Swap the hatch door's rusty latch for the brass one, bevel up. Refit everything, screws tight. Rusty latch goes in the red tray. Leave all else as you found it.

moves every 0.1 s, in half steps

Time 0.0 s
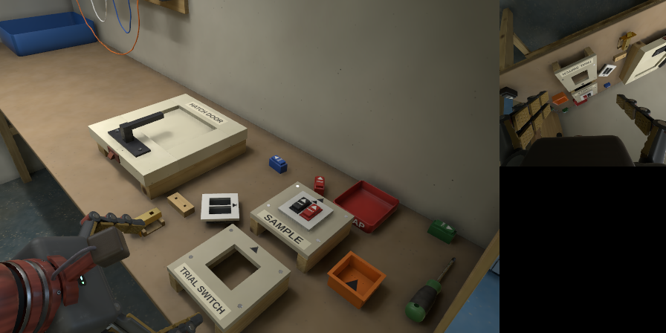C537 R475595319540566563446461575132e415451279

R497500499
B502497505
B507490518
B514481535
B521473551
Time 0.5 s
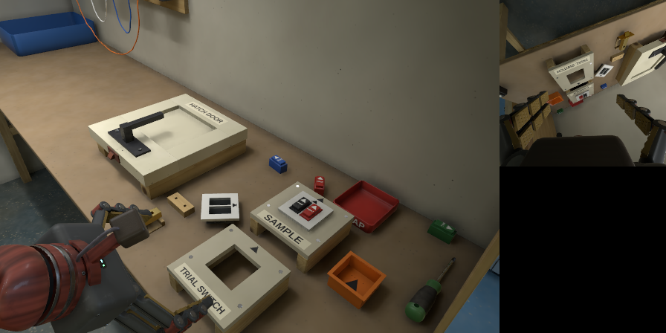C537 R478595326536566566441461571132e419451281

R504504500 B525468561
B527466566
B527466565
B524470559
B519476547
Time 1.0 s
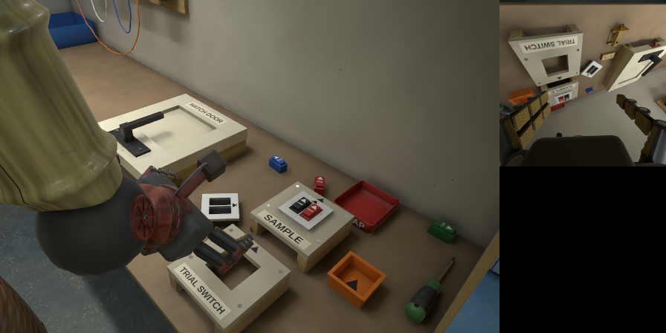C537 R487595349520566572427461555132e439451292

B512484531
B505492514
hold
hold
hold
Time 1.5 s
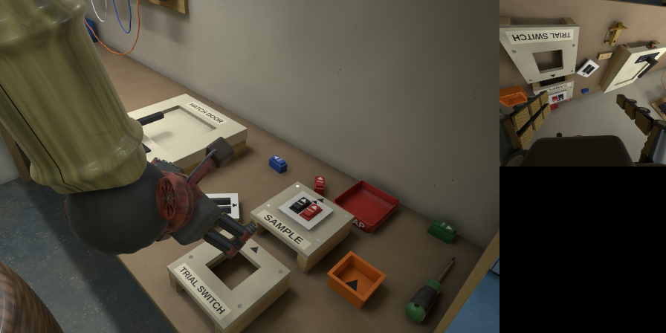C537 R488595353517566573424461553132e444451295

hold
hold
R498500498e491500498
Re485502497
R498500498e478506494
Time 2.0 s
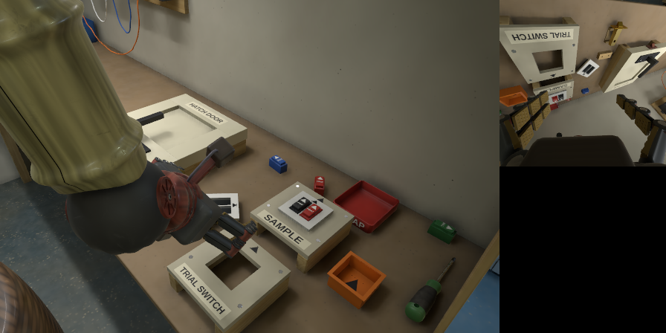C537 R488595353517566573424461553132e442452295

Re476506493
Re478506494
R500498498e483504495
Re489502496
Re493502497
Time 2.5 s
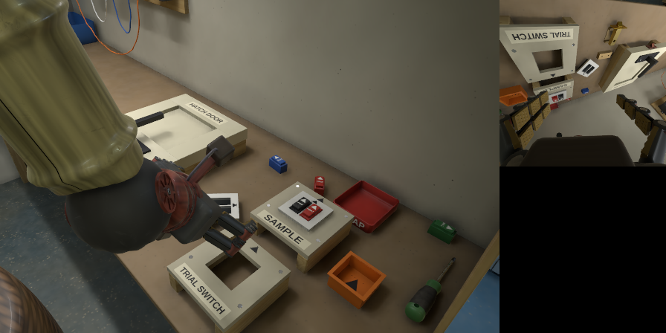C537 R488595353517566573424461553132e437453293

Re496502499
Re496502499
Re496502499
Re487506497
Re481508496
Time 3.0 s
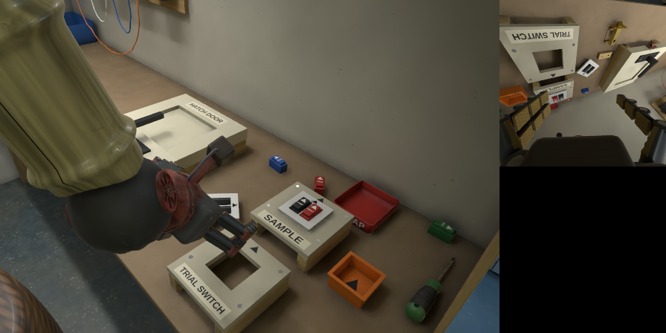C537 R488595353517566573424461553132e436454293

hold
hold
hold
hold
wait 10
E497500
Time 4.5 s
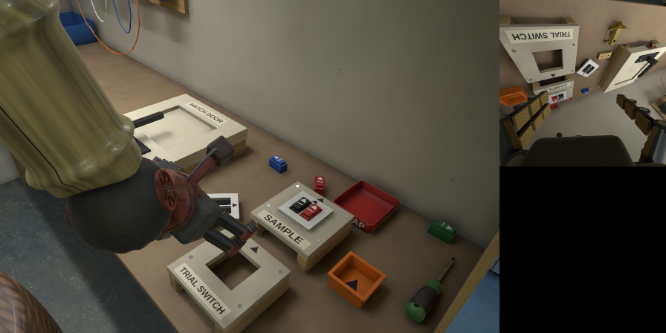C537 R488595353517566573424461553132e434455293

E480502
E450505
E415508
E389511
E378512
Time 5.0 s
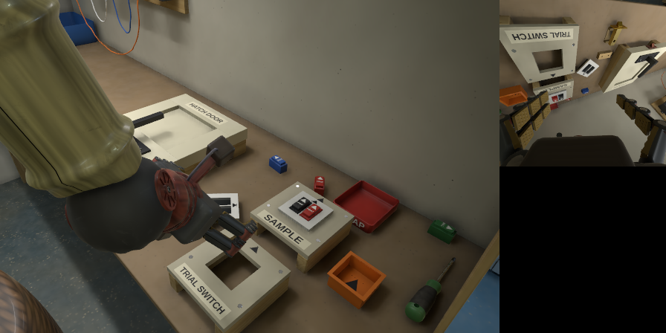C537 R488595353517566573424461553132e434455293

E385511
E409508
E445505
hold
hold
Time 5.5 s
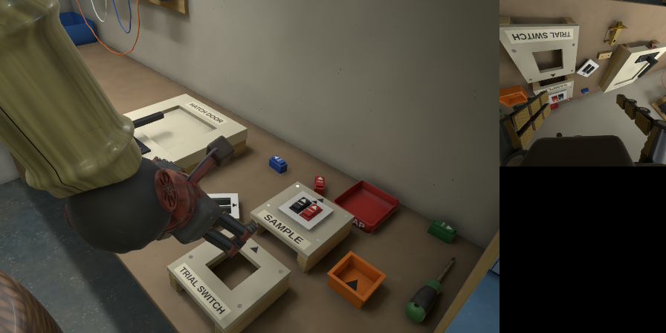C537 R488595353517566573424461553132e434455293

hold
hold
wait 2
R504502498500496497460
R511502498498488496460
R521502498496478492460
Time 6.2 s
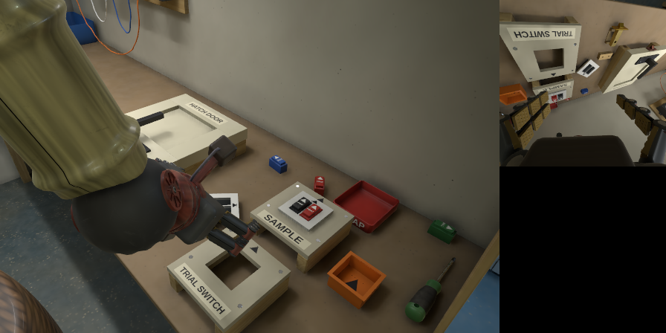C537 R489595353515566573422463550132e436455293

R531504498494472491500
R534506497493468490460
R536504499494464488460
R536504499494464488460
R537506497492464487460
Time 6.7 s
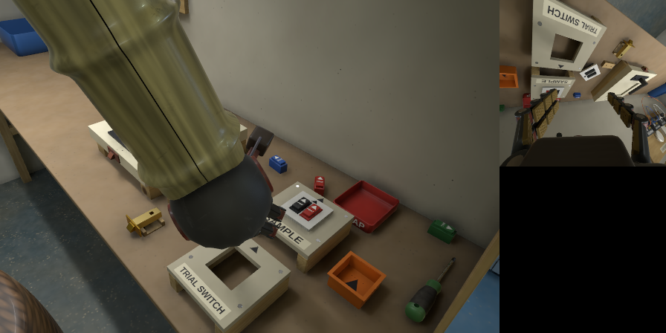C537 R498596353499570572407473525100e448457294

R537504497493464485460
R536504499495464486466
R536504499494466488500
R536504499492466487500
R536502499492464487500
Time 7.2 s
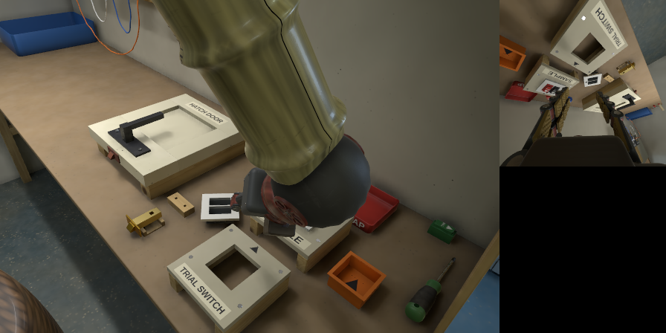C537 R508597352485575565401485494056e458461296

R534504497492464487500
R537504497494466488500
R537504497495466486500
R536504499493464485500
R534504497493464485500
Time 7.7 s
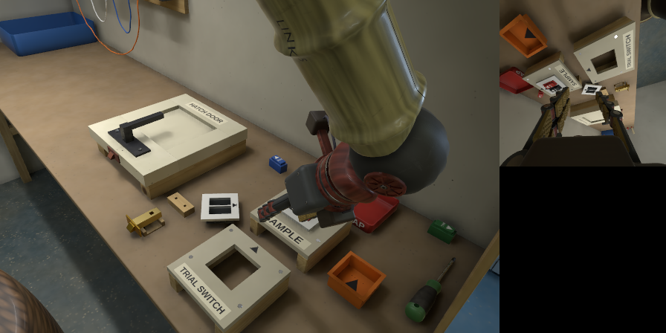C537 R519598352474581553408495462056e467465300

R534504497494464488500
R536504499494464488500
R536504499492464487500
R536504499492466487500
R536504499493466485500
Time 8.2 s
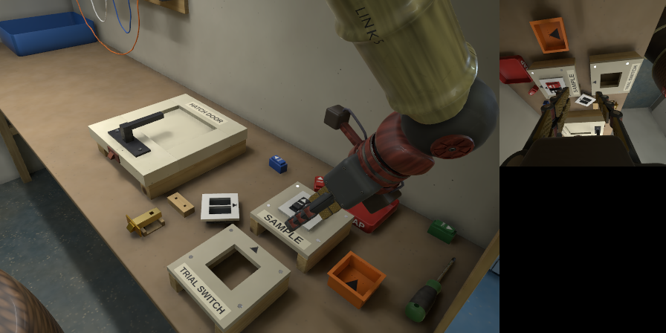C537 R529598351468587537425501434056e474470305

R535504496493464485500
R535504496492464487500
R537504497494464488500
R534504497494464488500
R535504496493464485500
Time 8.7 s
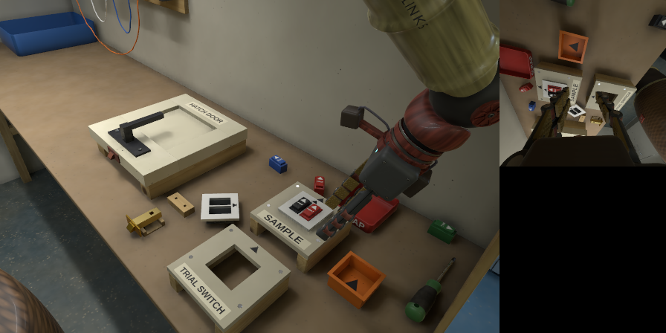C537 R539599351468592521452504412056e480475310

R534504497493464485500
R534502497493464485500
R535502496492466487500
R535504496492466487500
R536506499493464485500
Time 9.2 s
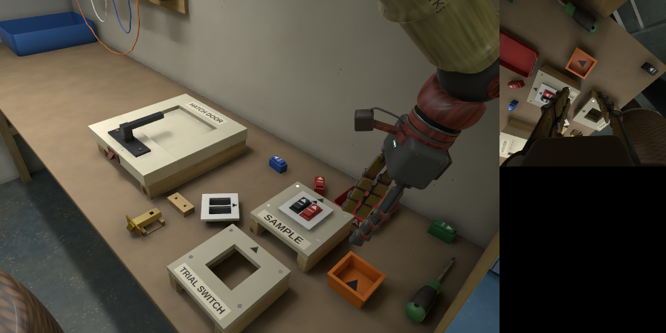C537 R549600350475597506483502401056e483479315

R536504499493464485500
R535502496492464487500
R535502496494464488500
R534504497495464486500
R535504496493464485500
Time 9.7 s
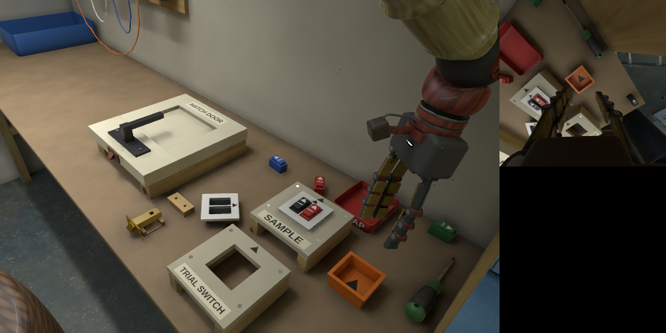C537 R560601349487599494517496402056e484482319

R537504497492464487500
R537502497492464487500
R536502499493464485500
R536502499493464485500
R536502499493464485500
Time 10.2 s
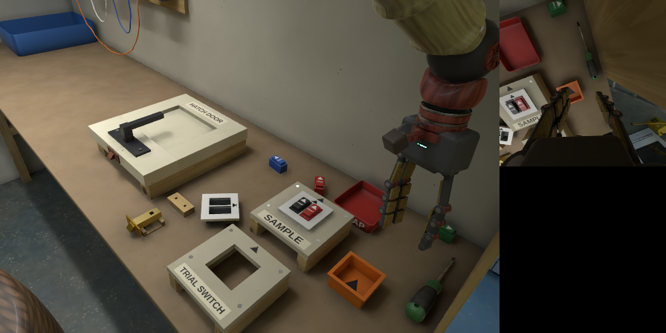C537 R570602349502599485548486413056e484484322

R537504497495466486500
R534510495494468488500
R530520492494472488500
R523540492496480492500
R518554488498488496500
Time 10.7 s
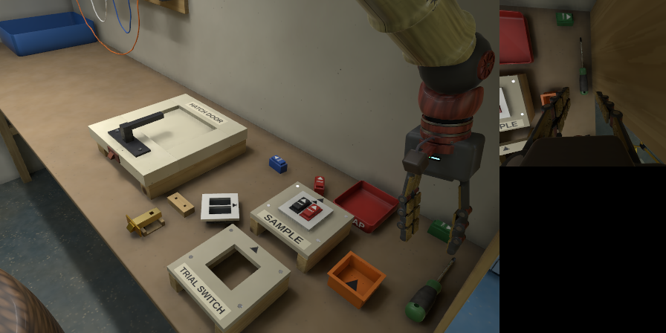C537 R579607348516597483567477430056e486487323

R513552489
R506534492
R500514497
hold
hold
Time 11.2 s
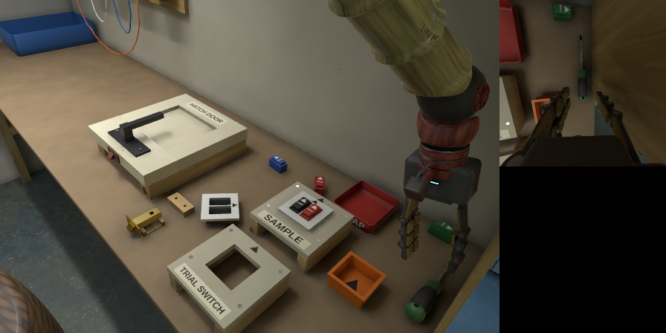C537 R581615346517597483569476431056e489492323

R498502499
R498500499
hold
Re496508499
Re494514498
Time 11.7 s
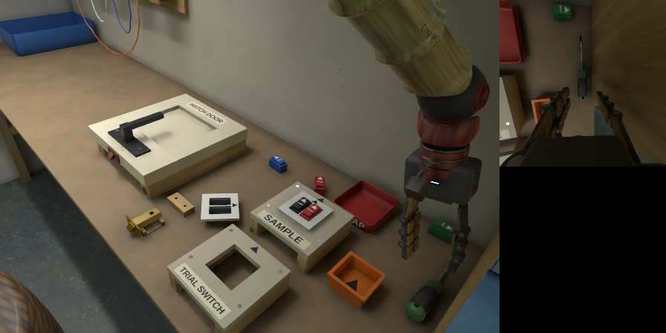C537 R581615346517597483569476431056e488492323

Re492516497
Re490516497
Re490520497
Re490522497
Re490520497
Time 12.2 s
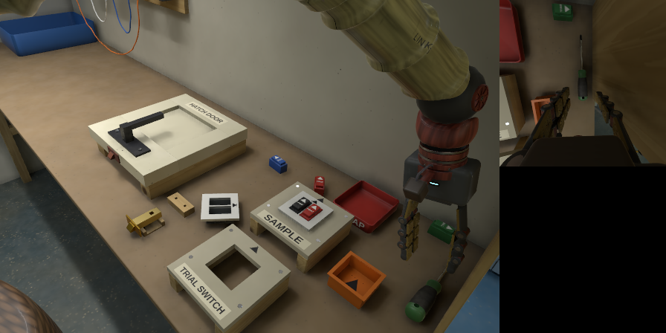C537 R581615346517597483569476432056e486497322

Re492520497
Re494518498
Re496514499
R497500500e497510500
hold
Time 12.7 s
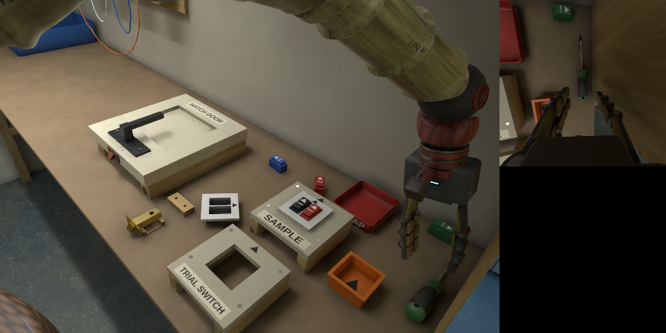C537 R581615346517597483569476431056e484500321

hold
hold
hold
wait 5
R495500496
hold
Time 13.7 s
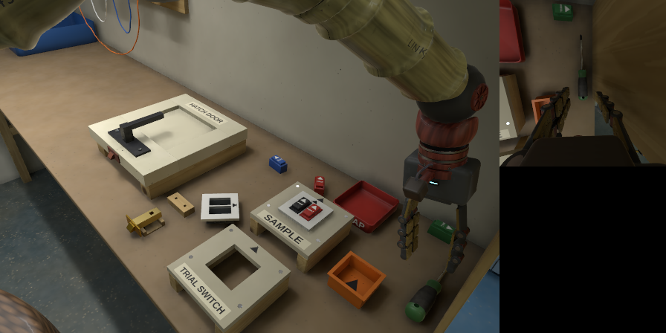C537 R581615346517597483569476431056e484500321

hold
hold
R501516498501500498486
R505532496
R511560495
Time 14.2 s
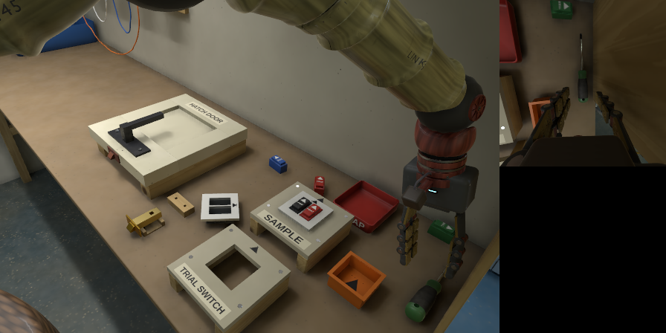C537 R582619346517597483569476431056e485502321

R515574493498502499500
R513578492
R511562491
R507548490501500498500
R504538491
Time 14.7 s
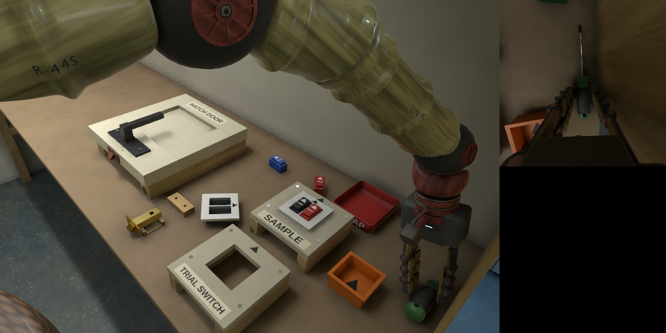C537 R586636344517597482568476431042e492513322

R502526494
R500516497
hold
hold
R498502499500500500460
R498502499500500500460
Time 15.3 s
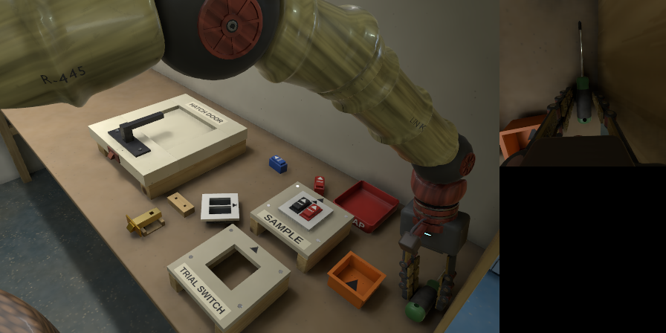C537 R586639343517597482568476431042e493516322

R497502498501500498460
hold
hold
R500502497500500500462
hold
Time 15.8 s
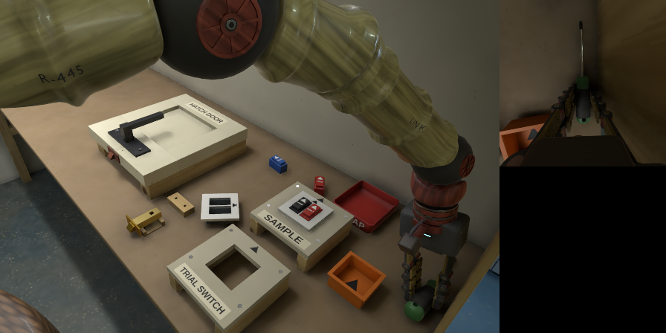C537 R586639343517597483568476431032e493515322

hold
hold
hold
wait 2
R498486499
R498466499
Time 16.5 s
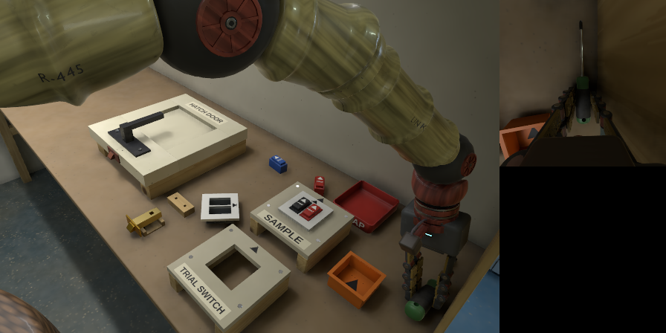C537 R586638343517597483568476431031e492515322

R499432502
R496408502
R486400509
R472408522
R456420540
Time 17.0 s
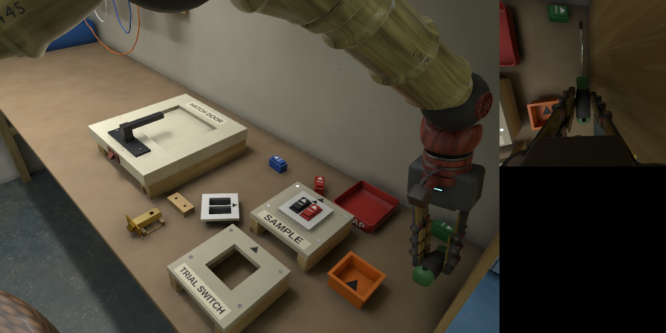C537 R582615346518597483568476431031e485502321

R441430554
R434436561
R430438563
R430438563
R430438563
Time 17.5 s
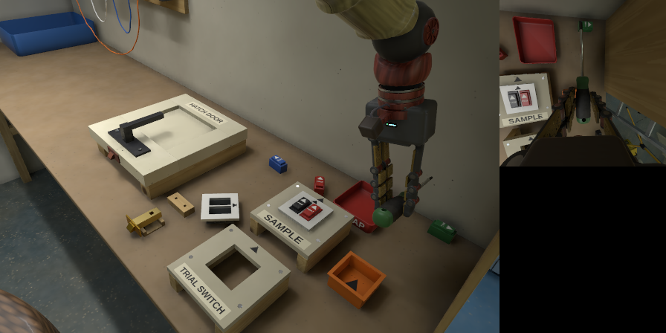C537 R565598363518597483568475431031e472490325

R430438563
R430438563
R430438563
R430440563
R427446563
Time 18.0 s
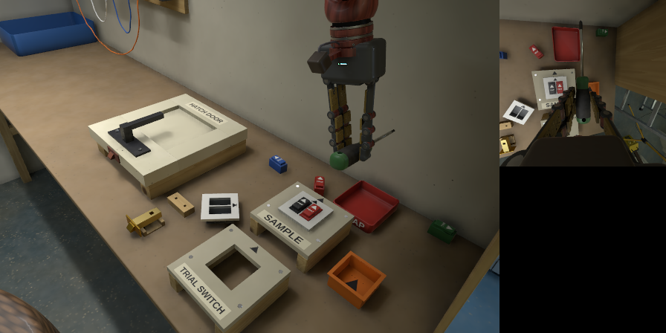C537 R547581380518597483568475431031e459481329

R423452563
R415466559
R410482556
R404496554
R402498553
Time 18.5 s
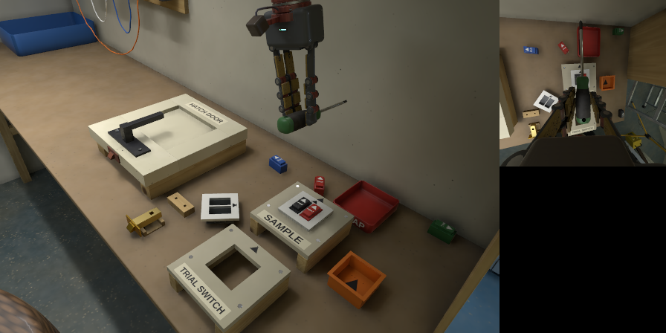C537 R524575395518597483568475431031e447476332

R402500553
R402500553
R401502555
R403500553
R402500553
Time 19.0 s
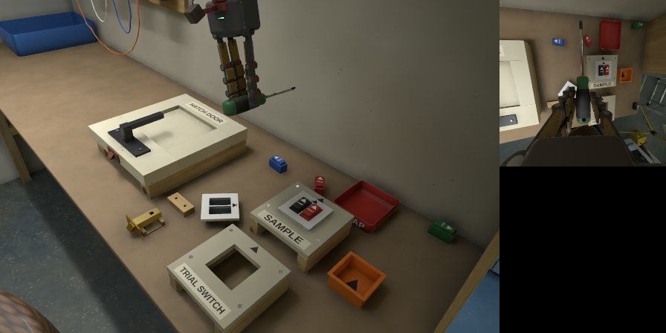C537 R498575410518597483567475431031e436474337

R403502553
R402502553
R404500551500502503500
R404500551
R404500554
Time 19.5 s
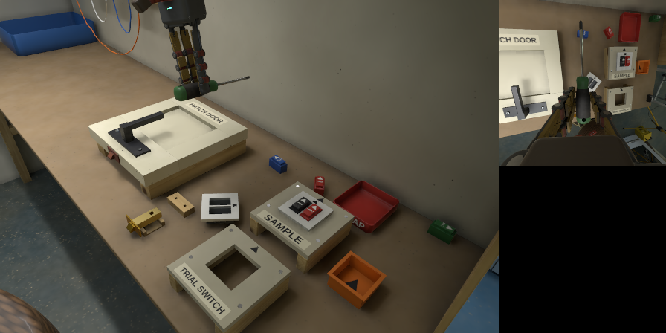C537 R472575425518597482567475430031e427475343

R403502553
R402502553
R404500551
R405502550
R405504550
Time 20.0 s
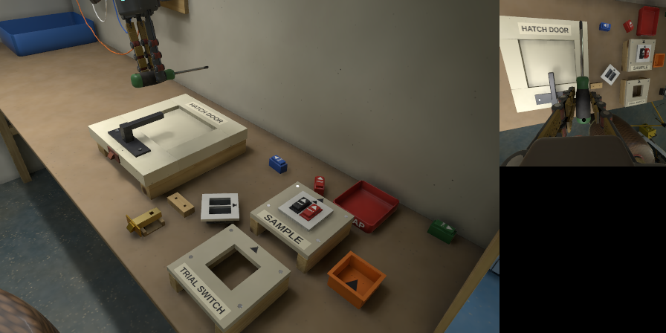C537 R446575439518597482567475430031e417478352

R406512548
R409528540
R412544530
R414554524
R412560523
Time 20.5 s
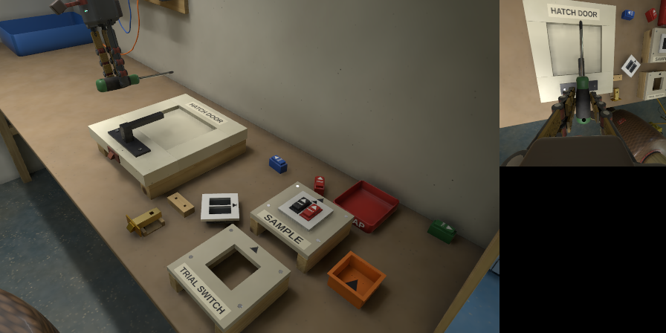C537 R422585449518597482567475430031e408485361

R412562523
R413562521
R416558521
R423554518
R442540515
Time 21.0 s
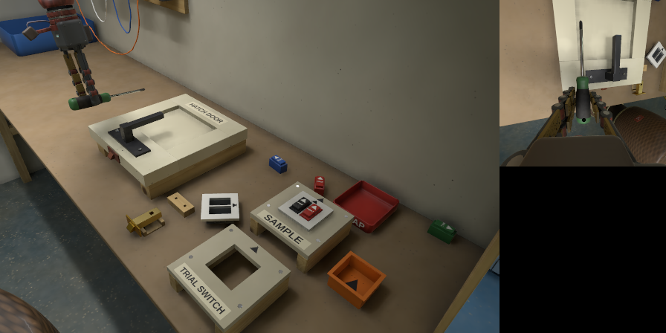C537 R400601455518597482567475430031e397495370

R464526509
R483512503
hold
hold
hold
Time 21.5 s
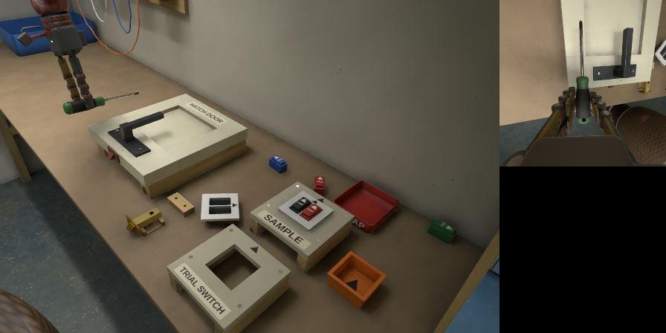C537 R396603456517597482567475430031e395498371

hold
hold
R502498497
R505498496
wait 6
R502514497
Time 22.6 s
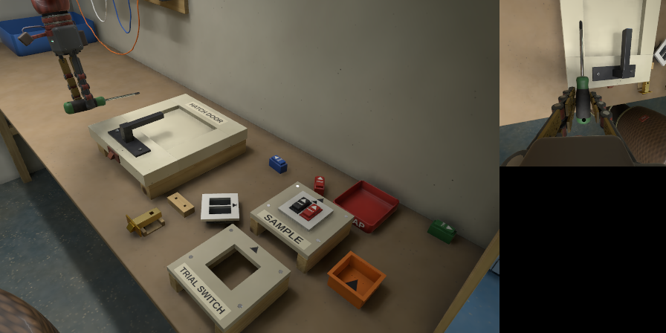C537 R397603456517597482567475430031e395497371

R503528500499498502500
R503548500499496502500
R504558501500496503500
R504554498
R502536497
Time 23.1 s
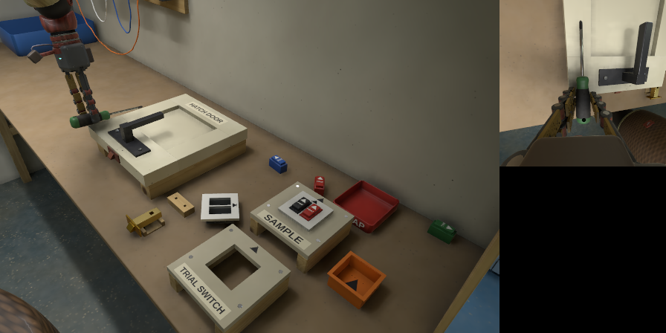C537 R397615457516597482569476432031e396503375

R500520497
R500512497500500500525
hold
hold
hold
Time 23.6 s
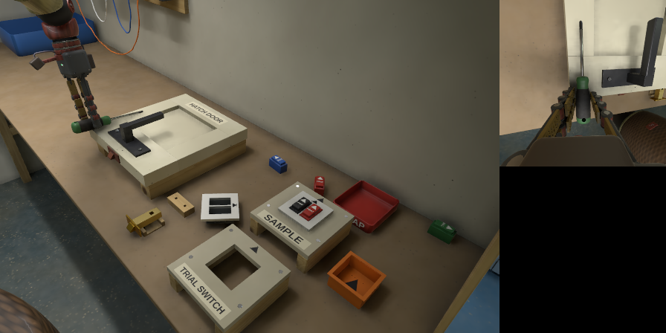C537 R397618457516597482569476432035e395504376

hold
hold
hold
hold
hold
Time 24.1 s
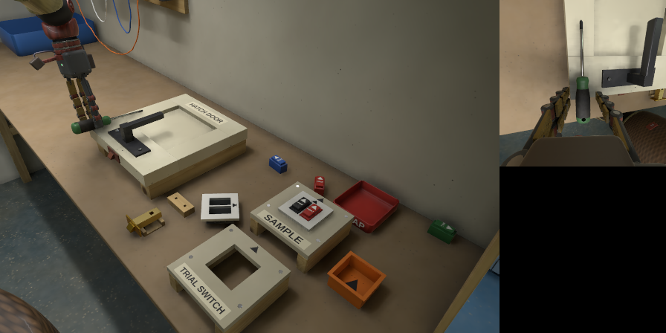C537 R397618457516597482569476432056e395504376

R501500496504498498500
R499500494509498494500
R497500493517498487500
R496498492524498480500
R495498489528496478500
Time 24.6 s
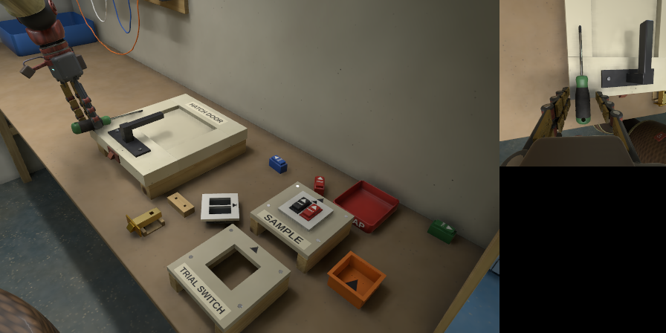C537 R396618456527596496568478430056e392499370

R494498488528496478500
R493500490528496478500
R494500491528496478500
R494500491529496477500
R495502489529496477500
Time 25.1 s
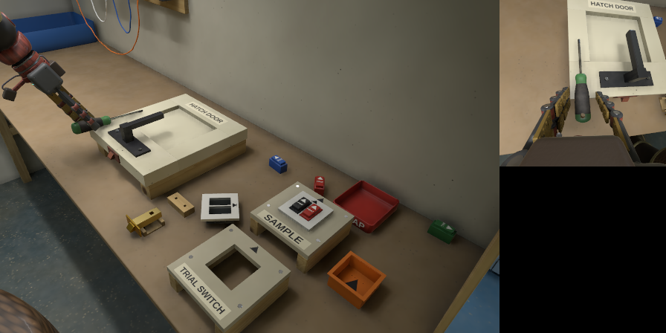C537 R395617454546586521567483427056e386494360

R494502491528496478500
R495502489528496478500
R494502491528496478500
R495506489529496477500
R497506490529496477500
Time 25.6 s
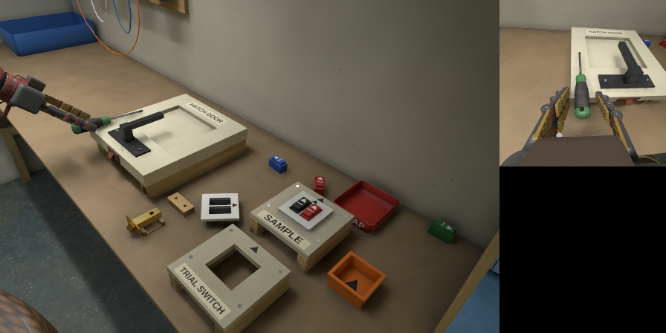C537 R393618452560567544566489426056e379497354

R497506490529496477500
R497504493528496478500
R499506492528496478500
R497508493529496477500
R499508492529496477500
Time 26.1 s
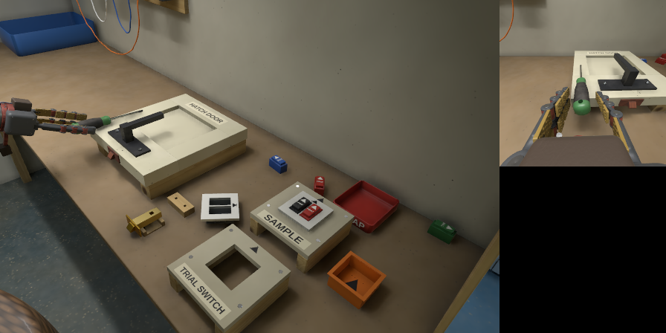C537 R392620451569540560568494427056e372507353

R499508492529496477500
R499508492529496477500
R497510493528496478500
R499508494525496479500
R502506494519496484500
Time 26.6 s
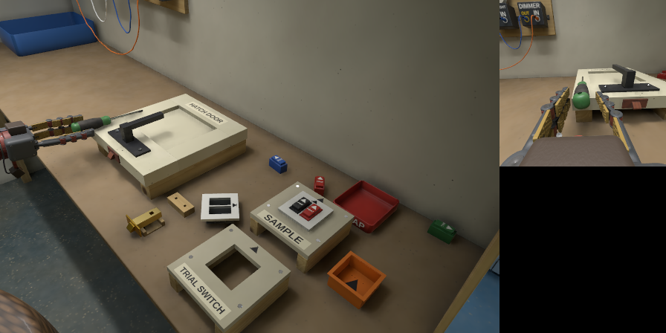C537 R391621450571510569570499428056e367522356

R502504494513498489500
R501500496
hold
hold
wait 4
R503498500
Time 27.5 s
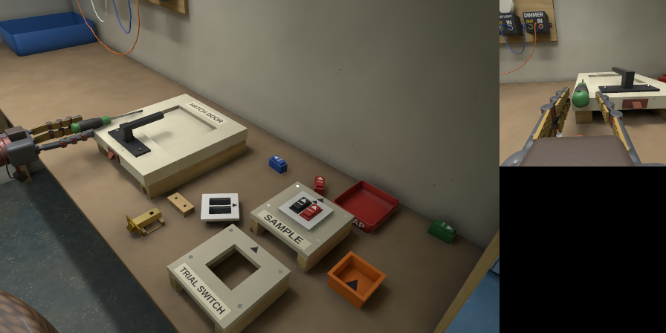C537 R391622449571505570570499429056e366526357

R505494504502498501500
R505492506
R505492506
hold
hold
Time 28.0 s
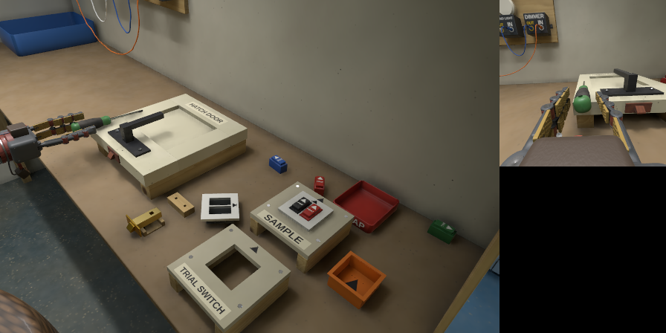C537 R392620451570505571571500429056e367525357

R502502497500500500460
R501500498500500500460
R501500498500500500460
hold
R502500497500500500460
R502500497500500500460
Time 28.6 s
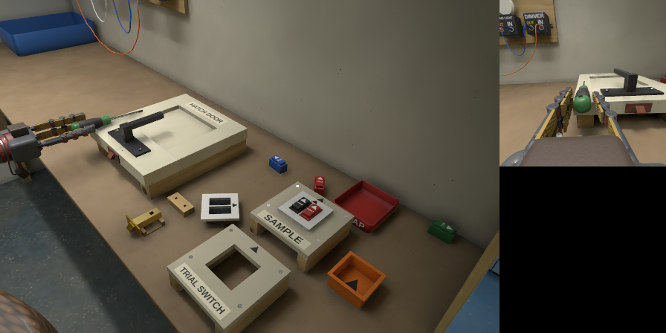C537 R392620451570505571571500429039e367525357

R500500497500500500461
hold
hold
hold
hold
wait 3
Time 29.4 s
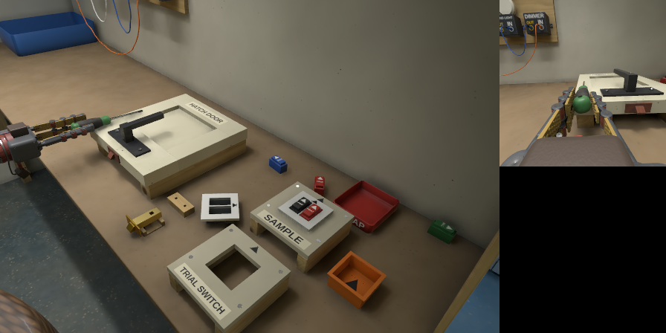C537 R392620451571506571571500429032e367525357

R501490496496500505500
R499476492493500510500
R496454485485500517500
R494438481478500521500
R494426481474500526500
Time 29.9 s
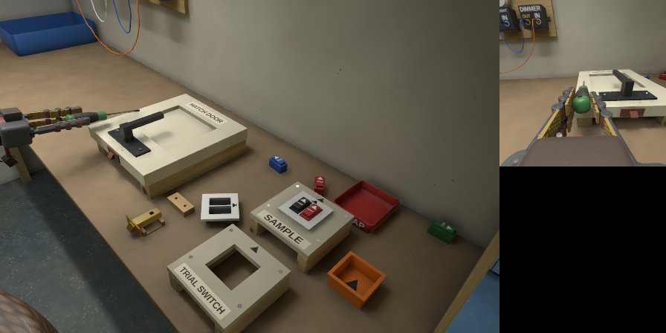C537 R391611449569521570571500430032e371510350

R497426483473502527500
R501428486473502527500
R503430490473500527500
R504434491473500527500
R507438493473502527500
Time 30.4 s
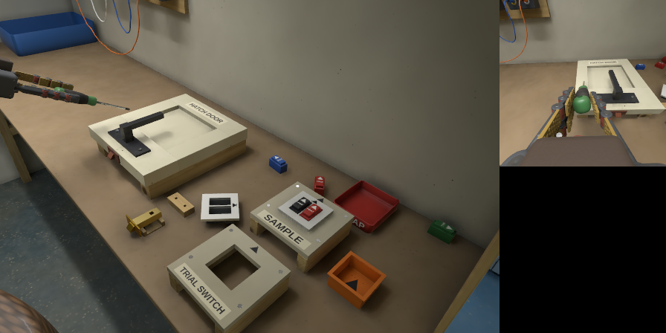C537 R391593445559553560571500430032e382485335

R510442497473502527500
R513446499473500527500
R514450501473500527500
R518456503473500527500
R518462506473500527500
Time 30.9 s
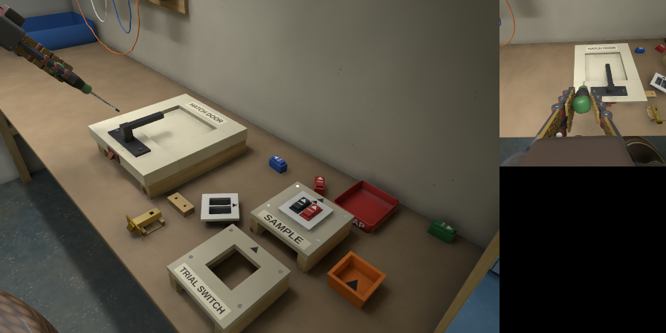C537 R394579445543580543571500429032e391471330

R520468507473500527500
R521474508473500527500
R526480509473500527500
R527488510473500527500
R526492512473500527500
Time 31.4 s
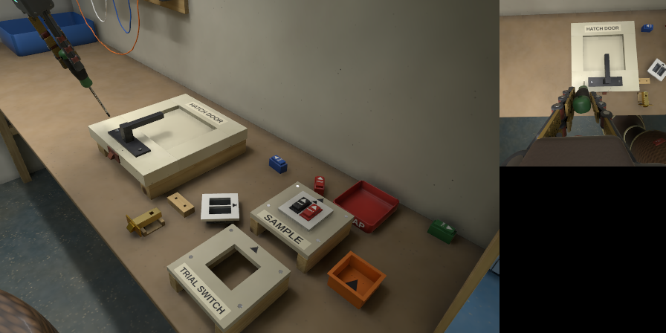C537 R400573448520596520571500429032e398470337

R525496510473500527500
R525500510475500524500
R520502507482500519500
R512502504489500512500
hold
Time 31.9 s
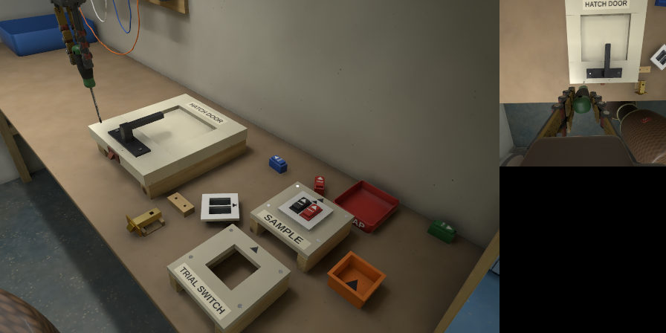C537 R405573451501600501571500429032e404475349

R502500497499500502500
hold
hold
hold
hold
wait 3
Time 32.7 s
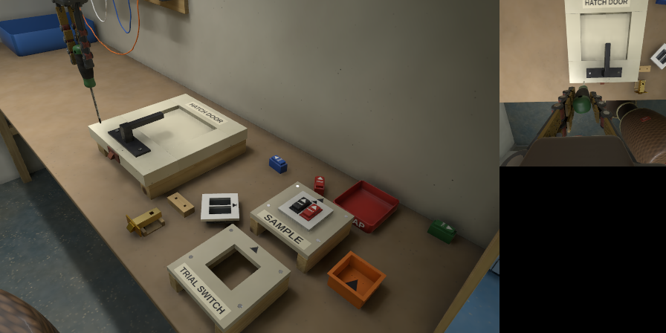C537 R405573451500600500571500429032e405475350

R501500498500536500500
R502500497500574500500
R502500497500590500500
R501500496500590500500
R500500497500590500500
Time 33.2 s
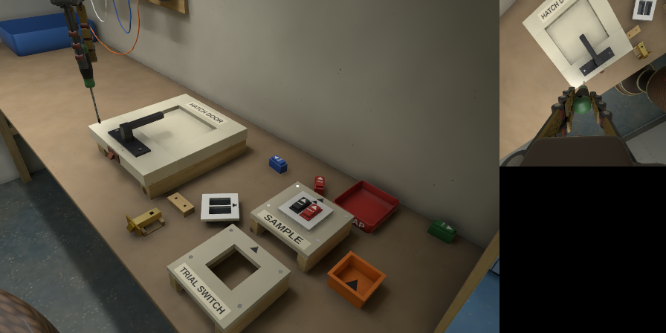C537 R405573451501600500511500401032e404476350

R500500497500590500500
R501500498502590501500
R502500497502590501500
R502500497500590503500
R501500496499584502500
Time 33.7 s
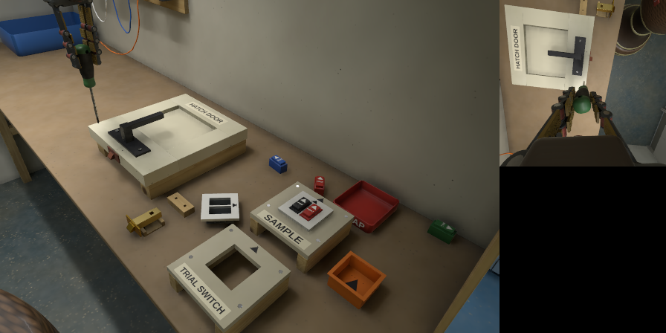C537 R405573451500600500434500425032e405476350

R500500497500554500500
hold
hold
R502498497500500500500
hold
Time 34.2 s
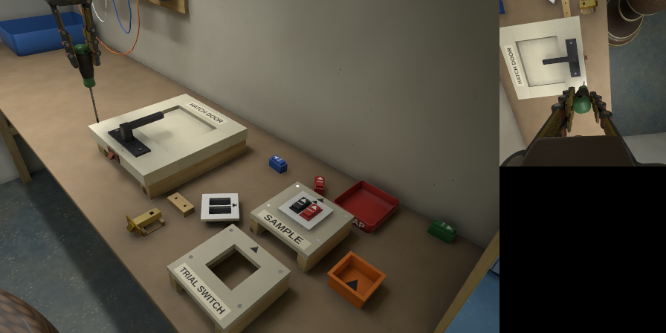C537 R405573451501600500423500437032e404476350

hold
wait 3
R515504496
R530508497
R544512497
R548514495501502498500
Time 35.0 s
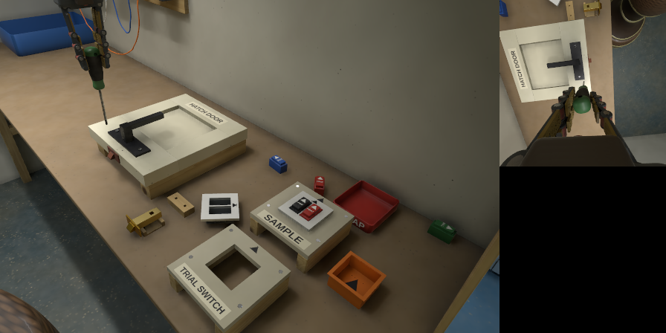C537 R412575451500600500423500437032e407476350

R539514494
R525512496
R513506499
R504502498
hold
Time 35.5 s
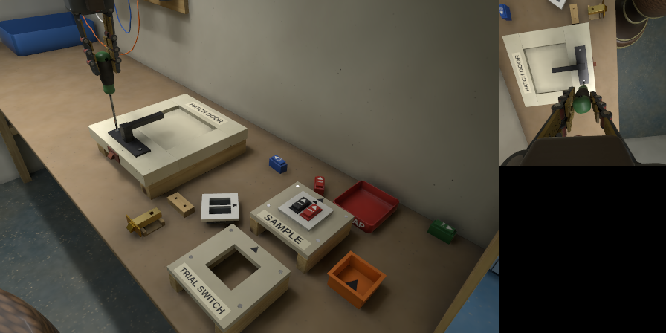C537 R416577451501600500422501437032e409477351

hold
R502502497
R501504498
R501508498
R501510498
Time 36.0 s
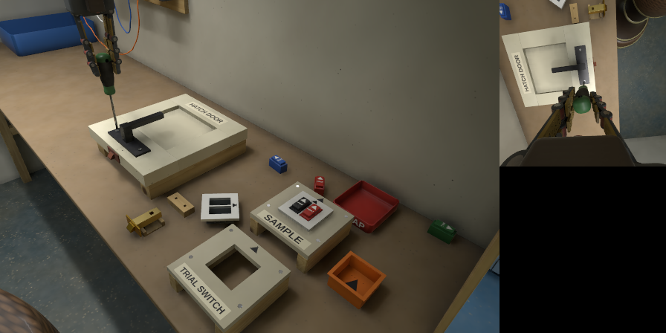C537 R416578451501600500422501437032e409477351

R501510496
R502508497
R502506497
hold
hold
R500506497501454498500
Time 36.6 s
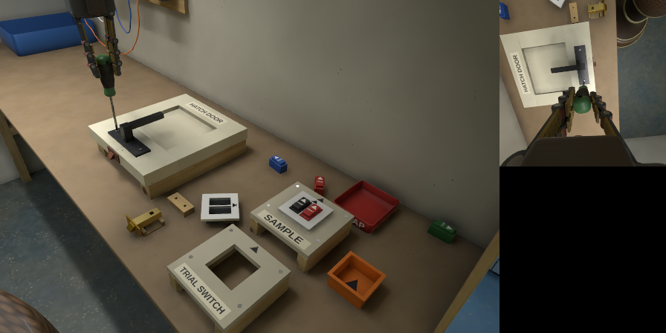C537 R416578451501600500422500437032e409477351

R498506499501410498500
R498506499501392498500
R498506499500390500500
R500506497500390500500
R500504497500390500500
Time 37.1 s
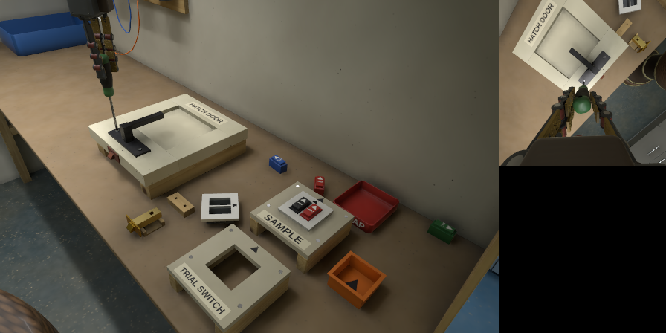C537 R415578451500600501502501400032e409477351

R498506496501390498500
R498506496501390498500
R498506496501390498500
R498506496500390500500
R499506494500390500500
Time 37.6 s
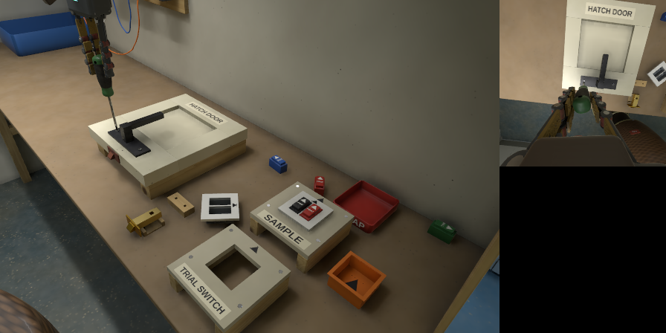C537 R415578451499600501586501448032e409477351

R499506494501390498500
R500506493501390498500
R502506494501390498500
R502506494501390498500
R502506494500390497500
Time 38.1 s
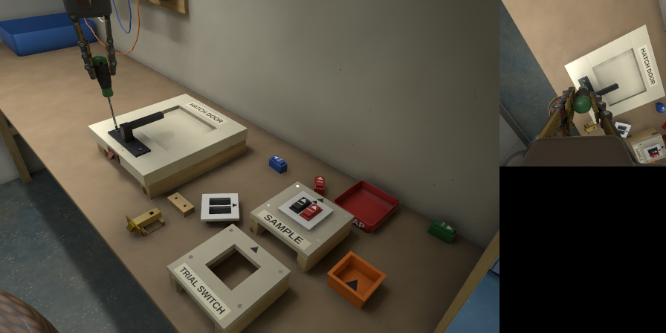C537 R414578450498600500590501544032e409477351

R502506494500390497500
R505506494501390498500
R505506494501390498500
R505506494501390498500
R504506495501390496500
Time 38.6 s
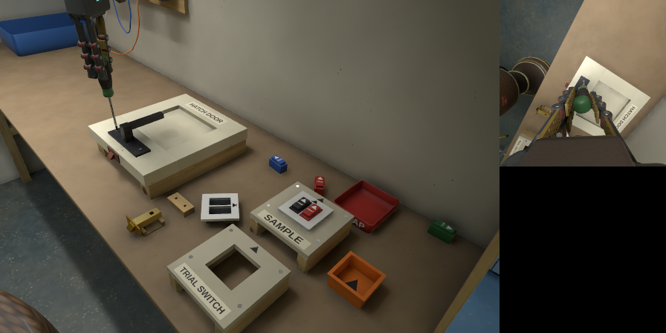C537 R415578450499600499511501599032e409477351

R505506496502390497500
R505504496501390498500
R505504496501398498500
R502500497501446498500
R501494496501502498500
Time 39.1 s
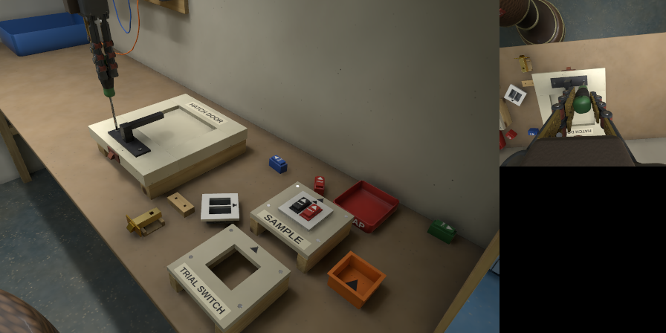C537 R416578450500600499433501574031e409477351

R500494497500558500500
R498494496500594500500
R498500496500608500500
R497500498500612500500
R498500499499612502500
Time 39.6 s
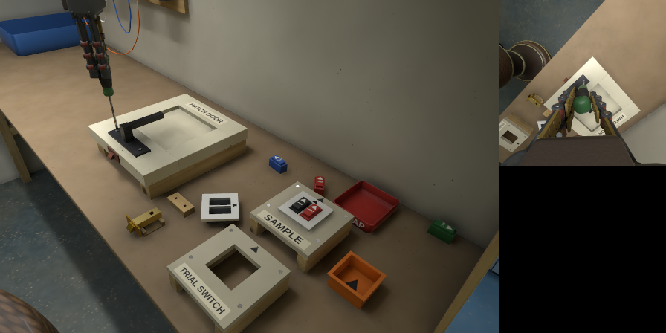C537 R415578449500600499506501600031e408476351

R500500500500612503500
R500500500502612501500
R498500499500614500500
R500500500499614502500
R502500501499612502500
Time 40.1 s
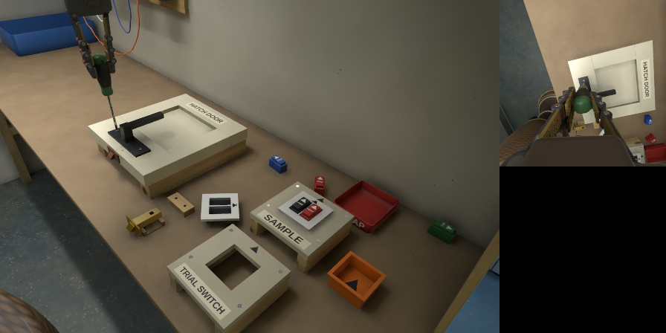C537 R414577450499600500589501545031e409477351

R503500500500612500500
R501500498500612500500
R503500500502612501500
R503500500502614501500
R504500498499614502500
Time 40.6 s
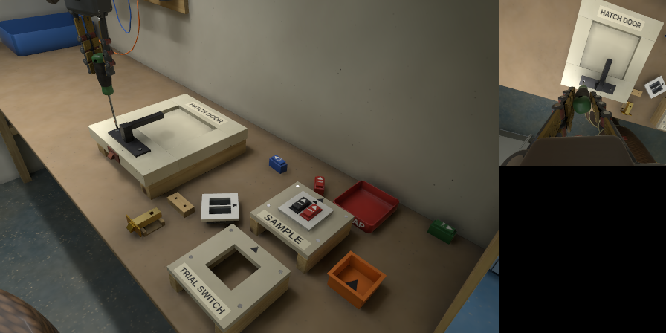C537 R415577451499600501584501446031e409476351

R504500498499612502500
R506500499500612500500
R504500498500614500500
R504500495502614501500
R504500495502612501500
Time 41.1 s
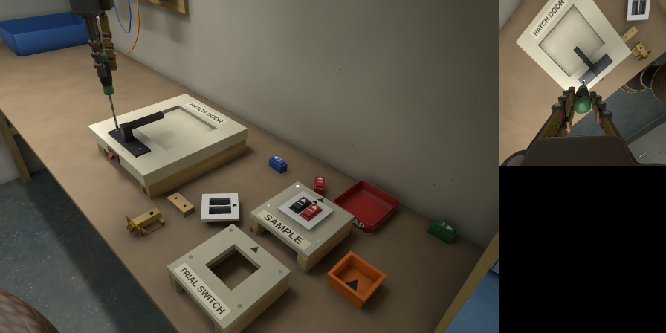C537 R416578451500600501496501400031e409477351

R504500495500612500500
R504500495500608500500
R501506496500582500500
R501510496500550500500
R501510496500522500500
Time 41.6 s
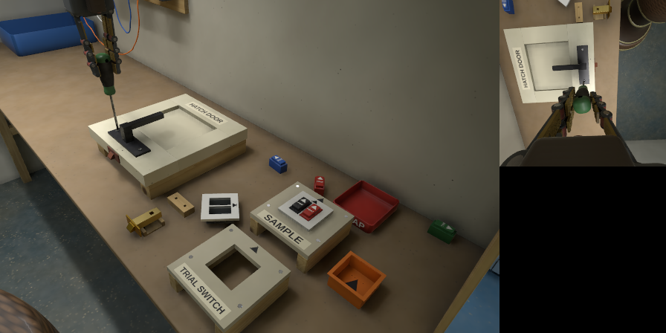C537 R416578451501600501425501434031e409476351

hold
hold
R502512497500500500500
hold
hold
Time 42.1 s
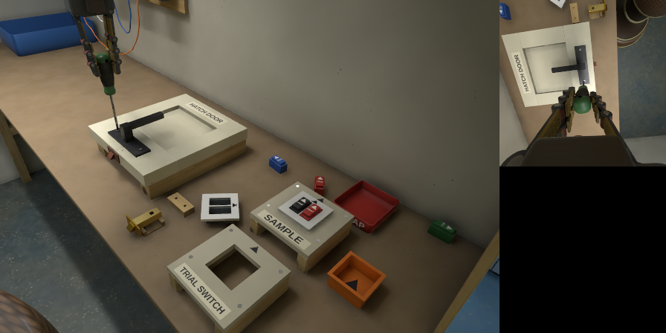C537 R416578451501600500422501437031e409477351

R501504496
R500496493
hold
R501500496
R500508497
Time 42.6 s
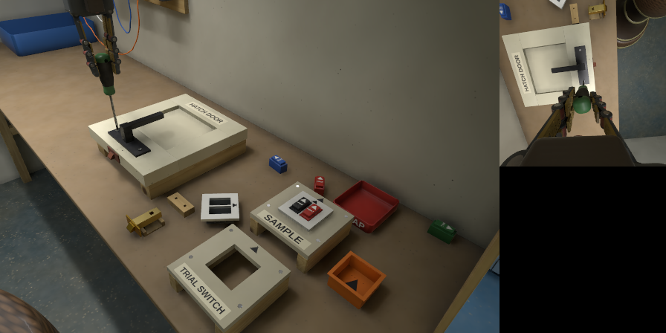C537 R416578450501600500423501437031e409476350

R501512498
hold
hold
R500500497
R497490498
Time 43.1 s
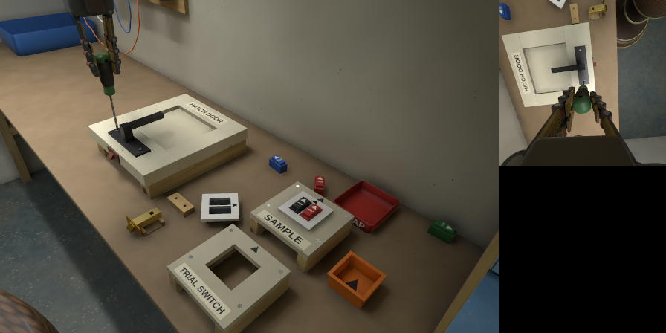C537 R416577450501600500423501437031e409476351

R481484496
R463482493
R456488493
R462492495
R478498496
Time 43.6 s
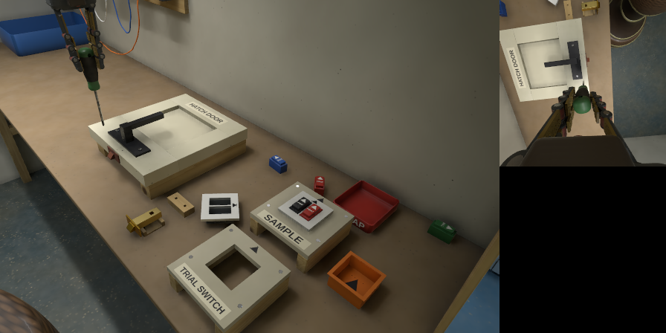C537 R407574450502600500423502437031e405475349

hold
hold
hold
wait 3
R514500498
R526502499500500503500
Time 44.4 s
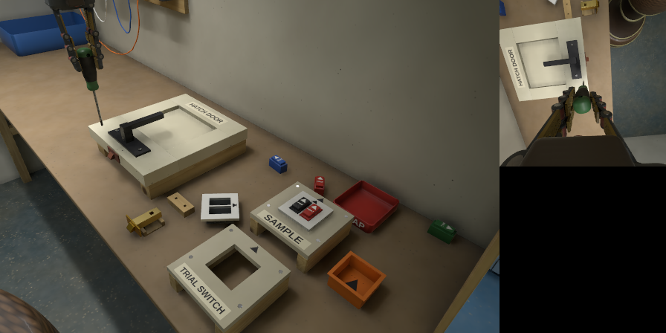C537 R407574450502600500423501437031e405475349

R539504501
R543504502
R533506502
R520506500
R510504497
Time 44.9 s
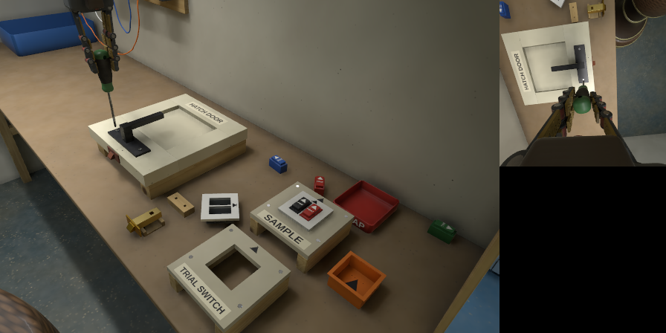C537 R416576451500600500423500437031e409476351

R502502497
hold
hold
R502502497
R504504495
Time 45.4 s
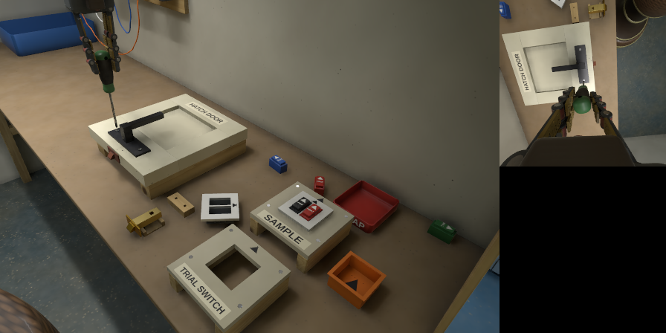C537 R416576451500600500423500437031e409476351

R501508496
R501510496
R500510497
R501508498
hold
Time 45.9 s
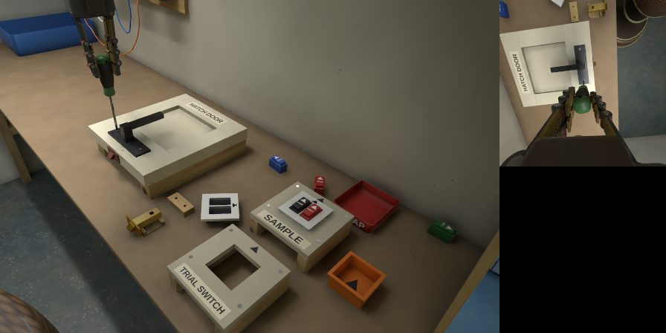C537 R416578451500600500423500437031e409477351

R502502497
hold
hold
R500502497500456500500
R498502499500412500500
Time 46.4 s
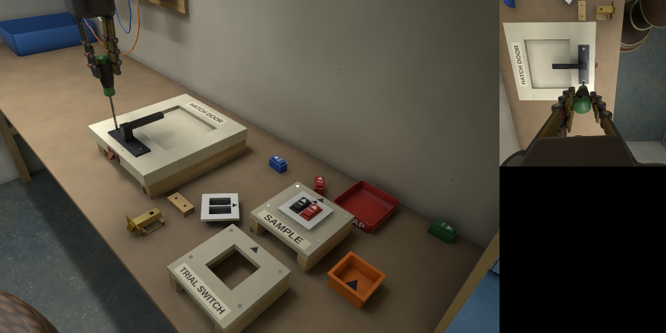C537 R416578451500600500438500422031e409477351

R498502499500394500500
R497502498500392500500
R498502496500392500500
R498504496500392500500
R498504496500390500500
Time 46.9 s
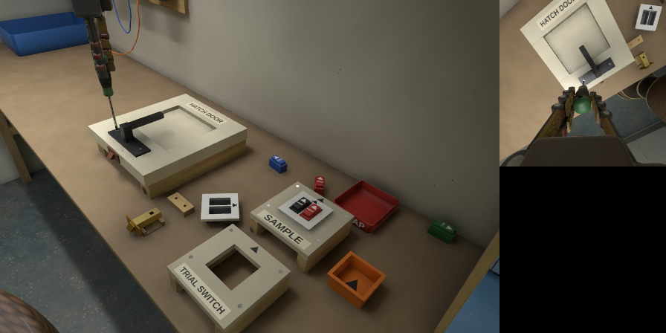C537 R415578451500600501532501405031e409477351

R498502496498390499500
R499504494498392499500
R499504494500392500500
R500504493500392500500
R502504494498392499500
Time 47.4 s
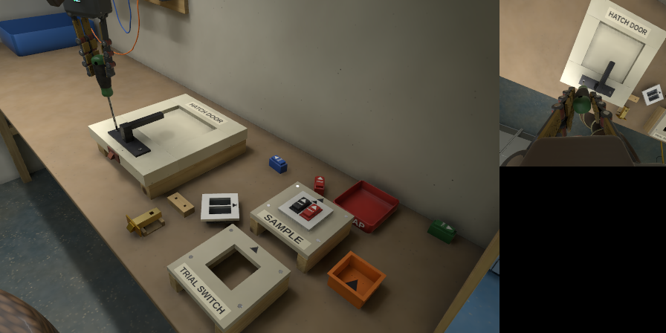C537 R414578450500600501597501476031e408476351

R502504494498390499500
R502504494498390499500
R502504494500392497500
R502504494500392497500
R504504495500392497500
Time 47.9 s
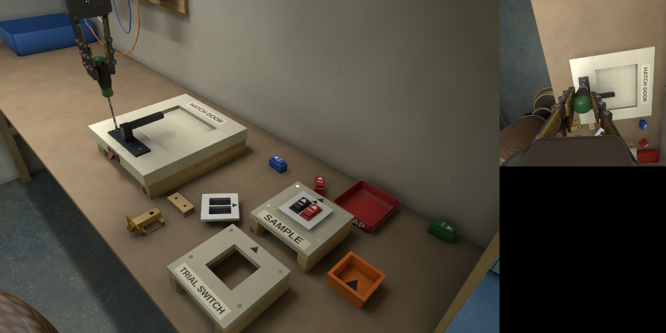C537 R414578450500600500572500569031e408476350

R504504495500390497500
R505502496500390497500
R505502496501392498500
R505502496501392498500
R505504496501392498500
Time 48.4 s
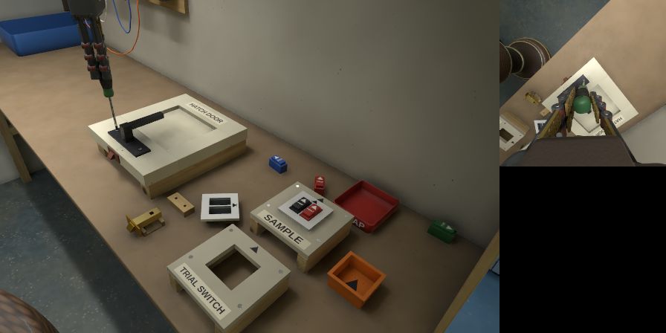C537 R415578449500600500480500598031e409476350

R504502498501392498500
R506502499501400498500
R503498500
R501492498501504498500
R500492497500558500500
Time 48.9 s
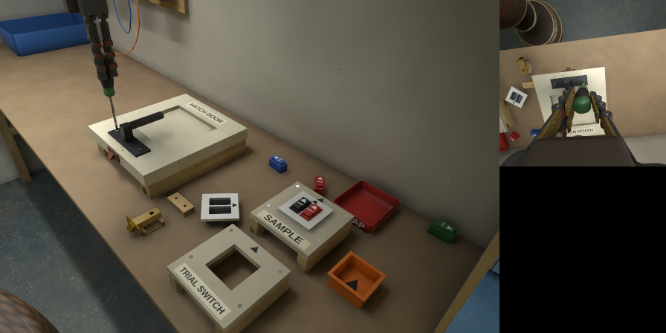C537 R416578449500600500441500581031e409476350

R498494496500594500500
R498498496500610500500
R498498496500612500500
R498500499500612500500
R498500499500612500500
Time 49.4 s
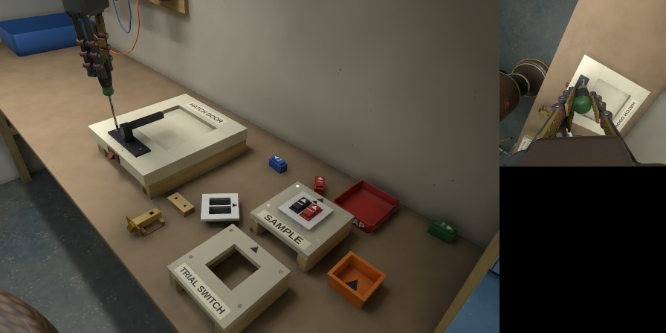C537 R415577449501600500536500593031e408476350

R498500499500612503500
R498498499502614501500
R500500500500614500500
R500500500499612502500
R502500501500612503500
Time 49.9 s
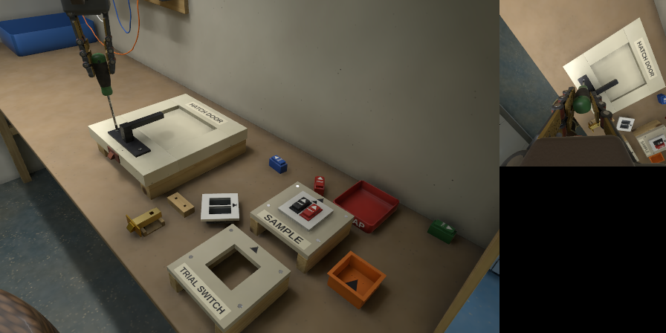C537 R414577450500600499599500516031e408476351

R503500500502614501500
R503500500500614500500
R501500498500612500500
R503500500499612502500
R503500500499612502500
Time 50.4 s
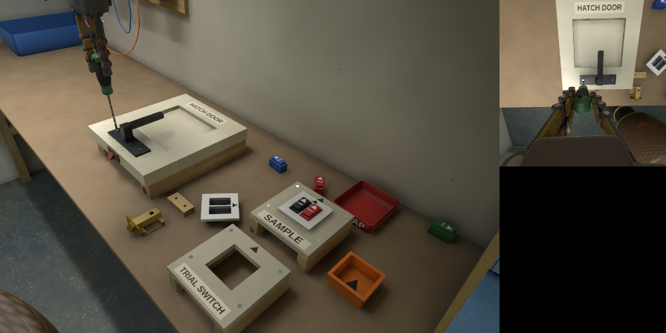C537 R415577451500600499564500423031e409476351

R504500498500612500500
R504500498500614500500
R504498498502614501500
R504500498502612501500
R504500495500612500500
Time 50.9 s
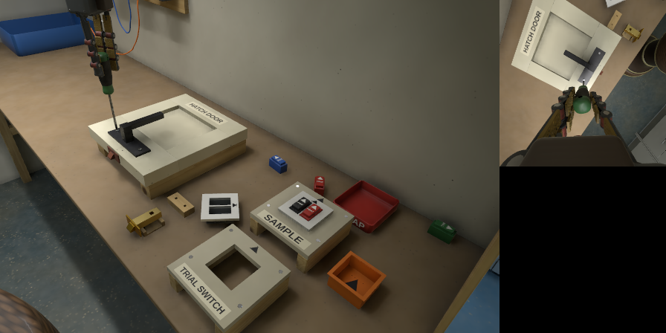C537 R415577451499600500466500406031e409476351

R505502494500608500500
R504506495500582500500
R502510497500550500500
R501508498500524500500
hold
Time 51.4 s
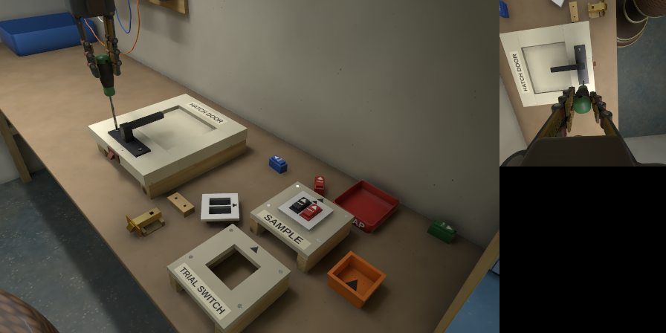C537 R416578451500600500422500437031e409477351

hold
hold
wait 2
R500504497500454500500
R500504497500410500500
R498504499500390500500
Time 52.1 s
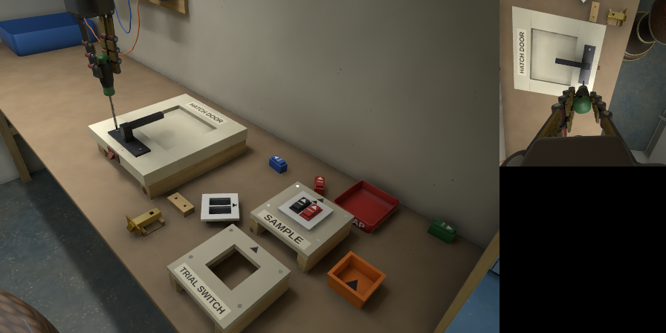C537 R416578451500600500454500411031e409477351

R498504496500390500500
R498504496500390500500
R498504496500388500500
R498504496500388500500
R499504494500388500500
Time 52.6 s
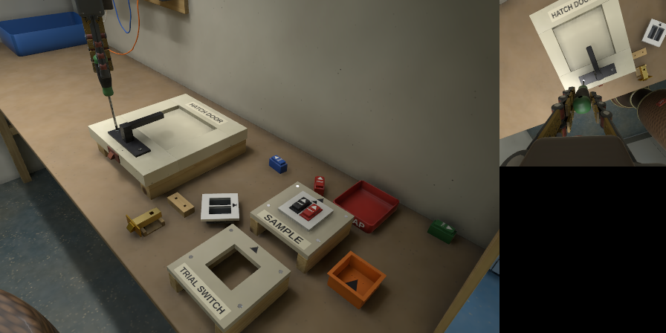C537 R415578451500600500550500413031e409477352

R497504493500388500500
R497504493500390497500
R499504494500390497500
R502504494498388499500
R502504494498388499500
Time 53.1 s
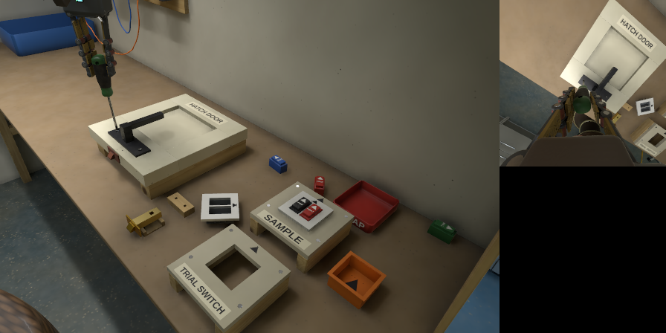C537 R414578450499600500600501496031e408476351

R502504494500390497500
R502504494500390497500
R503504492500388497500
R505504494500388497500
R505504494500388497500
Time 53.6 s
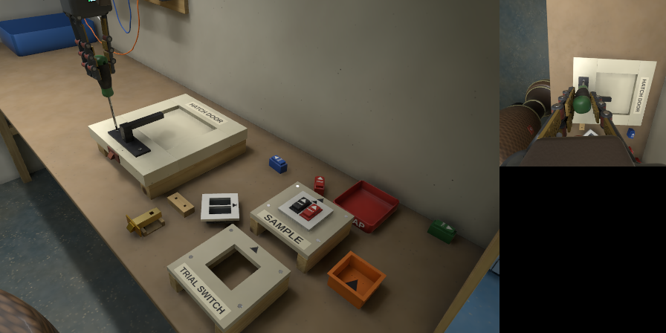C537 R415578449500600500557500582031e408476350

R505504496500388497500
R505504496501390498500
R505504496501390498500
R505504496501388498500
R504504498501388498500
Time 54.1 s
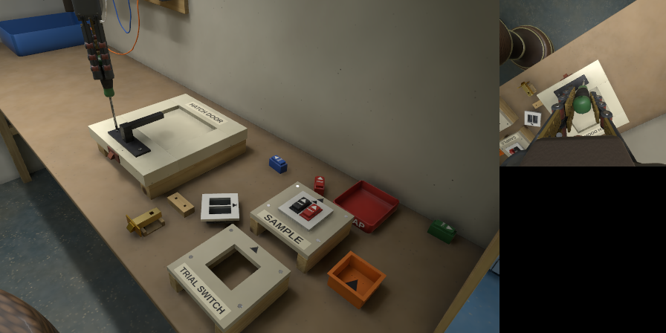C537 R416578449500600500462500592031e409476350

R504502498501398498500
R502498497501446498500
R501492496501502498500
R500492497501556498500
R498496496500592500500
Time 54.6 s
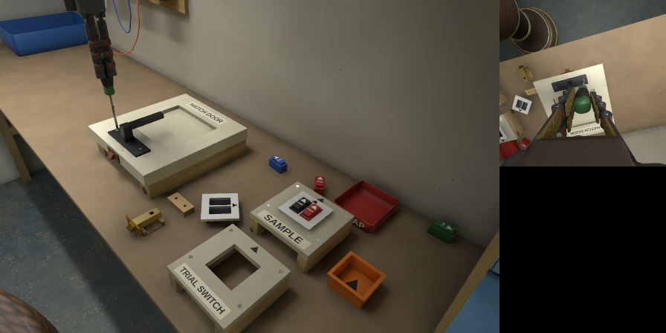C537 R416577449501600500456500590031e409475350

R498500496499610502500
R498500496499614502500
R498498499500612500500
R497500498500612500500
R498500499500612500500
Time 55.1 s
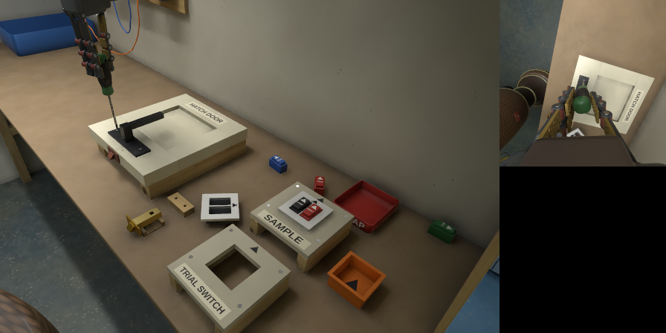C537 R415577449501600499555500584031e408476350

R498500499502612501500
R500498500502614501500
R500500500499614502500
R502500501499612502500
R502500501500612500500
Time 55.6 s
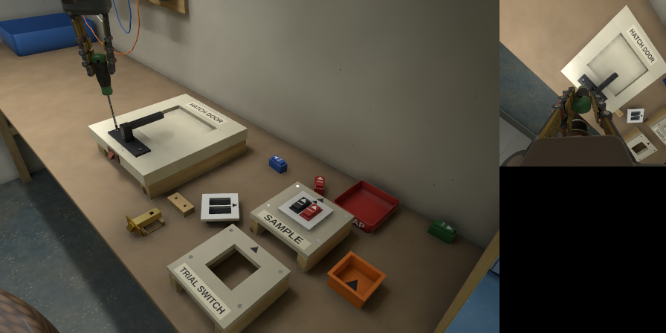C537 R414577450500600499600500495031e408476351

R503498500502614501500
R501500498502614501500
R503500500500612500500
R503500500499612502500
R504500498500612503500
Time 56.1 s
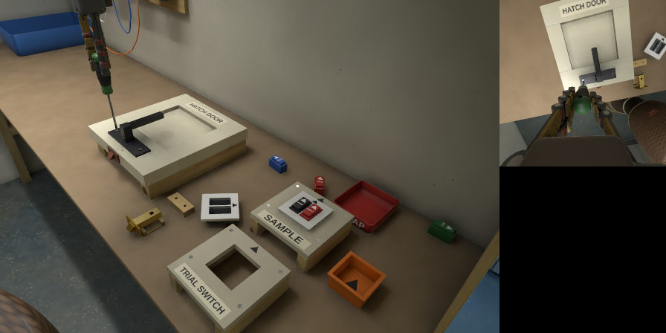C537 R415577451499600499546500411031e409477351

R505500496502614501500
R505500496500614500500
R504500498500612500500
R504500498500612500500
R504500495500608500500
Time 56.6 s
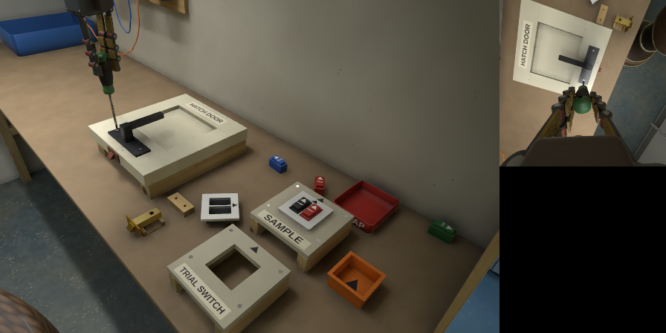C537 R416577451500600500447500415031e409476351

R502506494500582500500
R501510496500550500500
R501508498500522500500
R502504497500508500500
hold
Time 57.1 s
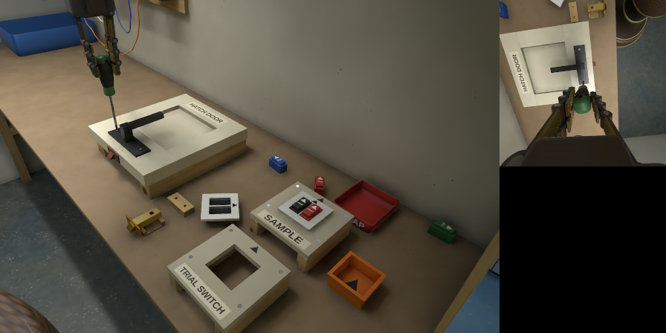C537 R416578451500600500422500437031e409476351

hold
hold
R501504498500498500500
hold
hold
R501504496
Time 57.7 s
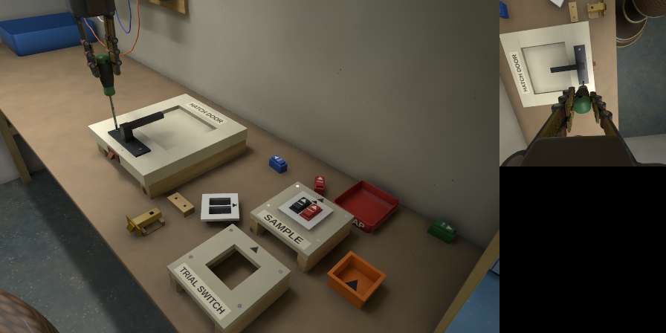C537 R416578451500600500422500437031e409477351

hold
R501504496500492500500
R500504497500454500500
R498504499500414500500
R498504499500394500500
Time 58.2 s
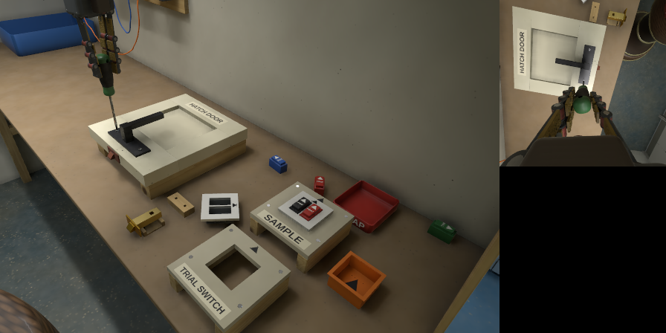C537 R416578451500600500454500411031e409477351

R500504497500390500500
R498504496500390500500
R498504496500388500500
R498504496498388499500
R499504494498390499500
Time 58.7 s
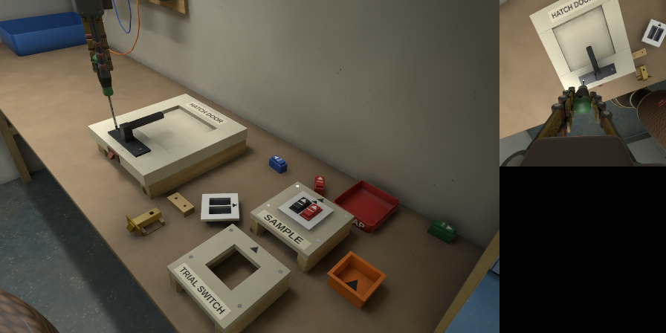C537 R415578451500600500550500413031e409477352

R499504494498390499500
R500504493498388499500
R500504493498388499500
R500504493498388499500
R500504493500390497500
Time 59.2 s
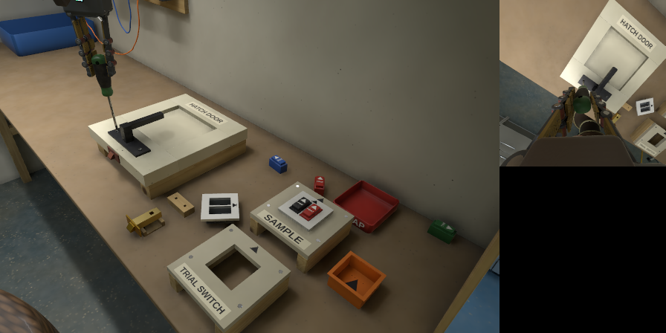C537 R414578450500600500600500496031e408476351

R502504494500390497500
R502504494500388497500
R505504494500388497500
R505504494500390497500
R504504495500390497500
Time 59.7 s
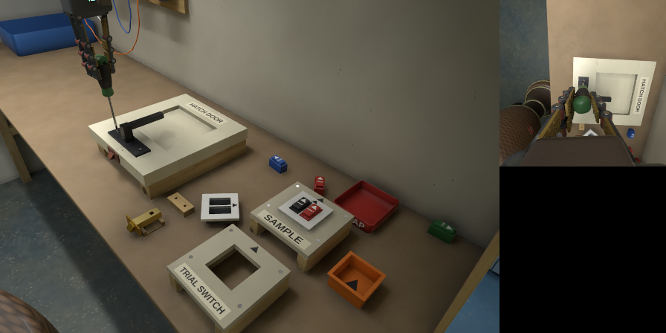C537 R415578449500600500557500582031e409476350

R504504495500390497500
R504504495500390497500
R505504496501388498500
R505504496501388498500
R504504498501390498500
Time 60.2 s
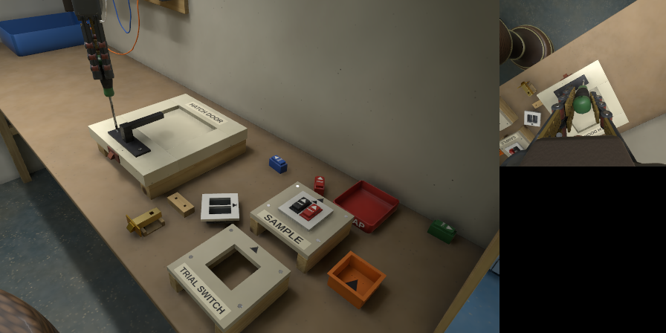C537 R415578449500600500462500592031e409476350

R504502498501400498500
R502498497
R502492497501502498500
R501492496501558498500
R498494496500594500500
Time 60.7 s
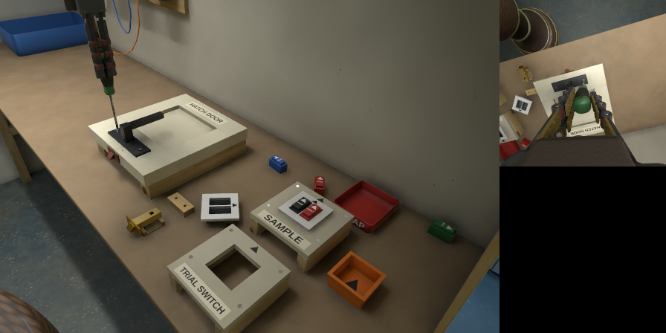C537 R416577449501600501456500590031e409475350

R497500498499608502500
R498500499500612500500
R500500497500612500500
R498500496502612501500
R498500499502612501500
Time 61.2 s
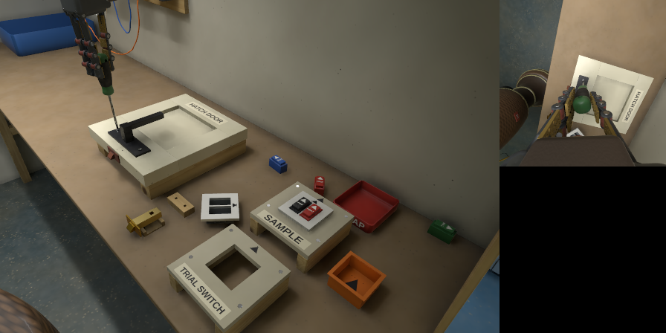C537 R415577449501600500555499584031e408475350

R498500499499614502500
R500500500499614502500
R500500500500612500500
R500500500500612500500
R500500500502612501500
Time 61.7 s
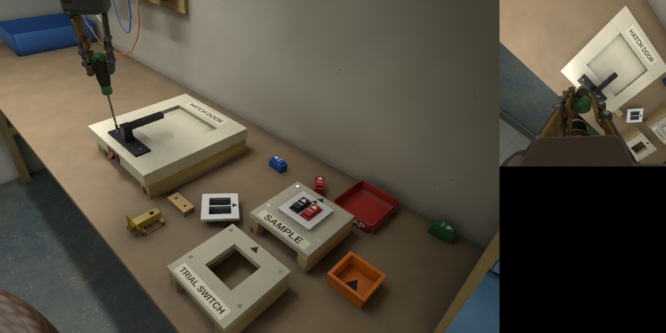C537 R414577450501600499600499495031e408476351

R503500500502614501500
R503498500500614503500
R503500500499612502500
R504500501500612500500
R504500498500612500500
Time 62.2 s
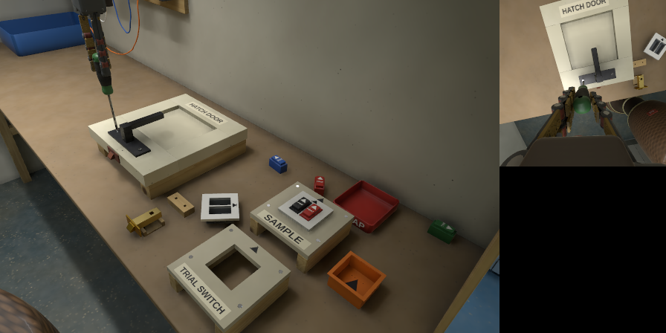C537 R415577451500600499546499411031e409477352

R504498498502614501500
R505500496502614501500
R504500495500612500500
R504500495499612502500
R502500497500608500500
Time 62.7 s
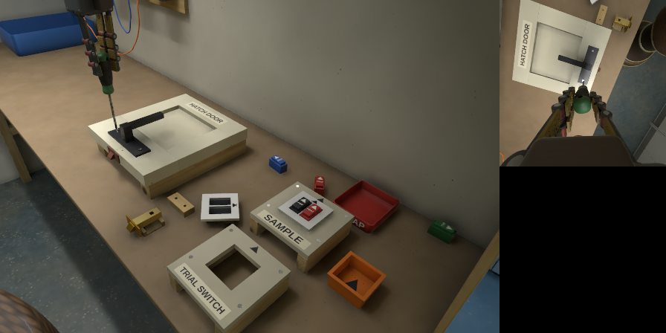C537 R416577451499600500447499415031e409476351

R504506495500582500500
R501510496500550500500
R502508497502524501500
hold
hold
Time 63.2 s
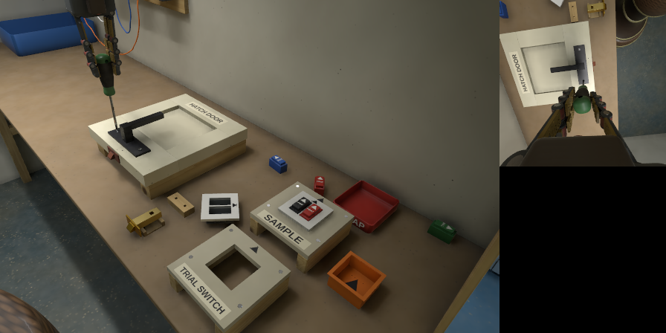C537 R416578450499600500422500437031e409476351

hold
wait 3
R500504497500454500500
R498504499500410500500
R498504499500392500500
R498504496500390500500
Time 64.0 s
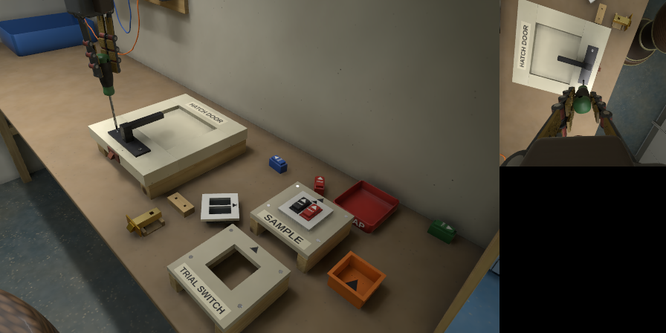C537 R416578451500600500463500407031e409477352

R498504496500390500500
R498504496500390500500
R498504496498388499500
R499504494498388499500
R499504494500390500500
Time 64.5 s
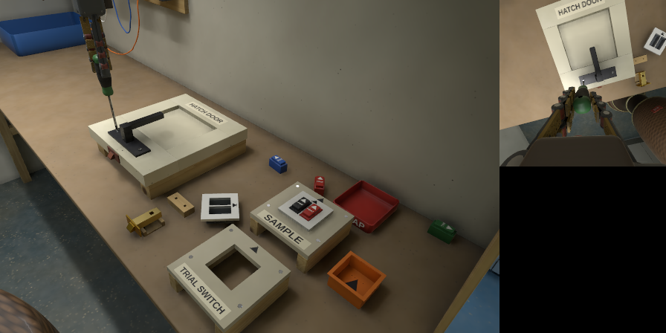C537 R415578451500600500559500419031e409477351

R500504493498390499500
R499504494498388499500
R500504493498388499500
R502504494498390499500
R502504494500390497500
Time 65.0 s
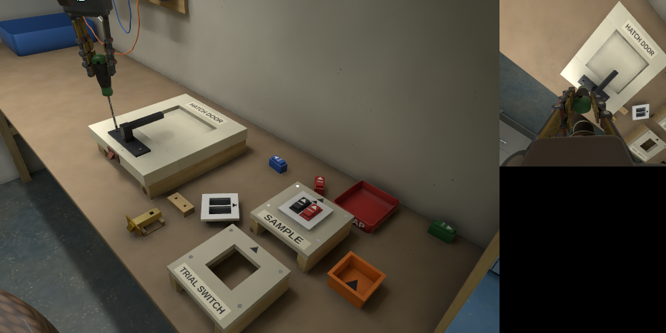C537 R415578450500600500600500506031e409476351

R502504494500388497500
R503504492500388497500
R505504494500390497500
R504504495500390497500
R504504495500390497500
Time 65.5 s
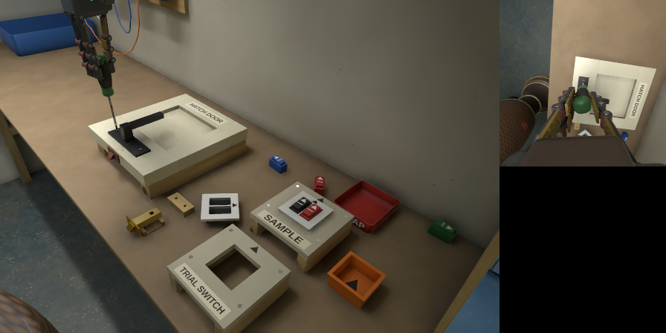C537 R415578450500600500549500587031e409476350

R504504495501388498500
R505504496501388498500
R505504496501390498500
R504504498501390498500
R502502497501398498500
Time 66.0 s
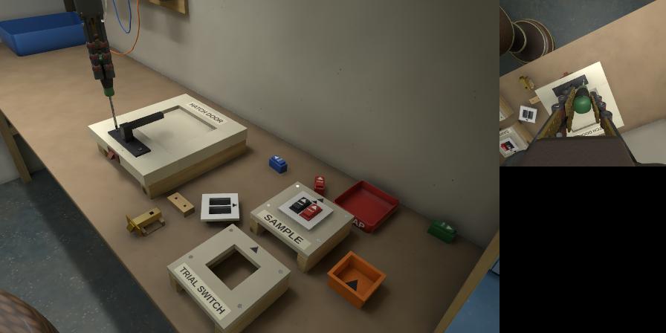C537 R416578449500600500453500588031e409476350

R502498497
R501492496501502498500
R500492497500558500500
R500494497500594500500
R500500497500608500500
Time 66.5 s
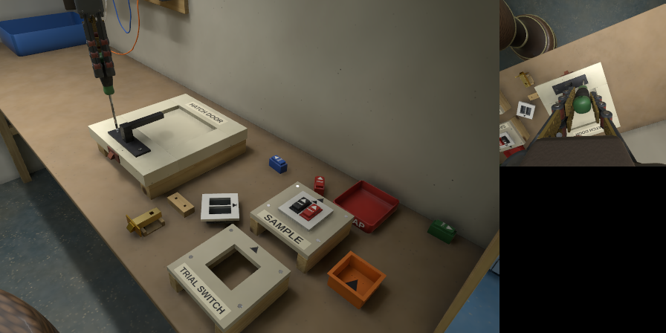C537 R416577449500600500465500594031e409475350

R498500496500612500500
R497500498500614500500
R498500499499612502500
R498500499500612503500
R501500498502614501500
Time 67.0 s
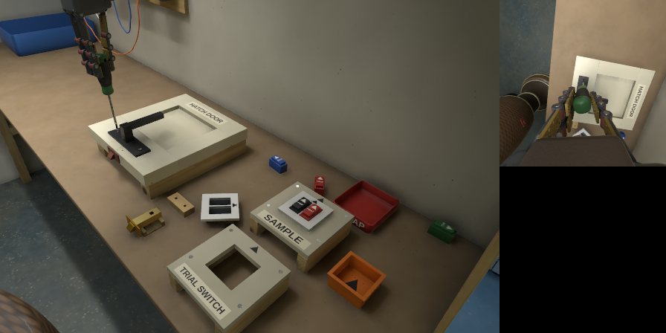C537 R415577450500600500563500578031e408476350

R501500498500614500500
R500500500499612502500
R500500500499612502500
R500500500500612500500
R503500500500612500500
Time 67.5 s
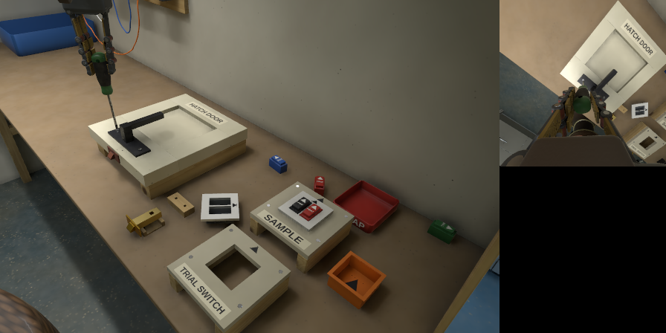C537 R415577450500600499599500485031e408476351

R503500500502614501500
R503500500502614501500
R502498497500612500500
R504500498499612502500
R504500498500612500500
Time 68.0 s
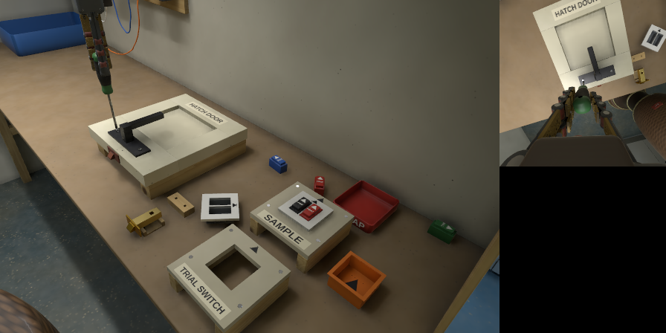C537 R415577451500600499537499407031e409476351

R504500498500614500500
R502498497502614501500
R504500495502612501500
R504502495500606500500
R502506497500582500500
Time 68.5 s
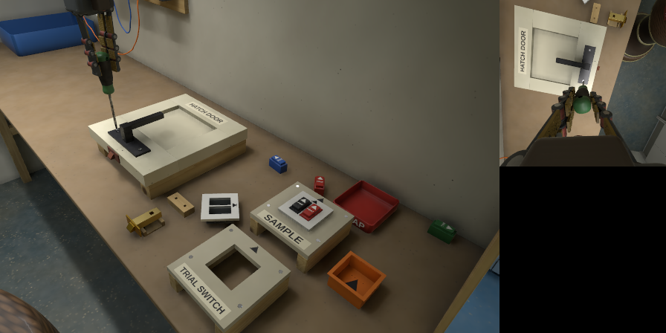C537 R416577450500600500440500420031e409476351

R502510497500550500500
R501508496500524500500
hold
hold
hold
hold
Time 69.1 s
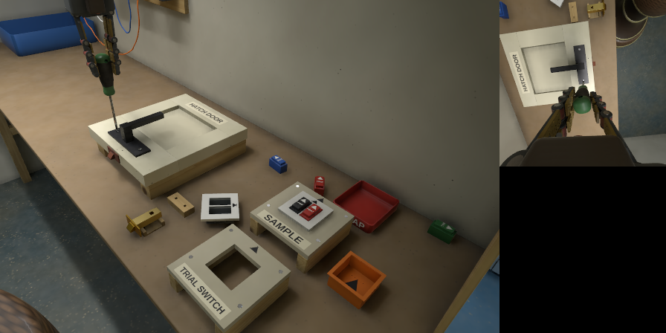C537 R416578450500600500422500437031e409476351

hold
hold
R500504497500454500500
R500504497500410500500
R500504497500392500500
R500504497500390500500
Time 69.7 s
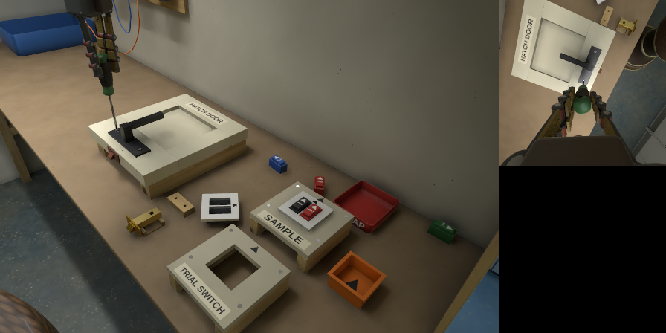C537 R415578451500600500472500404031e409476351

R500504497500388500500
R498504496498388499500
R498504496498388499500
R499504494498388499500
R499504494498390499500
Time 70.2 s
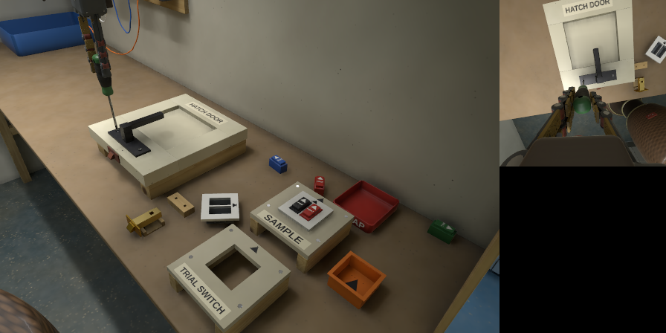C537 R415578451500600500566500425031e409476351

R499504494498390499500
R500504493498388499500
R502504494498388499500
R502504494500390497500
R502504494500390497500
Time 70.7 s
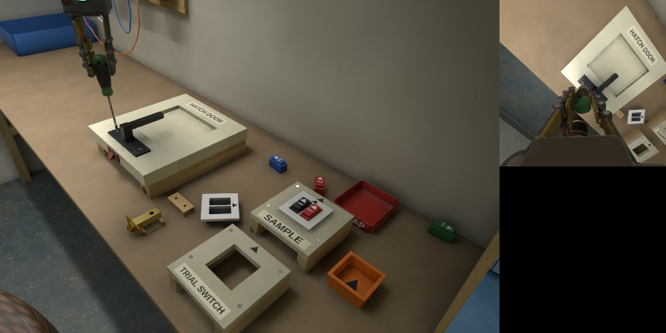C537 R414578450500600500599500515031e409476351

R502504494500388497500
R504504495500388497500
R504504495500388497500
R504504495500390497500
R504504495501390498500
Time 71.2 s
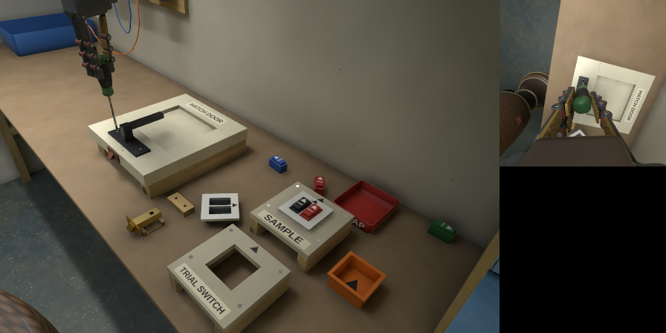C537 R415578450500600500540500592031e409476351

R504504495501388498500
R505504496501388498500
R504504498501390498500
R504504498501390498500
R502502497502398497500
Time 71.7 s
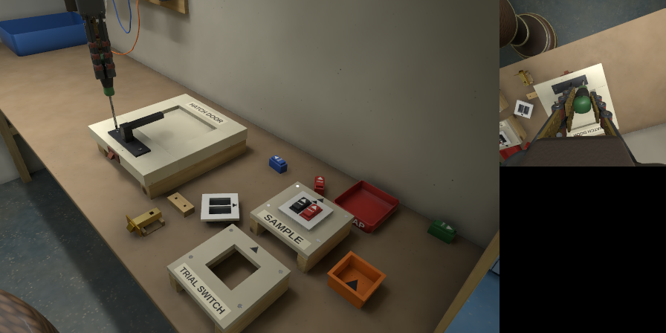C537 R416578450500600500445500584031e409476350

R502498497
R502492497501502498500
R501492498500556500500
R500496497500594500500
R498500496500610500500
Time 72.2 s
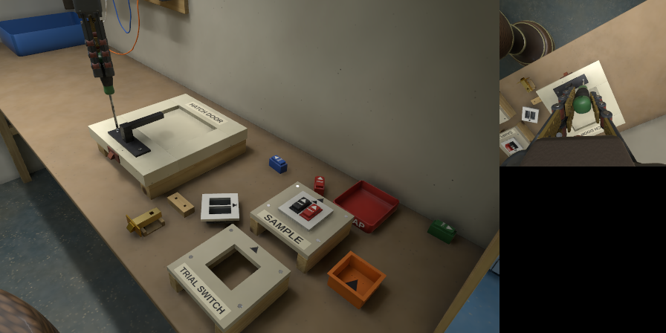C537 R415577449500600500475500597031e409475350

R498500496500612500500
R498500496500612500500
R498500499500612503500
R498500499500612503500
R501500498500614500500
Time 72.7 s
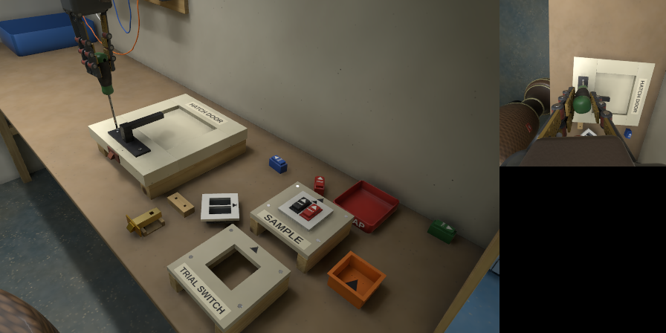C537 R415577450500600500571500571031e408475350

R500500500500614500500
R500500500500612500500
R501500498499612502500
R501500498500612503500
R503498500502614501500
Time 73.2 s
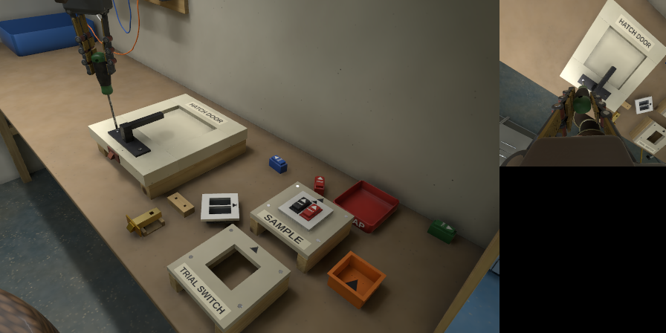C537 R415577450500600499597500475031e408476351

R503498500500614500500
R501500498500612500500
R501502498500612500500
R504500498502612501500
R504498498502614501500
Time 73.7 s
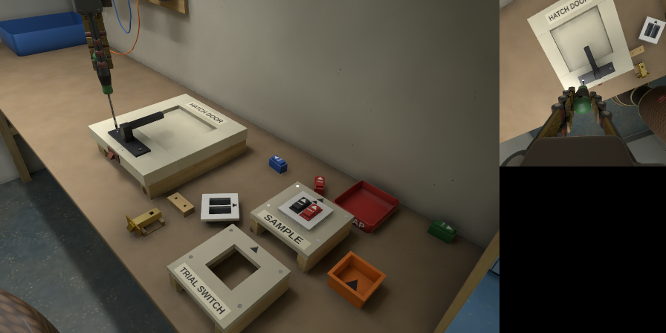C537 R415577451500600500527500404031e409476351

R504498498500614503500
R502500497499612502500
R504500495500612500500
R504502495500608500500
R502504497500582500500
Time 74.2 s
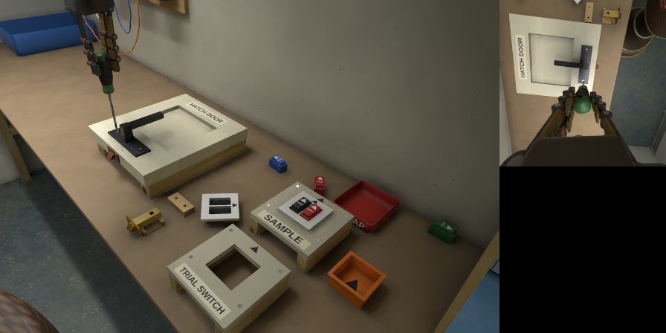C537 R416577450500600500433500426031e409476351

R502510497500550500500
R501508496500524500500
R501504496
hold
hold
hold
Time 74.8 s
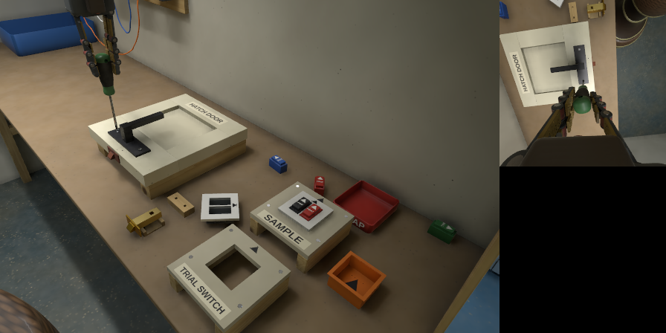C537 R416578450500600500422500437031e409476351

hold
hold
R500504497500452500500
R500504497500406500500
R500504497500388500500
R500504497500386500500
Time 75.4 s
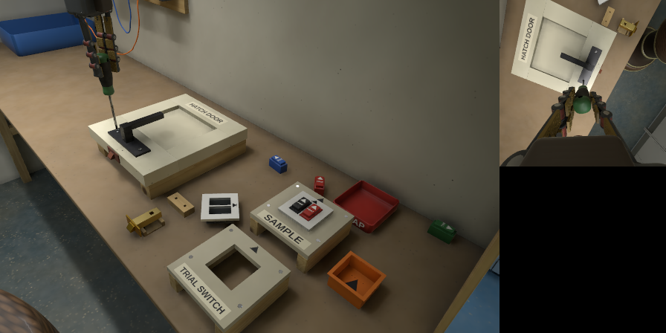C537 R416578451500600500475500403031e409476351

R500504497500386500500
R498504496498386499500
R498504496498384499500
R499504494498384499500
R499504494498386499500
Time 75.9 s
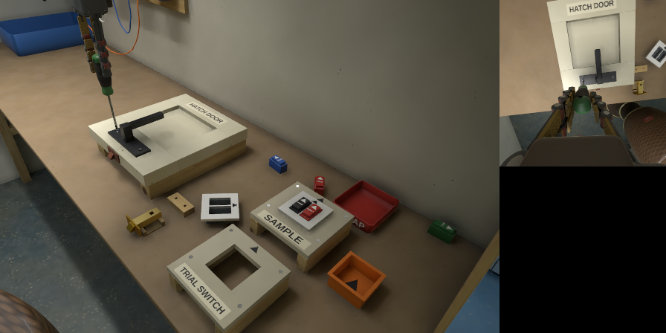C537 R415578451500600500571500429031e409476351

R500504493498386499500
R502504494498384499500
R502504494498384499500
R502504494500386497500
R502504494500386497500
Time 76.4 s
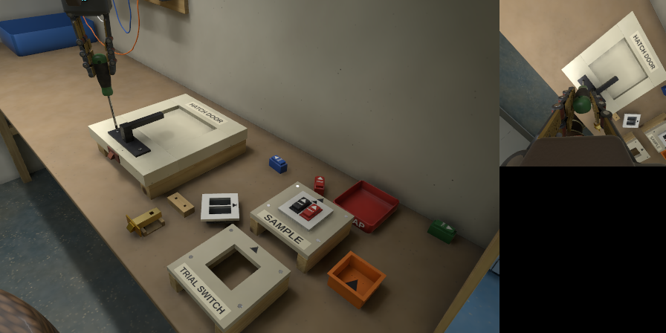C537 R415578450500600500597500525031e409476351

R502504494500386497500
R504504495500386497500
R504504495500384497500
R504504495500384497500
R504504495501386498500
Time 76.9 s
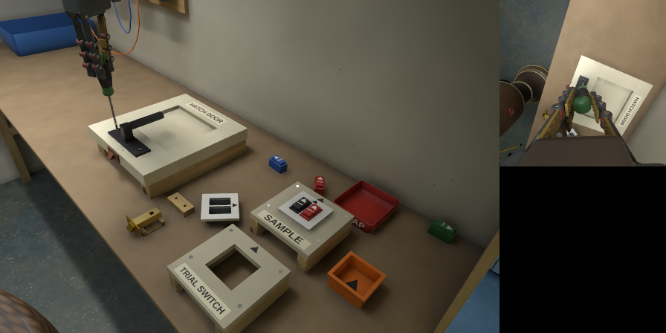C537 R415578450500600500527500596031e409476350

R504504495501386498500
R505504496501386498500
R504504498501386498500
R504504498501386498500
R503504500501392498500
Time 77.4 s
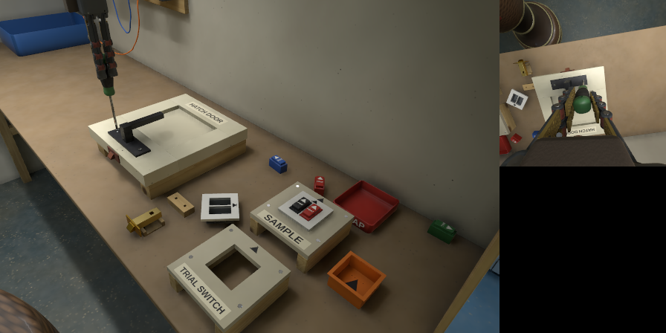C537 R416578450500600500431500573031e409476350

R501504498501430498500
hold
hold
hold
R502498497500510500500
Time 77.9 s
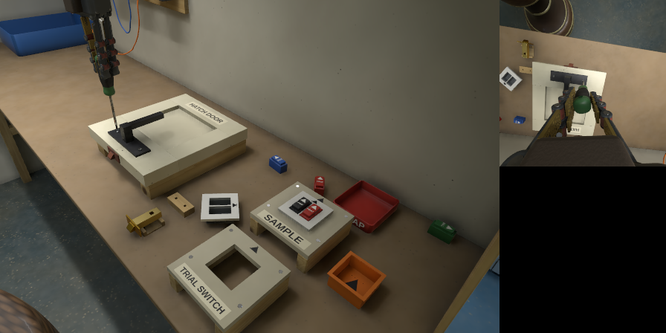C537 R416578450500600500419500558031e409476350

R502492497500528500500
R501492496500558500500
R498496496500584500500
R498500496500598500500
R500500497500602500500
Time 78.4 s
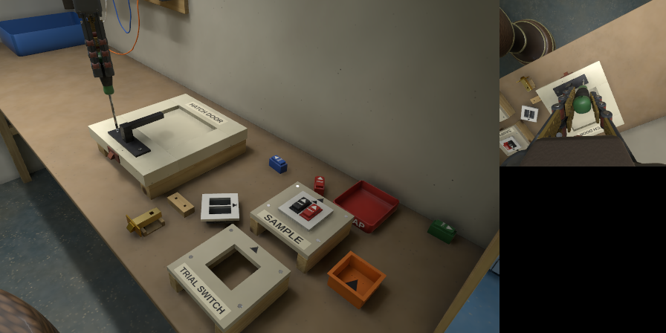C537 R415577449501600500472500596031e409475350

R500500497500602500500
R500500497500602500500
R500500497502602501500
R498500499502602501500
R500498497499602502500
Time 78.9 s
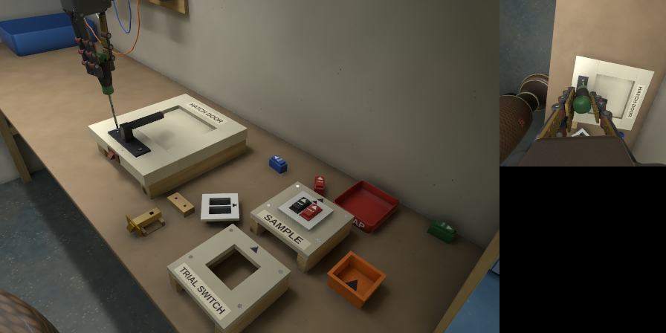C537 R415577450501600500561500579031e408475350

R498498499499602502500
R500500500500602500500
R501502498500602500500
R501500498502602501500
R503500500502602501500
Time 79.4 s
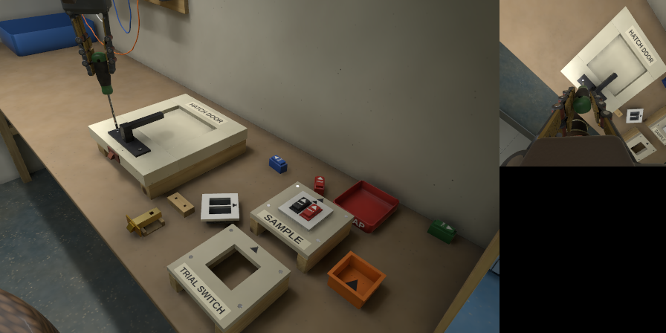C537 R415577450500600500600500497031e408476351

R501498498500602500500
R501502498499596502500
R501506498500574500500
R503510500502548501500
R501510498502524501500
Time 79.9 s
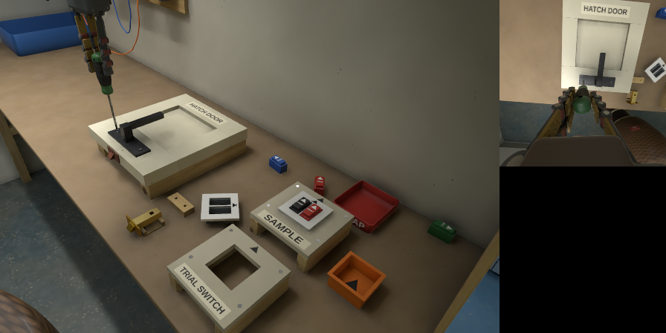C537 R415577450500600499576499435031e409476351

hold
hold
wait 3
R498502499
R497494500
hold
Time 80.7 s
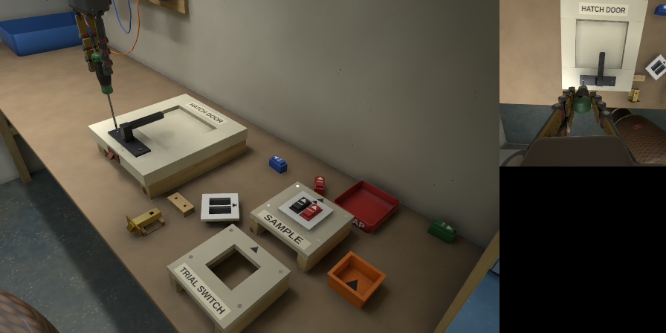C537 R415577451500600499575500434031e408476352

R500498500
R501508498
R501512498
R501508496
hold
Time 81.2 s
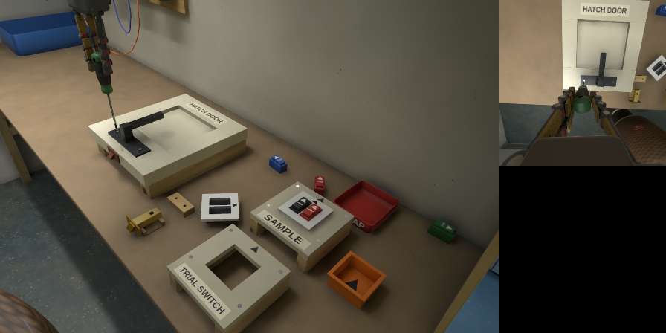C537 R414577451500600500576500434031e408477352

hold
R502498494
R499488492
R479484488
R458484487
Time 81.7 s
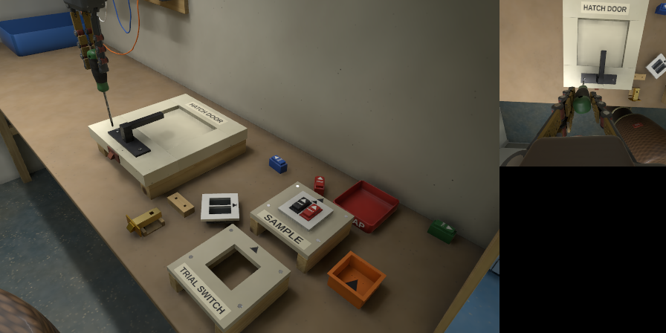C537 R411575450500600500576500434031e408475350

R449492488
R457496491
R477500494
hold
hold
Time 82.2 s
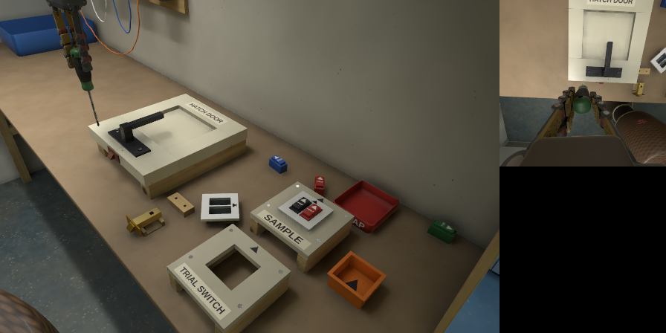C537 R404574449500600500576500435031e404474349

hold
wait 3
R513500499
R528502503
R541504505
R548506505
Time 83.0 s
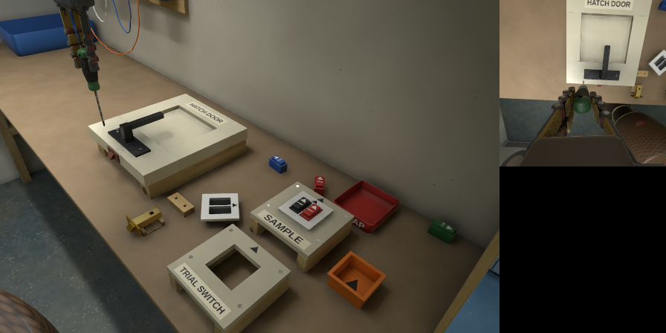C537 R409574450500600499576500435031e406475350

R539506504501500498500
R523506502
R510504500
hold
hold
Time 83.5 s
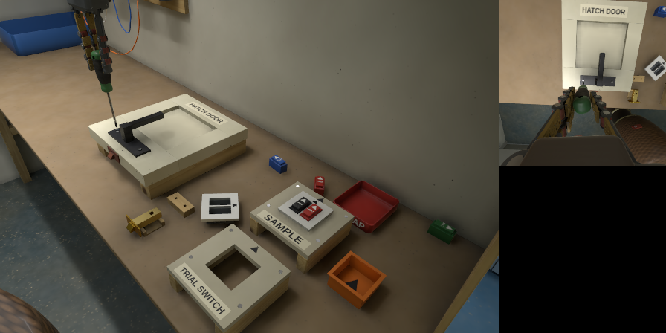C537 R415576451500600500576500435031e408476351

R501500496
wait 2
R500502497
R500504497
R500508497
R501510498
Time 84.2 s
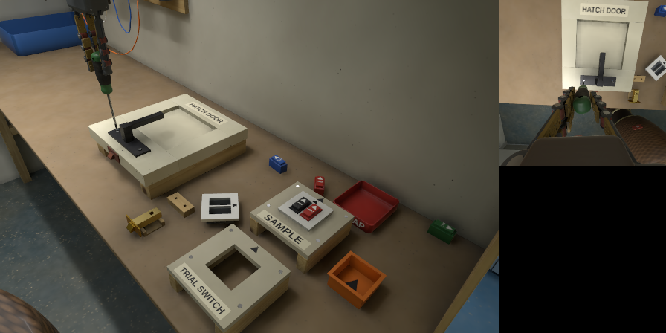C537 R414577451500600500576500435031e408476351

R502510497
R502508497
hold
hold
R501506496500456500500
R499504494500410500500
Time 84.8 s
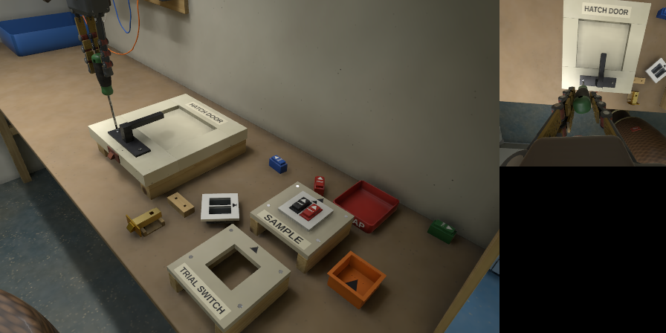C537 R415578451500600500583499444031e408476352

R500504493500390500500
R500504493500388500500
R500504493500388500500
R500504493500390500500
R502504494500390500500
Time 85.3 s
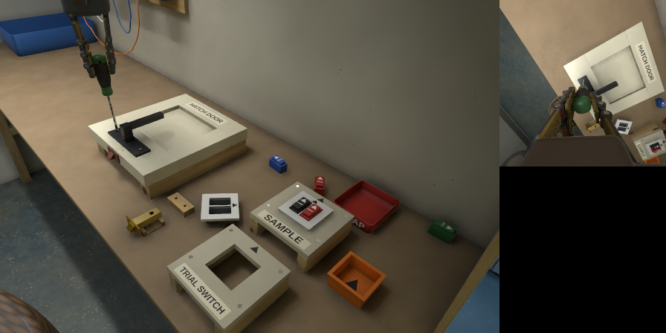C537 R414578450500600500592500540031e408476351

R502504494500388500500
R502504494500388500500
R502504494500388500500
R504504495500388500500
R504504495500390500500
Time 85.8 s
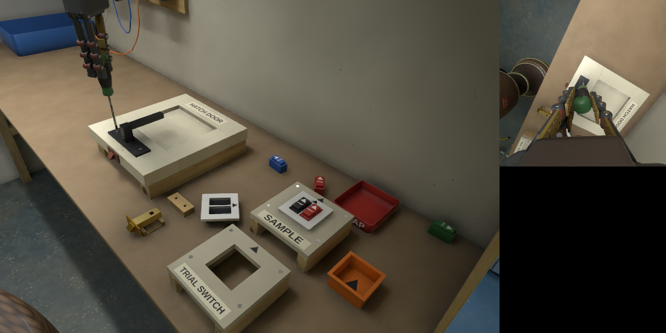C537 R415578449500600500514500599031e409476350

R504504495500390500500
R502504497501388498500
R504504498500388500500
R504504498500396500500
R502504497500434500500
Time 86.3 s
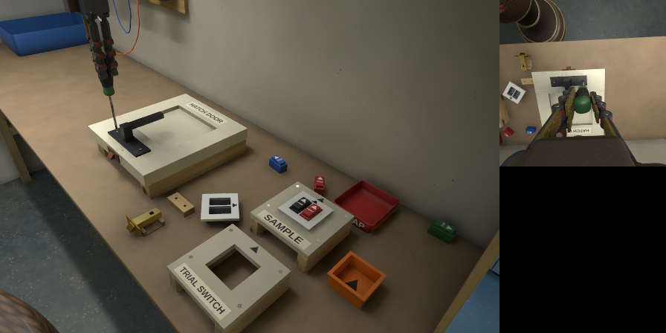C537 R416578450500600500425500566031e409476351

hold
R501504496500494500500
R502504497500498500500
hold
R501502496
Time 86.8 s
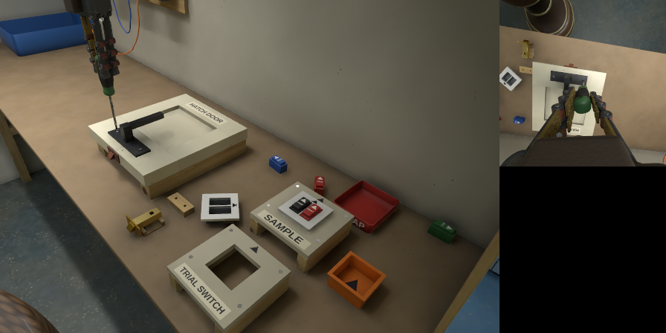C537 R416578450500600500418500557031e409476351

R501496496
R501488496
R501484498
R501486498500508500500
R500494497500544500500
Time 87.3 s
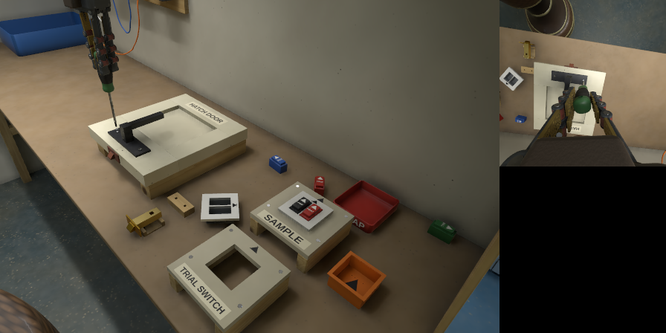C537 R416575450500600500419500559031e409475350

R498498496500582500500
R498500496500600500500
R498500496502604501500
R500500497502606501500
R500498497499606502500
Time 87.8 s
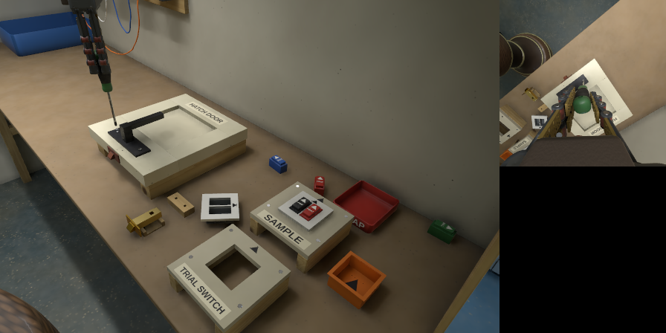C537 R415575449500600500493500600031e408475349

R500500497499606502500
R498500499500606500500
R498500499500604500500
R498498499500604500500
R500500500502606501500
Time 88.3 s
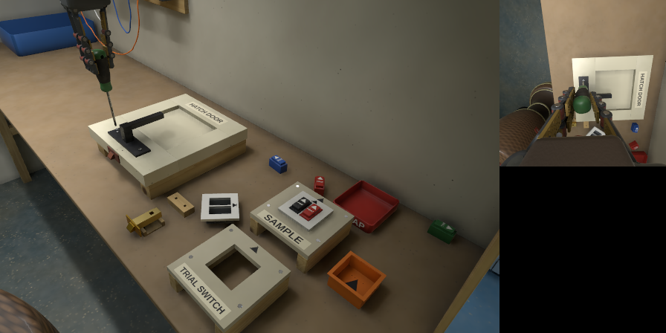C537 R414575450500600500578500562031e408475350

R500500500502606501500
R501500498499606502500
R503500500499606502500
R503500500500606500500
R503500500500606500500
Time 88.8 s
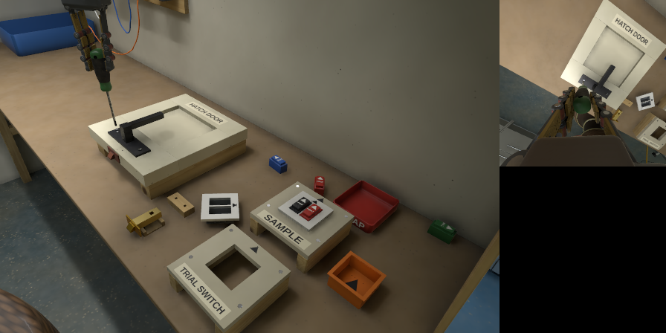C537 R414575450500600500595500470031e408476350

R503500500502606501500
R503500500502606501500
R504500498500606500500
R504500498500604500500
R504500498502604501500
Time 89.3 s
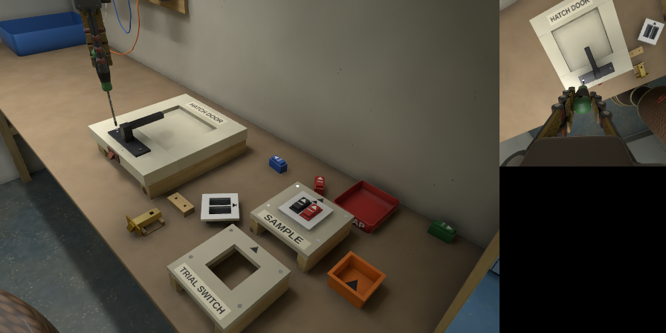C537 R415575451501600500529500404031e408476351

R502498494502600501500
R503498482499570502500
R504500471500540500500
R504498456500530500500
R505496445500534500500
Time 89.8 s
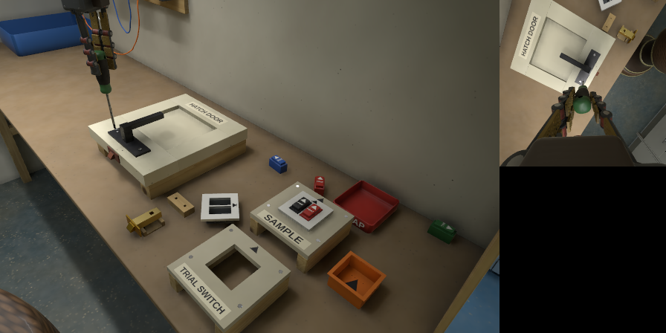C537 R416575446500600500470500405031e409473346

R514496446500536500500
R521498454499536502500
R528500461499538502500
R532500466500538500500
R532500466500536500500
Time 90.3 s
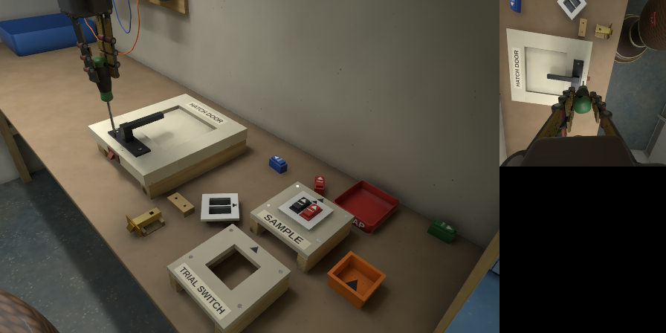C537 R421574435500600500440500420031e410468337

R531500468498536499500
R524500473498530499500
R518500478500522500500
R509500487
R505500494500504500500
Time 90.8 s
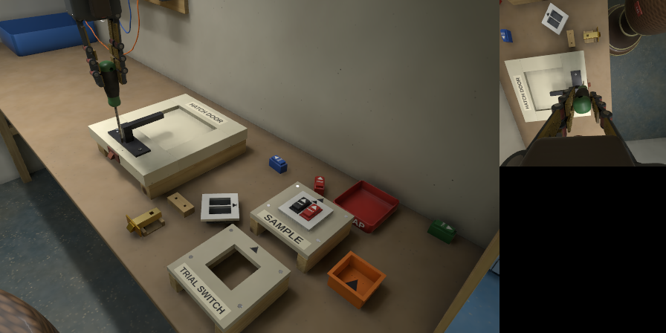C537 R427574429500600500423500437031e412466333

hold
hold
hold
hold
hold
R513502499
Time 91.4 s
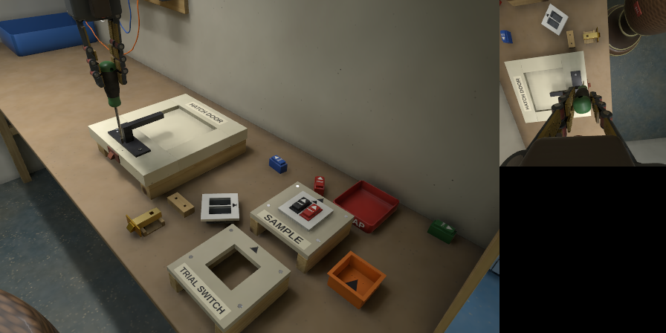C537 R427574429500600500422500437031e412466333

R526504499
R538506498
R544506497
R537506497
R521508498
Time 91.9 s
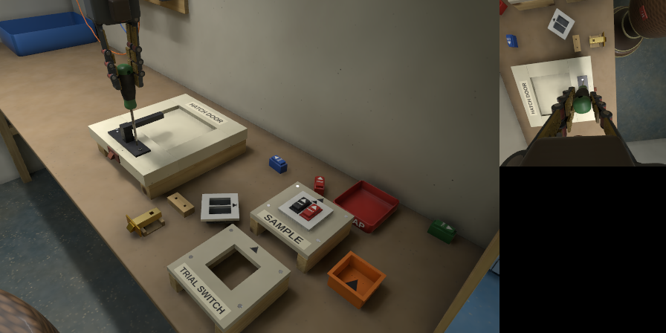C537 R436576429500600500422500437031e415467334

R510506497
hold
hold
hold
R501502498
R501504498
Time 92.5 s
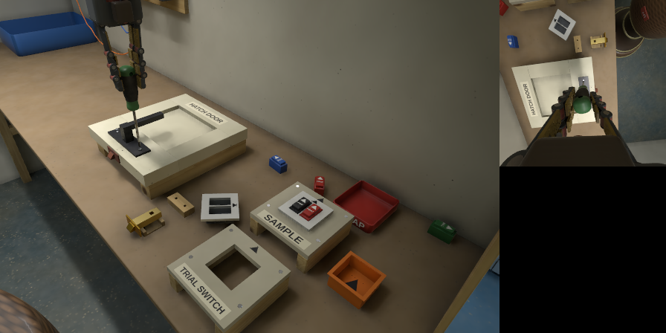C537 R437577429500600500422500437031e415468335

R500508497
R500510497
R500510497
R501508498
R501506498
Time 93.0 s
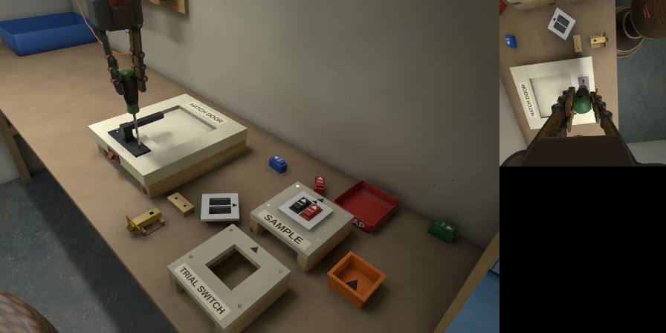C537 R436578429500600499422500437031e416468336

hold
hold
R500504497503454500500
R498504499503410500500
R498504499503392500500
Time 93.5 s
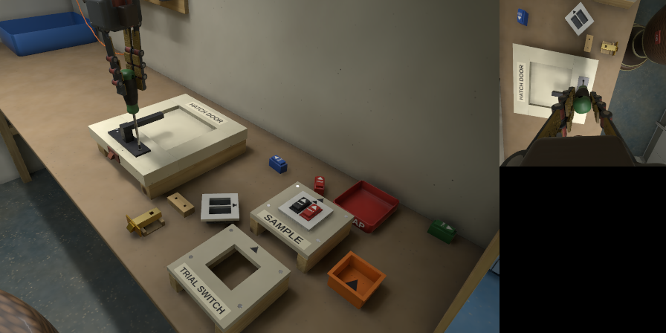C537 R436578429500600500454500411031e415468336

R498504499500390500500
R498504499500390500500
R498504496503390500500
R498504496503390500500
R498504496500390500500
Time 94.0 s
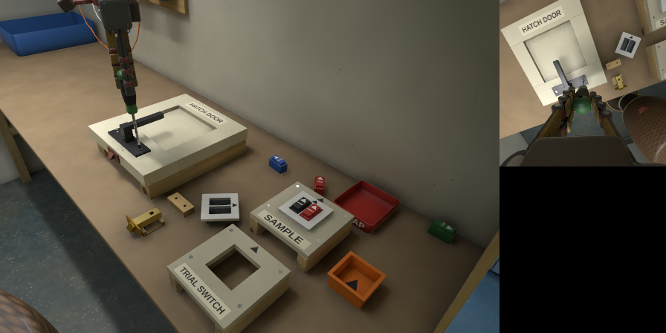C537 R436578429500600500551500414031e415468335

R500504497500390500500
R499504494500390500500
R499504494500390500500
R499504494500390500500
R501504496500390500500
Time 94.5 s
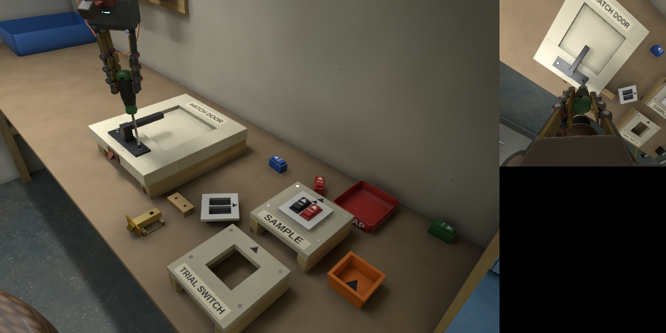C537 R435578429500600499600500496031e415468335

R502504494500390500500
R502504494500390500500
R502504494501390498500
R502504494501390498500
R502504497501390498500
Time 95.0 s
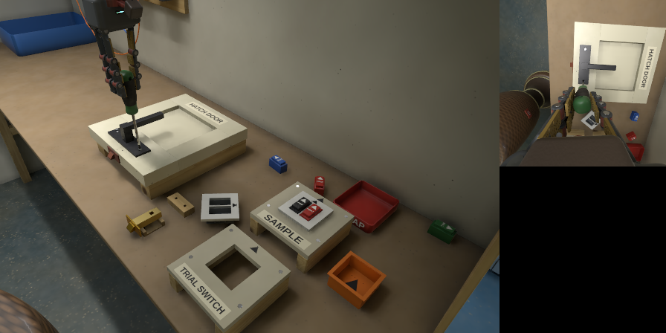C537 R435578428500600500557500582031e415468335

R502504497501390498500
R502504497501390498500
R502504497501390498500
R504504498501390498500
R504504498501390498500
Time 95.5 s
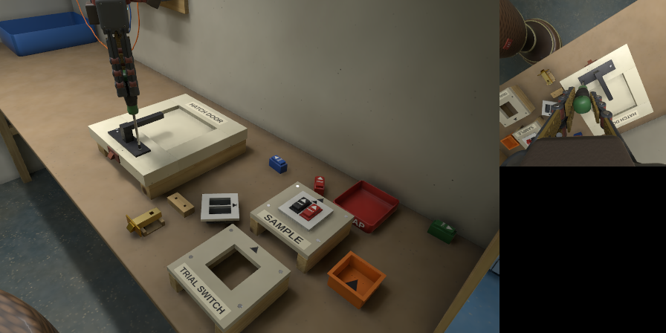C537 R436578428500600499461501592031e415468335

R504502498501400498500
R502498497
R502492497503502500500
R500492497502558501500
R498496496500594500500
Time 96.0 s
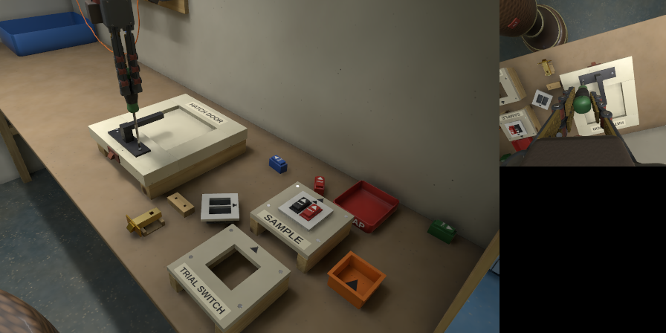C537 R436577428500600500456500590031e415467334

R498500496500610500500
R498500499500612500500
R498500499499612502500
R498500499499612502500
R498500499500612500500
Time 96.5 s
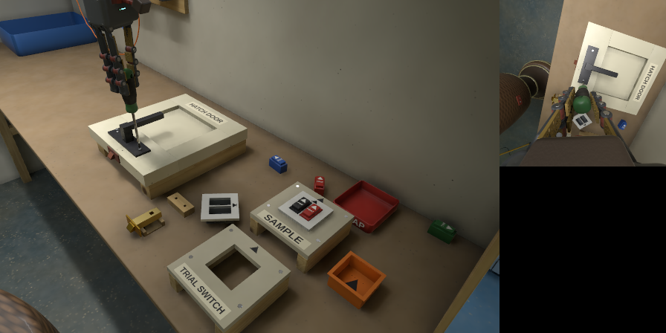C537 R435577428500600499554501584031e415468334

R498500499500614500500
R500500500502614501500
R503500500502612501500
R501500498500612500500
R500500500499612502500
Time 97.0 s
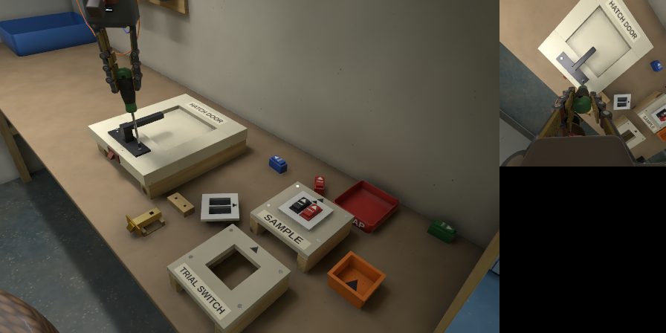C537 R435577429500600499600500496031e415468335

R500500500500614500500
R503500500502614501500
R504500498502612501500
R504500498500612503500
R503502500499612502500e503508502
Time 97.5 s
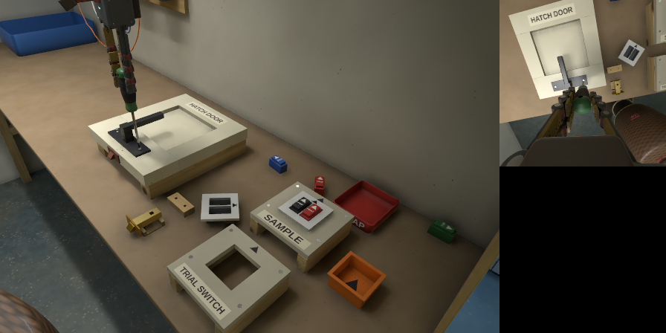C537 R436577429499600500547500412031e415468335

R502502497500614500500
R502500497500614500500
R502498497500612500500
R502500497500612500500
R502502497500608500500
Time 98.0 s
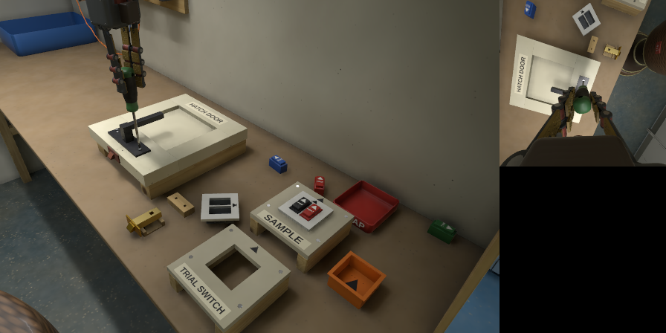C537 R436577429500600500448500415031e415469335

R502506497502582501500
R502510497502550501500
R501508496500524500500
hold
hold
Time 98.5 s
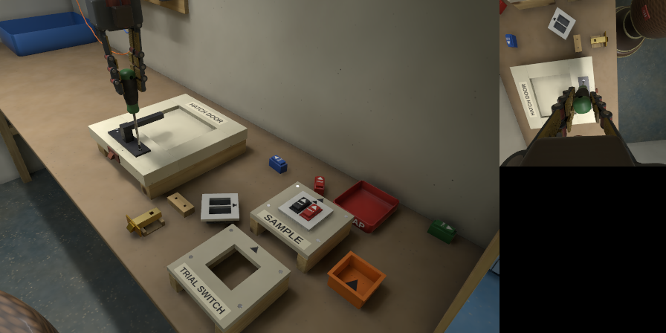C537 R436578429500600500423500437031e415469335

hold
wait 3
R500504497500454500500
R498504499500410500500
R498504499500392500500
R498504499500390500500
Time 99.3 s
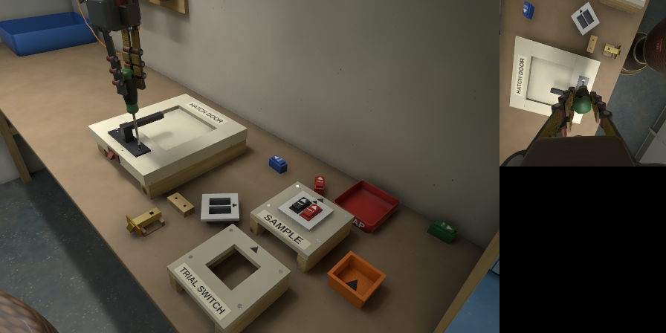C537 R436578429500600500464500407031e415469335

R500504497500390500500
R498504496502390501500
R498504496502390501500
R498504496501390498500
R498504496501390498500
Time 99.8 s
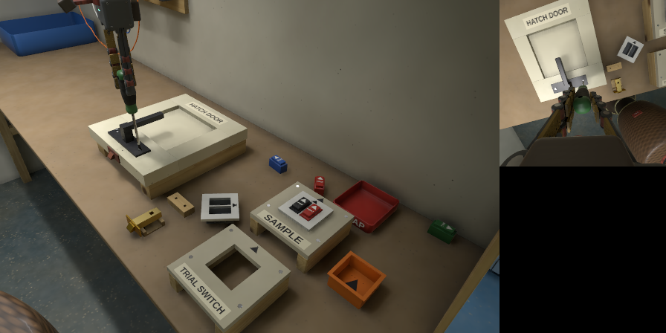C537 R435578429500600500559500419031e415469335

R501504496500388500500
R501504496500388500500
R501504496500390500500
R499504494501390498500
R502504494501390498500
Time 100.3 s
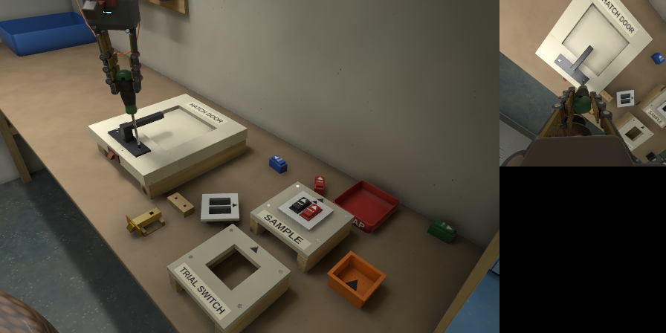C537 R435578429500600500600500506031e415469335

R502504494500390500500
R504504495500390500500
R502504497501390498500
R502504497501390498500
R502504497501388498500
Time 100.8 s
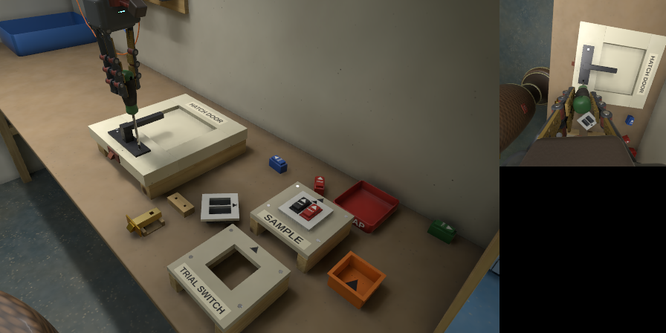C537 R436578428500600500548500587031e415468334

R504504498501388498500
R504504498501390498500
R504504498501390498500
R504504498501390498500
R503502500501398498500
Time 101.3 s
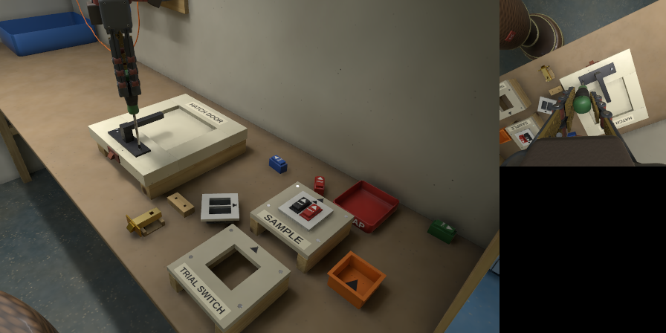C537 R436578428500600499452500588031e415469335

R501498498501446498500
R500494497501502498500
R500492497503556500500
R500494497502594501500
R498498496500610500500
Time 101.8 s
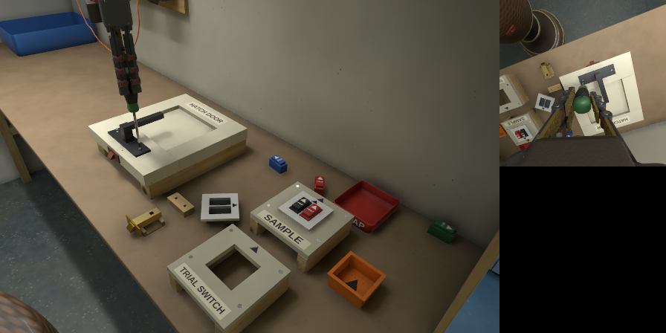C537 R436577428500600500465500594031e415468334

R498500496500612500500
R498500496500612500500
R500500497499614502500
R500500500499614502500
R500502500502612501500
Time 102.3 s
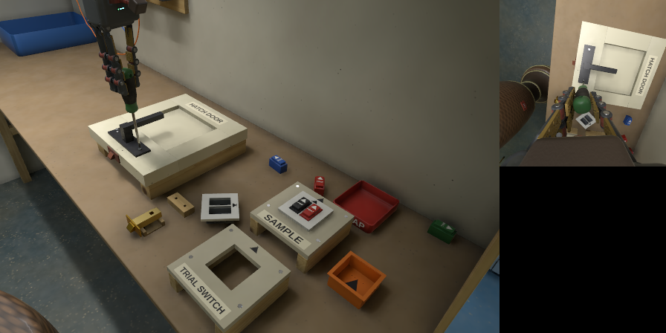C537 R435577428500600499563500578031e415468334

R498500499502612501500
R498500499500612500500
R500500500499614502500
R500502500499614502500
R503500500502612501500
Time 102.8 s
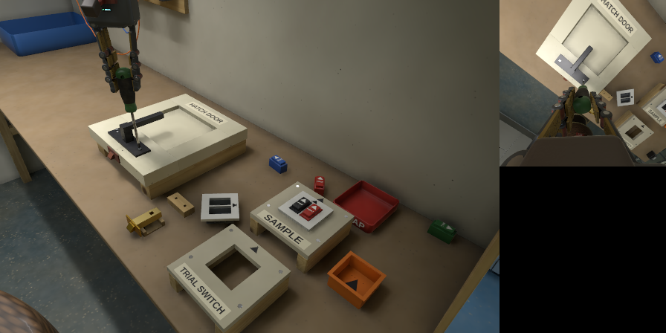C537 R435577429500600499599500485031e415468335

R503500500500612500500
R501500498500614500500
R503500500500614500500
R502500497502612501500
R504500498502612501500
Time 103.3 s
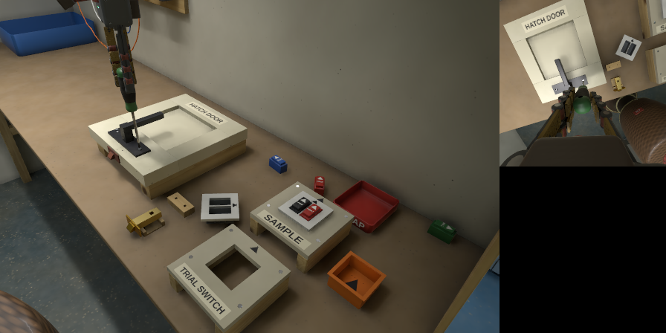C537 R436577429500600500537500407031e415468335

R504500498502612501500
R504500498500612500500
R502500497499614502500
R501502496499608502500
R502506497500580500500
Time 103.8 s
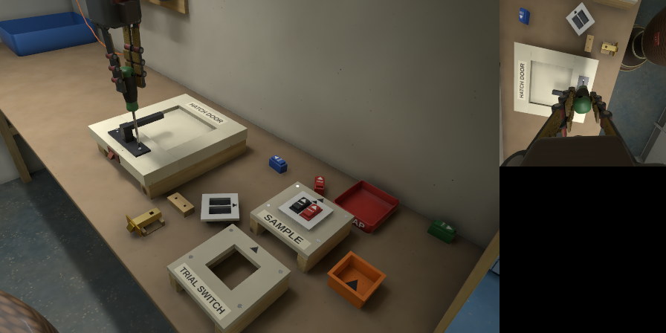C537 R436577429500600500440500420031e415469335

R501510496501550498500
R500508497502524501500
R501504498502508501500
hold
hold
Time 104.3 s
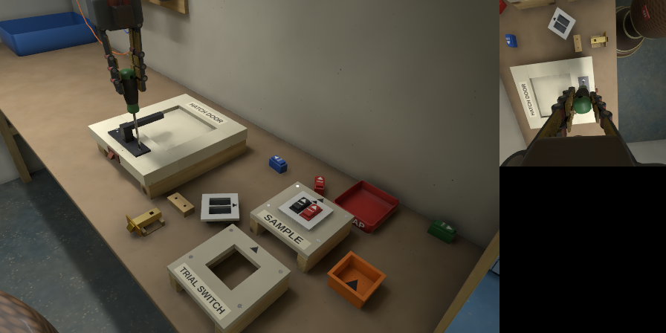C537 R436578429500600500423500437031e416469335

hold
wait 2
R498504499501454498500
R498504499501410498500
R498504499501392498500
R500504497502390501500
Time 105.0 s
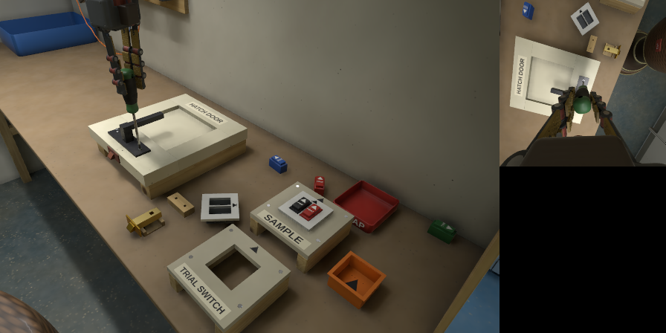C537 R436578429500600500463500407031e415469335

R498504496502388501500
R498504496501388498500
R498504496501388498500
R500504497500390500500
R501504496500390500500
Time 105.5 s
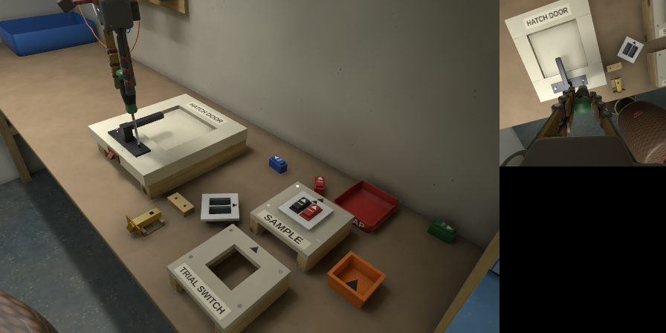C537 R435578429500600500559500419031e415469335

R499504494500388500500
R499504494501388498500
R501504496501390498500
R501504496500390500500
R504504495500388500500
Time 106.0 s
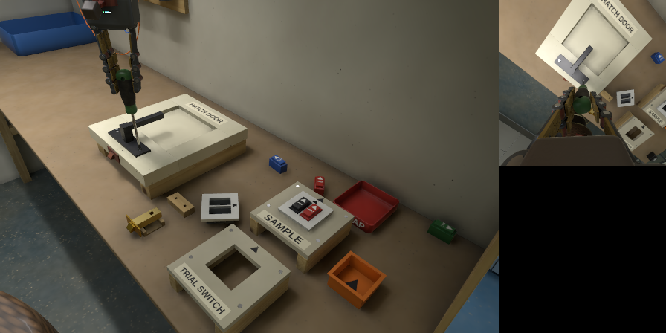C537 R435578429500600500600500506031e415469335

R502504494501388498500
R502504494501388498500
R502504497501388498500
R504504498500390497500
R504504498501390498500
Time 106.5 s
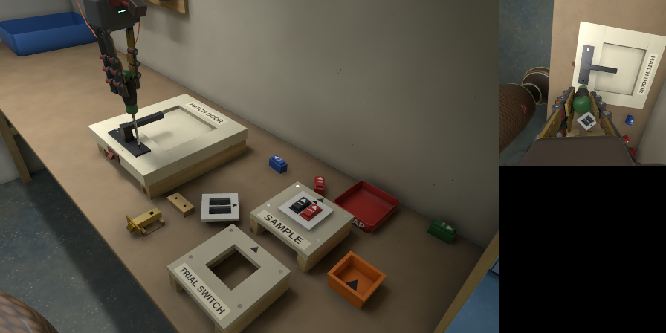C537 R436578428500600499549501587031e415468335

R502504497501388498500
R502504497501388498500
R504504498501390498500
R504504498501390498500
R503502500501398498500
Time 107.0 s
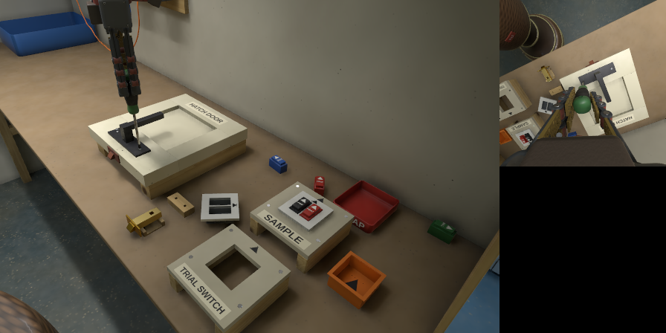C537 R436578428500600499453500588031e415469335

R501498498
R501492498501502498500
R501492496503556500500
R499496494503592500500
R498500496500610500500
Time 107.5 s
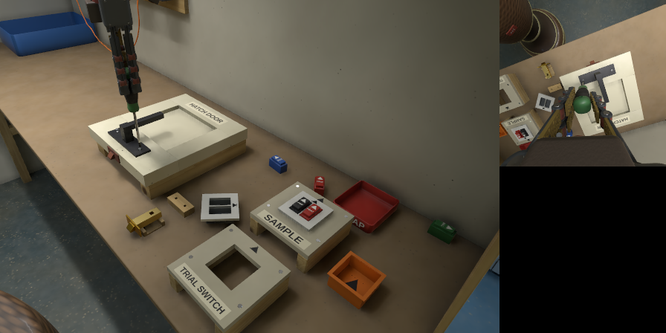C537 R436577428500600501464500593031e415468333

R498500499499614502500
R498500499499612502500
R500500497500612500500
R500500497500612500500
R498500499502614501500
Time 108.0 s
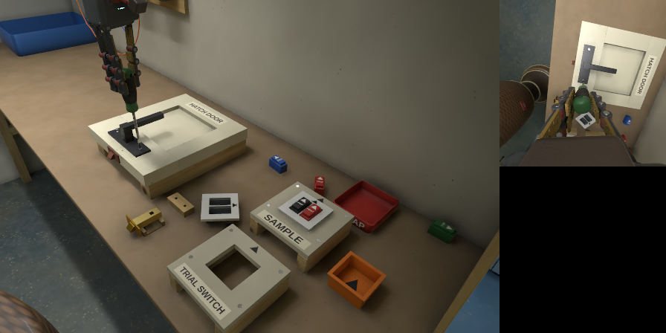C537 R436577428501600499562500578031e415468334

R498500499502614501500
R498500499499612502500
R500500500499612502500
R502500501500612500500
R501500498502614501500
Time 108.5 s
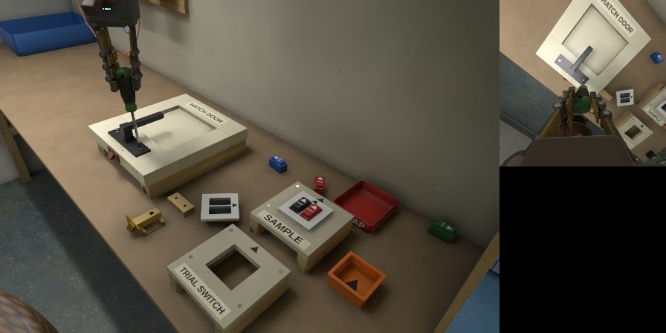C537 R435577429500600499599500486031e415468335

R501500498502614501500
R501500498500612500500
R503502500500612500500
R503502500502612501500
R504500498502614501500
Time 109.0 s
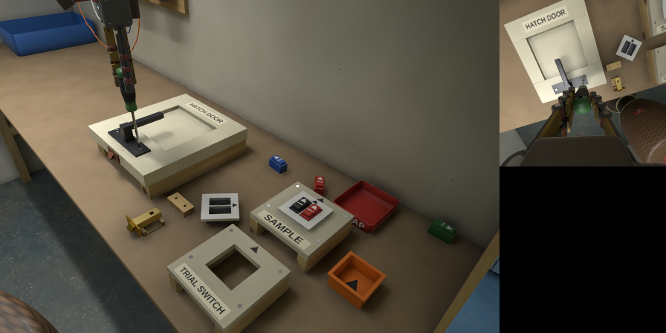C537 R436577429500600500538500407031e415468335

R502498497499614502500
R502500497499612502500
R502502497500612500500
R502502497500608500500
R502504497502582501500
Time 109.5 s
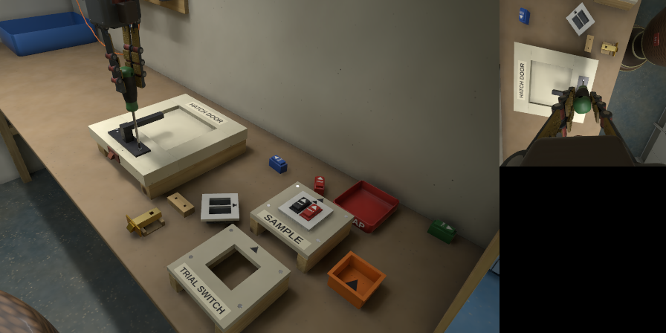C537 R436577429500600500440500420031e415469335

R502510497502550501500
R502508497500524500500
hold
hold
hold
hold
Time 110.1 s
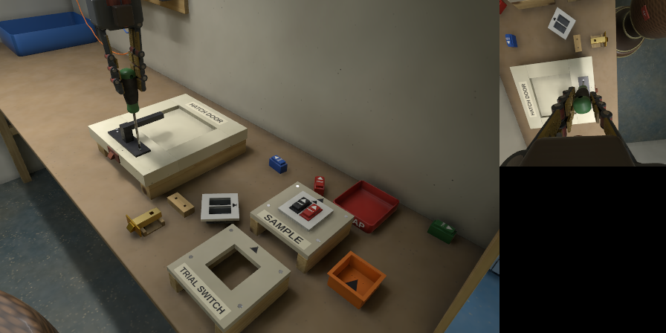C537 R436578429500600500423500437031e416469335

hold
hold
R500504497501454498500
R497504498501410498500
R497504498501392498500
R498504499500390500500
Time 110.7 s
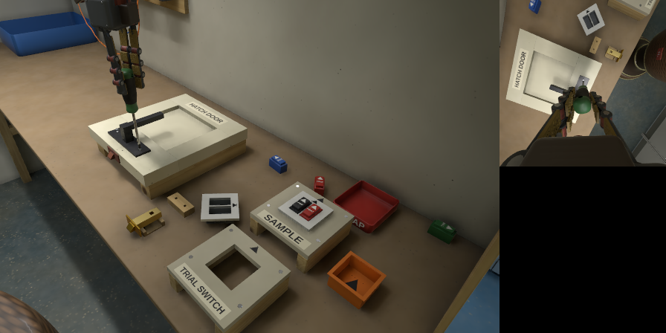C537 R436578429500600500473500404031e415469335

R500504497500390500500
R500504497502390501500
R499504494502390501500
R498504496500390500500
R498504496500390500500
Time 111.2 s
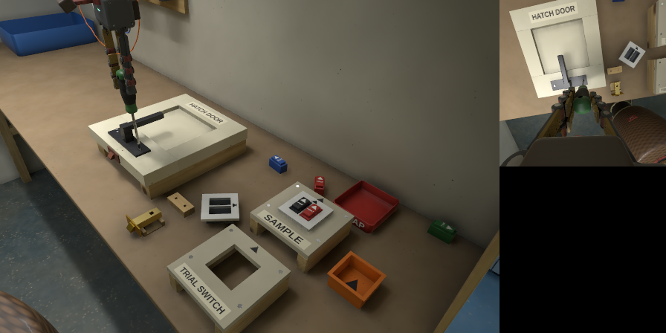C537 R435578429500600500567500425031e415469335

R499504494500388500500
R501504496500388500500
R501504496500390500500
R501504496500390500500
R502504494500390500500
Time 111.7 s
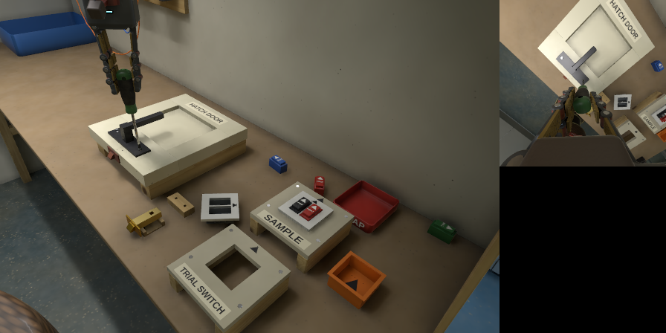C537 R435578429500600499599500516031e415469335

R502504494501390498500
R504504495501390498500
R502504497500390500500
R504504498500390500500
R502504497501388498500
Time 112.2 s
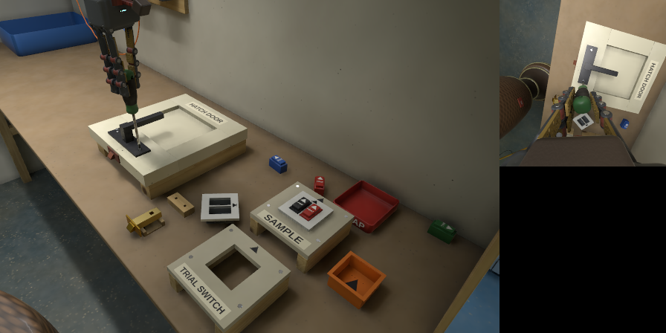C537 R436578428500600499539501592031e415468335

R502504497501388498500
R502504497501390498500
R504504498501390498500
R504504498501390498500
R503502500501398498500
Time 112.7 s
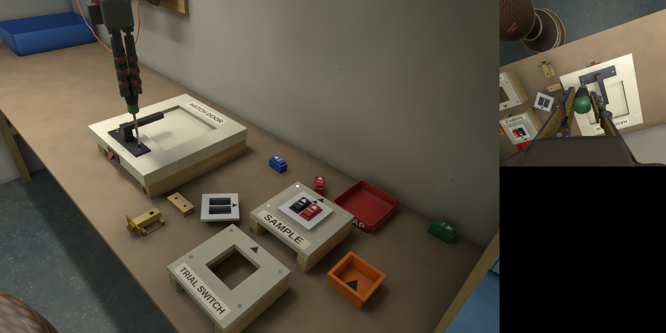C537 R436578428500600500444500583031e415468334

R501498498501446498500
R501492498501502498500
R500492497501556498500
R500496497502594501500
R498500496502610501500
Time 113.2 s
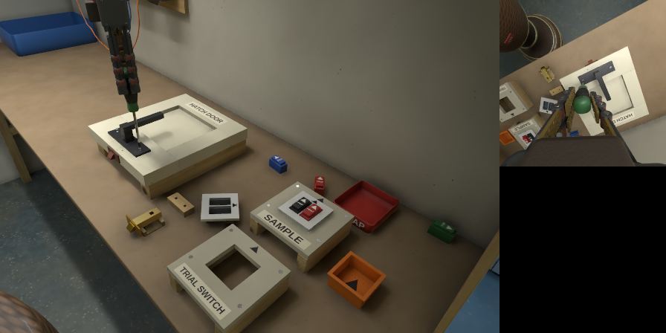C537 R436577428500600500475500597031e415468334

R498500496499612502500
R498500496499612502500
R500500497500614500500
R500500497500614500500
R498500499500612500500
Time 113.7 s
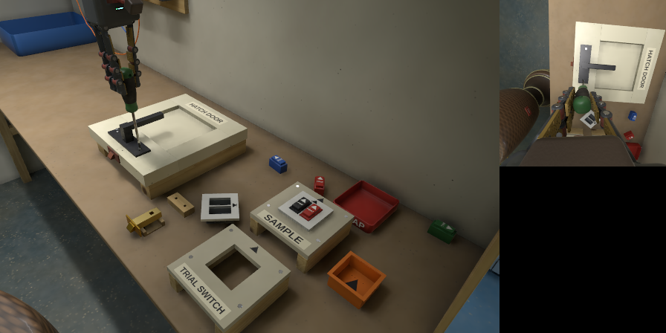C537 R435577428500600499571500571031e415468334

R500500500502612501500
R500500500502612501500
R500500500500614503500
R500500500499614502500
R501500498500612500500
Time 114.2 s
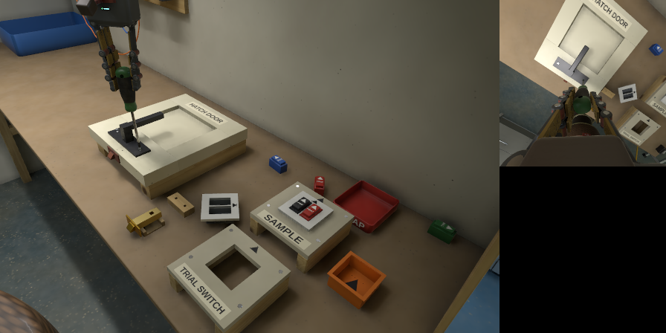C537 R435577429500600499597500475031e415468334

R501500498500612500500
R501500498502612501500
R503500500502614501500
R503502500499614502500
R503500500499612502500
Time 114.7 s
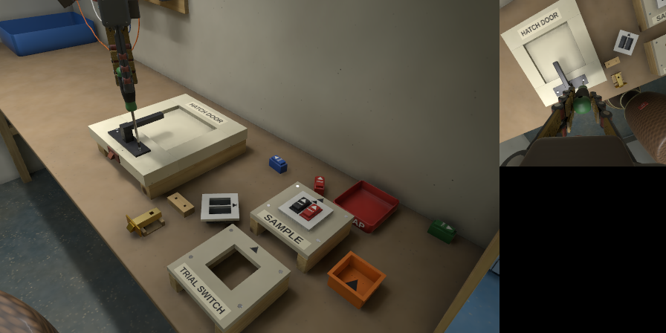C537 R436577429500600500527500404031e415468335

R502500497500612500500
R502500497502612501500
R502500497502614501500
R502502497500608500500
R502506497500580500500
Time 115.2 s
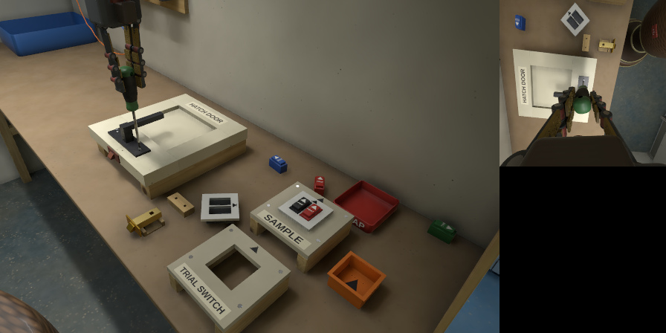C537 R436577429500600500434500425031e415468335

R502510497500550500500
R502508497500524500500
hold
hold
hold
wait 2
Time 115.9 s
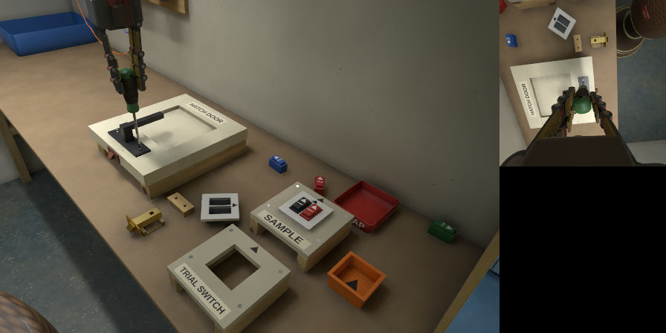C537 R436578429500600500423500436031e415469335

R500502497501456498500
R498502499501410498500
R498504499501392498500
R498504499500392500500
R500504497502392501500
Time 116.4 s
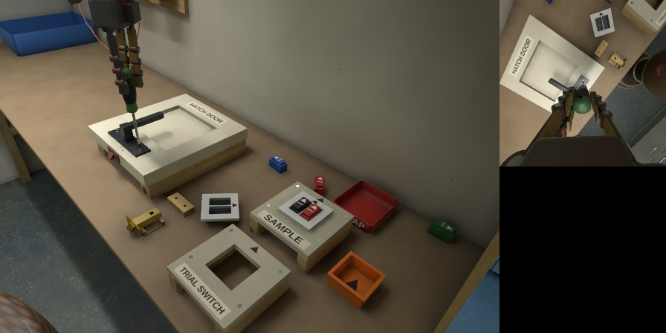C537 R436578429500600499493499400031e415469335

R498504496502390501500
R498504496503390500500
R498504496501390498500
R499504494500392500500
R501504496500392500500
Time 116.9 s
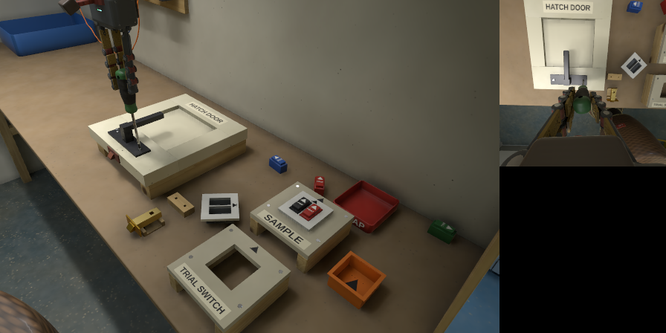C537 R435578429500600500581500441031e415469335

R501504496500392500500
R501504496500390500500
R501504496501390498500
R502504494501392498500
R502504494501392498500
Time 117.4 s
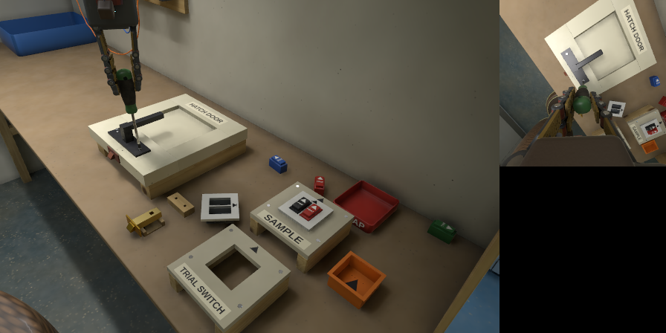C537 R435578428500600500593500536031e415468334

R504504495500390500500
R502504497501390498500
R502504497501392498500
R502504497501392498500
R504504498501390498500
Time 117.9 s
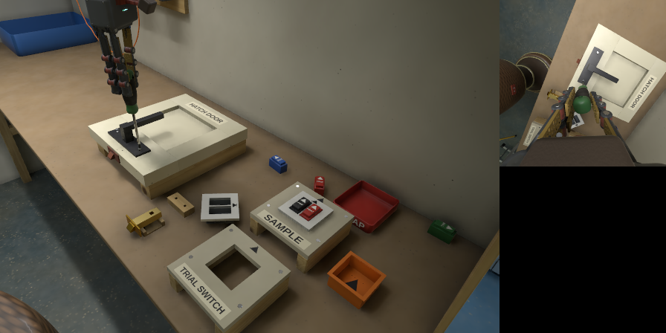C537 R436578428500600500520500598031e415468334

R504504498501390498500
R504504498501392498500
R503504500501392498500
R503502500501400498500
R501498498
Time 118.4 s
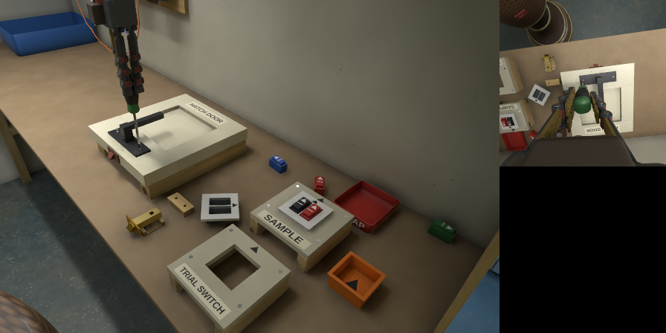C537 R436578428500600499433500574031e415469335

R500492497501504498500
R500492497501558498500
R500496497503594500500
R499500494502610501500
R499500494499612502500
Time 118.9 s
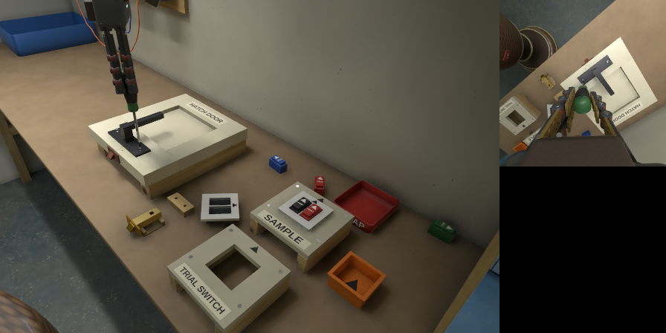C537 R436577428500600500495500600031e415468333

R498500496499612502500
R498500499500614500500
R498500499500614500500
R498500499500612500500
R498500499500612503500
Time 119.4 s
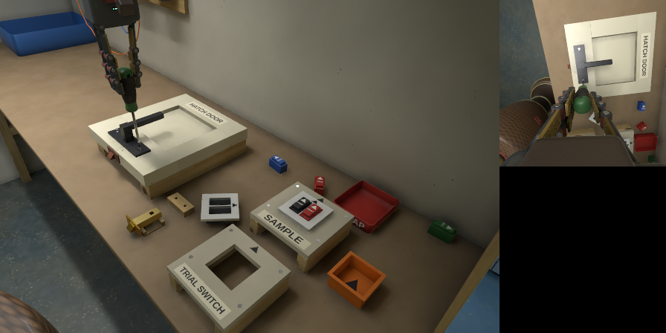C537 R435577428500600499583500555031e415468334

R498500499502612501500
R501500498500614500500
R500500500500614500500
R502500501500612503500
R501500498500612503500
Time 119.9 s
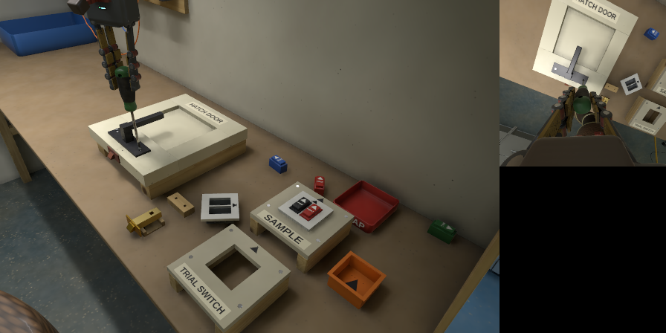C537 R435577429499600500590500456031e415468334

R501500498500614500500
R501500498500614500500
R503502500500612500500
R504502498502612501500
R504500498502612501500
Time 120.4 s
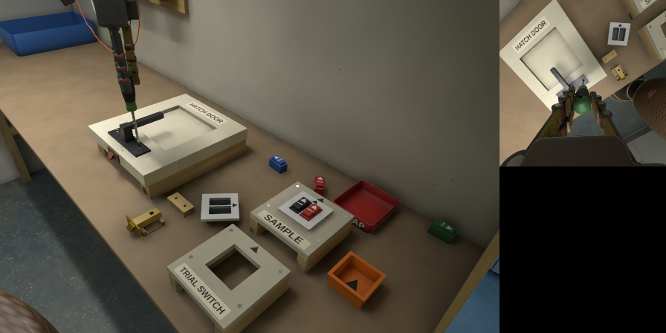C537 R436577429500600500507500400031e415468335

R502498497502612501500
R502500497499614502500
R502502497499608502500
R502506497500582500500
R502510497500550500500
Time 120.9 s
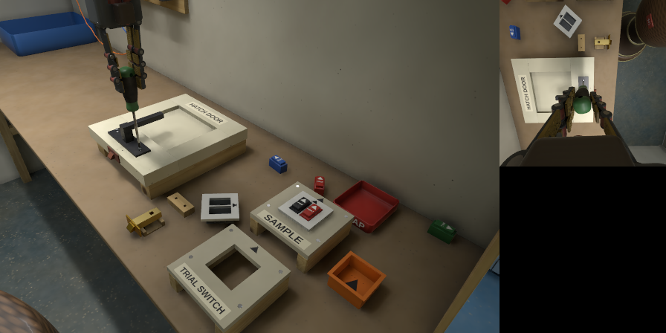C537 R436577429500600500427500432031e415468335

R500508497500524500500
hold
hold
hold
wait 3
R500504497502454501500
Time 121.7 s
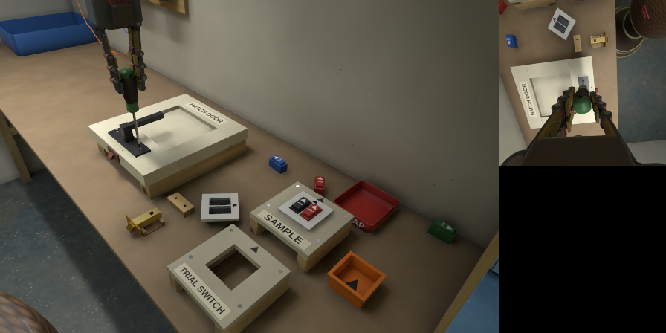C537 R436578429500600500425500434031e415469335

R500504497503410500500
R498504499501392498500
R498504499500390500500
R498504499500388500500
R498504496502388501500
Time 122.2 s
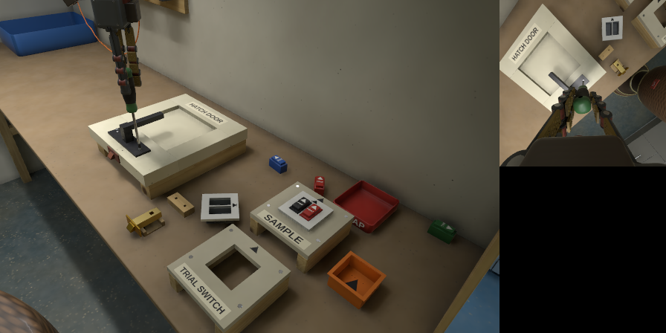C537 R436578429500600499513499401031e415469335

R499504494503388500500
R499504494500390500500
R500504497500390500500
R501504496500388500500
R501504496500388500500
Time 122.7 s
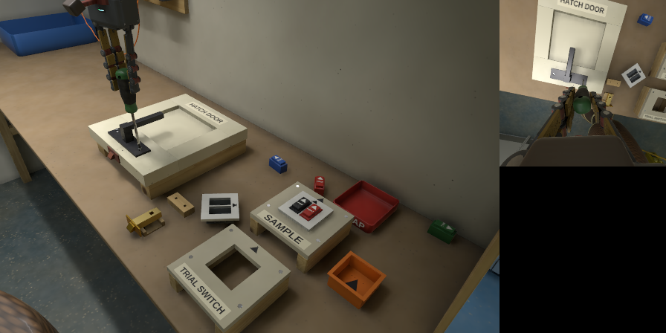C537 R435578429500600500591500458031e415469335

R501504496501390498500
R501504496501390498500
R501504496501390498500
R502504494500388500500
R504504495500388500500
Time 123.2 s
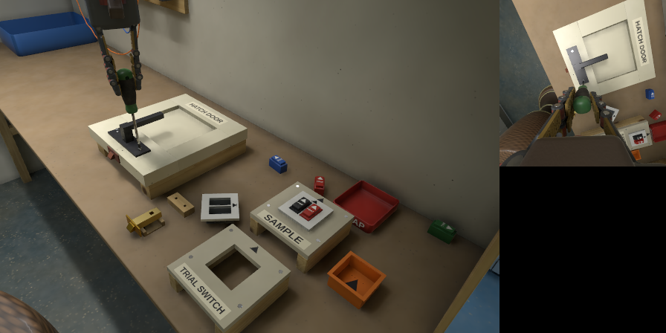C537 R435578428500600500584500554031e415468334

R504504495501390498500
R502504497501390498500
R502504497501388498500
R502504497501388498500
R502504497501390498500
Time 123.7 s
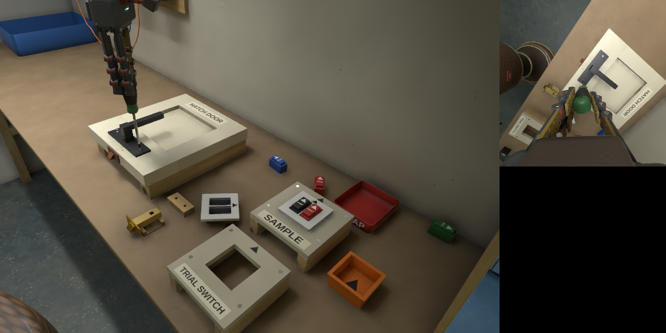C537 R436578428500600500500500600031e415468334

R503504500501390498500
R503504500501388498500
R503502500501398498500
R501498498
R500492497501502498500
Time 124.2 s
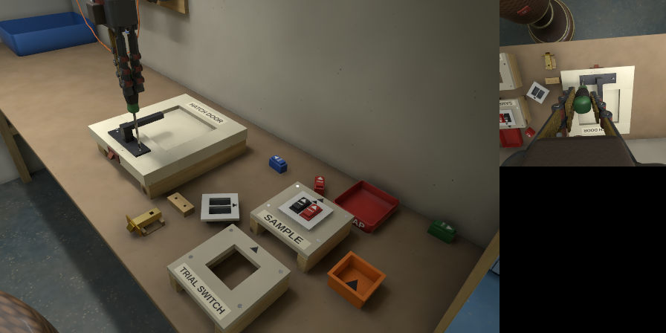C537 R436578428500600499434500575031e415468335

R500492497503556500500
R501496496503594500500
R499500494500610500500
R498500496499612502500
R498500499499612502500
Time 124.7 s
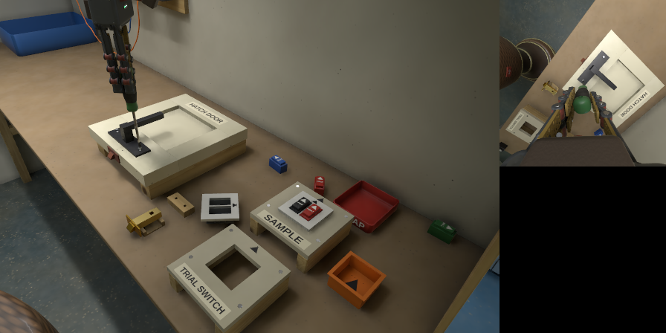C537 R436577428500600500516500599031e415468334

R500500497499612502500
R498500499500614500500
R498500499500614500500
R498500499502612501500
R501500498502612501500
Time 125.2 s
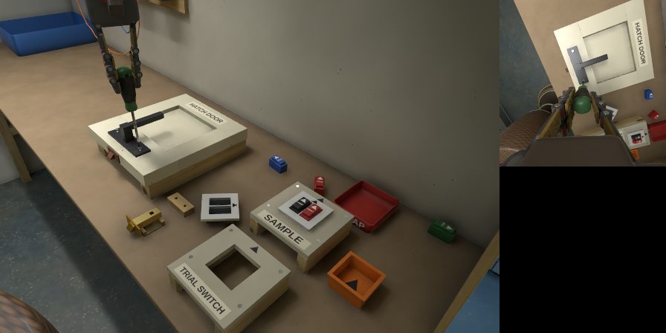C537 R435577428500600500593500537031e415468334

R501500498500614500500
R500500500499614502500
R500500500499612502500
R501500498502612501500
R501500498502612501500
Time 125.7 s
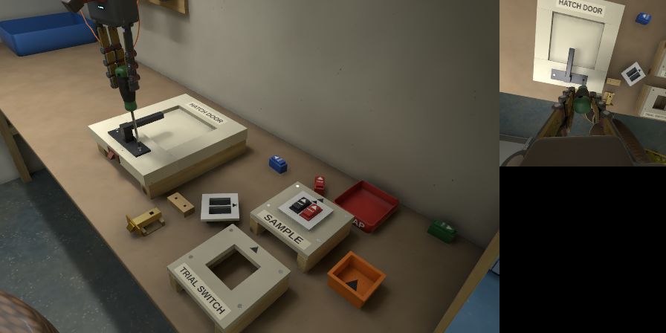C537 R435577429500600500579500438031e415468334

R502500497500612500500
R503502500500614500500
R503502500500614500500
R501500498502612501500
R502500497502612501500
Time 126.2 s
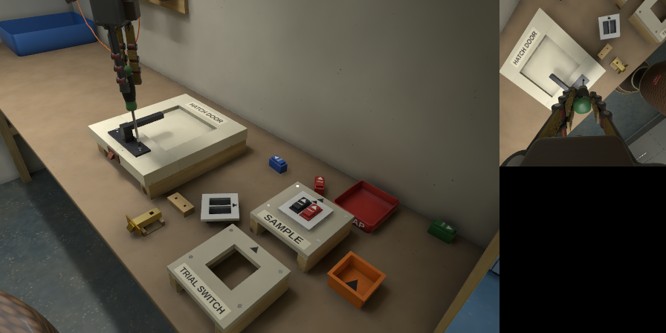C537 R436577429500600500486500401031e415468335

R502500497502614501500
R502500497499608502500
R502506497499580502500
R502510497500550500500
R501508496500524500500
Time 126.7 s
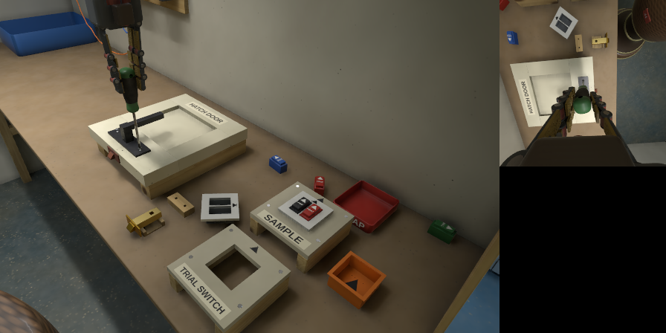C537 R436578429500600500424500435031e415469335

hold
hold
hold
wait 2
R500504497500454500500
R498504499500408500500
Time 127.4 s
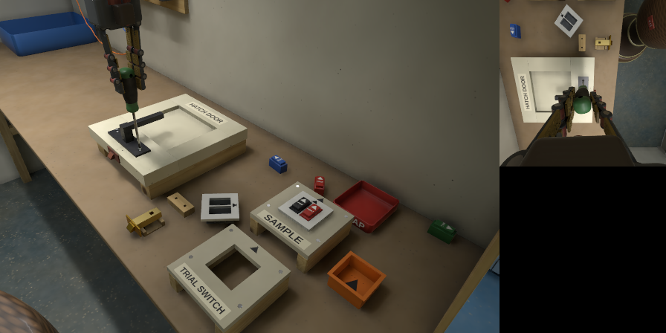C537 R436578429500600500439500421031e415469335

R498504499500388500500
R500504497500386500500
R500504497502386501500
R498504496502386501500
R498504496500386500500
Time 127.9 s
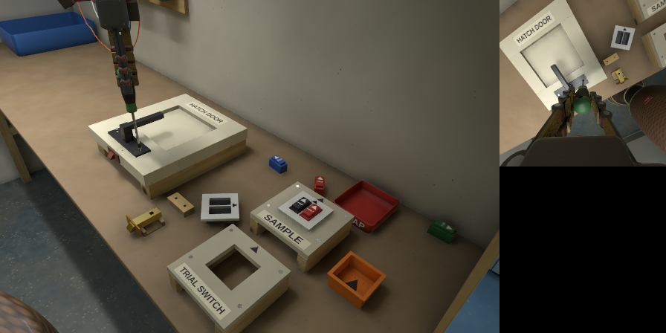C537 R435578429500600500537500407031e415469335

R498504496500386500500
R501504496500386500500
R501504496500386500500
R502504494500386500500
R502504494500386500500
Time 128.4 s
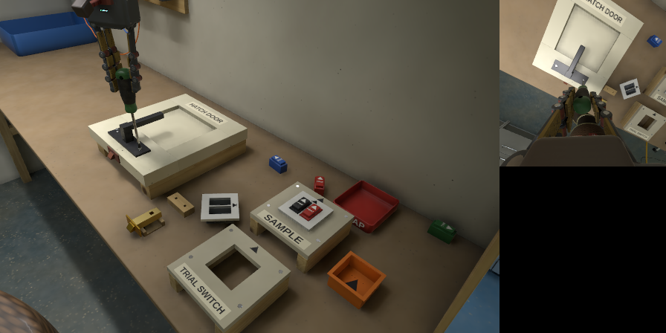C537 R435578429500600500599500485031e415468335

R502504494500386500500
R502504497501386498500
R502504497501386498500
R502504497501386498500
R502504497501386498500
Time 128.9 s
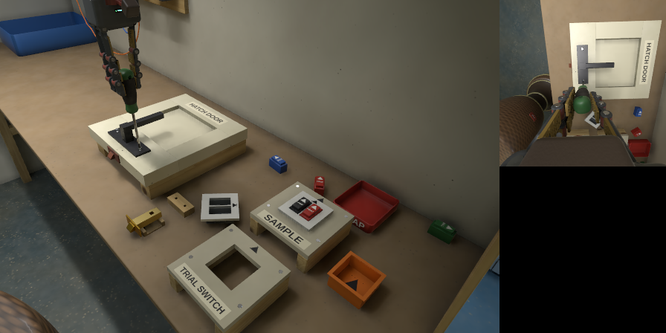C537 R436578428500600500563500577031e415468334

R502504497501386498500
R504504498501386498500
R504504498501386498500
R504504498501386498500
R503504500501386498500
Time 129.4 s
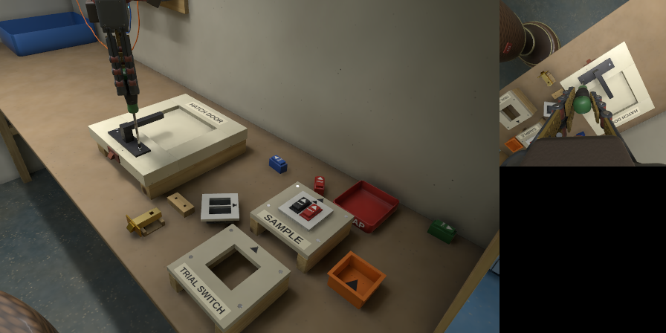C537 R436578428500600500465500594031e415468334

R503504500501386498500
R501504498501394498500
R501504498501432498500
hold
hold
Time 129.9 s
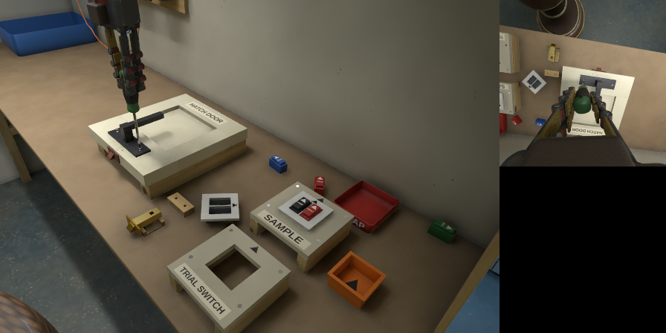C537 R436578428500600500418500557031e415468335

hold
R501496498
R501488498
R500478497
R501478496502506501500
R501486496500544500500
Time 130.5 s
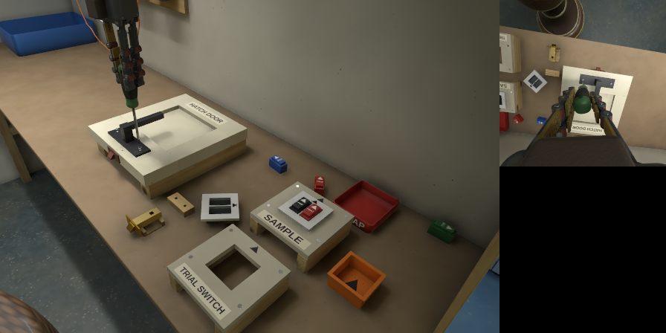C537 R436574428500600500419500558031e415467333

R501494496500584500500
R500496497500604500500
R500496497502608501500
R500496497500608503500
R498496496499608502500
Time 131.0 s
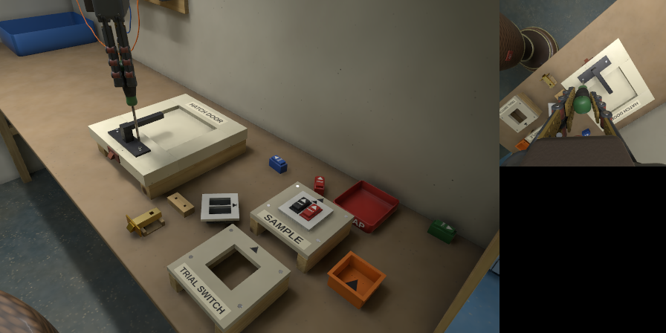C537 R436573428500600500494500600031e415467332

R500496497500608500500
R500498497500608500500
R500498497500608500500
R498496499500608500500
R498496499502608501500
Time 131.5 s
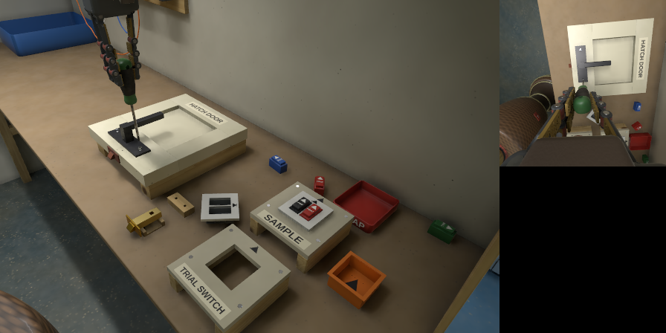C537 R436572428501600499581500559031e414467333

R500496497500608503500
R501498498500608503500
R499494502500600500500
R491480506500568500500
R482464512500534500500
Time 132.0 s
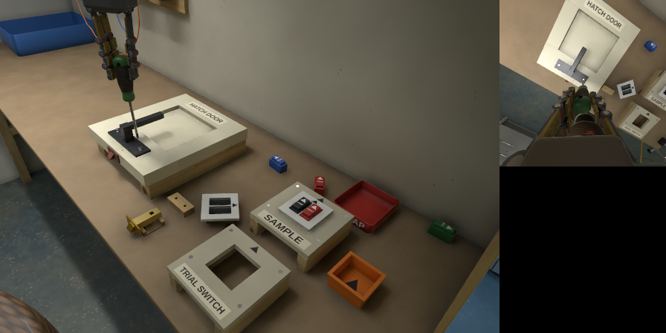C537 R435570429500600500597500475031e414467332

R471454516504520498500
R463456517512516494500
R460476508521514488500
R462498497526510484500
R464512491530508482500
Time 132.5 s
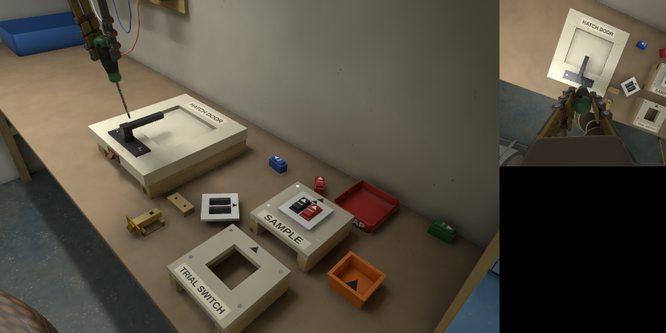C537 R425562433509599512592497461031e409463325

R465516494531508481500
R465522494531508481500
R464526496531508481500
R464530499530506482500
R463534500530506482500
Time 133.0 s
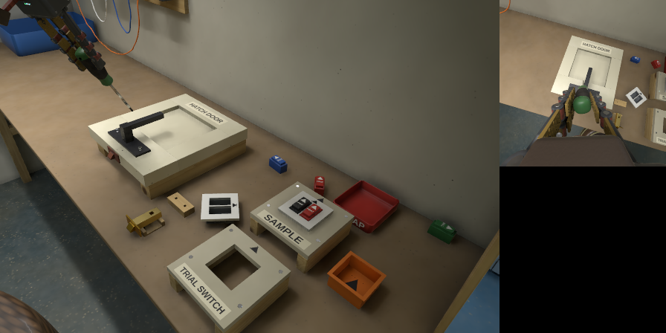C537 R416568432528588538588492453031e403462312

R464540501530508482500
R465544504531508481500
R467548508531508481500
R467552511531508481500
R469554512531508481500
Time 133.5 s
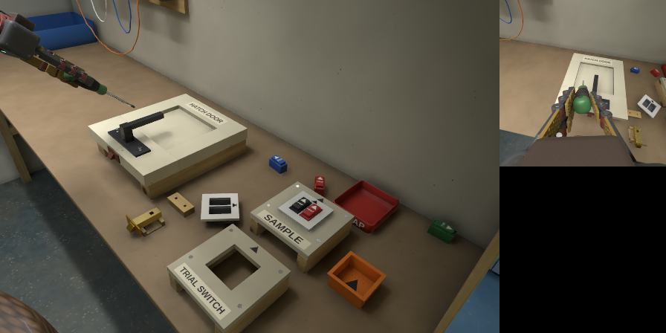C537 R406580435546568557582492444031e397471314

R469556515531506481500
R472562519530506479500
R474566523530508479500
R477566525532508479500
R478566526532508479500
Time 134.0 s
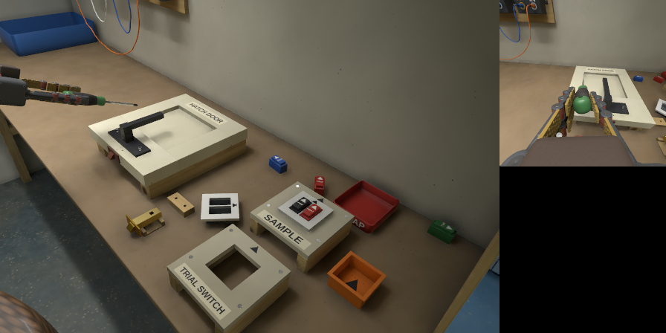C537 R398595441560540569577494436031e385491329

R481570530531508481500
R481572536531508481500
R485570534530506479500
R487566528526504482500
R493552517517502490500
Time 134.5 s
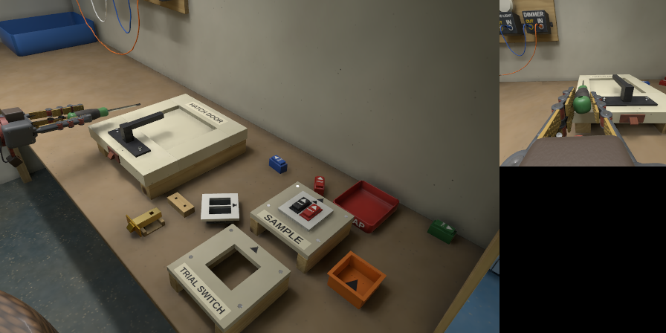C537 R392613451569510571572499430031e372520349

R499538504508502496500
R504522498
R502516497501500498522
R502508497
R502504497
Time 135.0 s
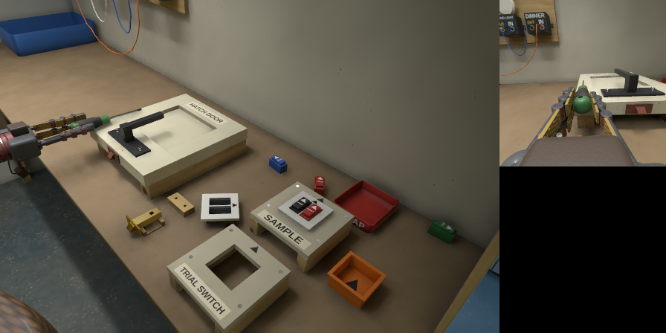C537 R392620451570506571571500430031e370528352

hold
hold
hold
hold
hold
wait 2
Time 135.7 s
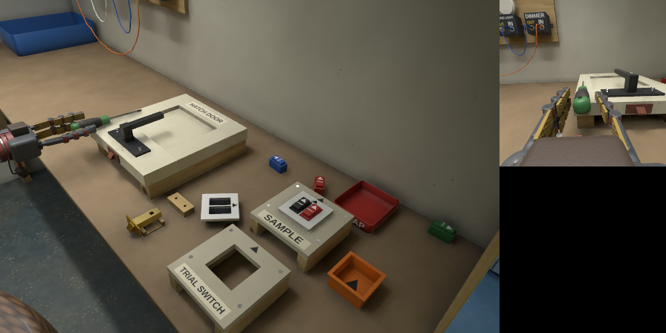C537 R392620451570506571571500430054e370528352

R501496496495502504500
R502490494491502509500
R503480492485500514500e517450473
R504474488479500519500
R502466487475502524500
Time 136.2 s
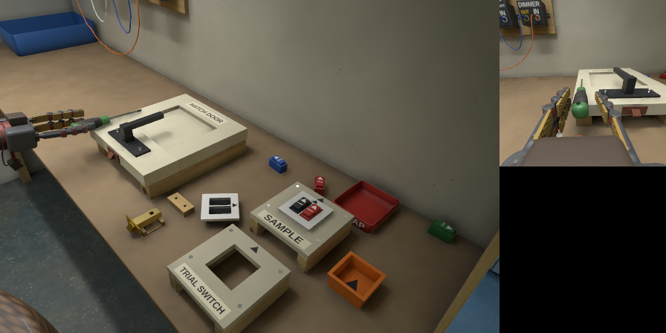C537 R393616450569520569571499430054e373518347

R504468488473502527500
R509468487473502527500
R520470482474502526490
R535472476474500526500
R549474474474500528500
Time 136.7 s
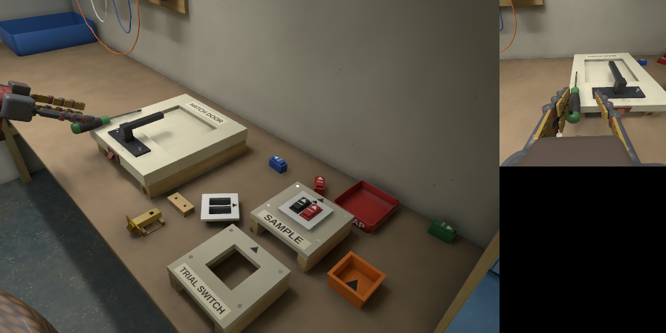C537 R397608446561552560571498429053e383497338

R557478472474502528500
R560484472473502527500
R560490472472502524500
R562494473474502526500
R559500473474502526500
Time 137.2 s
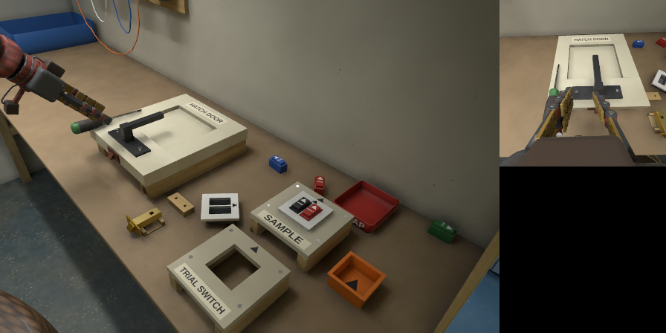C537 R412604439545578544571499429044e396482331

R556502474476500522500
R542504479483500517500
R528502486489500512500
R513502492
hold
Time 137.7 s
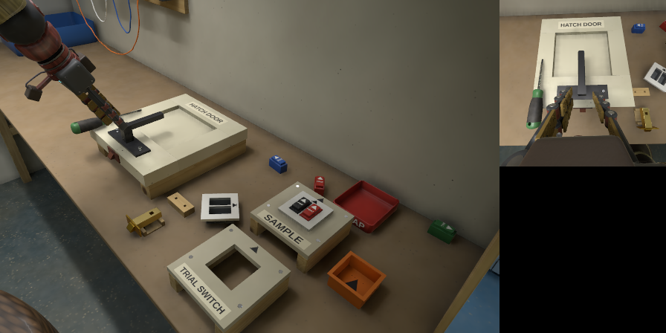C537 R421604435533589533571500429044e402476332

hold
hold
hold
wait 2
R508516506
R515534513499502502500
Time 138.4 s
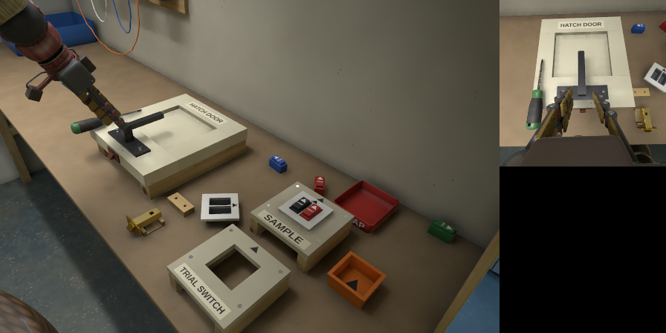C537 R422605435533588532571499429044e402477334

R519546518
R519544518
R513532512
R508520506
R504508501
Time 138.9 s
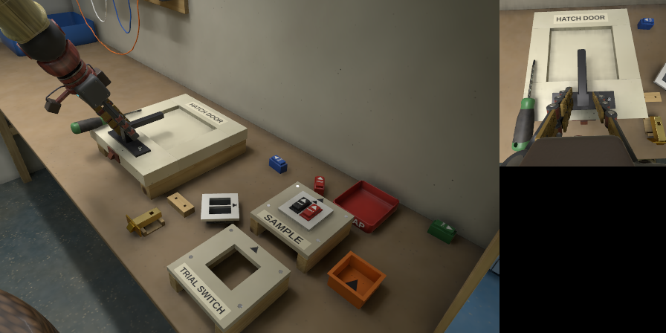C537 R426615440533589531570499429044e404483341

hold
hold
R500500497500500500460
R501500498500500500460
R501500498502500501460
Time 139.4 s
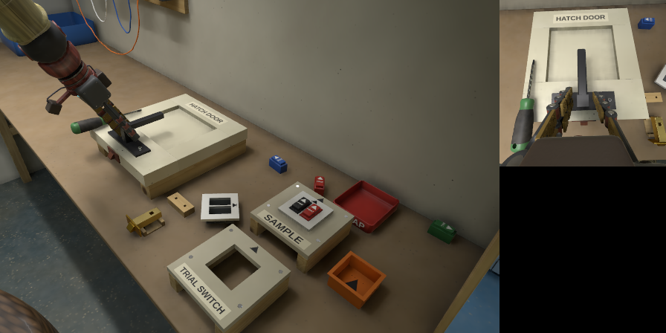C537 R426615440533589532570499429044e404483342

hold
R501500496500500500500
R501500496500500500461
hold
R501502498
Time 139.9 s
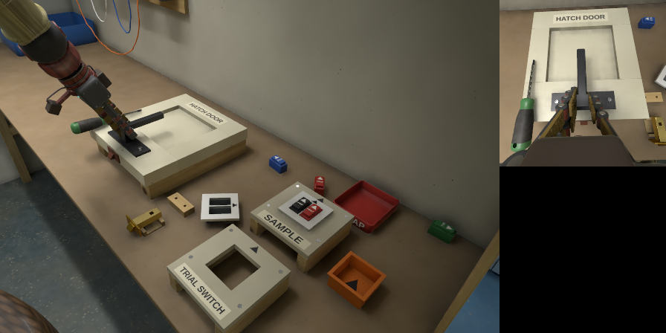C537 R426615440533589532570500429022e404483341

hold
hold
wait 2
R501490498
R501476498
R501460498
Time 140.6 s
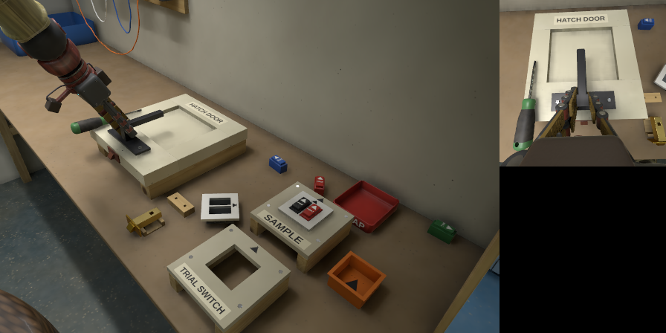C537 R426613440533589532570500429021e404482340

R503450500500500500500
R511452508498500503500
R525466520494500505500
R547488544490500510500
R568502564485500514500
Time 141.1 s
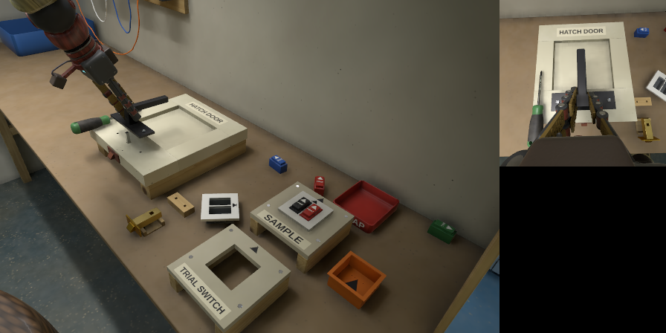C537 R431604445529592528570499429021e407478342

R576512572484500515500
R574514571487500515500
R565524560491500513500
R552536545492500511500
R530546524
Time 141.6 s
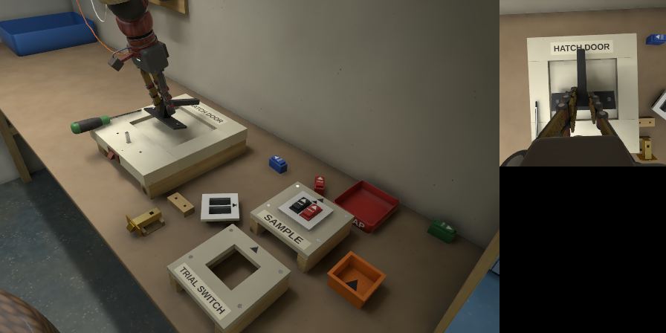C537 R448610462515598514570500428021e420492362

R511542508
R501530498
R500516497500498500522
hold
R501502498500500500500
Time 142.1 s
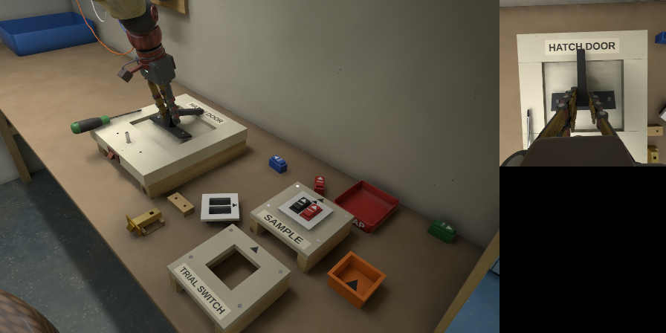C537 R450617464514598514570499429021e421496366

hold
hold
hold
hold
hold
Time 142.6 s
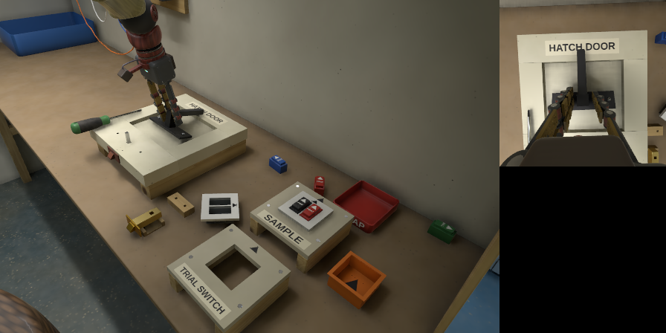C537 R450617464515598514570499429043e421496366

hold
hold
R499488494
R496476492
R487464483
R476466472501500498488
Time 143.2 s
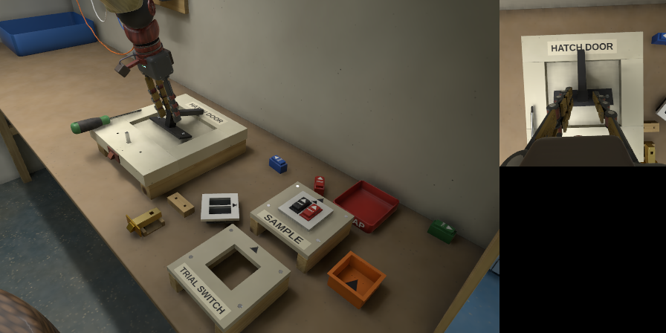C537 R448613462515598514570500429044e420493363

R458476455505500496500
R442490441507500493500
R435496433507500493500
R433496432506500492500
R436498431505500494500
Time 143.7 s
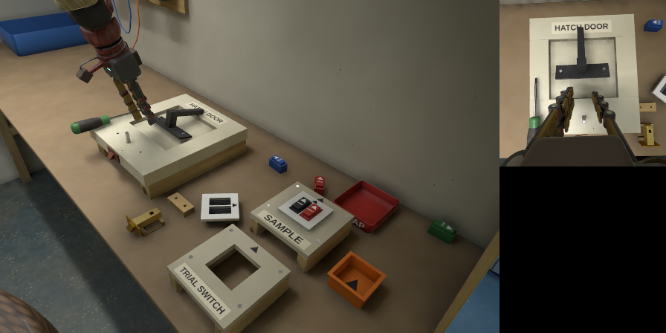C537 R434609448521596520570500429036e411482349

R436500434506500495500
R450498446505500496500
R465500460502500497500
R481500479
hold
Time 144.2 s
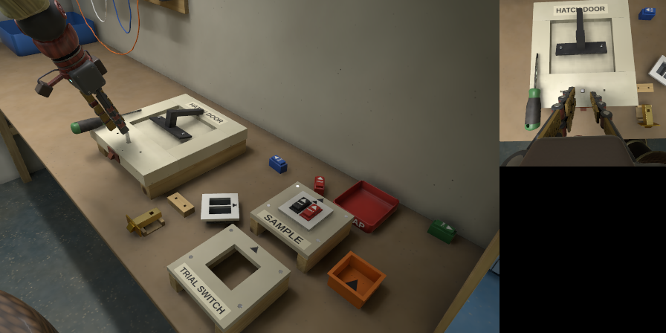C537 R422608436525594524570500429032e405477339

hold
hold
hold
hold
hold
R504516501
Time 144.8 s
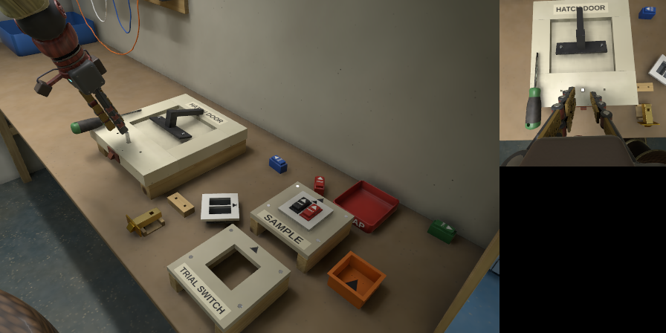C537 R422608436525594524570500429032e405477339

R509530504
R511540505
R510538507
R508530506503500500500
R506518502
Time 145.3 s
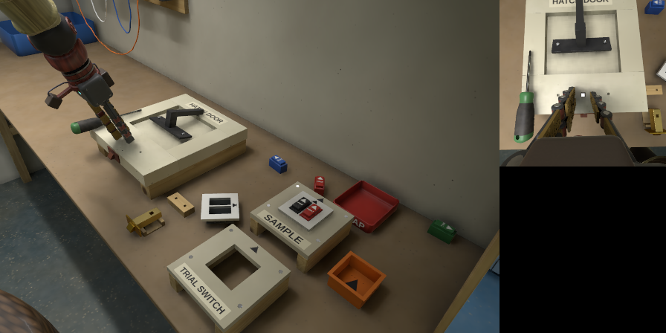C537 R424617438525594524570500429032e405481345

hold
hold
hold
R501502498500500500468
hold
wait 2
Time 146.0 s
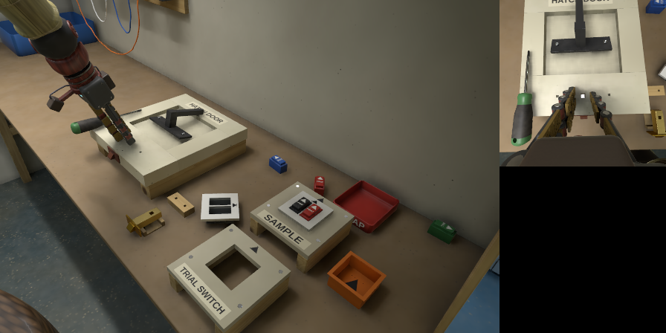C537 R424618438525594524570500429029e406482345

hold
hold
hold
hold
hold
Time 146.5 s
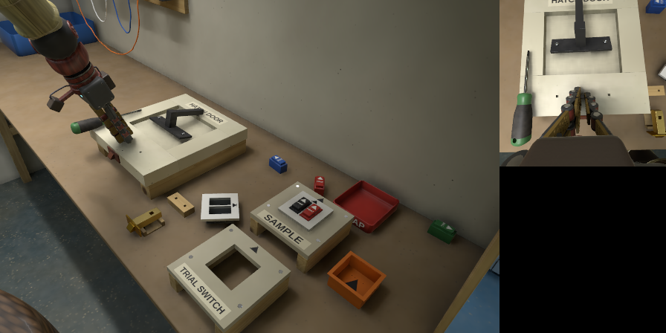C537 R424618438525594524570500429007e406482345

hold
hold
hold
R501490498
R500480497
R501466496
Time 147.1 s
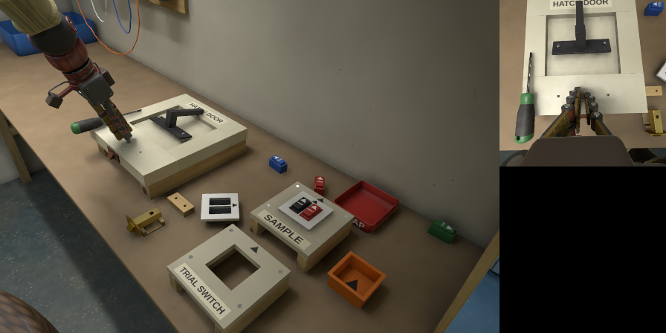C537 R424615438525594524570500429007e405481344

R502462497
R510462497
R518470496
R534484495
R544496494
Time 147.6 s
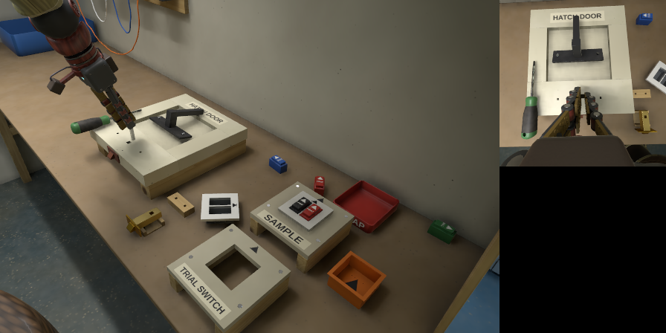C537 R429607438525594524570500429007e407477340

R539506494
R526510494
R514512495
R505510496500500500525
hold
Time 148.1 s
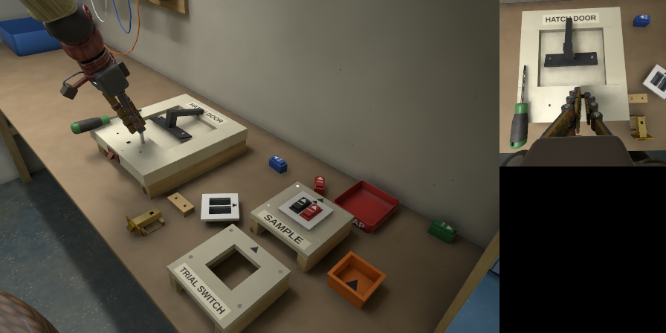C537 R434610437524594524570500429007e409478341

hold
R501500498
hold
hold
hold
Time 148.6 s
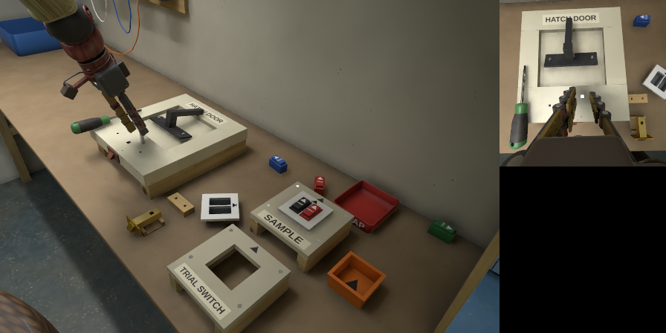C537 R434610437525594524570500429032e410478341

hold
hold
hold
R500500497
R494498491
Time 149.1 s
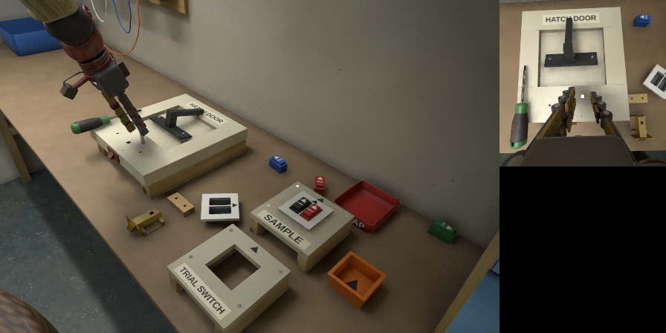C537 R434610437525594524570500429032e409478341

R486496482
R473496473504500498500
R464498464507500493500
R460504466513500485500
R461510472520500480500
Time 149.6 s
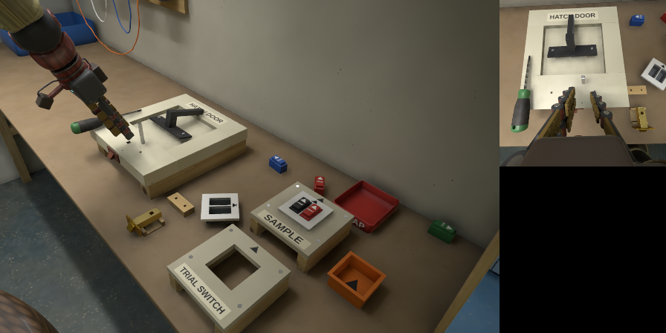C537 R425609430532590531570500429032e405476333

R460516476522500476500
R462516477525500476500
R461516479526500474500
R464516479526500474500
R467518481526500474500
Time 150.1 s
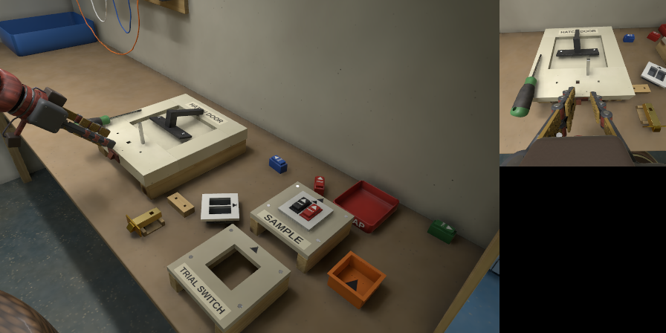C537 R415613425551570549570499429032e397487323

R473522486528500476506
R480528490526500477500
R487532493525500476500e467554528
R492534494526500474500e460552548
R494536495526500474500
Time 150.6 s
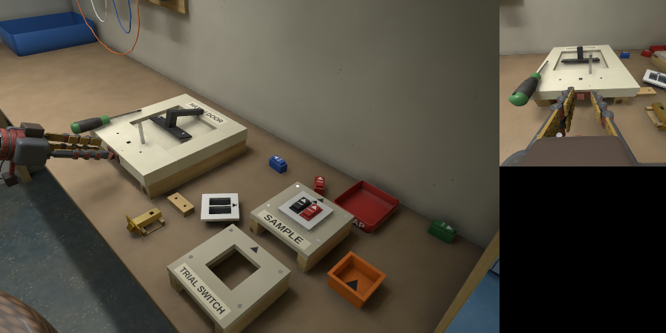C537 R410621423564543563570500429038e388501327

R492534497526500474500e455564556
R494532495525500476500e453562562
R495526496518500481500e462552552
R498520496512500487500
hold
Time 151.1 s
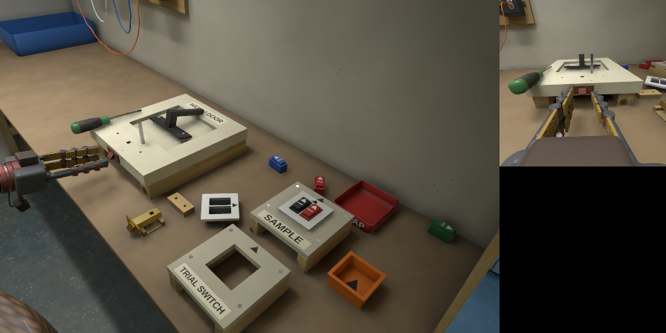C537 R409627423570521569570500429038e378517339

hold
hold
R502502497500500500500
hold
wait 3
R505500504
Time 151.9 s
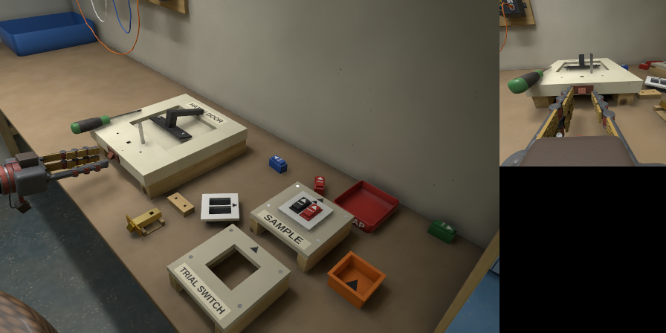C537 R409627423570521569570500429038e378517340

R510498507
R515496513
R517496517
R515496516
R512498511
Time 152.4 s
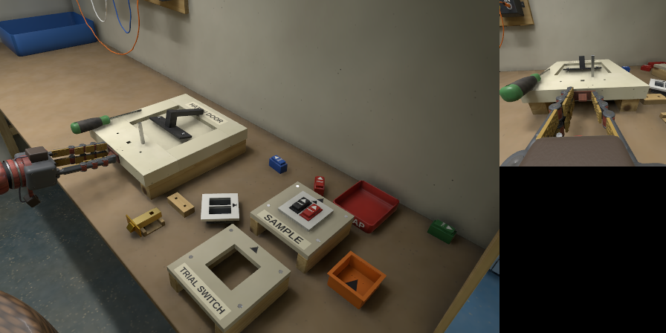C537 R413626428570521569570500429038e380517341

hold
hold
R501500498501498498462
hold
R501500498500500500500
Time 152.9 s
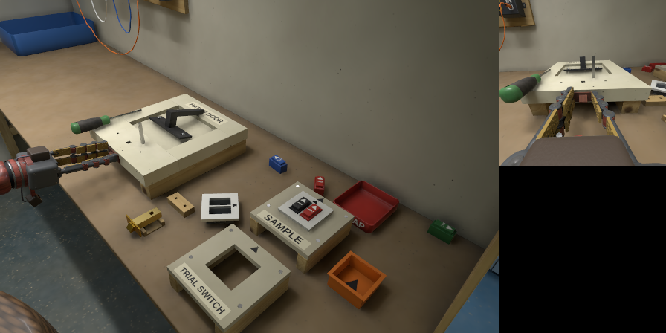C537 R413626428569520569571500429036e381517342

hold
hold
hold
hold
hold
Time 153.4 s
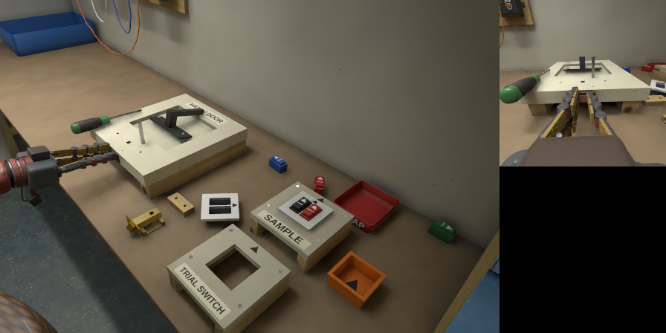C537 R413626428570520569570500429017e381517342

hold
hold
R495502494
R491502489
R483502483
R481502479
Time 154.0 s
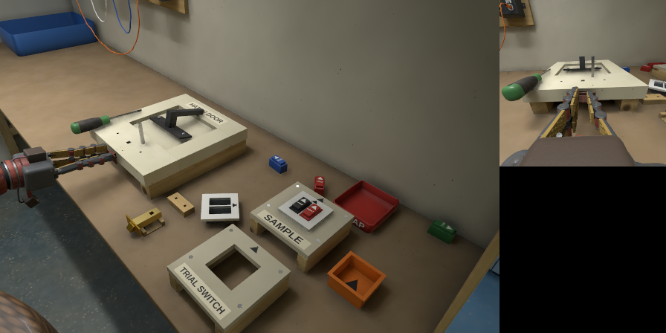C537 R411626426570520569570500429017e380517341

R484502481
R488500486500498500523
R494500491
hold
hold
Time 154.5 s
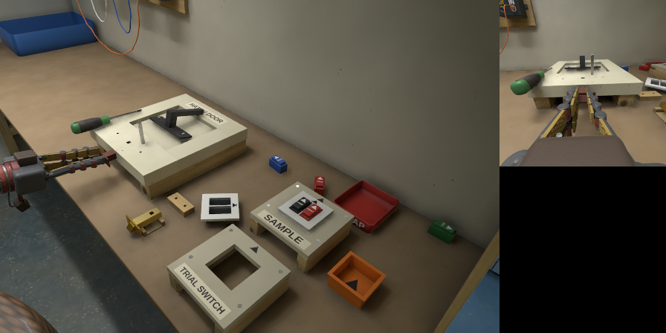C537 R408626424570520569570500429017e378517340

hold
hold
hold
hold
hold
hold
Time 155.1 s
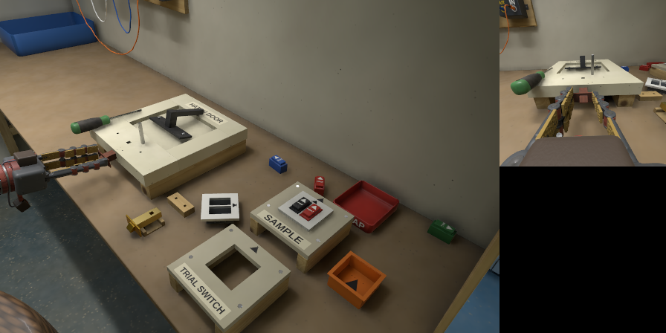C537 R408626424569520569571500429040e378517339

R500498497494500505536
R498494496488500513500
R498488496480500520500
R498486496475500524500
R498484496473502527500
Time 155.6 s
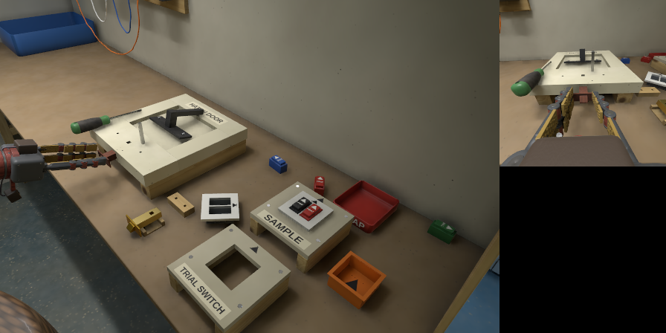C537 R408624423566538565571499429043e382506334

R498486496472502529500
R500486497472500529500
R500486497472500529500
R501484498473502527500
R501486498473502527500
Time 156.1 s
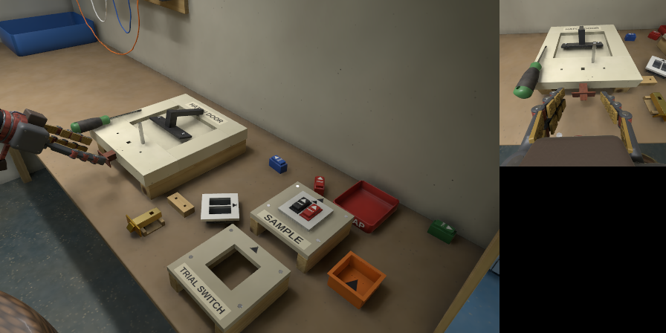C537 R407620423552568551571499429076e390489329

R503486500472500529500
R504486501472500529500
R505486504473502527500
R505490504474502526500
R506492502478500521500
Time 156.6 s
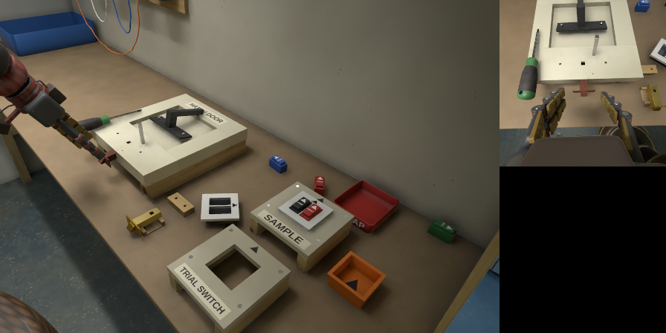C537 R408616423532589531570499429076e397477334

R506494499483500517500
Re509490519
hold
hold
hold
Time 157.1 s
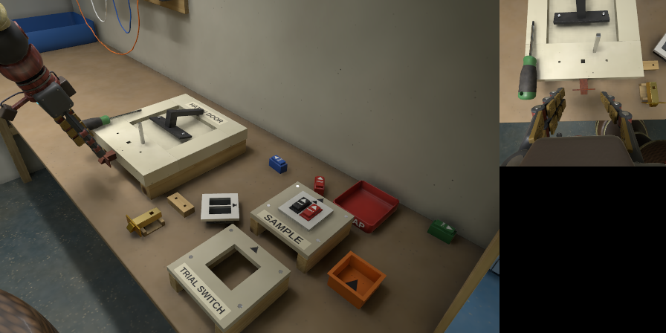C537 R408616424525594524571499429076e399474337

R501500498
hold
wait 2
R507518500499500502500
R512534504
R514544508500502503500
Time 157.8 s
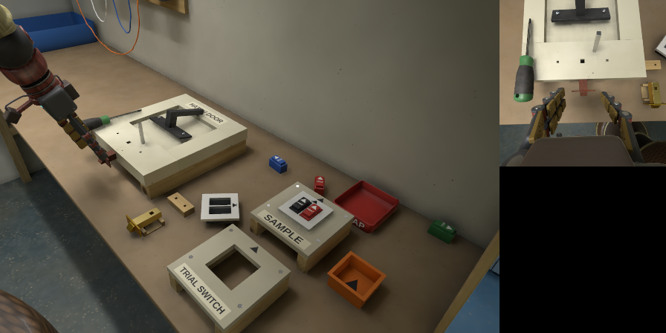C537 R409619424525594523570499429076e399476340

R513540507
R509530504
R506518502
hold
hold
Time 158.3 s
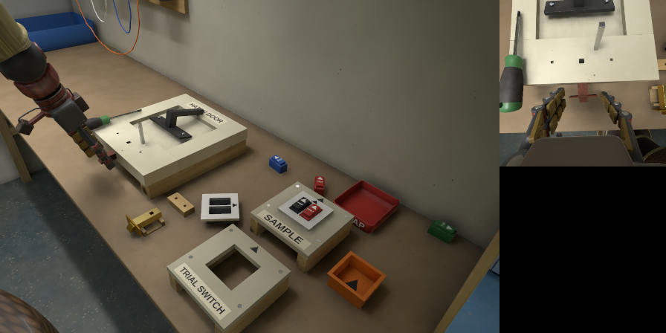C537 R411626426524594524570500428076e400480344

R501500498
R501502498500500500460
R501502498500500500460
R501500498500500500460
hold
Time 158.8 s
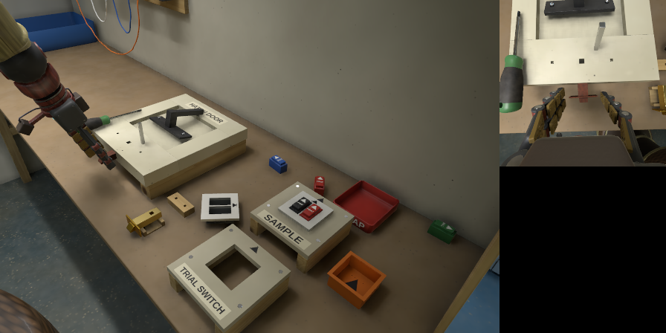C537 R411626426524594524570500429076e400480344

hold
R501502496500500500460
R501500496500500500460
R501500498500500500460
R501500498500500500490
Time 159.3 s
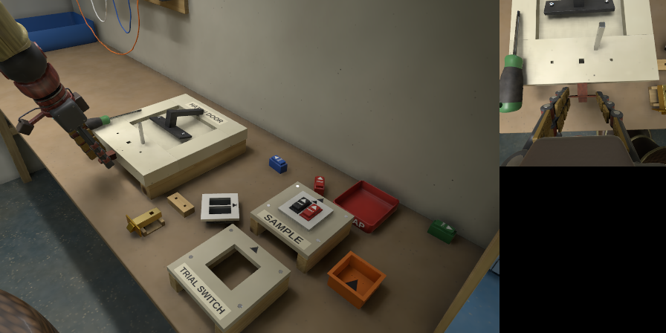C537 R411626426524594523570500429057e400480344

R501500498500500500490
R500500497502500501490
hold
hold
R501500498
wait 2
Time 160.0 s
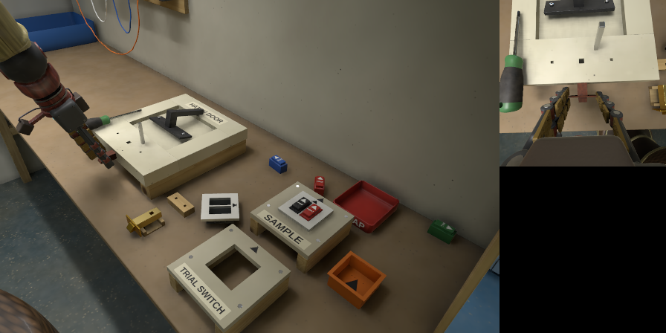C537 R411626426524594524570500428057e400480344

hold
R494500491
R486500482
R476500472
R469500465
R470494459
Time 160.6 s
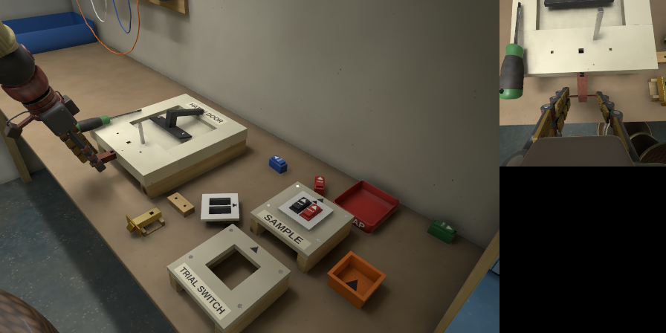C537 R407626421524594524570500429057e398479341

R479484458
R510464458
R544448463
R575450478
R595462492
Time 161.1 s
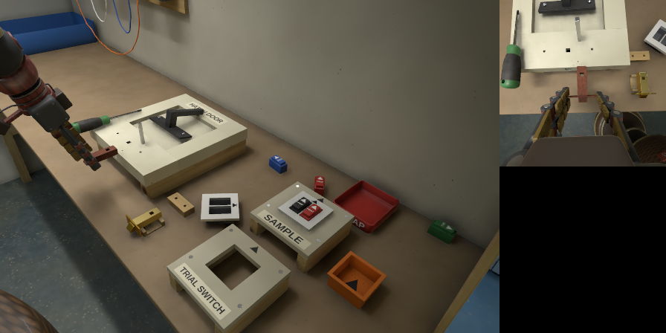C537 R412616412523594524570501429056e401471329

R605472502
R608474504
R608474504
R608472504
R610474505
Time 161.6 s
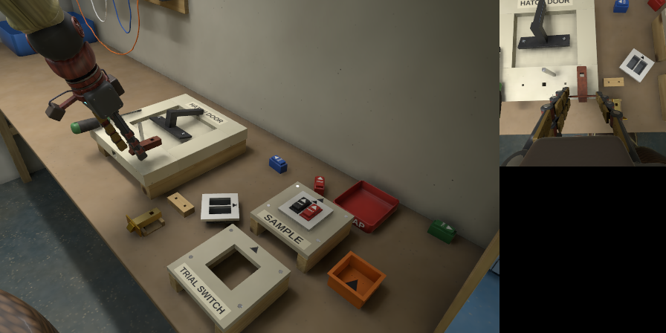C537 R440609413523594524570501429056e412467327

R610474505500502497500
R608474504
R608476504
R609482500
R610488495
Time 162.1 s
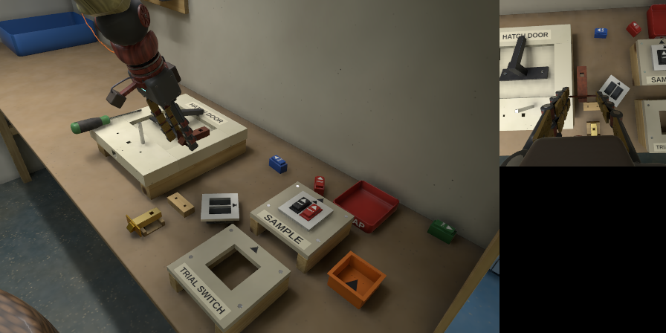C537 R468603415523595523570501428056e423467328

R610494491
R610498488
R609500485
R609500485
R609500485
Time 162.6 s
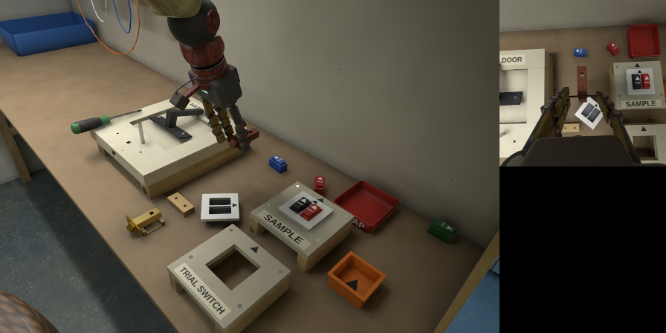C537 R498602412523595523570501428056e436470330

R608500487
R608500487
R607504486500502497500
R607510486
R605518485
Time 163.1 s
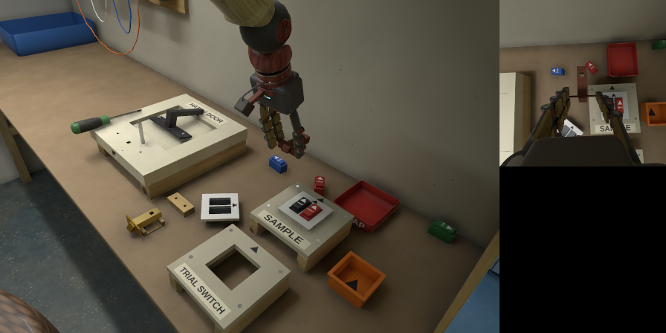C537 R527603409523595523569501428056e451477333

R602528482
R600534481
R600534481
R601534484
R599534483
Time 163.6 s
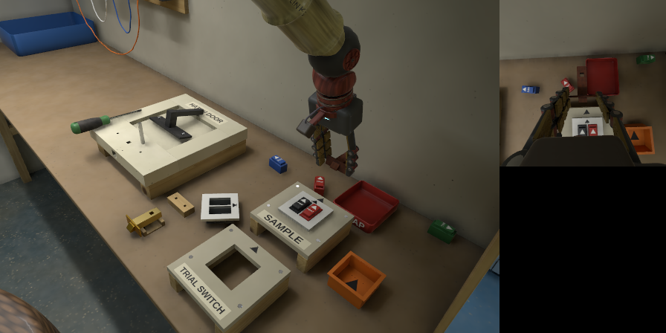C537 R554611405523595523569501428056e468490335

R595534482
R577526486502502497500
R551518490
R524508495
hold
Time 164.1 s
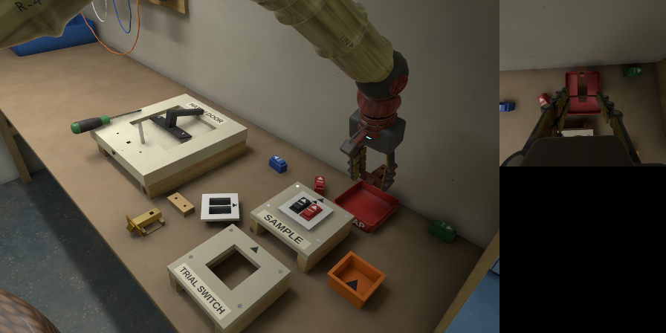C537 R572618401524594523569501427056e480501335

hold
hold
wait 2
R497500500
R494500501
hold
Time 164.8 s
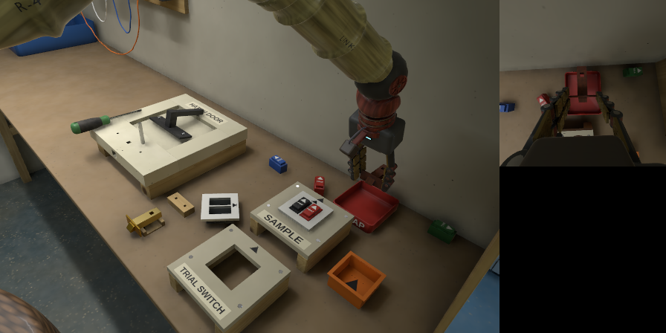C537 R572618402524594523569500427056e479500335

R496498499
hold
hold
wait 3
R495518496
R493538493
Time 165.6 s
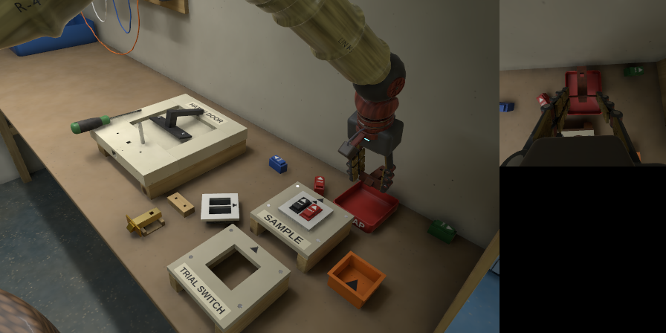C537 R571620401524594523569500427056e479501336

R490562490
R490568490500498497500
R491566491
R495552496501500498500
R498536499
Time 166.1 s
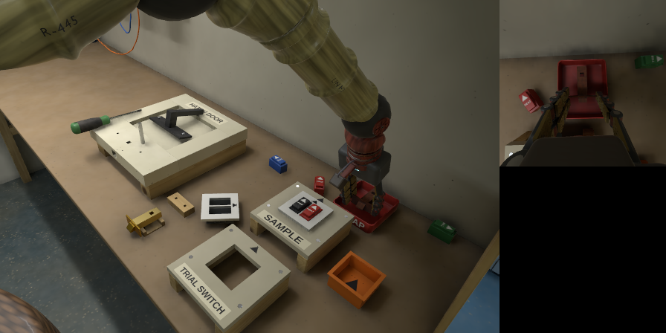C537 R570636400525594523569500428056e483508337

R498526499
R498516499
R498512499500500500510
hold
hold
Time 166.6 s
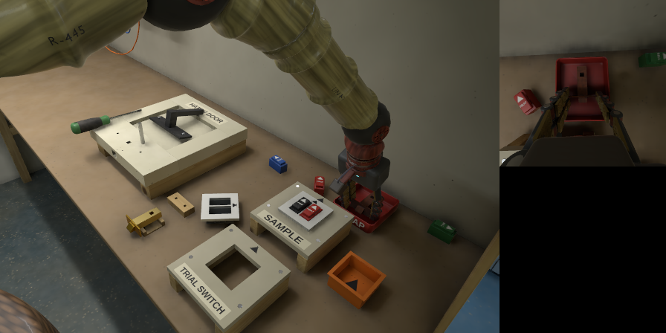C537 R570638400524594524569501428057e484510338

hold
hold
hold
hold
hold
R496496499
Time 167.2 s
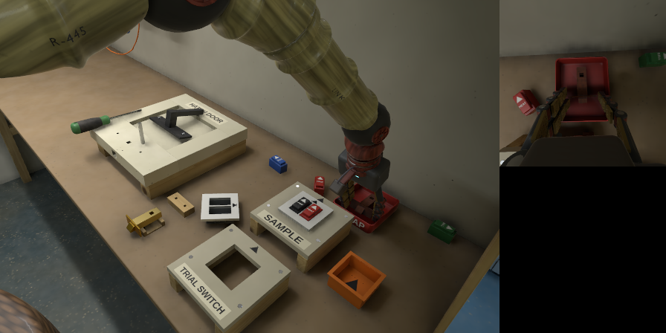C537 R570639400524594524569501428066e484511338

R496482499
R496456499
R492432497498500499513
R477420494500500500500
R460418493
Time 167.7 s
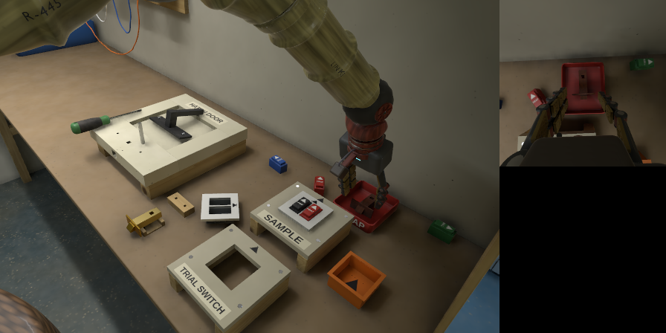C537 R568626399525594524569500428067e479502336

R441422492
R425428490
R417438489
R412452486
R403472484
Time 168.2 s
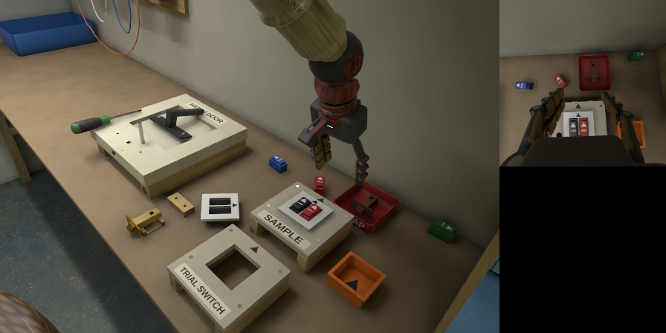C537 R550608397525594524569500428080e463484329

R396488484
R394498483
R394502483
R394502483
R394502483
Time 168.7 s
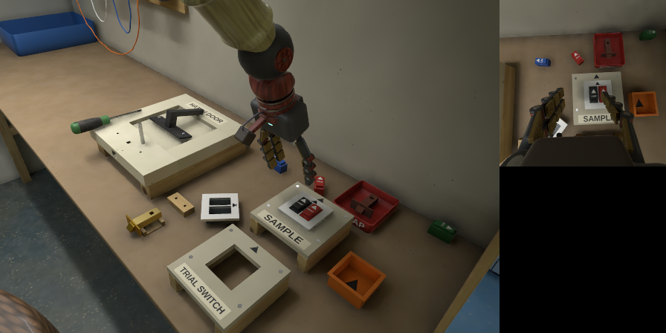C537 R522607393525594524569500428080e447473324

R392502481
R392502481
R394502483
R394502483
R394502483
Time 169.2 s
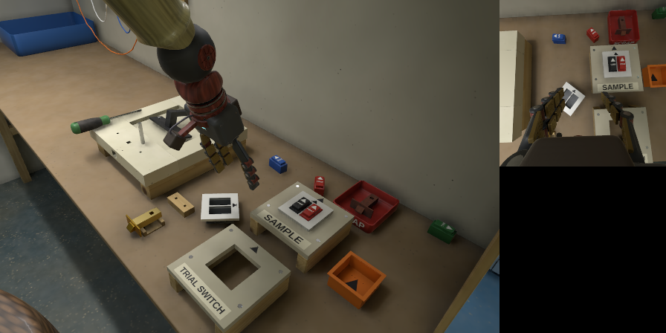C537 R494607388526594524569499428080e431466317

R394502483
R396502484
R395504481499498502500
R398514481
R401526480
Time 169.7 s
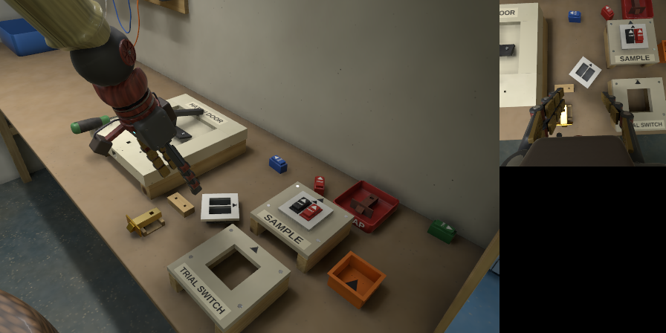C537 R467607383526594523569499428080e417463308

R402540478e471508492
R405546478
R410550477
R416546479
R436536483
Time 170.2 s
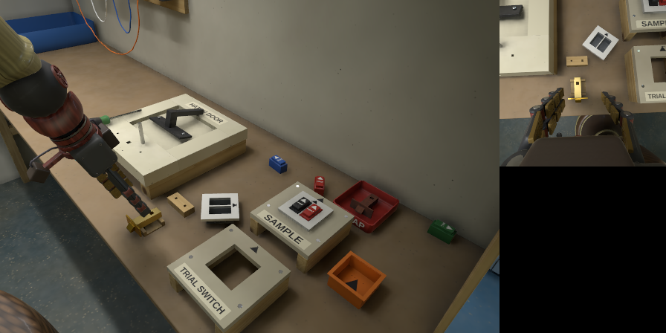C537 R443618378526594523569498428080e409469303

R460522491
R482512494
R495506496500500503500
hold
hold
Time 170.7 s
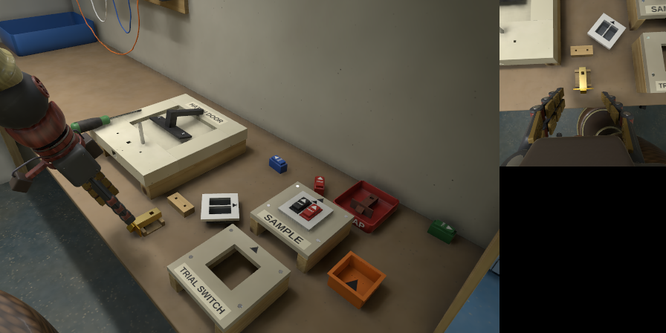C537 R437621377525594523569499428080e408471302

hold
hold
R502502497
hold
hold
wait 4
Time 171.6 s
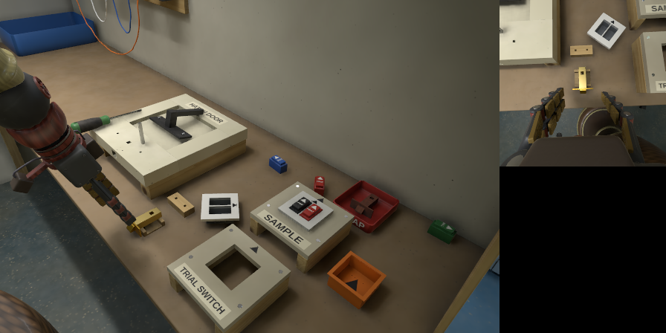C537 R437621377525594523569500428080e408471303

R506524502
R510546507500498500500
R513562509
R512564511502498501500
R510550507
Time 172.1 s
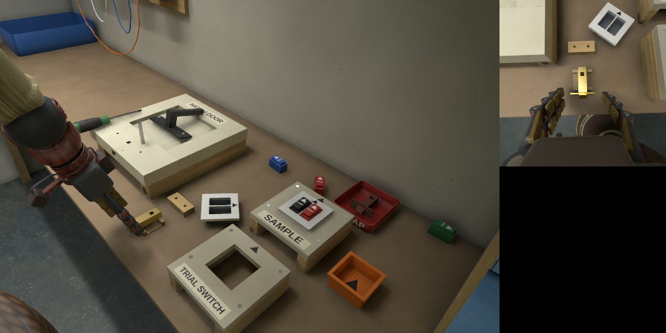C537 R440633379524594523570500429080e410479310

R508528503
hold
hold
hold
R500502497500500500460
R498502499500500500460
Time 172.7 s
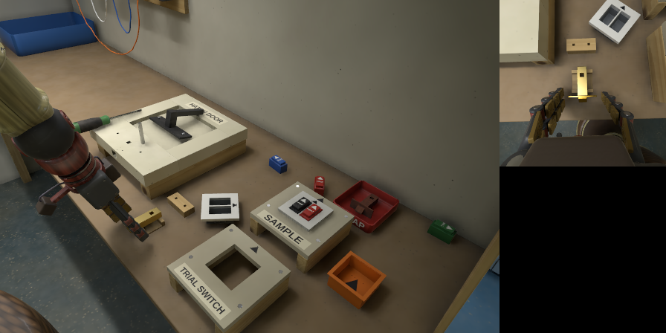C537 R441636380524594524570500429080e411482311

R498502499501500498460
R501502498
hold
hold
hold
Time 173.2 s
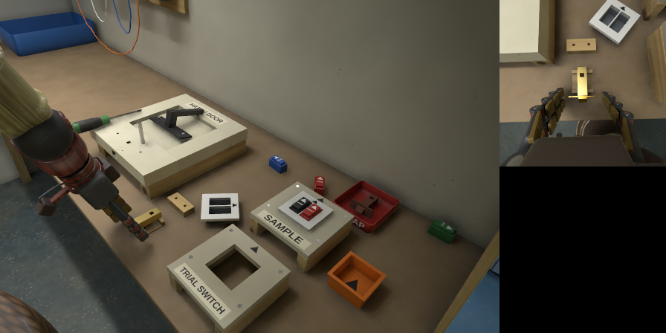C537 R441636380525594524570500429078e411483310

R500500497500500500460
R500500497500500500460
R498502499500500500460
R500502500500500500460
R501502498500500500490
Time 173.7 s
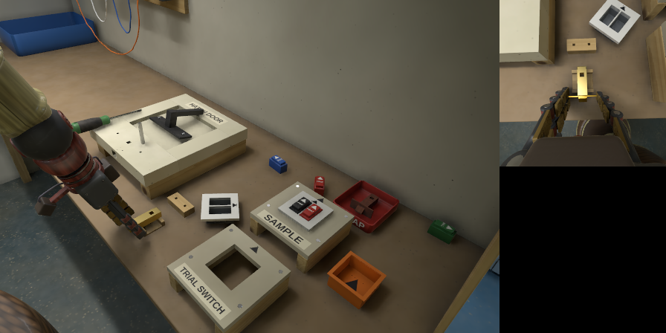C537 R441636380525594524570500429057e410483310

R501502498502500501490
R500502497502500501490
hold
hold
hold
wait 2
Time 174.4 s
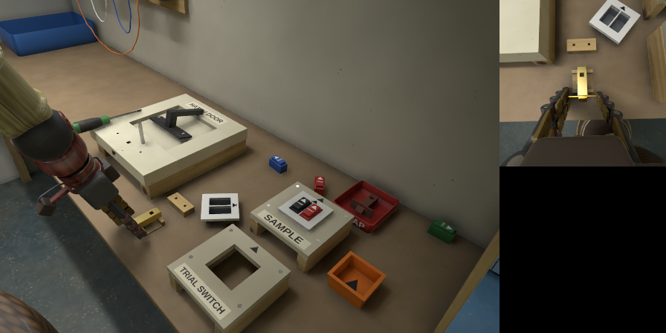C537 R441636380524594525570500429057e411483310

R501494498
R498484499
R491464506
R479452512
R461452526
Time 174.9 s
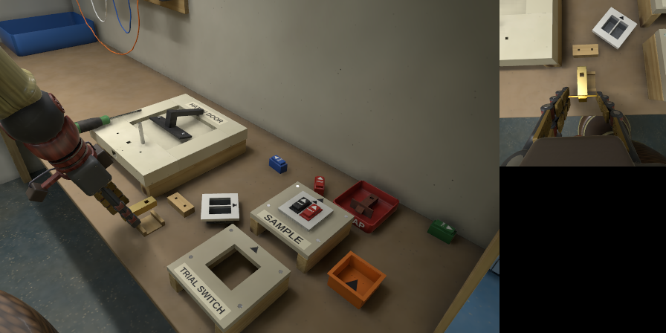C537 R438628382524594525570500429057e409478308

R445466542
R436482558
R430496566499500502500
R430502570
R431504568
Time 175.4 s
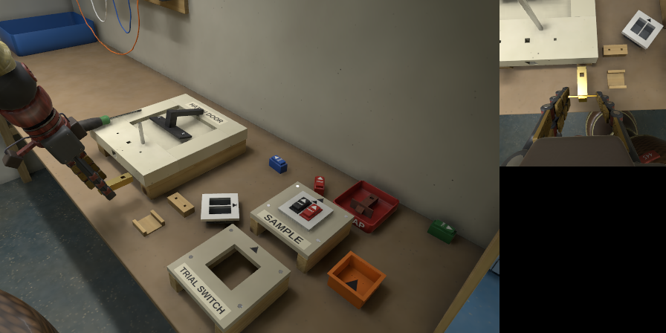C537 R420625398525594523570499429057e405477317

R432502567
R432502567
R439502564
R451504558
R470502542
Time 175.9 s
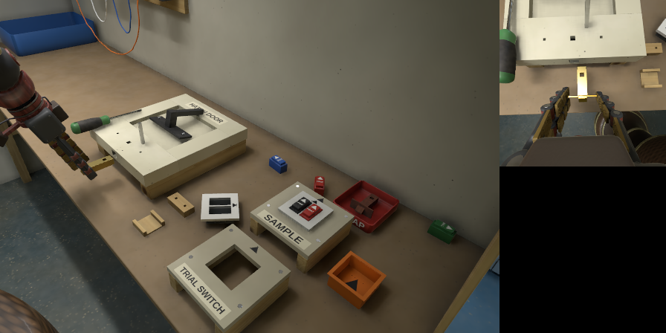C537 R404626415525594523570499429057e398482330

R486502527
R496500512
hold
hold
hold
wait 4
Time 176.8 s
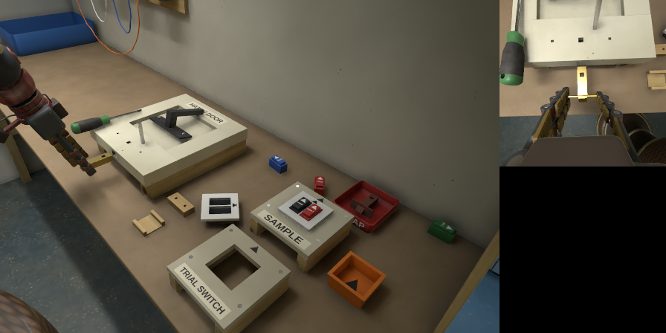C537 R403626418524594524570500429057e397483333

R504498501
R508496506501500498500
R511498508
R511500508
R511500505
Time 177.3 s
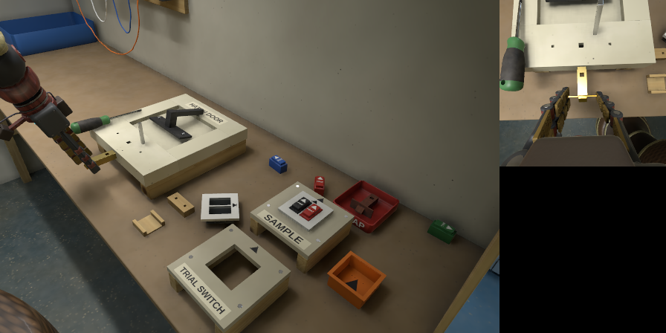C537 R405625420525594524570500429057e398484334

R509498504
R506500502
hold
hold
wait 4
R508500503
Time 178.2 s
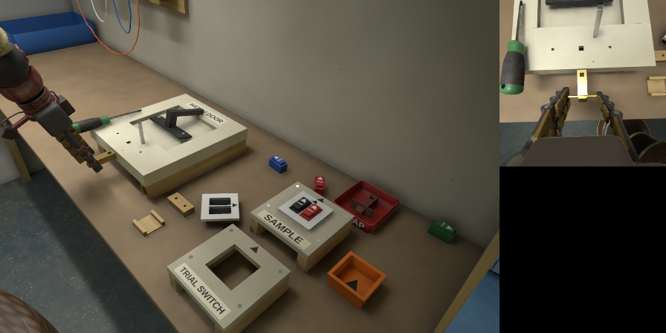C537 R406625421525594524570500429057e398484334

R515500511
R522500518
R525500523
R524498522
R518500516500500500511
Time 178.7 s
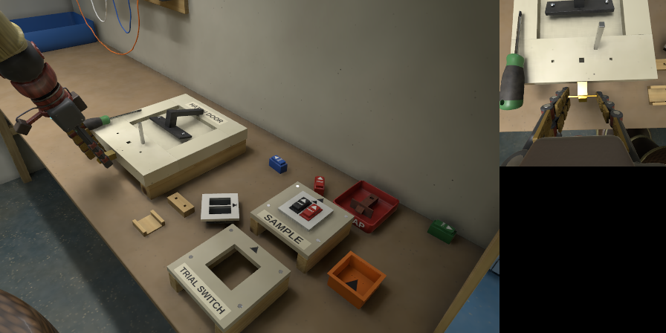C537 R411625426525594524570500429057e400485338

hold
R504500501
hold
hold
hold
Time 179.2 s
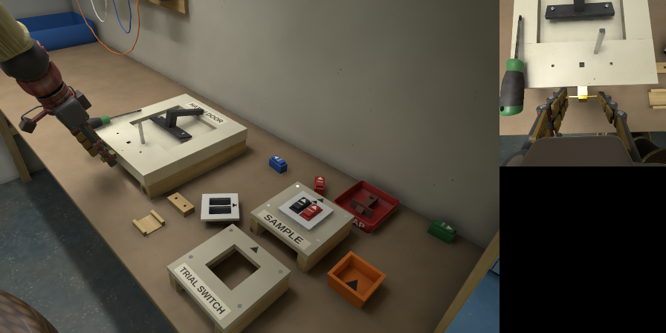C537 R413625427525594524570500429068e401485339

hold
hold
R489500485
R478502472
R482508460
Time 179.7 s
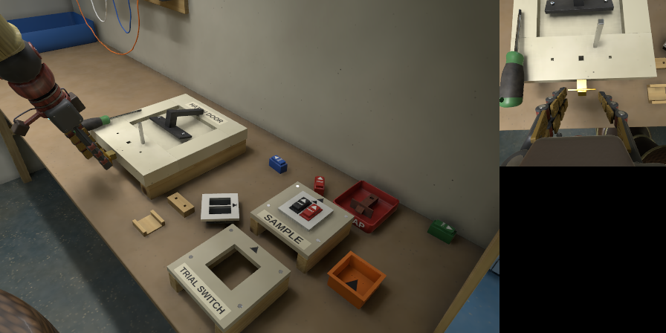C537 R410625424525594524570500429068e400484337

R494516454
R512522452
R526524457502500501500
R534518480
R532510503
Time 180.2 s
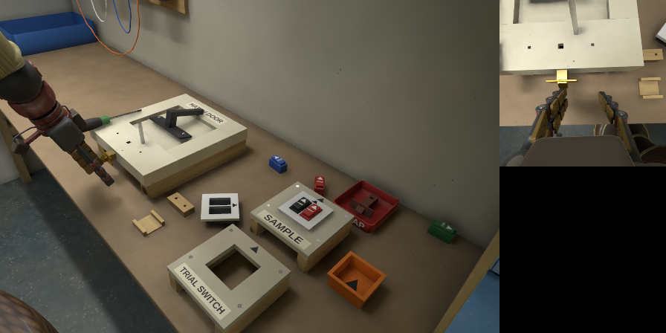C537 R415630415524594525570501429068e401485332

R525504516
R518502516
R515500513
R511500508
R510498507
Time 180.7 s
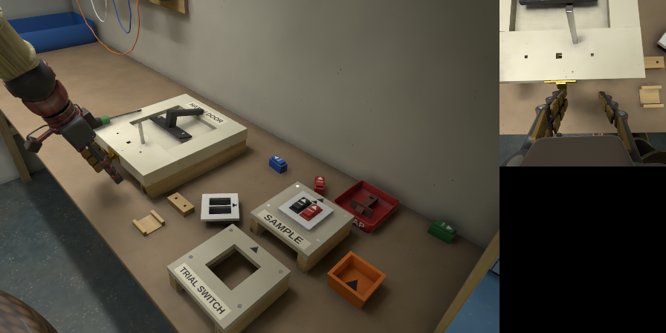C537 R418631418524594524571500429068e403485335

hold
hold
R502486501
R498470499
R499438502
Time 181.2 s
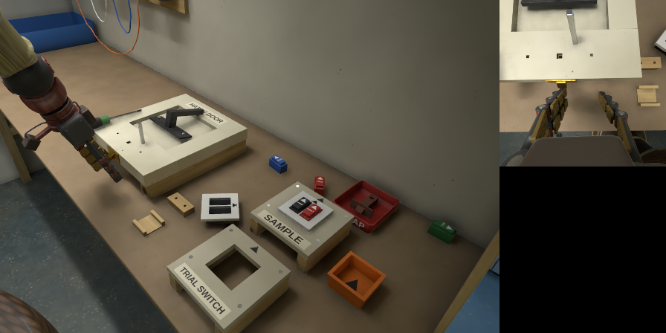C537 R418628417524594523571499430068e403484334

R506408509503502500464
R521394530
R530410537
R543422553
R549436558
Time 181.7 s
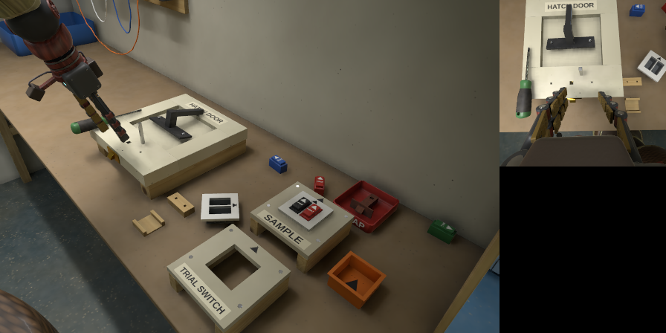C537 R425604428524594524571500429065e405475329

R549462552
R540482541
R524496522
hold
hold
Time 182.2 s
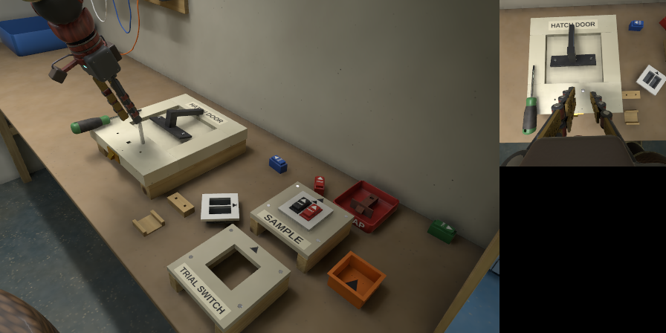C537 R432600435524594524571500429032e408475334

hold
hold
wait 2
R504514501
R508530503503500500500
R511542505
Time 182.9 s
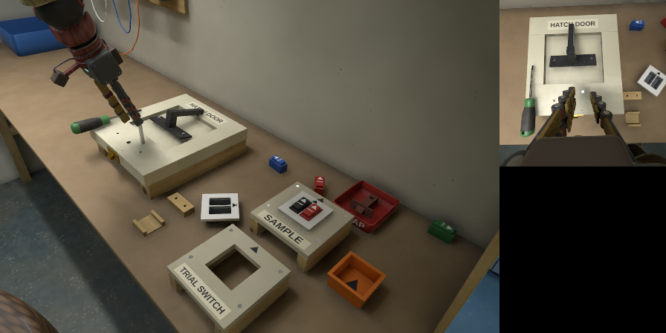C537 R432603436525594525571500429032e408477335

R509540504
R508528503
R504516501
R503508500
hold
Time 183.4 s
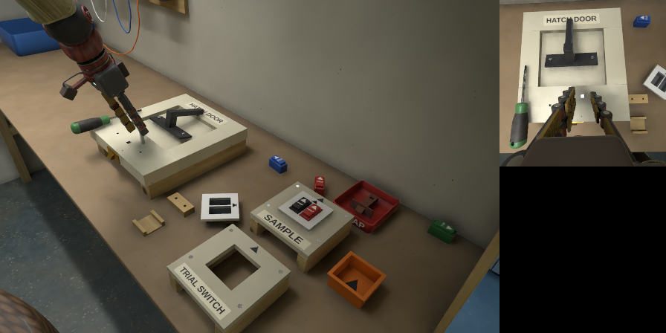C537 R434610437525594525571500429032e409480339

hold
R500500497500500500468
hold
R501500498
hold
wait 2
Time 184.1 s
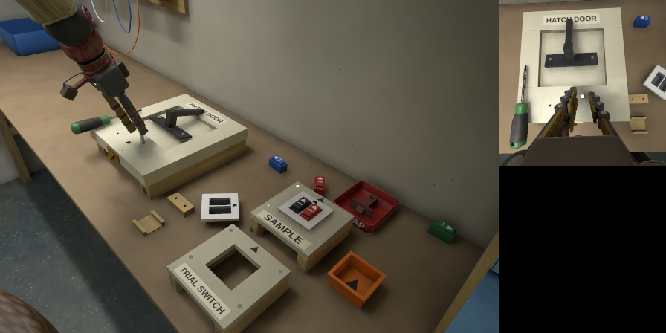C537 R434610437525594525571500429021e409480339

hold
hold
hold
hold
hold
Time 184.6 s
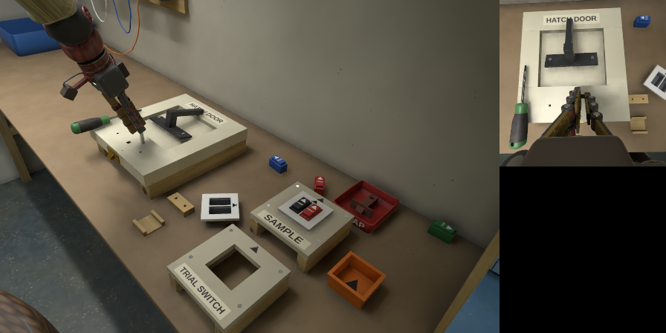C537 R434610437525594525571500429007e409480339

hold
R500494497
R494488498
R481490499
R468496499
R463500500
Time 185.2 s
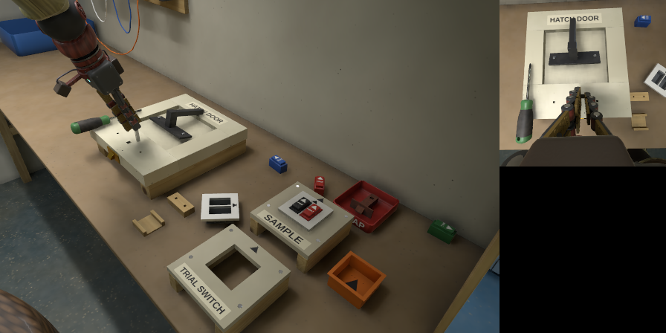C537 R430608437525594525570500429007e408479338

R463502500
R476506500
R488508499
R497506498
R500502497502500501500
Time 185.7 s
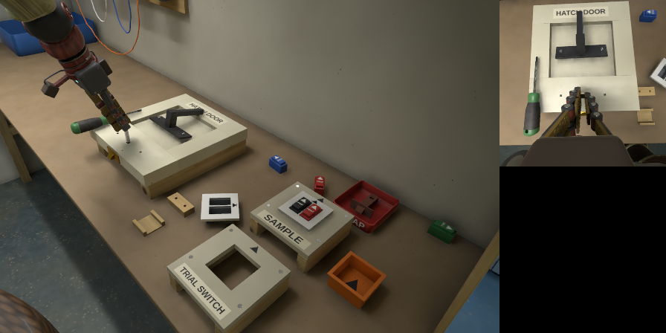C537 R424609438525594525570500429007e405480339

hold
hold
hold
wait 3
R503502500
R504504501497500500500
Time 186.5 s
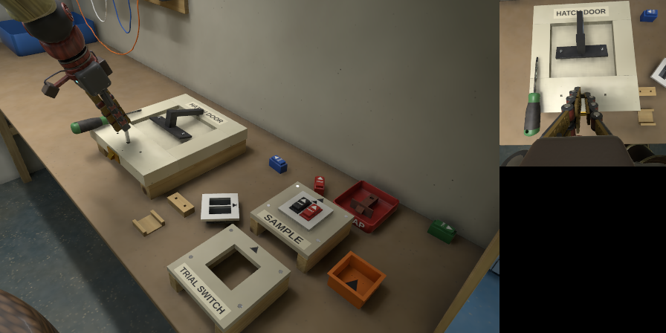C537 R424609438525594525571501429007e406480339

R504508501
R503512500
R501516496
R500518497
R501514498
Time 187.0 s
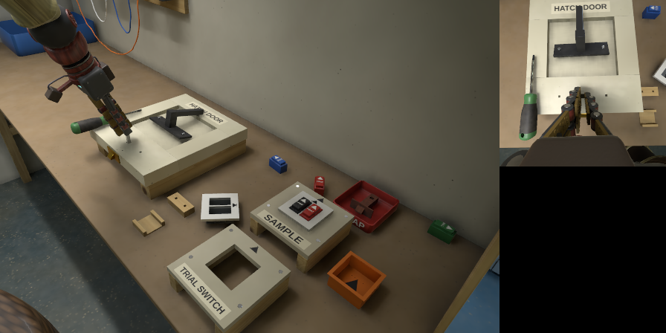C537 R425613438524594524570500429007e406481341

R501510498
hold
hold
hold
hold
R501506498
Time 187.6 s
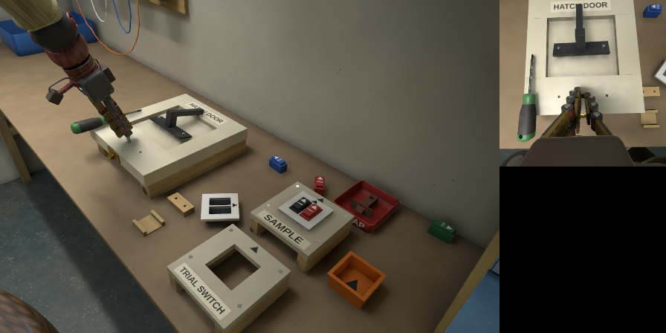C537 R425614439524594524570500429007e406482342

R501510498
R502516497
R501516498
R501516498
R501512498500500500537
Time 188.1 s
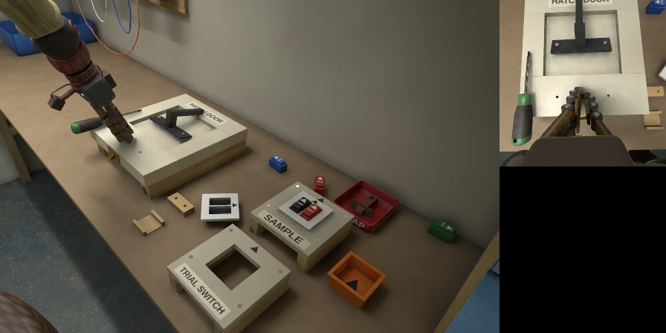C537 R425618438524594524571500429007e406484343

hold
hold
hold
hold
hold
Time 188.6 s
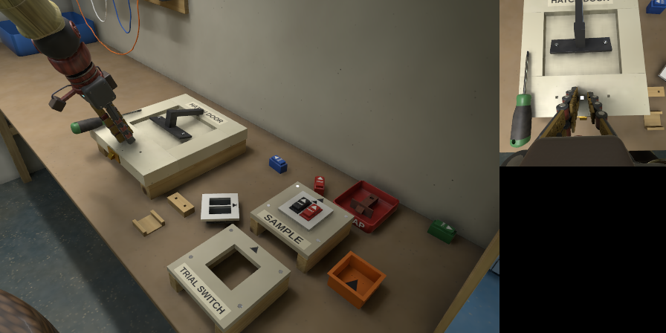C537 R425618439524594524571500429024e406484344

hold
hold
hold
hold
hold
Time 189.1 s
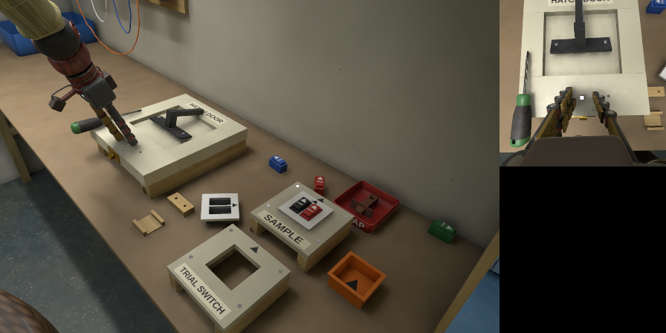C537 R425618439524594524571500429043e406484344

hold
hold
R497492493
R496478492
R500460497
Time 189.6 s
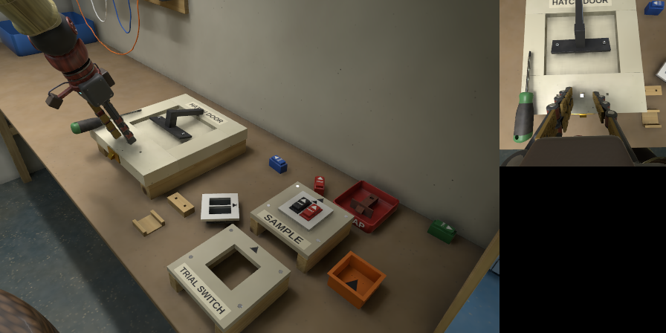C537 R424615438525594524571500429044e406483342

R508454506499500502500
R528456526496500505500
R549462548495500506500
R561468559493502507500
R563478560493500507500
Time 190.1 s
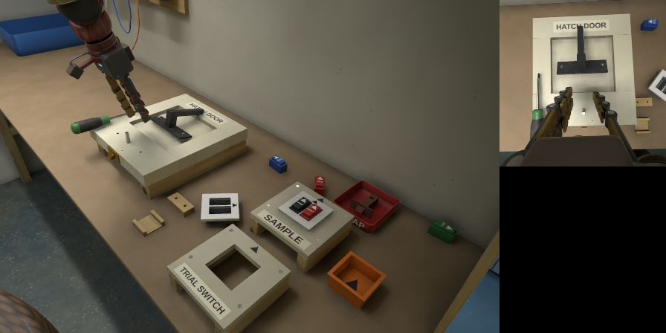C537 R434604449520596520570500429044e410482346

R564494561493500507500
R565508560494500508500
R554512549495500506500
R538508533498500503500
R518504516
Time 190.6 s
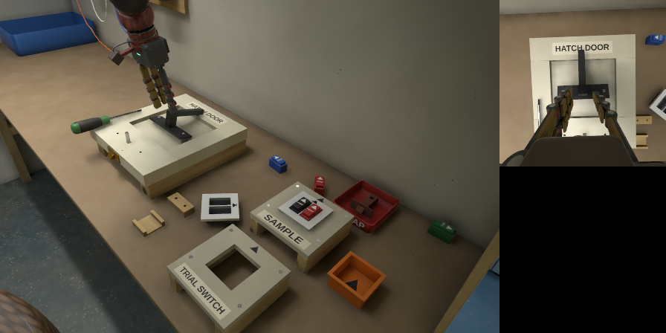C537 R448606462514598514570500429044e419491360

hold
R501500498
hold
hold
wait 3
R504518501499500502500
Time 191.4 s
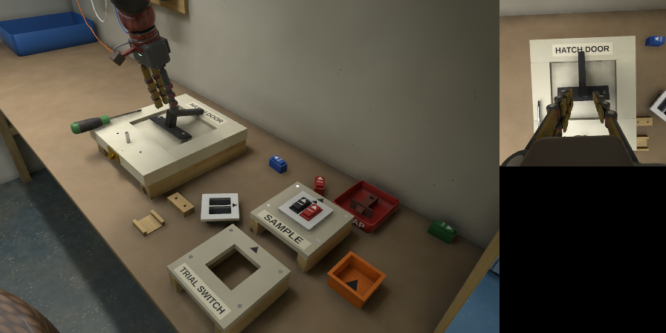C537 R448606462515598515570500429044e419491360

R508536506498498503500
R510548507498498503500
R510546507498500503500
R506534502
R504522501502500501500
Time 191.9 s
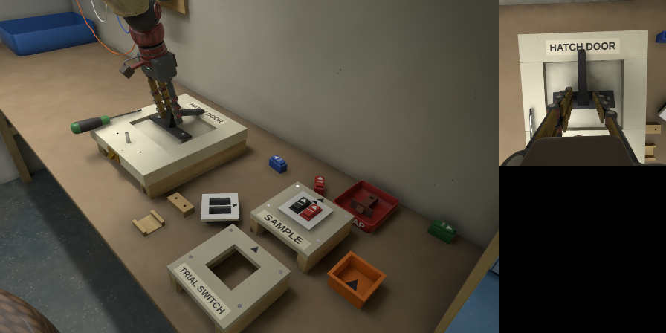C537 R450617464512599512571500429044e422498366

hold
hold
hold
R500502497500500500460
R500502497500500500460
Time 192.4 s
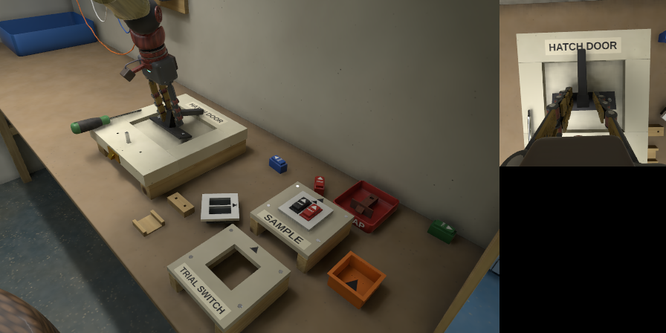C537 R450618464512598513571501429044e422498366

R501500498500500500460
hold
R502500497
R501500496500500500462
hold
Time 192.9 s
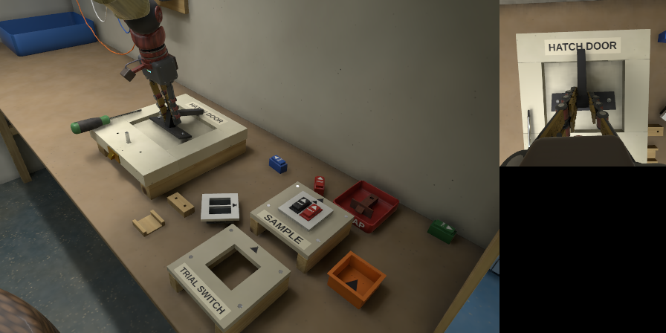C537 R450617464512598513571501429022e422498366

hold
hold
hold
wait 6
R501488498
R501476496
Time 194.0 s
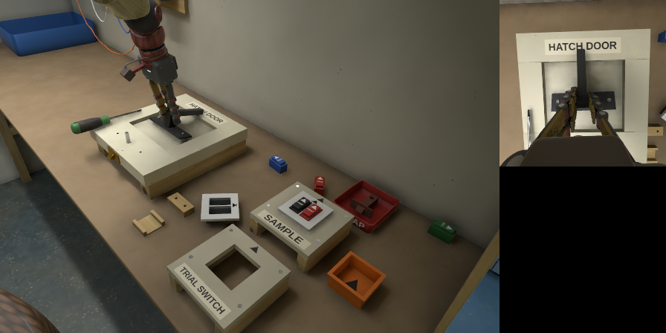C537 R450617464512598513571500429021e422498366

R497462493504500498500
R491456486506500495500
R477458474512500487500
R467468461517500480500
R456476451521502478500
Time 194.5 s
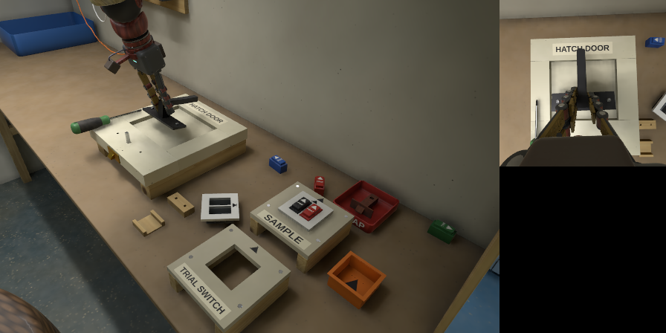C537 R446607459521595521571500429021e416488355

R453478449521502478500
R447486444516500485500
R440494439507500493500
R443502442
R451506448
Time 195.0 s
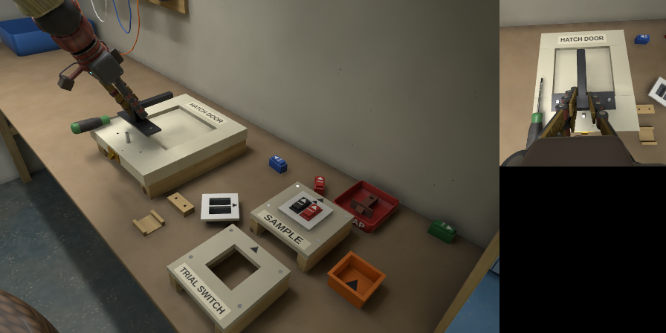C537 R431604445532589533571501429021e406480339

R464510461
R479508475
R491504489500500500500
hold
hold
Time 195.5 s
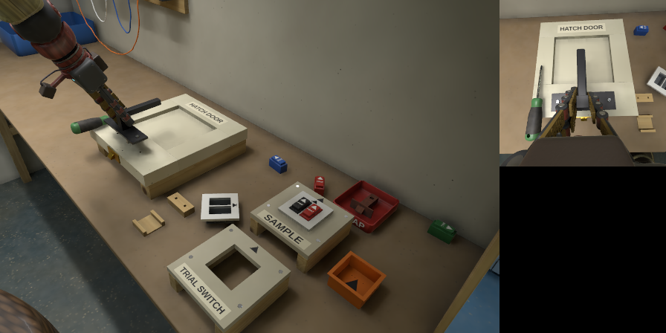C537 R426606439532589532570500429021e404479335

hold
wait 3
R501504498
R503508500500502500500
R503514500
R501516498
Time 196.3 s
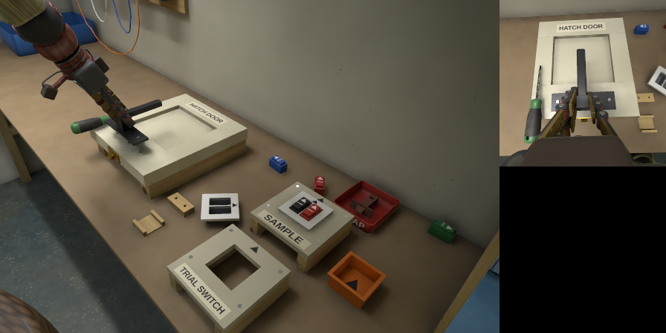C537 R426607440532589532570500428021e404480337

R500522497
R500526497
R502528497
R502524497
R501518498
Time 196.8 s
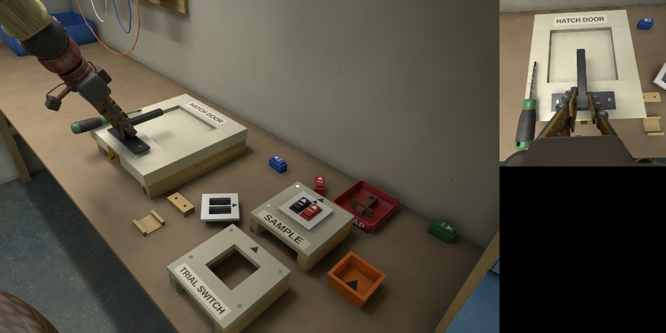C537 R426614440532589532570500428021e404483339

R501512498
hold
hold
R500502497
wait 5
R501502498502500501522
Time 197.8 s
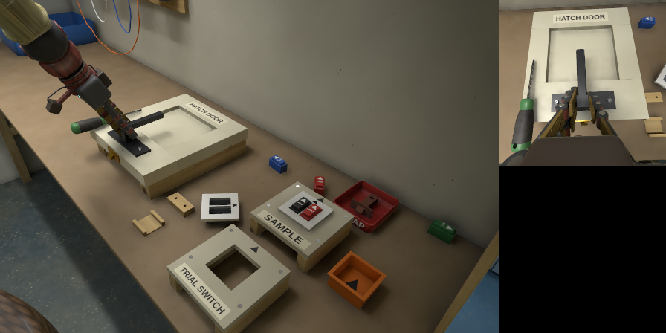C537 R426615440533589531570500429021e404484340

hold
hold
hold
hold
R501500496
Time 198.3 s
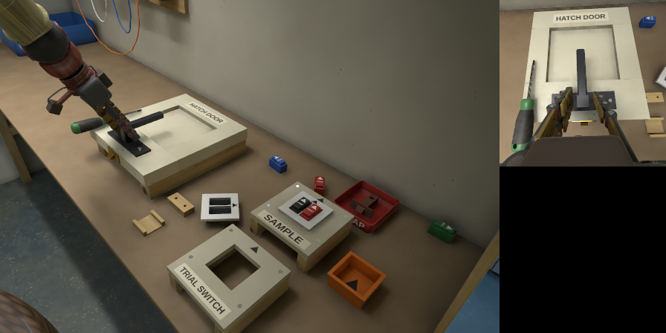C537 R426615440532589532570500429044e404484340

Re499496509
hold
R500496497
R497490493
R491474489
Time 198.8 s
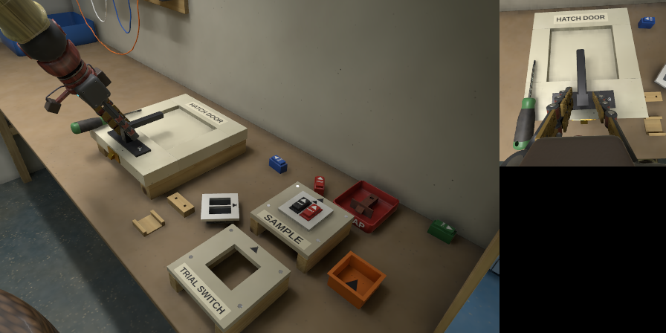C537 R425614439532589532570500429044e404483340

R486460482
R477454484502502497500
R469460492507500493500
R458476504513500485512
R448490514520500480500
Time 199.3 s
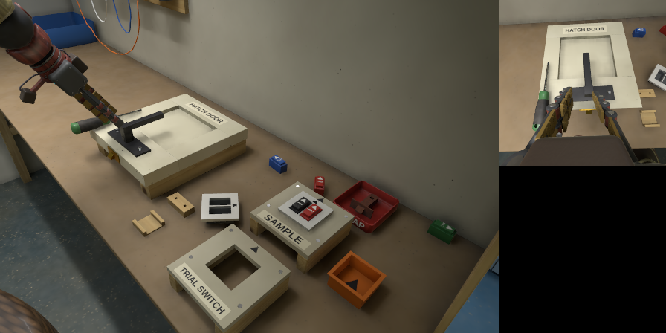C537 R417604438539584538570500428044e400480332

R440500521525500476500
R439504523526500474500
R441510524526500474500
R440514525526498474500
R441518524527498473500e449556530
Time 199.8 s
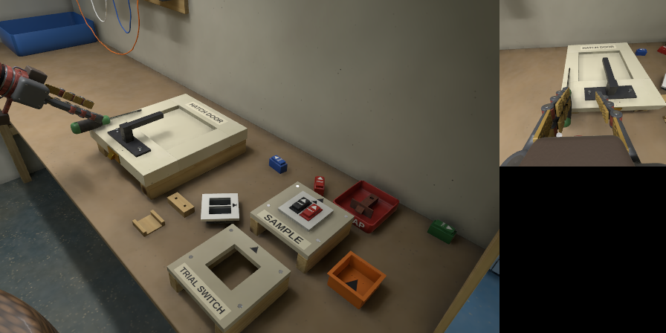C537 R401606445556561555570500429056e389492334

R445520522527498473500
R457528516526498474500
R473530510526500474500
R488534503527500473500
R494538501527498473500
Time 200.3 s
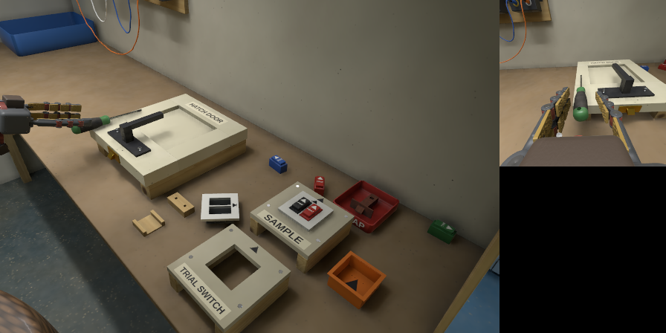C537 R392613449568531567570500429056e376510342

R500540497526498474500
R501538496525500476500
R501530496522500479500
R500522497516500485500
R501512498509500491500
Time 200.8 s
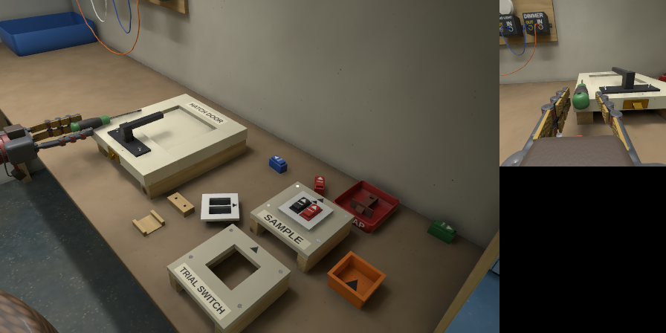C537 R391621450571505570570501429056e370530349

R502506497
hold
hold
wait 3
R503500500
hold
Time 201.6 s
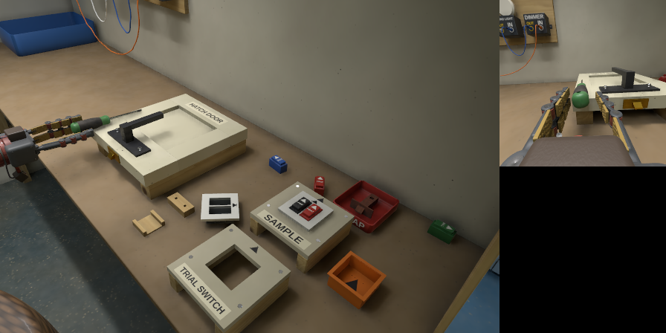C537 R391621450571505570571501429056e370531350

hold
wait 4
R503498500
R503496502498498499500
R504494505
R504496505
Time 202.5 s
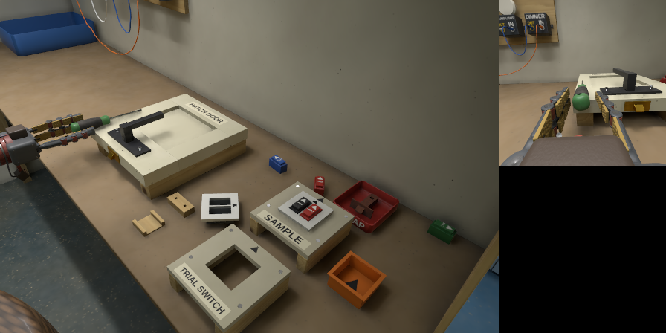C537 R392620451570505571571500430056e370531350

hold
R501498498
R501498498500500500460
R501500498500500500460
R501502498500500500460
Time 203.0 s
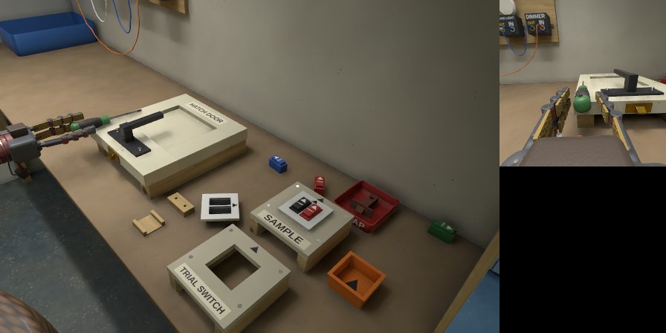C537 R392620451570505571571499430056e370530350

hold
hold
R501500496502500501460
R501500496502500501460
R501500498500500500465
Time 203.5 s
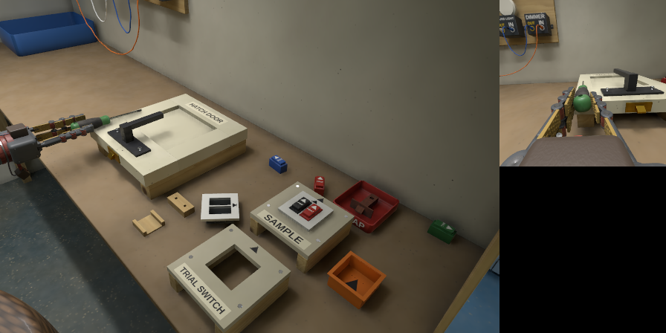C537 R392620451570505571571500430032e370530350

hold
hold
hold
hold
R499488494496500505500
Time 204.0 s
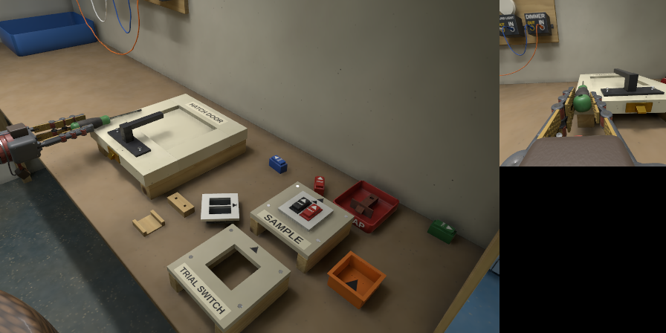C537 R392620451570505571571500430032e370530350

R499476492491500509500
R496454485484500515500
R495438479479500522500
R495426479476500527500
R498428482473502527500
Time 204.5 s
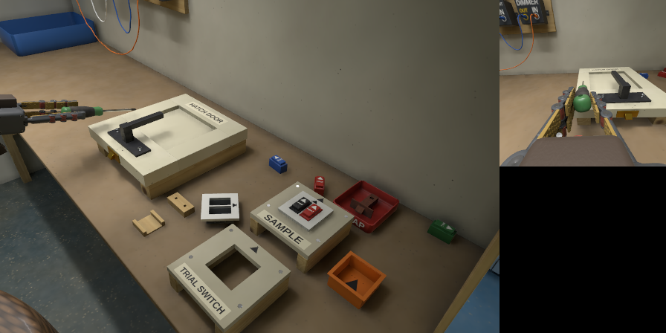C537 R391606447566530568572500430032e376510340

R501430486471502526500
R504432488473500527500
R505436489473500527500
R509440491473502527500
R511444495472502529500
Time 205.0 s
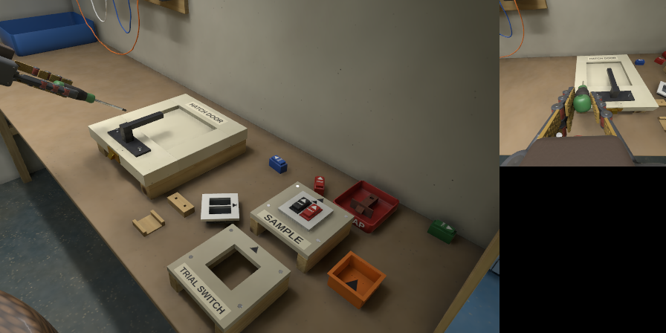C537 R392589445555562556571500430032e386487328

R514448498472500529500
R517452500473500527500
R519458501471500526500
R519464504471500526500
R520470507473500527500
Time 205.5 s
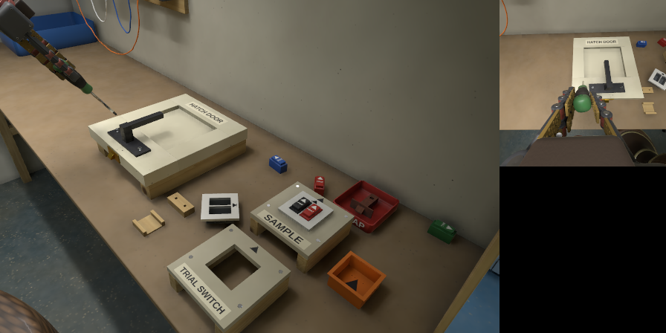C537 R396578445536586536571500430032e393475328

R523476509473500527500
R526482509473500527500
R527488510473500527500
R527492510473500527500
R527498510474500526500
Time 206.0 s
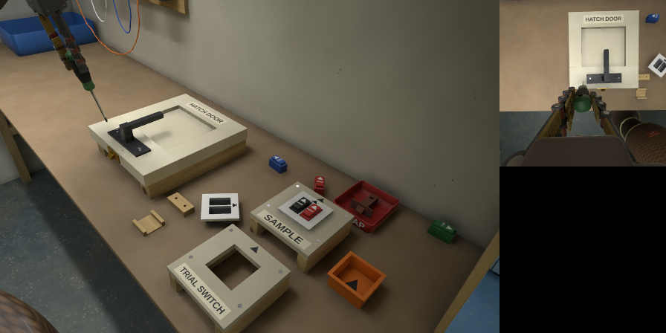C537 R402574448512598513571500430032e400475338

R526502509475500524500
R518504506482500519500
R512502504489492512500
R506500499495458504500
R502500497500418500500
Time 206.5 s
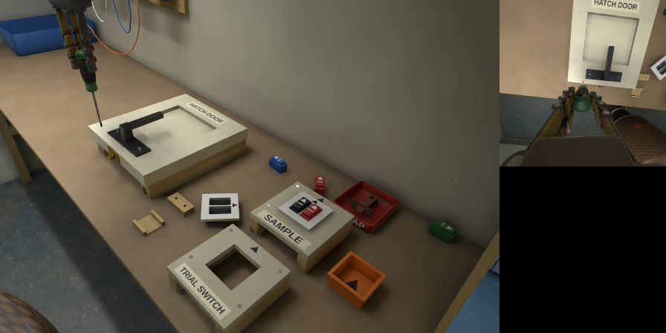C537 R406575450500600500584500446032e405479348

R501500498501400498500
R502500497500396500500
R501500498500396500500
R501500498500396500500
R501500496501394498500
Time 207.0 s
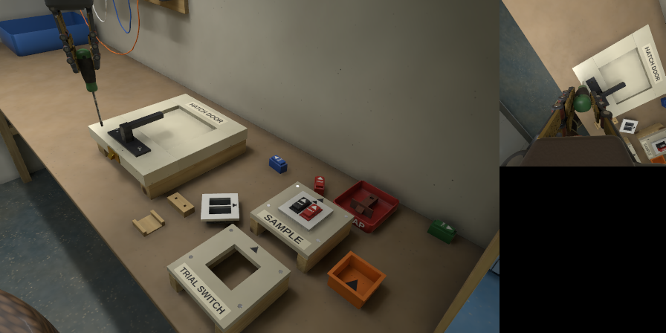C537 R406575450499600500592501538032e405479349

R501500496501394498500
R502500497500396500500
R501500498500396500500
R501500498500394500500
R501500496501394498500
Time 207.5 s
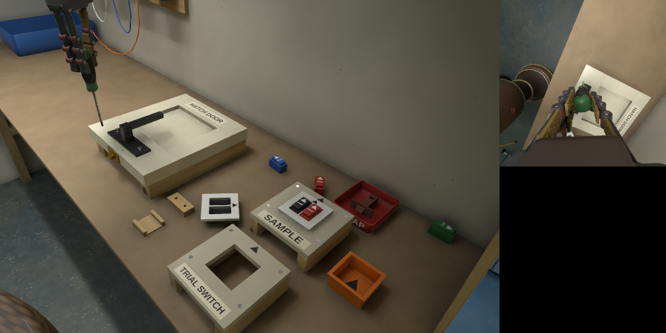C537 R406575450500600499520501598032e405479349

R501500496501396498500
R501500496500396500500
R501500498500394500500
R501500498500394500500
R501500496500396500500
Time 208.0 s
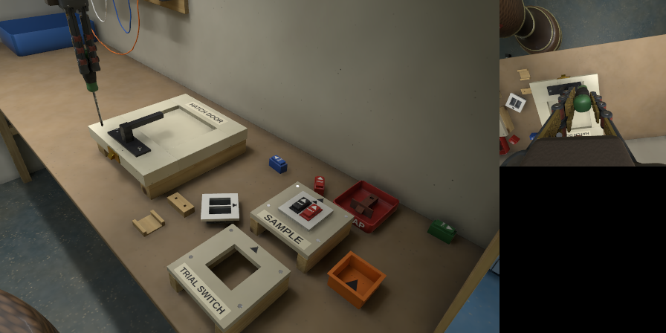C537 R406575450500600499431501572032e405479349

R501500496500402500500
R502500497502438501500
R501500498502478501500
hold
R500500497500500500500
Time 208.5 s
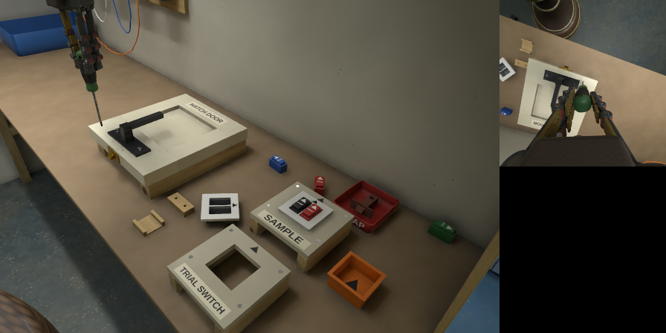C537 R406575450500600499409500542032e405479349

hold
hold
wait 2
R515498496
R528498496501498498500
R538500495
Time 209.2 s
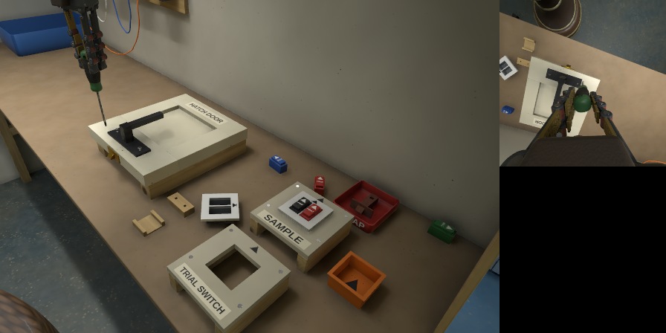C537 R409575450500600500409500541032e406479349

R542502496
R534504497
R522504496
hold
hold
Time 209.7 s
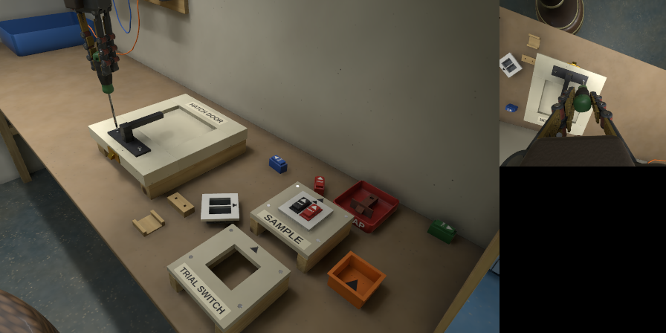C537 R415575449500600500409501541032e409479349

R500500497
hold
hold
R501502498
R500504500
R500508497
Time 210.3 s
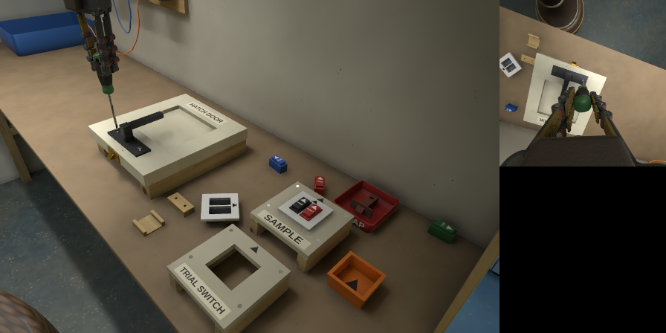C537 R415576450501600500409501541032e408479349

R500510497
R501510496
R502510497
hold
hold
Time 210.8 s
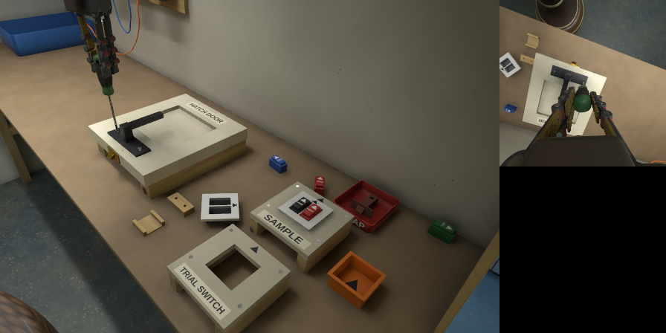C537 R415577450500600500409500541032e408480350

R500500497
R496490495
R479484495
R463484493502500501500
R456492493
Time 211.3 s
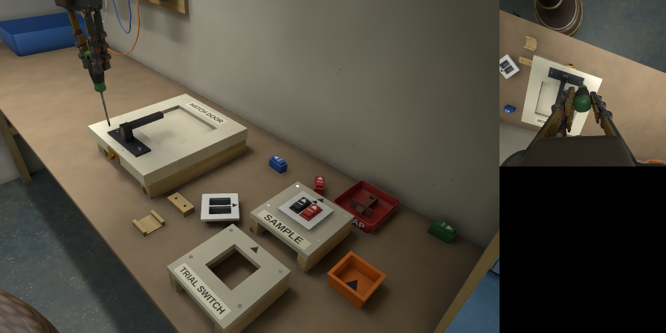C537 R410574449500600500409500541032e407478348

R462496495
R478500496
hold
hold
hold
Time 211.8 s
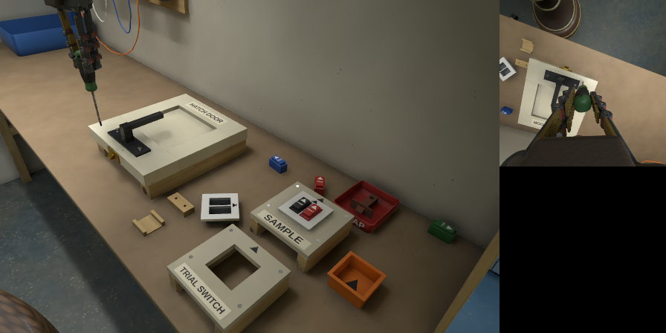C537 R406574449500600500409500541032e405478348

R500498497
hold
R500498497
hold
hold
R501500496
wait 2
R500498497
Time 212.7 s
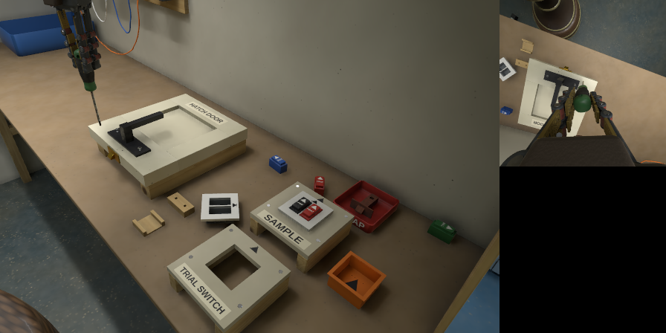C537 R405574449500600500409500541032e405478348

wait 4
R502502497
hold
R502502497
R502500497
hold
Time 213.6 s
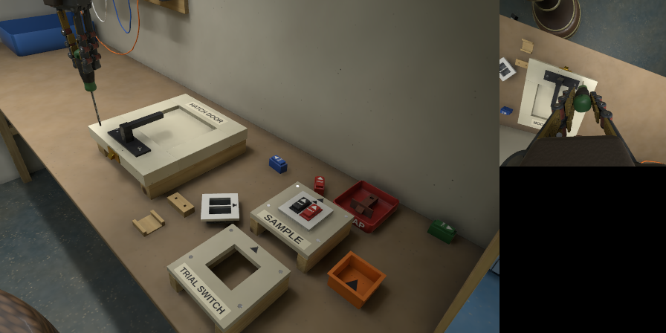C537 R405574449500600500409500541032e405478348

hold
R514500498
R528502498
R542504500
R546504501500502500500
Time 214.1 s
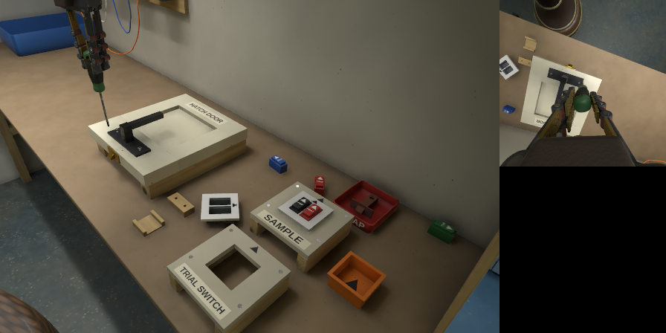C537 R412575449500600500409500541032e407478348

R534506500
R523506499
R510504497
hold
hold
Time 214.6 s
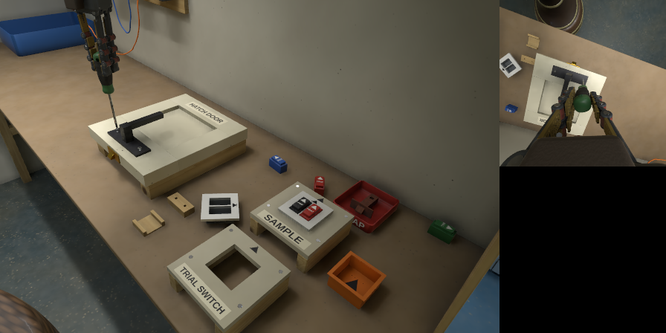C537 R415576450500600500409500542032e409479349

hold
R501502498
R501504498
R501508498
R501510498
R501510496
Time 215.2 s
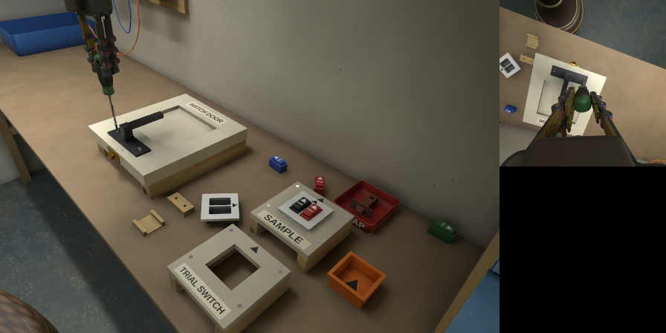C537 R415577450500600500409500542032e409479349

R502512497
hold
hold
R501512496
hold
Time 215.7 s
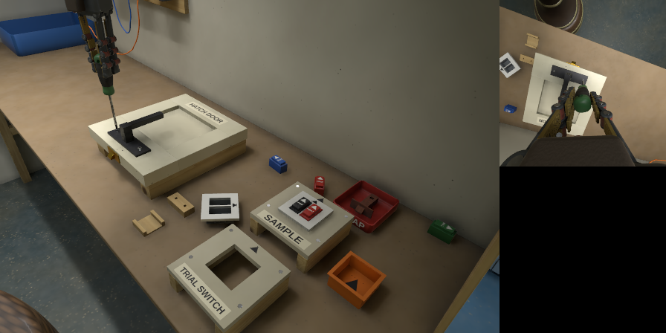C537 R415577450500600500409500542032e409479350

R501512496500506500500
R501510496500544500500
R501508496500584500500
R500508497500604500500
R500506497500608500500
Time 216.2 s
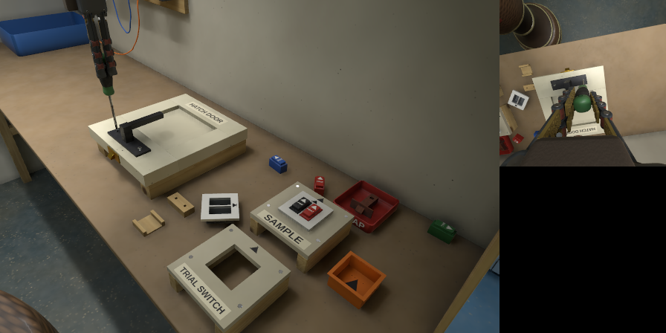C537 R415577450500600500449500586032e409479350

R500506497500610500500
R500506497502610501500
R500506497502608501500
R500506500502608501500
R500506500502608501500
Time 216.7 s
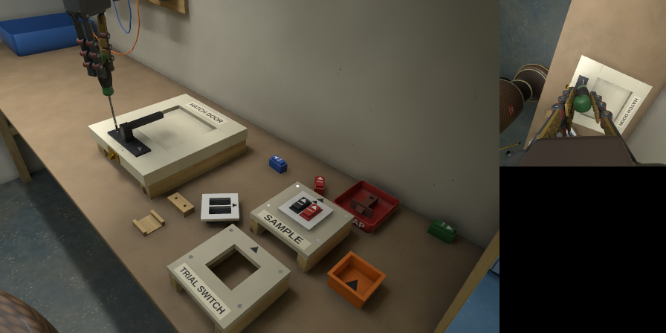C537 R415577450500600499544501590032e409479350

R501504498500608500500
R501504498502610501500
R501504498502610501500
R501504498500608500500
R501504498500608500500
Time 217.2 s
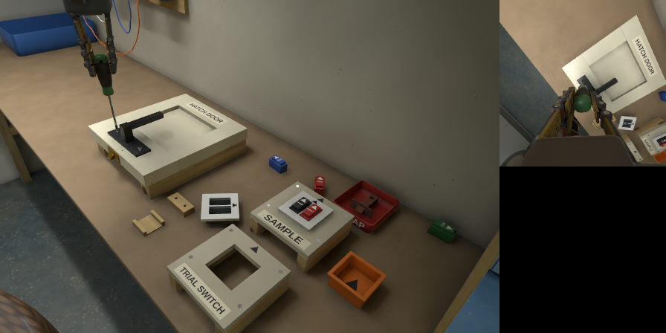C537 R415577451500600499599500512032e409480351

R502504497500608500500
R502504497500608500500
R504504498500608500500
R502504497500610500500
R502504497501610498500
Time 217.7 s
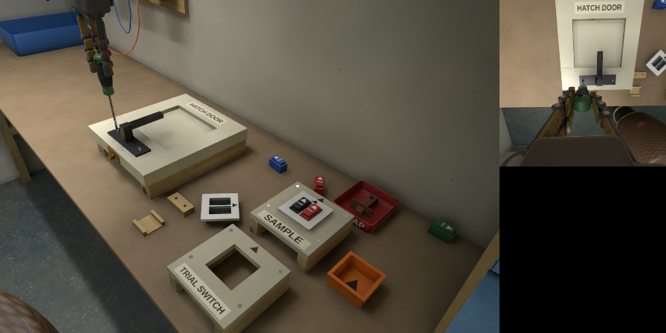C537 R415577451499600499564500423032e409480351

R502504497501608498500
R502504497500608500500
R504504495502608501500
R504504495502608501500
R502504497500608500500
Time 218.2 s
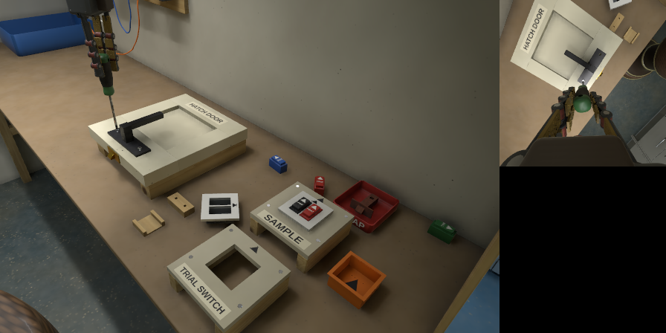C537 R416577451499600500471500404032e409479350

R502504497500610500500
R501504496501600498500
R501498496
R502494497501496498500
R502492497500442500500
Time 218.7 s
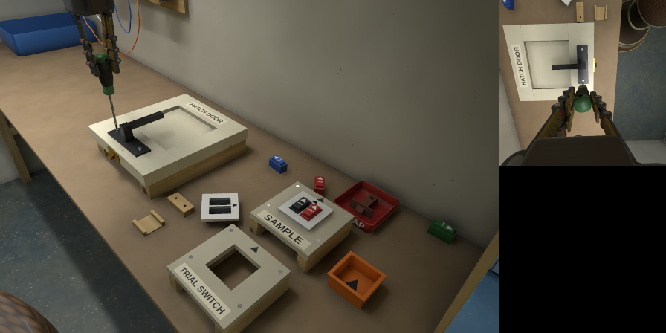C537 R416577450500600500433500425032e409479350

R501494498501406498500
R500498497501390498500
R500500497500388500500
R501500498500388500500
R501500498500388500500
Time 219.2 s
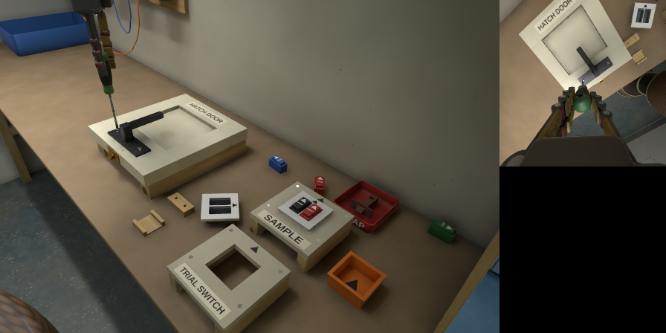C537 R416576451500600500527500404032e409479350

R500500497500388500500
R500500497500388500500
R500500497500388500500
R500500497500386500500
R501500496501386498500
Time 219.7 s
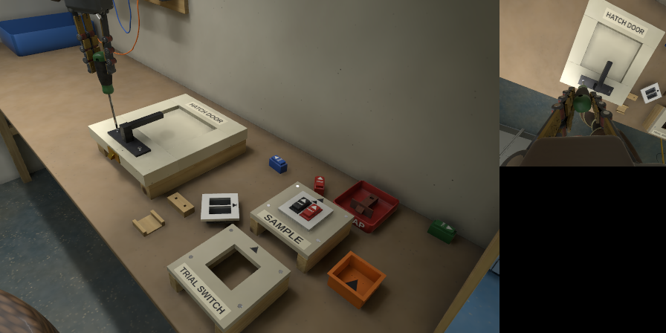C537 R415576451500600499597500475032e409479351

R501500496501388498500
R499500494500388500500
R501500496500388500500
R501500496500388500500
R501500496501386498500
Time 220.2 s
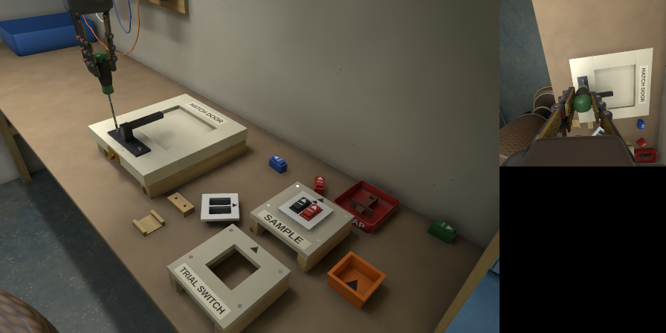C537 R415576450500600499571500570032e409478350

R501500496501386498500
R502500497500388500500
R502500497500388500500
R502500497500386500500
R502498497501386498500
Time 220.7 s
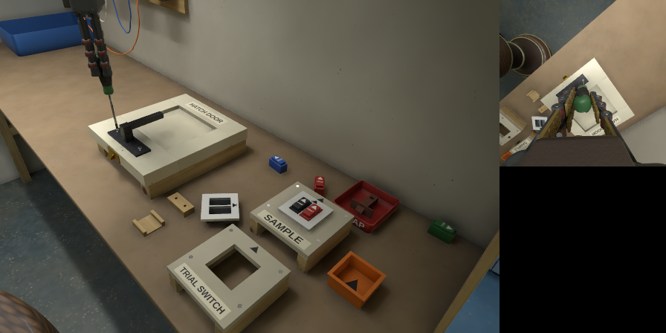C537 R415576450500600500474501597032e409478350

R502500497501392498500
R501506496500420500500
R502510497500450500500
R502508497502476501500
Re501522498
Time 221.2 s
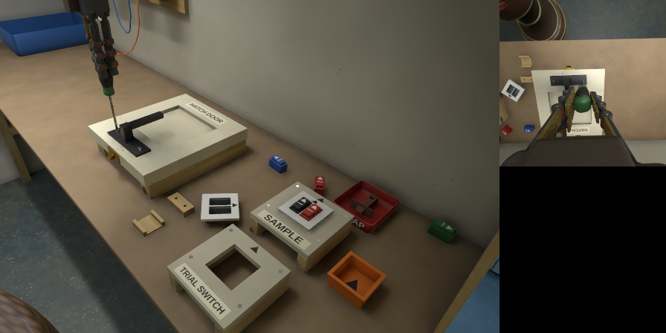C537 R416577450500600500429500570032e409478350

Re500522500
Re499522502
Re499520502
Re499520502
R502500497500508500500
R502500497500546500500
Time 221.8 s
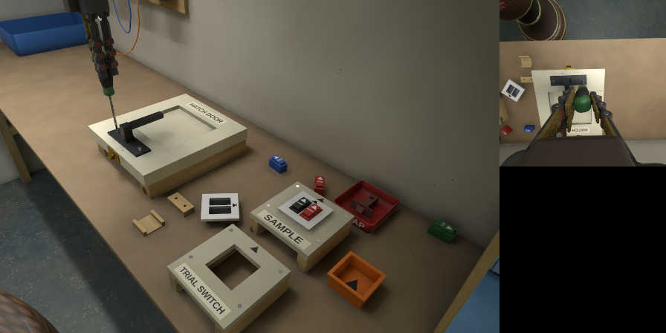C537 R415577450500600500430500572032e409479350

R502502497500586500500
R501502498500604500500
R500502497500608500500
R500502497500608500500
R500502497500608500500
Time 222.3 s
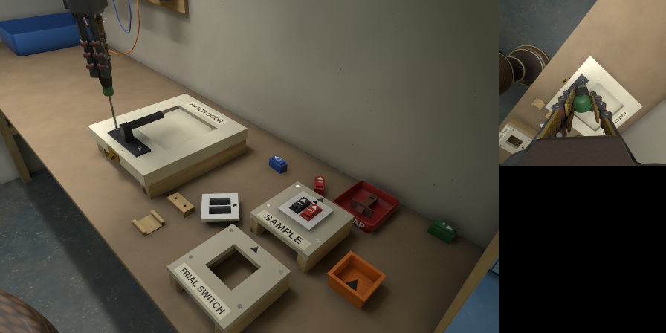C537 R415577450500600500513500599032e409478350

R501502498500610500500
R501504498500610500500
R501504498500608500500
R501504498501608498500
R501504498501610498500
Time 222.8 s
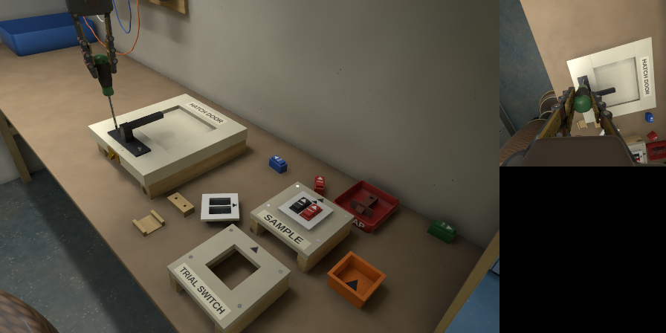C537 R415577450500600499590501543032e409479351

R501504498501610498500
R502504497501608498500
R502504497501608498500
R502504497501608498500
R502504497500608500500
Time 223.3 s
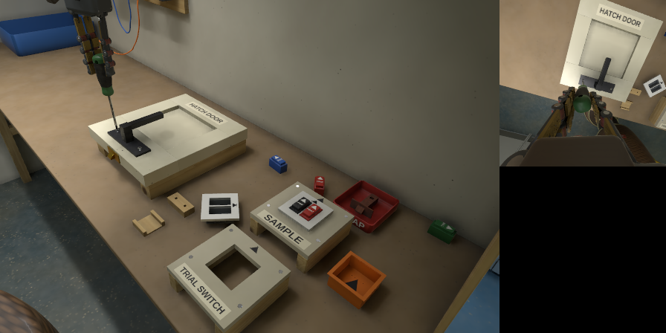C537 R415577450500600500585500447032e409479351

R502504497500610500500
R502504497500610500500
R502504497500608500500
R502504497500608500500
R502504497500608500500
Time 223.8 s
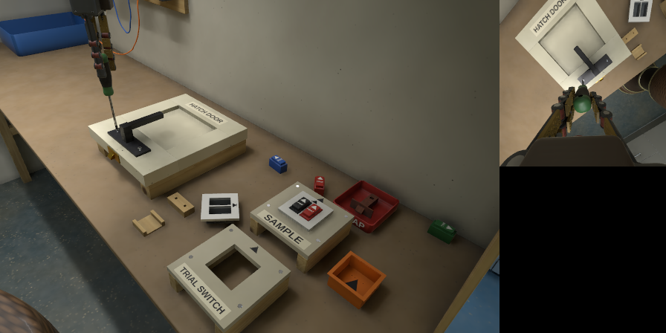C537 R415578451500600500500500400032e409479351

R502504497500608500500
R502504497500610500500
R502504497500600500500
R502498497
R502494497501496498500
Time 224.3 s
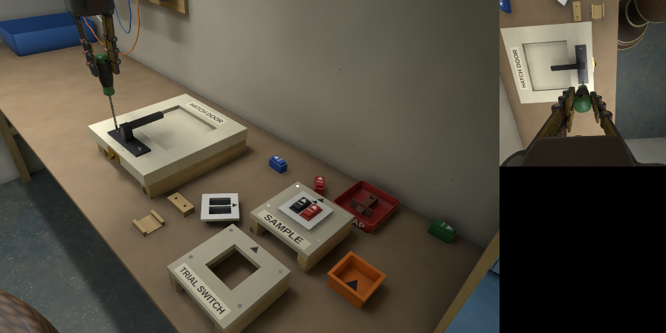C537 R415578451500600500426499433032e409479351

R501492496501442498500
R500494497501406498500
R500498497500390500500
R500500497500388500500
R500500497500388500500
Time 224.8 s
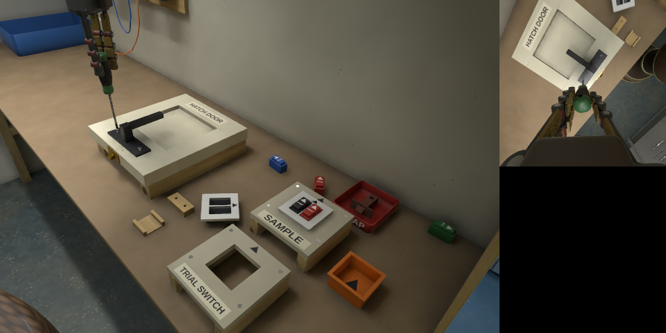C537 R415577451500600500496500400032e409478350

R500500497500386500500
R501500496500386500500
R501500496500388500500
R501500496500388500500
R501500496500388500500
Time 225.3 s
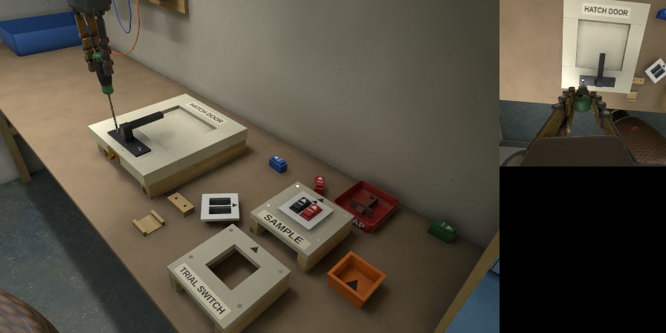C537 R415576450500600500584500446032e409478350

R501500496501388498500
R501500496501386498500
R501500496500386500500
R502500497500388500500
R502500497500388500500
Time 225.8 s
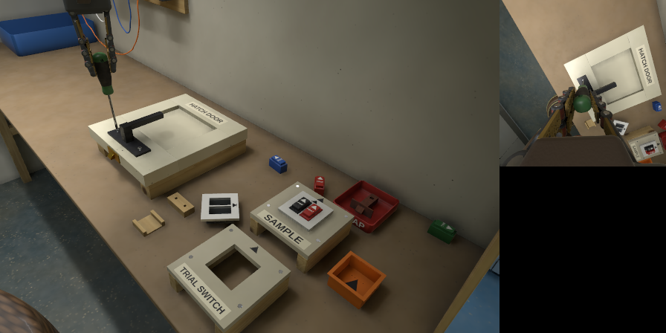C537 R415577450500600499589500545032e409478350

R502500497501386498500
R502500497501386498500
R502500497500388500500
R502500497500388500500
R502500497500388500500
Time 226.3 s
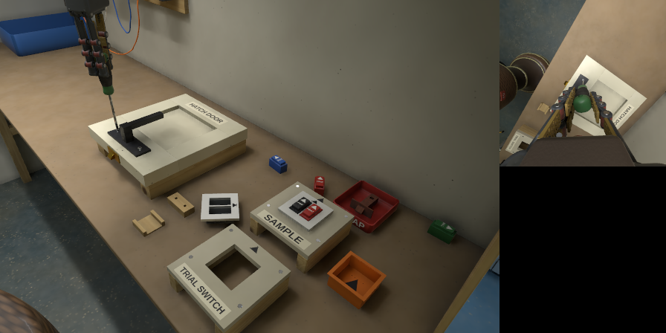C537 R415577450500600500506500600032e409478350

R502500497501388498500
R501500498501392498500
R501506498500418500500
R501510498500450500500
R502508497502476501500
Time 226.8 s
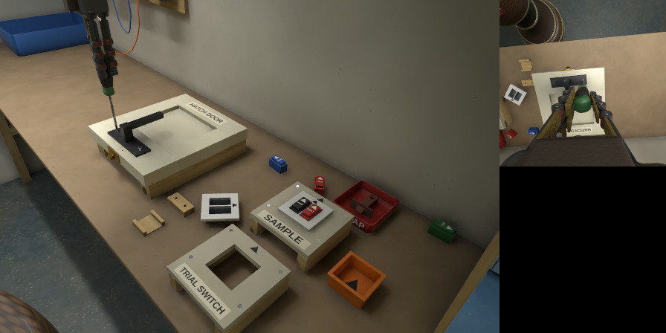C537 R415578450500600500432500573032e409478350

Re499510502
hold
hold
hold
hold
hold
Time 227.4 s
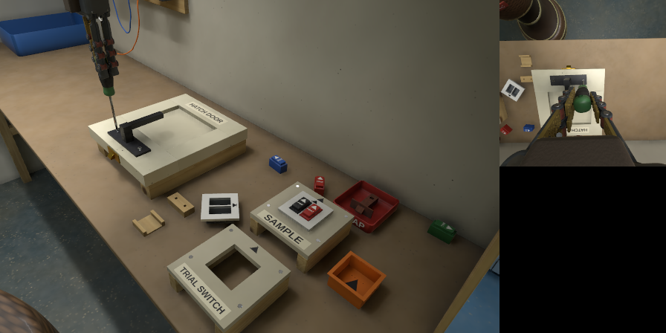C537 R416578450500600500429500570032e409478350

R502504497500546500500
R502504497500590500500
R501504496500608500500
R501504496500610500500
R501504496500612500500
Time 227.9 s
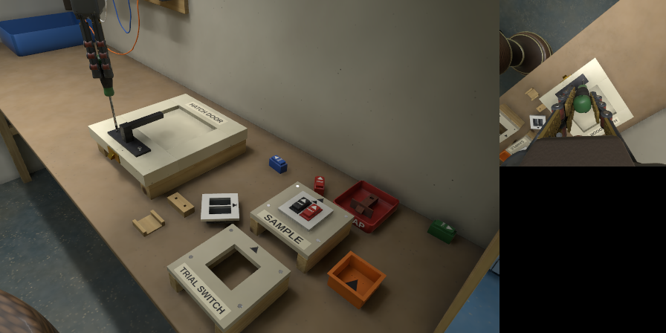C537 R416578450500600500491500600032e409478350

R500504497500612500500
R500504497500612500500
R500504497502612501500
R501504496502610501500
R500504497500610500500
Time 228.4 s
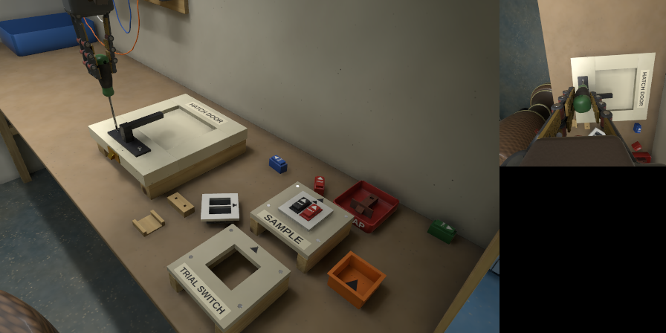C537 R415578450500600499580501561032e409478350

R500504497500612500500
R500504497500612500500
R501504498500612500500
R501504498500612500500
R501504498500610500500
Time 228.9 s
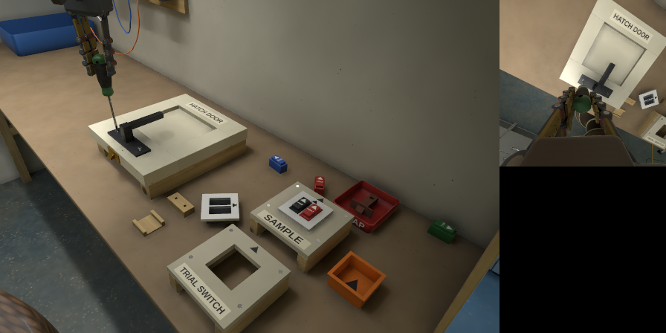C537 R415578450499600499594500465032e409478351

R501504498501610498500
R501504498501612498500
R501504498500612500500
R502504497500610500500
R502504497500610500500
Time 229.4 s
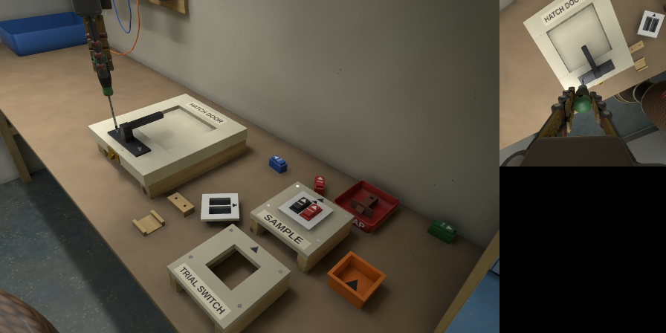C537 R415578451500600500521500402032e409478351

R502504497500612500500
R504504498500612500500
R504504498500612500500
R502504497500602500500
R502498497
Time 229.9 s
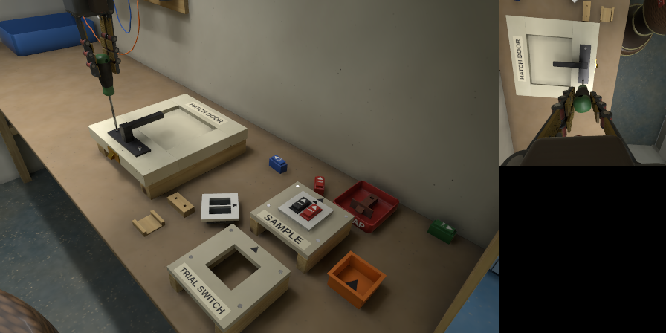C537 R415578451500600500431500428032e409478351

R501494496501498498500
R500492497501444498500
R500496497500406500500
R500500497500390500500
R501500496500388500500
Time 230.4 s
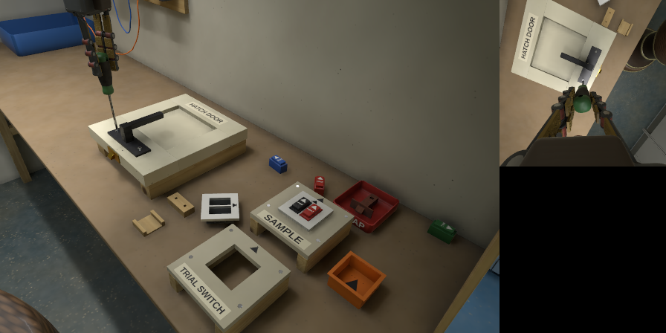C537 R415577451500600500476500403032e409478351

R499498494500388500500
R501500496500388500500
R501500496500388500500
R501500496500388500500
R501500496501386498500
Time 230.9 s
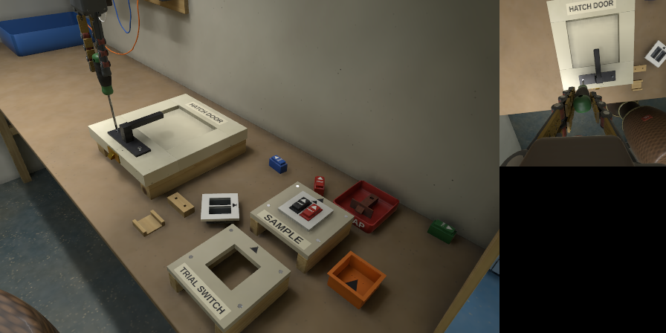C537 R415577450500600499571500430032e409478350

R501500496501386498500
R501500496500388500500
R504500495500388500500
R504500495500386500500
R502500497501386498500
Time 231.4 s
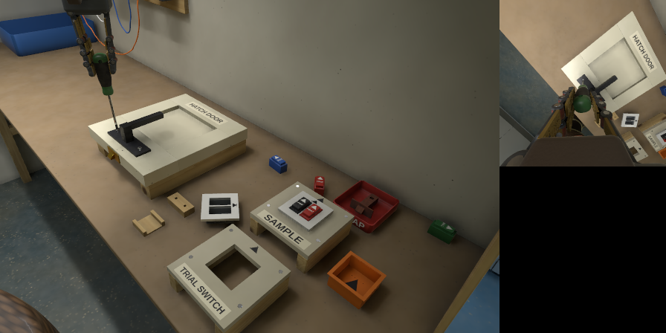C537 R415577450500600500596500526032e409477350

R502500497501388498500
R502500497500388500500
R504498498500388500500
R504500498500388500500
R501500498501386498500
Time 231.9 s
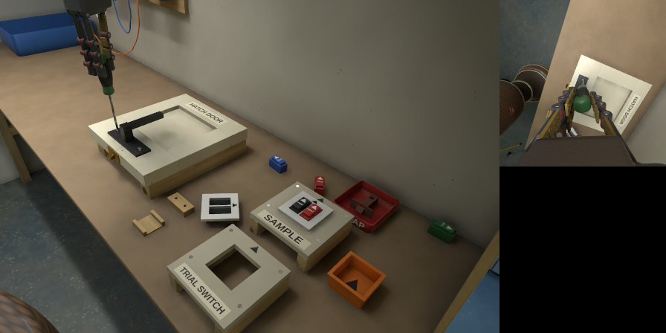C537 R416577450500600500527500596032e409477350

R501500498501386498500
R501500498500388500500
R503500500500392500500
R503506500500418500500
R502510497502450501500
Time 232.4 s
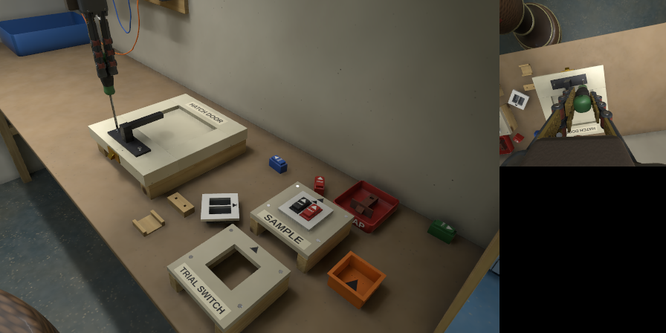C537 R416577450500600500437500577032e409478351

R501508496502478501500
R501504496501492498500
hold
hold
R502504497500502500500
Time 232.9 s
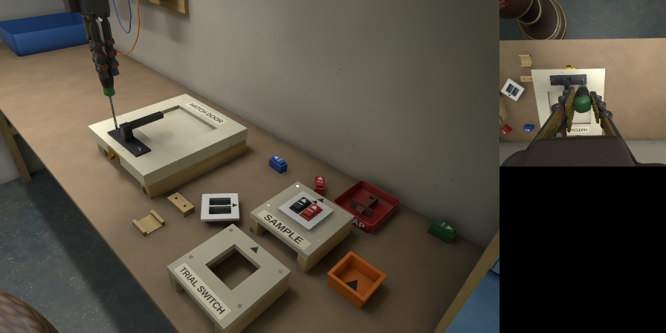C537 R416578450500600500429500570032e409477350

hold
hold
hold
R501504496500546500500
R502504497500590500500
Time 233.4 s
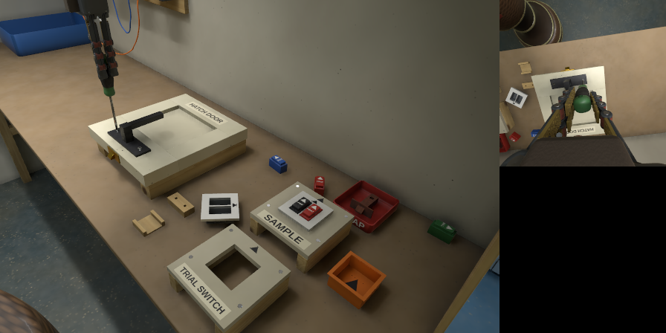C537 R416578450500600500445500584032e409478350

R501504496500608500500
R501504496500610500500
R501504496500612500500
R501504496502612501500
R501504496502610501500
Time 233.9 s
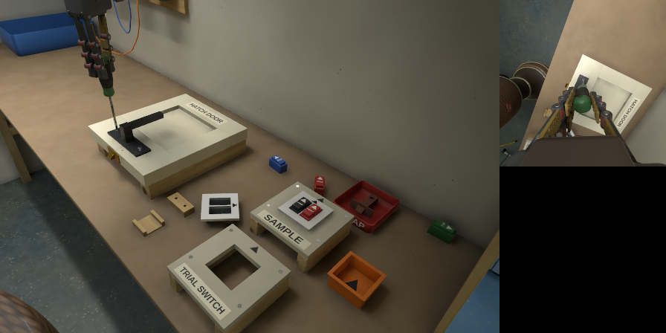C537 R416578450500600500541500591032e409477350

R500504497500610500500
R500504497500612500500
R500504497500612500500
R500504497503612500500
R500504497501610498500
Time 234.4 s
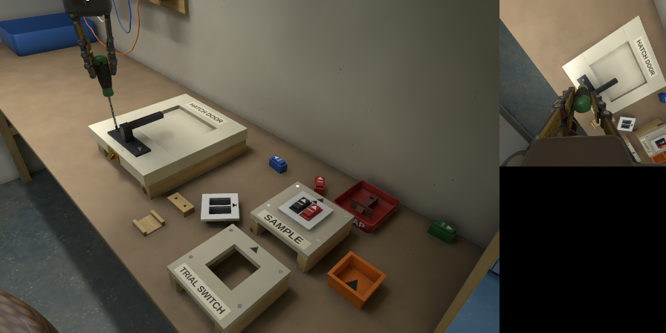C537 R415578450500600500599500515032e409477350

R500504497500610500500
R500504497500612500500
R500504497500612500500
R501504498500610500500
R501504498500610500500
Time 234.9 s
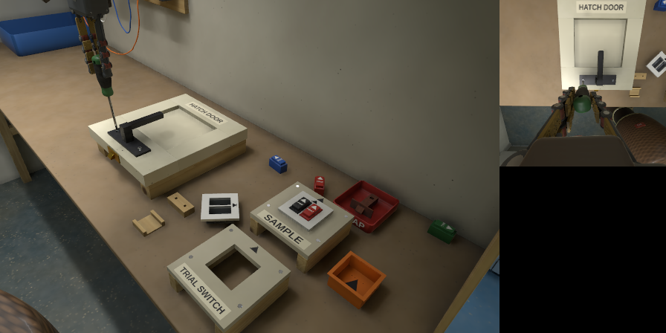C537 R415578450500600500566500425032e409477351

R501504498500612500500
R501504498500612500500
R501504498500612500500
R502504497500612500500
R502504497500610500500
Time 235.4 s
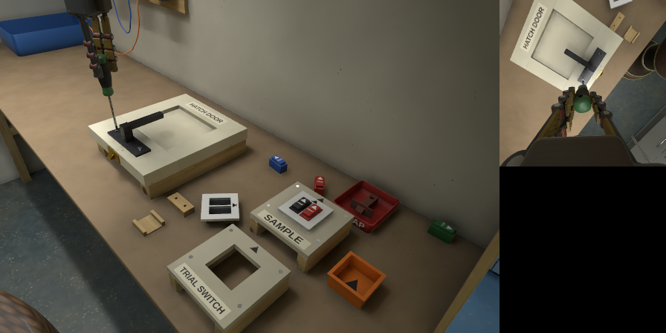C537 R415578451500600500471500404032e409478351

R504504498500610500500
R504504498500602500500
R502498497
R501494496500498500500
R500492497501444498500
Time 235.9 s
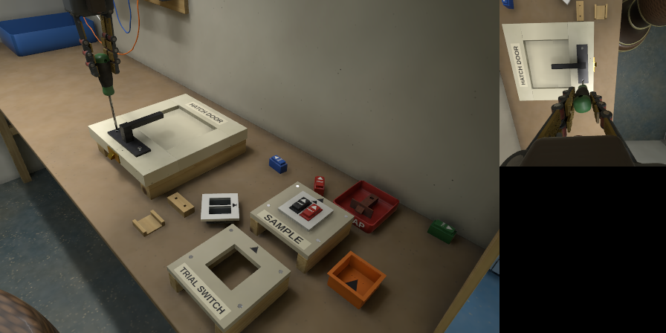C537 R415577451500600500433500425032e409477351

R498496496501408498500
R499498494500390500500
R501500496500386500500
R501500496500388500500
R501500496500388500500
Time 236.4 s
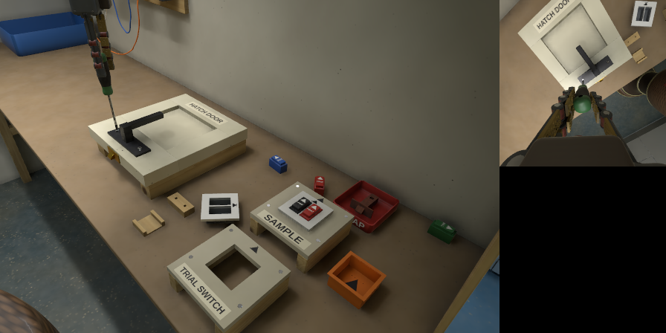C537 R415577450500600500527500404032e408477350

R501498496500388500500
R502500494500388500500
R502500494501388498500
R504500495501386498500
R502500497500386500500
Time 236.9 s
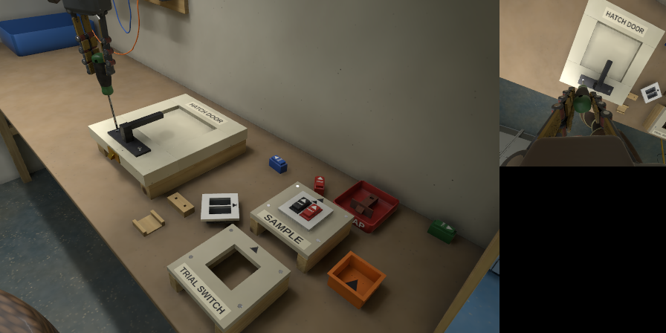C537 R415577450500600500597500475032e408477350

R502502497500388500500
R502500497500388500500
R504498495501386498500
R504498498501386498500
R504500498501388498500
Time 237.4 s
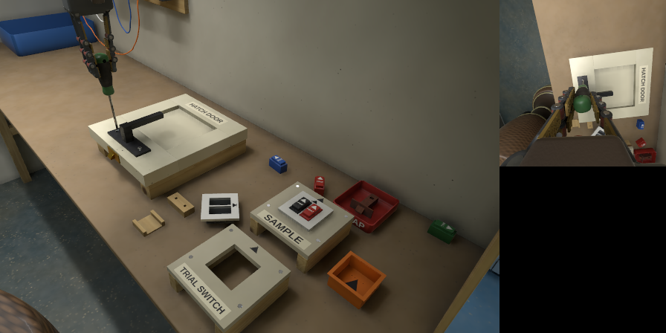C537 R415577450500600500571500571032e409477350

R504500498500388500500
R502500497500388500500
R501500498500388500500
R503500500501386498500
R502500501501386498500
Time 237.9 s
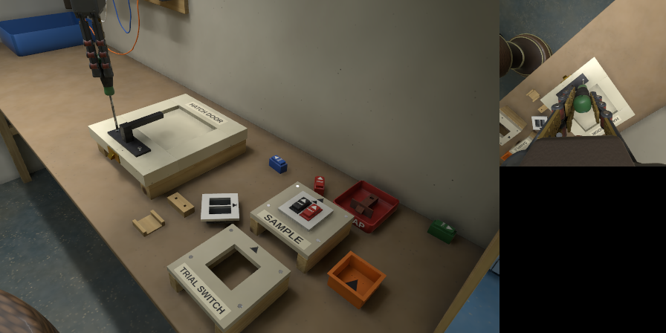C537 R416577450500600500475500597032e409477350

R500500500500392500500
R501506498500420500500
R501510498502450501500
R502508497502476501500
hold
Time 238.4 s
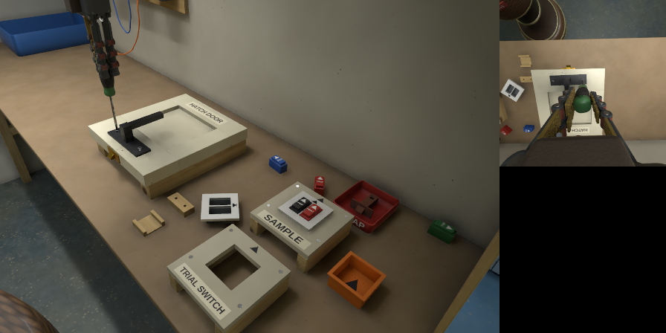C537 R416578450500600500429500570032e409477351

hold
R500504497
hold
hold
hold
R501504496500546500500
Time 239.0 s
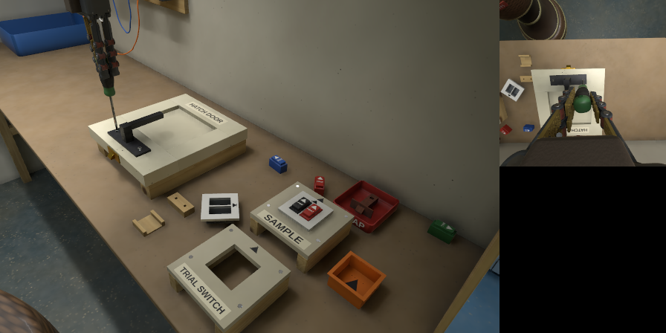C537 R416578450500600500431500572032e409477351

R502504494500590500500
R502504494500608500500
R502504494502610501500
R501504496500612500500
R501504496500612500500
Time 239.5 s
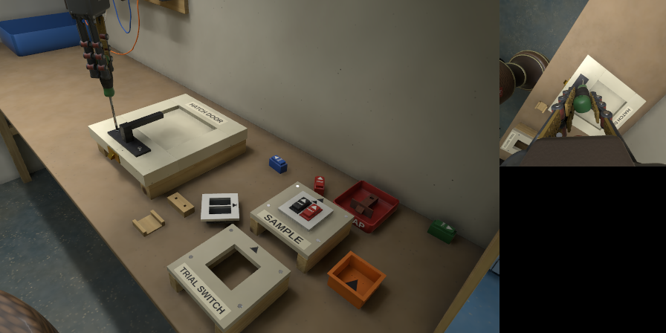C537 R416578450500600499522501598032e409477351

R501504496500612500500
R499504494502612501500
R499504494502610501500
R498504496500610500500
R500504497500612500500
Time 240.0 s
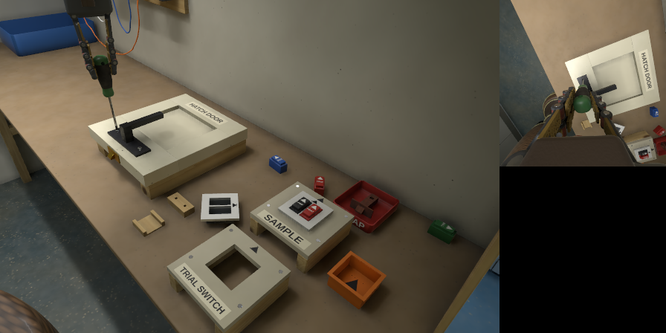C537 R415578450500600499594500534032e409477350

R500504497500612500500
R500504497500612500500
R500504497500610500500
R500504497500610500500
R500504497500612500500
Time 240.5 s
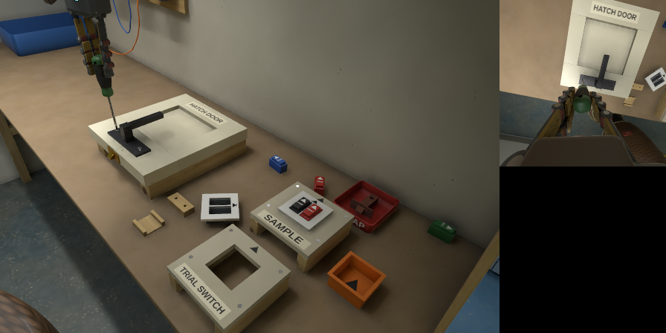C537 R415578450499600500579500439032e409477351

R501504498500612500500
R501504498500610500500
R501504498500610500500
R501504498500612500500
R501504498500612500500
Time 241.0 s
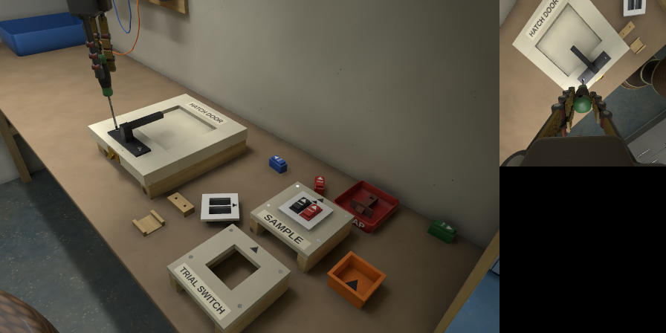C537 R415578451500600500491500400032e409477351

R501504498500610500500
R504504498500610500500
R504504498500602500500
R502498497500554500500
R501494496500498500500
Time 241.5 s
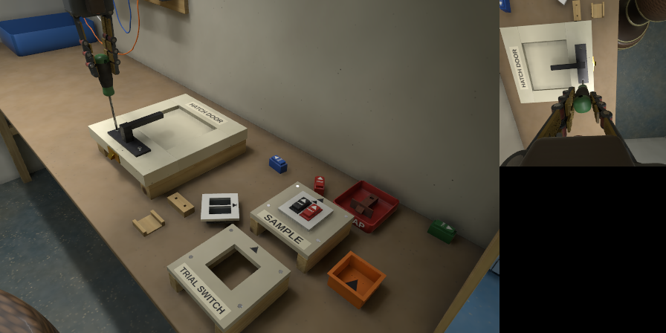C537 R415578451500600500427500432032e409477351

R499492494500444500500
R499496494500406500500
R499500494501390498500
R501500496501388498500
R501500496500388500500
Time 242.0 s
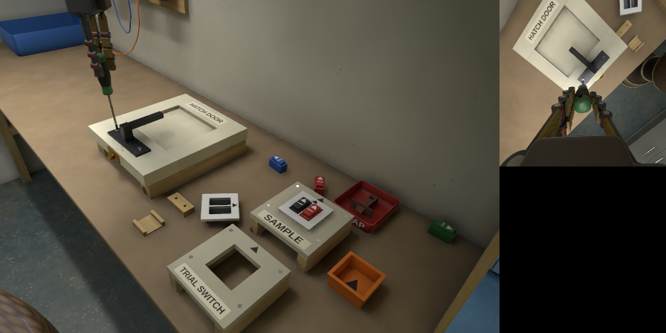C537 R415577450500600500506500400032e408477350

R501500496500388500500
R502500494500386500500
R502500494500386500500
R502500494500388500500
R504500495501388498500
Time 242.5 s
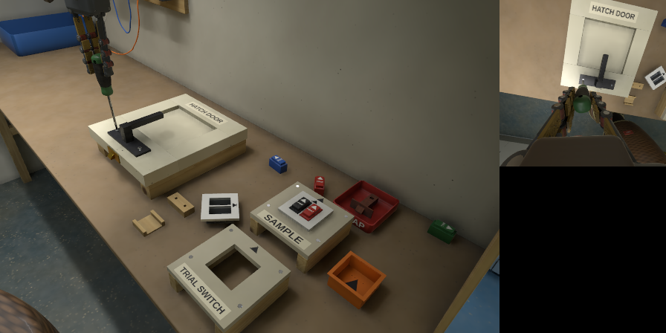C537 R415577450500600500589500455032e409477350

R504500495501388498500
R504500495500386500500
R502500497500386500500
R504498498501388498500
R504498498501388498500
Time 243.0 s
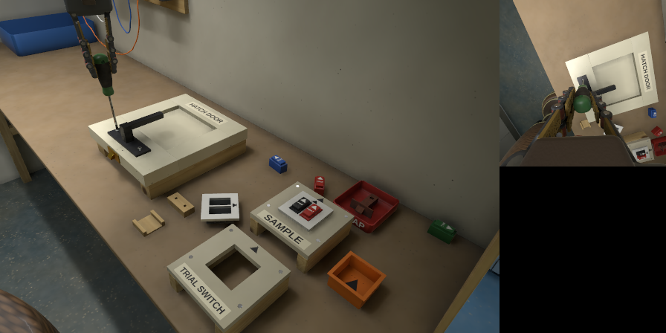C537 R415577449500600500584500554032e409476350

R504500498501386498500
R504502498500386500500
R503500500500388500500
R503498500501388498500
R503500500501388498500
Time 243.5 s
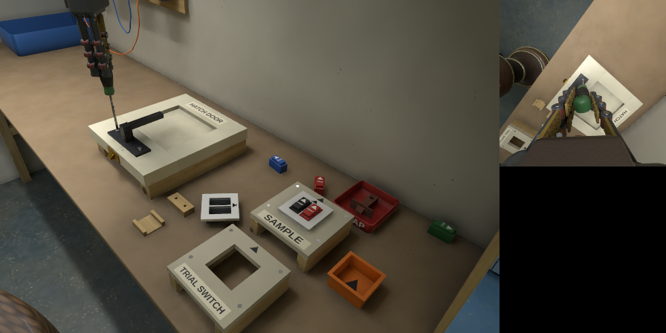C537 R416577450500600500495500600032e409476350

R501500498500388500500
R500502500500392500500
R500506500500418500500
R501510498500450500500
R501508498500476500500
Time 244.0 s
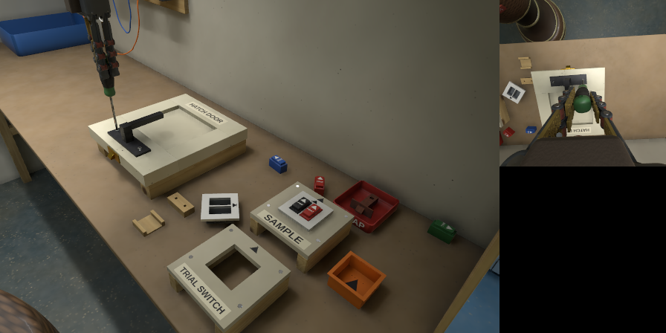C537 R416578451500600500430500571032e409477351

Re501518496
R501504496
R501504496e499512494
Re499508502
hold
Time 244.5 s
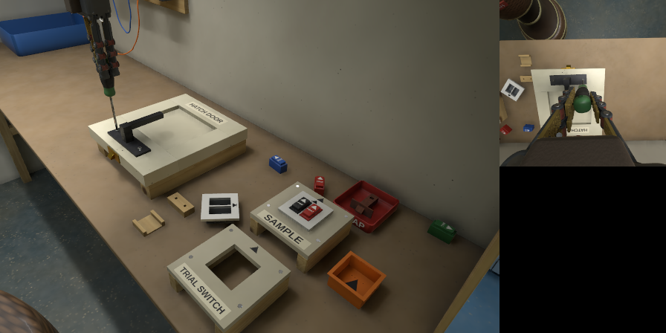C537 R416578451500600500429500570032e409479351

R501504496500508500500
R501504496502546501500
R502504494500586500500
R502504494500606500500
R502504494500610500500
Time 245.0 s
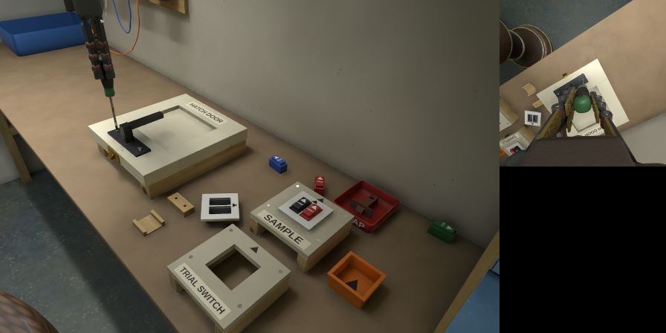C537 R416578450500600500482500598032e409478350

R502504494500612500500
R501504496500612500500
R501504496500612500500
R499504494500612500500
R498504496500610500500
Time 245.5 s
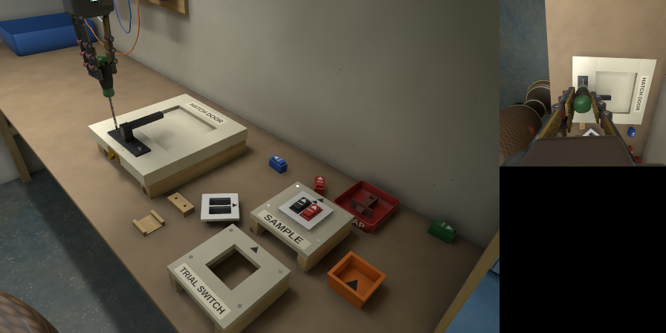C537 R415578449500600500573500568032e409478350

R498504496500610500500
R500504497500612500500
R500504497502612501500
R500504497500612500500
R498504499500612500500
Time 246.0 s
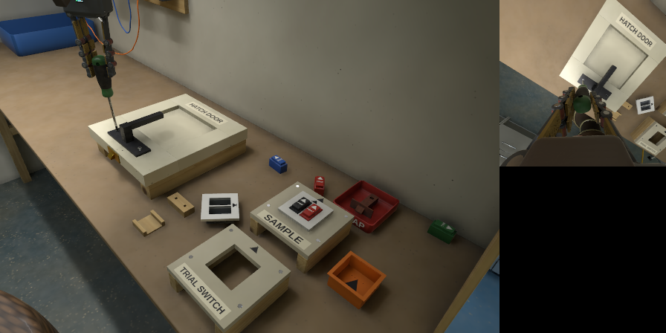C537 R415578449500600500597500475032e409478350

R500504500500610500500
R500504500500610500500
R501504498500612500500
R501504498500612500500
R501504498500612500500
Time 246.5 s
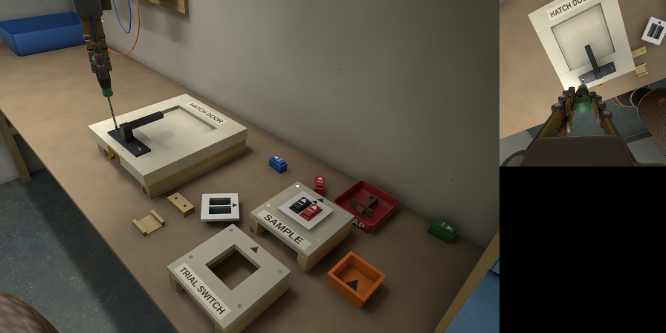C537 R414578450499600500531500405032e409478350

R503504500500612500500
R503504500500610500500
R503504500500610500500
R503504500500612500500
R504504498500602500500
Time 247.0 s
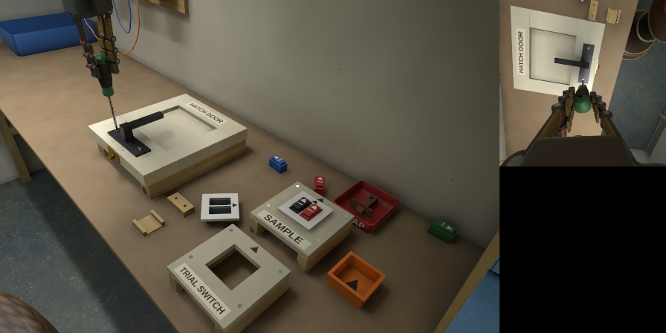C537 R415578451500600500437500423032e409478351

R502498497
R502494497500498500500
R500492497500444500500
R498496496500408500500
R499500494501392498500
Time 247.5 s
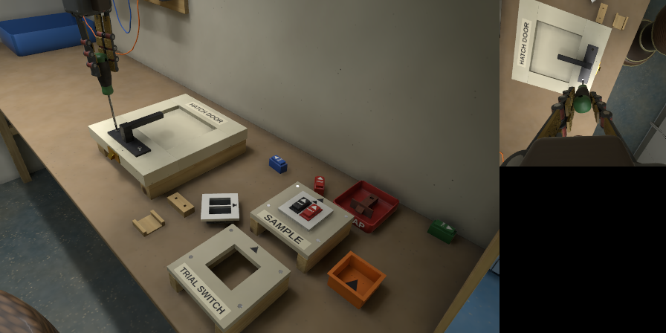C537 R414577451500600500466500406032e409478351

R499500494501388498500
R500498493500386500500
R502500494498386499500
R502500494500388500500
R501500496500388500500
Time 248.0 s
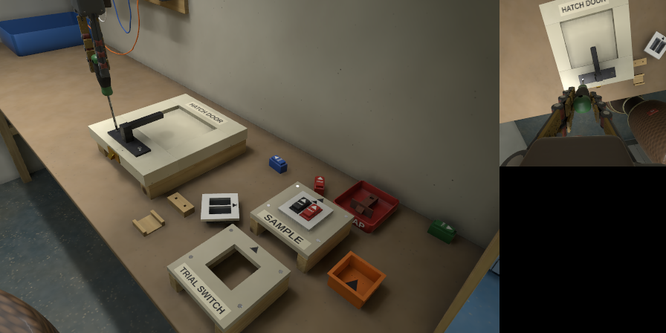C537 R414577450499600500564500423032e408478350

R504500495501388498500
R504500495501388498500
R504500495500386500500
R504500495500386500500
R505500496500388500500
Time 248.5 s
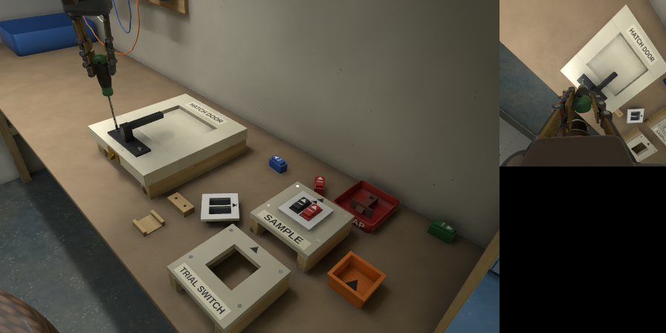C537 R415577449500600500599500516032e409477350

R505500496501388498500
R504500498501388498500
R504500498500386500500
R503498500500386500500
R503500500501388498500
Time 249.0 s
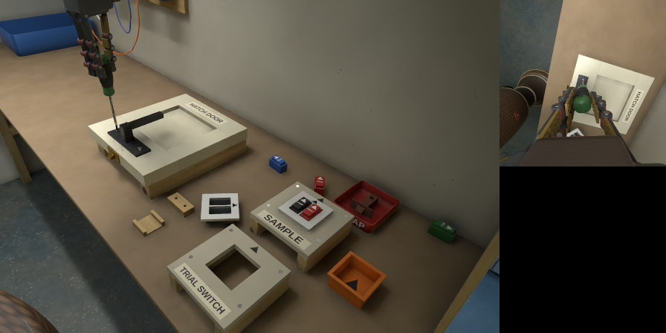C537 R416577450500600500536500593032e409477350

R503500500501388498500
R503500500500386500500
R502500501500386500500
R500502500500392500500
R500504500501420498500
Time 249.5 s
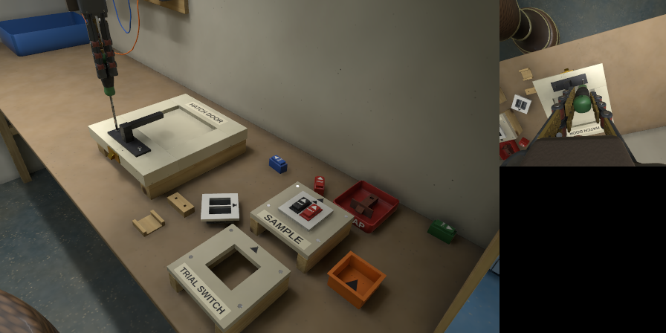C537 R416578450500600500441501581032e409478351

R501508498502450501500
R501508496502476501500
Re499512502
R500504497
hold
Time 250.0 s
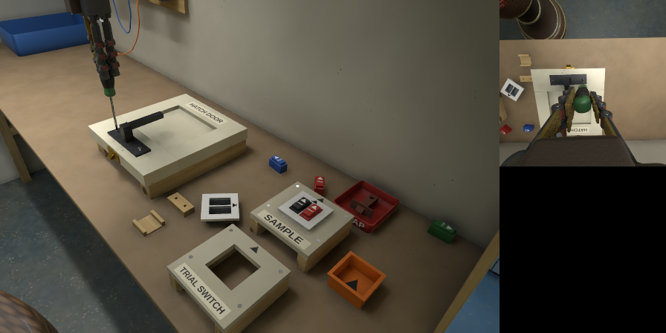C537 R416578450500600500429500570032e409478350

hold
hold
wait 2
R502504497500544500500
R501506496500588500500
R502506494500606500500
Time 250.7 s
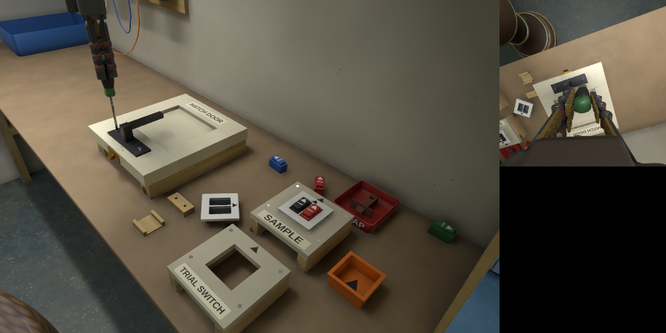C537 R416578450501600500462500592032e409479351

R502506494500608500500
R502506494502608501500
R499506494500608500500
R499506494500608500500
R499506494500608500500
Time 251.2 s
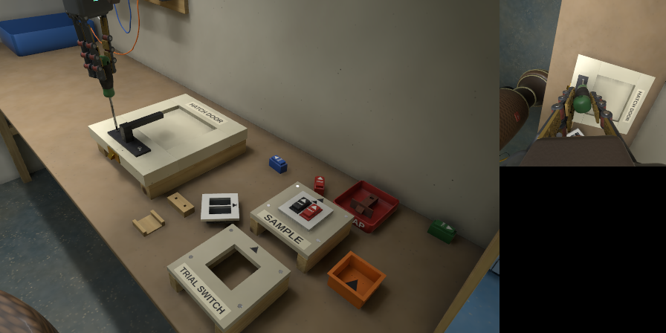C537 R416578450500600499555500584032e409478350

R501506496502608501500
R500506497500608500500
R500506497500608500500
R498506496500608500500
R498506496500608500500
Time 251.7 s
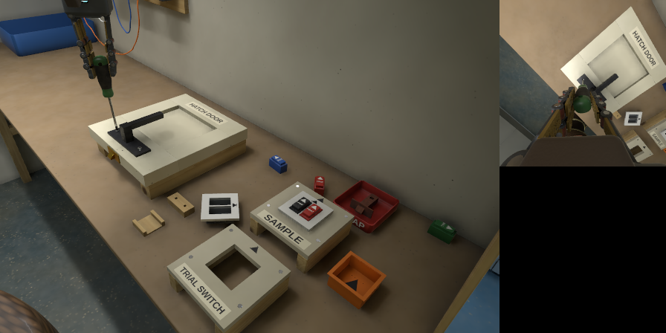C537 R415578449500600499600500502032e409478350

R500506497500608500500
R498506499500608500500
R500506497500610500500
R501506498500608500500
R501506498500608500500
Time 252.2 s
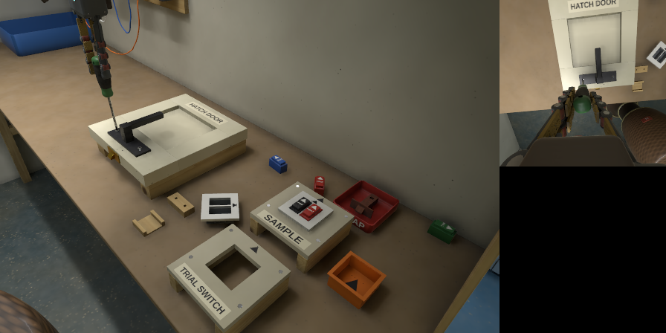C537 R414578450499600500558500418032e409478350

R500506500500608500500
R501506498500608500500
R501506498500608500500
R503506500500602500500
R501506498500566500500
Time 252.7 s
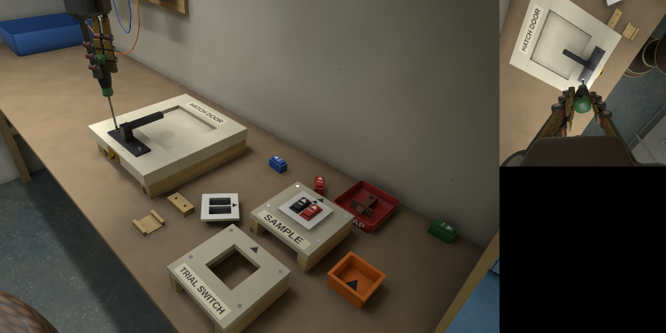C537 R414578451499600500470500404032e409478351

R502506497500528500500
hold
hold
R502506497500528500500
R502506497500554500500
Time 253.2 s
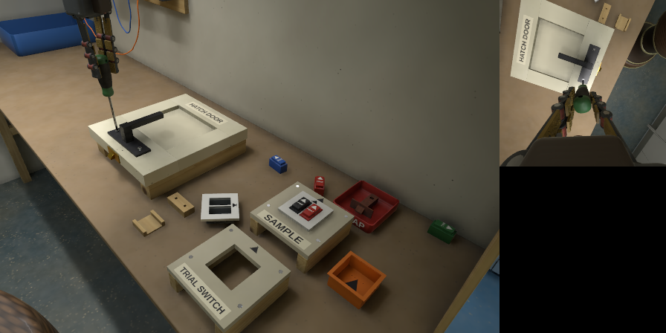C537 R415578451499600500455500411032e409478351

R502506497500564500500
R502506497500560500500
R502506497500540500500
R502506497500520500500
hold
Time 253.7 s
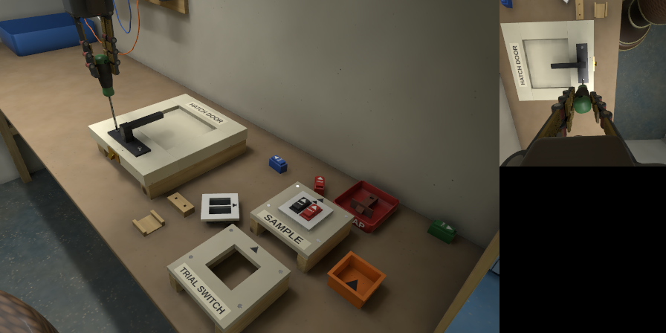C537 R415578451499600500429500430032e409478351

hold
R502506497500536500500
R502506497500562500500
R502506497500548500500
R502506497500522500500
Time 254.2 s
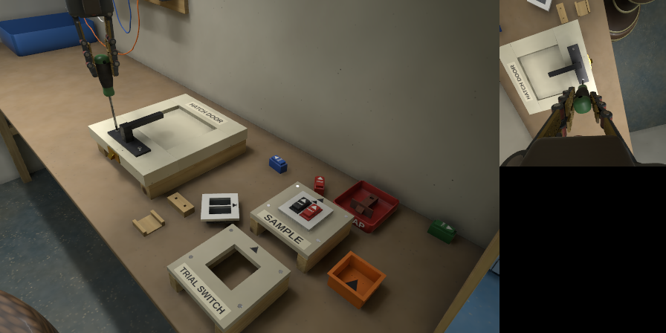C537 R415578451500600500413500451032e409478351

Re500510497
hold
hold
R501504496501490498500
R501500496501478498500
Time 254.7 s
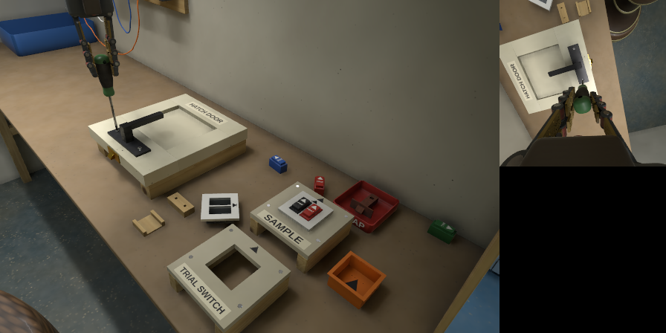C537 R415578451500600500415500447031e409479351

R501494496501480498500
R501488498
R501484498
R500486497500494500500
R499492494500454500500
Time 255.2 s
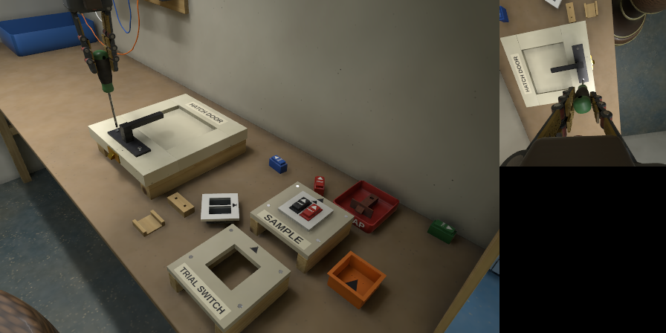C537 R415576451500600501422500437032e408478350

R499498494500412500500
R499500494500394500500
R499500494500390500500
R499500494500388500500
R502500494500388500500
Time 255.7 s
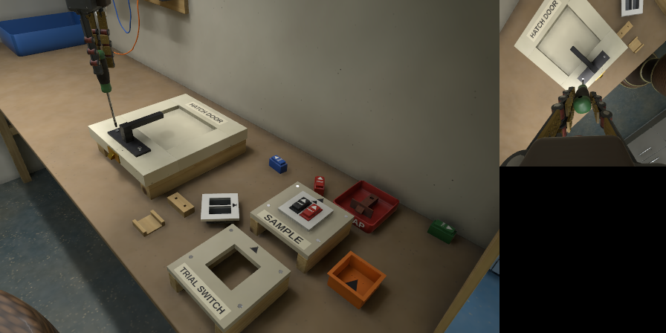C537 R414575450499600500509500400032e408478350

R502500494500388500500
R502500494500388500500
R502500494501390498500
R504500495501390498500
R504500495500388500500
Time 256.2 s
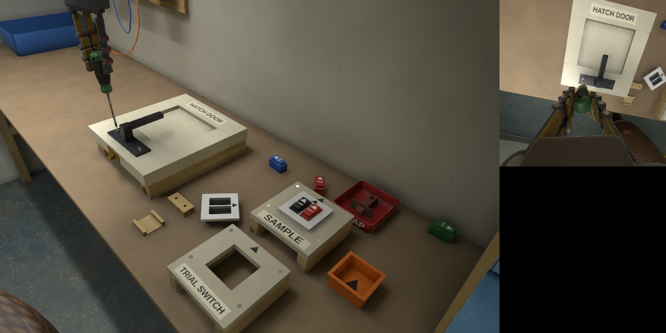C537 R415575450500600500590500456032e408477349

R504500495500388500500
R505500496501388498500
R505500496501388498500
R502500497500388500500
R504500498500388500500
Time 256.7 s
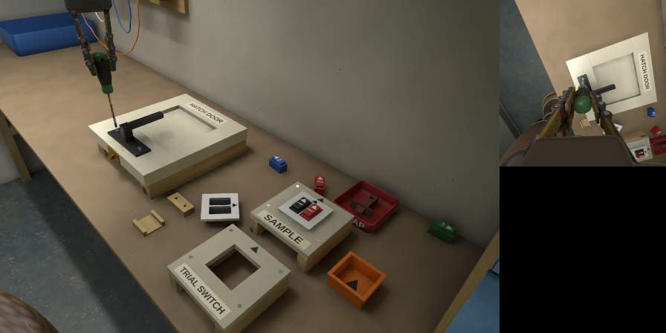C537 R415576449500600499583501555031e409477349

R504500498501388498500
R503500500501390498500
R503500500501390498500
R503500500500388500500
R503498500500388500500
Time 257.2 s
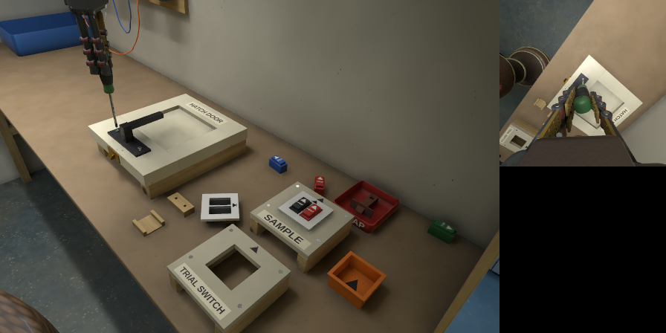C537 R416576450501600500496500600031e409477350

R501498498500394500500
R501498486501426498500
R503498468501460498500
R505494449500470500500
R507492439500466500500
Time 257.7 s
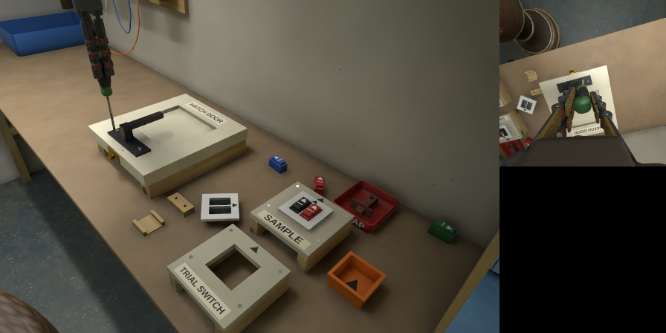C537 R416575443501600500444500583031e409474345

R517494443500464500500
R523496455500464500500
R529500464497462500500
R532498469498462499500
R534498470500464500500
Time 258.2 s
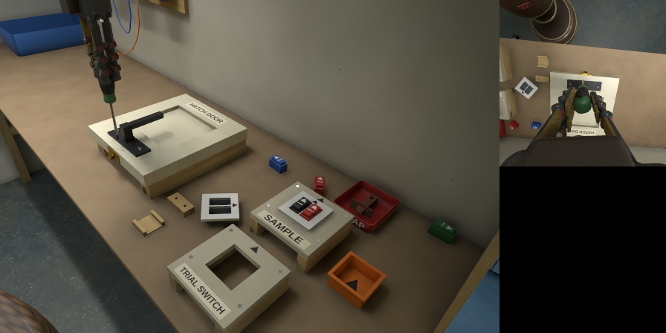C537 R423574432501600500419500559031e410470335

R531498471500464500500
R525500476500470500500
R518500481500478500500
R511500488
hold
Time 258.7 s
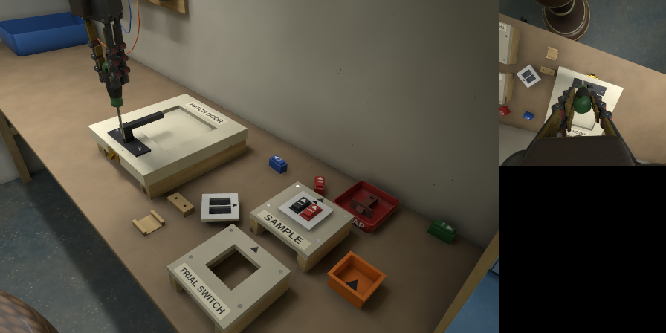C537 R428574428500600500409500542031e412468331

hold
hold
R500500497500498500500
hold
hold
R513502499
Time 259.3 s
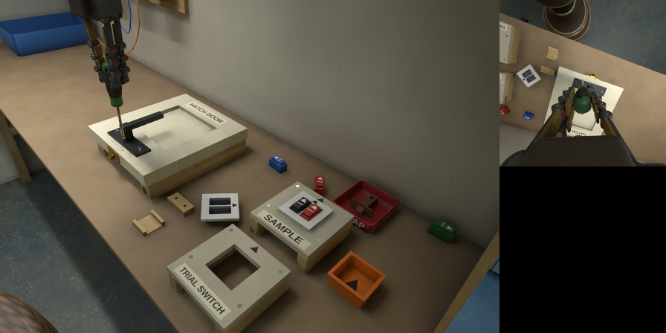C537 R428574428500600500409500541031e412468331

R524502500
R534504500
R539504501501502498500
R530506502
R517506500
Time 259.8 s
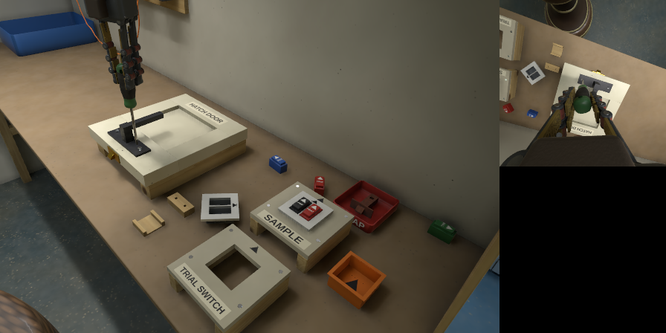C537 R436575429500600500409500542031e415469333

R507504497
hold
hold
hold
R500502497
R500504497
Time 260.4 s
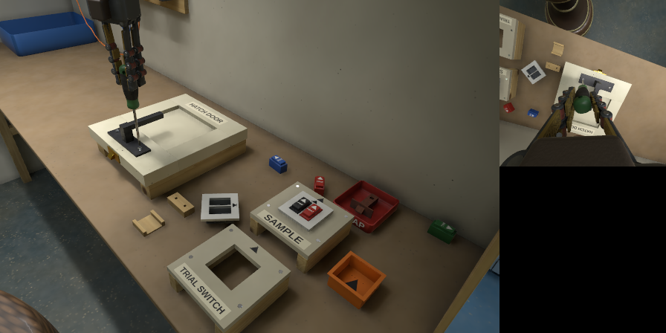C537 R436575429501600501409500542031e415469333

R500508497
R500510497
R501512498
R501510498
hold
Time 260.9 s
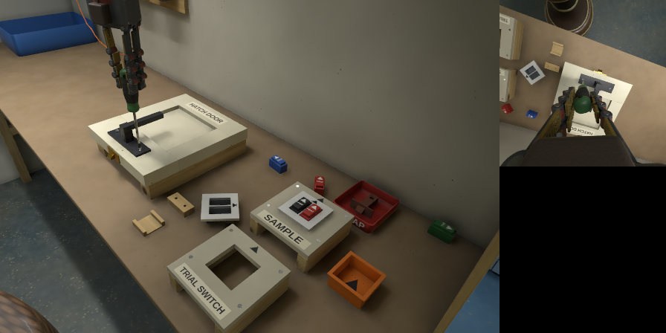C537 R436577429501600500409500542032e415470334

hold
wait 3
R501506496502544501500
R504506495502588501500
R502506494500606500500
R501506496500608500500
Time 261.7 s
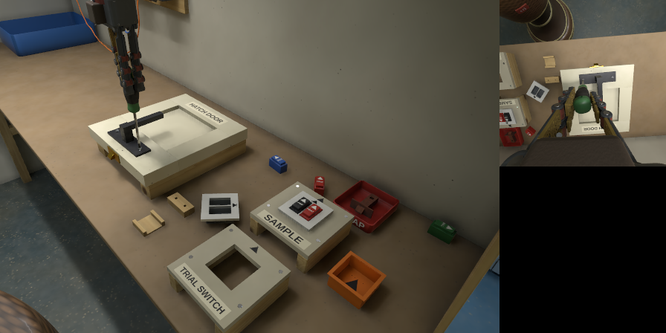C537 R437577429501600500441500581031e415470334

R501506496500610500500
R502506494500610500500
R502506494502608501500
R500506493502608501500
R499506494500610500500
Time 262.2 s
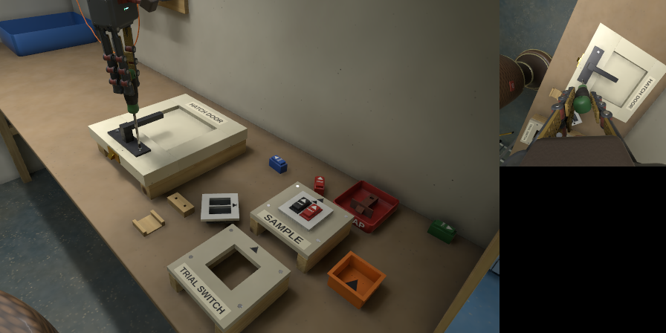C537 R437577428501600500535500594031e415469334

R499506494500610500500
R499506494500608500500
R499506494500608500500
R498506496500610500500
R498506496500610500500
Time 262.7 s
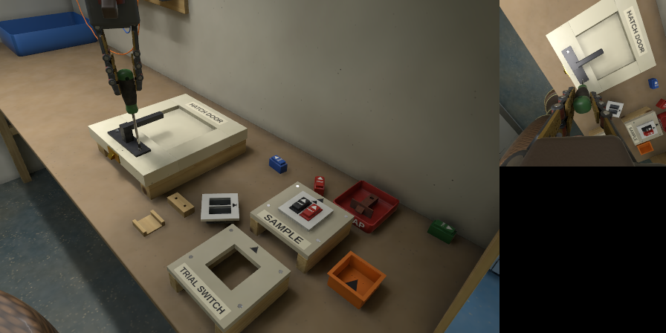C537 R436577428500600499598500521031e415469334

R498506496500608500500
R498506496500608500500
R500506497500610500500
R500506497500610500500
R498506499500608500500
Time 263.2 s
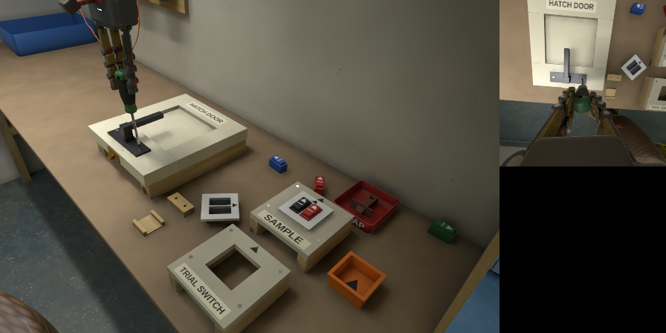C537 R435577428499600500571500430031e415469334

R498506499500608500500
R500506500500610500500
R501506498500610500500
R501506498502608501500
R501506498502608501500
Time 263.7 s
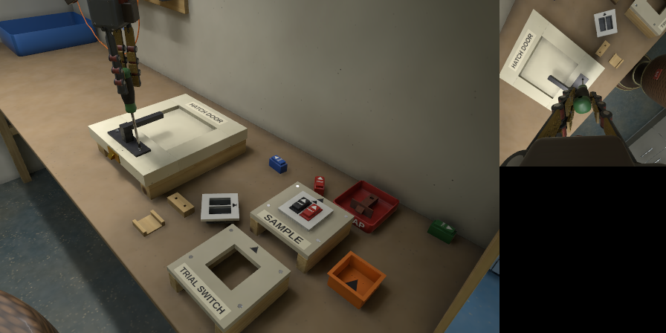C537 R435577429499600500480500402031e415469334

R503506500499610502500
R503504500499600502500
R502500497
R499496494500498500500
R499494494500442500500
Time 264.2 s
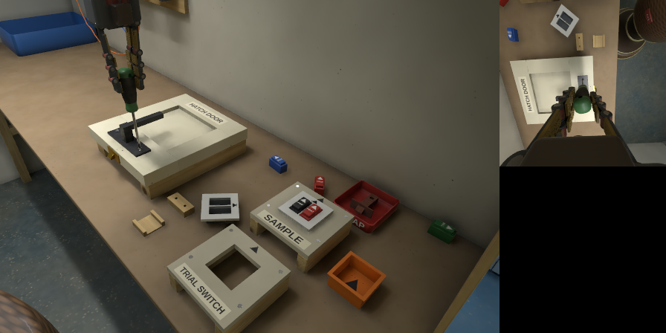C537 R435577429500600501429500430031e415469334

R499496494500406500500
R501500496500392500500
R499500494500388500500
R499500494500386500500
R500500493500388500500
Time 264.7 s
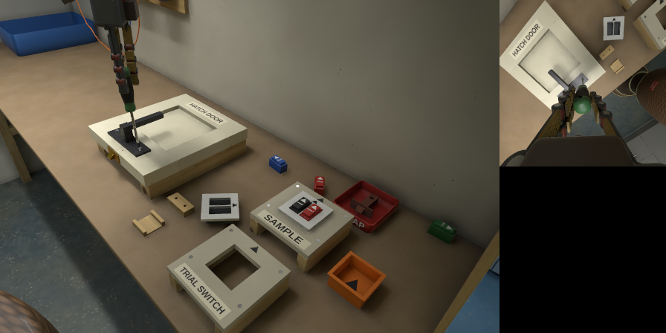C537 R435577428499600500517500401031e415469334

R502500494501388498500
R504500495501388498500
R504500495500388500500
R504500495500386500500
R505500496500386500500
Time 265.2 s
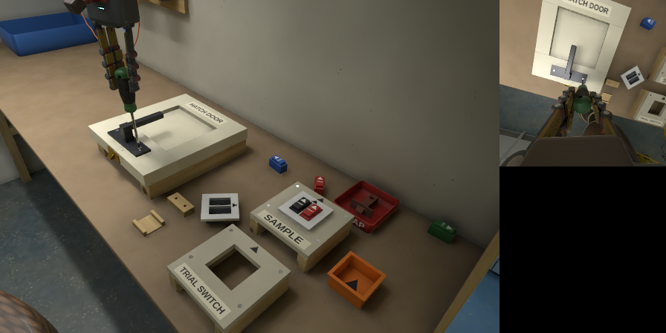C537 R435577428499600499594500465031e415469333

R505500496501388498500
R504500498501388498500
R502500497501386498500
R503500500500386500500
R503500500500388500500
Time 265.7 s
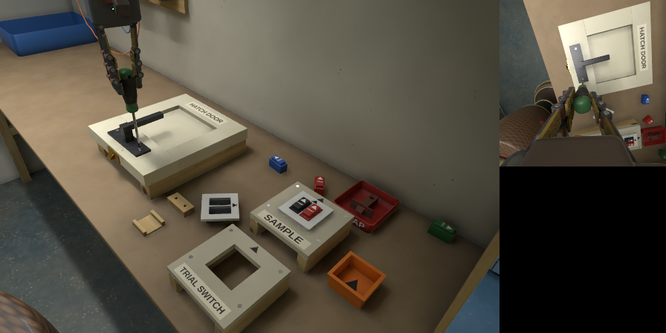C537 R436577428500600499578500563031e415469333

R503502500501388498500
R503502500501388498500
R500500500501388498500
R500500503500386500500
R500500500500386500500
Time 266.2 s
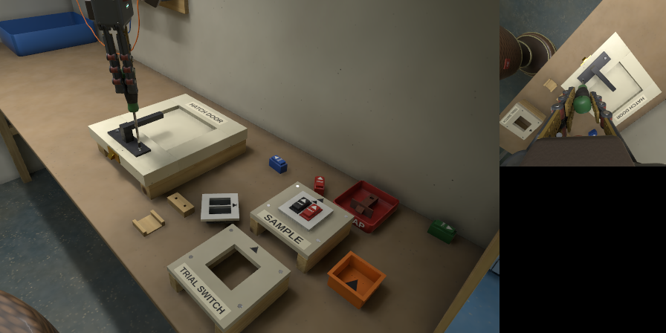C537 R437577428501600500485500599031e415469334

R500502500501392498500
R500506500501420498500
R500510497500450500500
R501508498500476500500
hold
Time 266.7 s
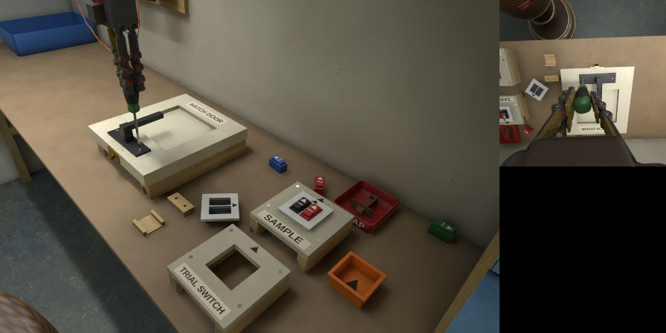C537 R436577429501600500429500571032e415469334

hold
hold
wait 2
R501506496500546500500
R502506494502590501500
R502506494502608501500
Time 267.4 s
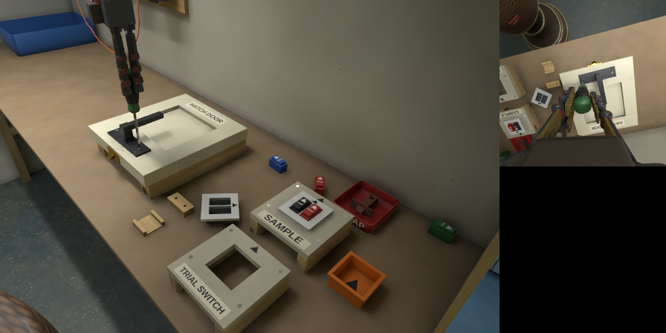C537 R437577429501600500454500589031e415469334

R502506494500610500500
R501506496500612500500
R499506494500612500500
R499506494500612500500
R499506494500612500500
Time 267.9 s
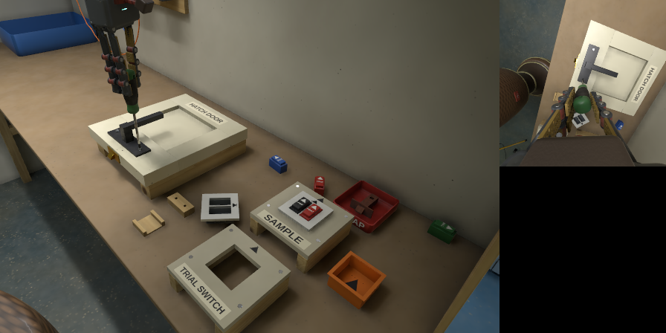C537 R436578428501600499550500587031e415469334

R499506494502612501500
R499506494502610501500
R499506494500610500500
R498506496500612500500
R498506496500612500500
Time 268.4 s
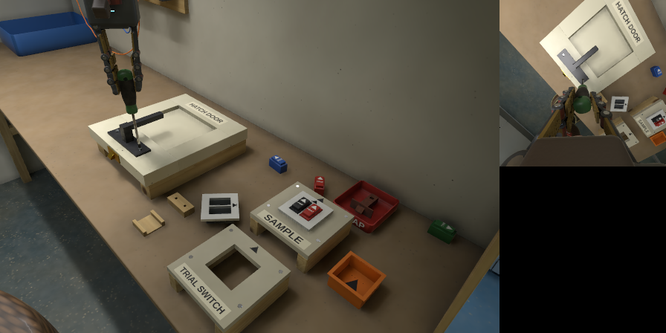C537 R436578428500600499600500505031e415469334

R498506496500612500500
R500506497500612500500
R500506497500612500500
R498506499500612500500
R498506499500612500500
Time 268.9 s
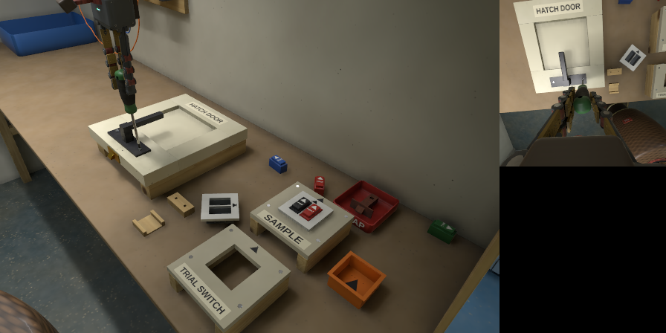C537 R435578428499600500557500418031e415469334

R498506499500610500500
R501506498500610503500
R501506498500612503500
R501506498499612502500
R500506500500612500500
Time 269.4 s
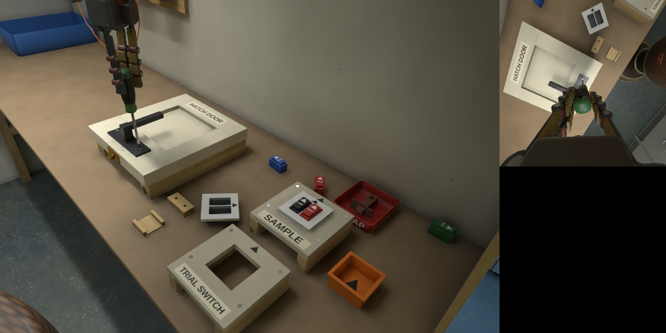C537 R435578429499600501462500408031e415469334

R501504498500602500500
R502500497
R501494496499498502500
R501494496500444500500
R499496494500408500500
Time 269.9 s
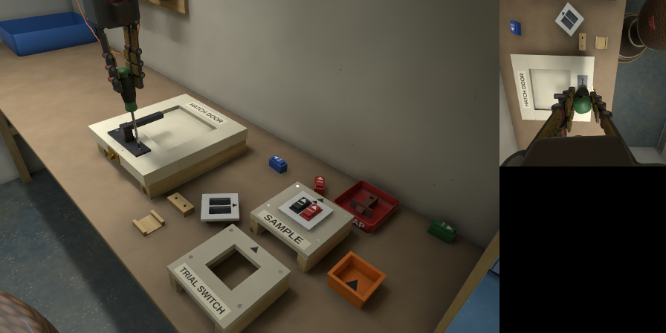C537 R435577429499600501440500420031e415469334

R499500494500392500500
R499500494500388500500
R502500494500386500500
R502500494500386500500
R504500495500388500500
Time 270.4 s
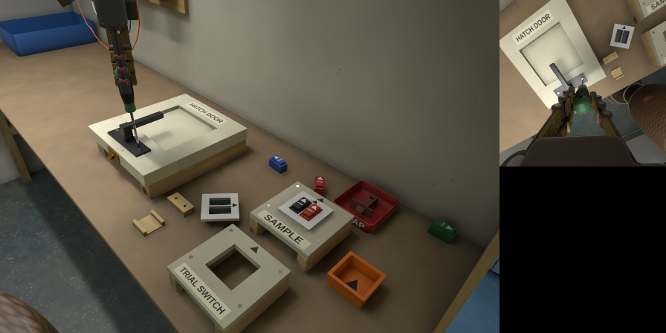C537 R435577428499600499537500407031e415469334

R504500495501388498500
R504500495501386498500
R504500495500386500500
R502500497500388500500
R504500498501388498500
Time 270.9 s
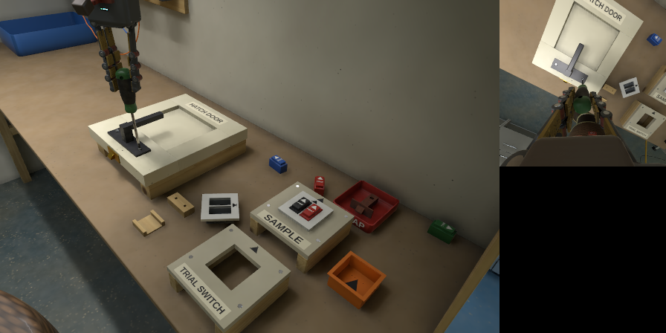C537 R436577428499600499599500485031e415469334

R504500498501388498500
R504500498500388500500
R503500500500386500500
R503500500501386498500
R503500500501388498500
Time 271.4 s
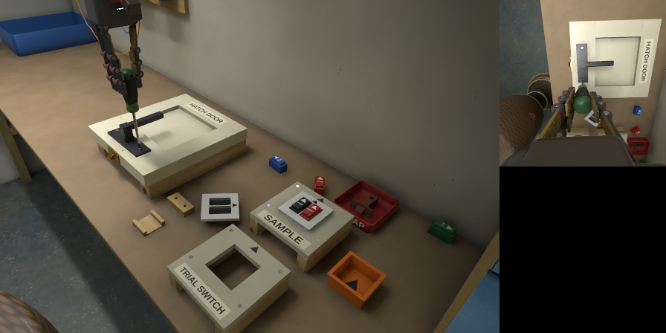C537 R436577428501600499563500578031e415469334

R503500500501388498500
R502500501501386498500
R500500500500386500500
R500500500500388500500
R500502500500394500500
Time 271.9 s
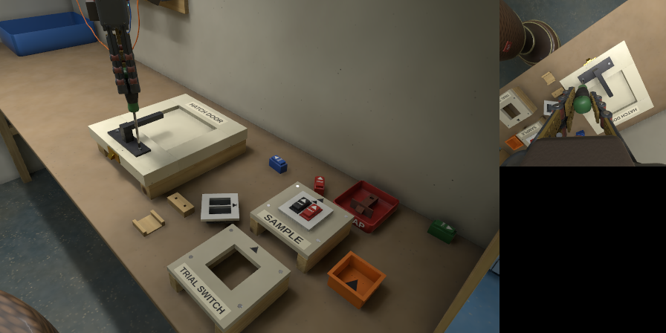C537 R437577429501600500465500594031e415469334

R498506499501418498500
R498510499501450498500
R500508497500476500500
hold
hold
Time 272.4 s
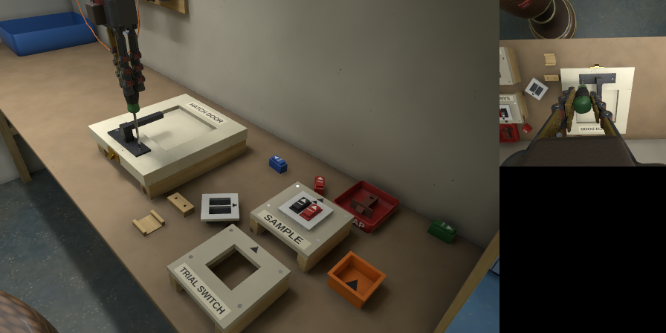C537 R436578429501600500429500570031e415469334

hold
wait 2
R502504497502546501500
R504504495502590501500
R502504494502610501500
R502504494500612500500
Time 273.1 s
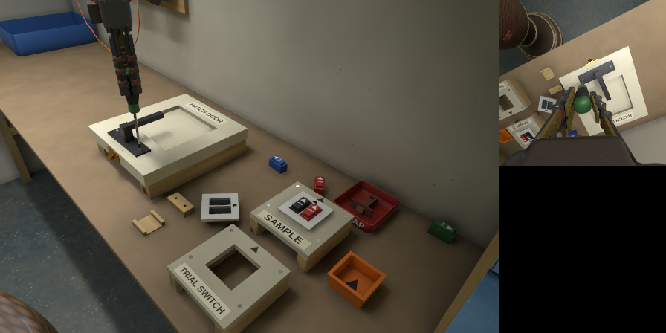C537 R437578429501600500472500596031e415469334

R501504496500610500500
R501506496500610500500
R500504493500612500500
R500504493502612501500
R499504494500612500500
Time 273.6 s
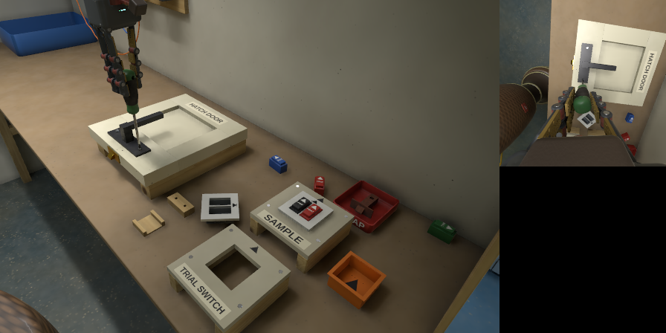C537 R436578428501600499566500575031e415469334

R499504494500612500500
R498504496500610500500
R499504494500610500500
R498504496500610500500
R498504496500612500500
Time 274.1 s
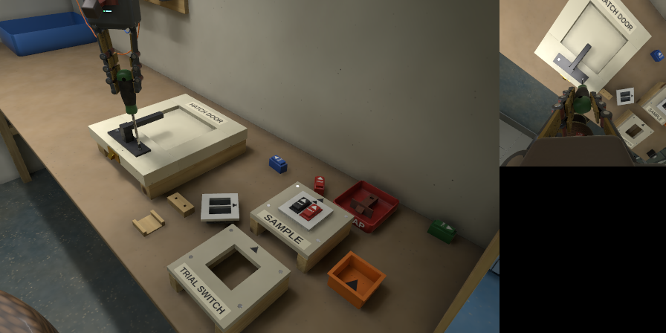C537 R436578428500600499599500485031e415469334

R498504496500612500500
R500504497500610500500
R498504499500610500500
R498504499499610502500
R500504500499610502500
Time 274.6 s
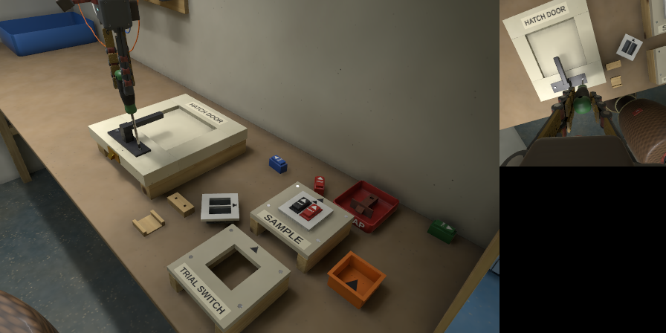C537 R435578428499600500540500408031e415469334

R501504498500610500500
R501504498500610500500
R501504498500610500500
R501504498500610500500
R501504498500602500500
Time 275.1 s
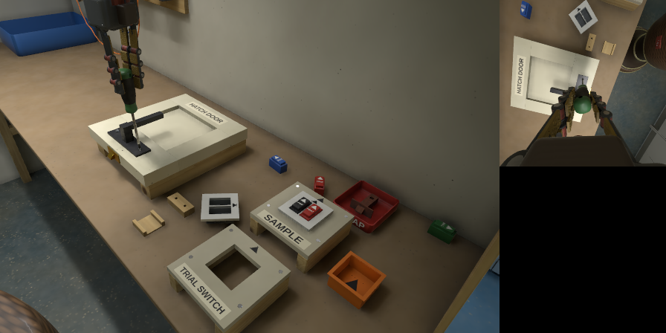C537 R435578429499600501444500417031e415469334

R501500498500554500500
R501494496500498500500
R499494494500442500500
R499496494500406500500
R499500494500390500500
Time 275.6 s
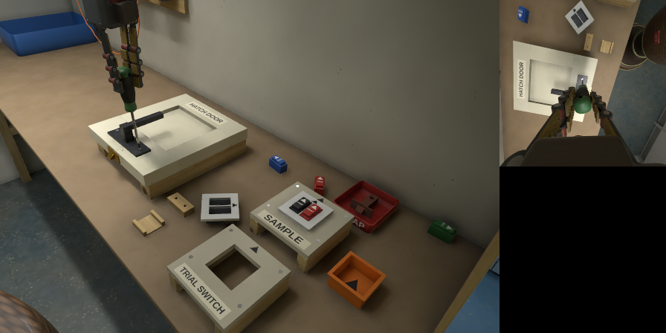C537 R435577429499600501456500410031e415468334

R502500494500388500500
R502500494500388500500
R502500494500388500500
R502500494500386500500
R504500495500386500500
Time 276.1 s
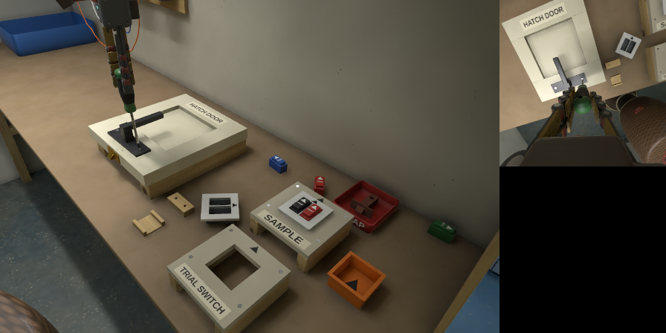C537 R435577428499600499555500417031e415468334

R504500495501388498500
R504500495501388498500
R502500497501388498500
R504500498498388499500
R504502498498386499500
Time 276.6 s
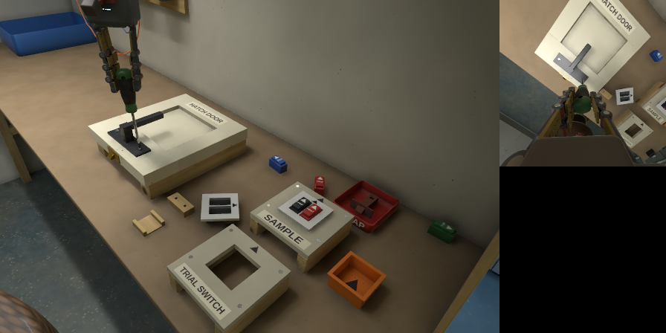C537 R436577428500600498600500505031e415468334

R504500498500386500500
R504500498500388500500
R503500500501388498500
R502500501501386498500
R502500501500386500500
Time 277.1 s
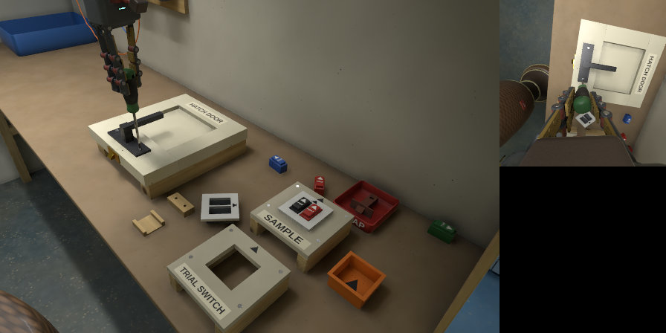C537 R436577428502600499546500589031e415468334

R502500501500388500500
R502500501500388500500
R500500500501388498500
R500502500501392498500
R498506499500418500500
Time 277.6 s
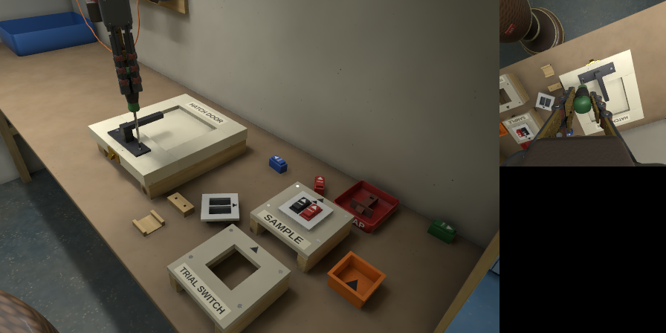C537 R436577429502600501448500585031e415468334

R500510497500450500500
R500508497502476501500
Re498522496
Re500522497
Re501518498
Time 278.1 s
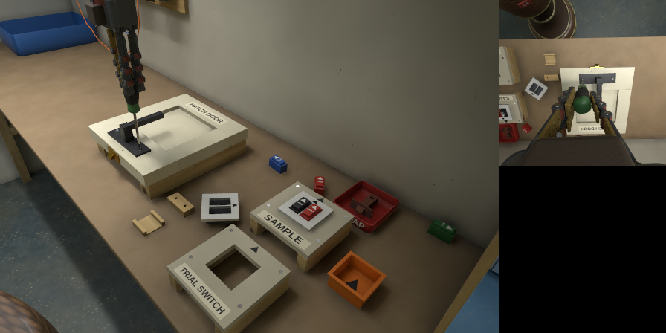C537 R436578429501600501429500570031e415469334

Re500514500
Re500514500
R501504498500508500500
R502504497500546500500
R504504495502586501500
R502504494502606501500
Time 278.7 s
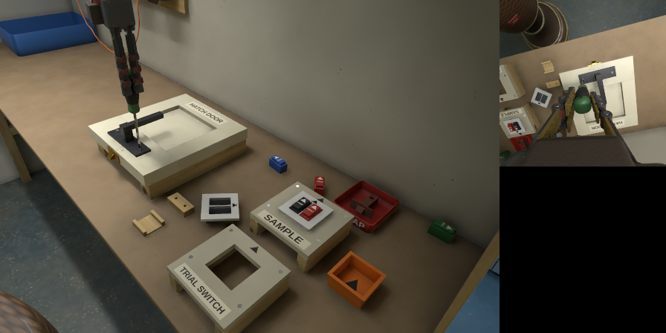C537 R437578429501600500454500589031e415469334

R502504494500612500500
R501504496500612500500
R501504496500610500500
R499504494500610500500
R499504494500612500500
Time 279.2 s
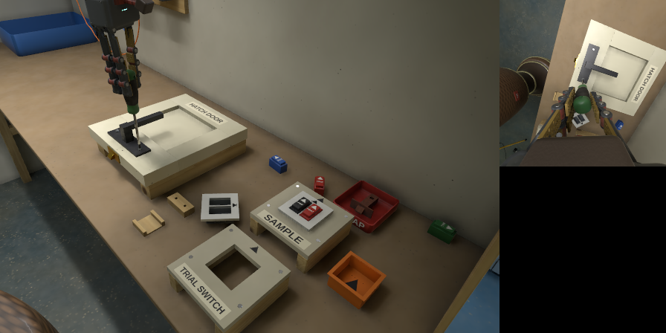C537 R436578428501600499549500587031e415469334

R499504494502612501500
R499504494502612501500
R499504494500612500500
R498504496500610500500
R500504497500610500500
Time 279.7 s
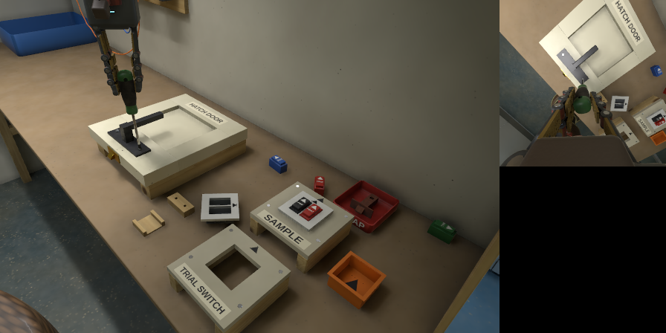C537 R436578428500600499600500505031e415469334

R500504497500612500500
R498504499500612500500
R497504498500612500500
R498504499500610500500
R498504499500610500500
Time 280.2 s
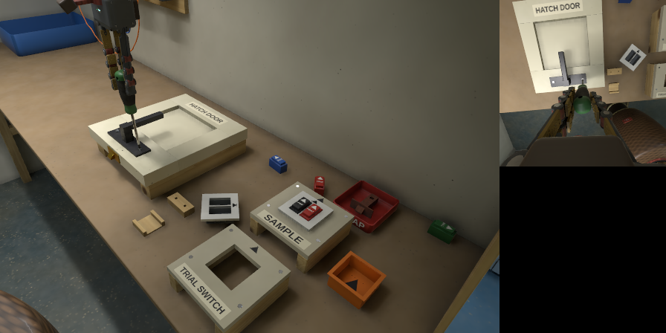C537 R435578428499600499558500418031e415469334

R500504500499612502500
R500504500499612502500
R501504498500610500500
R501504498500610500500
R501504498500612500500
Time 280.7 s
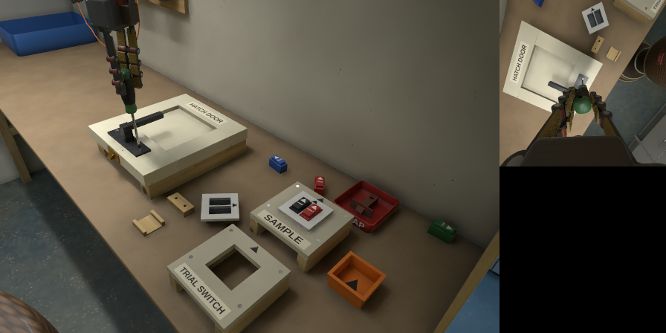C537 R435578429499600501462500408031e415469334

R501504498499602502500
R501500498500554500500
R500494497500496500500
R498494496500442500500
R499496494500406500500
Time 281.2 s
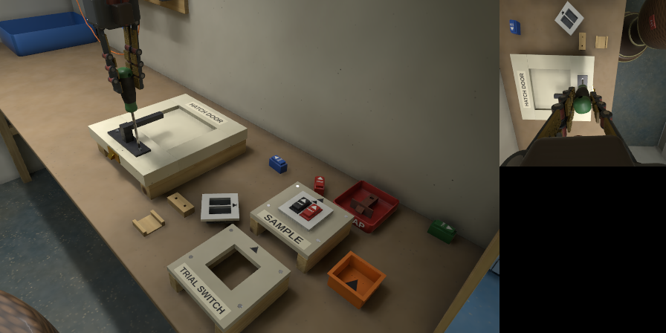C537 R435577429499600501440500420031e415469334

R502500494500390500500
R501500496500388500500
R501500496500388500500
R502498494501388498500
R502498494501388498500
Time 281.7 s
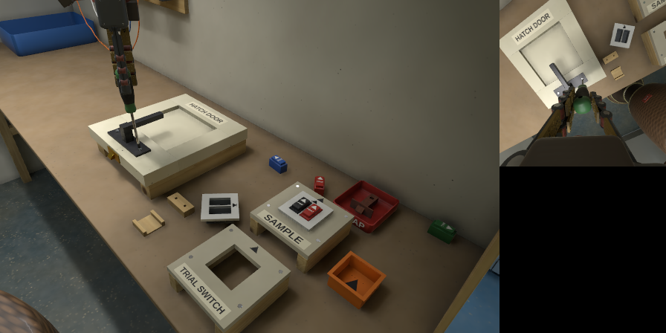C537 R435577428498600499537500407031e415469334

R502500494500386500500
R504502495498386499500
R505500496500388500500
R504498498501388498500
R504500498501388498500
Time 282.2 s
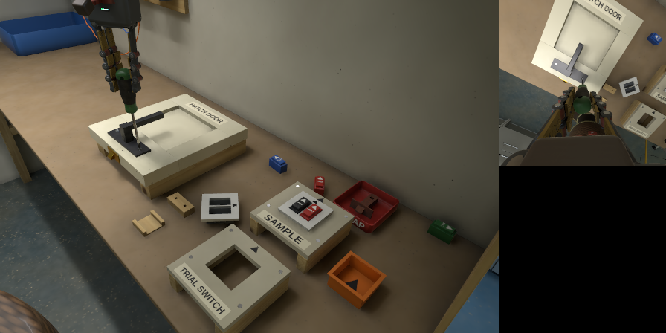C537 R436577428500600498599500484031e415469334

R502500497501386498500
R504500498500386500500
R503500500500388500500
R503502500500388500500
R503500500501388498500
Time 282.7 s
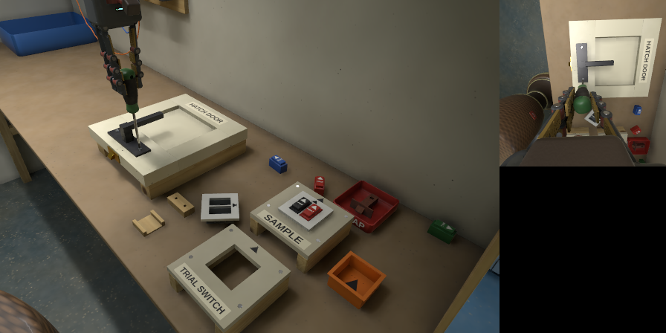C537 R436577428501600499563500577031e415469334

R503500500501388498500
R502500501501386498500
R500500503500386500500
R500500500500388500500
R500502500501392498500
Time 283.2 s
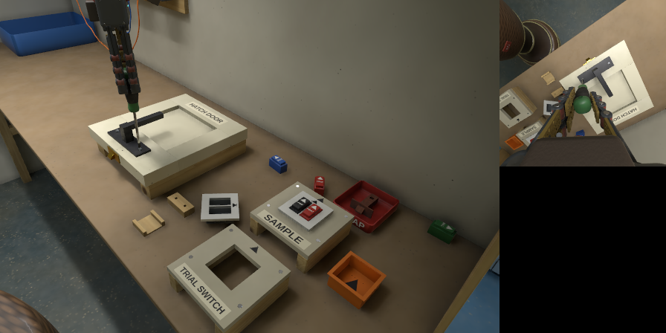C537 R437577429501600500465500594031e415469334

R498506499501418498500
R500510497500450500500
R500508497500476500500
Re501520498
hold
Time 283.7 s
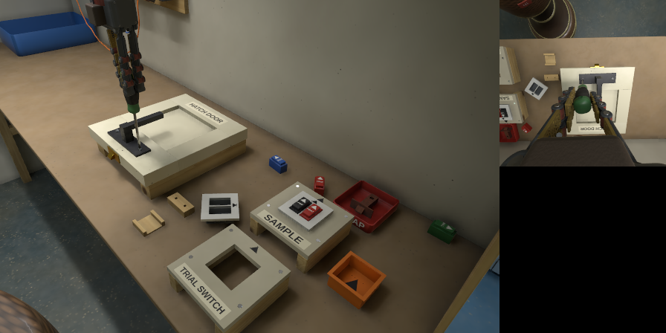C537 R436578429501600501429500570032e415469334

hold
R502504497502546501500
R504504495502590501500
R502504494502610501500
R502504494500612500500
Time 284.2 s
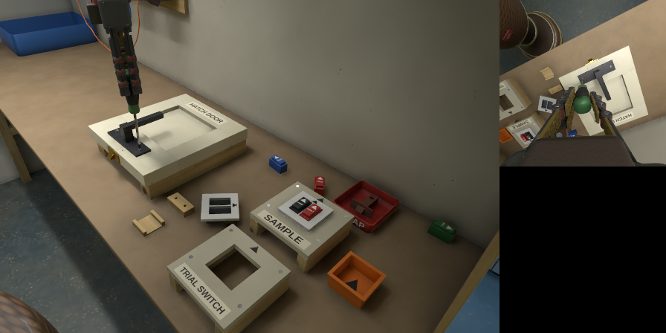C537 R437578429502600500472500596031e415469334

R501504496500610500500
R502504494500610500500
R500504493502612501500
R500504493502612501500
R499504494500610500500
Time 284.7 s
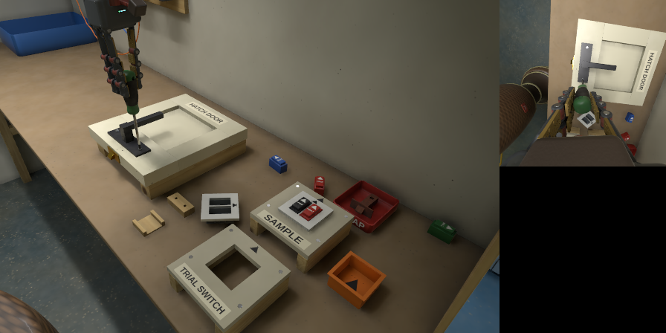C537 R436578428501600499566500575031e415469334

R500504497500610500500
R498504496500612500500
R498504496500612500500
R498504496500610500500
R498504496500610500500
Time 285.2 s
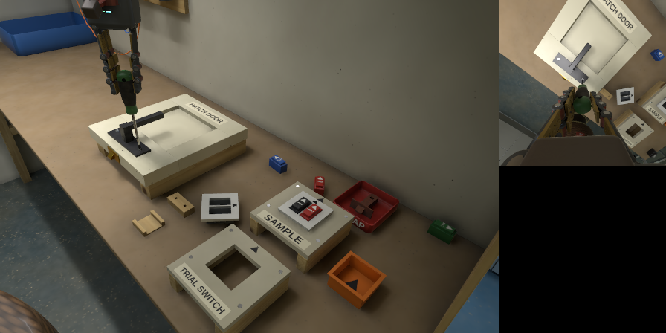C537 R436578428500600498599500484031e415469335

R500504497500610500500
R500504497500610500500
R500504497500612500500
R498504499500612500500
R498504499500610500500
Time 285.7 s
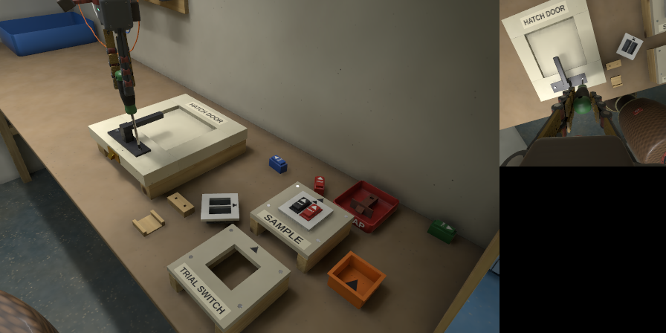C537 R435578428498600499539500408031e415469334

R500504500500610500500
R501504498500610500500
R501504498499610502500
R501504498499610502500
R501504498499600502500
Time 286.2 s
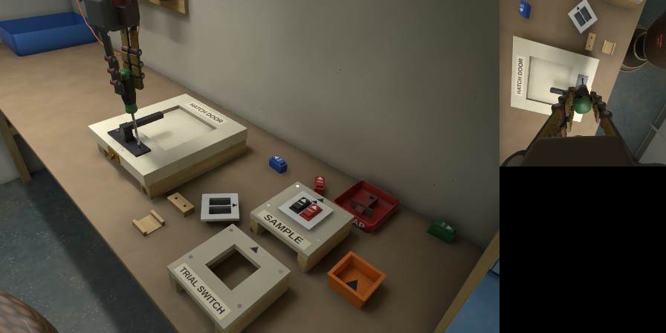C537 R435578429498600501443500418031e415469334

R501498498500552500500
R500494497500496500500
R498494496500442500500
R499496494500406500500
R499500494500390500500
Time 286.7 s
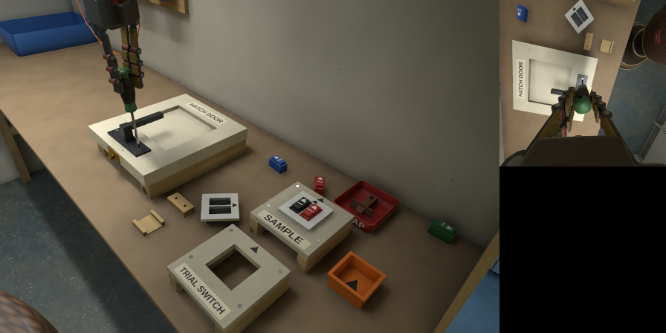C537 R435577429498600501456500410031e415469334

R502500494500388500500
R502500494500388500500
R502500494501388498500
R502500494501388498500
R504500495500386500500
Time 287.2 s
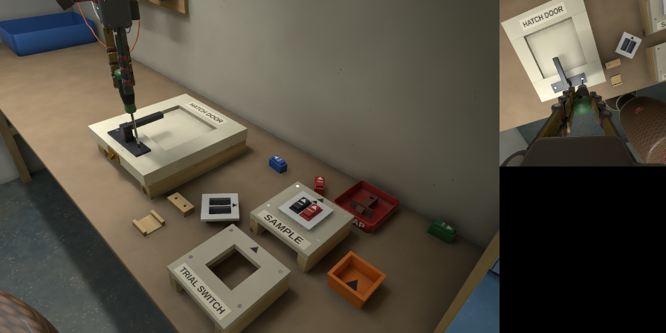C537 R435577428498600499555500416031e415469334

R505500496498386499500
R504500498501388498500
R502500497501388498500
R504500495500388500500
R504500498500388500500
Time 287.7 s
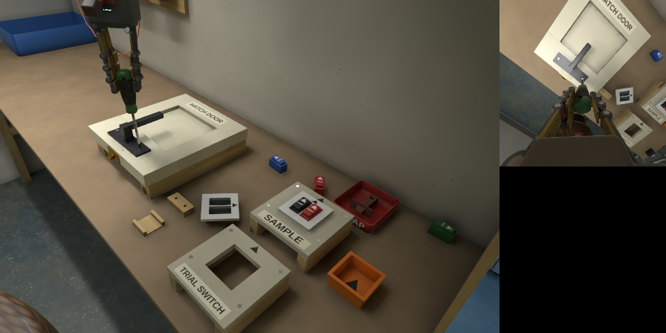C537 R436577427500600498600500505031e415469334

R504500501500386500500
R503500500501386498500
R503500500501388498500
R503500500501388498500
R502500501500388500500
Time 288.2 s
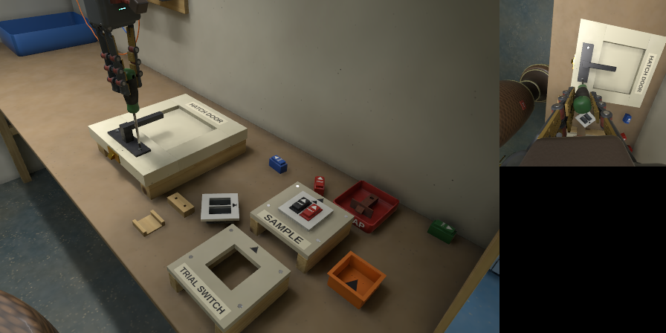C537 R437577428502600499546500589031e415469334

R500500500500386500500
R500500500501386498500
R500500500501388498500
R500500500500394500500
R500506500500418500500
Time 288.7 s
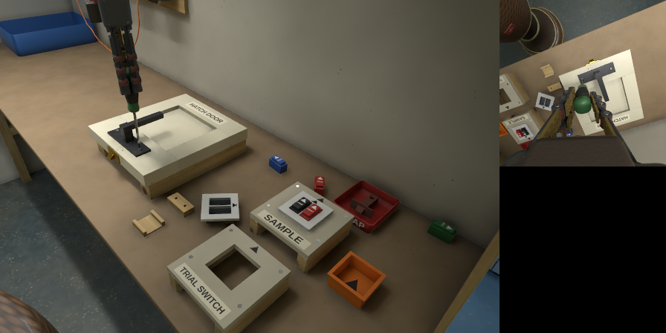C537 R436577429502600501448500585031e415469334

R501510498500450500500
R500508497500476500500
hold
hold
hold
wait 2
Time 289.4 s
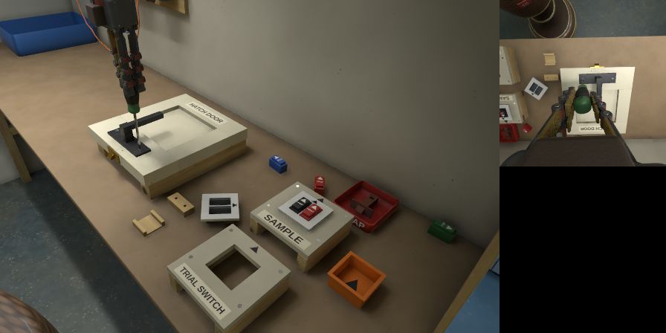C537 R436578429501600501429500570032e415469334

R501504496502546501500
R502504494502590501500
R502504494502608501500
R502504494500610500500
R501504496500612500500
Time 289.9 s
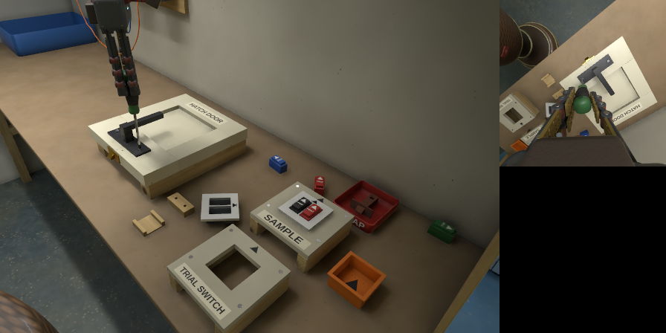C537 R437578429502600500492500600031e415469334

R502504494500612500500
R500504493502612501500
R500504493502612501500
R499504494500612500500
R498504496500610500500
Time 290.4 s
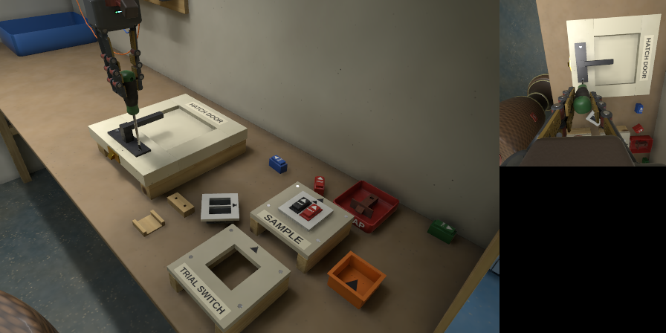C537 R436578428501600499580500560031e415469335

R498504496500610500500
R498504496500612500500
R500504497500612500500
R500504497500612500500
R500504497500612500500
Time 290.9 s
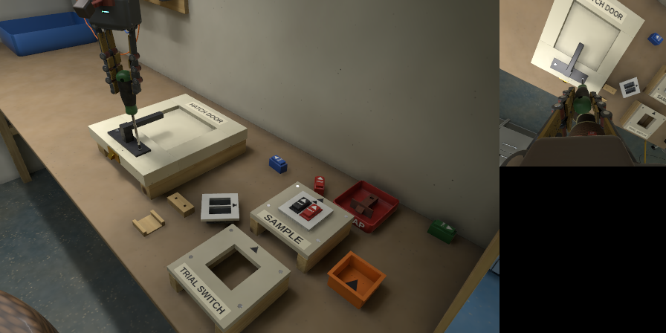C537 R436578428499600498594500465031e415469335

R498504496500610500500
R498504499500610500500
R498504499500612500500
R498504499500612500500
R498504499500612500500
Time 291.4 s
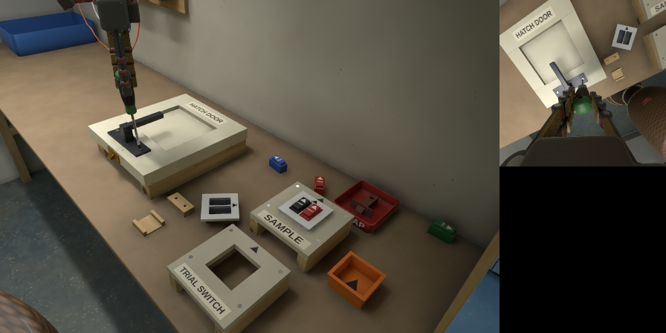C537 R435578428498600500521500402031e415469334

R500504500500612500500
R501504498499610502500
R503504500499610502500
R501504498500602500500
R500498497500556500500
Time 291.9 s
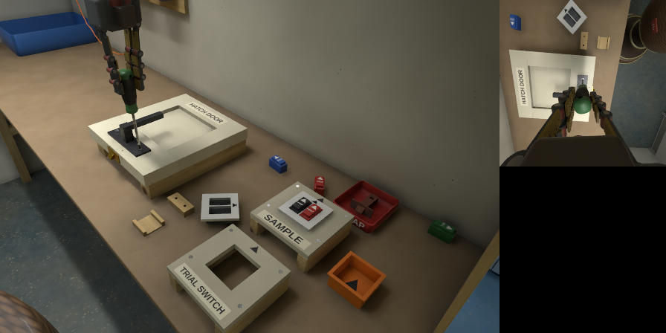C537 R435578429498600501431500428031e415469334

R499494494500500500500
R499494494500444500500
R499496494500406500500
R499500494500390500500
R501500496500388500500
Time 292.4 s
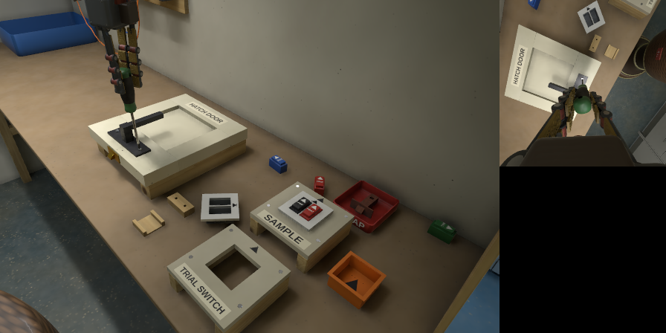C537 R435577428498600500476500403031e415468334

R502500494500388500500
R502500494500388500500
R502500494501388498500
R504500495501388498500
R504500495500386500500
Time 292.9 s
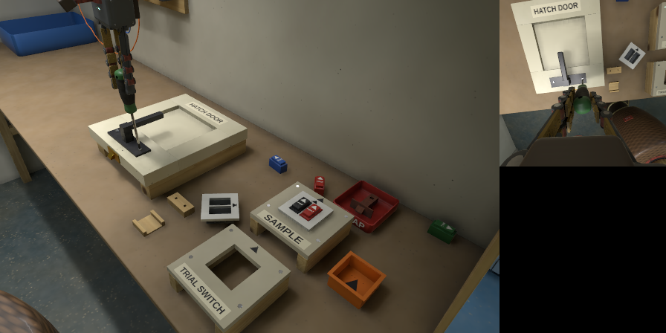C537 R435577428499600499571500430031e415469334

R504500495500386500500
R504500498500388500500
R504500498501388498500
R504502498501388498500
R504500498501386498500
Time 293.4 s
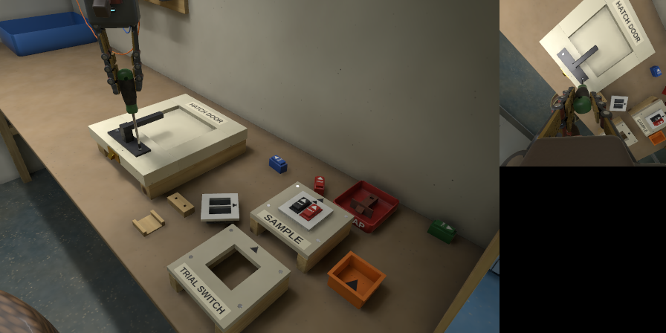C537 R436577428501600498597500526031e415469334

R503500500500386500500
R503500500500388500500
R503500500501388498500
R503500500501388498500
R502500501501386498500
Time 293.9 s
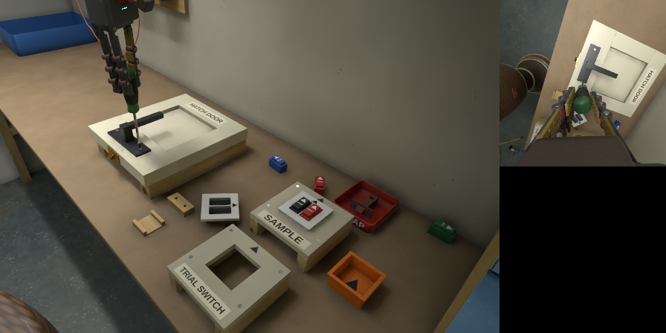C537 R437577428502600500527500596031e415468334

R502502501500386500500
R500500500500388500500
R498500499501394498500
R498504499501418498500
R498510499500450500500
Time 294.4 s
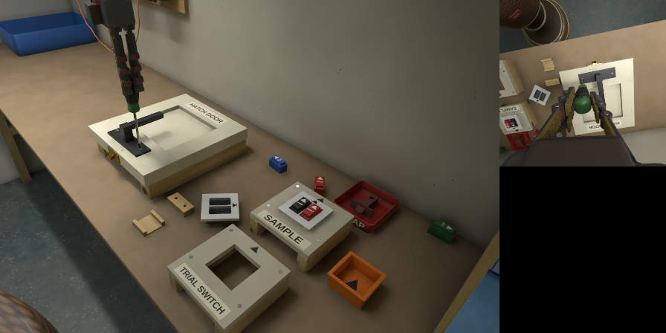C537 R436578429502600502437500578031e415468334

R501510498500476500500
hold
Re500520497
hold
hold
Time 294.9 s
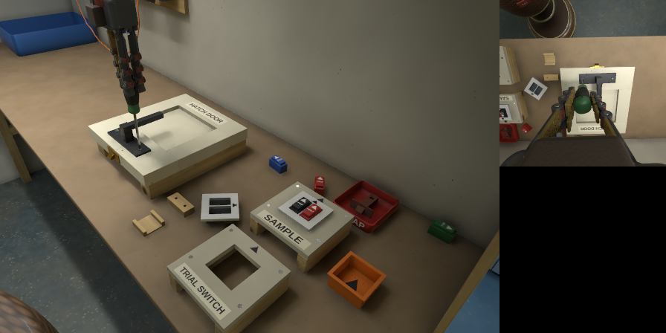C537 R436578429501600501429500570031e415469334

R501506496500544500500
R501506496500588500500
R502506494500606500500
R502506494502608501500
R502506494502608501500
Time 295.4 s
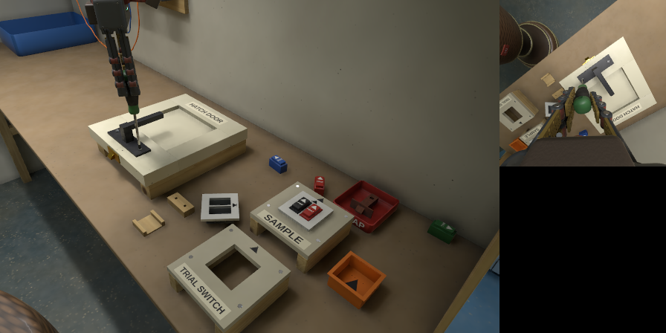C537 R437578429502600500490500599031e415469334

R502506494500608500500
R501506496500608500500
R499506494500608500500
R499506494500608500500
R499506494502608501500
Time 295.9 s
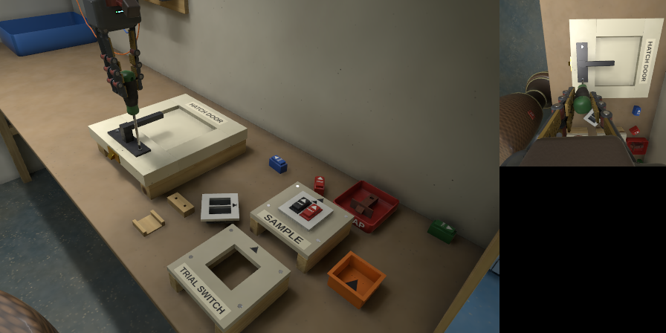C537 R436578428502600498576500564031e415469335

R499506494502610501500
R499506494500610500500
R498506496500608500500
R498506496500608500500
R498506496500608500500
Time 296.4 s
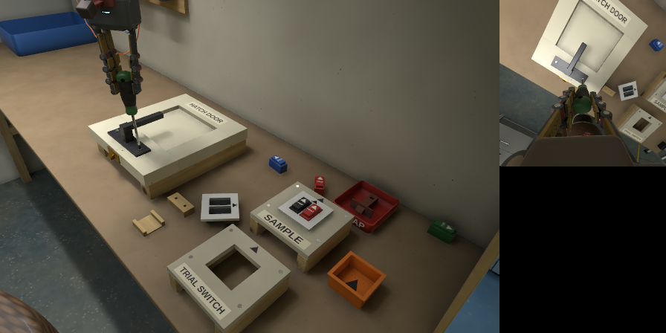C537 R436578428500600498596500472031e415469335

R500506497500608500500
R498506499499608502500
R498506499500608500500
R498506499500610500500
R500506497500610500500
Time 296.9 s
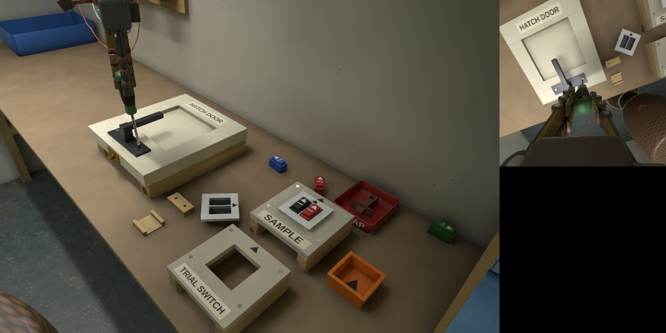C537 R435578428498600499532500405031e415469335

R501506498499610502500
R501506498499604502500
R500506497500568500500
R500506497500530500500
hold
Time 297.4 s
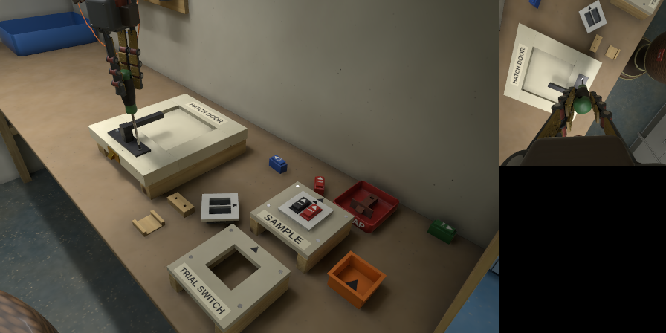C537 R435578429498600501467500406032e415469334

R500506497
R500506497500508500500
R500506497500522500500
R500506497500536500500
R500506497500530500500
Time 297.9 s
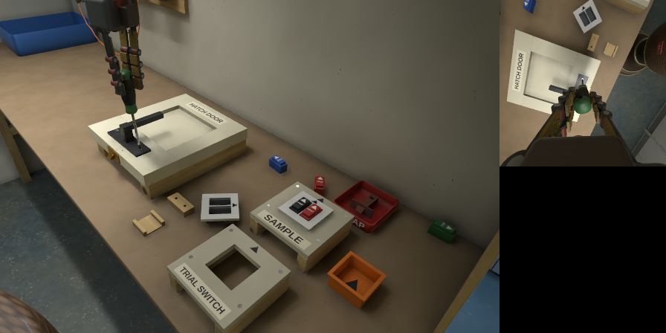C537 R435578429498600501456500410032e415469334

hold
hold
R501504496502490501500
R501500496502478501500
R501494496500482500500
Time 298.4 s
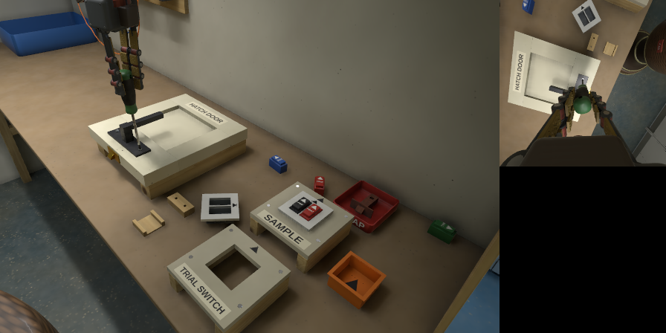C537 R435578429498600501460500408032e415469334

R500488497
R500482497500498500500
R500480497500494500500
R501486496500464500500
R501494496500432500500
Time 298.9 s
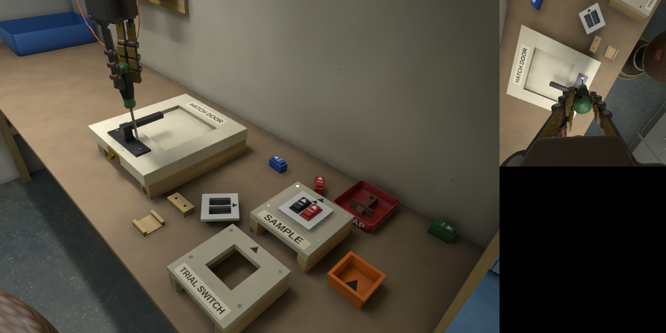C537 R435574429498600500473500404032e415468333

R501498496500416500500
R500496497500418500500
R492480501500444500500
R483460507500472500500
R471442513502484497500
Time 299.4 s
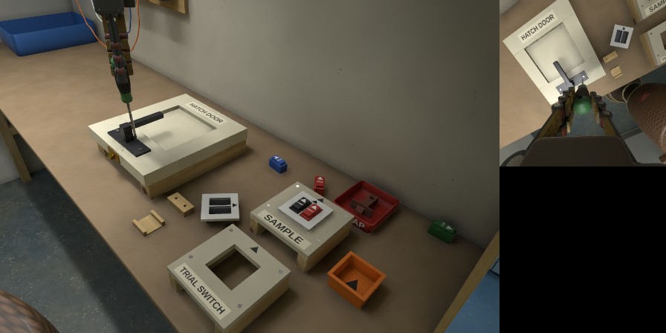C537 R433570429498600499530500405032e414467333

R461438516505486494500
R454460516510486483500
R450490511516490475500
R448508507520492472500
R448514507521492471500
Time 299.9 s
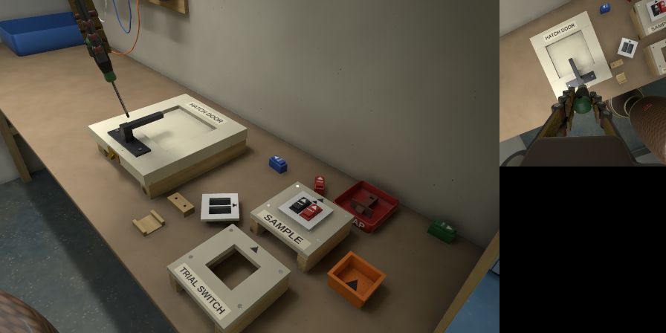C537 R421562434515598510540503409032e406464326

R451520506521492471500
R452526505519492470500
R455530504521492468500
R456534506522492469500
R460538508521492471500
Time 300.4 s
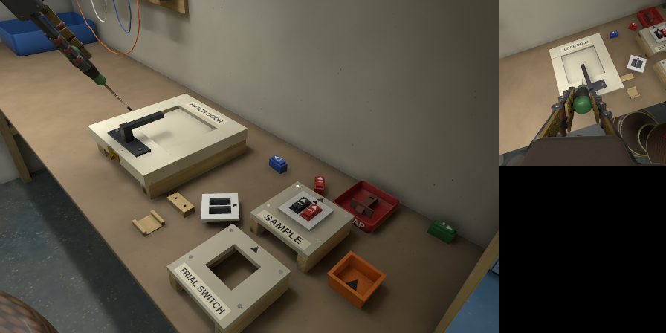C537 R408569436541586530549507413032e398465322

R461542509521492471500
R464548509519492470500
R467552508519492470500
R472556512521492468500
R473558513522490469500
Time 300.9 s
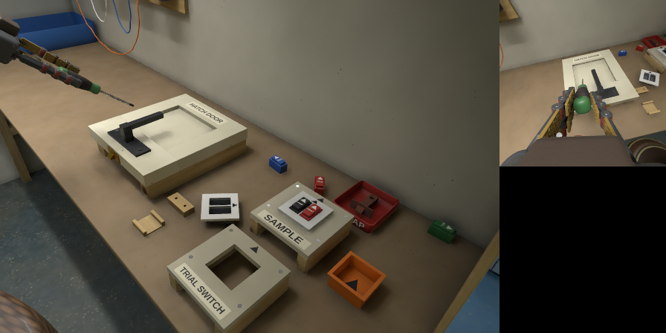C537 R399582440560564548557508418032e388474329

R477560515522490469500
R482564514521492468500
R484568518521492468500
R486570519522492469500
R492570521522492469500
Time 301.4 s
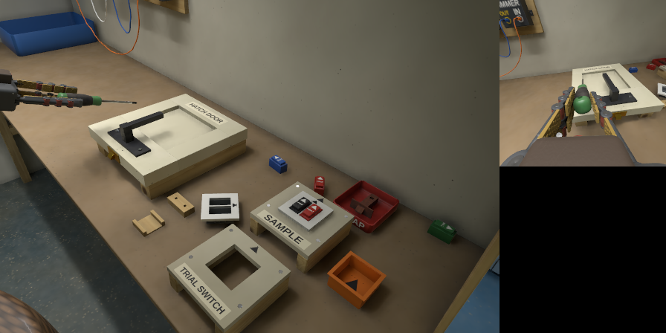C537 R393599445570535563565505424032e375494343

R496572522521492468500
R501572523519492470500
R500568520517492473500
R503552512510494483500
R505538504506498492500
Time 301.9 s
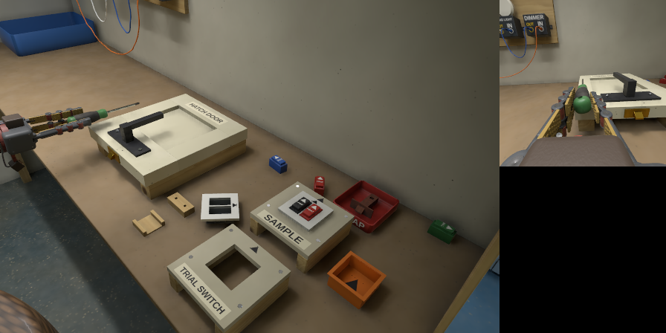C537 R391616451570507571571500430032e366520357

R506522499
R504518498500500500522
R501508498500500500500
R502504497
hold
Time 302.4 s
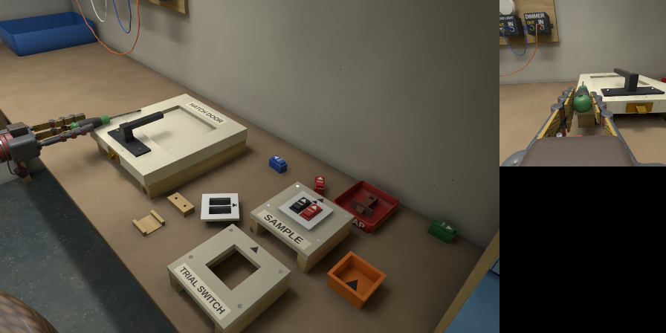C537 R392620451570506571571500430036e366524359

hold
hold
hold
hold
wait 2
R501498498494500505500
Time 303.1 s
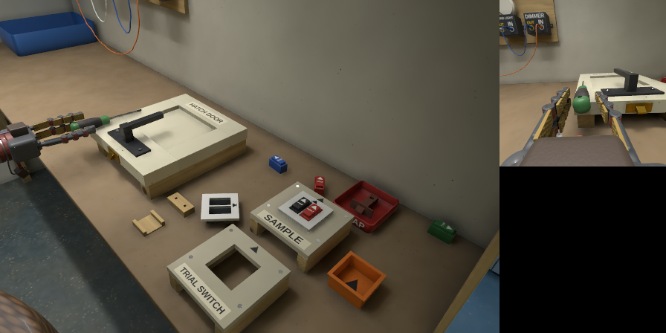C537 R392620451570506571571500430054e366524359

R503496500487500511503
R504492501482502519500
R504492501476502522500
R503490502474502526500
R503492502473500527500
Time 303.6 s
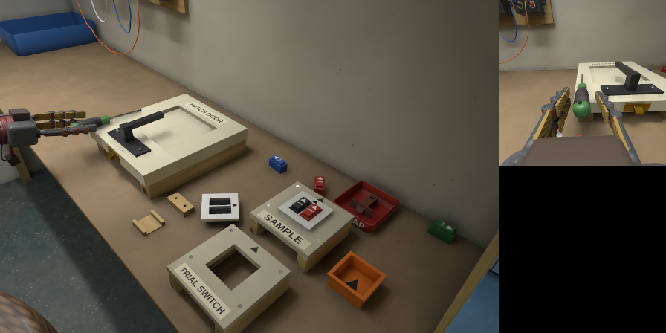C537 R393618452568529567570499429057e370510355

R503492502473500527500
R506492502471502526500
R505494504471502526500
R505494504474502526500
R505492504474502526500
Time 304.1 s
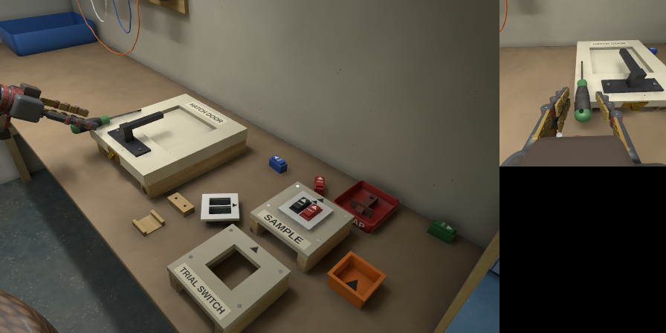C537 R394617453558560555570498429057e379496351

R505492504473502527500
R508496503473500527500
R508496503474500526500
R508496506472502524500
R508498506472502524500
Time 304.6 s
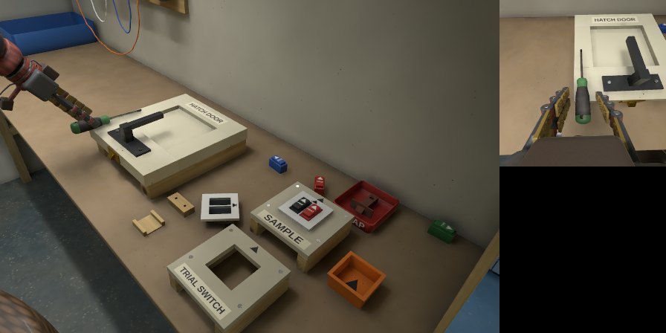C537 R395615455541584536570497429057e386488354

R508498506474502526500
R508498503473502527500
R508500503471500526500
R508502503472500524500
R508502503472502524500
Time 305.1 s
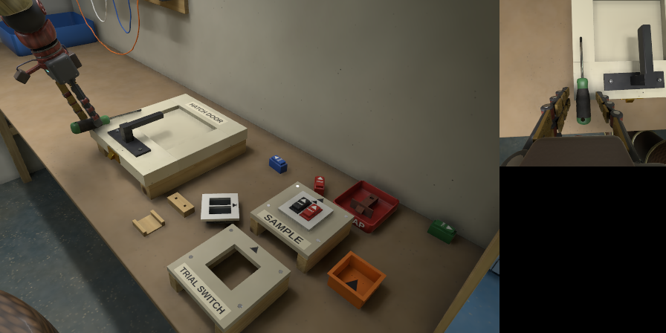C537 R397615457520597513570495429057e394488362

R508502503474502526500
R506502502478500521500
R504502501484500515500
R503500500491500509500
hold
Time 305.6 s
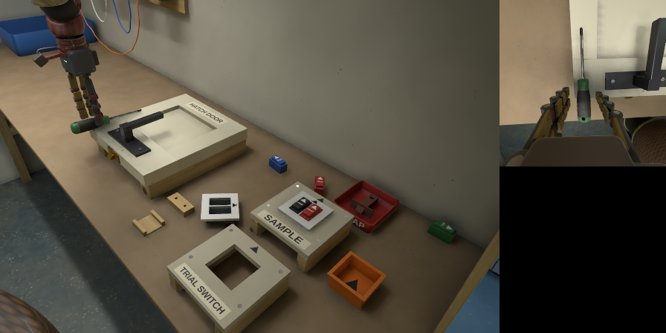C537 R398615458504600496571494429057e400494370

hold
hold
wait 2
R499508494
R499514492
R499518492502502501500
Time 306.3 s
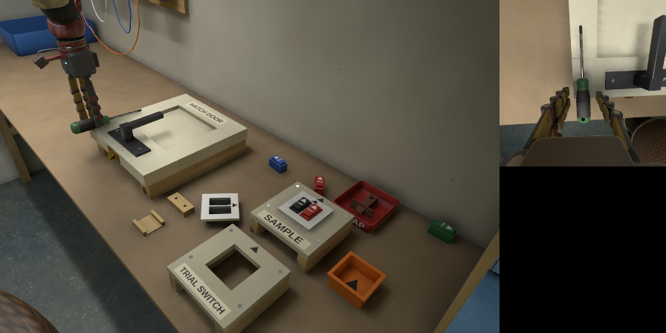C537 R397616458504600496571494429057e400495370

R500514493
R500510493
hold
hold
R501498498500500500460
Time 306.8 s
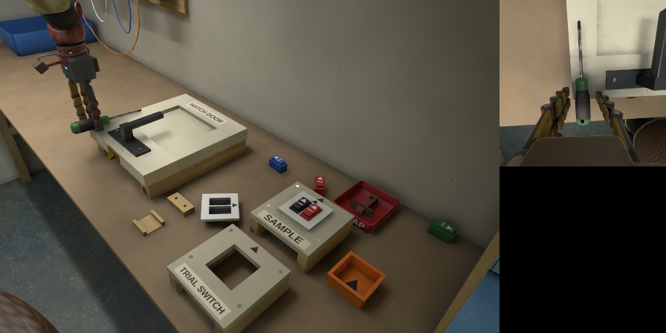C537 R397618457503600496570495429057e400495370

R501498498500500500460
R501500498500500500460
hold
hold
R501500496500500500460
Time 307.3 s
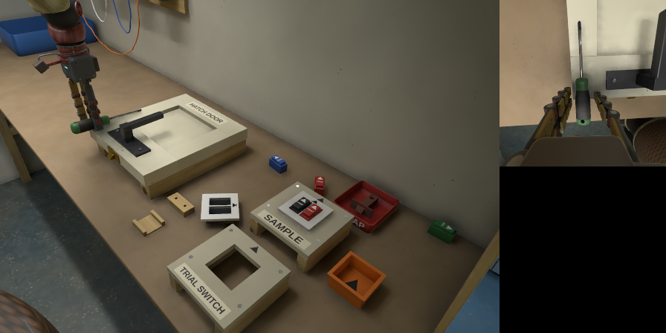C537 R397618457503600496570495429046e400495370

R501500496500500500460
R501500498500500500460
R501500498500500500467
hold
hold
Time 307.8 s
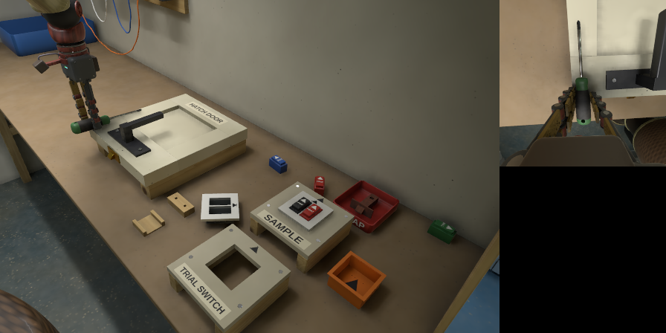C537 R397618457503600496570495429031e400495370

hold
R502484497
R502466497
R508440496
R520428492
R548432485
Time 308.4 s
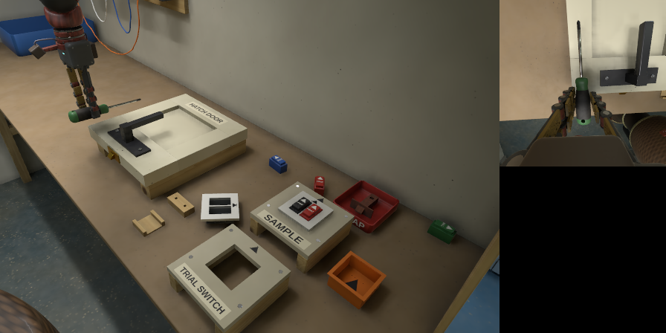C537 R399607456504600496570495429031e401490366

R574452477500500497500
R593470471
R602478468497500498500
R607480469497500498500
R605480467498500496500
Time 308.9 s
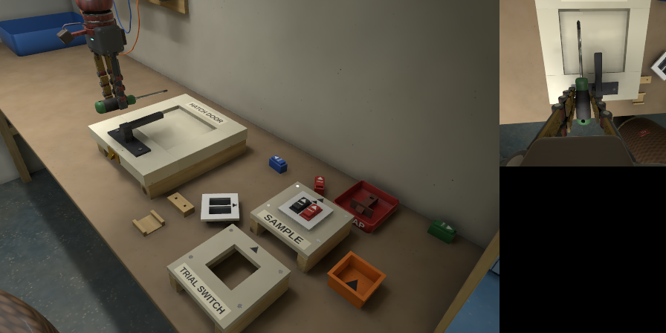C537 R423598449504600495570493429031e411483359

R604484462498500496500
R603486456498500496500
R601494449498500496500
R597498444498500496500
R597500442
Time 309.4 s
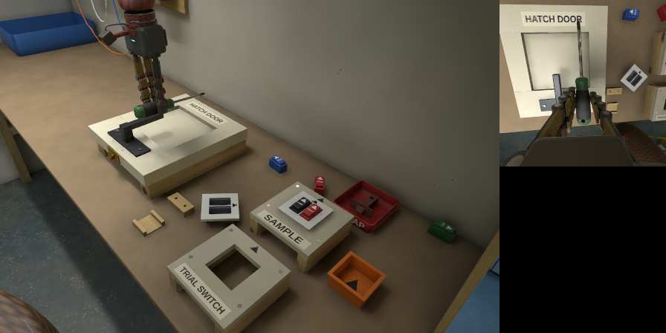C537 R450595438507600493570491429031e422479352

R597500442497500498500
R595500440497500498500
R594500442498500496500
R595498443498500496500
R597500442498500496500
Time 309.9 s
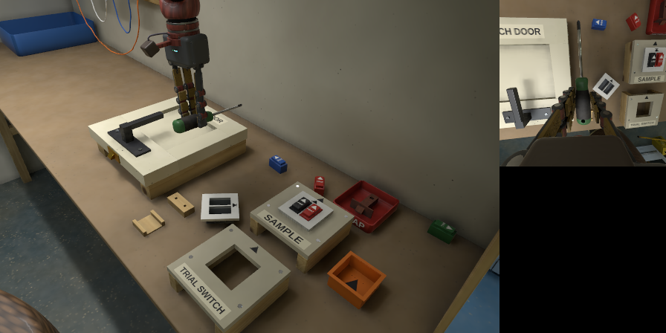C537 R475595423508599492570488429031e431477345

R597502442498500496500
R594500442498500496500
R594500442498502496500
R597500442498502496500
R597500442497500498500
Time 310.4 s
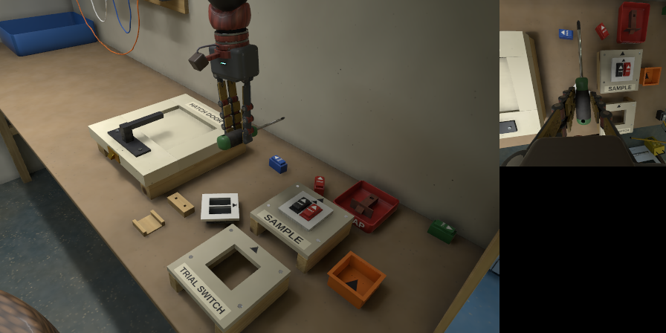C537 R501595407510599490569486429031e442477339

R594500442497500498500
R594502442498500496500
R594500442498500496500
R595498443498500496500
R594500442496500495500
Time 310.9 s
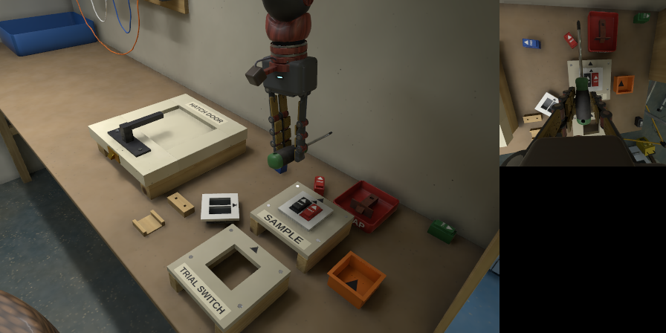C537 R526595392511599488569484429031e453480335

R593502444
R591504442498500496500
R589510438498500496500
R584518435498500496500
R578530433498500496500
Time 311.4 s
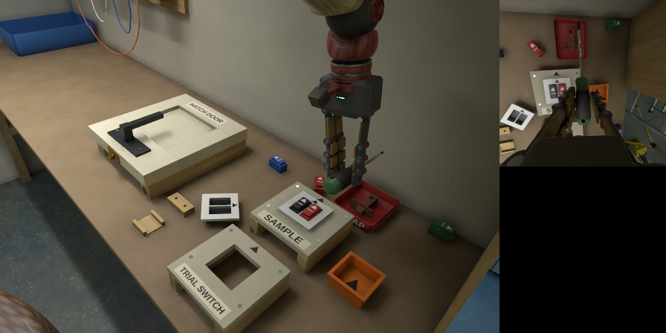C537 R551598376513598486568481430031e466485330

R575538431498500496500
R572544428498500496500
R572542428498500496500
R570542430498500496500
R569542432498500496500
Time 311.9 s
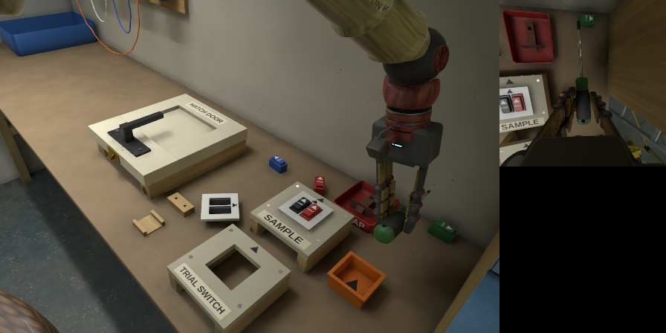C537 R571608358514598484568479430031e479494325

R565546434498500496500
R559552439498500496500
R542566459
R522576476
R506568492
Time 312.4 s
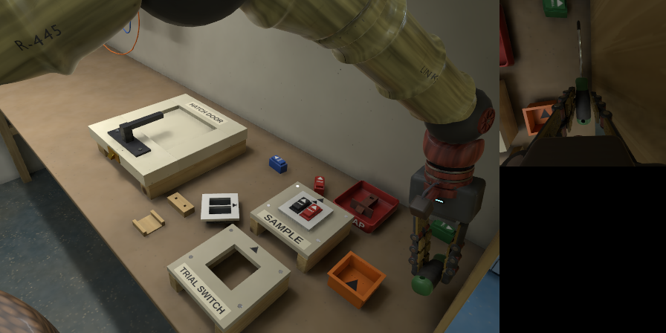C537 R585624344515597483568477430031e490506321

R500546497
R497520500500500497500
hold
hold
hold
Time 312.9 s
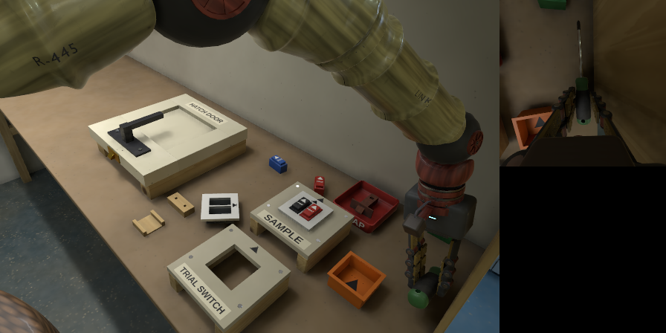C537 R585630344516597482567476430031e491509322

hold
hold
R496500502
R494500501
R494498501
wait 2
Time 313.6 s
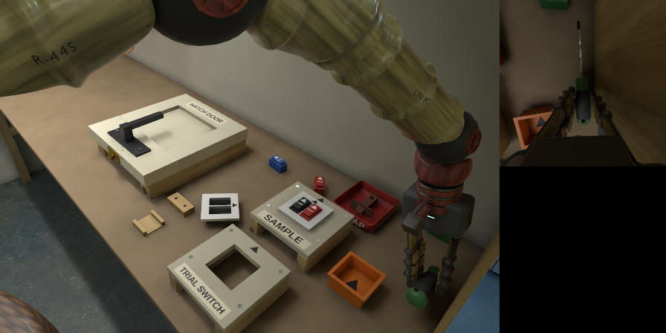C537 R585630344516597482567476430031e491509322

hold
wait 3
R498508499
R498518499
R498530499
R498532499
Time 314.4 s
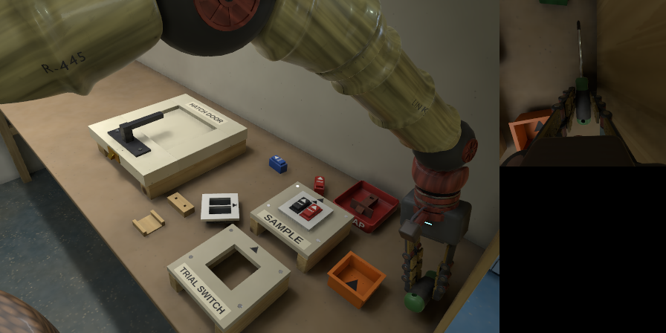C537 R585635344516597482567476430031e492511323

R498528499
R498522499
R498516499
R498510499500500500511
R497504500
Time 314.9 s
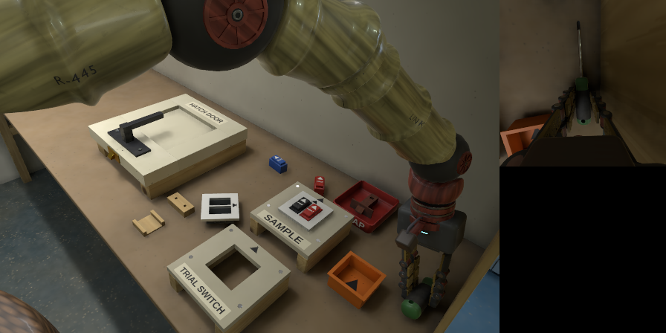C537 R585639344516597482568476430031e493514323

hold
hold
hold
hold
hold
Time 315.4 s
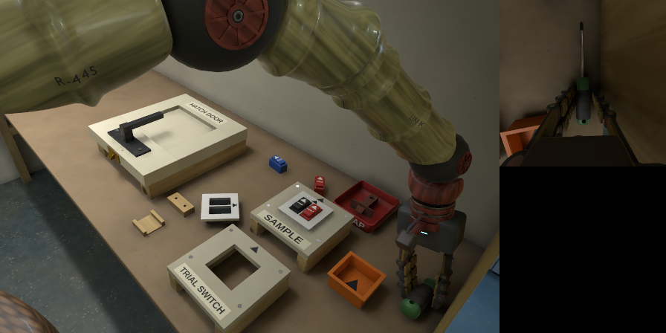C537 R585639344516597482568476430042e494514323

hold
hold
hold
R496490499
R493472503
R489446505
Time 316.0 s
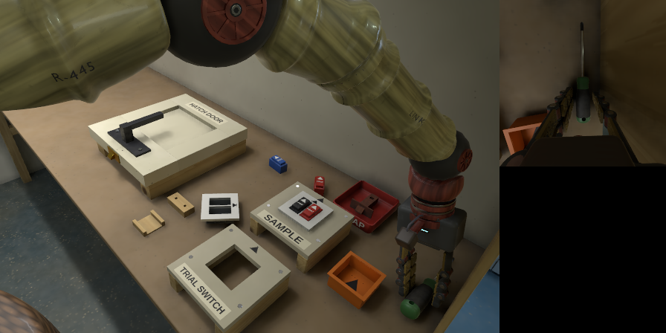C537 R584637345516597482568476430042e493512323

R484426505500500500528
R475412504
R463406500
R454404499
R452408498
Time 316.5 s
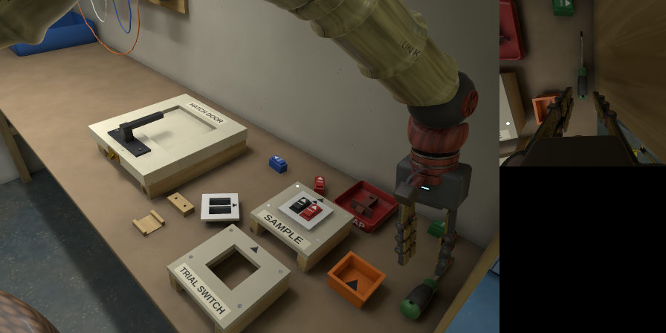C537 R577614346517597482568476430042e482496321

R462428497
R472452497
R485480497
R496494499
hold
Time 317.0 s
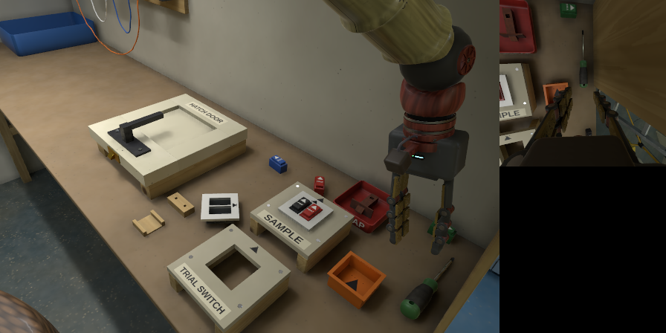C537 R572603345516597482568476430050e476488319

hold
hold
hold
hold
hold
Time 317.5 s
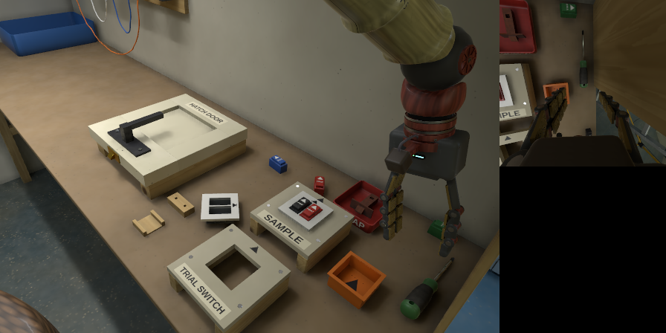C537 R572603345516597482568476430070e476488319

hold
hold
hold
hold
hold
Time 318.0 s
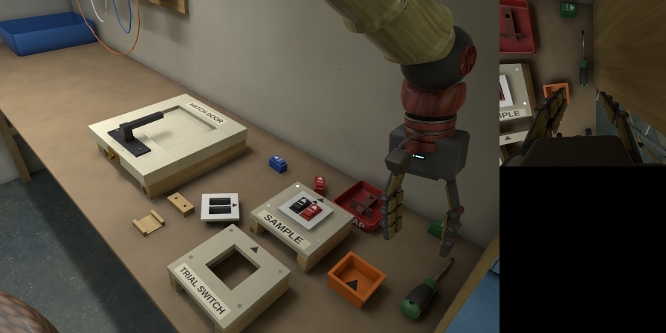C537 R572603345516597482568476430070e476488319

done
